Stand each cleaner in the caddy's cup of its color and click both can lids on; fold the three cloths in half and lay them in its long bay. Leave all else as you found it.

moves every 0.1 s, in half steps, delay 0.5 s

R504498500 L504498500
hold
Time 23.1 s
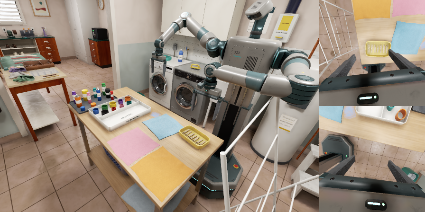C531 R501620596500600500425500566128e558505638 L567624435500600500425500566128e634556384

B500499500
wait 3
B499499501
hold
B499498501
B500498501
B499497501
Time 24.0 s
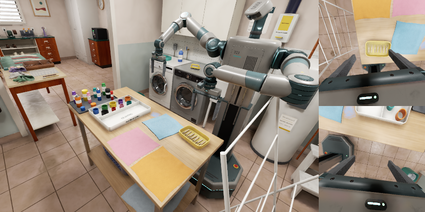C531 R501621596500600500425500566128e558505639 L567624436500600500425500566128e634556384

B499497501
B499497501
B499497501
B499497502
B499497502
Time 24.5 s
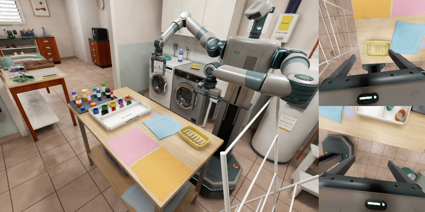C531 R500621597500600500425500566128e557505639 L566624436500600500425500566128e634556385

B499496502
B498495502
B498495502
R502498502 L502498502 B499496502
B499496502
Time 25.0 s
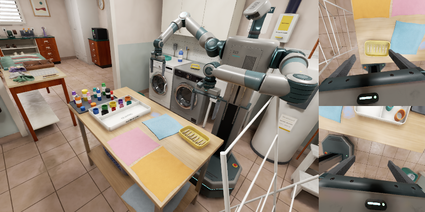C531 R499620597500600500425500566128e555505640 L566623437500600500425500566128e634556386

B498495502
B498495502
B498495502
B498495502
B499495502
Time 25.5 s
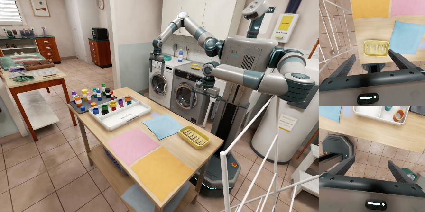C531 R497621599500600500424500565128e553505642 L565623439500600500424500565128e634556388

B499495502
B498495502
B498495502
B498495502
B498495502
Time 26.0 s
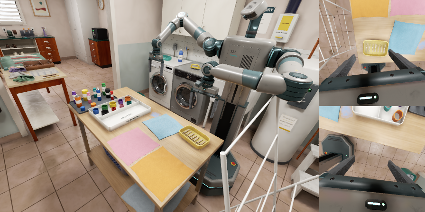C531 R495621600500600500424500564128e551505643 L565623441500600500424500564128e634556391

B498495503
B499495503
B499495502
B499496501
B498496502
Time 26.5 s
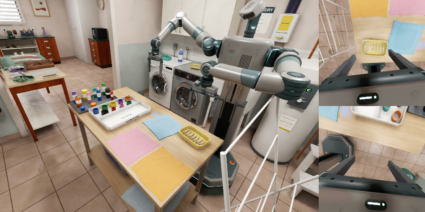C531 R493620601500600500423500564128e548505645 L564624442500600500423500564128e633556393

B498496502
B499496502
B499497501
B499497501
B499497501
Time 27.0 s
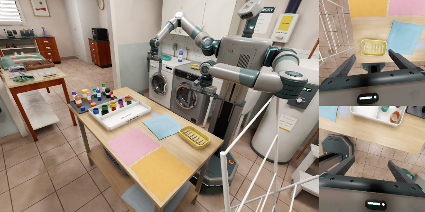C531 R491621602500600500422500563128e546505646 L563624444500600500422500563128e633556395

B499497502
B499497501
B499498501
B500498501
hold
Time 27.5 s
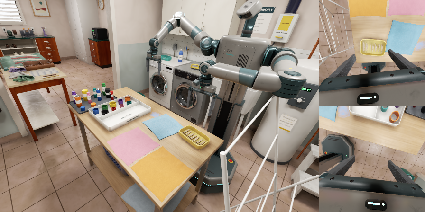C531 R489620602500600500422500563128e544505647 L563624445500600500422500563128e633556397

hold
B499499500
hold
hold
B499496502
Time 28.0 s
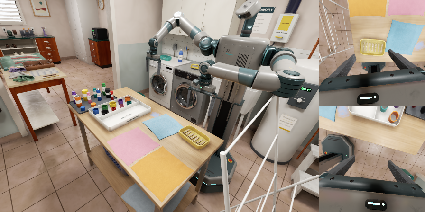C531 R488620603500600500422500562128e543505648 L562623446500600500422500562128e632556397

B497491504
B495485507
B493480509
B491474511
B490469513
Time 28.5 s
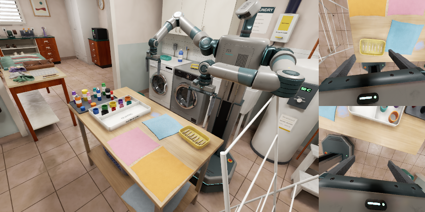C531 R488620603500600500422500562128e543505649 L562623446500600500422500562128e632556398

B489464516
B487460518
B486456519
B485453520
B484449522
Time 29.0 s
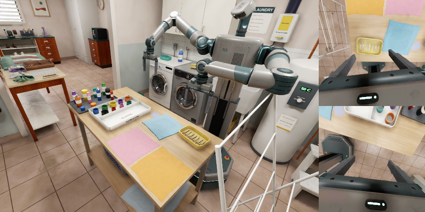C531 R479620608500600500420500559128e532505655 L558623454500600500419500559128e630555408

B483445524
B482443525
B481441526
B481439527
B481437527
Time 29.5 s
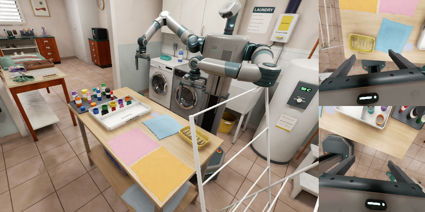C531 R459621616500600500415500553128e508505667 L550623468500600500415500553128e626555428

B480437527
B480437528
B480436528
B481437527
B481438527
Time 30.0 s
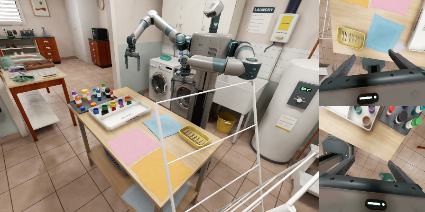C531 R432620624500600500410500544128e476505680 L538623486500600500410500544128e617556455

B481440526
B482442525
B483445524
B483448523
B484451521
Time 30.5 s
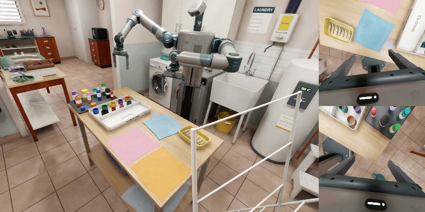C531 R403621630500600500406500535128e441505690 L523623505500600500406500535128e605556481

B486454520
B487458518
B488463516
B490468514
B491473512
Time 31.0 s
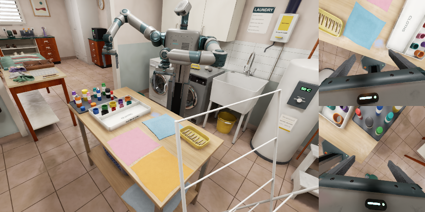C531 R378621633500600500403500526128e410505696 L509624519500600500403500526128e593556503

B492478510
B494483508
B496489505
B498494502
hold
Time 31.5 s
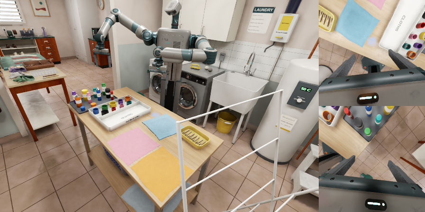C531 R361621633500600500402500520128e390505698 L498624527500600500402500520128e583556516

hold
hold
hold
hold
R506502494500502500497
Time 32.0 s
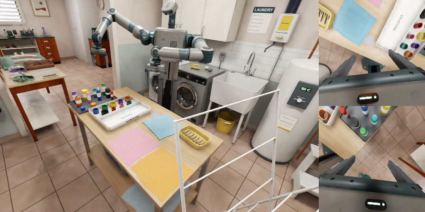C531 R356620633500600500402500518128e384505699 L496624529500600500402500518128e581556520

R515504483500506500500
R528508465500510500492
R537512450500516500481
R547518435500520500500
R552522422500524500489
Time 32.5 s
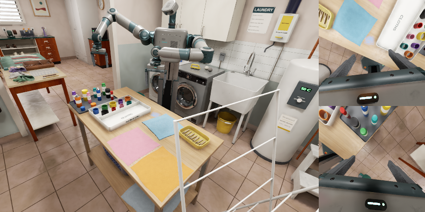C531 R357621633500600500402500519125e384505699 L496623529500600500402500518128e580556520

R556526415500526500500
R559526414497526501489
R559526414497526501500
R562524413497526501489
R560524412500526500500
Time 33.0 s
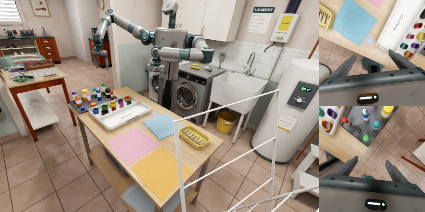C531 R364624621500600501405500531095e378509691 L496624529500600500402500518128e580556520

R560526412500526500489
R560526412500528500500
R559526414498528499490
R557528418497526501500
R554534423497524501495
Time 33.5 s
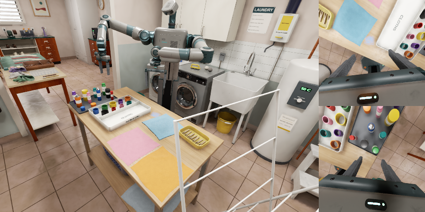C531 R377630602500600500413500549073e368524677 L496624529500600500402500518128e580556520

R545546434499520502500
R536556449500516500500
R523564470
R514566485
R508554495
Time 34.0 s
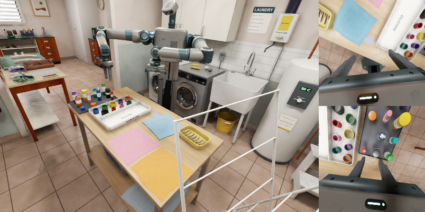C531 R389637583500600500425500566047e362550661 L496624529500600500402500518128e580556520

R504538500
R502520501
hold
hold
hold
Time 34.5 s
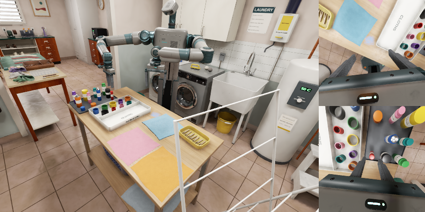C531 R394651575500600500430500571047e363565652 L496624529500600500402500518128e580556520

hold
hold
R503496502
R505494503
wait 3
R502506504499502502500
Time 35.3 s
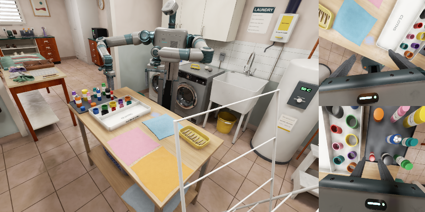C531 R394653575500600500429500571047e363566652 L496624529500600500402500518128e580556520

R501518503
R501536503
R502548501
R502558501e504526489
R501560503
R502554501
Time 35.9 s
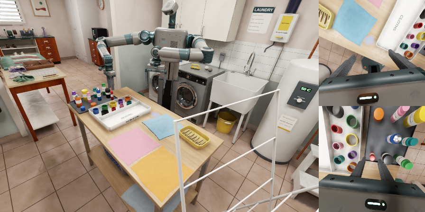C531 R394654576500600500430500571047e363567652 L496624529500600500402500518128e580556520

R501546503
R502536504
R502526501
R502514501
R502506501
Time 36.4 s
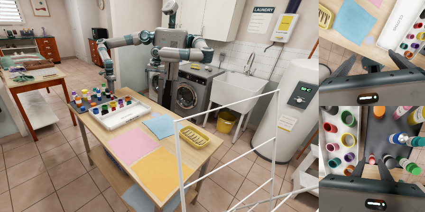C531 R394666575500600500430500572047e364572650 L496624529500600500402500518128e580556520

hold
hold
hold
R502496501500500500466
hold
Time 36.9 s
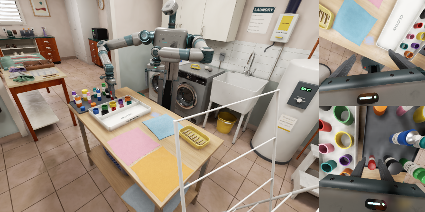C531 R394673576500600500430500572047e365575650 L496624529500600500402500518128e580556520

hold
hold
hold
hold
R503488502
R503478502
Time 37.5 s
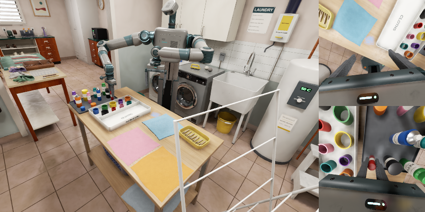C531 R394673575500600500430500572024e365575650 L496624529500600500402500518128e580556520

R502458501
R502442501
R504430498
R506430494
R510440476
R516456454
R525476431
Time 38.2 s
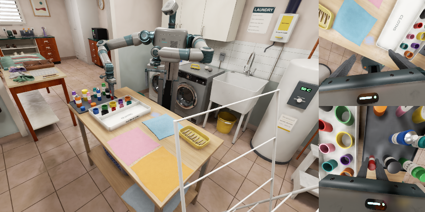C531 R393668576500600500430500572024e364572651 L496624529500600500402500518128e580556520

R528488414
R532496405
R533498403
R535498404
R535496404
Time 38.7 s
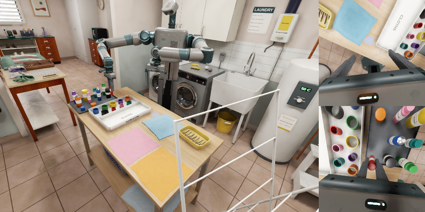C531 R395656570500600500430500572024e364573646 L496623529500600500402500518128e580556520

R533496403
R533496403e543530402
R532498409e541522408
R528502419
R522510441
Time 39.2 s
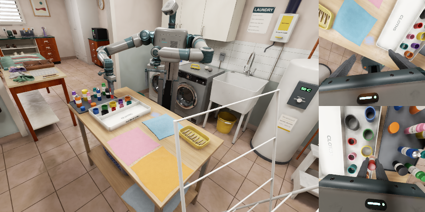C531 R402656549500600500430500572024e371587626 L496624529500600500402500518128e580556520

R516518463
R510522480
R504522493
R505514499
hold
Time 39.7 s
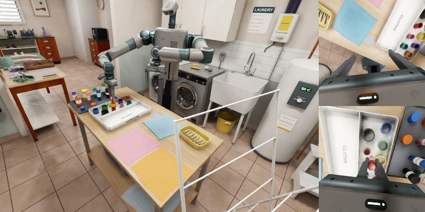C531 R408656529500600500430500571024e380592608 L496624529500600500402500518128e580556520

hold
hold
hold
R502502501
R500508500
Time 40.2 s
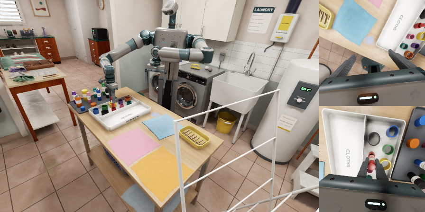C531 R410661525500600500430500572024e382594606 L496624529500600500402500518128e580556520

R502514501
R502516501
R501518503
R501522503
R503528502
R503530502
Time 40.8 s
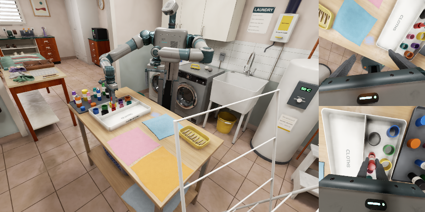C531 R409662525500600500430500572024e382595606 L496624529500600500402500518128e580556520

R503530502
R503524502500500500500
R503514502
hold
R501500503
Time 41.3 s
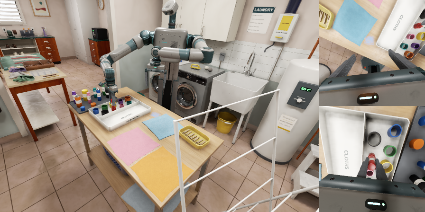C531 R409667525500600500430500572024e383597606 L496624529500600500402500518128e580556520

hold
hold
R502496501500500500517
hold
hold
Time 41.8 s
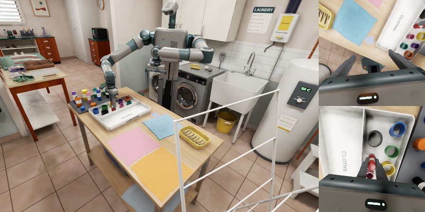C531 R410672525500600500430500572024e384599606 L496624529500600500402500518128e580556520

R503498502
hold
hold
R502488501
R502476501
R502454501
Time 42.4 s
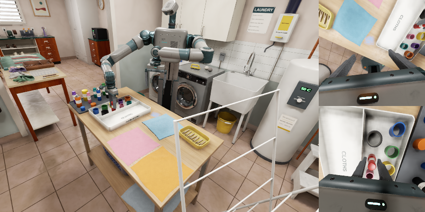C531 R409672525500600500430500572041e384599606 L496624529500600500402500518128e580556520

R503440502
R502426504
R499424509500500500503
R489436526
R481454547500500500504
R472474570
R464486586500500500503e457468575
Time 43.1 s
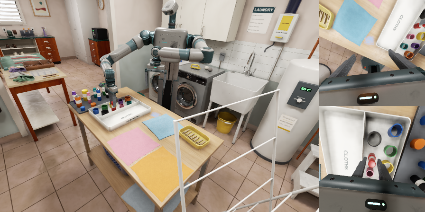C531 R410664525500600500430500571041e382596606 L496624529500600500402500518128e580556520

R461494596
R459496599503500499503
R459498599
R459498599501500498503
R459498599500500500500
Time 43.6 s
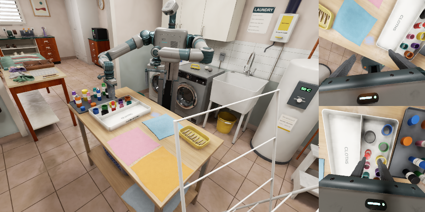C531 R405653533500600499430500572049e375589616 L496624529500600500402500518128e580556520

R459496599500500500503
R459496599
R459496599500500500503
R459498599
R460498597
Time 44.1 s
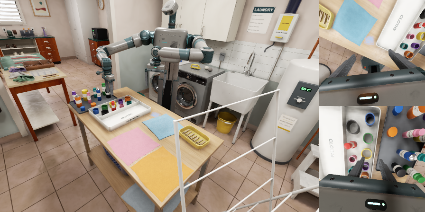C531 R396653555500600500430500571055e366579637 L496624529500600500402500518128e580556520

R463504588
R470510573
R481524551
R490536532
R496548514
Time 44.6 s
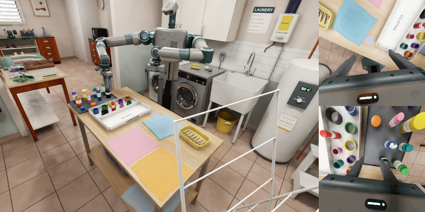C531 R386653576500600499430500571061e362560657 L496624529500600500402500518128e580556520

R500556507
R501560503
R502558504
R502548504
R503534502
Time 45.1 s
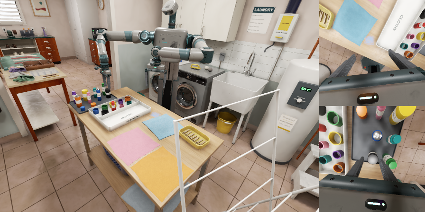C531 R381658589500600499430500571061e362552662 L496624529500600500402500518128e580556520

R502518501
hold
hold
hold
R502498501500500500474
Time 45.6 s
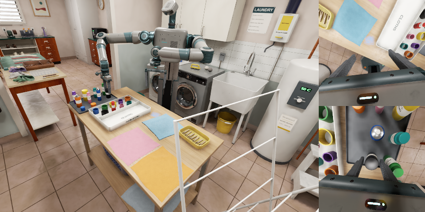C531 R381671589500600500430500571061e362559660 L496624529500600500402500518128e580556520

hold
hold
hold
hold
hold
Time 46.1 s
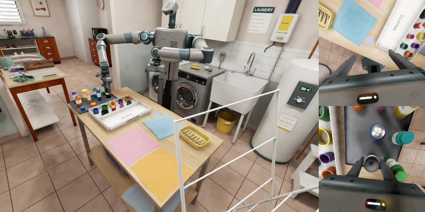C531 R380673589500600500430500571054e362560659 L496624529500600500402500518128e580556520

hold
R502488501
R502474501
R502452501
R503436502
R503424499
R506424494
R507432476
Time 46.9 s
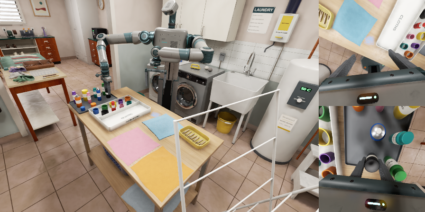C531 R380671589500600500430500571047e362559660 L496624529500600500402500518128e580556520

R511450458
R514468431
R519486411
R522494399e509602419
R524498395e514596411
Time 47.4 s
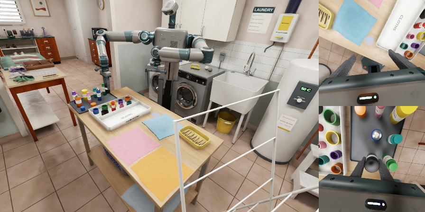C531 R381657587500600500430500572047e362551662 L496623529500600500402500518128e580556520

R524496395e519586406
R524496395e525580401
R522496394e529570398
R522498394
R522498394
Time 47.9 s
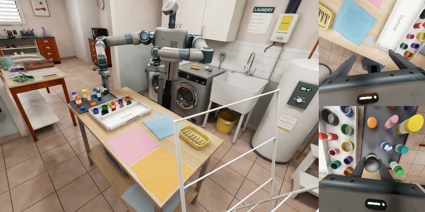C531 R384653568501600500430500572047e363568649 L496624529500600500402500518128e580556520

R524496395
R524496395
R524496395
R523496397
R522498399
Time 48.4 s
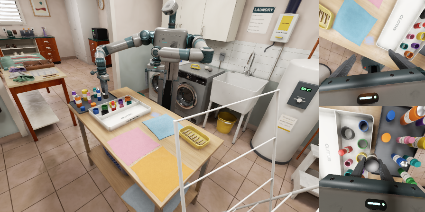C531 R389653545501600500430500572047e369583628 L496624529500600500402500518128e580556520

R520504414499500502500
R516512430
R511520455
R507526474
R504528489
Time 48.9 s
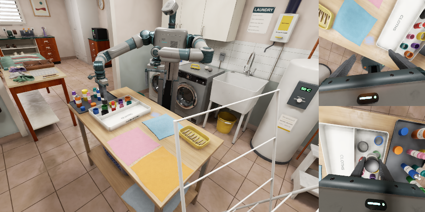C531 R393653521501600500430500571047e379589605 L496624529500600500402500518128e580556520

R502526497
R503516499
hold
hold
hold
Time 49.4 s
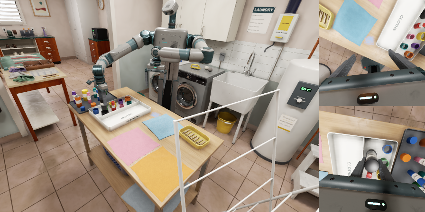C531 R395658511500600500430500571047e386592596 L496624529500600500402500518128e580556520

R503502502
R505508503
R506512501
R503516502
R502520501
R501522503
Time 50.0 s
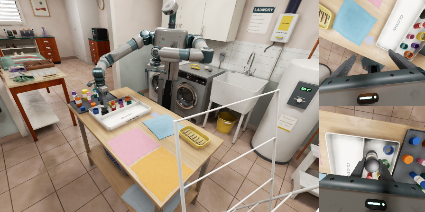C531 R395661510500600500430500571047e387593595 L496624529500600500402500518128e580556520

R501526503
R503530502e510506492
R503528502
R502524501
R502514501
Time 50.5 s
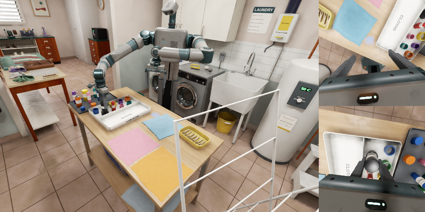C531 R396665510500600500430500572047e388595595 L496624529500600500402500518128e580556520

hold
hold
hold
R503496502500500500517
hold
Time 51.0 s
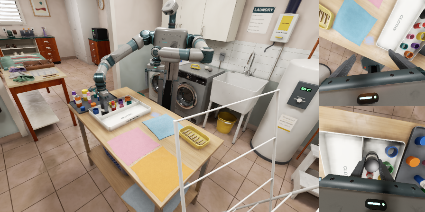C531 R395671510500600500430500572047e389596595 L496624529500600500402500518128e580555520

hold
hold
hold
hold
R501488503
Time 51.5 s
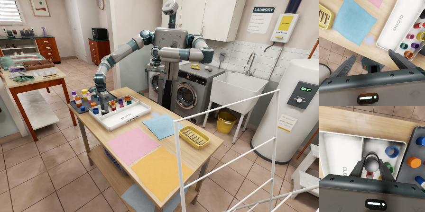C531 R396672510500600500430500572064e389596595 L496624529500600500402500518128e580555520

R501474503
R502452501
R503434502
R502420501
R502416504
R501418510
R499426518
R489444542
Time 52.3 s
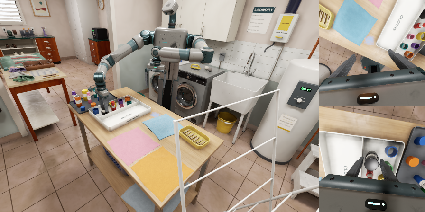C531 R396667510500600500430500572064e387594595 L496624529500600500402500518128e580555520

R481464566
R476482590
R474492601500500500497
R472496605e453480593
R471498606e455472594
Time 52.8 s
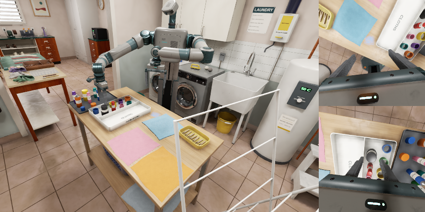C531 R395650512500600500430500571064e383588598 L496624529500600500402500518128e580555520

R471496606
R471498609
R471496609
R471498609
R470498608
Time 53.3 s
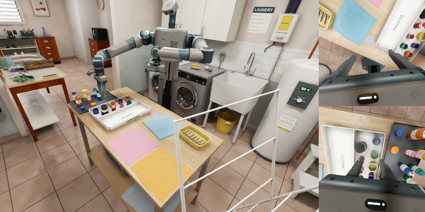C531 R389647532499600499430500572061e372584618 L496624529500600500402500518128e580556520

R471498606503500499497
R471496606
R471496606
R470496608
R470496608
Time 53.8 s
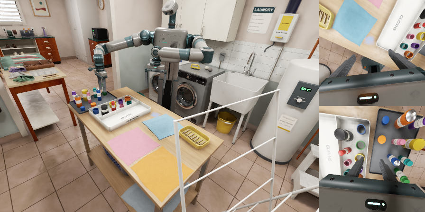C531 R382647555499600499430500572061e364573641 L496624529500600500402500518128e580556520

R471496609
R472498605
R474502597
R478510583
R485522559
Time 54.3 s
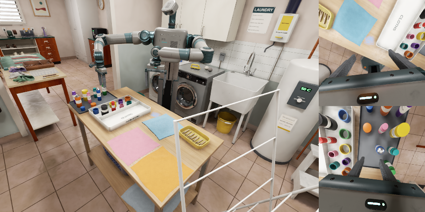C531 R375647578499600500430500572058e362552661 L496624529500600500402500518128e580556520

R492536537
R496548519
R500558507
R502562504500500500500
R503562502
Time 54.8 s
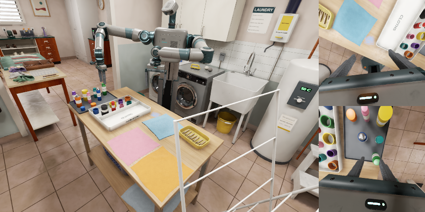C531 R369648599500600500430500572058e365533670 L496624529500600500402500518128e580556520

R503562502
R502560504
R503550502
R502536501
R502520501
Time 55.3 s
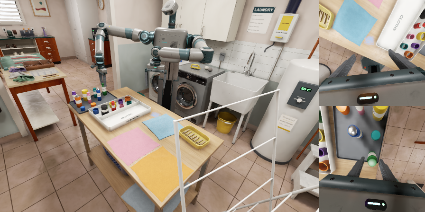C531 R368660602500600500430500572058e363539667 L496624529500600500402500518128e580556520

R502508501
hold
R503498502
hold
R502498501500500500471
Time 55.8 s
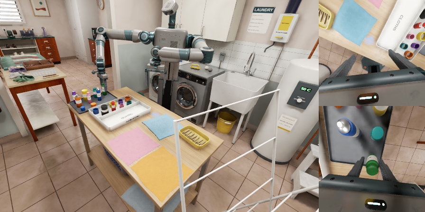C531 R368672602500600500430500571058e362547665 L496624529500600500402500518128e580556520

hold
hold
hold
hold
hold
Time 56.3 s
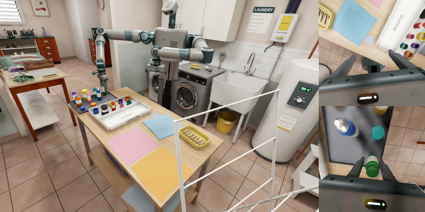C531 R368673602500600500430500572051e362547665 L496624529500600500402500518128e580556520

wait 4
R503488499
R503474499
R502452501
R503434502
R505424499
R510424492
R521440473
R534456455
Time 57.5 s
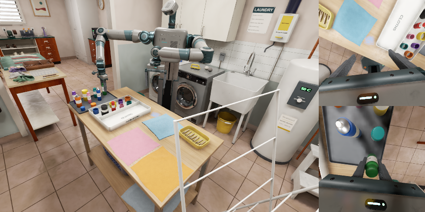C531 R368671602500600500430500572039e363545666 L496624529500600500402500518128e580556520

R549476434
R556488419
R557496410
R552496406
R543496402e503608429
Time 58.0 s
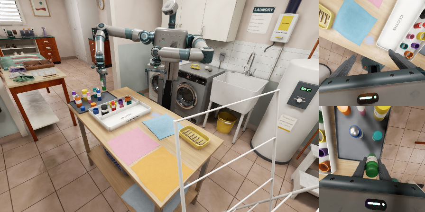C531 R370656599500600500430500571039e363539667 L496623529500600500402500518128e580556520

R536496398e508600421
R526496394e513592412
R522498394
R519498392
R517496391
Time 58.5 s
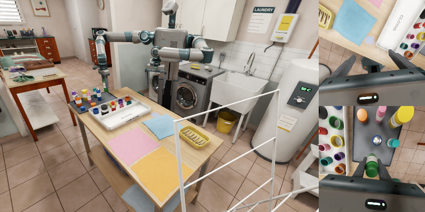C531 R381654580500600501430500572039e362560657 L496624529500600500402500518128e580556520

R517496391
R516496395
R517500403
R514504415
R509514438
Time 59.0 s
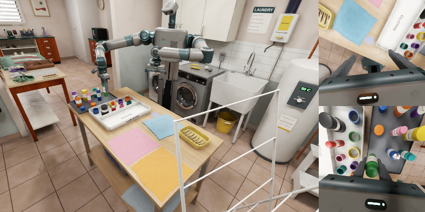C531 R386655557501600501430500572039e366578636 L496624529500600500402500518128e580556520

R508522460
R504524481
R504522493
R501514498
hold
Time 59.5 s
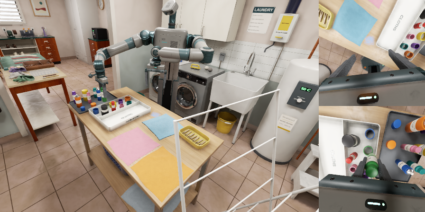C531 R389655535501600501430500572039e374587617 L496624529500600500402500518128e580556520

hold
R503498502
hold
hold
hold
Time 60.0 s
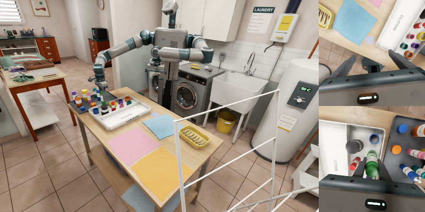C531 R389661531500600500430500571039e376590615 L496624529500600500402500518128e580556520

hold
R502494504
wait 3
R501502503
R499506502
R501512503
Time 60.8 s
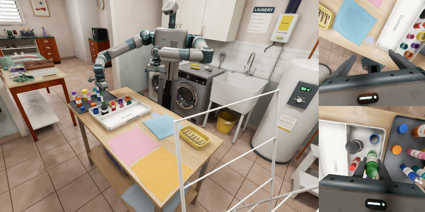C531 R389661531500600500430500571039e375590615 L496624529500600500402500518128e580556520

R501516503
R502520504
R503522502
R503526502
R502530501497500501500
R502530501
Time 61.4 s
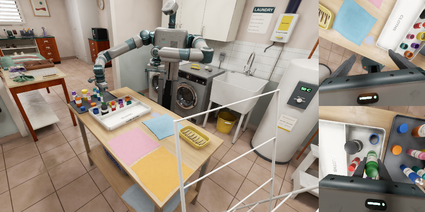C531 R389663531500600500430500572039e376591615 L496624529500600500402500518128e580556520

R501524503
R503514502
hold
hold
R502496501
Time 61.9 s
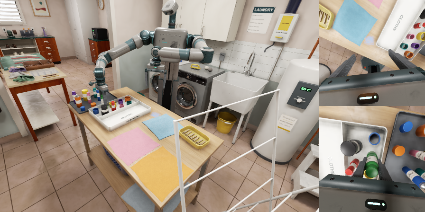C531 R389670531500600500430500571039e377593616 L496624529500600500402500518128e580556520

hold
R502496501500500500517
hold
hold
hold
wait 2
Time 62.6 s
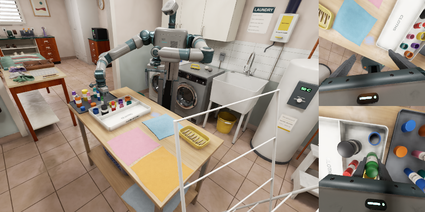C531 R389672531500600499430500572039e377594616 L496624529500600500402500518128e580556520

R501488503e498492492
R502474504
R502454501
R503438502
R502422501
R503414502
R500412504
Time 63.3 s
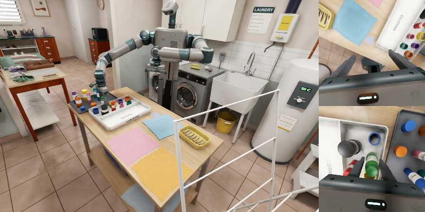C531 R389670531500600499430500572056e377593616 L496624529500600500402500518128e580556520

R498416508
R491432523
R478450540
R465470565
R454486584502500501497
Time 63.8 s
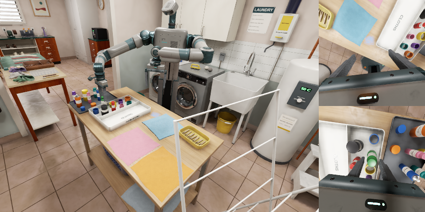C531 R389654531500600499430501572056e374587616 L496624529500600500402500518128e580556520

R449494593
R448498594
R448498594
R445496595
R446496593
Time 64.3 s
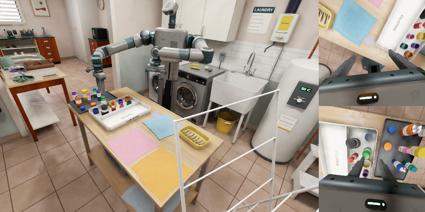C531 R383645541500600499430500572053e369580626 L496624529500600500402500518128e580556520

R451500589
R461510572
R472522553
R483536532
R492548516
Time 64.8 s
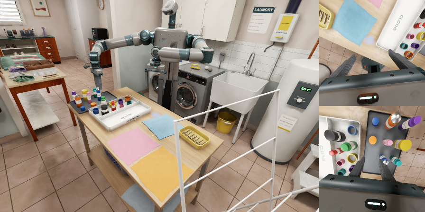C531 R370645561499600500430500571053e363567646 L496624529500600500402500518128e580556520

R499556509
R502560504
R502562504
R503562502
R503562502
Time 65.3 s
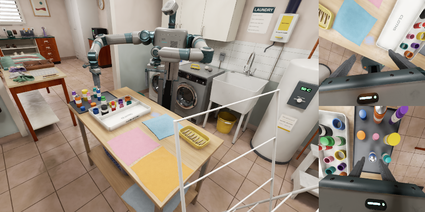C531 R364651572500600500430500571053e362560655 L496624529500600500402500518128e580556520

R502560501
R502550501
R501536503e504520486
R502518501
hold
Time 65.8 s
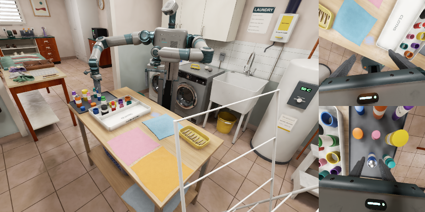C531 R364665573500600500430500572053e363567653 L496624529500600500402500518128e580556520

hold
hold
R503498502500500500470
hold
hold
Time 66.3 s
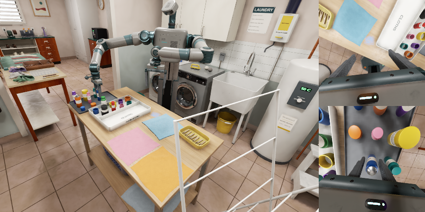C531 R364673573500600500430500572053e364571651 L496624529500600500402500518128e580556520

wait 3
R502486501
R502474501
R502452501
R503434502
R502424497
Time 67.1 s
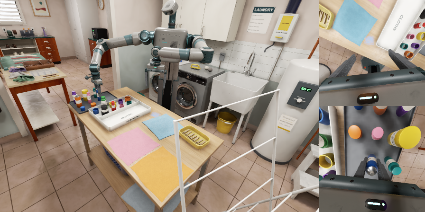C531 R364673573500600500430500572034e364571651 L496624529500600500402500518128e580556520

R504424489
R509440466
R513456444
R518476420
R520488405
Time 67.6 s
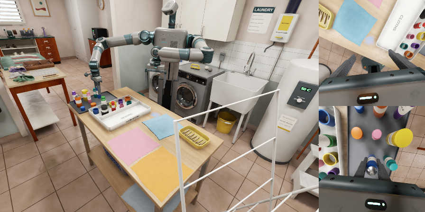C531 R364663572499600500430500571034e363565653 L496624529500600500402500518128e580556520

R524496395
R524496391
R525496393
R525496393e536538391
R525496393
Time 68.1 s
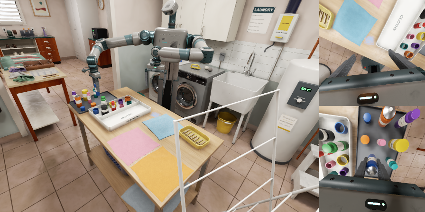C531 R366655559500600500430500572034e364572643 L496624529500600500402500518128e580556520

R523496392
R521500403
R520504414
R514514438
R509522461
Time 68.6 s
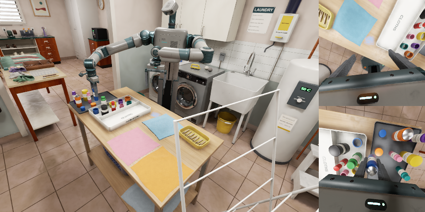C531 R371655535500600501430500572034e371583620 L496624529500600500402500518128e580556520

R506526483
R503524495
R503516499
hold
hold
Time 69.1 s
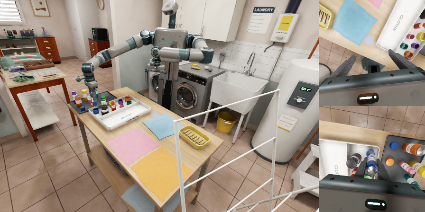C531 R374657517500600501430500571034e379587603 L496624529500600500402500518128e580556520

R503496502
hold
hold
R503500502
R503506502
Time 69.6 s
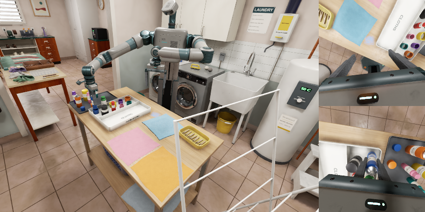C531 R375661516500600500430500571034e381588602 L496624529500600500402500518128e580556520

R503512502
R503516502
R503520502
R503522502498498499500
R503526502
R502528504
R503528502
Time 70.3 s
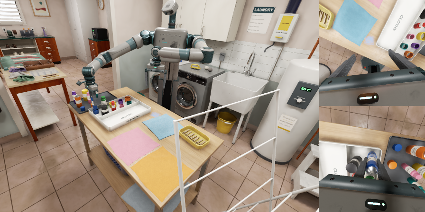C531 R375663516500600500430500572034e381589602 L496624529500600500402500518128e580556520

R503524502
R503514502
hold
hold
hold
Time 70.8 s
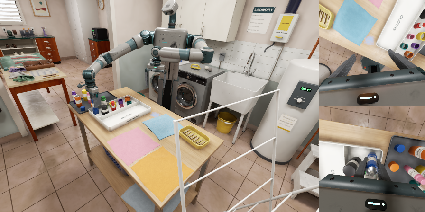C531 R375669517500600500430501571034e383592602 L496624529500600500402500518128e580556520

R502498501500502500517
hold
hold
hold
hold
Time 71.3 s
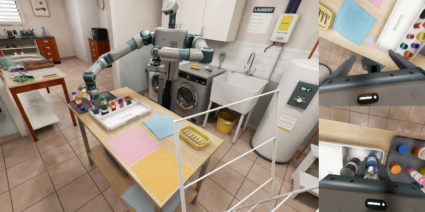C531 R375672516500600500429501571034e383593602 L496624529500600500402500518128e580556520

hold
R502486504
R502474504
R502454501
R503438502
R503422502
R503414502e485462493
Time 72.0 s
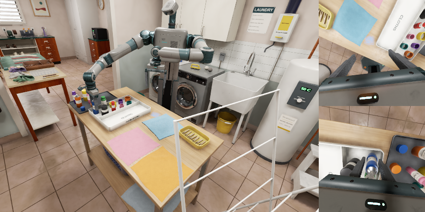C531 R375672516500600500430501571051e383593601 L496624529500600500402500518128e580556520

R501414503
R500418507
R495430523
R489446542
R480468567
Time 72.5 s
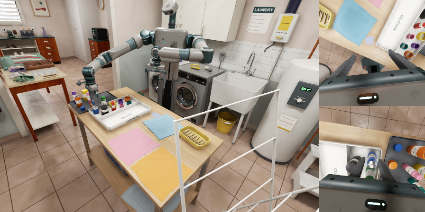C531 R375658516500600499430501572051e380588603 L496624529500600500402500518128e580556520

R472484588
R468492600
R468496602
R468498602
R470498603
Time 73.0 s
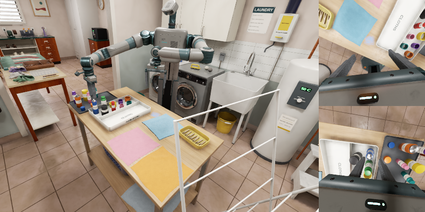C531 R373645522500600499430501571051e375582609 L496624529500600500402500518128e580556520

R468496602
R467496604
R467496604
R467496604
R467498604
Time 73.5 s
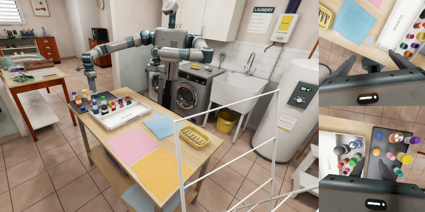C531 R365644544500600499430501572051e366576631 L496624529500600500402500518128e580556520

R468498602
R470498599
R473502591
R480514572
R487526548
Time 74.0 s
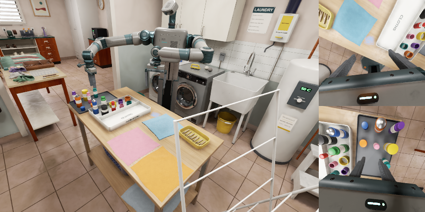C531 R357644567500600499430501572051e362562652 L496624529500600500402500518128e580556520

R493540526
R497550512
R500558507
R502562504
R503562502
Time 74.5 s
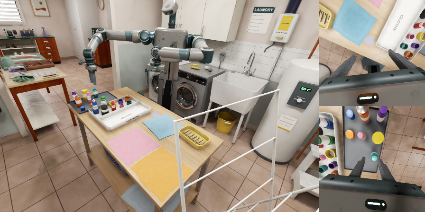C531 R352647585500600499430501571051e362547663 L496623529500600500402500518128e580556520

R502562501
R503560502
R502558501
R503548502
R503534502
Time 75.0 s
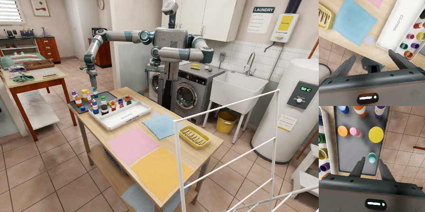C531 R351660586501600500430501572051e362552661 L496624529500600500402500518128e580556520

R502518501
hold
hold
hold
R503498502500500500474
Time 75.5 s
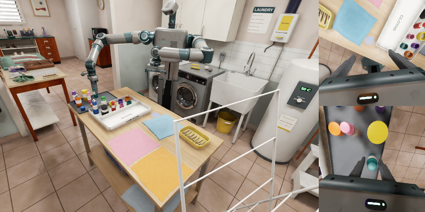C531 R351672586501600500430501572051e362560658 L496624529500600500402500518128e580556520

hold
hold
hold
hold
hold
R502488501
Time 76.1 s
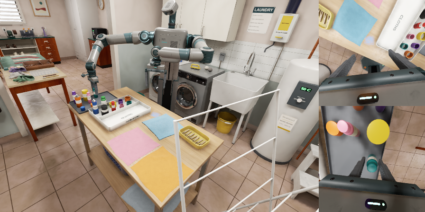C531 R351673586500600500430500571036e362561658 L496624529500600500402500518128e580556520

R502476501
R501454503
R503436502
R507426500
R514426497
R531440491
R551456482
R575474473
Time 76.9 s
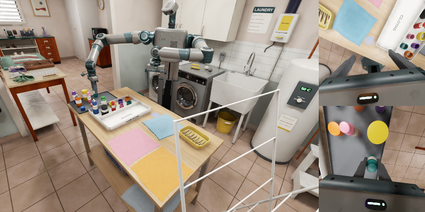C531 R351669586501600500430501571036e362557660 L496624529500600500402500518128e580556520

R591488469
R601496465
R602496463
R603496464e502550462
R603498464e504552455
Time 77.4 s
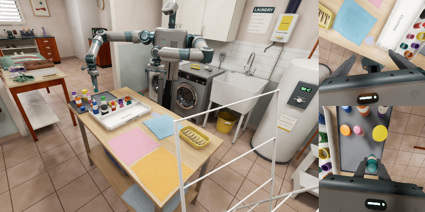C531 R357656584500600500430500571036e362552661 L496624529500600500402500518128e580556520

R602498463
R602498463
R601496465
R603496464
R603496464
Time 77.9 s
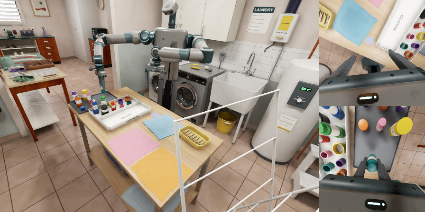C531 R378655576500600500430500572036e362562654 L496624529500600500402500518128e580556520

R603498464
R602498463
R603498464
R603496464
R601498465
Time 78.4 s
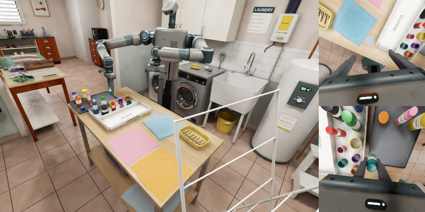C531 R400655567500600500430500572036e365576642 L496624529500600500402500518128e580556520

R594500468
R583504471
R564512480
R542520488
R522524495
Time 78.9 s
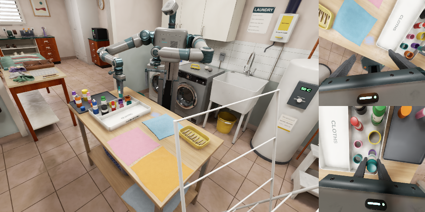C531 R423656559500600500430500571036e372590625 L496624529500600500402500518128e580556520

R513522498
R504514500
hold
hold
hold
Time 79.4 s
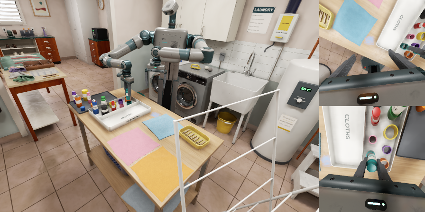C531 R437658554500600500430500572036e380598616 L496624529500600500402500518128e580556520

R501502503
R501508503501498503500
R501514503
R501516503
R502520501
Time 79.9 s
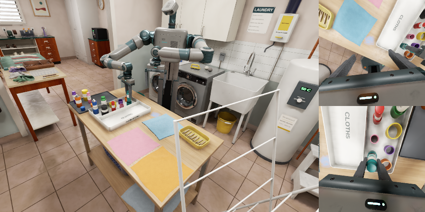C531 R438661553501600500430501571036e380599616 L496624529500600500402500518128e580556520

R502522501e503504499
R502528501
R502530501
R503530502
R503524502
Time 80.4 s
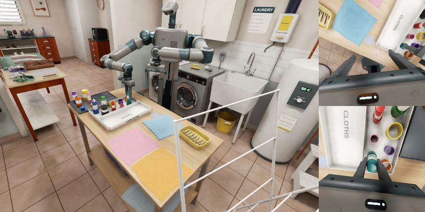C531 R437665553499600500429499571036e381601616 L496624529500600500402500518128e580556520

R503514502
R501506503
hold
hold
hold
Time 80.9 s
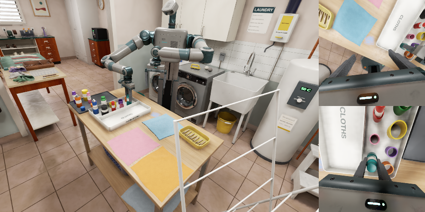C531 R437671553500600500429500571036e382602617 L496624529500600500402500518128e580556520

R502498501500500500518
hold
hold
hold
hold
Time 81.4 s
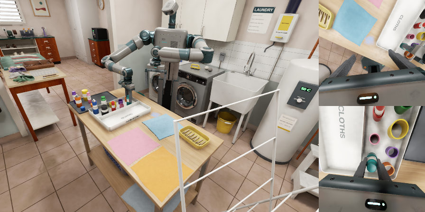C531 R437673554500600500429500571036e382603617 L496624529500600500402500518128e580556520

hold
R503488502
R503474502
R502454501
R502438501
R502424501
R502418501
R493422503
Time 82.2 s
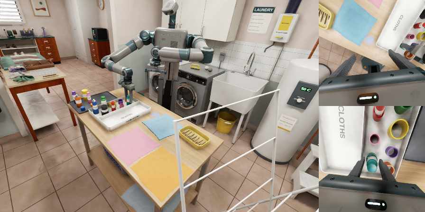C531 R437672553500600500429500571054e381602617 L496624529500600500402500518128e580556520

R479432504
R450454505
R427472505500500500497
R406488504
R398494506
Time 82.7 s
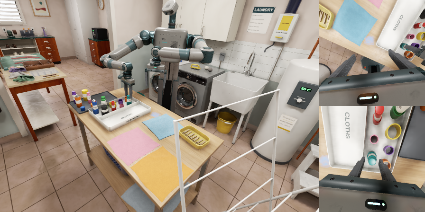C531 R437657553500600500429500571054e379597615 L496624529500600500402500518128e580556520

R394496506
R394498506
R394498506
R394498506
R394496506499502502497
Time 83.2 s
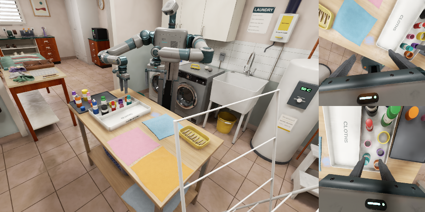C531 R423650554500600500429500571051e372588623 L496624529500600500402500518128e580556520

R394496506
R394496506e488468528
R394498506e490472520
R394498506e492476516
R395498504
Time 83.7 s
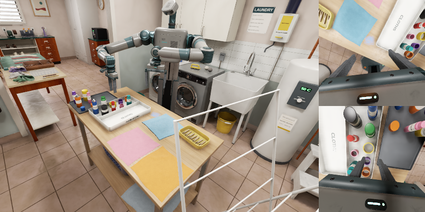C531 R399650555500600500429500571051e367579634 L496624529500600500402500518128e580556520

R394496506
R395496504499500502497
R398498506
R405502506
R427512505
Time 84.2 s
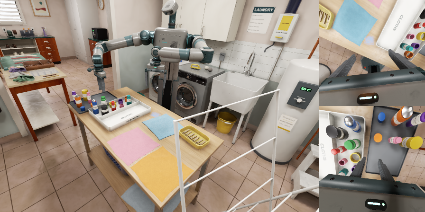C531 R375650556500600500430500571048e364572640 L496624529500600500402500518128e580556520

R451526503
R475540503
R489552503
R498558503
R502560501
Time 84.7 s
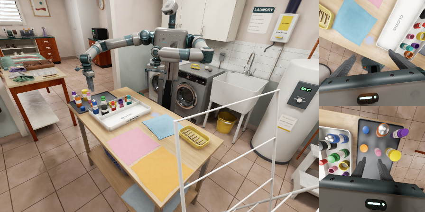C531 R352650556500600500430500571045e364571640 L496624529500600500402500518128e580556520

R503562502
R502558501
R502548504
R503534502
R503518502
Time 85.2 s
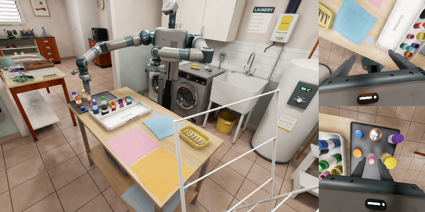C531 R347661557500600500430500571045e365576639 L496624529500600500402500518128e580556520

hold
hold
R502498501
hold
R502496501500500500473
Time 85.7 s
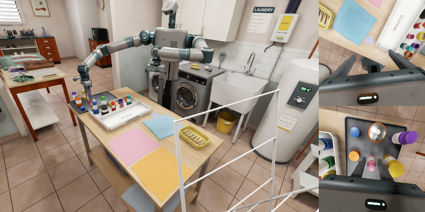C531 R347672557500600500430500571045e367581637 L496624529500600500402500518128e580556520

hold
hold
hold
hold
hold
R503486502
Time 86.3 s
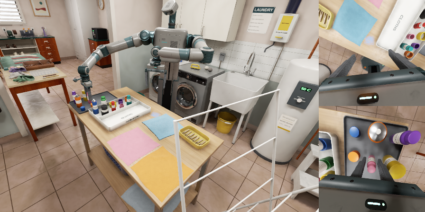C531 R347673557500600500430500571029e367581637 L496624529500600500402500518128e580556520

R503474502
R502452501
R502436501
R509426501
R520428498
R539440493
R562458486e498488492
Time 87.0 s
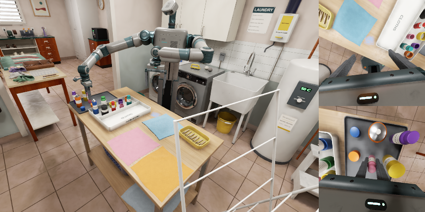C531 R347671557499600500430500571028e366579638 L496624529500600500402500518128e580556520

R586476482
R600488478
R607496478
R611498478
R611498478
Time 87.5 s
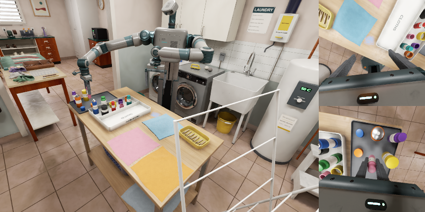C531 R351657556499600500430500571028e365574639 L496624529500600500402500518128e580556520

R611496478
R611498476
R611498476
R611498476
R609496477
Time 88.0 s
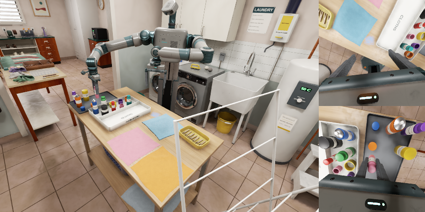C531 R373655551499600500430499571028e366577635 L496624529500600500402500518128e580556520

R611496478
R609496477
R604500479
R594502480e533528441
R572512485e530526455
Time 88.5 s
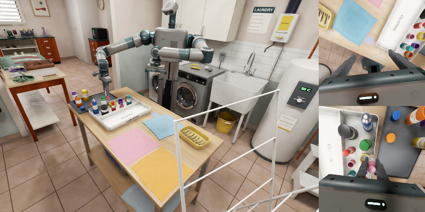C531 R397655545499600500430500571028e371585625 L496624529500600500402500518128e580556520

R550520491e523522470
R527526498
R513524501
hold
R503506502
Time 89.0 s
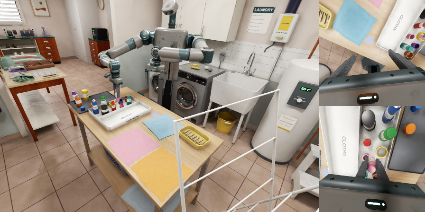C531 R419656540499600500430499571028e378593613 L496624529500600500402500518128e580556520

hold
hold
hold
R502502501
R500508500
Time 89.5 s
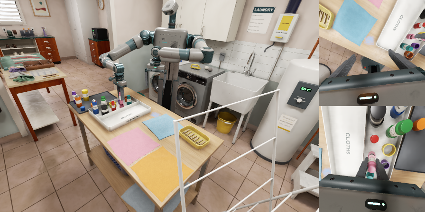C531 R424661539500600500430500571028e379595612 L496624529500600500402500518128e580556520

R502514501
R502516501
R503518502
R503522502
R502528504
R501530503
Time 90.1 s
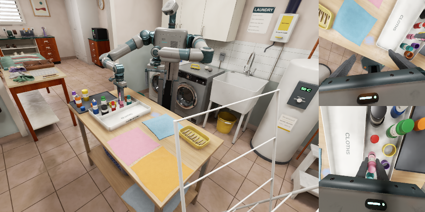C531 R423662539500600500430500571028e380596612 L496624529500600500402500518128e580556520

R502528501
R502524501
R502516501
hold
hold
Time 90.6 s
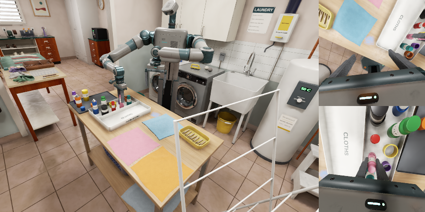C531 R424668539500600500430500571028e381598612 L496624529500600500402500518128e580556520

hold
R503496502500500500517
hold
hold
R502498501
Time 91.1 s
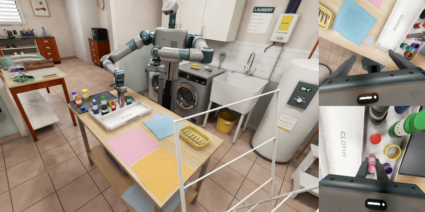C531 R423672539500600500430500571028e382600613 L496624529500600500402500518128e580556520

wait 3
R501488503
R501476503
R502454501
R503438502
R503424502
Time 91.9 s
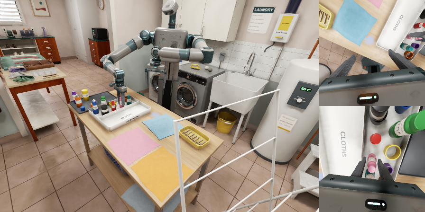C531 R424672539500600500430500571045e382600613 L496624529500600500402500518128e580556520

R502418501
R495420504
R486428508500500500503
R462448517
R439466524
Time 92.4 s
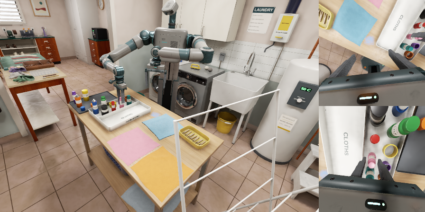C531 R423662539500600500430500571045e380596612 L496624529500600500402500518128e580556520

R419484530
R408494536501500498504
R403496537
R401498536e469456559
R401498536
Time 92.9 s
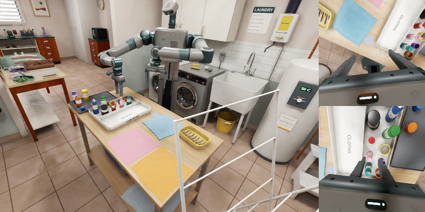C531 R417649541500600499430500571048e375589615 L496624529500600500402500518128e580556520

R401496536501500503504
R400496538
R400496538
R400498538500500500500
R401496536500500500504
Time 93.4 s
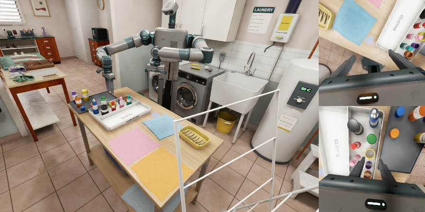C531 R396648548501600500430500571052e368580629 L496624529500600500402500518128e580556520

R403498537
R403498537
R403496537499500502500
R400496538499500502504
R400496538
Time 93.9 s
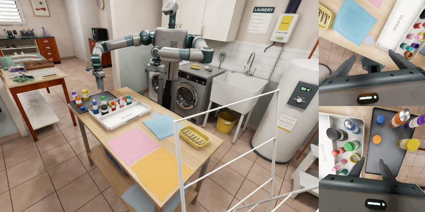C531 R373648556500600500430500571060e364572640 L496624529500600500402500518128e580556520

R403498537
R412502533
R424508529
R444520522
R466532514499500502503
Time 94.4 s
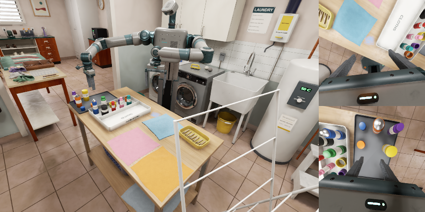C531 R351648564500600500430500571064e363566647 L496624529500600500402500518128e580556520

R483546509
R495554504
R501560503
R503560502
R503560502
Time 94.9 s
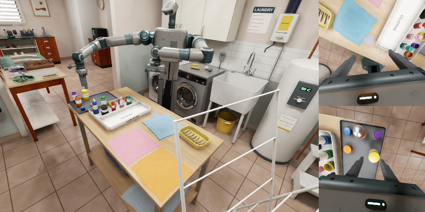C531 R335652569501600500430500571067e363566649 L496624529500600500402500518128e580556520

R503558502
R502546501
R502534501
R501518503
hold
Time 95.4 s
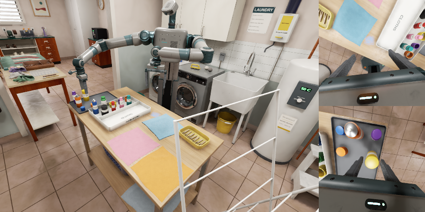C531 R334665570500600500430500571067e364572646 L496624529500600500402500518128e580556520

hold
hold
hold
hold
R503496499
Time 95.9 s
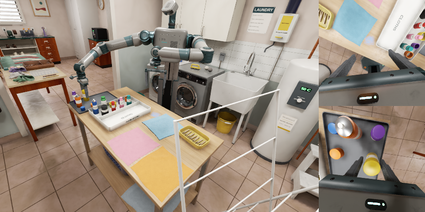C531 R334673570500600500430500571067e365576645 L496624529500600500402500518128e580556520

hold
hold
hold
R503496502500500500471
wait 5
R503488502
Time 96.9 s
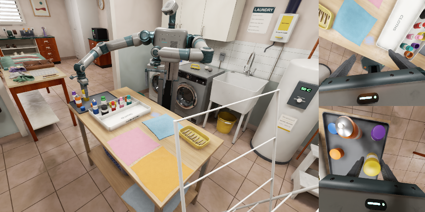C531 R334673570500600500430500571050e365576644 L496624529500600500402500518128e580556520

R503476502e498490496
R502454501e494476499
R502438501e493472503
R506426501
R514426499
R530436493
R550454483
R573472476
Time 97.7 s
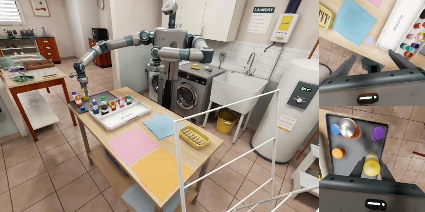C531 R334667569500600500430500571050e364572646 L496624529500600500402500518128e580556520

R589486469
R600494467
R602496466
R602496466
R602496466
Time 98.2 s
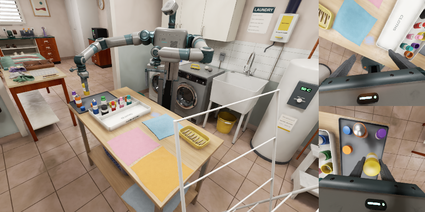C531 R342655567500600500430500571050e363567648 L496624529500600500402500518128e580556520

R602496466
R602496466
R602496466
R602496466
R602496466e518536443
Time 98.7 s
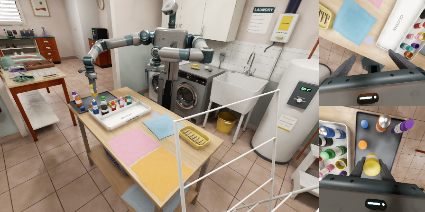C531 R363655559500600500430500571050e364571643 L496624529500600500402500518128e580556520

R602498466e520534440
R594498468
R584502474
R561512481
R542520488
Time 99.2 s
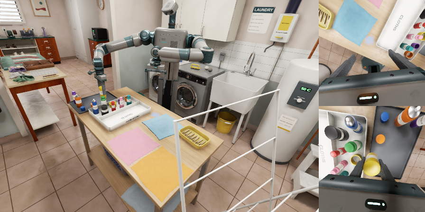C531 R385655551500600500430500571050e367579634 L496624529500600500402500518128e580556520

R522524495
R512522500
R506514501
hold
hold
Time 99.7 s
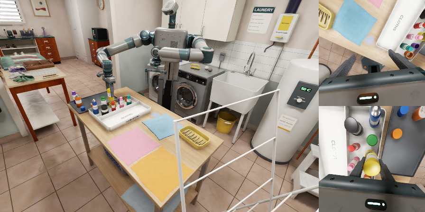C531 R402657545500600500430500571050e371586625 L496624529500600500402500518128e580556520

hold
R502502501
R502506501
R501512503
R501514503
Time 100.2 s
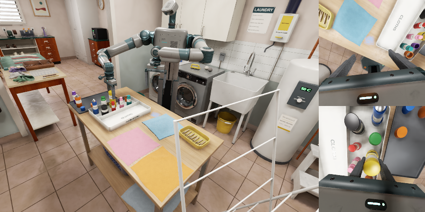C531 R403661545500600500430500571050e372588624 L496624529500600500402500518128e580556520

R502518504
R503522502
R503526502
R502528501
R502528501
R501524503
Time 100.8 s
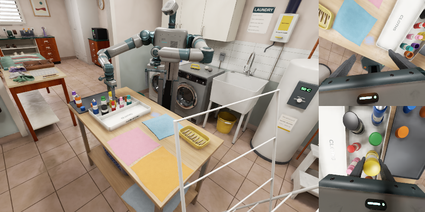C531 R403664545500600500430500571050e372589624 L496624529500600500402500518128e580556520

R503514502
R503504502
hold
hold
R502498501502500501516
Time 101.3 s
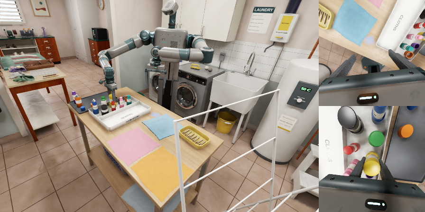C531 R403671545500600500430500571050e373592624 L496624529500600500402500518128e580556520

hold
hold
hold
hold
hold
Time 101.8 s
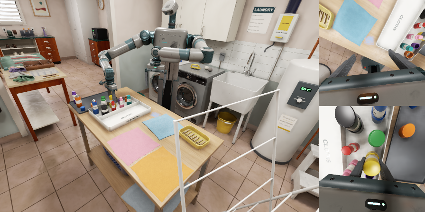C531 R403672545500600500430500571066e374592624 L496624529500600500402500518128e580556520

R503486502
R503474502
R502452501
R501436503
R502420501
R501414503
R496414502
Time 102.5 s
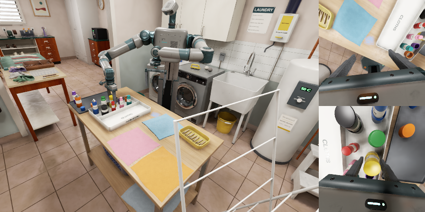C531 R403671545500600501430499571066e374592624 L496624529500600500402500518128e580556520

R489422503
R464442506
R438462509500500500497
R414482511
R401490513
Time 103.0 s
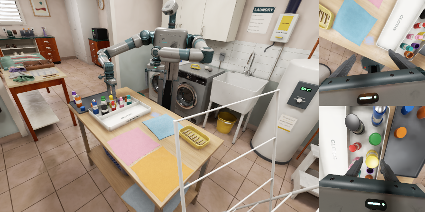C531 R403656545500600500430499571066e371586624 L496624529500600500402500518128e580556520

R394496513
R391496514500502500496
R392498512
R392496512499500502500
R392498512e495482509
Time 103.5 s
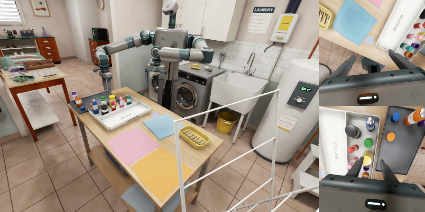C531 R391646546500600501430500571063e368579629 L496624529500600500402500518128e580556520

R391496514499500502496
R391496514
R393496515
R394496513
R392496512499500502496
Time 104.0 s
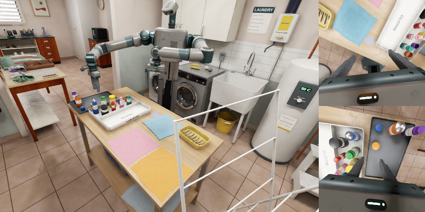C531 R366646548501600501430500571059e366574634 L496624529500600500402500518128e580556520

R392498512
R397500512
R407504511
R424512510500500504500
R448524508
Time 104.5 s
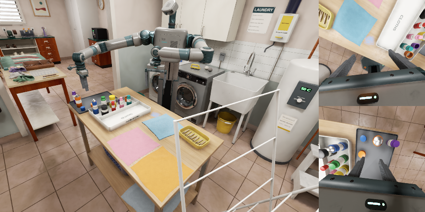C531 R342646551501600500430500571051e365573632 L496624529500600500402500518128e580556520

R471538506
R488550504
R499558502
R502562501
R502562501
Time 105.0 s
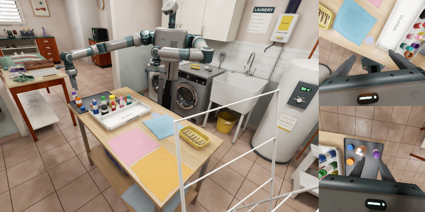C531 R320648553501600500430501571051e367574624 L496624529500600500402500518128e580556520

R503564502
R503560502
R503550502
R503536502
hold
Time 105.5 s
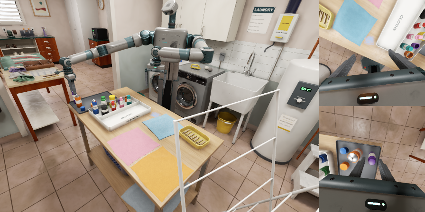C531 R318660553500600500430500571051e370580620 L496624529500600500402500518128e580556520

R505506503
hold
hold
hold
R503496502500500500470
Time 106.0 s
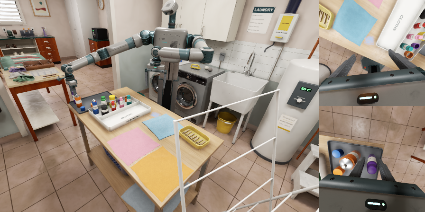C531 R318672553500600500430500571051e373584616 L496624529500600500402500518128e580556520

hold
hold
hold
R503496502
hold
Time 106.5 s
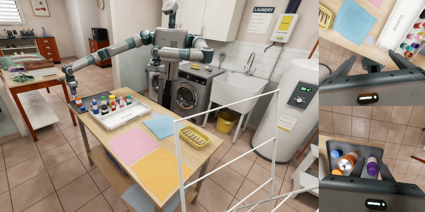C531 R318673553500600500430500571050e373585616 L496624529500600500402500518128e580556520

hold
R503486502
R503474502
R502452504
R504436505e485470514
R509424505
R517426510
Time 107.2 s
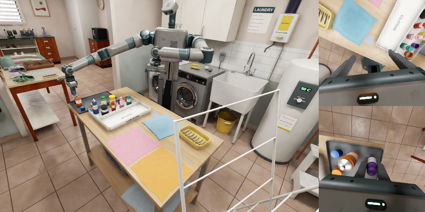C531 R318673553500600500430500571032e373585616 L496624529500600500402500518128e580556520

R536438517
R555458529
R575474538
R590486545
R602494543
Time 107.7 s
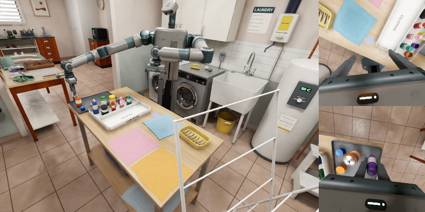C531 R318662554499600500430499571032e369578622 L496624529500600500402500518128e580556520

R607498539
R610498531
R609498524
R611498518
R612498516
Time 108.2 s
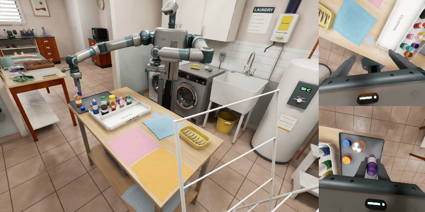C531 R331655560498600500430499571032e364572640 L496624529500600500402500518128e580556520

R612498516
R613498514
R613498514
R613498514e501506491
R611498513
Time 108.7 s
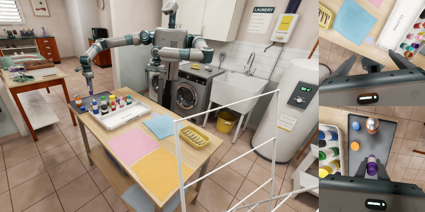C531 R355655566499600500430499571032e363567649 L496624529500600500402500518128e580556520

R610496511
R609496505
R608496495
R601498479
R598498466
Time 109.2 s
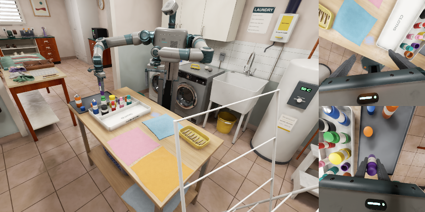C531 R379655569499600500430499571032e363567650 L496624529500600500402500518128e580556520

R590500456
R581502455
R560512466
R541520478
R522526490
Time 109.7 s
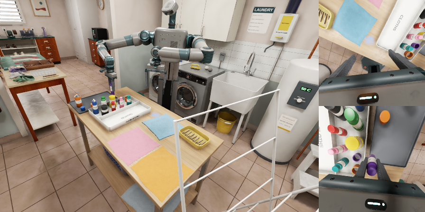C531 R402655568500600500430500571032e365577641 L496623529500600500402500518128e580556520

R511524497
R504516500
hold
hold
hold
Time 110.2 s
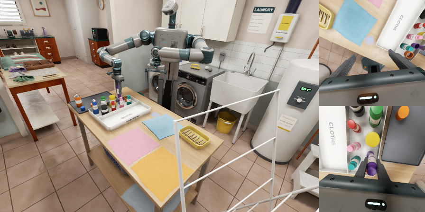C531 R416658560500600501430499571032e370587630 L496624529500600500402500518128e580556520

R503502502
R502506504
R502512504
R503516502
R503520502
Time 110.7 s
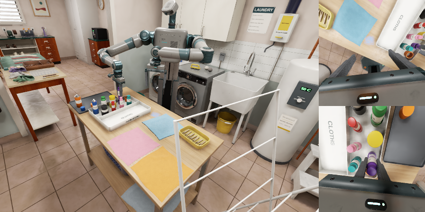C531 R417661559500600500430500571032e371589630 L496624529500600500402500518128e580556520

R503524502
R503526502
R503530502
R502528501
R501526503
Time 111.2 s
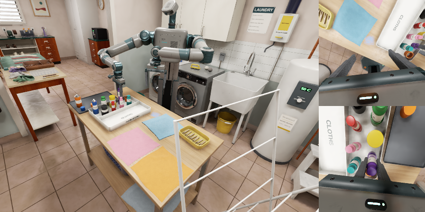C531 R417664559500600500430500571032e371590631 L496624529500600500402500518128e580556520

hold
R502506501
hold
hold
hold
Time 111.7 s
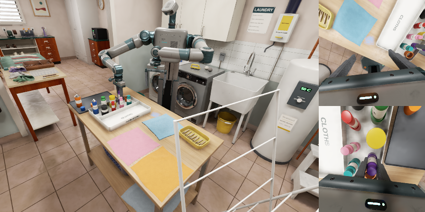C531 R417671559500600500430500571032e372593631 L496624529500600500402500518128e580556520

R503496502500500500517
hold
hold
R501498503
hold
hold
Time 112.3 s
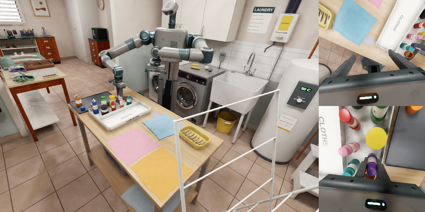C531 R417672559500600500430500571032e373593631 L496624529500600500402500518128e580556520

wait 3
R502488501
R502476501
R502454501
R503438502
R503424502
R503418502
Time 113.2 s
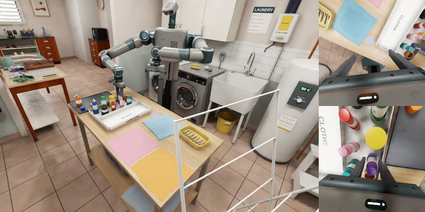C531 R417671560500600500430500571049e372593631 L496624529500600500402500518128e580556520

R500416500
R494420499500500500500
R473436495
R451454492500500500503
R427476486
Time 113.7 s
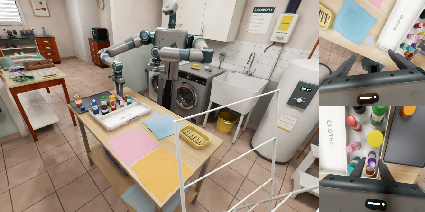C531 R417658559500600500430500571049e370588631 L496624529500600500402500518128e580556520

R411488481
R401496478
R397496477e491474511
R397496477
R398496480499500502503
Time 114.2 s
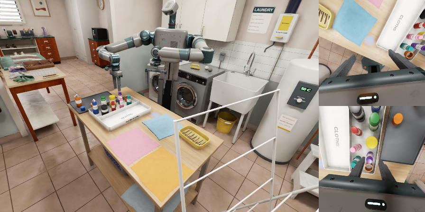C531 R409646558500600500430500571052e368581632 L496624529500600500402500518128e580556520

R398498480
R399498478
R396498479
R397498477499500502503
R397496477
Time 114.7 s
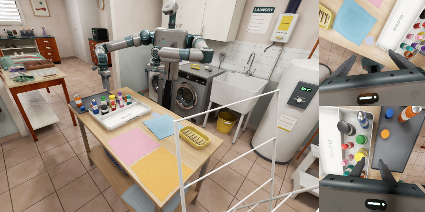C531 R386646552500600500430500571055e366575635 L496624529500600500402500518128e580556520

R399496478
R398496480
R399496478
R399498478
R401500478501500503503
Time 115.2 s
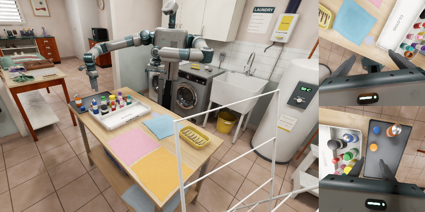C531 R363646547501600500430501571058e366575633 L496624529500600500402500518128e580556520

R419508484
R440518487
R464532494
R480542498
R494552499
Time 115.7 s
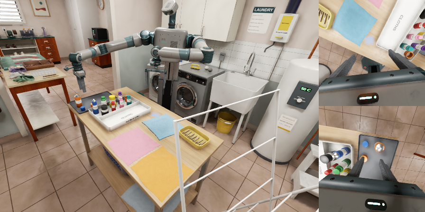C531 R340646542501600500430501571061e368576623 L496624529500600500402500518128e580556520

R500558500
R503562502
R503562502
R502560504
R503558502
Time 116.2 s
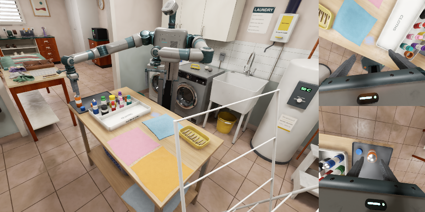C531 R330653540501600501430500571061e371579615 L496624529500600500402500518128e580556520

R503546502e516516477
R503534502
R502518501
hold
hold
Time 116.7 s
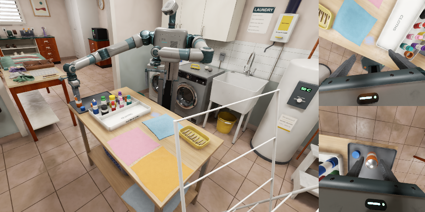C531 R331668540500600501430500571061e375585612 L496624529500600500402500518128e580556520

hold
hold
hold
R504496505
hold
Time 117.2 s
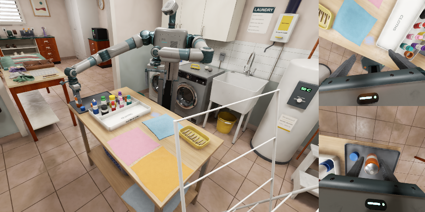C531 R330673540500600500430500571061e376586610 L496624529500600500402500518128e580556520

hold
hold
R503496502499500502472
hold
hold
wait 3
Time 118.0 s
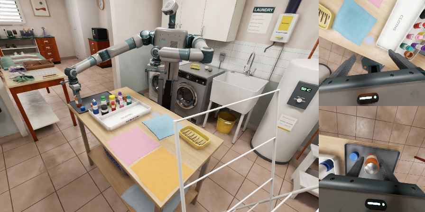C531 R330673540500600500430500571047e375586611 L496624529500600500402500518128e580556520

R503486502
R503474502500500500500
R503454502
R505438503
R509426505
R514426508
R531438519
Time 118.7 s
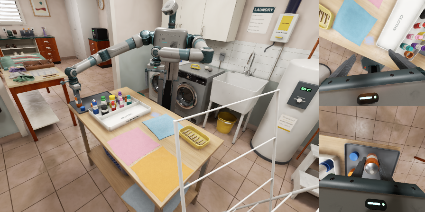C531 R330672540499600500430499571044e375586612 L496624529500600500402500518128e580556520

R551454528
R571474541
R585486549
R594494552
R598496555e483478562
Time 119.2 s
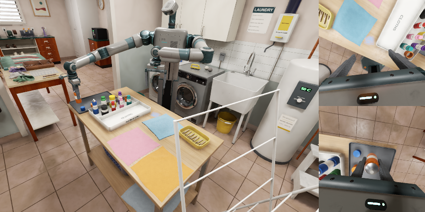C531 R332659541499600500430499571044e371580618 L496624529500600500402500518128e580556520

R600498556
R598498555
R598498555
R598498555
R600498556
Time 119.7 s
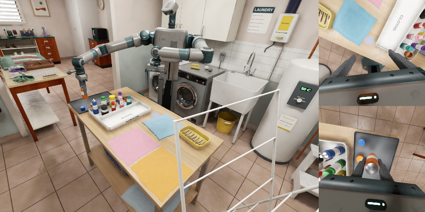C531 R348655550498600500430499571044e366577635 L496624529500600500402500518128e580556520

R599498553
R598498555
R599498553
R598498555
R599498553
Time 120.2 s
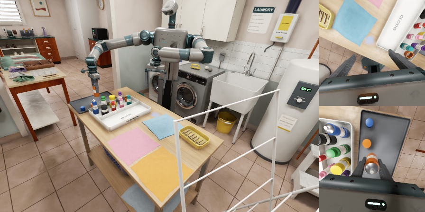C531 R369655561499600500430499571044e363570646 L496624529500600500402500518128e580556520

R598498550
R597498545
R597498533
R599498518
R602498498
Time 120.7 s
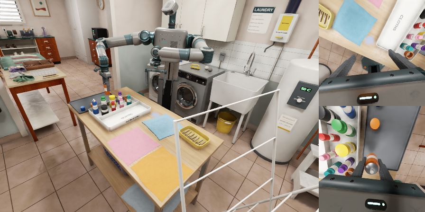C531 R390655573499600500430499571044e363567651 L496624529500600500402500518128e580556520

R601498484
R594500475e527576428
R584504474
R565512478
R543520486
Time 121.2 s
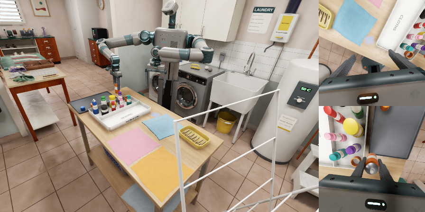C531 R411655580499600500430500571044e364574647 L496624529500600500402500518128e580556520

R523524493
R510522499498500499500
R504514500
R503506502
hold
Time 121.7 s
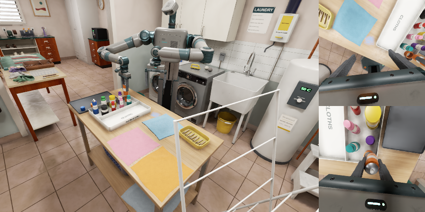C531 R429656575499600500430499571044e370589634 L496624529500600500402500518128e580556520

hold
hold
hold
hold
R502498501
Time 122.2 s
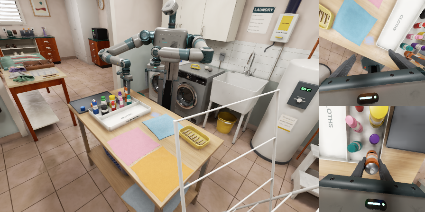C531 R431660574500600500430500571044e371591634 L496624529500600500402500518128e580556520

hold
R502498501
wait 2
R502502501
R501508503
R501514503502500501500
R502516501
R502520501
R503522502
R503528502
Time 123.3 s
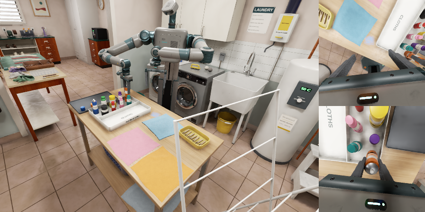C531 R430661574500600500430500571044e371591634 L496624529500600500402500518128e580556520

R503530502
R502530501
R503524502
R502514501
hold
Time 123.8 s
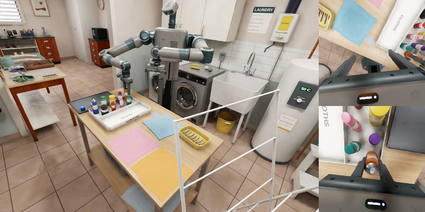C531 R430667574500600501430499571044e372593635 L496624529500600500402500518128e580556520

hold
hold
R503498502500500500517
hold
hold
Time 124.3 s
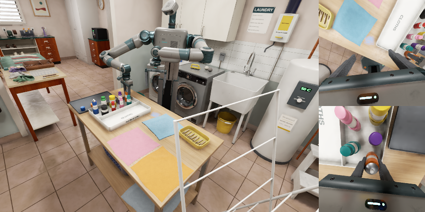C531 R430672574500600500430499571044e373595635 L496624529500600500402500518128e580556520

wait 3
R501488503
R501476503
R502454501
R502438501
R502424501
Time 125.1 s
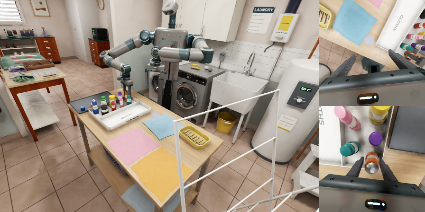C531 R430672574500600501430499571061e373596635 L496624529500600500402500518128e580556520

R502418501
R497418501
R488426500
R463444499
R438464498
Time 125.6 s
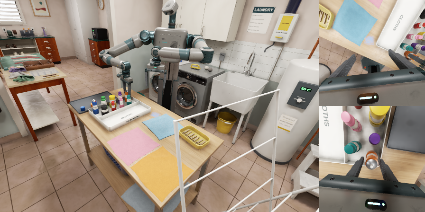C531 R430662574500600500430500571061e371592634 L496624529500600500402500518128e580556520

R414480495
R404492493
R397498492
R398502487
R400504479
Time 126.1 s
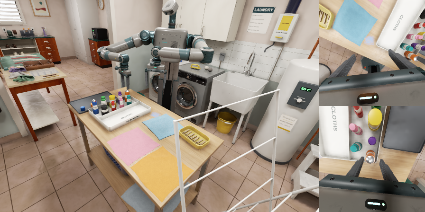C531 R425648573500600500430500571061e368583636 L496624529500600500402500518128e580556520

R404510470
R408516459
R412522452
R417524445
R419526441
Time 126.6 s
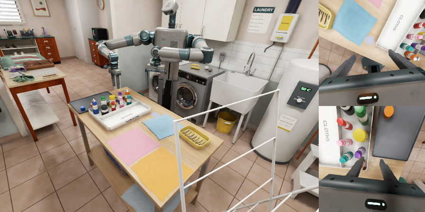C531 R402648571500600501430500571061e364572645 L496624529500600500402500518128e580556520

R418526439e511528455
R421528438
R421530438
R425532443
R437536453
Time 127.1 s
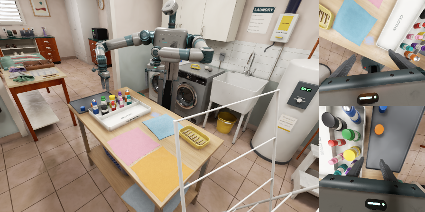C531 R382653560501600501430500571061e365575642 L496624529500600500402500518128e580556520

R455542463
R471552475
R483558485
R494566494
R498568499
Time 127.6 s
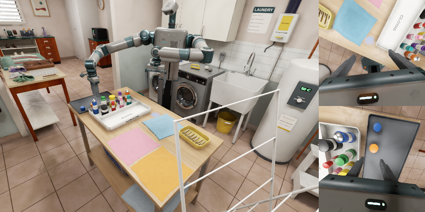C531 R365660547501600501430500571061e368581631 L496624529500600500402500518128e580556520

R502562501
R502550501
R503538502
R503528502
R502516501
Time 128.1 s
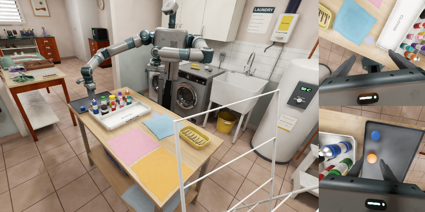C531 R360674543500600501430500571061e372588625 L496624529500600500402500518128e580556520

hold
hold
hold
R503496502500500500471
hold
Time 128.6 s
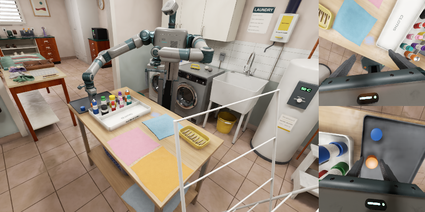C531 R360683543500600501430500571061e374592624 L496624529500600500402500518128e580556520

hold
hold
hold
hold
R502488501
R502476501
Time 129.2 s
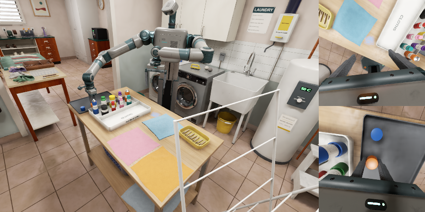C531 R360683543500600501430500571042e374592624 L496624529500600500402500518128e580556520

R502456501
R503440502
R509430508
R516426517
R532428529
R545430541
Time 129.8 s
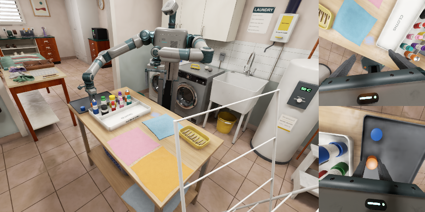C531 R360681543500600501430499571040e373591625 L496624529500600500402500518128e580556520

R557436553e477456547
R564440557
R571446560
R577452558
R582458557
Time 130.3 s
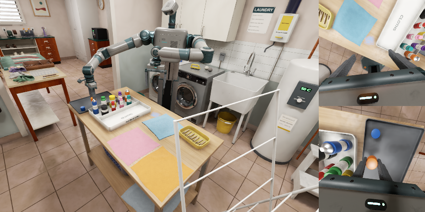C531 R363666546499600500430499571040e369584631 L496624529500600500402500518128e580556520

R586464555
R589468554
R592474553
R593476551
R595476548
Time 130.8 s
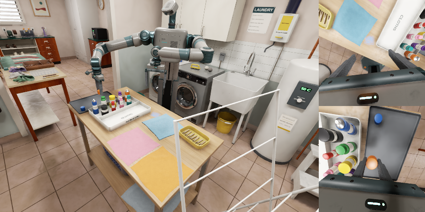C531 R378654558499600500430499571040e364574642 L496624529500600500402500518128e580556520

R596478542
R599484534
R601488522
R601492510
R598496501
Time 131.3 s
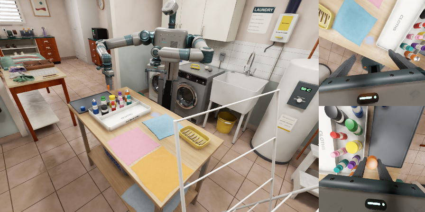C531 R397648569499600500430499571040e363570646 L496624529500600500402500518128e580556520

R588502497
R567508498
R545516499
R523524500
R513530501
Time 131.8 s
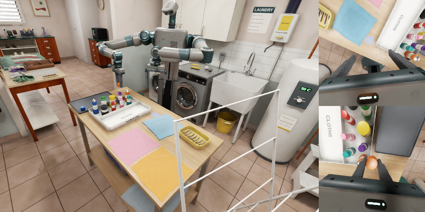C531 R418645574500600500430499571040e366579639 L496624529500600500402500518128e580556520

R506532501
R504526500
R503516502
hold
hold
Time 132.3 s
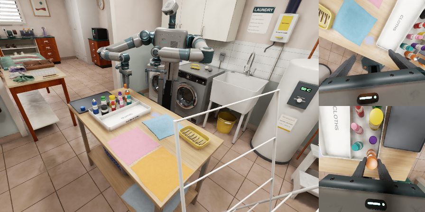C531 R430649574500600501430499571040e370587633 L496624529500600500402500518128e580556520

hold
R503502502
R503506502497500501500
R503510502
R502510504
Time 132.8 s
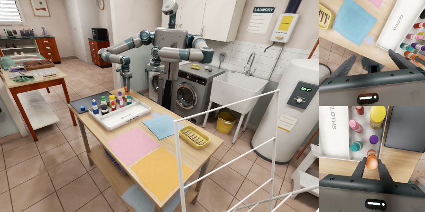C531 R430654574500600501430500571043e370589633 L496624529500600500402500518128e580556520

R502510501
R502510501
R502510501
R503510502
R503510502
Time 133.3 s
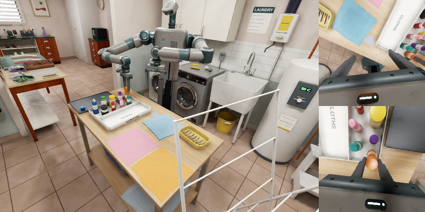C531 R430655574500600500430500571043e370589634 L496624529500600500402500518128e580556520

R503510502
hold
hold
R501504503
R501500503
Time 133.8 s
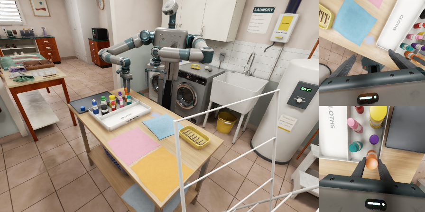C531 R430657574500600499430500571043e371590634 L496623529500600500402500518128e580556520

R502494504
R503490502
R503486502
R502484501
hold
R502492501
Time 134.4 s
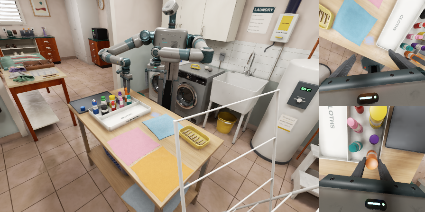C531 R430657574500600500430500571043e371590634 L496624529500600500402500518128e580556520

hold
hold
hold
R503500502
R503504502
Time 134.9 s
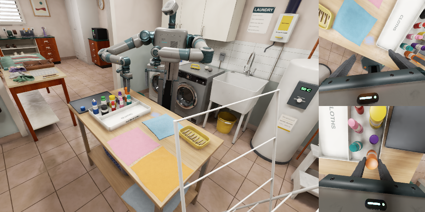C531 R430656574500600499430500571043e370589634 L496623529500600500402500518128e580556520

R503508502
R503508502
hold
R501502503
hold
R502498501
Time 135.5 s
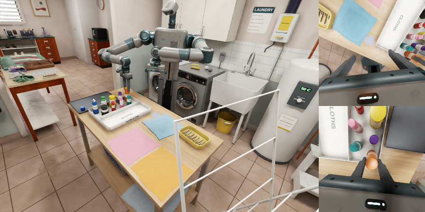C531 R430656574500600499430500571043e371590634 L496624529500600500402500518128e580556520

hold
R502496501500500500518
hold
hold
R503498502
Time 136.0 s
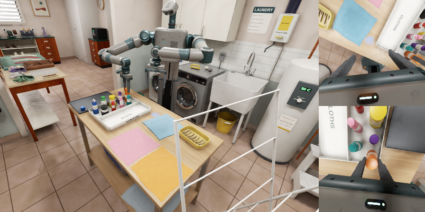C531 R430657574500600500430500571043e371590634 L496624529500600500402500518128e580556520

hold
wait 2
R502488501
R502476501
R501456503e494478491
R497442501
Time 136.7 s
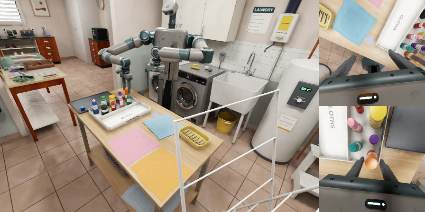C531 R430657574500600500430500571061e371590634 L496624529500600500402500518128e580556520

R480440498
R460452497
R431470494
R410486490
R398494487
R393498487
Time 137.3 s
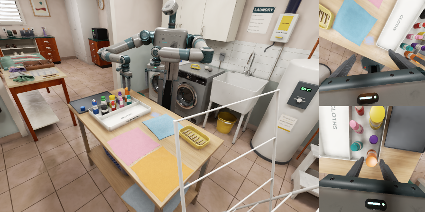C531 R430650574500600499430500571061e369585634 L496624529500600500402500518128e580556520

R396500482
R399502474
R402506464
R406510455499500502497
R410514448
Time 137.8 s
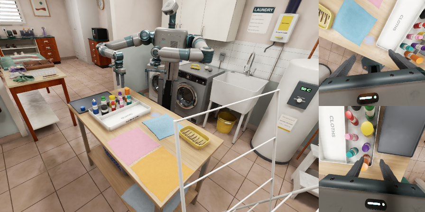C531 R412645571500600500430500571061e364574643 L496624529500600500402500518128e580556520

R414516441
R418518439
R417518436499500502497
R417518436
R417518436
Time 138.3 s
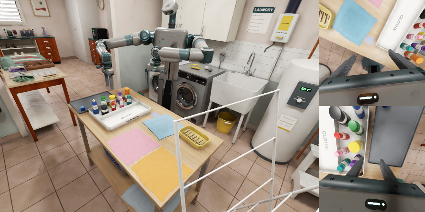C531 R390647564501600500430501571058e364571644 L496624529500600500402500518128e580556520

R417518436
R417518436498500503497
R417518436
R419520437
R427524442
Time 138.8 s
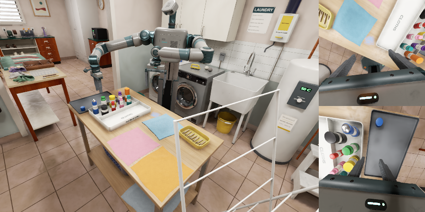C531 R370651550501600500430501571055e367578634 L496624529500600500402500518128e580556520

R438530448
R455538459
R471546471
R488556481
R499564490
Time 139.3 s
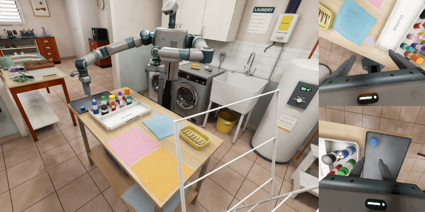C531 R351656536501600500430501571052e372583617 L496624529500600500402500518128e580556520

R506566494501500503500
R508566495
R507556497
R505546499
R503534502
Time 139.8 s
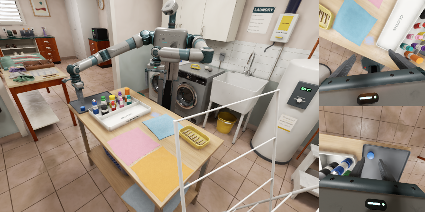C531 R343667528501600499430501571052e379587605 L496624529500600500402500518128e580556520

R503526502
hold
R503504502
hold
hold
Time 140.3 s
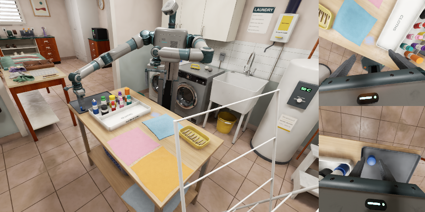C531 R344680527500600500430500571052e384592600 L496624529500600500402500518128e580556520

hold
hold
hold
R505496503
hold
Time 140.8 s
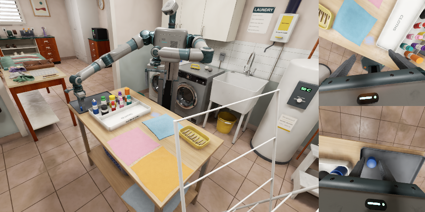C531 R343683527500600500430500571052e385593599 L496624529500600500402500518128e580556520

hold
hold
R504494505500500500470
hold
hold
R503498502
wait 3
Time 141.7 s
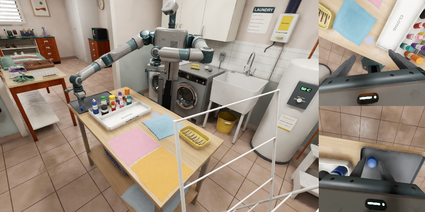C531 R344683527500600500430500571033e384593600 L496624529500600500402500518128e580556520

R503486502e499490497
R502474504
R502452504
R503436502
R506422501
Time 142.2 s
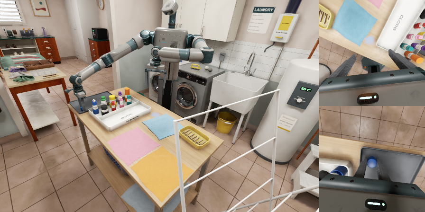C531 R344683527500600500430500571033e384593599 L496624529500600500402500518128e580556520

R512414500
R518408497
R526402495
R535402493
R541404490
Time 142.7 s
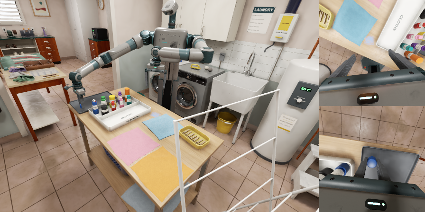C531 R344673527500600500430500571033e380589603 L496624529500600500402500518128e580556520

R552418487e494472491
R562432482
R576452478
R587468476
R591482473
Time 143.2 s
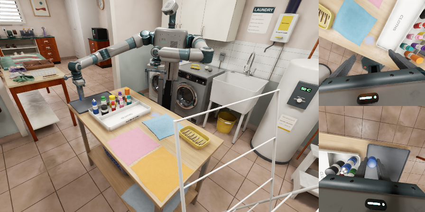C531 R349653525500600500430500571033e376582607 L496624529500600500402500518128e580556520

R586490475
R568502480
R545512487
R524522496
R514528499
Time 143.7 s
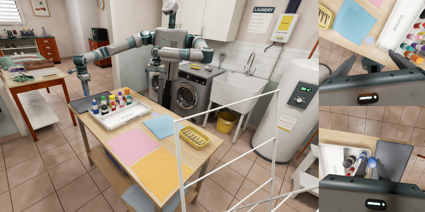C531 R365643520500600500430500571033e376580605 L496624529500600500402500518128e580556520

R506530501
R503526502
R503516502
R503506502
hold
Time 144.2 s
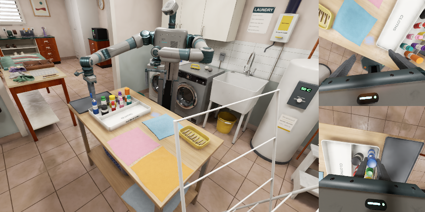C531 R375646517500600500430500571033e378584602 L496624529500600500402500518128e580556520

hold
R503502502
R503506502
R502508504
R502508504
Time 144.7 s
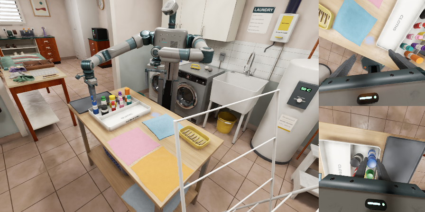C531 R375650517500600500430500571033e379585602 L496624529500600500402500518128e580556520

R503510502
R502510501499502502500
R502510501
R503508502
R503508502
R503508502
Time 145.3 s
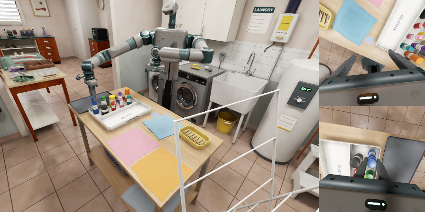C531 R375653517500600500430500571033e379586603 L496624529500600500402500518128e580556520

hold
hold
hold
R503502502
R502498504
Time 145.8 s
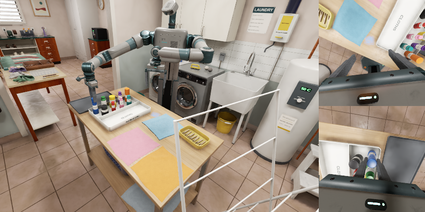C531 R375655517499600500431500572033e380587603 L496623529500600500402500518128e580556520

R502494504
R503490502
R503484502
R503482502
hold
hold
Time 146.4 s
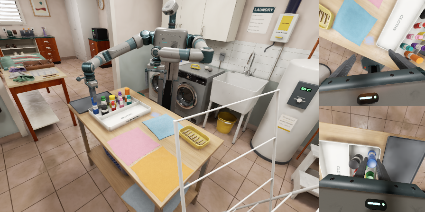C531 R375654517499600500431500572033e380587603 L496624529500600500402500518128e580556520

hold
hold
R502496501
hold
R502496501
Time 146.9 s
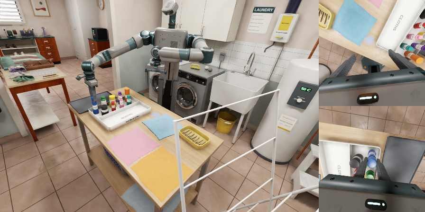C531 R375652517499600500430500572033e379586603 L496624529500600500402500518128e580556520

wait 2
R502492501
R502486501
R502478501
R501476503501500498500
R502476504
R502480504
R503486502
hold
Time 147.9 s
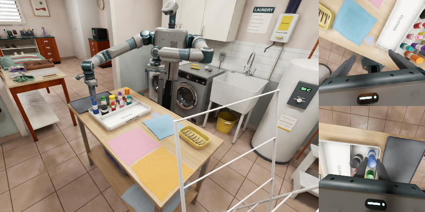C531 R375651517499600500430500572033e379586602 L496624529500600500402500518128e580556520

hold
hold
hold
hold
hold
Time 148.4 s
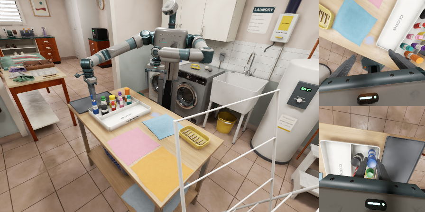C531 R375648517500600500430500572033e379584602 L496624529500600500402500518128e580556520

R503498502
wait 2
R503504502
R503512502
R502518504
R502518504
R503514502
R503510502e504500493
R502508501
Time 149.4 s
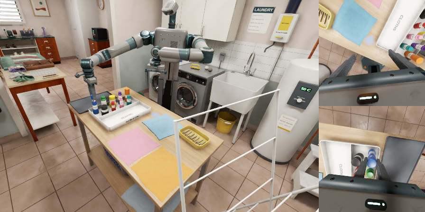C531 R375649517500600500430500572033e379585602 L496624529500600500402500518128e580556520

R502508501
R502508501
R503508502
R503508502
R503508502
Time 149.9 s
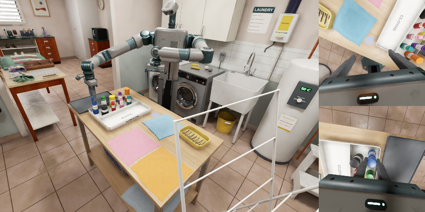C531 R375653517500600500430500572033e379586602 L496624529500600500402500518128e580556520

R503510502
R502512504
R502516504
R502520504
hold
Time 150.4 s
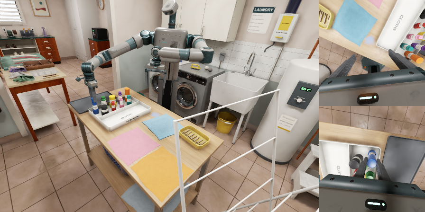C531 R375655517500600500430500572033e380587602 L496624529500600500402500518128e580556520

hold
hold
R503514502
R503510502
R502504504
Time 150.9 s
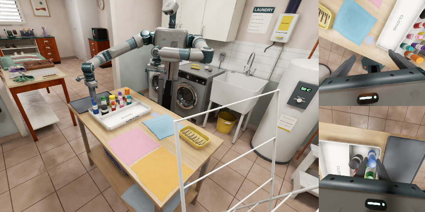C531 R375655517500600500430500572033e380587602 L496623529500600500402500518128e580556520

R502500504
R502494504
R503490502
R503486502
R503482502
hold
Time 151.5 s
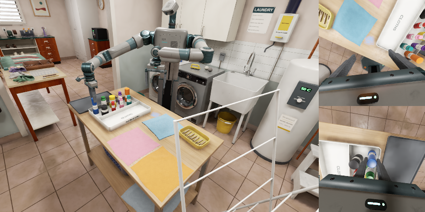C531 R375655517500600500430500572033e380587602 L496624529500600500402500518128e580556520

hold
hold
hold
R503500502
R503504502
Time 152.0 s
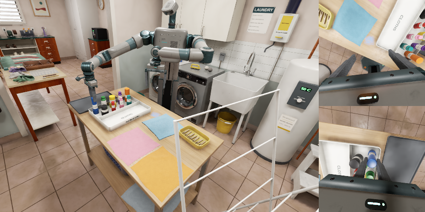C531 R375653517500600500430500572033e379586602 L496623529500600500402500518128e580556520

R503506502
R503508502
hold
hold
hold
R501498503500500500518
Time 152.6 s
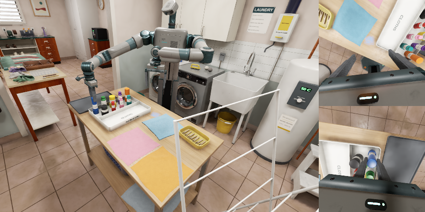C531 R375654517500600500430500572033e380586602 L496624529500600500402500518128e580556520

hold
hold
R503496502
hold
hold
hold
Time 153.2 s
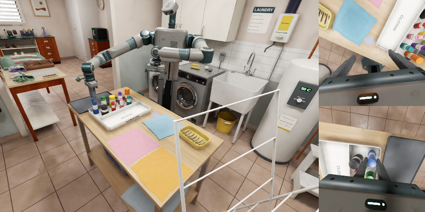C531 R375655517500600500430500572049e380587602 L496624529500600500402500518128e580556520

R502488501 L509500496500504500496
R502476501 L519504488500510500488
R502456501 L532508477500516500500
R503442502 L542512469500522500492
R506432501 L550512465500526500500
R509430501 L551514463500528500492
R522440495 L551514463499528502500
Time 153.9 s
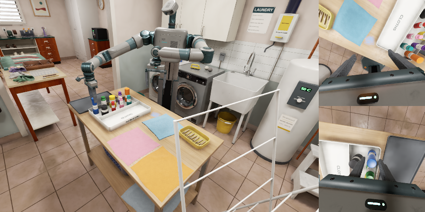C531 R375653517500600500430500572051e380586602 L497624528500600500402500521116e581556520

R539454486 L549514462499528502491
R567474478500502500500 L552514461500528500500
R590486468500504500500e528506458 L552514461500528500492
R604492463500504500500 L552514461500528500500
R611494460500504500500 L551514463498528499492
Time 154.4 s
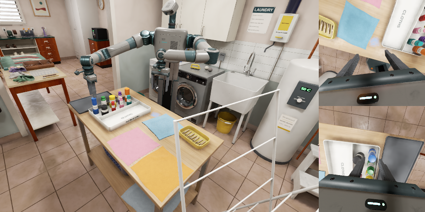C531 R376640516500600500430500572051e378582601 L506627520500600500408500539100e591557520

R614496459500504500500 L549514462498528499500
R613496461500504500500 L549512462500528500491
R611496460500504500500 L549512462500528500500
R611496460500504500500 L551514463499528502492
R613496461500504500500 L551514463499528502500
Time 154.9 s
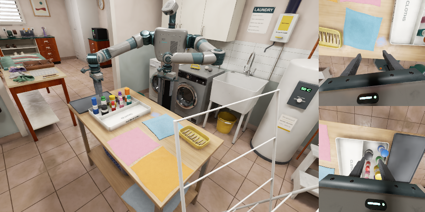C531 R395637509500600500432500574051e384583593 L517630511500600500419500558075e602558521

R613496461498504499503e563506438 L551514463498526499497
R611496460498504499500e566502437 L539510470498522499500
R611496460498504499500e571500437 L530506478498516499500
R611496460500504500500 L516502489500510500500
R611496460499504502500
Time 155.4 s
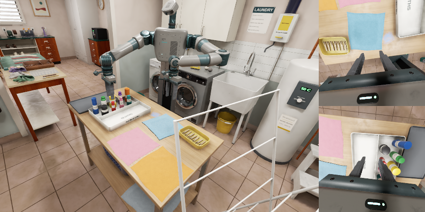C531 R419637500500600500435500576051e395586580 L527634503500600501433499574058e610559523

R610496461499504502500
R610496461498504499500
R610498461498504499500
R610498461498504499500
R611496460499504502500
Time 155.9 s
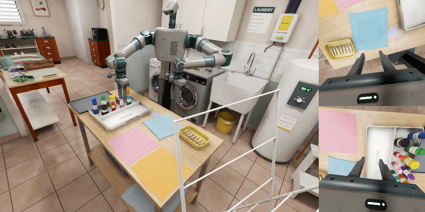C531 R443636490500600500437500578054e411587567 L533636498500600500442500582055e614559524

R609496459499504502500
R608496460498504499500e601474456
R604496463498504499500e600470462
R592494467e594470468
R577496474497504501500e585476475
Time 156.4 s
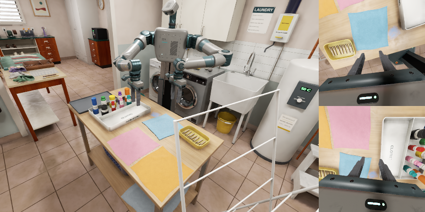C531 R467636481500600500440500580054e430586556 L533636498500600500442500582055e614559524

R555496482e565480481
R537498489
R519498495
hold
hold
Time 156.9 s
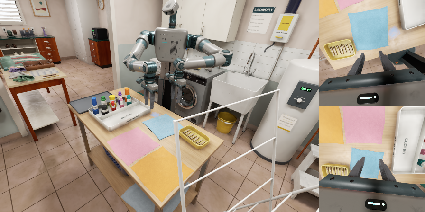C531 R489636472500600500442500581054e451580548 L534636498500600500442500582055e614559524

hold
hold
hold
R498498503
R495498504 L500496504
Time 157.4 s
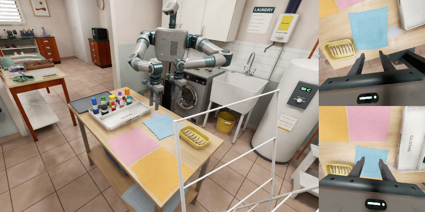C531 R494636470500600499443500582054e456579546 L534636498500600500442500582055e614559524

hold
hold
L498498503
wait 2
R498500503 L498500503
R498508503e508504498 L498510503e496512500
R498522503e508518498 L498524503e496526500
R498540503e508534498 L499540502e496540500
R498554503e510546499 L499552502e496552500
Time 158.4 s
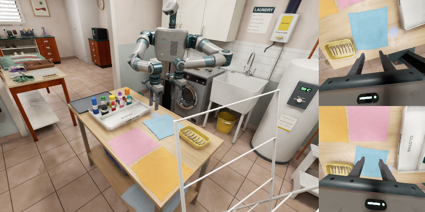C531 R494636470500600499443500582054e456579547 L534636498500600500442500582055e614559524

R501552503e510546499 L499552502e496552500
R501548503e508544498 L501548503e497552501
R500544504e508544498 L500546504e498550499
R498542503e508542498 L500542504e498548499
R498542503e508542498 L498540503e496546500
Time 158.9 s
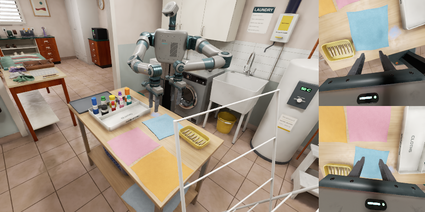C531 R494643470500600499443500582054e456584547 L533642498500600500442500582055e614565524

R498544503e509540496 L499542502e496548500
R500542504e508540498 L499542502e496546500
R500540504e508538498 L499540502e496544500
R500536504e508536498 L499538502e497542498
R498534503e508534495 L498536503e497540498
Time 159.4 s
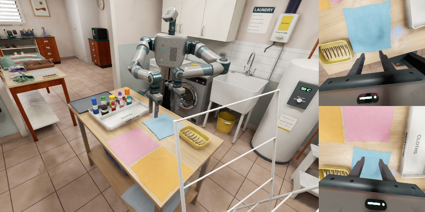C531 R494653470500600499443500582054e456595547 L534653498500600500442500582055e614575524

R498538503e509538496 L498540503e497546498
R498540503e509538496 L499538502e498546499
R499538502e508538498 L499538502e498544499
R499532502e508536495 L499532502e498540499
R500520504e508526495 L501522503e498532499
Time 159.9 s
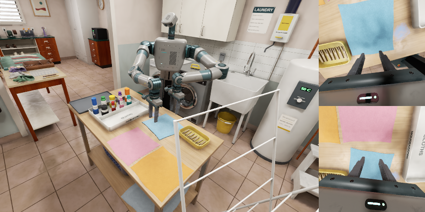C531 R494663470500600499443500582054e456604547 L534662498500600500442500582055e614585524

R500508504e505512496
Re507502497
L498498503
hold
hold
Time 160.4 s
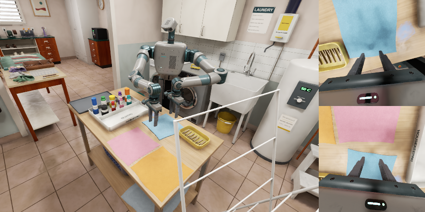C531 R494671470500600499443500582054e456613547 L534670498500600500442500582055e614593524

hold
E508501
E532502
E565505
E597507
E616509
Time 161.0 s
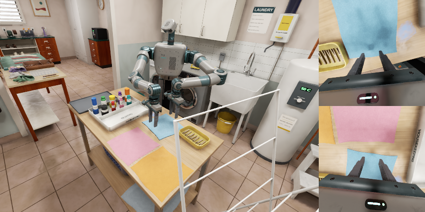C531 R494671470500600499443500582054e456614547 L534670498500600500442500582055e614594524

E619509
E603507
E571505
hold
hold
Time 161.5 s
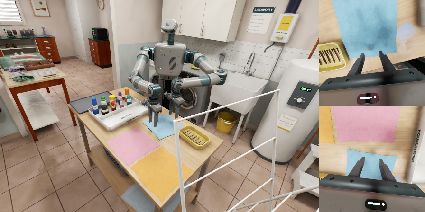C531 R494671470500600499443500582054e456614547 L534670498500600500442500582055e614594524

hold
hold
hold
hold
L499500502
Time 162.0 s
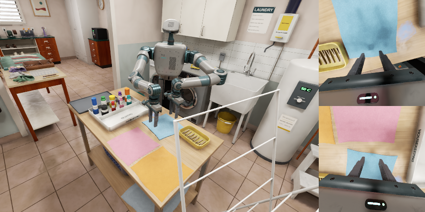C531 R494671470500600499443500582054e456614547 L534670498500600500442500582055e614594524

R499506502 L499508502
R499516504 L499518502
R499528504502500499500 L499528502
R501536504 L499536502498500501500
R501538504 L499540504
R502538506 L499538502
R500530506 L497530503
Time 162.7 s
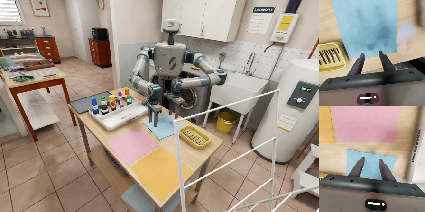C531 R494672470500600499443500582054e456614547 L533672498500600500442500582055e614595524

R499522504 L499524502
R499514504 L499516502
R499512504 L499514502
R499510504 L499510502
R499510502 L499510502
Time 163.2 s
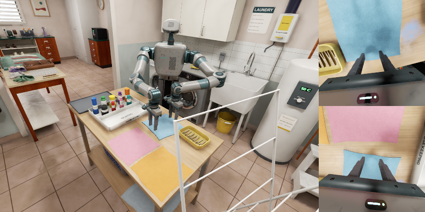C531 R494680471500600500443500582054e457618548 L533680498500600500442500582055e613600524

R499506502 L499506502
hold
hold
R499502502500500500496 L499504502500500500495
hold
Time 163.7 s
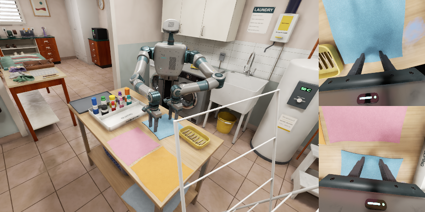C531 R494684471500600500443500582054e458619548 L533684498500600500442500582055e613602524

hold
hold
R499502502500500500495 L499502502500500500495
hold
hold
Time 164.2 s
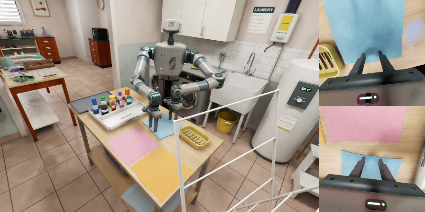C531 R494684471500600500443500582051e458619548 L533684498500600499443500582050e613602524

hold
R499502502500500500495 L499502502500500500495
hold
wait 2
R499504502500500500495 L501504504500500500495
hold
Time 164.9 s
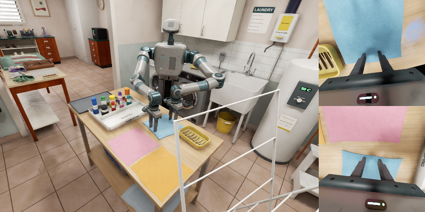C531 R494684471500600500443500582042e458619548 L533684498500600499443500582042e613602524

L501504504
hold
R497504503500500500494 L501504502502500499494
hold
R497504503 L499504504
hold
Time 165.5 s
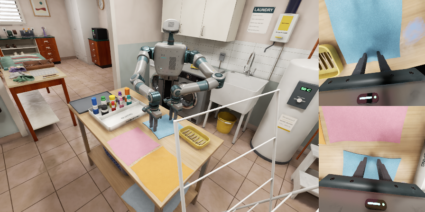C531 R494684471500600500443500582038e459619548 L533684498499600499443500582038e613602524

R497504503500500500495 L501504504500498500495
hold
hold
hold
R497504503500500500494 L501504504501500498494
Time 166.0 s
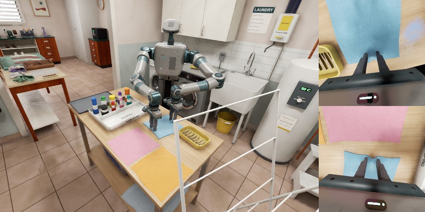C531 R495684471500600500442500582033e458619548 L533684498499600500443500582033e613602524

hold
hold
hold
R494504502500500500494 L502504506500500500495
hold
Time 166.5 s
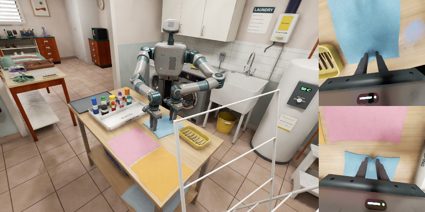C531 R495683471500600500442500582024e459619548 L533684498499600499442500582024e613602524

hold
hold
R494504502498502501494 L503504503501500498495
hold
R494506502498502501494 L503502503501500498493
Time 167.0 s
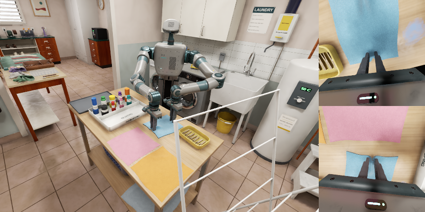C531 R495683471501600501442500581019e459619548 L533684498499600499442500582019e613602524

hold
R497504503501500502500
hold
L501504504
hold
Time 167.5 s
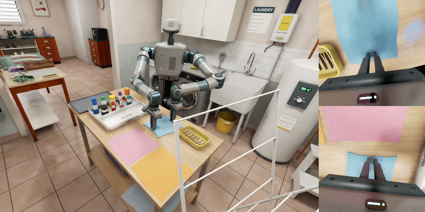C531 R495683471501600500442500582008e458619548 L533684498499600499442500582008e613602524

R497504503500500500497 L501504504500500500497
hold
L501504504502500499506
hold
hold
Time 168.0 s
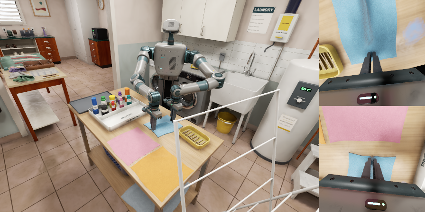C531 R495683471500600500442500582008e458619548 L533684498500600499442500582007e613602524

hold
L501504504499500498495
hold
hold
hold
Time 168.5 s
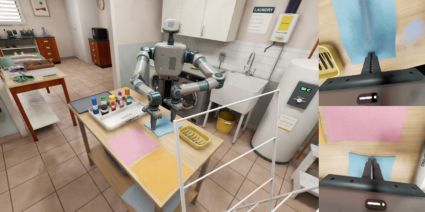C531 R495683471501600500442500582006e458619548 L533684498499600500443500582003e613602524

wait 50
R497502503 L501504504500500500513
R497498503 L501502504500500500518
R497496503
R497494503 L501502504502500499506
R497492503
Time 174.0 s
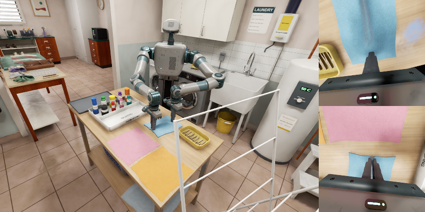C531 R495683471501600500442500582006e458619548 L533684498500600499443501582000e613602524

R497490503 L499502504500500500506
R499488502
R499488502 L501502504500500500506
R499488502
R499490502 L501502504502500499505
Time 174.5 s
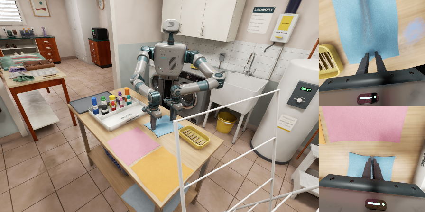C531 R494683471500600501442500582006e458619548 L533684498500600500443500582023e613602524

R499490502
R499490502 L501502504499500498506
R499490502
R499490502 L499502504500500500506
R499490502
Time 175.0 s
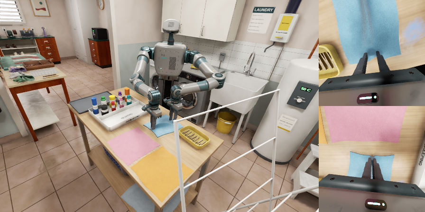C531 R494681471500600501442500582006e458618548 L533684498499600499443500582038e613602524

R499490502
R499492502
R499494502498500501490
hold
hold
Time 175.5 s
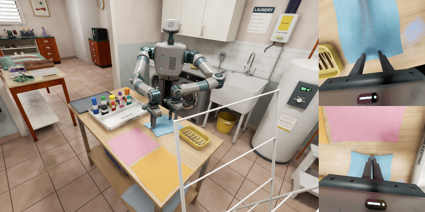C531 R494679471500600501442500582006e457617548 L533684498499600499443500582049e613602524

hold
hold
hold
L501502504499500498497
hold
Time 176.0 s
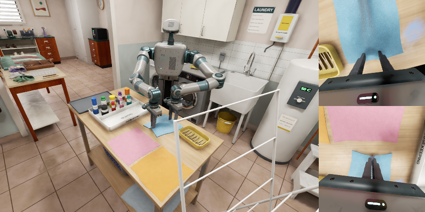C531 R494678471500600500442500582005e457617548 L533684498499600499443500582049e613602524

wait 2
R499498502 L501502502502500499497
L501502502502500499497
L501502502500500500497
hold
L499502504500500500497
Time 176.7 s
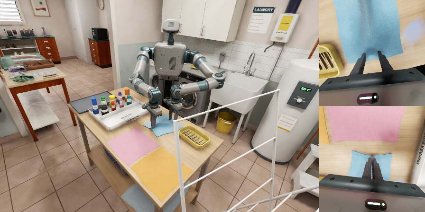C531 R494678471500600500442500582005e457617548 L533684498500600499443501582046e613602524

hold
L499502504500500500497
hold
L501502504499500498496
hold
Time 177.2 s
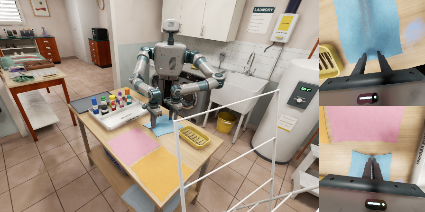C531 R494678471500600500442500582005e457617548 L533684498499600499443500582039e613602524

hold
hold
L501502504502500499496
hold
hold
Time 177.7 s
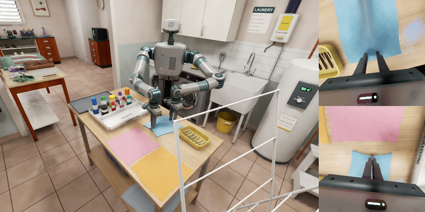C531 R494678471500600500442500582005e457617548 L533684498500600499443500582033e613602524

hold
L501502504500500500496
hold
L501502504500500500495
hold
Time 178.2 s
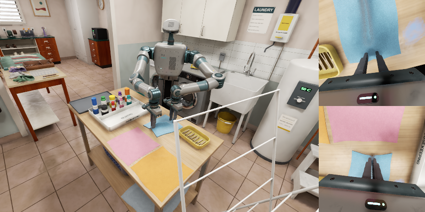C531 R494678471500600500442500582005e457617548 L533684498500600500443500582030e613602524

L501502504499500498496
hold
hold
hold
L501502504500500500496
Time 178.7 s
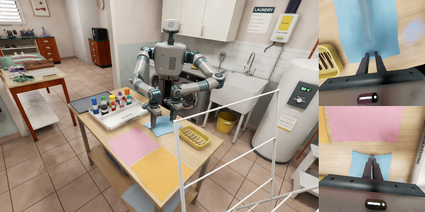C531 R494678471500600500442500582005e457617548 L533684498499600500443500582022e613602524

hold
L501502502500500500493
hold
L501502504502500499497
hold
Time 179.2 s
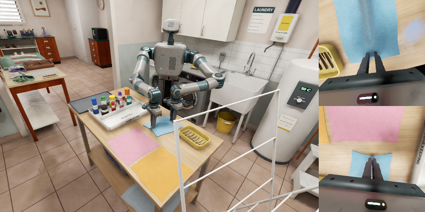C531 R494678471500600500442500582005e457617548 L533684498500600499443501582015e613602524

L499502504500500500506
hold
L501502504499498498495
hold
hold
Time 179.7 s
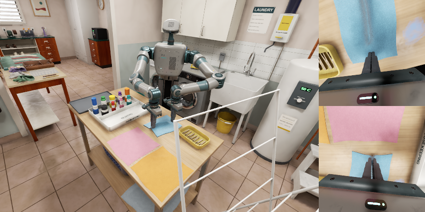C531 R494678471500600500442500582005e457617548 L533684498499600500443500582001e613602524

hold
hold
hold
hold
hold
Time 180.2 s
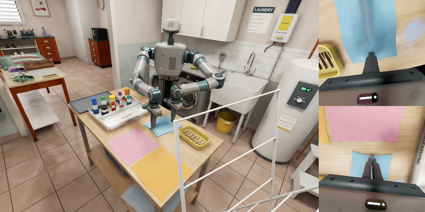C531 R494678471500600500442500582005e457617548 L533684498500600499442501582000e613602524

L501496504
L501490504
L501486502
L499480502
L499478502
L499478502
L499480502
L499482502
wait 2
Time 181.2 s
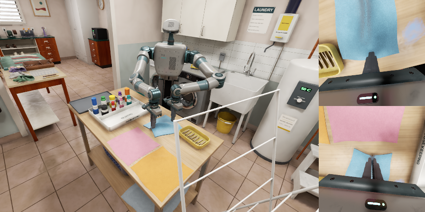C531 R494678471500600500442500582005e457617548 L533681498500600499442500582000e613600524

hold
hold
L498498499500500500521
L496500495500500500540
L494500493500500500525
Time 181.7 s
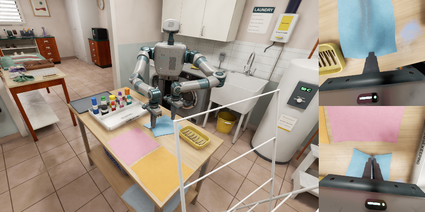C531 R494678471500600500442500582005e457617548 L533678498500600499442501582000e614599524

L494500493500500500524
L494500493
L494500493500500500515
L494502493
L494502495
L495506497
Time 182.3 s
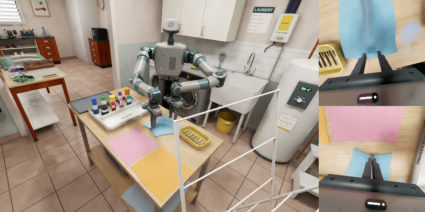C531 R494678471500600500442500582005e457617548 L533678497500600500442500581056e613599524

L498510501
L501512502
L501512502500500500503
L500512500
L498512501
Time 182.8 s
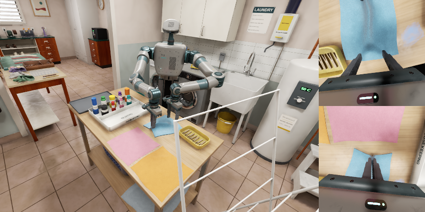C531 R494678471500600500442500582005e457617548 L532679495500600500442500581080e611599523

R499492502 L499512502
R497486503 L499512502
R497482503
R497480503 L499504502498500501497
R498480501 L499504502500500500509
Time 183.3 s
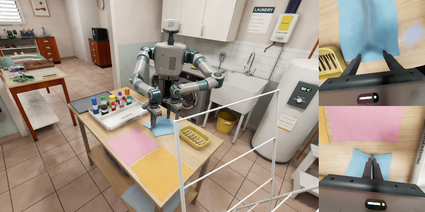C531 R494678471500600500442500582005e457617548 L532682495500600500442500581083e611601524

R498480501
R498482501
R498482501
hold
hold
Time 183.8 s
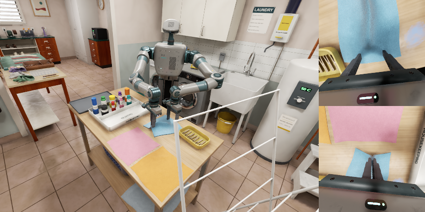C531 R494676471500600500442500582005e456616547 L531684495500600500442500582080e610602524

hold
L501502504500500500496
hold
hold
hold
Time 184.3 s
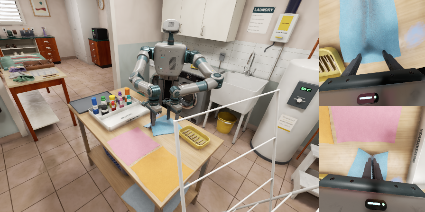C531 R494672470500600500442500582005e456615547 L531684495500600500442500582081e610602524

L501502502500500500496
hold
L499502504500500500495
hold
L499502504500500500496
hold
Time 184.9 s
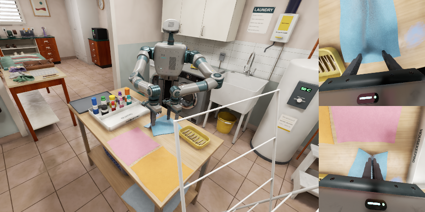C531 R494672470500600500442500582005e456615547 L531684495500600500442500582074e611602524

L501502502499500498495
hold
L501502502500500500496
hold
L501502504500500500495
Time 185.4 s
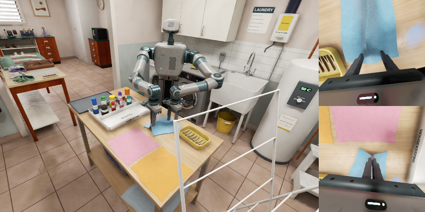C531 R494672470500600500442500582005e456615547 L531684495499600500442500582065e611602524

hold
L501502504500500500496
hold
L501504504500500500495
hold
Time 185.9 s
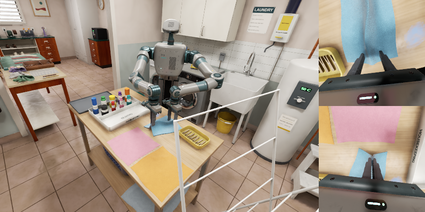C531 R494672470500600500442500582005e456615547 L531684495499600500442500582052e611602524

hold
hold
L499502504499500498495
hold
hold
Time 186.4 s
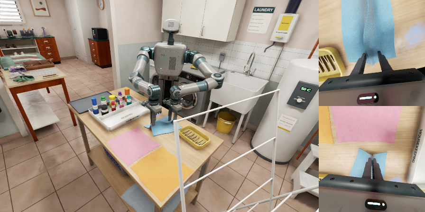C531 R494672470500600500442500582005e456615547 L531684495499600499442500582044e611602524

hold
L501502502502500499494
hold
L501502502500500500500
hold
L501502502500500500495
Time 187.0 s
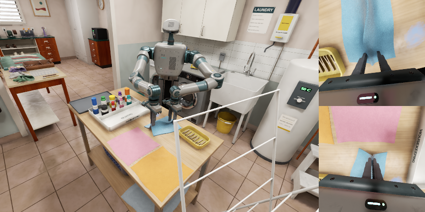C531 R494673470500600500442500582005e456615547 L531684495500600499442501582039e611602524

hold
L501502504500500500495
hold
L499502504500500500494
hold
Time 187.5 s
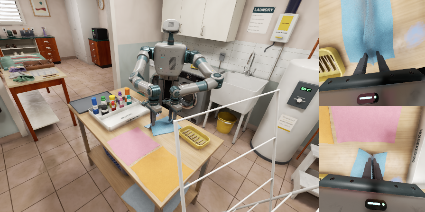C531 R494672470500600500442500582005e456615547 L531684495500600500442500582029e610602524

L501500502500500500493
hold
L501500502500500500494
L499498504
L499498504499500498495
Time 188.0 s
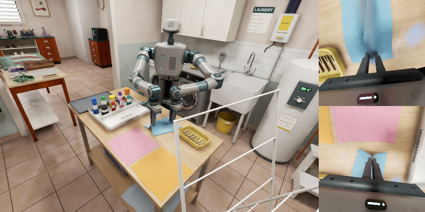C531 R494672470500600500442500582005e456615547 L531684495499600500442500582019e611602524

L499498504499500498495
hold
L501500502
hold
hold
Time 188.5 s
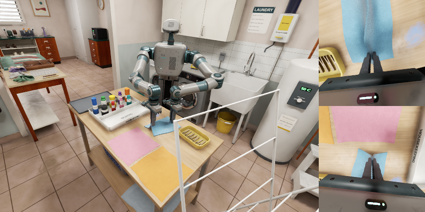C531 R494672470500600500442500582005e456615547 L531683495499600500443500582008e611602524

R499494502 L501490502
R497490503 L501480502
R497482503 L501466502
R499474504 L501456502500500500500
R499468502 L501448502
R499464502e502476493 L499444504
R499464502500502500500e502474493 L499444504
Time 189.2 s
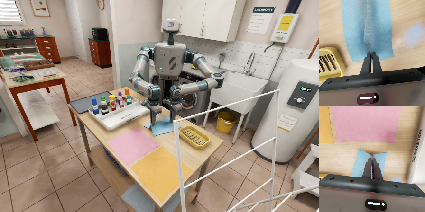C531 R494672470500600500442500582005e456614547 L531682495500600500443500582006e611601524

R497464503 L499444502
R497466505 L499446502
R499464502 L499444502500502500500
R499464502 L499444502
R499464502 L499446504e499466498
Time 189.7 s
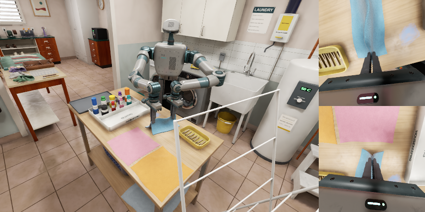C531 R494666470500600500443500582005e455611546 L532671495499600499443500582006e612595523

R497464503 L497450503
R495464504 L495456504
R488466503 L489462505
R485468504 L483468507
R478472504500498500500 L475472507500498500500
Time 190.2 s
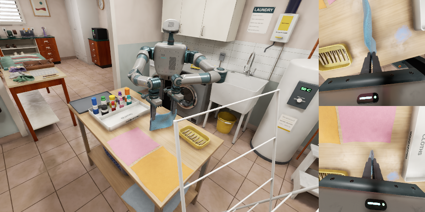C531 R493658470500600500443500582005e455607545 L532660495499600499443500582006e613589523

R470474505500496500500 L467474510499496498500
R460480505500494500500 L456480513499494498500
R452484506500492500500 L444486516500492500500
R443490506500492500500 L436490517500492500500
R442492507500492500500 L432492516500492500500
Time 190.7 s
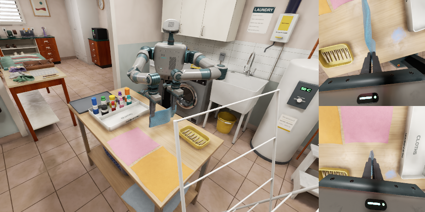C531 R491651470500600500443500582005e453604545 L529652496499600500443500582006e610584522

R440494507500492500500 L430494516498492501500
R440494507500492500500 L432494518498490501500
R440494507500492500500 L432494518499490502500
R442494507500490500500e465490508 L432494518501492502500
R442494507500490500500 L430494518500492500500
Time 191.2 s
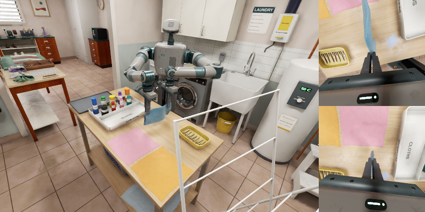C531 R481649471500600500439500579005e446603546 L517649498500600500439500579006e599582520

R442494507500490500500 L430496518500492500500
R442494507500492500500 L432494518498490501500
R443494506500492500500 L434494515498492501500
R450494506500492500500 L441494513498492501500
R456494507 L450496513500494500500
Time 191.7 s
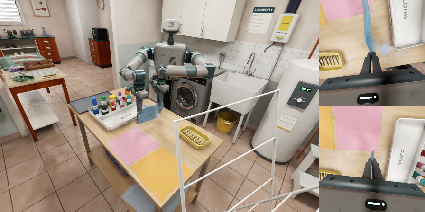C531 R468648472500600500434500575005e437602548 L502648502500600500434500575006e585582519

R468496505500494500500 L464496511501494502500
R480496504 L473496508
R490498503
R497498503
hold
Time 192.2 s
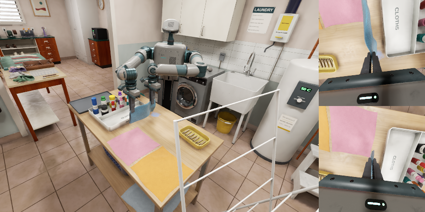C531 R455647472500600500429500571005e429602551 L488648505500600500429501571006e572581520

L501498504
hold
hold
hold
R505496503 L504498501
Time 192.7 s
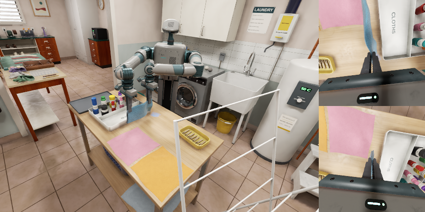C531 R452647473500600500428500570005e428602551 L484647505500600500428500570006e568581521

hold
hold
hold
R503498503
hold
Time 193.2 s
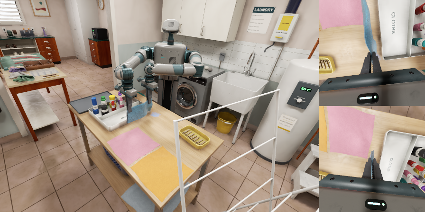C531 R452647473500600500428500570005e428602551 L484647505500600500428500570006e568581521

hold
hold
hold
hold
hold
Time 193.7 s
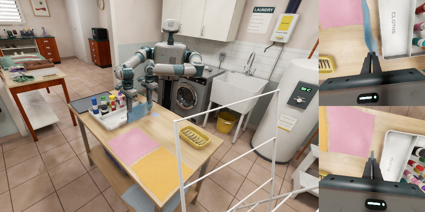C531 R453647473500600500428500570005e428602551 L485647505500600500428500570006e569581521

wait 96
R497502505 L500502506
R492506509 L495506512
R484514515e479500508 L487514518
R479518521e467500516 L480518523
R474522526e464508519 L474524526
R473524529e466516520 L472526527
R473528529 L473528529
R473526529 L473526529
R473526529 L474524526
R474520526 L474522526
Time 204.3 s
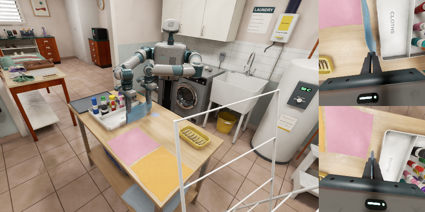C531 R450650475500600500428500570005e422603554 L482650508500600500428500570006e566583521

R474520526 L476520526
R476516526 L476518526
R476514526 L476516526
R478514525 L478514523
R476514526 L478514523
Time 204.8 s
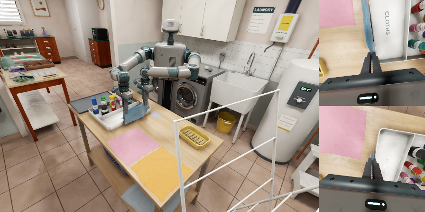C531 R443656481500600500428500570005e414608560 L475656514500600500428500570006e560587523

R476514526 L476514526
R476514526 L476514526
R476514526 L476514526
R478514523 L476514526
R478514523 L478514523
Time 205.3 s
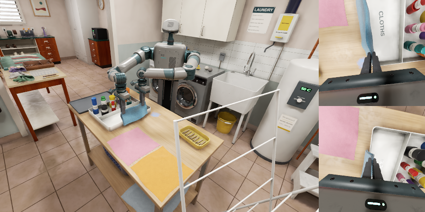C531 R437660486500600500428500570005e408611565 L470661519500600500428500570006e554589524

R480516523 L480516523
R480516523 L479516521
R481516520 L481516520
R483514520 L483516520
R485516519 L485516519
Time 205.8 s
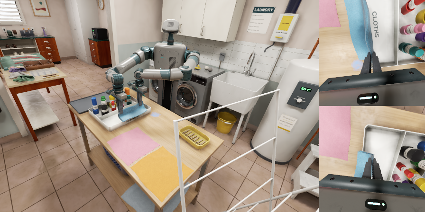C531 R431664491500600500428500570005e403614570 L464664524500600500428500570006e548592527

R485516519 L486516517
R486516517 L486516517
R484516517 L486516517
R486518517 L484518517
R486518517 L486518517
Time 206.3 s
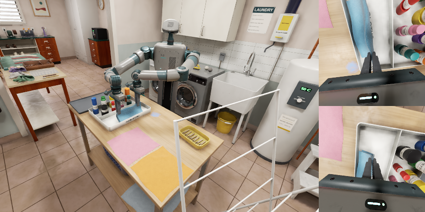C531 R427668495500600500428500570005e399617575 L459668528500600500428500570006e544594529

R486518517 L486518517
R484518517 L486518517
R487516514 L487516514
R489516514e492502509 L489516514
R493514510 L491514513
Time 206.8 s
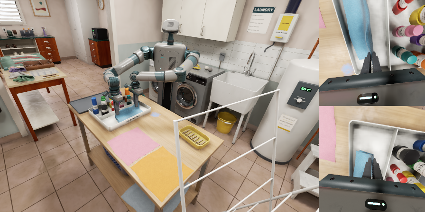C531 R423672499500600500428500570005e396619579 L455673532500600500428500570006e540597531

R493514510 L493516510
R494512508 L494514508
R494512508 L496514507
hold
hold
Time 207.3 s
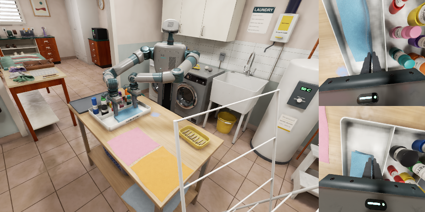C531 R420677502500600500428500570005e393620582 L452677534500600500428500570006e537599533

L502504501
hold
hold
R501498502501500502512 L502502501500500500512
R501498502501500502526 L504500501500500500525
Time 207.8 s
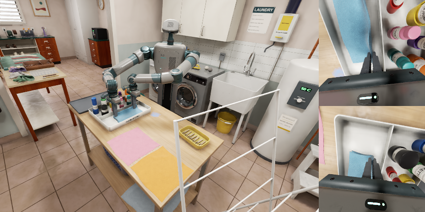C531 R418679503501600500428500570005e392621583 L450679536500600499428500570006e535600534

R502496501
L504496501
R504492501 L502494501
L502492501
R502490501 L502490501
R502486501 L502486501
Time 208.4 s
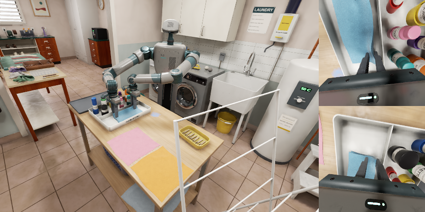C531 R418679503500600500428500570031e392621583 L450680536500600499428500570031e535601534

R502476501 L502476501
R501466504 L502468501
R501460504 L502462501
R502458501500500500503 L502460501500500500503
R504458501 L502458501
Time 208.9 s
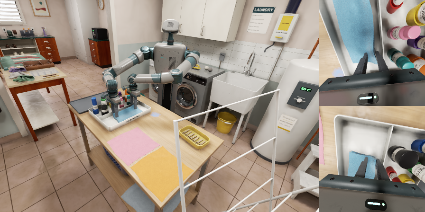C531 R418678503500600500428500570031e392621583 L451679536500600499428500570031e535600534

R504458499500500500506 L504458501500500500507
R508454498 L508456498
R509448495500500500514e501464483 L511450495500500500513
R514440492e497446482 L514440492
R516432489500500500514e498434478 L516432489500500500514
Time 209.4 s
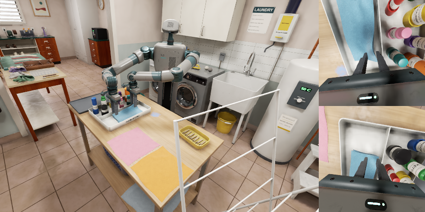C531 R418671503500600500428500570034e392618582 L451672536500600499428500570034e536595533

R519426488e501430475 L518426489
R519426488500500500510e505436476 L519426488502500499510
R518430489e506436477 L519432488
R516440491500500500504e507446481 L518442491500500500504
R512454492e508456483 L512454492
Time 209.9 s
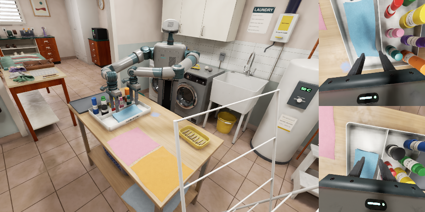C531 R420661501500600500428500570067e391609579 L452661534499600499428500570067e538588531

R509468495e509478487 L509468495
R506480498e506488492 L506482498
Re505496494
hold
hold
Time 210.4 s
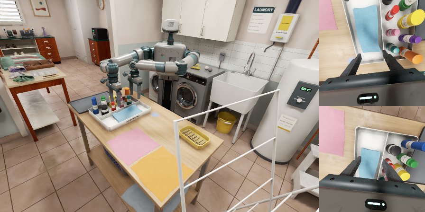C531 R423646499500600500428500570082e391595575 L455646531499600500428500570082e541580529

hold
E502498
E515481
E540452
E567420
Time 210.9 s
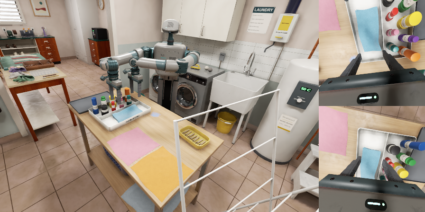C531 R424643498500600500428500570082e392594575 L456644531500600500428500570082e542579529

E585398
E587395
E573412
E546444
hold
hold
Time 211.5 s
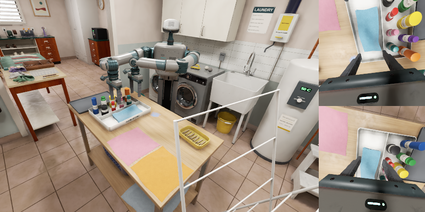C531 R424643498500600500428500570082e392594575 L456644531500600499428500570082e542579529

hold
hold
hold
hold
E499503
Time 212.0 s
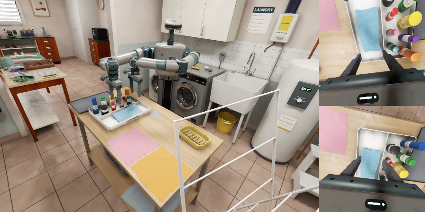C531 R424643498500600500428500570082e392594575 L456644531500600500428500570082e542579529

E484519
E458547
E433575
E421589
E429580
E453553
hold
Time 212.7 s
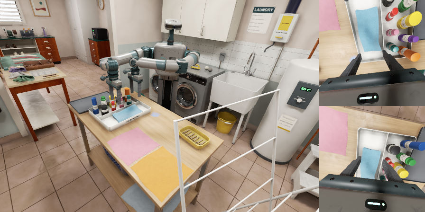C531 R424643498500600500428500570082e392594575 L456644531500600500428500570082e542579529

hold
hold
hold
hold
hold
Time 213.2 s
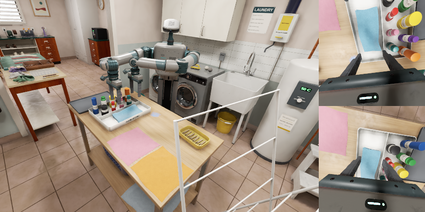C531 R424643498500600500428500570082e392594575 L456644531500600500428500570082e542579529

hold
B502504497
B505512490
B508521483
L508498498500500500500 B511528477
B514535471
B517542466
B520548461
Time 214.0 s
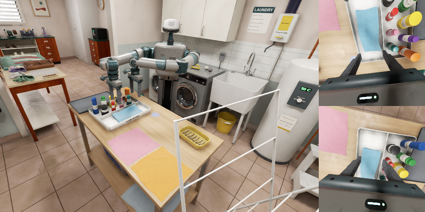C531 R423643498500600500429500570082e393594575 L456644531500600499429500570082e542579528

B523553456
B525557452
B526560450
B527562449
B527563448
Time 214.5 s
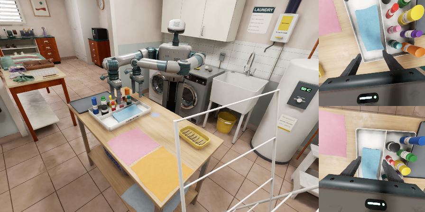C531 R424643499500600500437500577082e403594579 L460644528500600499437500577082e545579515

B527563447
B526562448
B526559451
B524556454
B522552457
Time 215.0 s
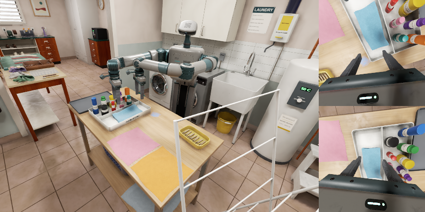C531 R425643500500600500452500588082e419594583 L466644522500600499452500588082e547579493

B520547461
B517540466
B513533472
B510526479
R503498503 B507519485
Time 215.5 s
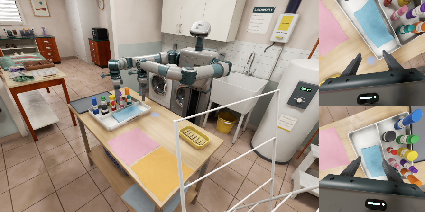C531 R427643502500600500470500595082e436594585 L471644515500600500470500595082e545579472

B504510491
hold
hold
hold
hold
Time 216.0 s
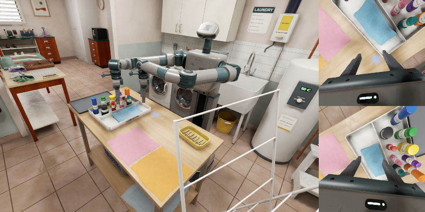C531 R427643503500600500480500598082e445594584 L473644511500600500480500598082e542579461

hold
hold
hold
hold
R503498500500498500500 L504496499500498500500
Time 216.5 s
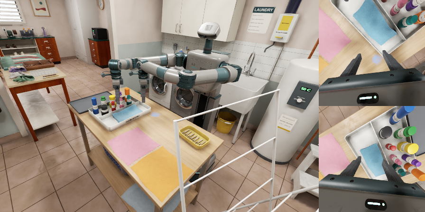C531 R427643503500600500482500598082e445594584 L472644512500600499482501598082e541579461

R503498500500494500500 L507496493500494500500
R504498499500486500500 L510496484500486500500
R504498499499480501500 L512496476500480500500
R503498500499474501500 L514496469500474500500
R503498500500468500500 L517498463500468500500
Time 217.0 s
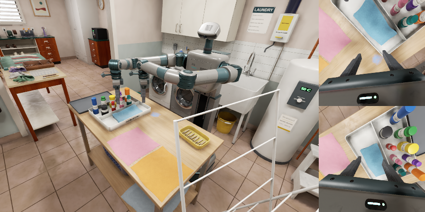C531 R427643503500600500481500598082e445594584 L473644511500600500481500598082e542579461

R504496499500464500500 L519498454500464500500
R506496494500462500500 L522498449500462500500
R508496489500460500500 L525498443500460500500
R510498484500460500500 L526498439500460500500
R510498481500462500500 L527498432500462500500
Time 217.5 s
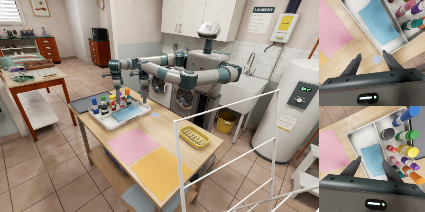C531 R427643503500600500468500595082e445594584 L474643507500600500468500595082e544579457

R512498479501462501500 L527498426500462500500
R514496474501462501500 L527498423500462500500
R515498470499462501500 L527500420500462500500
R515500467499462501500 L527502418500462500500
R517504466500462500500 L526504416500460500500
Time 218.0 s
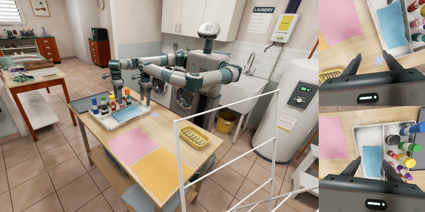C531 R428643501500600500442500581082e445594582 L479643495500600499442500581082e551579447

R517508463500460500500 L524508415500460500500
R518512462500462500500e511500460 L523512413500462500500
R519516457499462501500e512502459 L520516413500462500500
R519518457499462501500e512500459 L517520414500462500500
R521522456500460500500e516508455 L516522415500462500500
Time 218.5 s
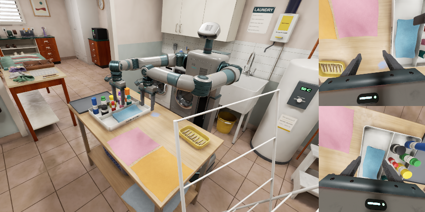C531 R431644494500600500421500561082e447593576 L484644477500600500421500561082e561579437

R521524456500462500500e518512453 L513526415500462500500
R522526454500462500500e519510449 L510528418500460500500
R519530454499462501500 L506530419500460500500
R521532453499460501500 L502532424499462501500
R521534453499462501500 L499532426499462501500
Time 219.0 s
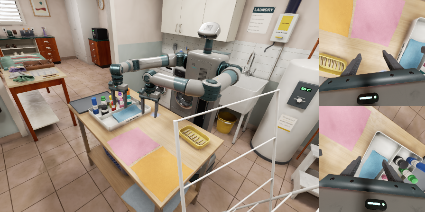C531 R434647485500600500406500535082e449593568 L488647458500600500406500535082e569582429

R522534454500462500500 L498534431497462500500
R522534454500462500500 L496536432500460500500
R519536457499462501500 L494536438500462500500
R519536457499462501500 L491536444499462501500
R519536457499462501500 L489536451497462500500
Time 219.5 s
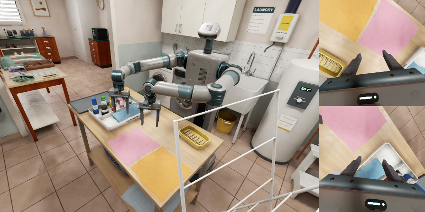C531 R438654475500600500400500505082e453596558 L489654440500600500400500506082e574586426

R519534460499460501500 L487536456497460500500
R518534462499460501500 L484534462499462501500
R515532464500462500500 L484532468499462501500
R515532467500462500500 L486532475499462501500
R515530470499462501500 L484530482499462501500
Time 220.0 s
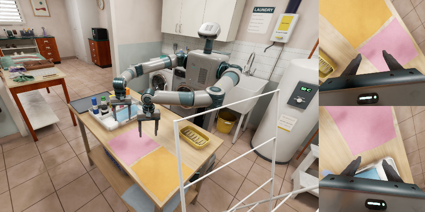C531 R442663465500600500403500476082e458599548 L487663426500600501403501476082e572591428

R515528473499466501500 L486528489499464501500
R511526477499470501500 L484524496499470501500
R510522479499476501500 L487522502500476500500
R508520483500484500500 L489520503500484500500
R508516486500490500500 L489518506
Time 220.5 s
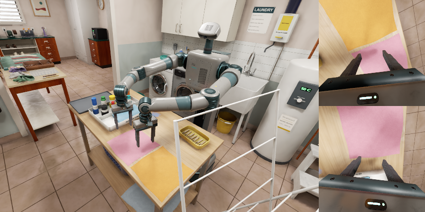C531 R445670456501600500415501448082e465602539 L483671418501600500414501448082e567595432

R506512491 L493514504499496501500
R506508497 L496508504
R504506501 L497504503
R504510501 L500510503
R503518503 L503518503
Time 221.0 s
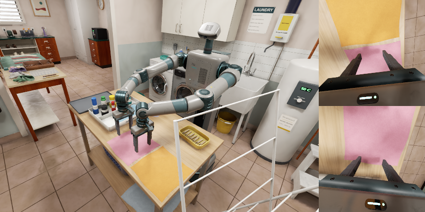C531 R447676451501600500426501432082e470604533 L480676417500600501426501432082e562598437

R503522503 L504522501
R501520501 L504520501
R501516501 L503516503
R501512501 L503512503
R503510503 L503508503
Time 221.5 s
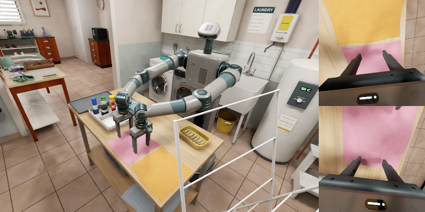C531 R448679450500600500427500431082e471605532 L478679417500600500427500432082e561600438

R503506503 L503506503
R503504503 L503504503
R503502503 L503504503
hold
R503502503
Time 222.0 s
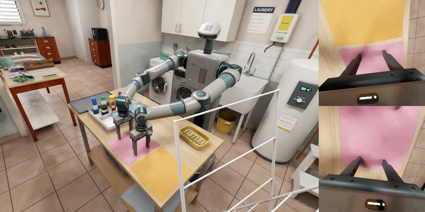C531 R448684450500600500427500432082e472607532 L479684417500600500427500432082e560602439

hold
hold
R503502503500500500495 L503502503500500500495
hold
hold
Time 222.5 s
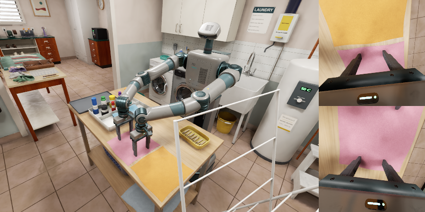C531 R448684450500600500427500431082e472608531 L479684417500600500427500432082e560602439

hold
R503502503500500500496 L503502503500500500496
hold
hold
hold
R503502503500500500495 L503502503500500500496
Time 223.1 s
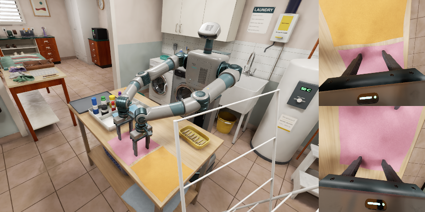C531 R448684450500600500427500431077e472608531 L478684417500600500427500432077e560602440

hold
L503502503500500500497
hold
R503502503500500500496 L503502503500500500497
hold
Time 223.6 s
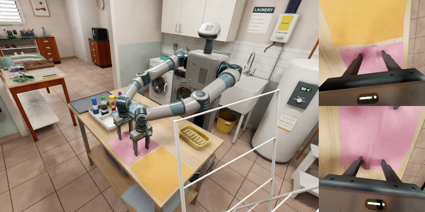C531 R448684450500600500427500431069e472608531 L478684417500600500427500432070e560602440

hold
hold
R503502503499500499496 L503502503500500500496
hold
hold
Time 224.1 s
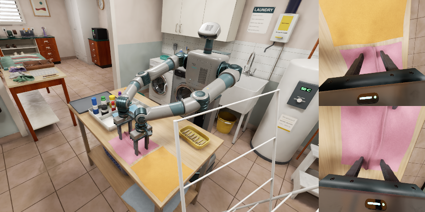C531 R448684450500600500427500431065e472608531 L478684417500600500427500432065e560602440

hold
hold
hold
hold
hold
hold
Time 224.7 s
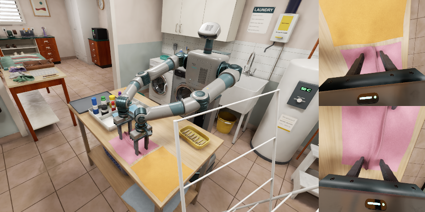C531 R448684450500600500427500431061e472608532 L478684417500600500427500432061e560602440

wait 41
R501502504500502500495 L503502503501500501496
hold
hold
L504502501500500500500
R503502503500500500496 L504502501500500500495
hold
hold
hold
R503502503500500500496 L503502503500500500496
hold
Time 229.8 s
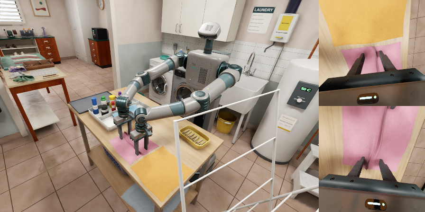C531 R448684450500600500427500432053e472608532 L478684417500600500427500432052e560602440

hold
hold
hold
hold
hold
hold
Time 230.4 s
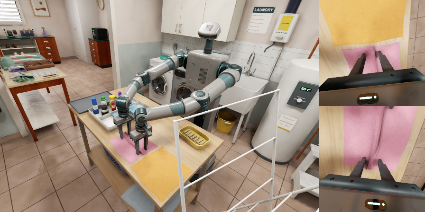C531 R448684450500600500427500432049e472608532 L478684417500600500427500432048e560602440

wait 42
R501502501500500500495 L503502503500500500496
hold
L504502501500500500497
hold
hold
hold
hold
R503502503500500500495 L503502503500500500497
hold
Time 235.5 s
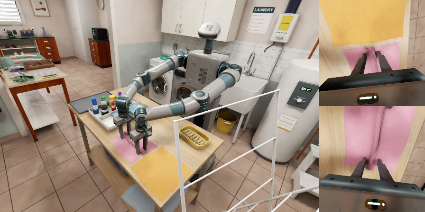C531 R448684450500600500427500432044e472608531 L478684417500600500427500432042e560602440

L503502503500500500497
hold
hold
hold
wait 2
L504502501500500500503
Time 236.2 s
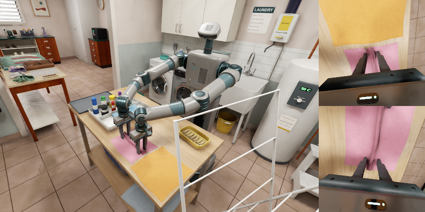C531 R448684450500600500427500432039e472608531 L478684417500600500427500432037e560602440

hold
hold
L504502501500500500497
hold
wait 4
L504502501500500500503
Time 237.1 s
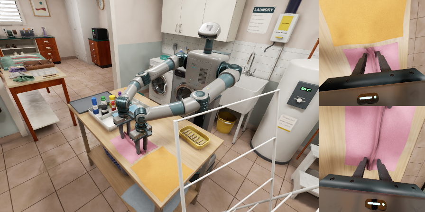C531 R448684450500600500427500432039e472608531 L478684417500600500427500432037e560602440

hold
hold
L503502503500500500497
hold
hold
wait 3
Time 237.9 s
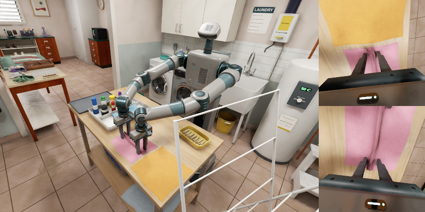C531 R448684450500600500427500432039e472608531 L478684417500600500427500432039e560602440

L506502503501498501503
hold
L504502501500500500497
hold
hold
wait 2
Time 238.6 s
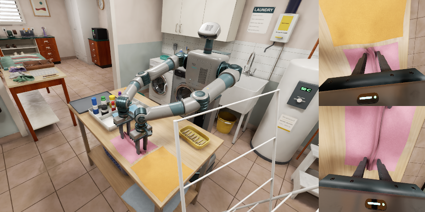C531 R448684450500600500427500432039e472608531 L478684417500600500427500432040e560602439

hold
L503502503500500500503
hold
hold
L503502503500500500497
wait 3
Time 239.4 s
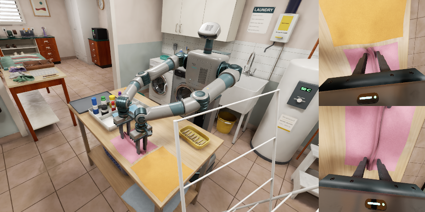C531 R448684450500600500427500432039e472608531 L478684417500600500427500432040e560602440

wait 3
L504502501501500501503
hold
hold
L504502501500500500497
hold
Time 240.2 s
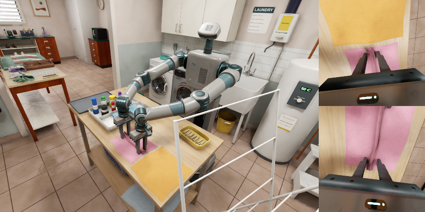C531 R448684450500600500427500432039e472608531 L478684417500600499427500432037e559602440

hold
R503502503500500500495 L503502503500500500497
hold
hold
hold
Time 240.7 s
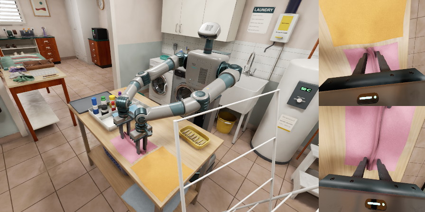C531 R448684450500600500427500432039e472608531 L478684417500600500427500432037e560602440

R503502503500500500495 L504502504500500500495
hold
hold
L504502501
R503502503499500499496 L504502501500500500496
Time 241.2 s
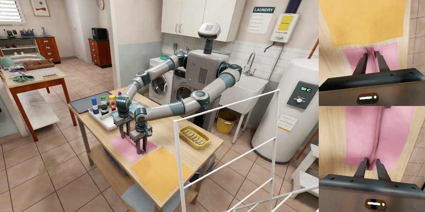C531 R448684450500600500427500432034e472608531 L478684417500600500427500432034e560602440

hold
R501502504500500500497
hold
R503502503500500500497 L503502503500500500495
hold
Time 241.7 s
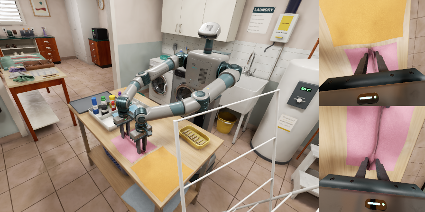C531 R448684450500600500427500432026e472608531 L478684417500600500427500432026e560602440

R503502503500500500496 L503502503500500500495
hold
R503502503500500500495 L503502503500500500495
hold
R501502504500500500495 L503502503500498500496
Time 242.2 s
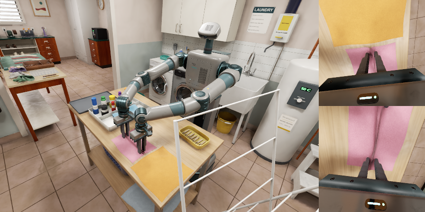C531 R448684450500600500427500432020e472608532 L478684417500600500427500432021e560602440

hold
L504502501500500500497
hold
R501502501500500500495
L504500501
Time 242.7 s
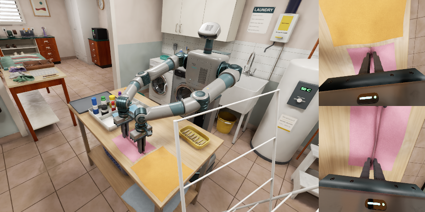C531 R448684450500600500427500432006e472608532 L478684417500600499427500432008e560602440

R500500503
R501500504 L504500501501500499490
hold
hold
hold
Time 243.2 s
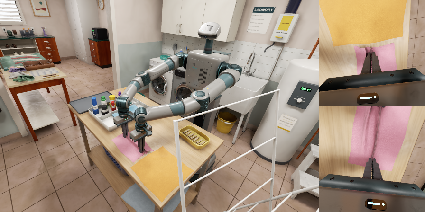C531 R448684450500600500427500432003e472608531 L478684417500600499427500432004e560602440

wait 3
R501494504 L506494503
R501486504e503488494 L506486503
R503474503 L506474503
R503462503 L506462503
R503454506 L506454503
R503454506 L506454503
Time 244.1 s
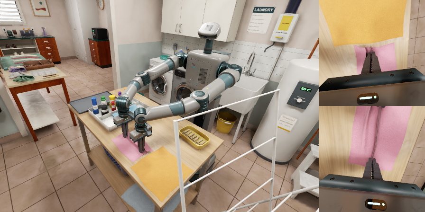C531 R448684450500600500427500432003e472608532 L478684417501600500427500432003e559602440

R503454506 L506454503500500500500
R504454504 L504454501
R504454504 L503454503
R503454506 L504454504
R501454504 L504454504
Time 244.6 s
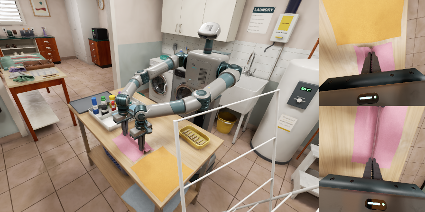C531 R448678450500600500427500432003e470604533 L479678417500600500427500432003e561598437

R501452504 L504454504
R503454503 L506454503
R504454504 L506454503
R504456504500498500500 L507454504500498500500
R503456506500496500500 L507456507500496500500
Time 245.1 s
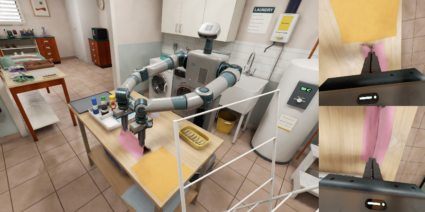C531 R448668450500600500427500432003e468599534 L479668418500600500427500432003e562593435

R502458507500492500500e501476493 L510458513500494500500
R502460507500490500500e501476493 L512460517500490500500
R500462508500486500500e500474497 L517464525500486500500
R499466510500482500500 L522466532500480500500
R499468510500476500500 L525468538500476500500
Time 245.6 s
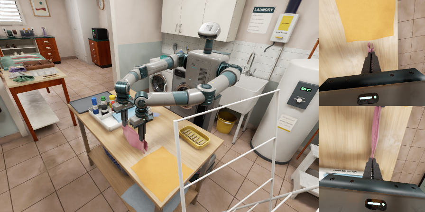C531 R448659451500600500427500432003e467594535 L479659418500600500427500431003e564587434

R497472509500474500500 L525472541501474499500
R499478507500476500500 L522478535501478499500
R499486507500482500500 L517486528501482499500
R500492506 L512492517
hold
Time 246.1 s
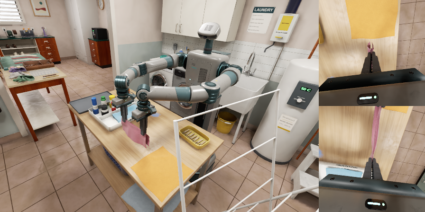C531 R448651452500600500434500425003e465589536 L482651423500600500435499424003e568583430

hold
hold
hold
hold
hold
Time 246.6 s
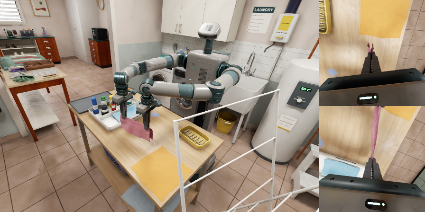C531 R447647453501600500446500416003e465588537 L485647429500600500446500416003e571582428

hold
hold
hold
hold
hold
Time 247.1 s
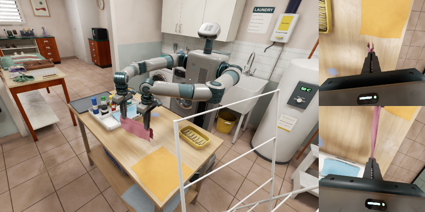C531 R447647453501600500446500416003e464588537 L485647429500600500446500416003e571582428

hold
hold
hold
hold
R503502506 L501502504
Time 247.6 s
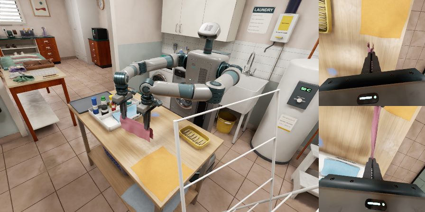C531 R447647453501600500446500416003e464588537 L485647429500600500446500416003e571582428

R503510511 L502510507
R504520518500502500500 L502522513499504499500
R505530524500504500500 L502530516
R505536527500506500500 L500536517500506500500
R503540528500508500500 L500540517500506500500
R506540528500508500500 L500540520500508500500
R507540530 L502542521
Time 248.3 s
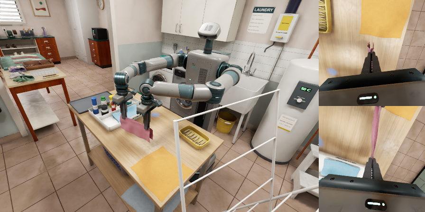C531 R448649454500600500445500416003e463589538 L485649430500600500445500416003e571583428

R507538530501506501500 L505538521500506500500
R510536530 L506536520
R513532527500504500500 L510532521500504500500
R514528525 L513528521
R517526525 L517524522
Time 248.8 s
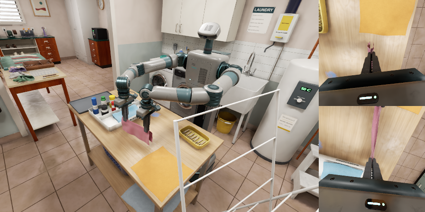C531 R448658460500600499441500419003e460595545 L485658433501600500441500419003e570588429

R517522525 L519522524
R520522525 L522524524
R520522525 L520524525
R520522525 L522522524
R520522525e495510517 L520522525500500500500
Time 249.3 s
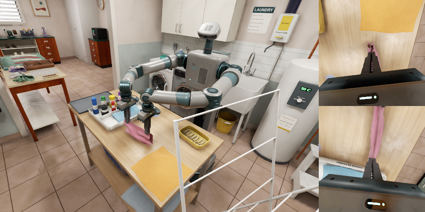C531 R451666465500600499439500421003e457601551 L486666438500600500439500421003e571592428

R520522525 L522522524
R520522525 L522522524
R519522524 L520520522
R517518522 L517518522
R516516521 L517516520
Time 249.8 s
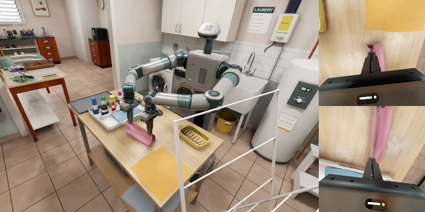C531 R455671470500600499439500421003e455605556 L490671443500600500439500421003e574596427

R516516521 L517516520
R514514520 L517514520
R514514520 L516514518
R514514520 L516514518
R516514518 L516514518
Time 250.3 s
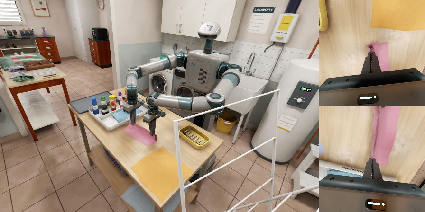C531 R459676475500600499439500421003e454607561 L494676448500600500439500421003e576599426

R516514518 L516514518
R514514520 L516514518
R513512518 L514512517
R510508515 L511510514
R507504510 L509506508
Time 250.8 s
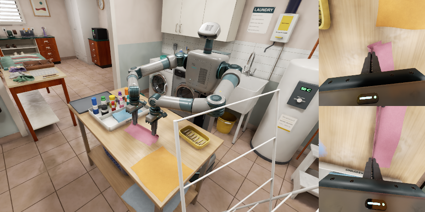C531 R462680479500600499439500421003e453610565 L497680452500600500439500421003e577601425

hold
R503500503
hold
hold
R501496501501500501522 L503496500500500500521
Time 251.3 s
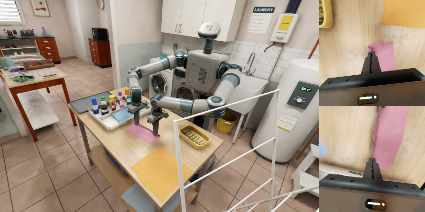C531 R464682483500600499439500421003e453612567 L499682455500600500439500421003e578603425

R501496501501500501540 L503496500500500500540
R503494500500500500540 L503494500500500500536
R503494500500500500540 L501494501500500500522
R503492500500500500540 L501492501
R501492501500500500536 L501492501
R503488500 L501488501
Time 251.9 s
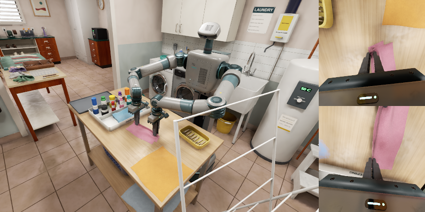C531 R464682483500600500439500421003e453612567 L500682455500600500439500421043e579603425

R501484501 L501484501
R503476500 L501476501
R501470501 L501472501
R501468499 L501468501
R501468499 L501468499
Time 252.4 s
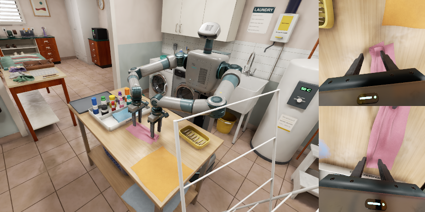C531 R464681483500600500439500421065e452611567 L500681455500600500439500421065e578602425

R499472496 L499472496
R494476492 L496476490
R490482485 L490482485
R484486479 L486486480
R483490475 L481490476
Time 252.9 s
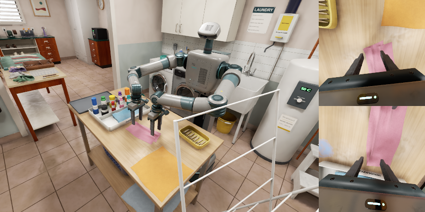C531 R464676483500600500439500421065e452608567 L500676455500600500439500421065e579599424

R481492473 L480492472
R481494473 L480494472
R481494473 L481494473
R483494478 L486494478
R488494483 L488496483
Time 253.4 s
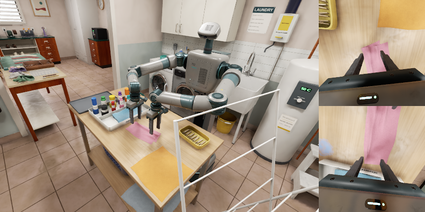C531 R461672479500600500439500421065e452606564 L497672452500600500439501421065e577597425

R494496492 L494496492
hold
R500498500
hold
hold
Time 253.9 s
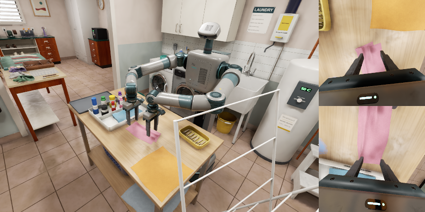C531 R457671473501600500439501421065e454605559 L493671446501600501439501421065e575596426

hold
R500506500500500500495 L500508500501500499495
R499516499500500500488 L499516499503500497487
R496526499 L497526497507500496500
R494532497500500500492 L496532496508500494493
R494534497 L494534494508500494500
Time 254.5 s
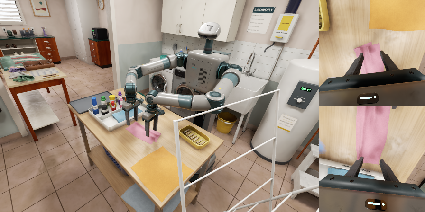C531 R456671473500600500439500421065e454605558 L492671445500600500439500421065e575596426

R496534499e507512493 L494532497508500494500
R497528500 L496528499
R500520500 L500522500503500497500
R503516500 L500516500
R503514500 L501514501
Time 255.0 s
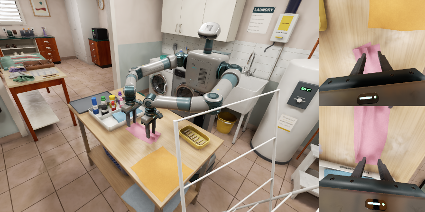C531 R455677472501600500439501421045e455608557 L491677444504600505439507421045e572600429

R503514500 L501514501
R501512501 L503514500
R501508501
hold
R501500501499500501497 L501502501500500500497
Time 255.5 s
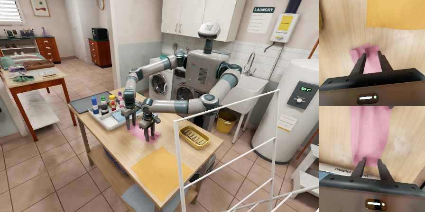C531 R455682472501600500439500421045e456610557 L490682444507599508439510421045e570603431

R501500501500500500509
L501502501500500500490
hold
L504500501500500500510
hold
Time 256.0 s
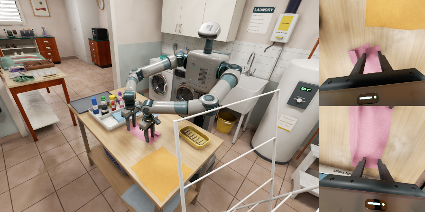C531 R455684472500600500439500421042e456611557 L490684444506600508439510421044e570604431

hold
L503502500
hold
hold
R503500500
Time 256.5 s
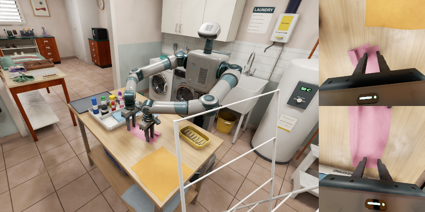C531 R455684472501600500439500421044e456611557 L490684444506600507439509421044e570604431

R501502499 L501502499501500499500
R499502496 L500502497
R494502492 L497502494
R491502489 L494502492
R489502486 L494502489
R490502485 L494502489
R488502483 L496502490
R490502485 L496502490
R490504485 L496502490
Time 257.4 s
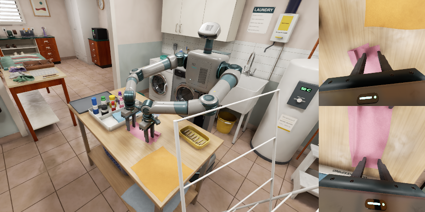C531 R454684471501600500439500421044e457611555 L490684444506600508439510421043e569604432

R489504486 L494502492
R487504485 L494502492
R487504485 L494502492
R490504485 L494502492
hold
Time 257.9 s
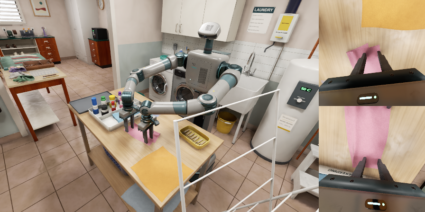C531 R451684468501600500439501421044e459610552 L488684441506599508439510421043e568603433

hold
L501502499
hold
hold
L501504499497500503500
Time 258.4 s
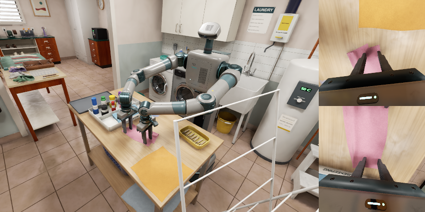C531 R449684464501600500439501421044e461610548 L486684439506599508439510421043e566603434

L503504500493500504500
L503506500490500507500
L503506500492500506496
L504504501494500506500
L506504503499500501495
L507502504
L507502507500500500496
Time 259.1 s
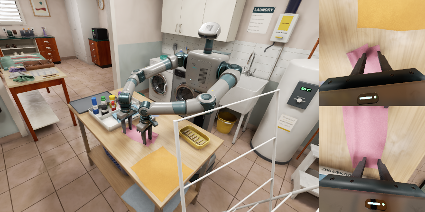C531 R449684464500600500439500421044e461610548 L486684439504600505439507421044e568603433

L507502507
L507502507500500500495
L507502507
L507502507501500499496
L507502507
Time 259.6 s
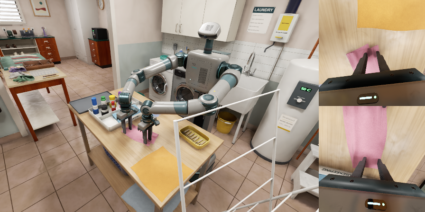C531 R449684464500600500439500421044e461610548 L486684440502600502439503421030e570603431

L506502506500500500495
L507502507
L506502506500498500493
L506500506
L506496503500500500495
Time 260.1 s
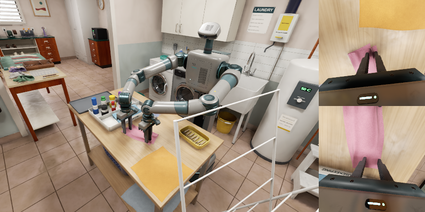C531 R449684464500600500439500421044e461610548 L487684441501600502439502421021e570603431

L504494501499500501495
L503492500496500501500
hold
L501494499
hold
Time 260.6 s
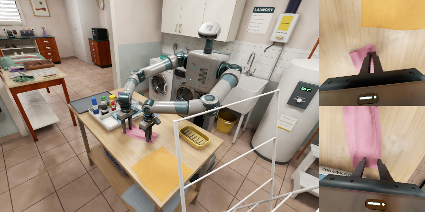C531 R449684464500600500439500421044e461610548 L488684442501600502439502421002e571603430

hold
hold
L504492504
L506484506
L509478508
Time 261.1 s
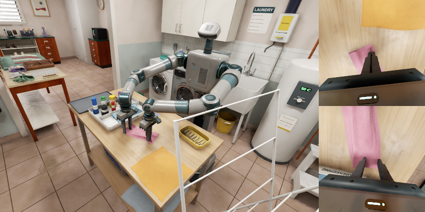C531 R449684464501600500439500421044e461610548 L488683442500600500439500421003e571602430

L509476508
L509476508
L509478508
hold
hold
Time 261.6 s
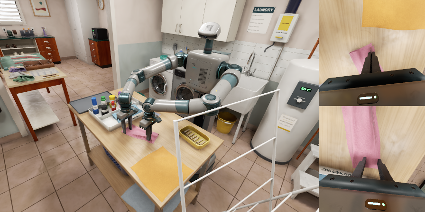C531 R449684464501600500439500421044e461610548 L488681442500600500439500421003e572601429

hold
hold
L504504499500494500500
L506510497500490500500
L508516497500486500500
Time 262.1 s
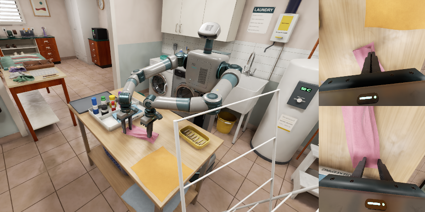C531 R449684464501600500439500420044e461610548 L489678444500600500439500421003e573599428

L508518497499484499500
L510518498499486499500
L510514501
L511512503500496500500
L513512504
L513512507
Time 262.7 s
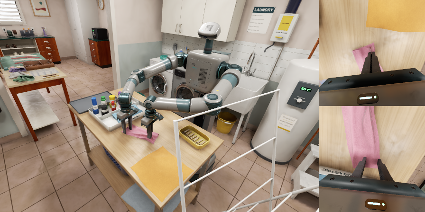C531 R449684464501600500439500420044e461610548 L490680443500600500445500416003e573601428

L513510507500500497510
L511508506
hold
hold
L500500503500500500506
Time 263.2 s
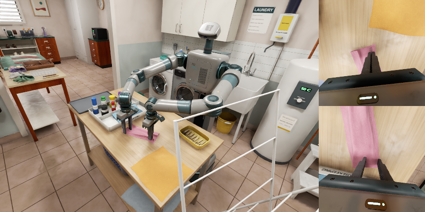C531 R449684464501600500439500420044e461610548 L491683444499600500448500414003e575603427

hold
L500500500500500500506
hold
L501500501500500500506
hold
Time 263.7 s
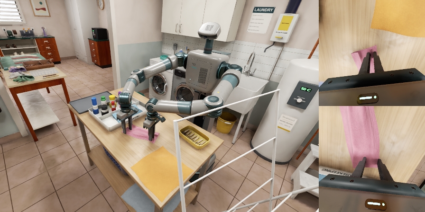C531 R449684464501600500439500421044e461610548 L493684445500600500448500414019e575603427

L501500501500500500506
hold
hold
hold
hold
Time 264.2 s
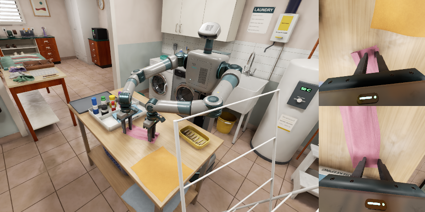C531 R449684464501600500439500421044e461610548 L492684445500600500448500414030e575603428

hold
L500502500
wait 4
R499504501500500500496 L500504503
hold
hold
hold
R500502503500500500495 L500504500500500500496
hold
L501504501
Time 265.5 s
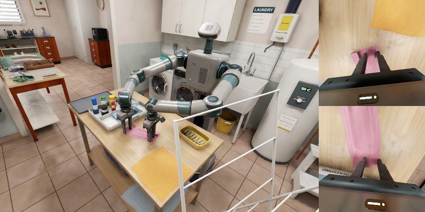C531 R449684464501600500439500421040e461610548 L492684445500600500449500414036e574603428

hold
R501502501500500500495 L501504501500500500496
hold
R501502501500500500495 L501504501500500500496
hold
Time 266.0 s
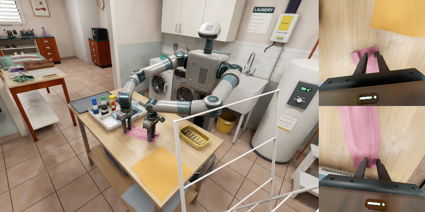C531 R449684464501600500439500421035e461610548 L492684444501600500449500414032e574603428

R501502501500500500495 L503504503500500500495
hold
hold
hold
hold
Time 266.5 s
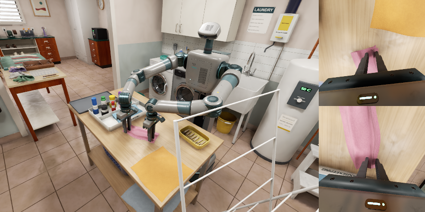C531 R449684464500600500439500421027e461610548 L492684444500600500449500414025e574603428

R501502501500500500495 L503504503500500500496
hold
hold
hold
R501502501500500500496 L501504501500500500496
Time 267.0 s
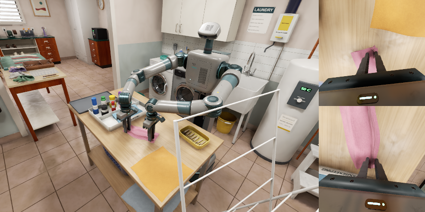C531 R449684464500600500439500421022e461610548 L492684444500600500449500414021e574603428

hold
hold
hold
R501502501500500500495 L503504503503500500495
hold
hold
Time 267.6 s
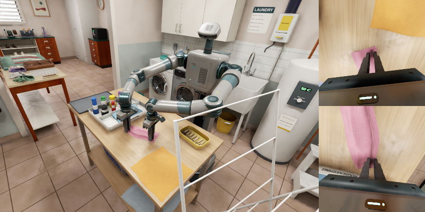C531 R449684464500600500439500421015e461610548 L492684444500600499449500414015e574603428

L503504503500500500500
R501502501500500500497 L503504503500500500496
R501502501500500500497
hold
L501504501
hold
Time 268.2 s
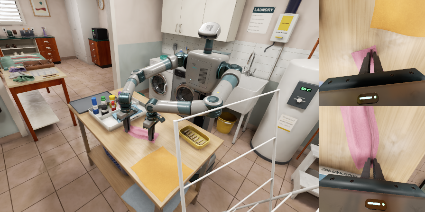C531 R449684464500600500439500421010e461610548 L492684444500600500449500414011e575603428

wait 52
R500492503500498500500 L503496503500498500500
R500484503500492500500 L503486503
R500472503499488501495 L504474504500494500500
R503462503499484501500 L503464506500492500500
R506456506500484500500 L504458507499492501495
R504456507500484500500 L504456507499494501500
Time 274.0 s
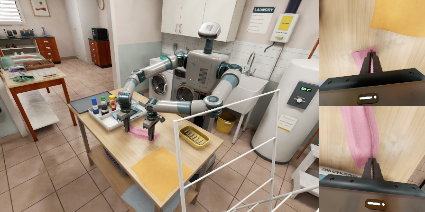C531 R449684464500600500440500420005e461609548 L492684444500600500449500414007e575603428

R504454507500486500500 L506452508500494500500
R504452510500486500500 L507450510501492499500
R506446511500488500500 L509446517500492500500
R509444514500490500500e490468507 L510444518500492500500
R509440514500490500500 L512442520500494500500
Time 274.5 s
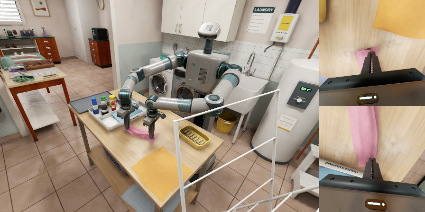C531 R449677464500600500449500414003e459606550 L493677445500600500453500412002e575599426

R507440515501490499500 L512440520500492500500
R509440514501490499500 L512440520501492499500
R510440515501490499500 L512442520501492499500
R509442517500492500500 L512442520500494500500
R507444515500492500500 L512446520500494500500
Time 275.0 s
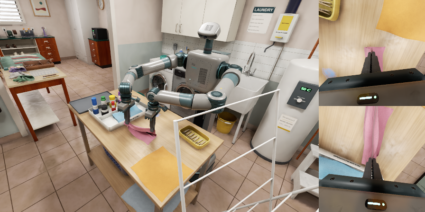C531 R450665467500600499456499410003e456600552 L494666448500600500458500409002e576593425

R507454513500494500500 L510454515500494500500
R506466508500494500500 L507466513
R504480504 L506480508
R503490503
hold
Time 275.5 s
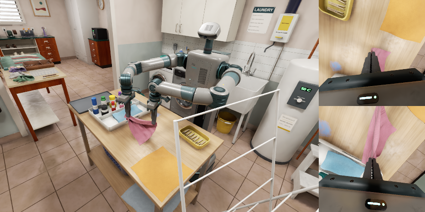C531 R451653470500600500463500407003e454593555 L496653452500600500463500407002e577587424

hold
hold
hold
L503498500
L503496500
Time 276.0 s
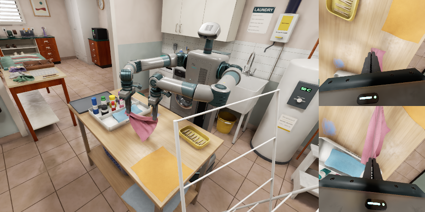C531 R452648471500600500465500406003e453591556 L497649454500600500465500406002e577584424

hold
hold
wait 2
R501490501e503488491 L501490501e496490501
R501476501e504476493 L501476501e496476501
R501458501e504458493 L503458503e496460501
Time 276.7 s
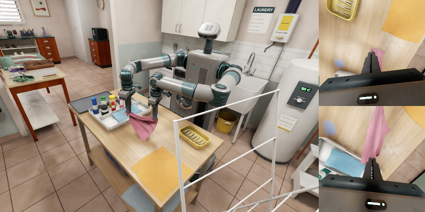C531 R452649471500600500465500406003e453591556 L497648454500600500465500406002e577584424

R504444501e504446493 L503444503e496448501
R504432501e503440491 L504434501e496440501
R501432501e503444491 L503434500e496444501
R501440501e503450491 L503442500e494450503
R501454501e503458491 L501454501e496460501
R501460501e504462493 L501460501e494464503
R501454501e504458493 L501456501e494460503
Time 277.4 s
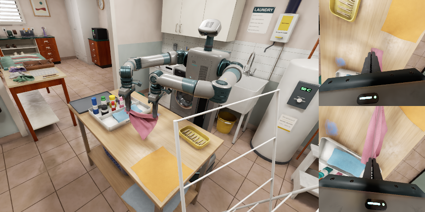C531 R452641471500600500465500406003e453582556 L497641454500600500465500406002e577575424

R501446501e504452493 L503448503e496452501
R504448501e504450493 L504448501e496452501
R504458501e504456493 L504458501e497458503
Re504474493 L503476500
R501490501 L501490501
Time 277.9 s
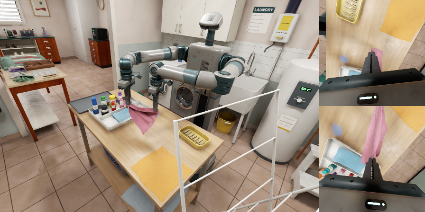C531 R452630471500600500465500406003e453572556 L497630454500600500465500406002e577564424

hold
hold
hold
hold
R506498503 L504496501
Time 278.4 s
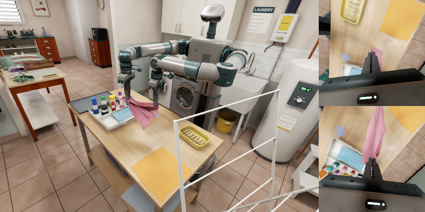C531 R452621471500600500465500406003e454564556 L497621454500600500465500406002e577556424

R506502503500500497500 L504494501
R507508504498500493500 L504492501
R507512507497502489500 L504490501
R511516508493504485500 L504490504500502500500
R516520510491504480500 L506488506500504500500
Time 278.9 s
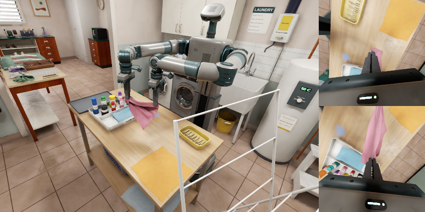C531 R452621471500600500465500406003e453564556 L497621454500600500465500406002e577556424

R520524511491506477500 L506486506500506500500
R523528511490506473500 L507484504500506500500
R527530510488506472500 L509482506500506500500
R531532508487506470500 L510480507500508500500
R535532507485508469500 L509480508500508500500
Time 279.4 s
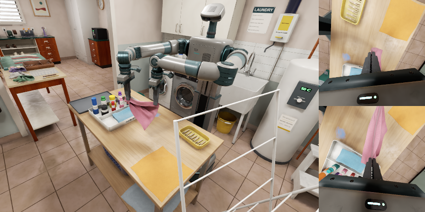C531 R453624472508600497464500407003e452567559 L497620454500600500464500407002e577555424

R540532508484508468500 L510480507500508500500
R544530504484508465500 L510478507500508500500
R547530501483508463500 L509478506500508500500
R549528498481510465500 L509478506500508500500
R552526498481510465500e509558534 L510478507500508500500
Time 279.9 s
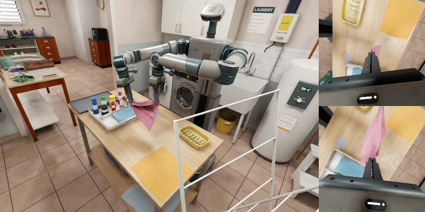C531 R458631474527595488460500409003e451577567 L498616455500600500459500409002e578553424

R554522496481508465500 L510478507500510500500
R554518494480508466500 L510478507500510500500
R552514492481508468500 L510480507500508500500
R551512491481508471500 L509480506500508500500
R549508489483508472500 L509480506500508500500
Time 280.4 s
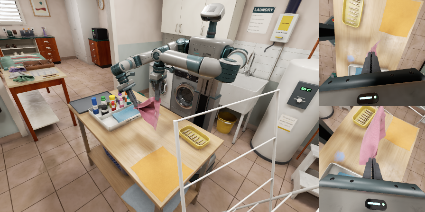C531 R468638474550583474454500411003e452590576 L500612456500600500454500411002e578551423

R547506487484508473500 L509482506500506500500
R542504488484506476500 L509484506500506500500
R539502488487506479500 L507486504500506500500
R532500490488504483500 L507488504
R528500491491504486500 L506488503500504500500
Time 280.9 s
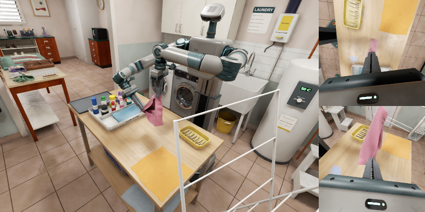C531 R479642472566564460448500414003e456603582 L501608458500600500448500415002e579549423

R521498493493504490500
R517498497496502493500 L504494501
L504496501
R506498500499500499500
hold
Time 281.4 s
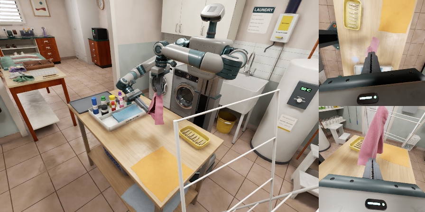C531 R487643469573547451445500417003e461612585 L502605459500600500445500417002e579547423

hold
R503498500
hold
hold
hold
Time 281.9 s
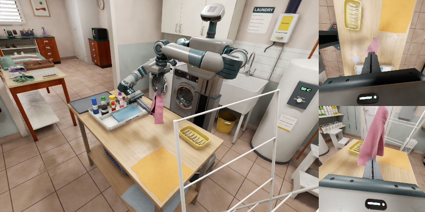C531 R489643469575543449444500417003e462614585 L503604459500600500444500417002e579547423

hold
hold
hold
hold
hold
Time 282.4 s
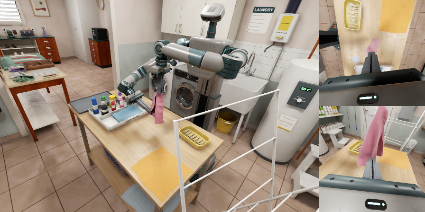C531 R489643469575543449444500417003e462614585 L503604459500600500444500417002e579547423

hold
hold
hold
R503498500500500500540
R503498500500500500540
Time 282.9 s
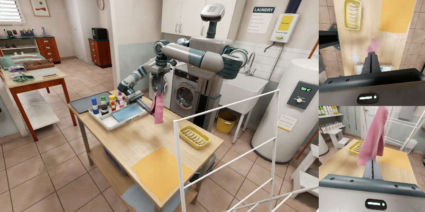C531 R489643468575543449444500417003e462614585 L503604459500600500444500417002e579547423

R503498500500500500540
R501498501500500500529
hold
hold
hold
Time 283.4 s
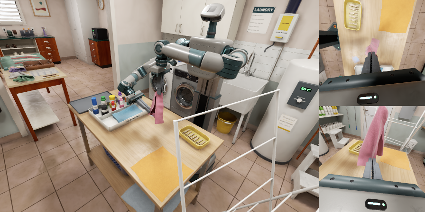C531 R489643468575543449444500417026e462614585 L503604459500600500444500417002e579547423

hold
hold
hold
hold
hold
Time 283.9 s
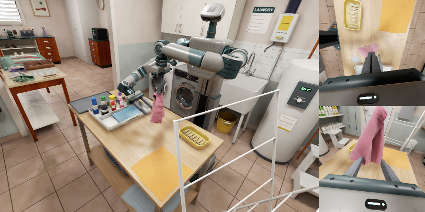C531 R489643468575543449444500417070e462614585 L503604459500600500444500417002e579547423

hold
hold
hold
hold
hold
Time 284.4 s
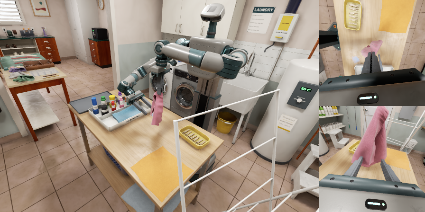C531 R489643469575543449444500417070e462614585 L503604459500600500444500417002e579547423

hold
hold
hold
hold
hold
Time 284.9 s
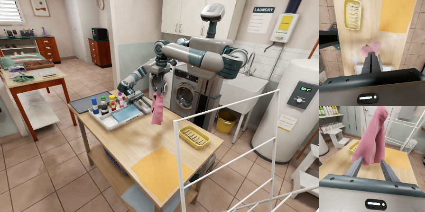C531 R489643469575543449444500417070e462614585 L503604459500600500444500417002e579547423

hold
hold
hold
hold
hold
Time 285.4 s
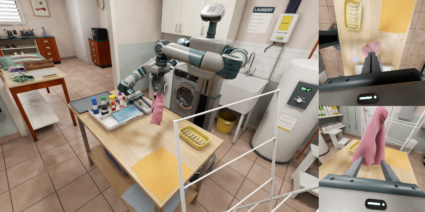C531 R489643469575543449444500417070e462614585 L503604459500600500444500417002e579547423

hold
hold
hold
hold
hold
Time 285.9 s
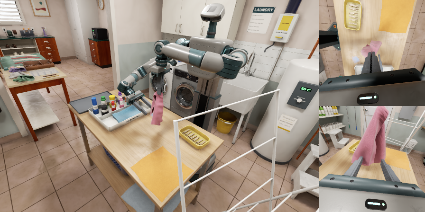C531 R489643469575543449444500417070e462614585 L503604459500600500444500417002e579547423

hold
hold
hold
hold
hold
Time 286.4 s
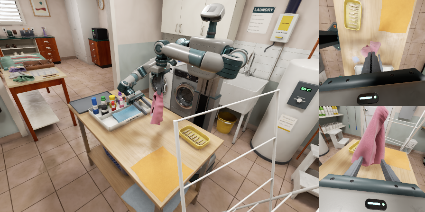C531 R489643469575543449444500417070e462614585 L503604459500600500444500417002e579547423

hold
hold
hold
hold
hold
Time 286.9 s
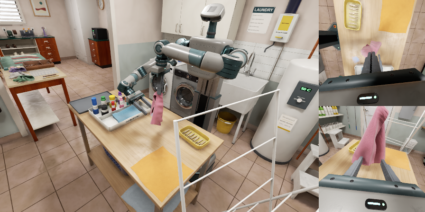C531 R489643469575543449444500417070e462614585 L503604459500600500444500417002e579547423

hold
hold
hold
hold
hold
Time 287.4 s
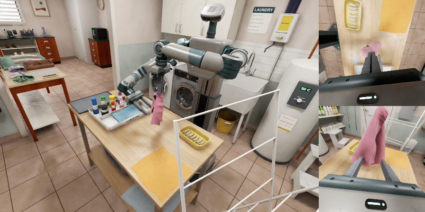C531 R489643469575543449444500417070e462614585 L503604459500600500444500417002e579547423

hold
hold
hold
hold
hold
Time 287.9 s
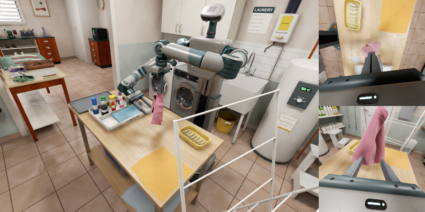C531 R489643469575543449444500417070e462614585 L503604459500600500444500417002e579547423

R501492504499502499497 L503496500500510500500
R500488511499502499491 L501494499500520500500
R496482518497504497500 L501492496500530500500
R493478524496504496494 L500492494500536500500
R492476528496504493500 L500492494500540500500
R493476527494504492496e496500530 L500492494500542500500
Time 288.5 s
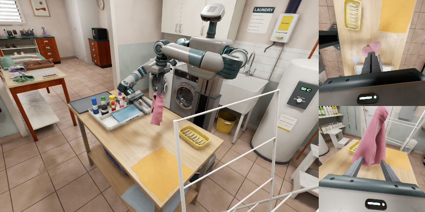C531 R489643469575543449444500417069e462614585 L503604459500600500444500417002e579547423

R496476524494504492500 L500492494500542500500
R500478520494504494500 L500492494500542500500
R504482516496502496500 L500490494500542500500
R506486511497502497500 L500490494500540500500
R507488507 L500490494499540501500
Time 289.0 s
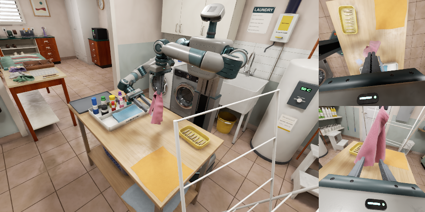C531 R487639473574539446441500419051e461614592 L502603458500600500425500434002e579547423

R509490506497502497496 L501492493499542501500
R509490506 L501492493500542500500
R509490506 L501492493500542500500
R510490504499500499500 L500492494500540500500
R510490504499500496500 L500492494500540500500
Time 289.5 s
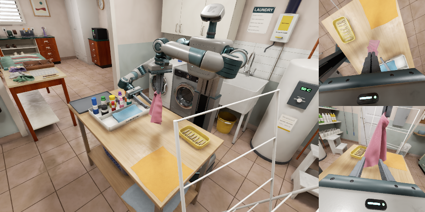C531 R487636477574534443439500421051e461615597 L501601456500600500408500461002e579546423

R510490504 L500490494500542500500
R511490503497502497497 L500490494500542500500
R513490504 L500490494500542500500
R514490505499502499500 L500492494500540500500
R513490504499502499500 L500492494500540500500
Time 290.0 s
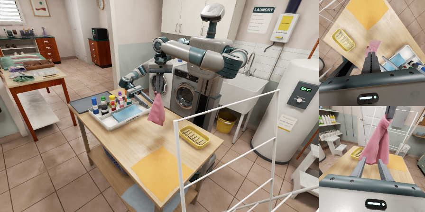C531 R488634478575532442439500421047e461615599 L501600455500600500400500492002e579546423

R513490504497500497500 L500492494500542500500
R513490504497500497500 L501492493500542500500
R511488503497500497497 L503492494500540500500
R511488503 L501492496500536500500
R511490503499502499500 L501492496499530501500
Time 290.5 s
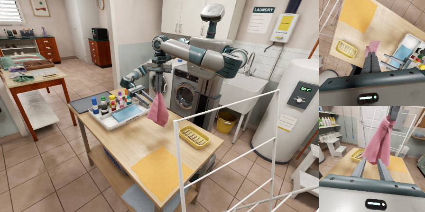C531 R490632478574530440438500422044e462616601 L500598453500600500403500523002e578546424

L501494499499520501500
hold
hold
L503498500
hold
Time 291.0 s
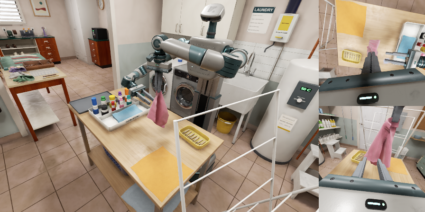C531 R492630479575528440437500422041e462617603 L500597452500600500414500551002e578546424

hold
R504498501
hold
L506498500
hold
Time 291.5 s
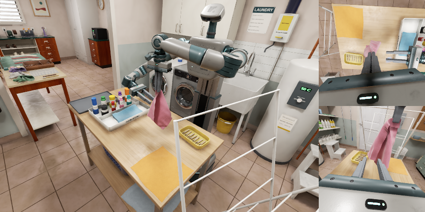C531 R493630479574527439437500423041e462617603 L499597452500600499418500557002e578546424

hold
hold
hold
hold
hold
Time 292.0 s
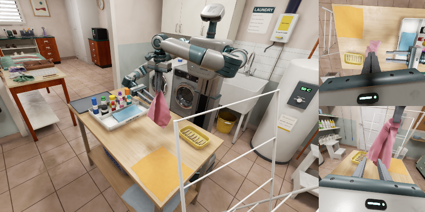C531 R493630479574527439437500423041e462617603 L500597452500600499418500557002e578546424

hold
hold
hold
hold
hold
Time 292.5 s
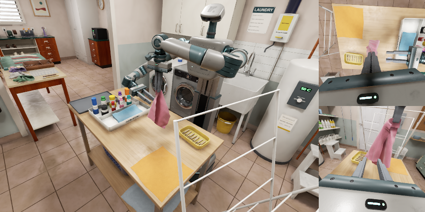C531 R493630479574527439437500423041e462617603 L500597452500600499418500557002e579546424

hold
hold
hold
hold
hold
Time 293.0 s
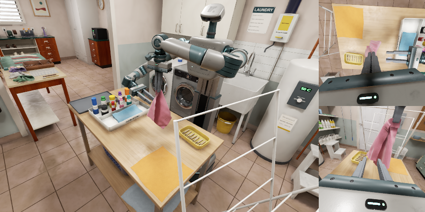C531 R493630479574527439437500423041e462617603 L500597452500600499418500557002e579546424

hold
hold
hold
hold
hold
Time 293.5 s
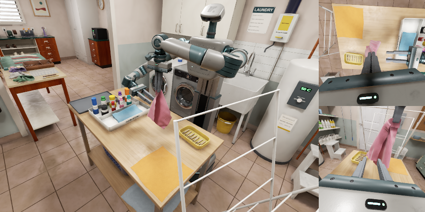C531 R493630479574527439437500423041e462617603 L500597452500600499418500557002e579546424

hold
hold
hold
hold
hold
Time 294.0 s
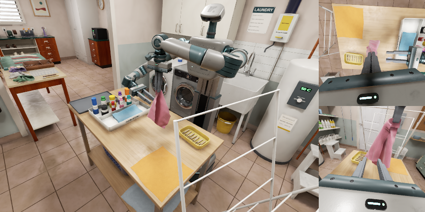C531 R493630479574527439437500423041e462617603 L500597452500600499418500557002e579546424

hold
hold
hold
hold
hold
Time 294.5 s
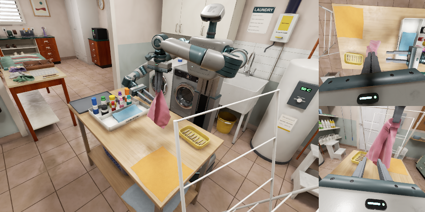C531 R493630479574527439437500423041e462617603 L500597452500600499418500557002e579546424

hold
R510500496500506500504
R517502491499512499508
R522502488499520499500
R525502486497524497504
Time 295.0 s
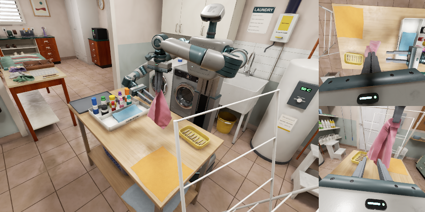C531 R493630479574527439437500423041e462617603 L500597452500600499418500557002e579546424

R525502486497526497500e510512527
R527504484497526497505e509510525
R527504484497526497500
R527504484497524497503
R525504486499522499500
R524504484497520500500
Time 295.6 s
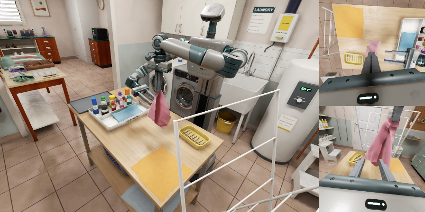C531 R496631477567526430428500431053e465620609 L500597452500600499418500557002e579546424

R521502484497516500500
R520502486499512499500
R518500484499508499500
R515502484
R514502483
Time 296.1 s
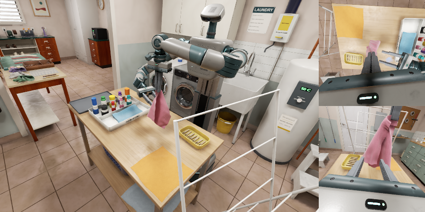C531 R501632473553524419416500445061e466621613 L500597452500600499418500557002e578546424

R512502481500502500500
R512502481
R514502483
R513504484
R511502486
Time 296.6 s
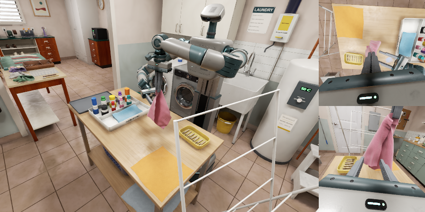C531 R505633470547522415413500451061e467622612 L500597452500600499418500557002e578546424

R507502490
hold
R504498499
hold
hold
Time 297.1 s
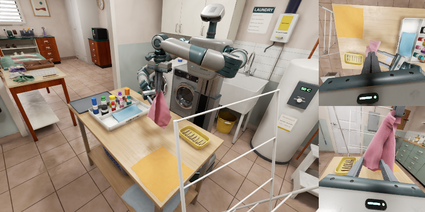C531 R507634466547522414412500452061e467623608 L500597452500600499418500557002e578546424

R503498500500500500492
R501498499500500500482
hold
R500498500500500500472
R500498500
R500498500500500500462
R500498500
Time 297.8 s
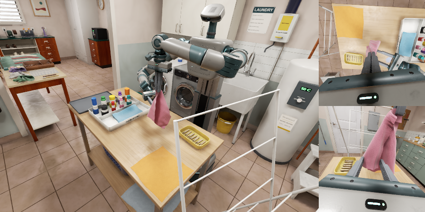C531 R507634465547522414412500452061e467623607 L500597452500600499418500557002e579546424

R500498500499500501490
R500498497
R500498497500500500493
R501498499500500500493
R500498500
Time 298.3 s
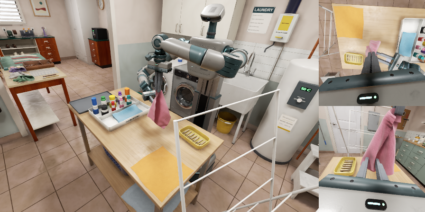C531 R507634464547522414412500452023e467623607 L500597452500600499418500557002e579546424

R500498500
R500498500
R500498500
hold
hold
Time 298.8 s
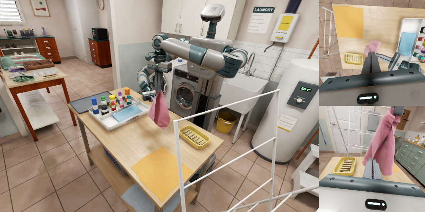C531 R506634464547522414412500452003e467624606 L500597452500600499418500557002e579546424

R503498500
hold
hold
hold
hold
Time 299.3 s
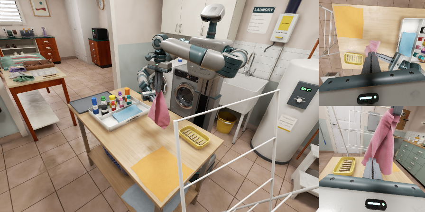C531 R506634464547522414412500452003e467624606 L500597452500600499418500557002e578546424

hold
hold
hold
hold
R502498507504498501500 L503498503501496501500
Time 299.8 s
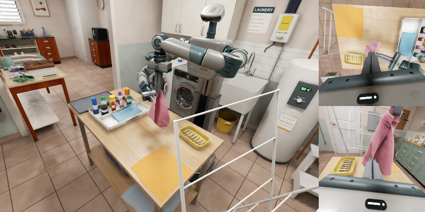C531 R506634464547522414412500452003e467624606 L500597452500600499418500557002e578546424

R499498513507494504500 L503500503501490501500
R496496518509492506500 L504502504500486500500
R495496520509490506500 L504502504500484500500
R493498521509488506500 L506502506500482500500
R492498523509488506500 L504502507500480500500
R489498523510486507500 L504502507500478500500
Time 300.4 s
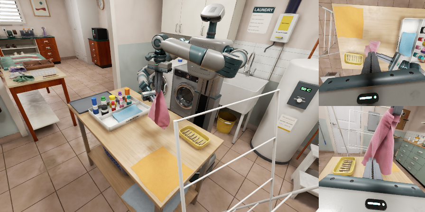C531 R506634464547523415413500451003e467622607 L500597452499600500417500555002e579546423

R488498524511486508500e479468493 L504502507500476500500
R485496524513486510500 L504502507500476500500
R483496526513484510500 L504504507500474500500
R479496527513484510500 L506504508500472500500
R475496526513482510500 L506504508500470500500
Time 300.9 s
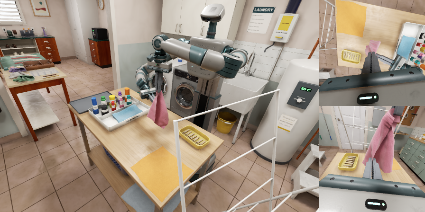C531 R504634469553530421417500445003e463618607 L500598453500600500410500544002e579546424

R471492524513482513500 L506504508500468500500
R469492523514480514500 L506504508501466501500
R466492520516478515500 L507506510501466501500
R463494517516478515500 L507506510500464500500
R459492513514478517500 L507506510500462500500
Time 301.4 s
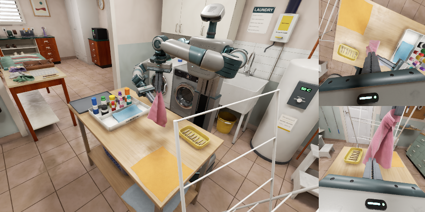C531 R499634474559541430424500435003e458611606 L500599454500600500403500525002e578546424

R455492512513476518500 L506506511500460500500e499498501
R453490508514476520500 L506506511500458500500
R452488503514476520500 L506504511500458500500
R452486498514474522500 L506506511501456501500
R452486492513474524500 L506506511501456501500
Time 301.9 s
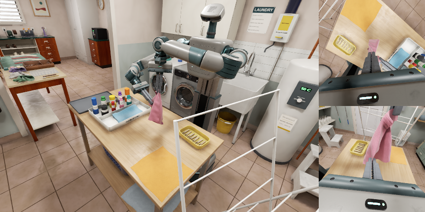C531 R491633479564554445435500424003e454603600 L501600456500600500400500499002e578547424

R453484485513474524500 L506508511500454500500
R454484481512474522500 L507508513500454500500
R454482478510472524500 L507508513500454500500
R459482474509472525500e509442411 L507506513500454500500
R464482471507472527500e512440408 L507506513500454500500
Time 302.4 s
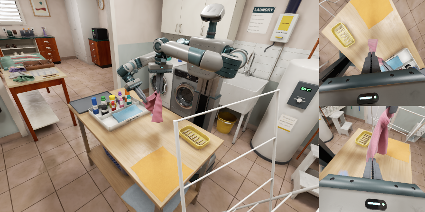C531 R480631480563568464450500413003e451593586 L501602459500600500406500467002e578547424

R467480468507472527500 L507506513500452500500
R470480465506474525500 L506508514500452500500
R475480462506474525500 L506508514501454501500
R481480462503474525500 L506508514501454501500
R484478462503474525500 L507506513500454500500
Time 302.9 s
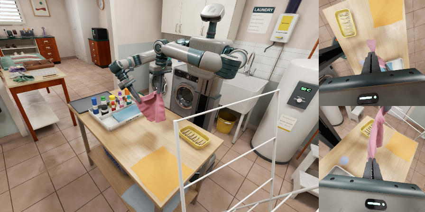C531 R469628475556581482470500405003e452581568 L502604461500600500423500436002e578547424

R488478463502474524500 L506506511500456500500
R491478463500474523500 L504506513500456500500
R495480468500476523500 L504508513500458500500
R498480467499476521500 L504506513500458500500
R501482470497476520500 L506506511500460500500
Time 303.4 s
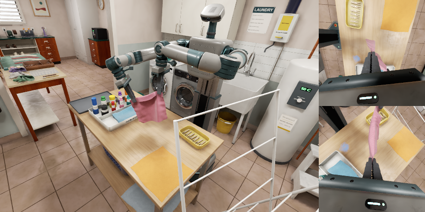C531 R463624467542590496490500401003e457571550 L503606464500600500451500413002e578548424

R502480472496478518500 L506506511500462500500
R504482476496480518500 L506506511500464500500
R504482479496480518500 L506504511500466500500
R505484483496480516500 L504504510500466500500
R507484484496482513500 L504504510500468500500
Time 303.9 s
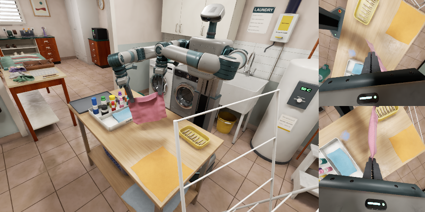C531 R461620459527596503509501400003e463563539 L504608466500600500482500402002e577548424

R508484486496482513500 L504504510500470500500
R508484489496484513500 L504504510500472500500
R506486491497484511500 L503502508500474500500
R506488494497486509500 L503502508500476500500
R506490494496486507500 L503502508500478500500
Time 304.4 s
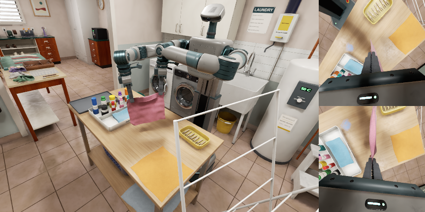C531 R461616453514599504525500403003e466559535 L504610468500600500509500400002e577549424

R506490497496488507500 L503502508500478500500
R504490499496490507500 L503502508500480500500
R506490500497490506500 L503502506500482500500
R504492501497490506500 L503502506499484501500
R504492501499490504500e503490497 L503502506499484501500e500504500
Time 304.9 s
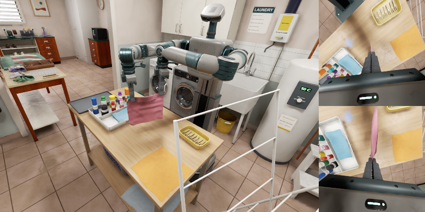C531 R463614450505600503537500407003e467557533 L505611470500600500529500404002e576549425

hold
L503498503
hold
hold
hold
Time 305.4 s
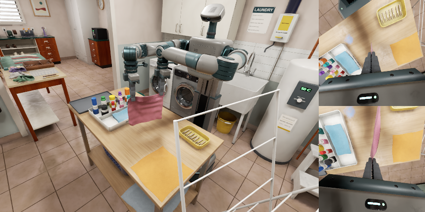C531 R463612450500600500544500410003e466556534 L505612471500600500543500410002e576550425

hold
hold
R501498504 L500498503
hold
hold
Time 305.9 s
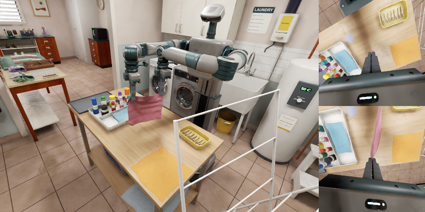C531 R463612450500600500546500411003e466555534 L505612471500600500546500411002e576550425

hold
hold
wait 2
B500498501
B498492505
B496482510
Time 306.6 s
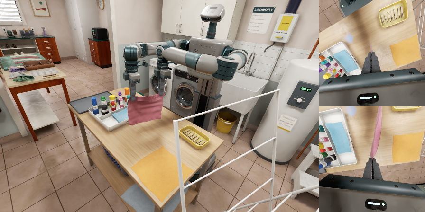C531 R463612450500600500546500411003e466555535 L505612471500600500546500411002e576550425

B495471515
B494461520
L496498510 B492453524
B491446527
B490441530
R501498502 B490438533
B489436534
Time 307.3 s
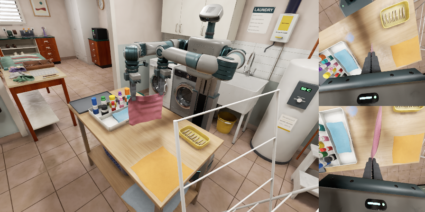C531 R463612452499600501549501413003e461555539 L504612475499600500549500413002e575550434

B489435534
B490436534
B490438532
B490443530
B491450527
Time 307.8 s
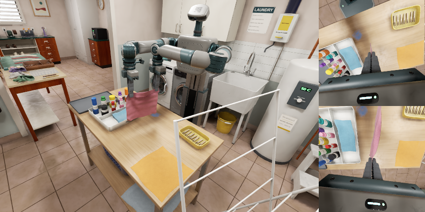C531 R457612463500600500559500419003e446555548 L496612490500600500559500419002e572550458

B493457522
B494466518
B496475513
B498485508
hold
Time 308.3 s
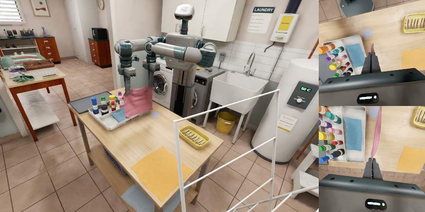C531 R450612473500600500568500427003e430555556 L485612505500600500568500427002e566550481

hold
hold
hold
hold
hold
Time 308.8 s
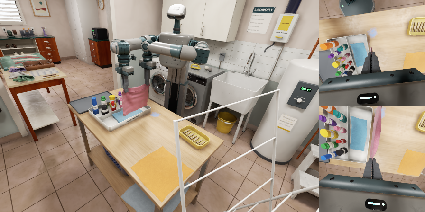C531 R447612477500600500572500431003e424555558 L480612511500600500572500431002e563550489

hold
hold
hold
hold
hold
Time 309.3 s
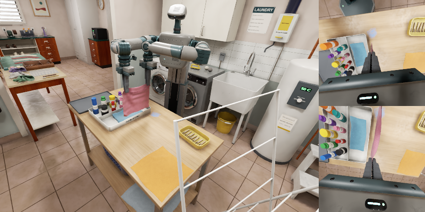C531 R448612477500600500572500431003e424555558 L481612510500600500572500430002e563550489

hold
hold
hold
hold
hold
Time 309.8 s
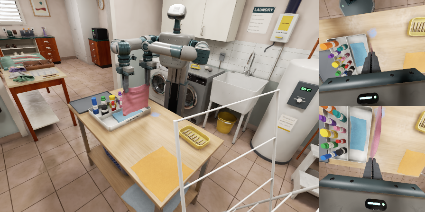C531 R448612477500600500572500431003e424555558 L481612510500600500572500430002e563550489

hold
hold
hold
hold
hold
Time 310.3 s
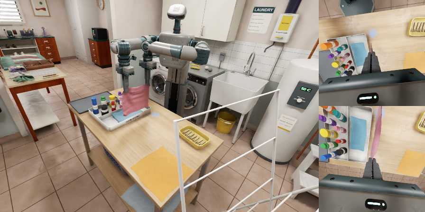C531 R448612477500600500572500431003e424555558 L481612510500600500572500430002e563550489

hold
R494500510 L493500508
R486504516 L485504514
R476508523 L476508523
R469510527 L470512529
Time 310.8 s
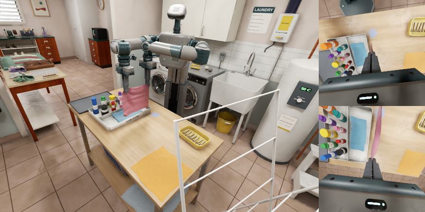C531 R448612477500600500572500431003e424555558 L481612510500600500572500430002e563550489

R466512531 L466512531500500500500
R466512531 L466514531
R470514529 L471516526
R474518524 L474518524
R481520521 L480520519
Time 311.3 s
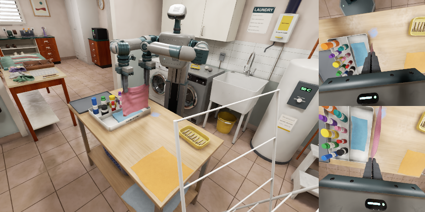C531 R445613479499600500572500431003e420556561 L478613513500600500572500430002e559550490

R486522516 L484520517
R488522513 L489522514
R490524512 L490524512
R490524512 L492526511
R492526511 L492526511
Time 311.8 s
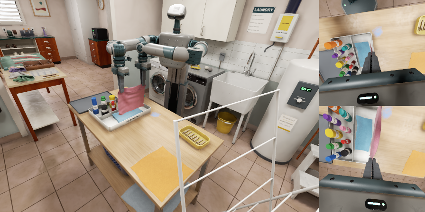C531 R438617485500600500572500431003e413559566 L471617518500600500572500430002e551553493

R492524511 L492524511
R494520510 L494520510
R496512506 L496512506
hold
L503500501
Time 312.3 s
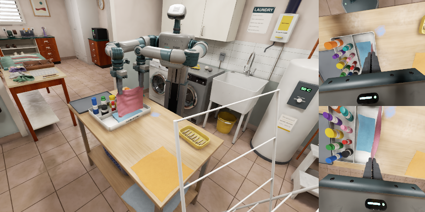C531 R435622487500600500572500431003e410563569 L468622521500600500572500430002e548556494

R504498503
hold
hold
hold
hold
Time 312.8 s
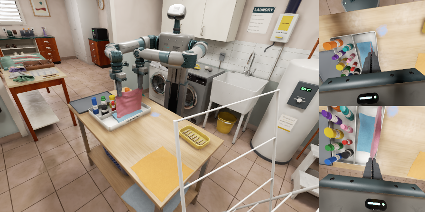C531 R434626488500600500572500431003e409565570 L467626522500600500572500430002e547558495

hold
hold
hold
R504504500 L504506500
R507512496 L508512498
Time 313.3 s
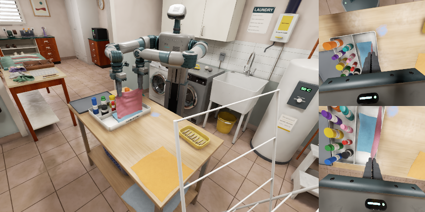C531 R434626488500600500572500431003e409565570 L467626522500600500572500430002e547558494

R509518495 L509520495
R511520495 L511522495
R509522495 L511522495
R510522497e509508495 L509522495
R506520499 L504520500
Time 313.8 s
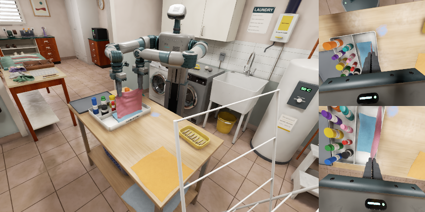C531 R434627488500600500572500431003e410565570 L467627522500600500572500430002e547559494

R503518501 L501520502
R500518504 L498518505
R496518506 L496518506
R492516511 L494516510
R489512514 L489512514
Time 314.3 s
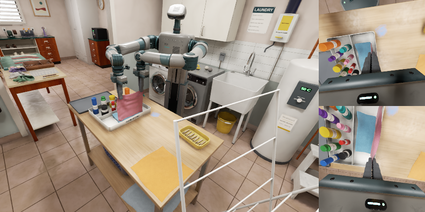C531 R435632487500600500572500431003e411567569 L469632520500600500572500430002e549562494

R486510516 L486510516
R484510517 L486510516
R484512517 L484514517
R484516517 L484516517
R484518517 L484518517
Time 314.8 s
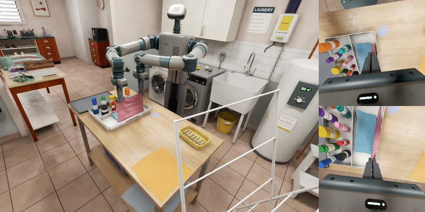C531 R434636488500600500572500431003e410570570 L467636522500600500572500430002e547564495

R485520519 L486520516
R487520518 L485520519
R486520516 L486520516
R486518516 L486520516
R484520517 L486520516
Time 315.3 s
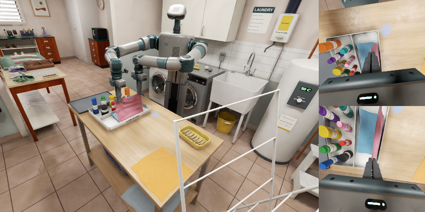C531 R431639491500600500572500431003e407572574 L463639525500600500572500430002e543567497

R486520516 L486520516
R486520516 L486520516
R486520516 L486522516
R486520516 L486520516
R486520516 L486520516
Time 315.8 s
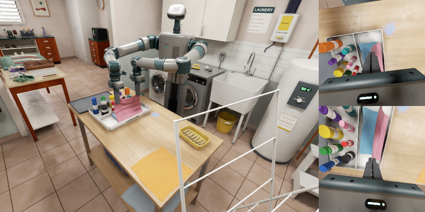C531 R427644495500600500572500431003e404574577 L460644528500600500572500430002e539570499

R486520516 L486520516
R486520516 L486520516
R484520517 L486520516
R486520516 L486520516
R486520516 L486520516
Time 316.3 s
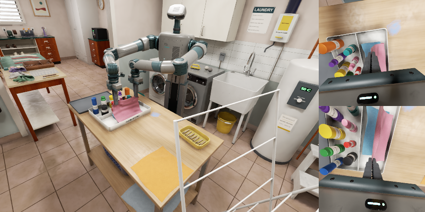C531 R423649498500600500572500430003e401577581 L456649532500600500572500430002e534573502

R488518515 L488520515
R489516514 L490516512
R494508510 L494510510
hold
hold
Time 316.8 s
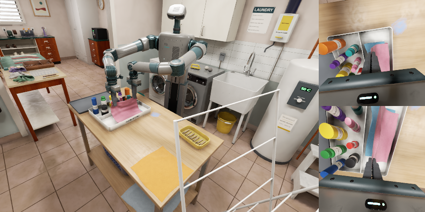C531 R419654501500600500572500431003e399580584 L452654535500600500572500430002e530576506

hold
hold
hold
hold
R504496500 L504498500
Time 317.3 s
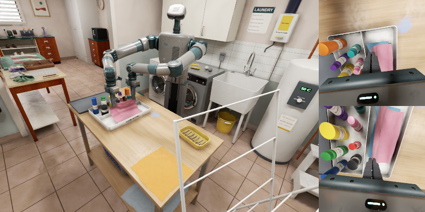C531 R417657503500600500572500431003e398581586 L450657537500600500572500430002e529578507

hold
hold
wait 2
R502492499 L503492501
R504486498 L504486498
R504480498 L504480498
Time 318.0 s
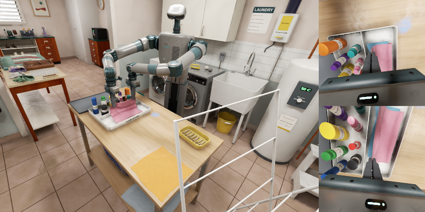C531 R417657503500600500572500431003e398581586 L450657537500600500572500430002e529578507

R505478497e503484492 L505478497
R505478497 L505478497
R505478497 L505478497
R505478497 L505478497
R505478497 L505478497
R505478497 L505478497
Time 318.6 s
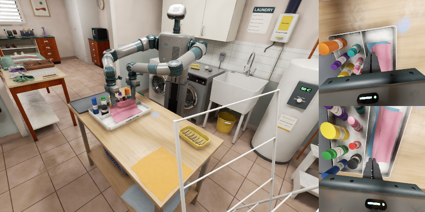C531 R417655503500600500572500431003e398579586 L450655537500600500572500430002e529576506

R504478498 L505478497
R504478498 L505478497
R504478498 L505478497
R505476497 L505478497
R505476497 L505478497
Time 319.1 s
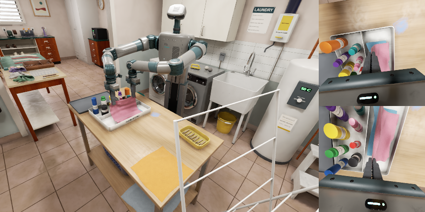C531 R418651502500600500572500431003e398576585 L451651536500600500572500430002e530574506

R505478497 L505480497
R504482498 L505482497
R504486500
L503492501
hold
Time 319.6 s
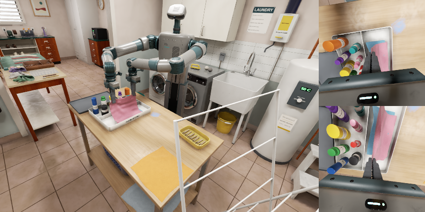C531 R418646501500600500572500431003e398574584 L451646535500600500572500430002e530571505

hold
hold
R501494502
R500490504 L501496502
R498488505 L499494503
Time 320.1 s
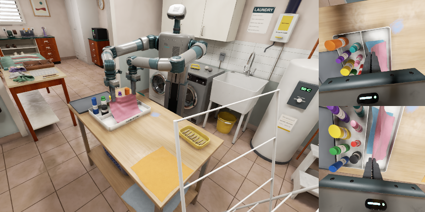C531 R418644501500600500572500431003e398573584 L451644534500600500572500430002e531570504

R498486505 L498492505
R500486504
R500486504 L500494504
R500486504 L499494503
R499486503 L499494503
hold
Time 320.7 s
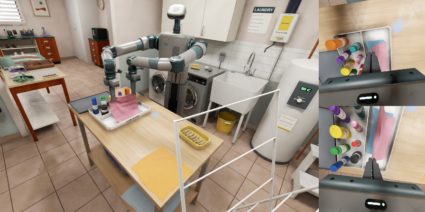C531 R418642501500600500572500431003e398573584 L451643535500600500572500430002e530569505

hold
hold
R504496503
hold
R505496502 L504496500
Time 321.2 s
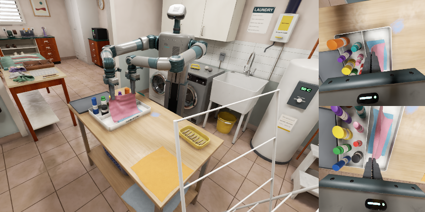C531 R417640502500600500572500431003e397571585 L450642535500600500572500430002e529569505

R510494497500502500500 L513492498
R519490493 L520486494500502500500
R527486491 L528480493
R532482488 L531478491
R535482489 L533476490
R535482489 L534478487
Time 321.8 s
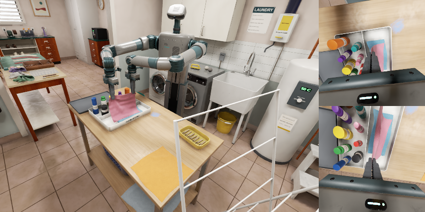C531 R417640502500600500572500430003e397571585 L450642535500600500572500430002e530569505

R535484489 L534478487502498499500
R534484487 L535478489
R531484486 L534480487
R531486486 L531482486
R530488485 L529486483
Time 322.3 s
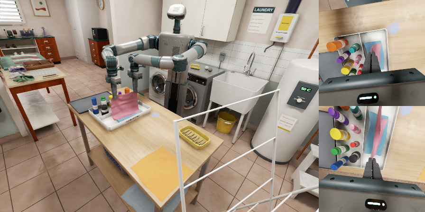C531 R424636499500600500571500430003e400570581 L456638533500600500571500430002e535566501

R529492483 L529490483
R528494481 L528494481
R528496479 L528496481
R526496480e525494474 L528496479
R528496479 L526496480
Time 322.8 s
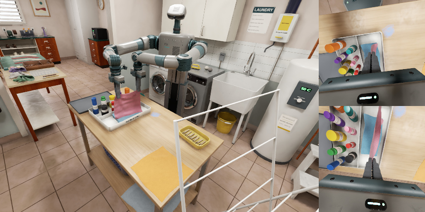C531 R430634496500600500571500430003e403569577 L463634529500600501572500430002e542564497

R528494481 L526496480
R527496482 L526496480
R527496482 L527496482
R523498484 L523498484
R513500491 L515502490
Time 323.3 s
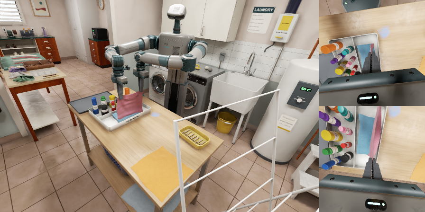C531 R436633491500600500571500430003e408568572 L469633525500600501572500430002e548563494

R504504500 L504504500
R495506507 L496506506
R492508511 L492508511
R490506512 L490508512498500501500
R492506511 L492508511
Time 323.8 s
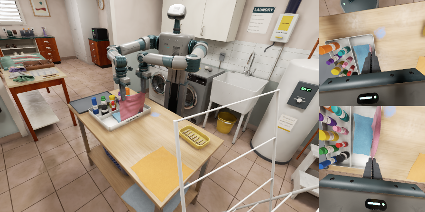C531 R441633487500600500571500430003e412568567 L473633521500600501572500430002e553563492

R492506511 L492506511
R490504512 L490504512
R488502513 L488502513
R488502513 L488502515
R488502515 L488502515
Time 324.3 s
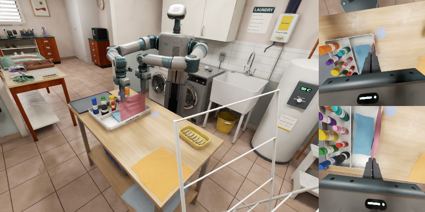C531 R439635488500600500571500430003e411569569 L472635522500600500572500430002e551565493

R489500514 L488502515
R489500514 L488502513
R489500514 L488502513
R488502515 L489502514
R489504514 L489502514
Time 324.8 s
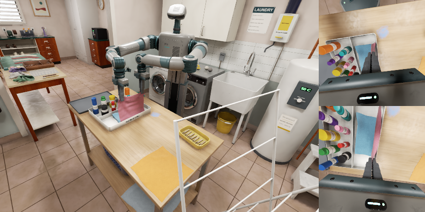C531 R436636491500600500571500430003e408570572 L469636525500600500571500430002e548565494

R488504513 L489504514
R488504513 L488504513
R488504513 L488506513
R489506514 L488506513
R491504513 L491506513
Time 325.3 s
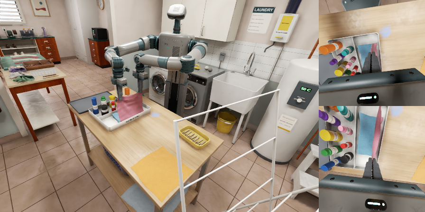C531 R433637494500600500571500430003e406571575 L466637527500600500572500430002e545566496

R492504511 L492504511
R495500507
hold
hold
hold
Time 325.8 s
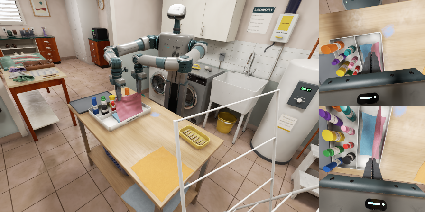C531 R430639496500600500571500430003e403572577 L463639530500600500572500430002e541567498

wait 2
R498500505 L498500505
R494502510 L494502510
R491502513 L489502514
R489502514 L488502515
R489502514 L488504513
R489504514e493498508 L488504513
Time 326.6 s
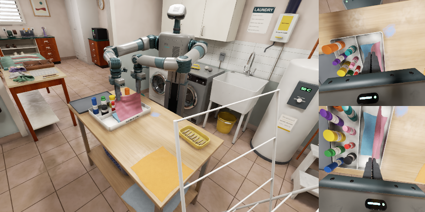C531 R429639497500600500571500430003e402572578 L462639531500600500572500430002e540567498

R488504513 L490504512
R490504512 L491504513
R492504511 L492506511
R492506511 L492506511
R492506511 L494506510
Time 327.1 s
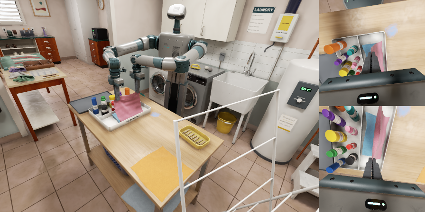C531 R426640500500600500571500430003e400572581 L459640533500600500572500430002e537568500

R494506510 L494506510
R494506510 L494506510
R494506510 L494506510
R494506510 L494504510
R496504509 L494504510
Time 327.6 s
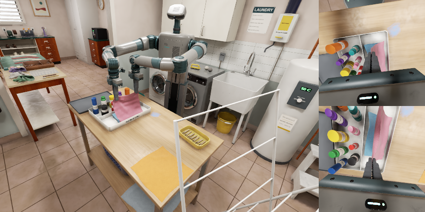C531 R423642502500600500571500430003e398573584 L456642536500600500572500430002e534569502

R496502506 L496502506
hold
hold
hold
hold
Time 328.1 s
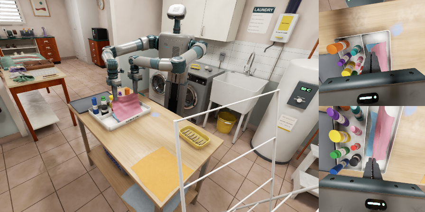C531 R421643504500600500571500430003e397574586 L454643537500600500572500430002e532570504

hold
hold
hold
hold
hold
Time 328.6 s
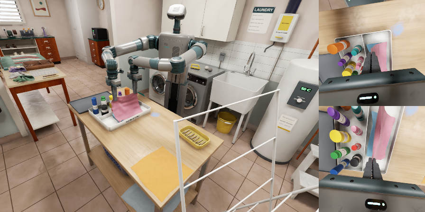C531 R421644504500600500571500430003e397574586 L454644538500600500572500430002e531571504

R501504502 L501506502
R497514504 L498514501
R495522503 L496524500500502500500
R492526502500502500500 L494526501
R492528502 L496528500500502500500
R492528502498502501500 L496528500
R494528501498502501500 L497530499500502500500
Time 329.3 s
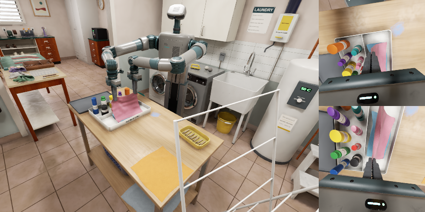C531 R420645504500600500571500430003e397574586 L453645538500600500572500430002e531571504

R494528501 L496528497
R496528500500502500500 L498528496498502501500
R497528499500502500500 L500530496
R499528498500504500500 L502530495501504502500
R500528496 L504528494
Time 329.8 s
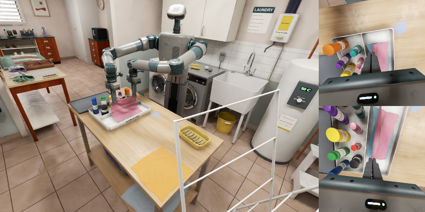C531 R418652504500600500571500429003e397578587 L452652538500600500570500429002e530575506

R504526494 L506526490
R509524491498502501500 L510524488498502501500
R511522490498504501500 L515524486
R514522488 L517522485500504500500
R514520488 L519522484
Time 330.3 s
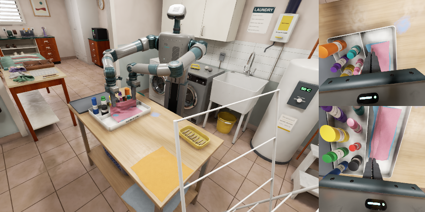C531 R417658504500600500569500428003e398581587 L451658536500600500569500428002e530579507

R516520487500502500500 L519520484500504500500
R516518487500504500500 L519518484
R516516487 L519516484
R516514487 L520516486500502500500
R519514488 L520514486
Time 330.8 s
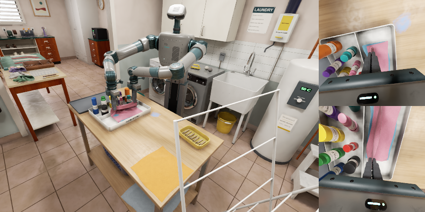C531 R419664501500600500568500426003e401584584 L453664533500600500567500426002e533582506

R519514488500502500500 L520514486500502500500
R517514489 L520514486500502500500
R515514490 L519514488
R515512490 L515514490
R512512492499502503500e517504485 L513514491
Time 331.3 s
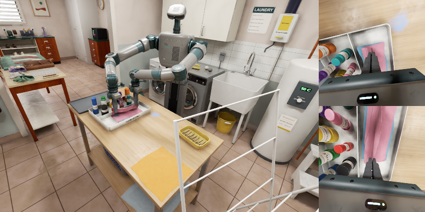C531 R422668498500600500566500425003e404587581 L457668530500600500566500425002e536584504

R511510495e515502486 L512512492
R509510495e514500484 L511512495
R509510495500500500500e514506488 L509510495
R509510495 L509512495
R507510496 L507510496
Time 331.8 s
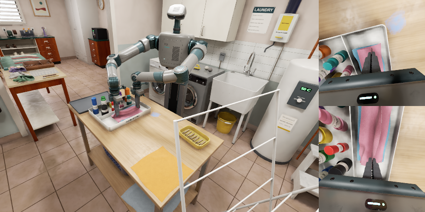C531 R425672496500600500565500424003e407589578 L460672527500600500565500424002e540586503

R506506499
L504502500
hold
hold
hold
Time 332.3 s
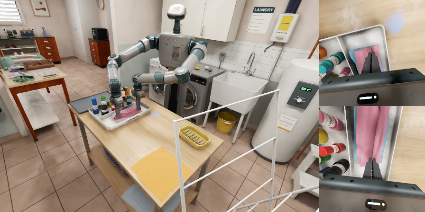C531 R426675495500600500565500424003e409589577 L462675525500600500565500424002e541587502

R501502502 L501502502
R499506503 L499506503
R499510503 L500510504
R500510504 L500510504
R500510504 L500510504
R500510504 L501512502
R499510503 L501512502
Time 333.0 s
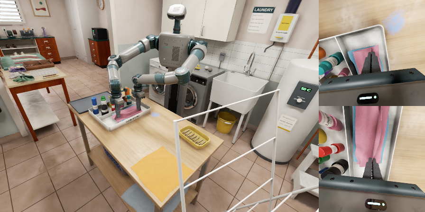C531 R426676495500600500565500424003e410590577 L462676525500600500565500424002e541588502

R501510502 L501512502
R501506502 L501510502
hold
hold
R501498502 L503502501
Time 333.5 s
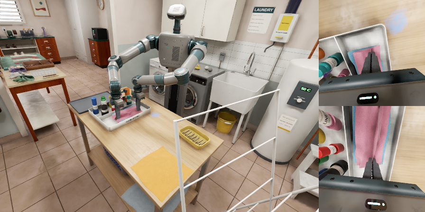C531 R425678495500600500565500424003e410592577 L461678526500600500565500424002e541589503

R501496502500500500511 L503498501500500500510
R504496498 L505498497
R508496494500500500508 L506500495500500500514
R510496493 L508498494
R511496495500500500506 L511498495500500500506
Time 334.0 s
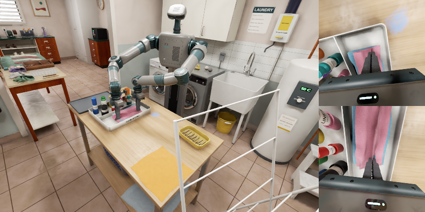C531 R425679495500600500565500424003e410592577 L461679526500600500565500424003e540590504

R509498495 L509498495
R509498495500500500507 L508498494500500500506
R508498494 L506498495
R507498496500500500506 L506498495500500500506
R507498496 L507500496
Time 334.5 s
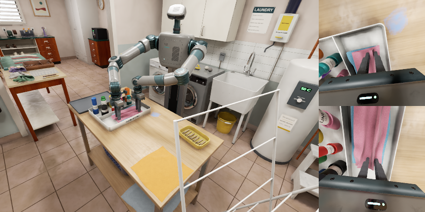C531 R426679494500600500565500424027e411592576 L462679525500600500565500424025e541590503

R507498496 L507500496e501492497
Le499492498
hold
hold
R503498501
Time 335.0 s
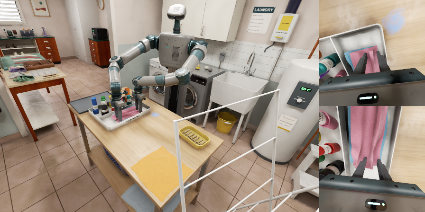C531 R427679493500600500565500424040e413592575 L463679523501600500565500424037e542589502

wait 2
R503490501 L503488501
R503482501 L503478501
R503472501 L503468501
R501466502 L503462501
R502462504 L504458500
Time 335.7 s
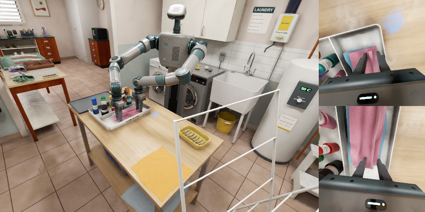C531 R428679492500600500565500424040e413592574 L464679523501600500565500424037e542588502

R502460504 L507456496500502500500
R502460504 L512454494
R504456503 L519450488500504500500
R505448504 L529442478500506500500
R506436508 L538434469500508500500
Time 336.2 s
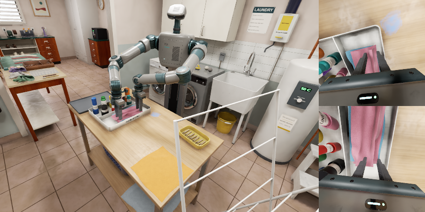C531 R428674492500600500565500424040e412590574 L464673523500600500565500424037e543585500

R505426509e487462500 L544428464500510500500
R505418511e485456501 L546424463500510500500
R504418512 L547424465500510500500
R505416511 L547426465500510500500
R505416511 L548426462502510499500
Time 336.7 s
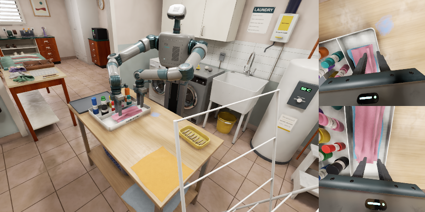C531 R428664493500600500565500424040e409585575 L468661519500600500562500422037e548577496

R505416511 L548424462502510499500
R505416511 L546424463502510499500
R505418511 L545426466500510500500
R504426512 L542432467499508498500
R504438512 L539440471499508498500
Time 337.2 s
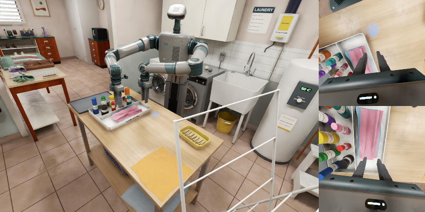C531 R429646494500600500565500424040e405575577 L478645511500600500556500417037e560567490

R504452507 L529454478
R502466504 L521466485500504500500
R502482504
hold
L503496501
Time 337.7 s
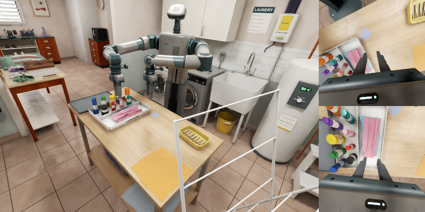C531 R430630496500600500565500424040e402568578 L487630503500600500550500413037e571558487

hold
hold
hold
hold
E508499
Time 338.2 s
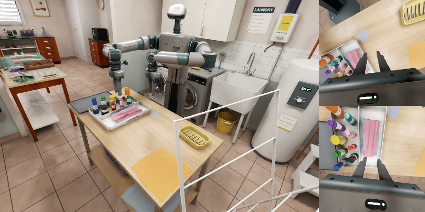C531 R430626497500600500565500424040e402566577 L490626500500600500548500413037e574555487

E530498
E562497
E595495
E620494
E631493
E626493
E606494
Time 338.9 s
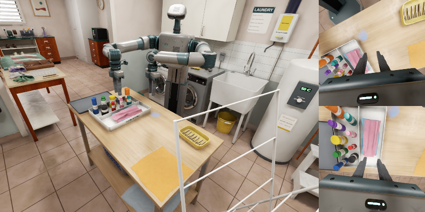C531 R429626497500600500565500424040e402566577 L490626500500600500549500413037e574555487

E573496
hold
hold
hold
hold
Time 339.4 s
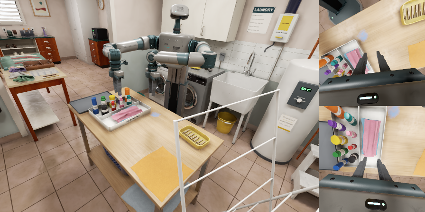C531 R430626497500600500565500424040e402566577 L490626500500600500549500413037e574555487

hold
hold
hold
R502494501e505492494 L501496503
R502484501e504480495 L501484503e496486500
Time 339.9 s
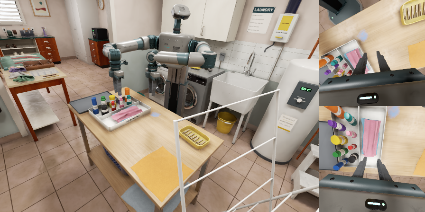C531 R430626497500600500565500424040e402566577 L490626500500600500549500413037e574555487

R502468501e504466495 L501468503e496470500
R503450503e504454495 L503452503e497456501
R503438503e504444495 L503438503e497446501
R503426503e504438495 L504428502e497438501
R501430503e505440494 L502430501e497440501
R501440503e504446495 L502440501e496446500
R501444503e505448494 L502444501e496448500
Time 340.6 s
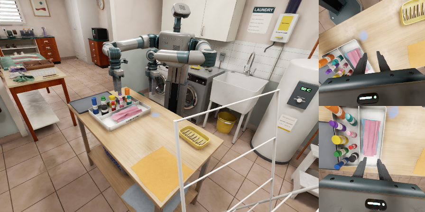C531 R430621497500600500565500424040e402560577 L490621500500600500549500413037e574550487

R502448501e505450494 L501446503e496450500
R502452501e505456494 L501452503e496456500
R503460503e504462495 L501460503e496466500
R503460503e504462495 L501462503e496466500
R501468503e504466495 L502468501e496468498
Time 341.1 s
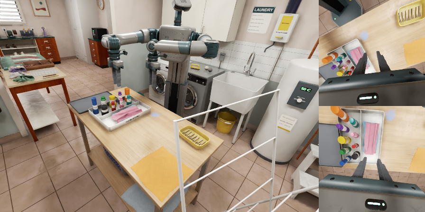C531 R430607497500600500565500424040e402547577 L490607500500600500549500413037e574537487

R502480501
hold
hold
hold
R501496503 L501496503
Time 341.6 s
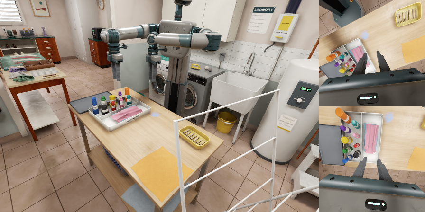C531 R430598497500600500565500424040e402537578 L490598500500600500549500413037e574528487

hold
L503496503
R505494502 L506494496
R508490502 L513490486500498500503
R514484502499498502500 L525482470500496500500
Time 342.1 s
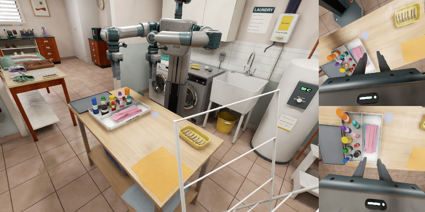C531 R430597497500600500565500424040e402536577 L490597500500600500549500413037e574527487

R519478502499498502503 L535474457500494500504
R527472504500498500500 L547464440500494500500
R531466503500498500504 L555458428500492500500
R538458504500496500500 L561454420500490500500
R543452502500496500503 L562452416500490500504
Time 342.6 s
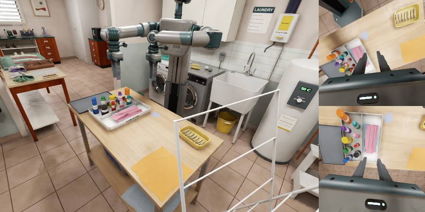C531 R430596497500600500565500424040e402536577 L491596498500600500549500413040e576526487

R547448504500496500500 L563452415500490500500
R547446504500496500500 L565452415500490500503
R549444503500496500500 L565452415498488499500
R551444504500494500505 L562450416498488499500
R551444504 L562452416498488499500e527476504
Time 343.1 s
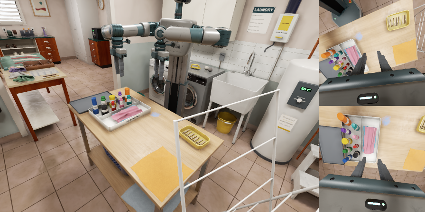C531 R437589497500600500567500426048e404532575 L503587482500600500555500416046e588522486

R548444505500496500500e523456478 L562452416500490500504e524478505
R548446505500496500500e525452479 L563452415498490499500e520478505
R548446505500496500504e525446483 L562452416498490499503e510482502
R548446505501496498500e526450481 L562452416498490499500e503480503
R546448506501494498500e527450484 L562450416498490499500
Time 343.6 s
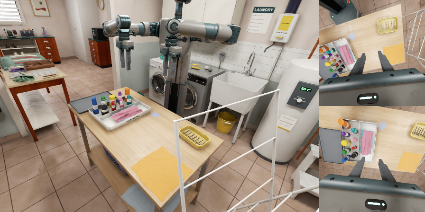C531 R448577497499600499569500428053e408526571 L517577462500600500562501421049e599517487

R540452505e524460487 L562452418498488499500
R533460504500496500503 L558454421498488499504
R527466504 L551458431498490499500
R523472504 L542464442498494499500
R515480505e514484493 L530474459498496499500
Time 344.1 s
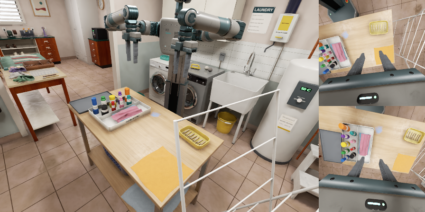C531 R459565497500600500572500430057e413515567 L531567443500600501568501426056e603512488

R511486505500498500500e510482498 L521480474498496499500
L512488488
hold
hold
hold
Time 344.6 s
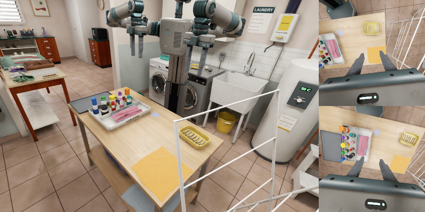C531 R465558497499600500573500432060e417509565 L542559427499600501572501431060e600508488

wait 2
R498498505 L496498505
R497498507 L494498508
hold
R498500505
hold
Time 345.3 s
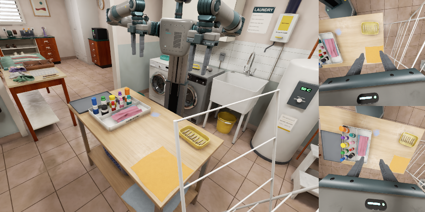C531 R466558497499600500574500432060e417507565 L543558425500600500573500432060e600508488

hold
R498498504
E498500
E481500
E451500
E418500
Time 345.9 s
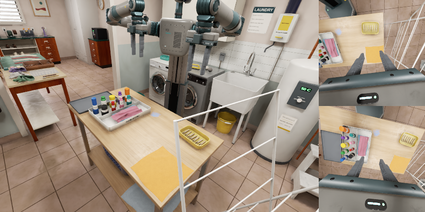C531 R465558498499600500574500432060e417507566 L543558426500600500573500432060e599508488

E395500
E389500
E402500
E433500
L498496504
hold
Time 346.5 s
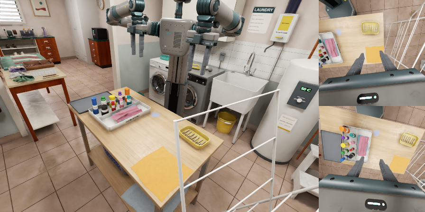C531 R465558498499600500574500432060e417507566 L543558426500600500573500432060e599508488

hold
hold
hold
hold
hold
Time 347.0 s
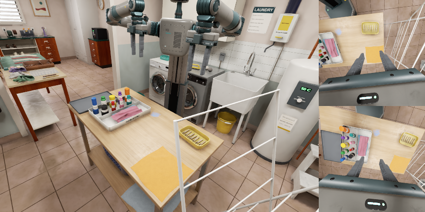C531 R465558498499600500574500432060e417507566 L543558426500600500573500432060e599508488

B500501500
B501505499
B501510497
B502515496
B503520496
B504524495
B504528494
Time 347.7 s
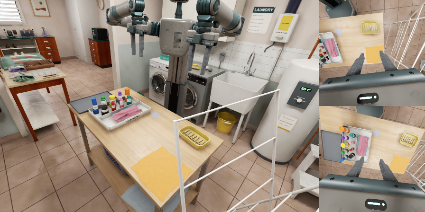C531 R465558497499600500574500432060e417507565 L543557425500600500573500432060e600508487

B504533493
B505537492
B506540491
B506544491
B506548490
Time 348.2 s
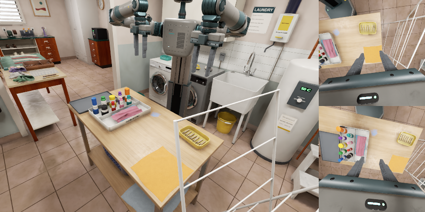C531 R472558492499600500572500431060e426507561 L549558418500600500572500430060e606508480

B507551489
B508554488
B509557488
B509559487
B509561487
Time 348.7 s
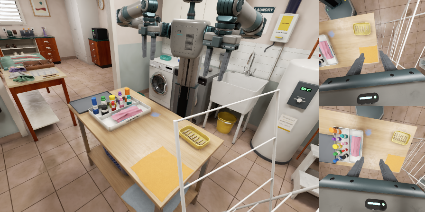C531 R486558481500600500570500428060e442507552 L560558405500600500569500428060e620508464

B509563486
B510565486
B510566486
B510567485
B510568485
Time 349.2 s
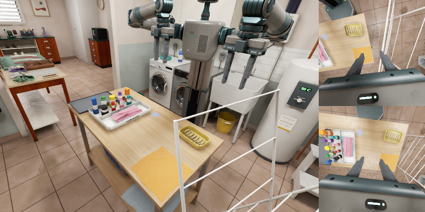C531 R505558465499600500566500425060e464507538 L575558385500600500566500425060e638508442

B510568485
B510567486
B509567486
B509567485
B510565485
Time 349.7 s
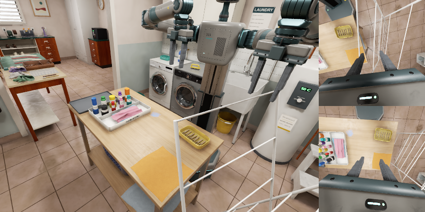C531 R526558445499600500562500422060e488507520 L591558362500600500561500421060e656508415

B510564486
B509562487
B509560487
B508558488
B508556488
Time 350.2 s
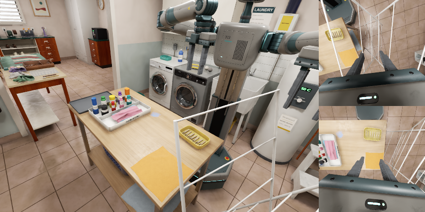C531 R545558425499600500557500418060e512507502 L606558338500600500557500418060e674508387

B508552488
B507549489
B506546490
B506542491
B506538492
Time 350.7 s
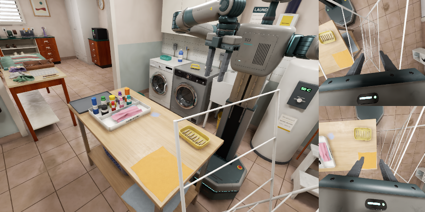C531 R561558405499600500553500415060e532507484 L618558315500600500553500415060e688508361

B505535493
B504531493
B503526494
B503521495
B502517497
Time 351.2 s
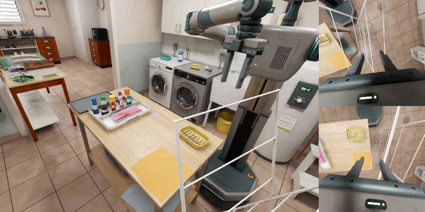C531 R573558390499600500550501413060e547507470 L626558298500600500550500413060e698508341

B502512498
B501507498
hold
hold
hold
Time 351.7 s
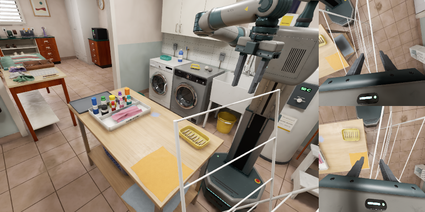C531 R579558381499600500548501412060e554507462 L630558289500600500548500412060e703508330

hold
hold
hold
R499506503500500500497 L500506504500500500497
R498516504 L499514505500500500493
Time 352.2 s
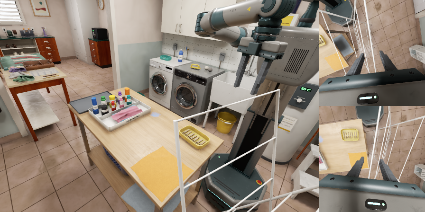C531 R580558381499600500548500412060e556507461 L630558288500600500547500412060e704508329

R498528504500500500495 L496526505
R497536502500500500491 L497536502500500500495
R498542501 L496542500
R498546501500502500494 L497544499498500501495
R498546501 L497546502
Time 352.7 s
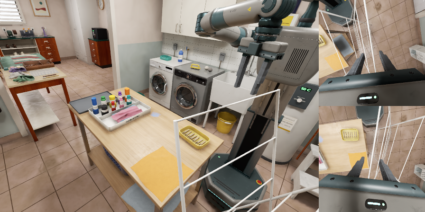C531 R580559380499600500548501412057e555508461 L630559288500600500548500412053e704508329

R498544501499502498495 L497544502498500501495
R497544502 L497544502
R497544502 L496542500500500500497
R497536502 L497536502
R498528501 L498528504
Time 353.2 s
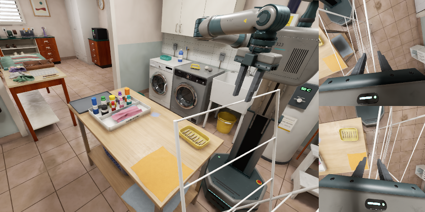C531 R579568380499600501547501412042e555514460 L629568287500600500548500412043e704513328

R499514503 L499514503
R500506504498500501497
R500500504
hold
hold
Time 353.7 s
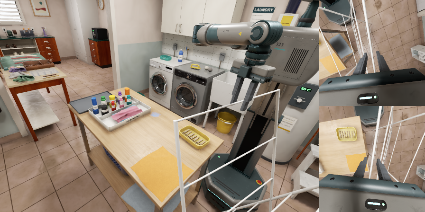C531 R578577379500600500547500412037e554519461 L628578287500600500547500412035e704518327

L500498504
hold
hold
hold
hold
hold
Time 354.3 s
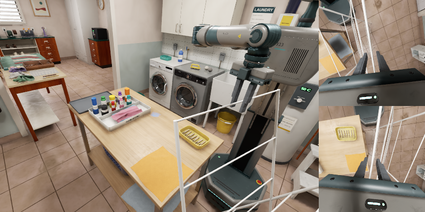C531 R578578379500600500547500412034e554520461 L628578286500600500547500412035e704518327

hold
L502496503
hold
hold
R500498504500500500466 L501496506500500500465
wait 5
R502492503 L500492507
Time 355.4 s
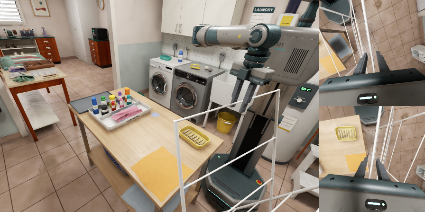C531 R578578379500600500547500412007e553520461 L629578286500600500547500412007e704518327

R502488503e504490495 L500488507
R502484503 L500482507
R500478504 L500478507
R502474503 L501474506
R503472505 L502472508
R503474505 L502472508498502501500
R500472504 L501470506
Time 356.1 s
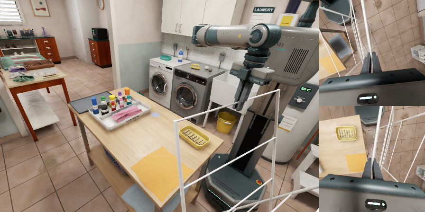C531 R578578379500600500548500412006e553519461 L629578286500600500548500412006e705518327

L501476506
hold
hold
hold
hold
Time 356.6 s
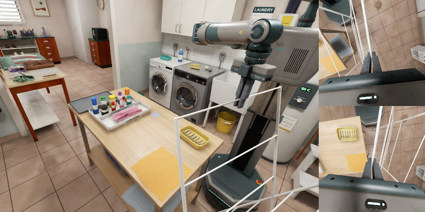C531 R578574379500600500548500412006e554517461 L629574286500600500548500412006e704516327

hold
R503492505 L504490507
R502492503 L506490506
R504492502500500500500 L509490506498500501500
R504490502 L509490506
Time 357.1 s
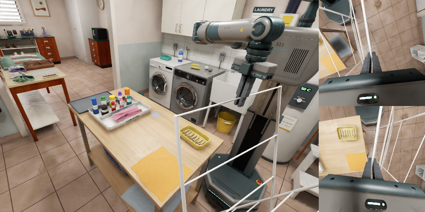C531 R578574379500600500548500412006e554516461 L629574286500600500548500412006e704516327

R505490501500500500500 L511490507500500500500
R505492501500500500500 L513490506500500500500
R506492499500498500500 L516490507500498500500
R506492499 L518490506500498500500
R508492498500498500500 L519490505
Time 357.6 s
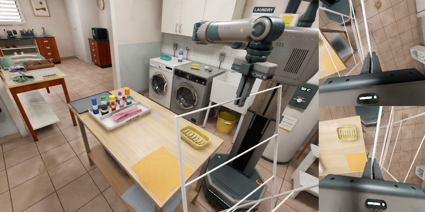C531 R578574379500600500548500412006e554516461 L630574286500600500548500412006e705516327

R508492498500498500500 L520492506500498500500
R509492495500498500500 L523490507500498500500
R509492495500496500500 L526490508500496500500
R510492494 L527490507
R510492494500496500500 L529490508500496500500
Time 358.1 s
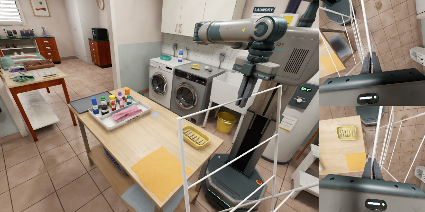C531 R580573377500600500550500414006e555516459 L633573286500600500550500414006e708516326

R510492494500496500500 L530490507500496500500
R512492493497496499500 L530490507500496500500
R514492492497496499500 L533490508500496500500
R514492492500496500500 L533490508500496500500
R514490492500494500500 L536490509500496500500
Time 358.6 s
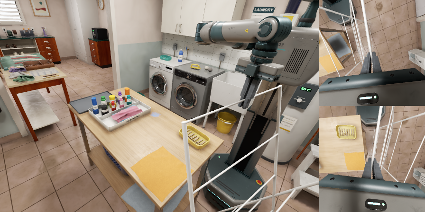C531 R581573375500600501554501416006e557516457 L638574285500600500554500416006e714516325

R514490492500494500500 L536490509500496500500
R514492492500494500500 L536490509500494500500
R514492492500496500500 L534490510500496500500
R514492492500496500500 L534490510500496500500
R512492493498496501500 L532490511500496500500
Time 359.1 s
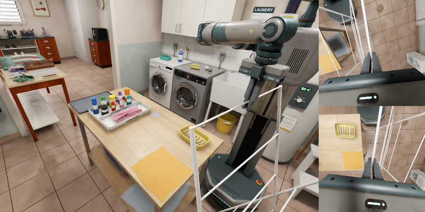C531 R584574372500600500558500419006e559516454 L645574286500600500558500418006e722516325

R513492494498496501500 L532490511500496500500
R513492494498496501500 L532490511500496500500
R513490494500496500500 L532490511500496500500
R513490494499496498500 L531490512500496500500
R513492494499496498500 L530490510502496499500
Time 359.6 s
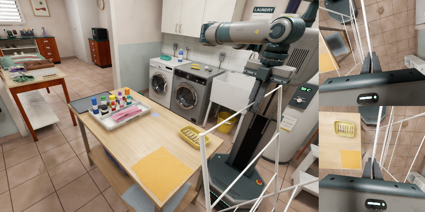C531 R586574369500600501562500422006e561517451 L652574286500600500562500422006e729517324

R511492495 L527490509
R510492496500498500500 L525490510500498500500
R509492499498498501500 L522490510
R509492499 L521490511500500500500
R509490499498500501500e512494488 L518490510500500500500
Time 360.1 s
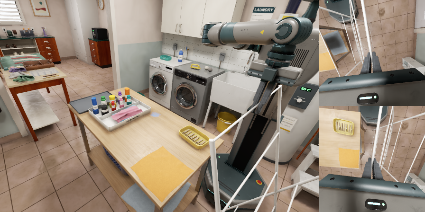C531 R589573367500600500566500425006e563517448 L659574287500600500566500425006e736518325

R507490500498500501500e512492488 L518490510500500500500
R505490501500500500500 L515492509
R505492501500500500500 L512492509
L510490508500500500500
R502492503 L508490509
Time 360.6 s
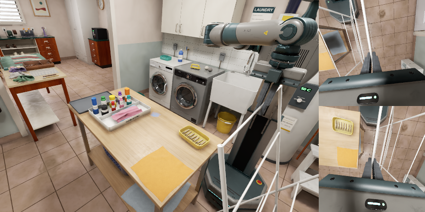C531 R591574365500600500569500427006e565517446 L664573288500600500569500427006e741518325

R502492503 L507490507
R502490503498502501500 L505490509
L504490507
hold
hold
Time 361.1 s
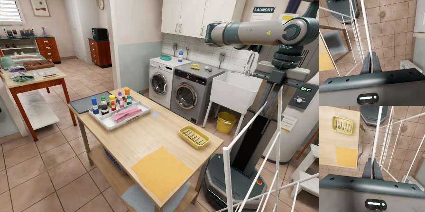C531 R592574364501600501570500429006e566516445 L666574288500600501570501429006e743518325

hold
R499496505 L501494509
R500500507 L501498509
R500502507 L501500509
R500502507 L500502507
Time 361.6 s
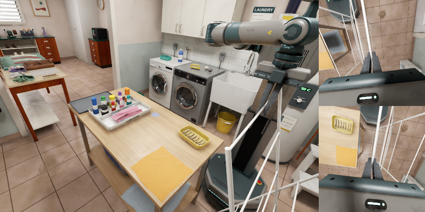C531 R592573364500600500570500429006e566516445 L667573288499600500570501429006e744518325

R499504505 L500502507
R499504505 L500502507
R500504507 L501502509
R501504506 L502502508
R501502506 L502502508e490498499
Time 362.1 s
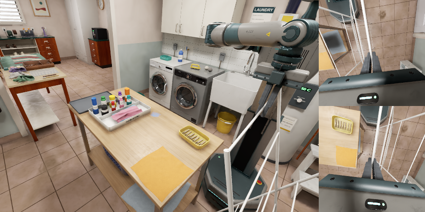C531 R592575364500600500570500429006e565517446 L666575289499600500570500429006e744519325

R501502506 L501502506
hold
R499496505
hold
L500494504
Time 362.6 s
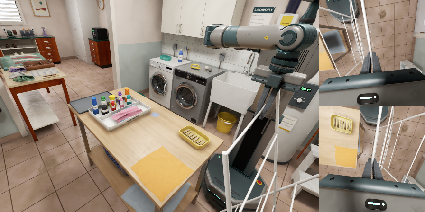C531 R592578364500600500570500429006e565519446 L666578289499600500570501429006e744520325

hold
R499500503498500501539 L500500504499500498539
hold
L500500504
hold
hold
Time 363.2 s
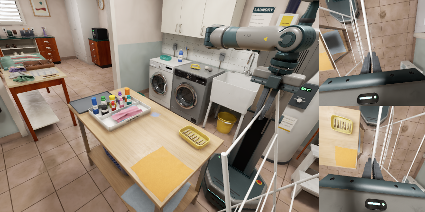C531 R592578365500600500570500429006e565519446 L666578289500600500570501429006e744520325

hold
hold
R500488504 L500488504
R500476504 L500476504
R500460504 L500458504
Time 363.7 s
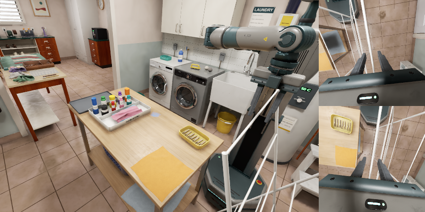C531 R592578365500600500570500429045e565519446 L666578289500600500570500429045e743520325

R501448506 L500446504
R501440506e513464490 L500438504
R500436504e514460492 L500436504
R499434503 L500434504
R500438504 L500436504
R500448504 L500446504
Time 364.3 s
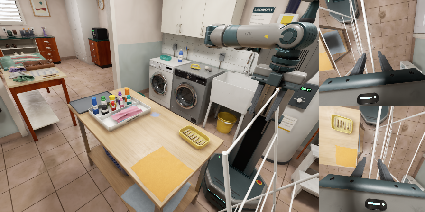C531 R592574365500600500570500429045e565516446 L666574289500600500570500429045e743518325

R500462504 L500460504
R500476504 L500476504
hold
hold
hold
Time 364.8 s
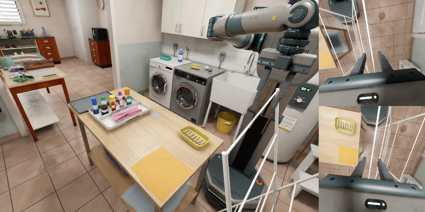C531 R592561365500600500570500429045e567508445 L666561289500600500570500429045e741512326

R497498507500504500500 L494498509500504500500
R492498510500506500500 L486498516500506500500
R483498518500512500500 L472498527500512500500
R474498523500516500500 L459498537498516501500
R462498530500524500500 L443496549498524501500
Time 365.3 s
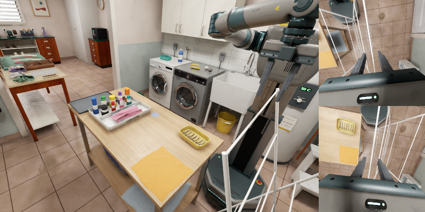C531 R592557365500600500570500429045e568507445 L666557289500600500570500429045e741511326

R456498536500528500500 L431496559500528500500
R448498541500534500500 L418496569500534500500
R443498544500538500500e468498540 L409496574500538500500e424488502
R439498546500540500500 L405498579500540500500
R440498548500540500500 L404498580501540502500
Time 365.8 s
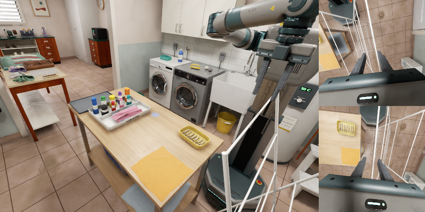C531 R588557367500600500563500422045e565507448 L660557295500600500563500422045e737511326

R440498548500540500500 L404498580501540502500
R439498546500540500500 L404496580501540502500
R439498546500540500500 L404498580500540500500
R438500547500540500500 L404498580500540500500
R438500547500540500500e477502540 L404498580500540500500
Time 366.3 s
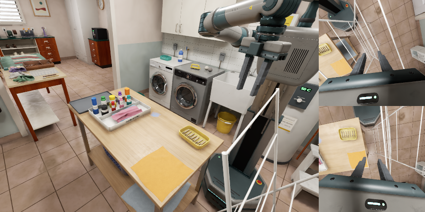C531 R575557376500600500539500408045e557507458 L640557310500600500539500408045e722509326

R438498547500540500503e480496540 L404496580500540500503
R439496546500542500500 L404496580501540502500
R440496548500540500500 L404498580501540502500
R441498545500540500500 L404498580499542503500
R441498545500540500500 L405498579498542501500
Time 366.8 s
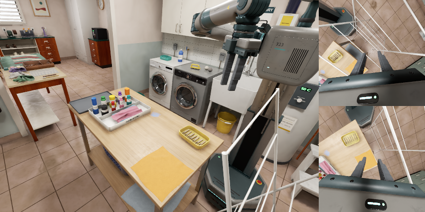C531 R561557386500600500509500400045e551508469 L618557327500600500508500400045e702508329

R441498545501540502500 L405498579498540501500
R441498545501540502500 L404498577500540500500
R439498546501540502500 L404498577501540502500
R441498545500542500500e490498530 L405498579501540502500
R441498545500542500500 L407500578499540503500
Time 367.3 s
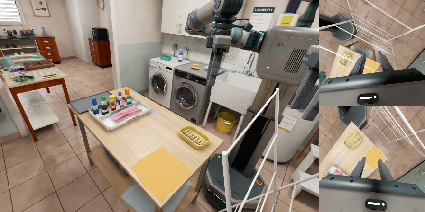C531 R548557395500600500477500403048e546508480 L597557344500600500477500403048e680507338

R444496543500540500500 L409500577499540503500
R448496541500536500500 L413498572498538501500
R452498536500534500500 L421498567498534501500
R460498531501528502500 L436498556498528501500
R468498524501524502500 L449498543499524503500
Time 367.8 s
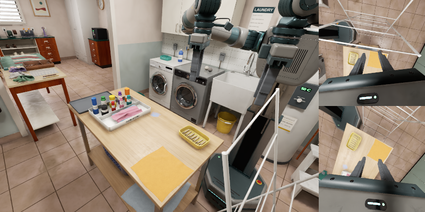C531 R534557405500600500448500415048e543508489 L575557361501600501448501414048e658506353

R480496517501518502500 L467498530499518503500
R487496510500512500500 L479498520499512503500
hold
L500498504
hold
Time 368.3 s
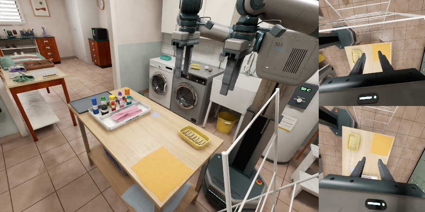C531 R522557413500600500429500430048e542508494 L557557375501600500429501430048e641506372

hold
hold
hold
R507496500 L509498499
R508496498 L510498496
R508496498
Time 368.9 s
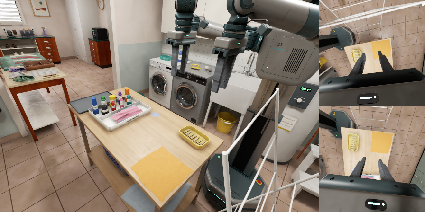C531 R520557415500600500425500434048e541509495 L553557377500600500425500434048e638506377

hold
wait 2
E499500
E485497
E463492
E445489
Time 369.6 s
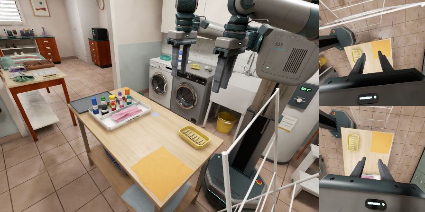C531 R521557414500600500425500434048e541508495 L554557377500600500425500434048e639505376

E446489
E464493
R506498500
hold
hold
hold
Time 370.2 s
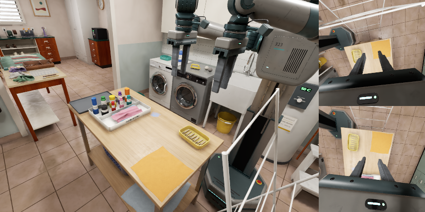C531 R521557414500600500425500434048e541508495 L554557377500600500425500434048e639506376

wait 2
B500499500
B500495501
B500487502
B500479504
B500471506
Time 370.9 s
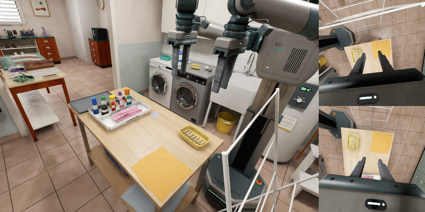C531 R521557414500600500425500434048e541508495 L554557377500600500425500434048e639506376

B501464507
B501458508
B501453509
B500448509
B501444510
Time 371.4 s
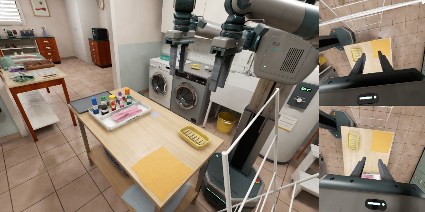C531 R516557418500600500426500433048e535509499 L550557380500600500426500433048e634506382

B501441511
B501440512
B501439512
B501439511
B501441511
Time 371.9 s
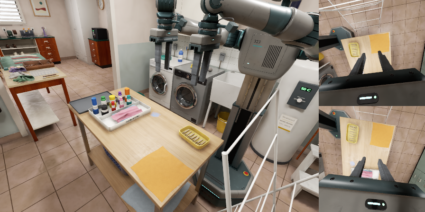C531 R499557431500600500428500430048e516509513 L534557395500600500428500430048e618506399

B501444510
B501447510
B500452509
B500458508
B500464507
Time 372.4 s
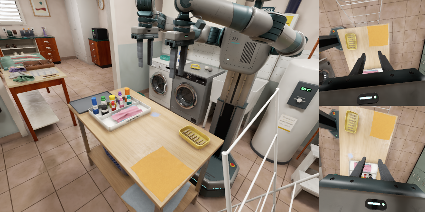C531 R477557445501600500431500427048e491509527 L514557411500600500431500427048e598506418

B501470506
B501477504
B500485502
hold
hold
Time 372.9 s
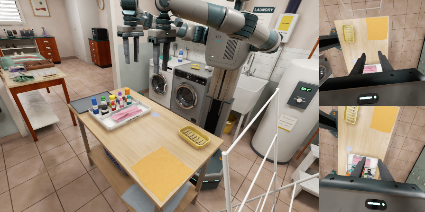C531 R461557456501600500434500425048e472508538 L498557423500600500434500425048e583505432

hold
L508498501
hold
hold
hold
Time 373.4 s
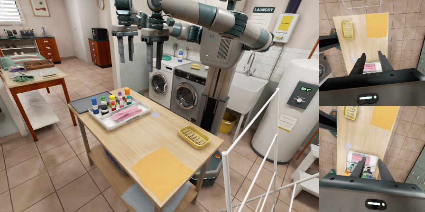C531 R456557459501600500434500424048e466508541 L494557426500600500434500425048e579505436

hold
hold
hold
hold
hold
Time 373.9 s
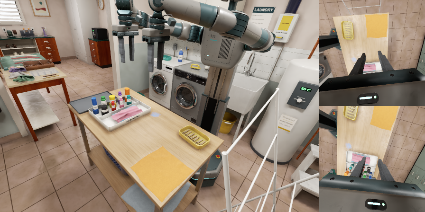C531 R456557459501600500434500424048e466509541 L494557426500600500434500425048e578506437

hold
hold
R504504502 L506504501
R506510501e503516490 L507512499e492518509
R507520499e503528490 L507522499e492528509
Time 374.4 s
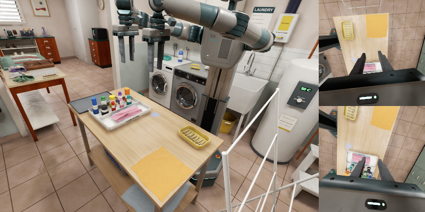C531 R457557458500600500435500424048e466508541 L494557425500600500434500424048e578506436

R504530499e504536489 L507532502e490538510
R503540500e503544490 L506540501e490546510
R503548500e504550492 L504548502e492552509
R504554502e502556493 L504556502e492556506
R506554501e501556492 L507554502e494556505
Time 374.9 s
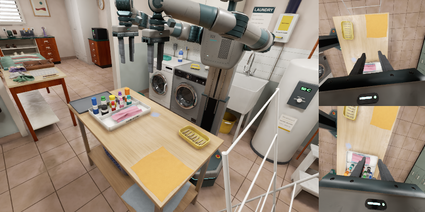C531 R457559459500600500434500424048e466511541 L494559426500600500434500425048e578508436

R506550501e501552492 L508550501e493554508
R506548501e503554490 L506548501e492554509
R504544502e503550490 L506546501e490552510
R504542502e503548490 L504544502e490550510
R504542502e504546492 L504542502e490548510
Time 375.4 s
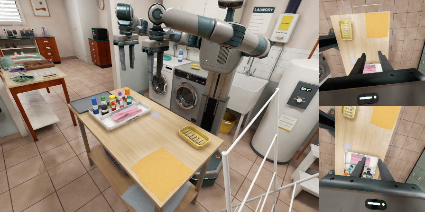C531 R456570458500600500434500424048e466521541 L494570426500600500434500425048e579518436

R504542502e503546490 L506542501e490548510
R503542500e503548490 L506542501e492548509
R503538500e503544490 L506540501e492546509
R504536499e503542490 L507538502e492544509
R506540501e504544492 L507540502e493546511
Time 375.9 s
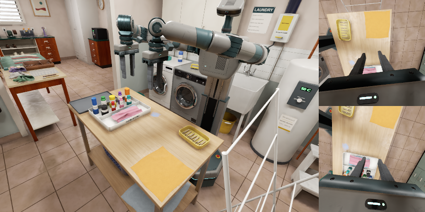C531 R457581458500600500434500424048e466531541 L494581426500600500434500424048e579529436

R506546501e504552492 L506546501e491552512
R504550502e504556492 L504550502e490556510
R503550500e503556490 L504550502e490556510
R503550500e501556492 L504550502e492556509
R503546500e503550490 L506546501e492552509
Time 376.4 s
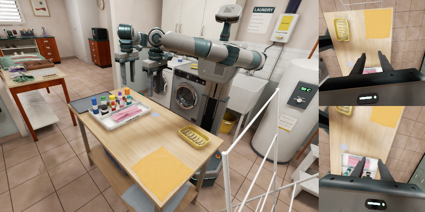C531 R457590458500600500435500424048e466541541 L494590426500600500434500424048e579538436

R504546502e502552493 L506548501e492554509
R504548502e502554493 L506550501e493554508
R504548502e502554493 L504550502e492554509
R503546500e503550490 L504546502e492552509
R503542500e504548492 L504542502e492550509
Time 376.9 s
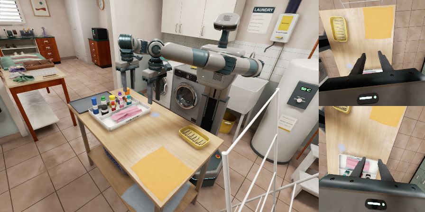C531 R457602458500600500435500424048e466552541 L494602426500600500434500424048e578549436

R504544499e504548492 L507544502e493550508
R506546501e504552492 L506546501e492552509
R506550501e502554493 L506550501e492556509
R503550500e502556493 L504550502e492556509
R501548502e502554493 L504550502e492556509
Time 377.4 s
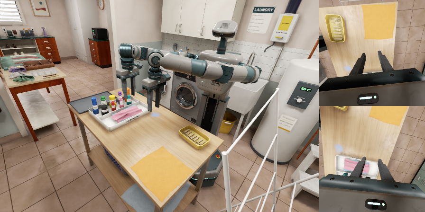C531 R456612458500600500434500424048e466563541 L494613426500600500434500424048e578560436

R503548500e502554493 L504548502e492554509
R504546502e502552493 L506546501e492554509
R504546502e504554492 L506548501e492554509
R503544500e504552492 L506544501e493554511
R503538500e504548489 L504538502e491550512
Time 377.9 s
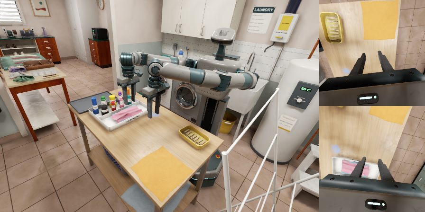C531 R457624458500600500434500424048e466574541 L494624426500600500434500424048e578571436

R503528500e503538490 L504530502e491540512
R504518502e504528492 L504520502e492528509
R506510501 L506512501
hold
hold
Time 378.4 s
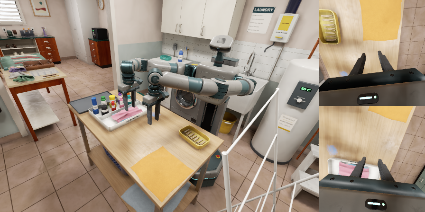C531 R457634458501600500434500424048e466585541 L495634426500600500434500424048e578582436

hold
hold
R508504494 L508504494
R513508485 L513508487
R525518470500502500500 L522518470500502500500
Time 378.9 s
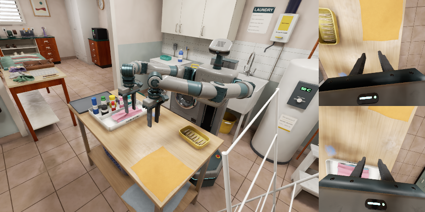C531 R457637458500600500435500424048e466588541 L495637426500600500434500424048e578585436

R534528456 L529528457
R544540443500504500500 L538540442500504500500
R551546432500504500500 L543546431500504500500
R554550427498506501500 L546550426500506500500
R556552426e535520424 L548552425
R554552427500504503500 L548552425500504500500
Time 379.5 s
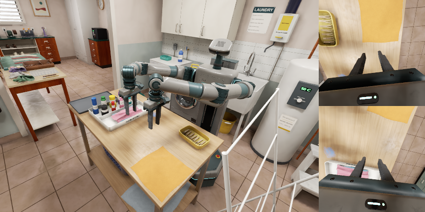C531 R460640454501600500434500425048e468590537 L497640421500600500434500425048e581587433

R556550426500504500500 L548552425500504500500
R556550426500506500500 L548552425500506500500
R556552426 L548552425
R556550426498504501500 L546552423500504500500
R556550426498504501500 L548550425500504500500
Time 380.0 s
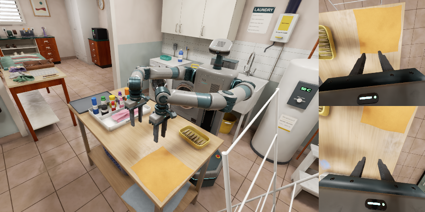C531 R471651438500600500431500427048e474594523 L506651405500600500431500427048e589594423

R551548432498504501500 L543546431498504501500
R546544441498504501500 L537544440498504501500
R534536456 L528536455
R524530466498502501500 L521530468
R517526476 L516526478
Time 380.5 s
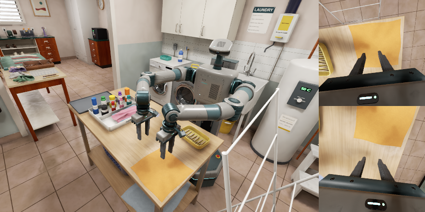C531 R483663421500600501429501430048e485601506 L516663388500600501429501430048e596601416

R514524479 L514524479
R512524480 L512524480
R512526480 L511524481
R511528481 L512526483
R511526481 L510526484
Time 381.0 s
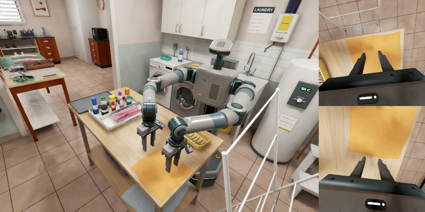C531 R490672411500600501427501431048e495606496 L522672377500600500427500431048e599606414

R510524484 L510524484
R510518487 L509520488
R507512492
hold
hold
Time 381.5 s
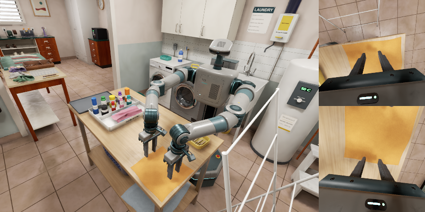C531 R492678406500600501427501431048e501609491 L524678372500600500428500431048e599609414

hold
hold
hold
R499498506
L501498504
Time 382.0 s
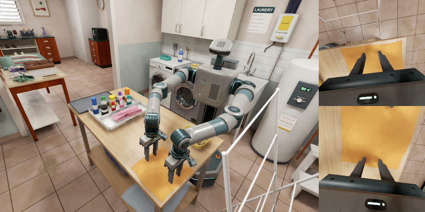C531 R493681403500600500427500431048e505611488 L524681370500600500428500431048e598610415

R499498506
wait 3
R502502506 L504502505
R502506506 L504506505
R501510504 L504508505
R501510504 L504510505
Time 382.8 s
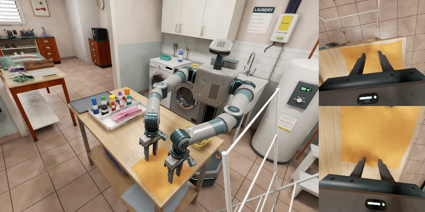C531 R493681403500600500427500431048e505611488 L524681370500600500428500431048e597610415

R502510503 L504510505
R502510503 L504510505
R501510504 L502510503
R501508504 L502508503
hold
hold
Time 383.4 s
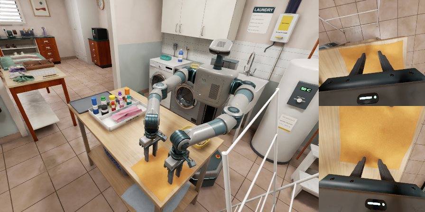C531 R493683404500600500427500431048e505612488 L524683370500600500428500431048e598612415

hold
R502502503500500500497 L504502505500502500497
hold
R502502506500500500497 L504500505500500500500
L502500503500500500497
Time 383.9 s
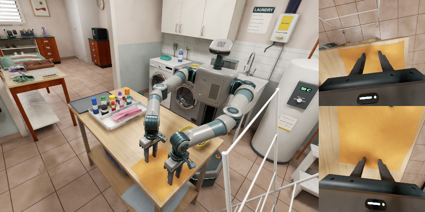C531 R493684403500600500427500431048e505613488 L524684370500600500428500431048e597613416

L502500503500500500490
hold
R502502503 L504500505500500500509
R502502503500500500497e512500493 L504500505500500500505
Re513498490
hold
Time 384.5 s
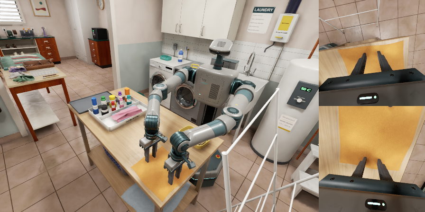C531 R493684404500600500427500431042e505613488 L524684370500600500427500432035e597613416

hold
hold
hold
R501502504500500500496 L502500503500500500495
hold
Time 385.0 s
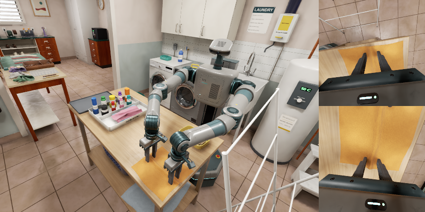C531 R493684404500600500427500431039e505612488 L524684370500600500427500432040e597613416

hold
hold
R502502503500500500495 L502500503500500500495
hold
hold
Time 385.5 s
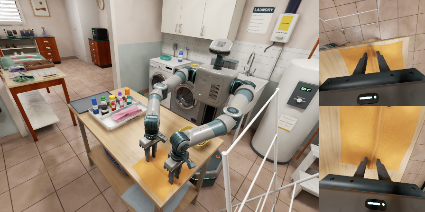C531 R493684404500600500427500431035e505612488 L524684370500600500427500432035e597613416

hold
R501502504500500500495 L502500503500500500496
hold
hold
hold
hold
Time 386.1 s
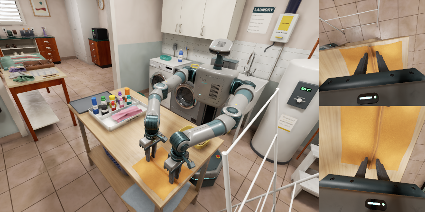C531 R493684404500600500427500431031e505612488 L524684370500600500427500432030e597613416

hold
R502502503500500500496 L504500505500500500495
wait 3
R502502506499500498495 L502500503500500500496
hold
hold
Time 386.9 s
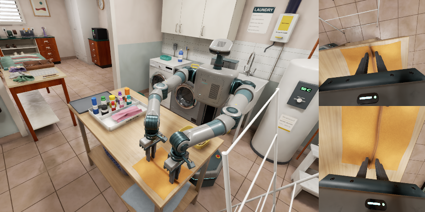C531 R493684403500600500427500431022e505612488 L524684370500600500427500432021e597613416

R502502503500500500500
hold
R502502503500500500495 L504500505501500502495
hold
R501500504
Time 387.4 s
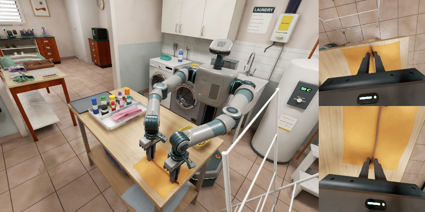C531 R493684404500600500427500431017e505612488 L524684370500600500427500432017e596613416

hold
R501500504500500500495 L502500503500500500495
hold
R501500504500500500495 L502500503500500500495
hold
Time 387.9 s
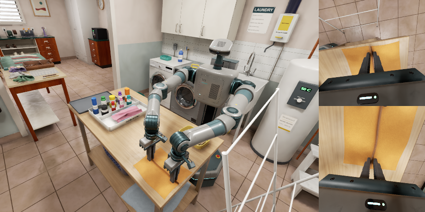C531 R493684404500600500427500431012e505612488 L524684370500600500427500432013e597613416

L505498503
hold
hold
hold
R501492504 L502490503
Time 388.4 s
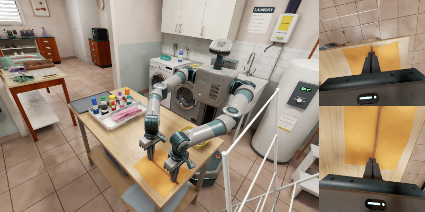C531 R493684404500600500427500431002e505612488 L524684370500600500427500432002e597613416

R501482504 L504482505
R502472506 L502470506
R502464506 L502464506
R502462506 L502462506
R502462506 L502462506
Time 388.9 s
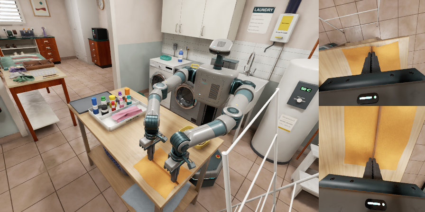C531 R493684404500600500427500431002e505612488 L524684370500600500427500432002e597612416

R502462506 L502462506
R502462506 L505462506
R502462506 L503462508
R501462507 L503462508
R502462509 L502460509
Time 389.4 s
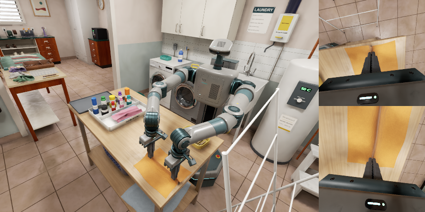C531 R493678404500600500427500431002e504609489 L524678371500600500427500432002e598609415

R500460510 L503460510
R500458510 L503460510
R500458510 L503460510500498500500
R500458510 L503458510
R499458511500498500500e506476498 L501456512
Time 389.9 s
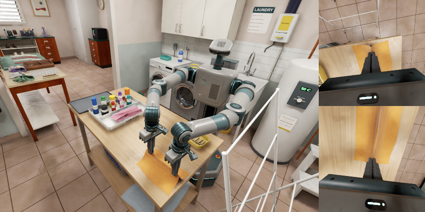C531 R493670404500600500427500431002e503605490 L524670371500600500427500432002e598604415

R499458511e508474497 L503458513
R499460511 L503458513
R500462510 L503464510
R502470509 L502470509
L502482506
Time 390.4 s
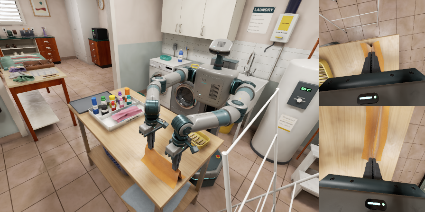C531 R492662406500600500427500431002e502600491 L524662373500600500428500431002e599599415

R501490504 L502490506
hold
hold
hold
hold
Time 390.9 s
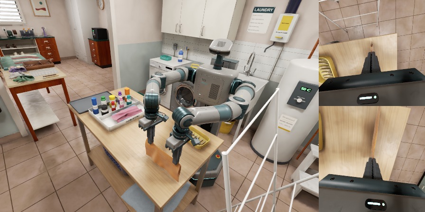C531 R492654407500600500428500431002e501595492 L524654374500600500428500431002e599595415

hold
hold
hold
hold
hold
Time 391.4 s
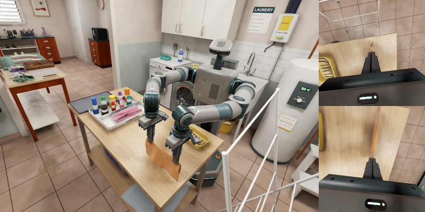C531 R492653407500600500428500431002e501595492 L524653374500600500428500431002e599595415

hold
hold
hold
hold
hold
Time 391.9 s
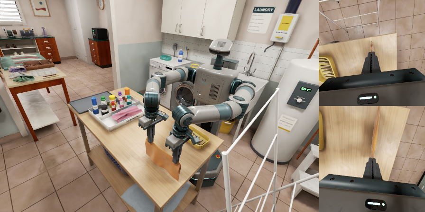C531 R492653407500600500428500431002e501595492 L524653374500600500428500431002e599595415

hold
hold
B500499500
B498494502
B496485504
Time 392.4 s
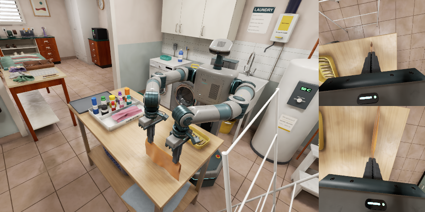C531 R492653407500600500428500431002e501595492 L524653374500600500428500431002e599595415

B494475506
B493467508
B491460510
L501498504499498498500 B489453512
B488447513
B487443515
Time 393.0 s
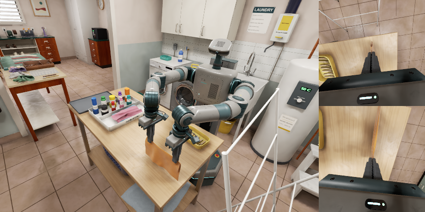C531 R490653410500600500429500430002e498595496 L523654378500600501428500430002e597595420

B486439516
B485435516
B485433516
B485433517
B485434517
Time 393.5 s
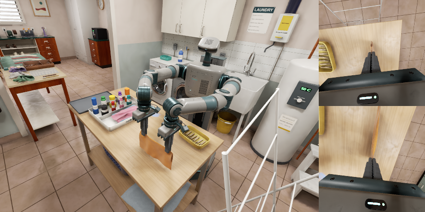C531 R479653425500600500432500427002e483595511 L513653395500600500432500426002e585595440

B485436516
B486440515
B487444514
B488449513
B490456511
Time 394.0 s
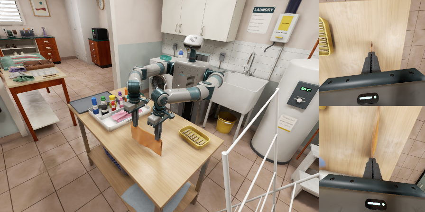C531 R463653445500600500437500422002e462595530 L499653417500600500437500422002e568595467

B491463509
B493470508
B495479506
B497488503
hold
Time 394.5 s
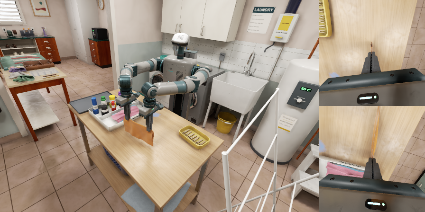C531 R450653461500600500441500419002e444595545 L487653434501600500441500419002e553595487

hold
hold
hold
L501496506
hold
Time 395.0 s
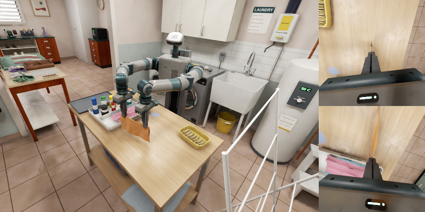C531 R445653466500600500443500418002e438595550 L482653440501600500443500418002e548595494

hold
hold
hold
hold
hold
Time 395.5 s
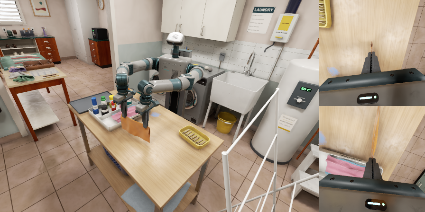C531 R445653465500600500442500418002e438595550 L483653439500600500443500418002e548595494

R498498505500494500500 L505498513500494500500
R495498507500486500500 L506498526498486501500
R492498511500474500500 L513498543498476501500
R490496512498466501500 L516496557501468502500
R490496512498462501500 L516496566503462501500
R488496513500460500500 L516496571503460501500
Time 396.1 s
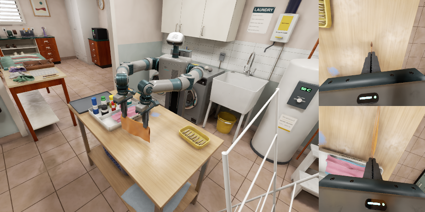C531 R445653465500600500443500418002e438595550 L483653440500600500444500417002e549595494

R490498512500460500500 L512498572502458499500
R492498511500460500500 L511498573502458499500
R496498509500458500500 L509496574502458499500
R497498511500458500500 L509496574503458501500
R500496509500458500500 L506496573501458502500
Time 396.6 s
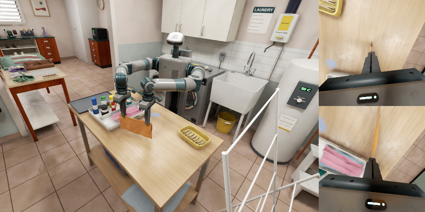C531 R443653467500600500465500406002e435595552 L486653451500600499464499407002e562595489

R500496509500460500500 L503498572502460499500
R504496507500460500500e504498500 L500498574502460499500
R505498509500460500500e501500502 L497496573502458499500
R507498510500458500500e501498502 L497496573500458500500
R510498511500458500500 L494496573500458500500
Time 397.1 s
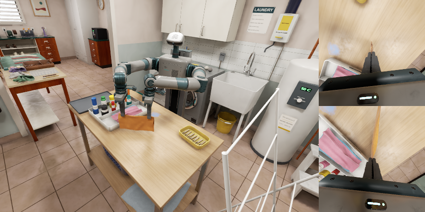C531 R442653468500600500496500400002e433596553 L487653467500600499496499400002e570596487

R512496510500458500500 L493498573500460500500
R513496512499460498500 L489498571503460501500
R515496512499460498500 L489498571503460501500
R515498512500460500500 L486498570502458499500
R518498513500458500500 L485498568500458500500
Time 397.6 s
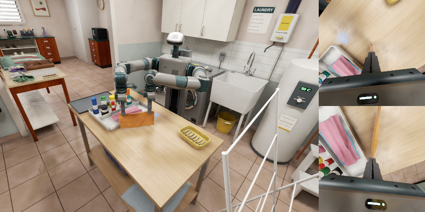C531 R443653470500600500527500404002e431595554 L487653482500600499527499404002e571595487

R519498515500460500500 L482498565500460500500
R512498519500466500500 L479498560500466500500
R505498522500474500500 L476498555502474499500
R495500525500482500500 L476500546502482499500
R487502527500488500500 L475502540500488500500
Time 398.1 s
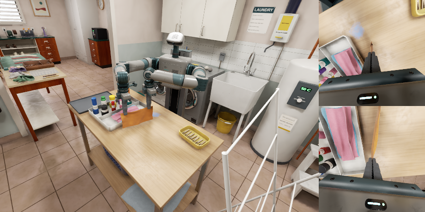C531 R446653472500600500556500417002e429596555 L484653497500600500556500417002e568593488

R481502528 L473502534
R473502532e472500519 L470502533
R472502532 L469502532
R469502532 L470502533
R469502532 L469502532
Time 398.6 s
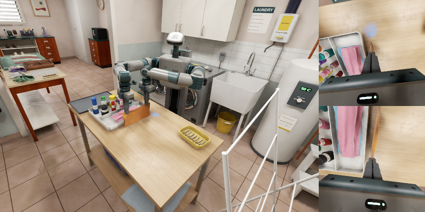C531 R446653476500600500571500429002e425596558 L479653508500600500571500429002e561592490

R469502532 L469502532
R469502532 L471504531
R472504532 L472504532
R473504530 L474504529
R475504526 L475504526
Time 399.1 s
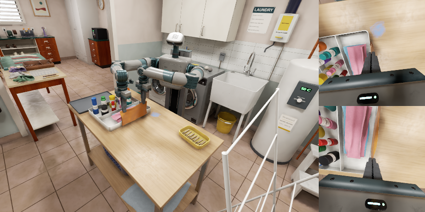C531 R440654482500600500572500430002e417597564 L472654515500600500571500430002e553592492

R478504523 L478506523
R480506522 L480506522
R480506522 L481506521
R481506521 L481506521
R481506521 L481508521
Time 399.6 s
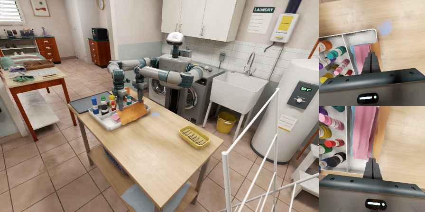C531 R433655489500600500571500430002e410598570 L465655521500600500571499430002e546593496

R481508521e487502514 L481508521
R481508521 L481508521
R481506521 L481508521
R483506520 L483506520
R484506517 L484504517
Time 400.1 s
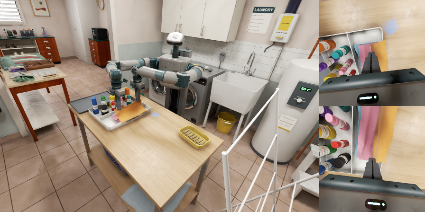C531 R428657493500600500571500430002e405600575 L460657526500600500571499430002e540594498

L490502512
hold
hold
hold
hold
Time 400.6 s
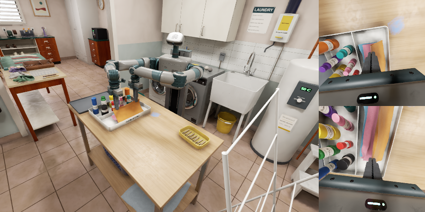C531 R424659497500600500571500430002e402600579 L456659530500600500571500430002e535595501

L503498501
R503496501 L504498498
hold
R504496498 L504498498
hold
R503498501
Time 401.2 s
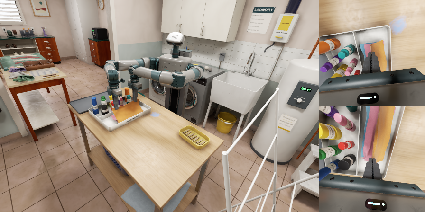C531 R423659498500600500571500430002e401600580 L455659531500600500571500430002e534595501

hold
hold
R500504504 L500504504
R495510507 L495510507
R492516511 L492516511
R488518513 L488518513
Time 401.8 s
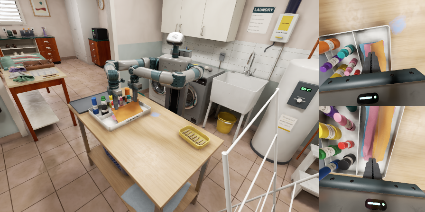C531 R423659497500600500571500430002e401600580 L455659530500600500571500430002e535595501

R489520514 L489520514
R489520514 L489520514
R492518511 L492520511
R493516508 L494518510
R493516508 L495516507
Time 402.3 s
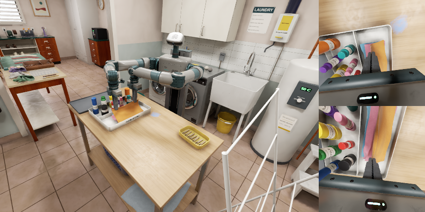C531 R422661499500600500571500430002e400602581 L454661531500600500571500430002e533596502

R495516507 L495514507
R495514507 L495514507
R496514506 L496514506
R498514505 L498516505
R498514505 L498516505
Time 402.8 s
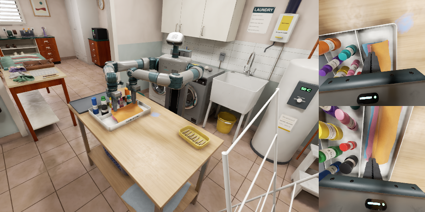C531 R419666501500600500571500430002e398605584 L451666534500600500571500430002e530599504

R498514505 L498516505
R498514505 L498514505
R498514505 L498514505
R498512505 L498512505
R498508505
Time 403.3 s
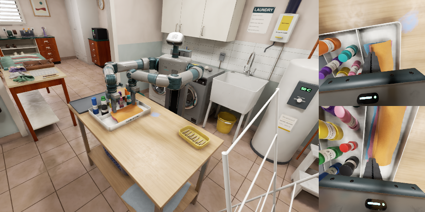C531 R418670502500600500571500430002e397607585 L450670535500600500571500430002e529601505

hold
hold
hold
R503498501500500500511 L501498502500500500511
R501498502500500500518 L499498503500500500518
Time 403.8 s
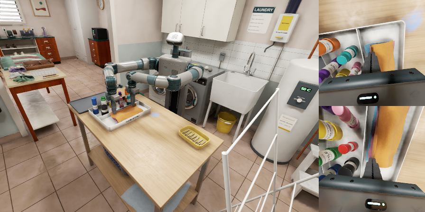C531 R417673503500600500572500430002e396609586 L449673536500600500571500430002e528603505

R497496504 L498498505
R496496506 L496498506
R495494507 L496496506
R496492509 L495492507
R496486509 L495486507
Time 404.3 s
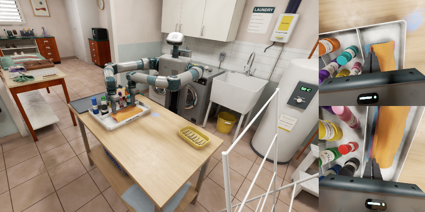C531 R417674503500600500571500430020e396609586 L448674536500600500571500430020e527603506

R496480509e499486503 L495480507e494500505
R496472506 L496474506e492488506
R500468504 L498470505e496478506
R503468501 L502468504e499480503
R504470500 L504468500e501482502
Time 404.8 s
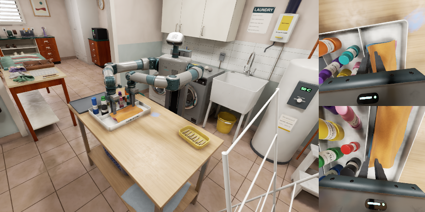C531 R415673505500600500571500430020e395608588 L447673537500600500571500430020e526603507

R507460496 L507460496e502484499
R510458497 L511458495e506478499
R511448495 L511450495e510474497
R512448494 L511448495
R515442490 L513442491
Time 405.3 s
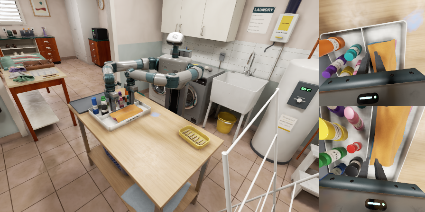C531 R414668505500600500571500430020e395604588 L446668538500600500571500430020e525599507

R516440487 L519440488
R520434486 L521436485
R521432485 L521432485
R523430484 L523432484
R521432485 L521432485
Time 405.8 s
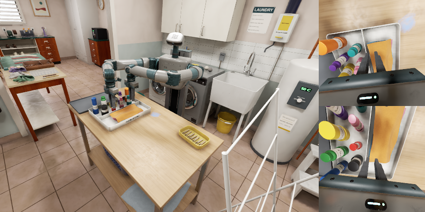C531 R416658504500600500572500430020e397599586 L448658537500600500571500430020e527593507

R521434485e527462475 L521434485
R520438487e527462477 L520438486
R519450488 L519450488
R513464491 L514464493
R509478495 L509480495
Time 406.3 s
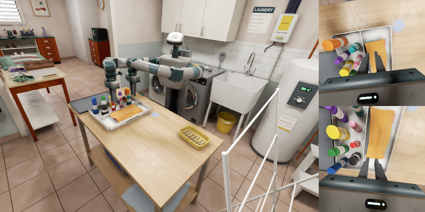C531 R420644501500600500571500430020e401592581 L452644533500600500571500430020e532584505

hold
hold
hold
R505496504500500500503 L513496498500500500503
R504494507500500500509 L524496494500502500512
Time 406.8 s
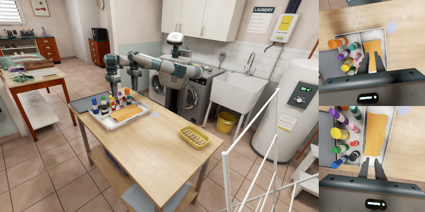C531 R423633498500600500571500430020e405586578 L455633530500600500571500430020e535579505

R504488512 L545494486500504500500
R506484515500502500510e497486508 L562492480500506500511
R508480520e495482512 L578490473500506500500
R508476525500504500513e494480514 L588488471500508500511
R509472531500504500500e492476520 L595488470500508500500e589484463
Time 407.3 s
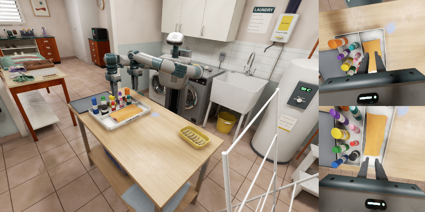C531 R423632498500600500571500430029e405586578 L456632530500600500571499430032e536579504

R507470535500506500515e492468524 L596488469502508499511e595478470
R508466538500506500500e491468527 L596486469502508499500e595482471
R509464540500506500514 L596488469502510499512
R508464538 L595488467500510500500
R509468536500504500510e494476523 L594488468500508500511
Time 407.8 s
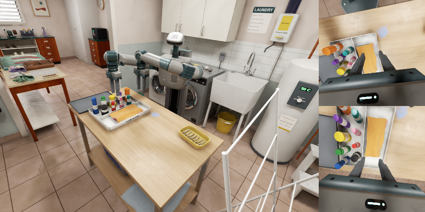C531 R424628502500600500570500429052e403581582 L472630524500600499567500426054e551578497

R508470534502504499500e497476520 L594488468499508498500
R507472532502506499506 L595488470501508497509
R507476528 L589488472501508497500
R505480522500504500503 L579490475502508499503e579498496
R504486516 L560492481e563494499
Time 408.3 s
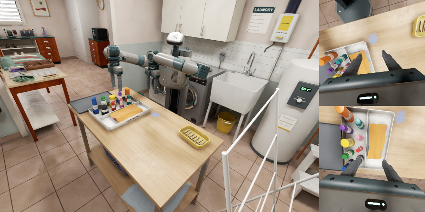C531 R425621510500600499567500426091e400575589 L493628517499600500562500422088e573576491

R504488512e503486505 L543494487500504500500e543494501
Re505486502 L522498495
L511498499
hold
R501498502
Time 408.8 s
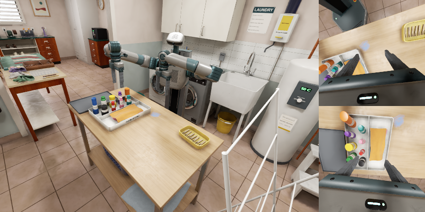C531 R426616516500600500565500424100e399572593 L511626510500600500558500418100e592576489

hold
L501498502
hold
hold
L499498503
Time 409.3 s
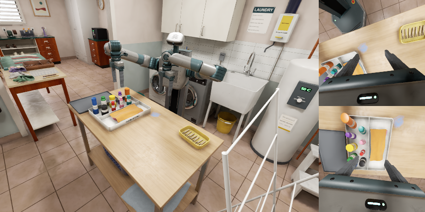C531 R427616516500600500565500424100e400570594 L514626509500600500557500418100e595576489

hold
hold
hold
hold
hold
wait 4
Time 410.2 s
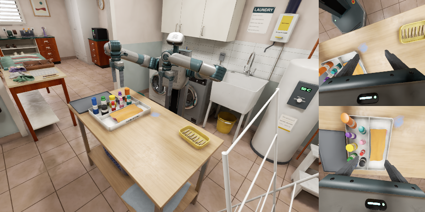C531 R426616516500600500565500424100e399570594 L514626509500600500557500418100e594576489

hold
hold
hold
hold
hold
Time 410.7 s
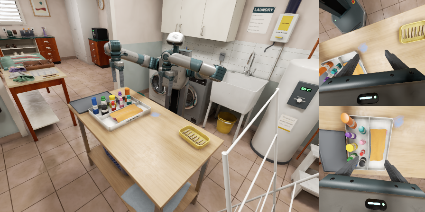C531 R426616516500600500565500424100e399570594 L514626509500600500557500418100e594576489

done
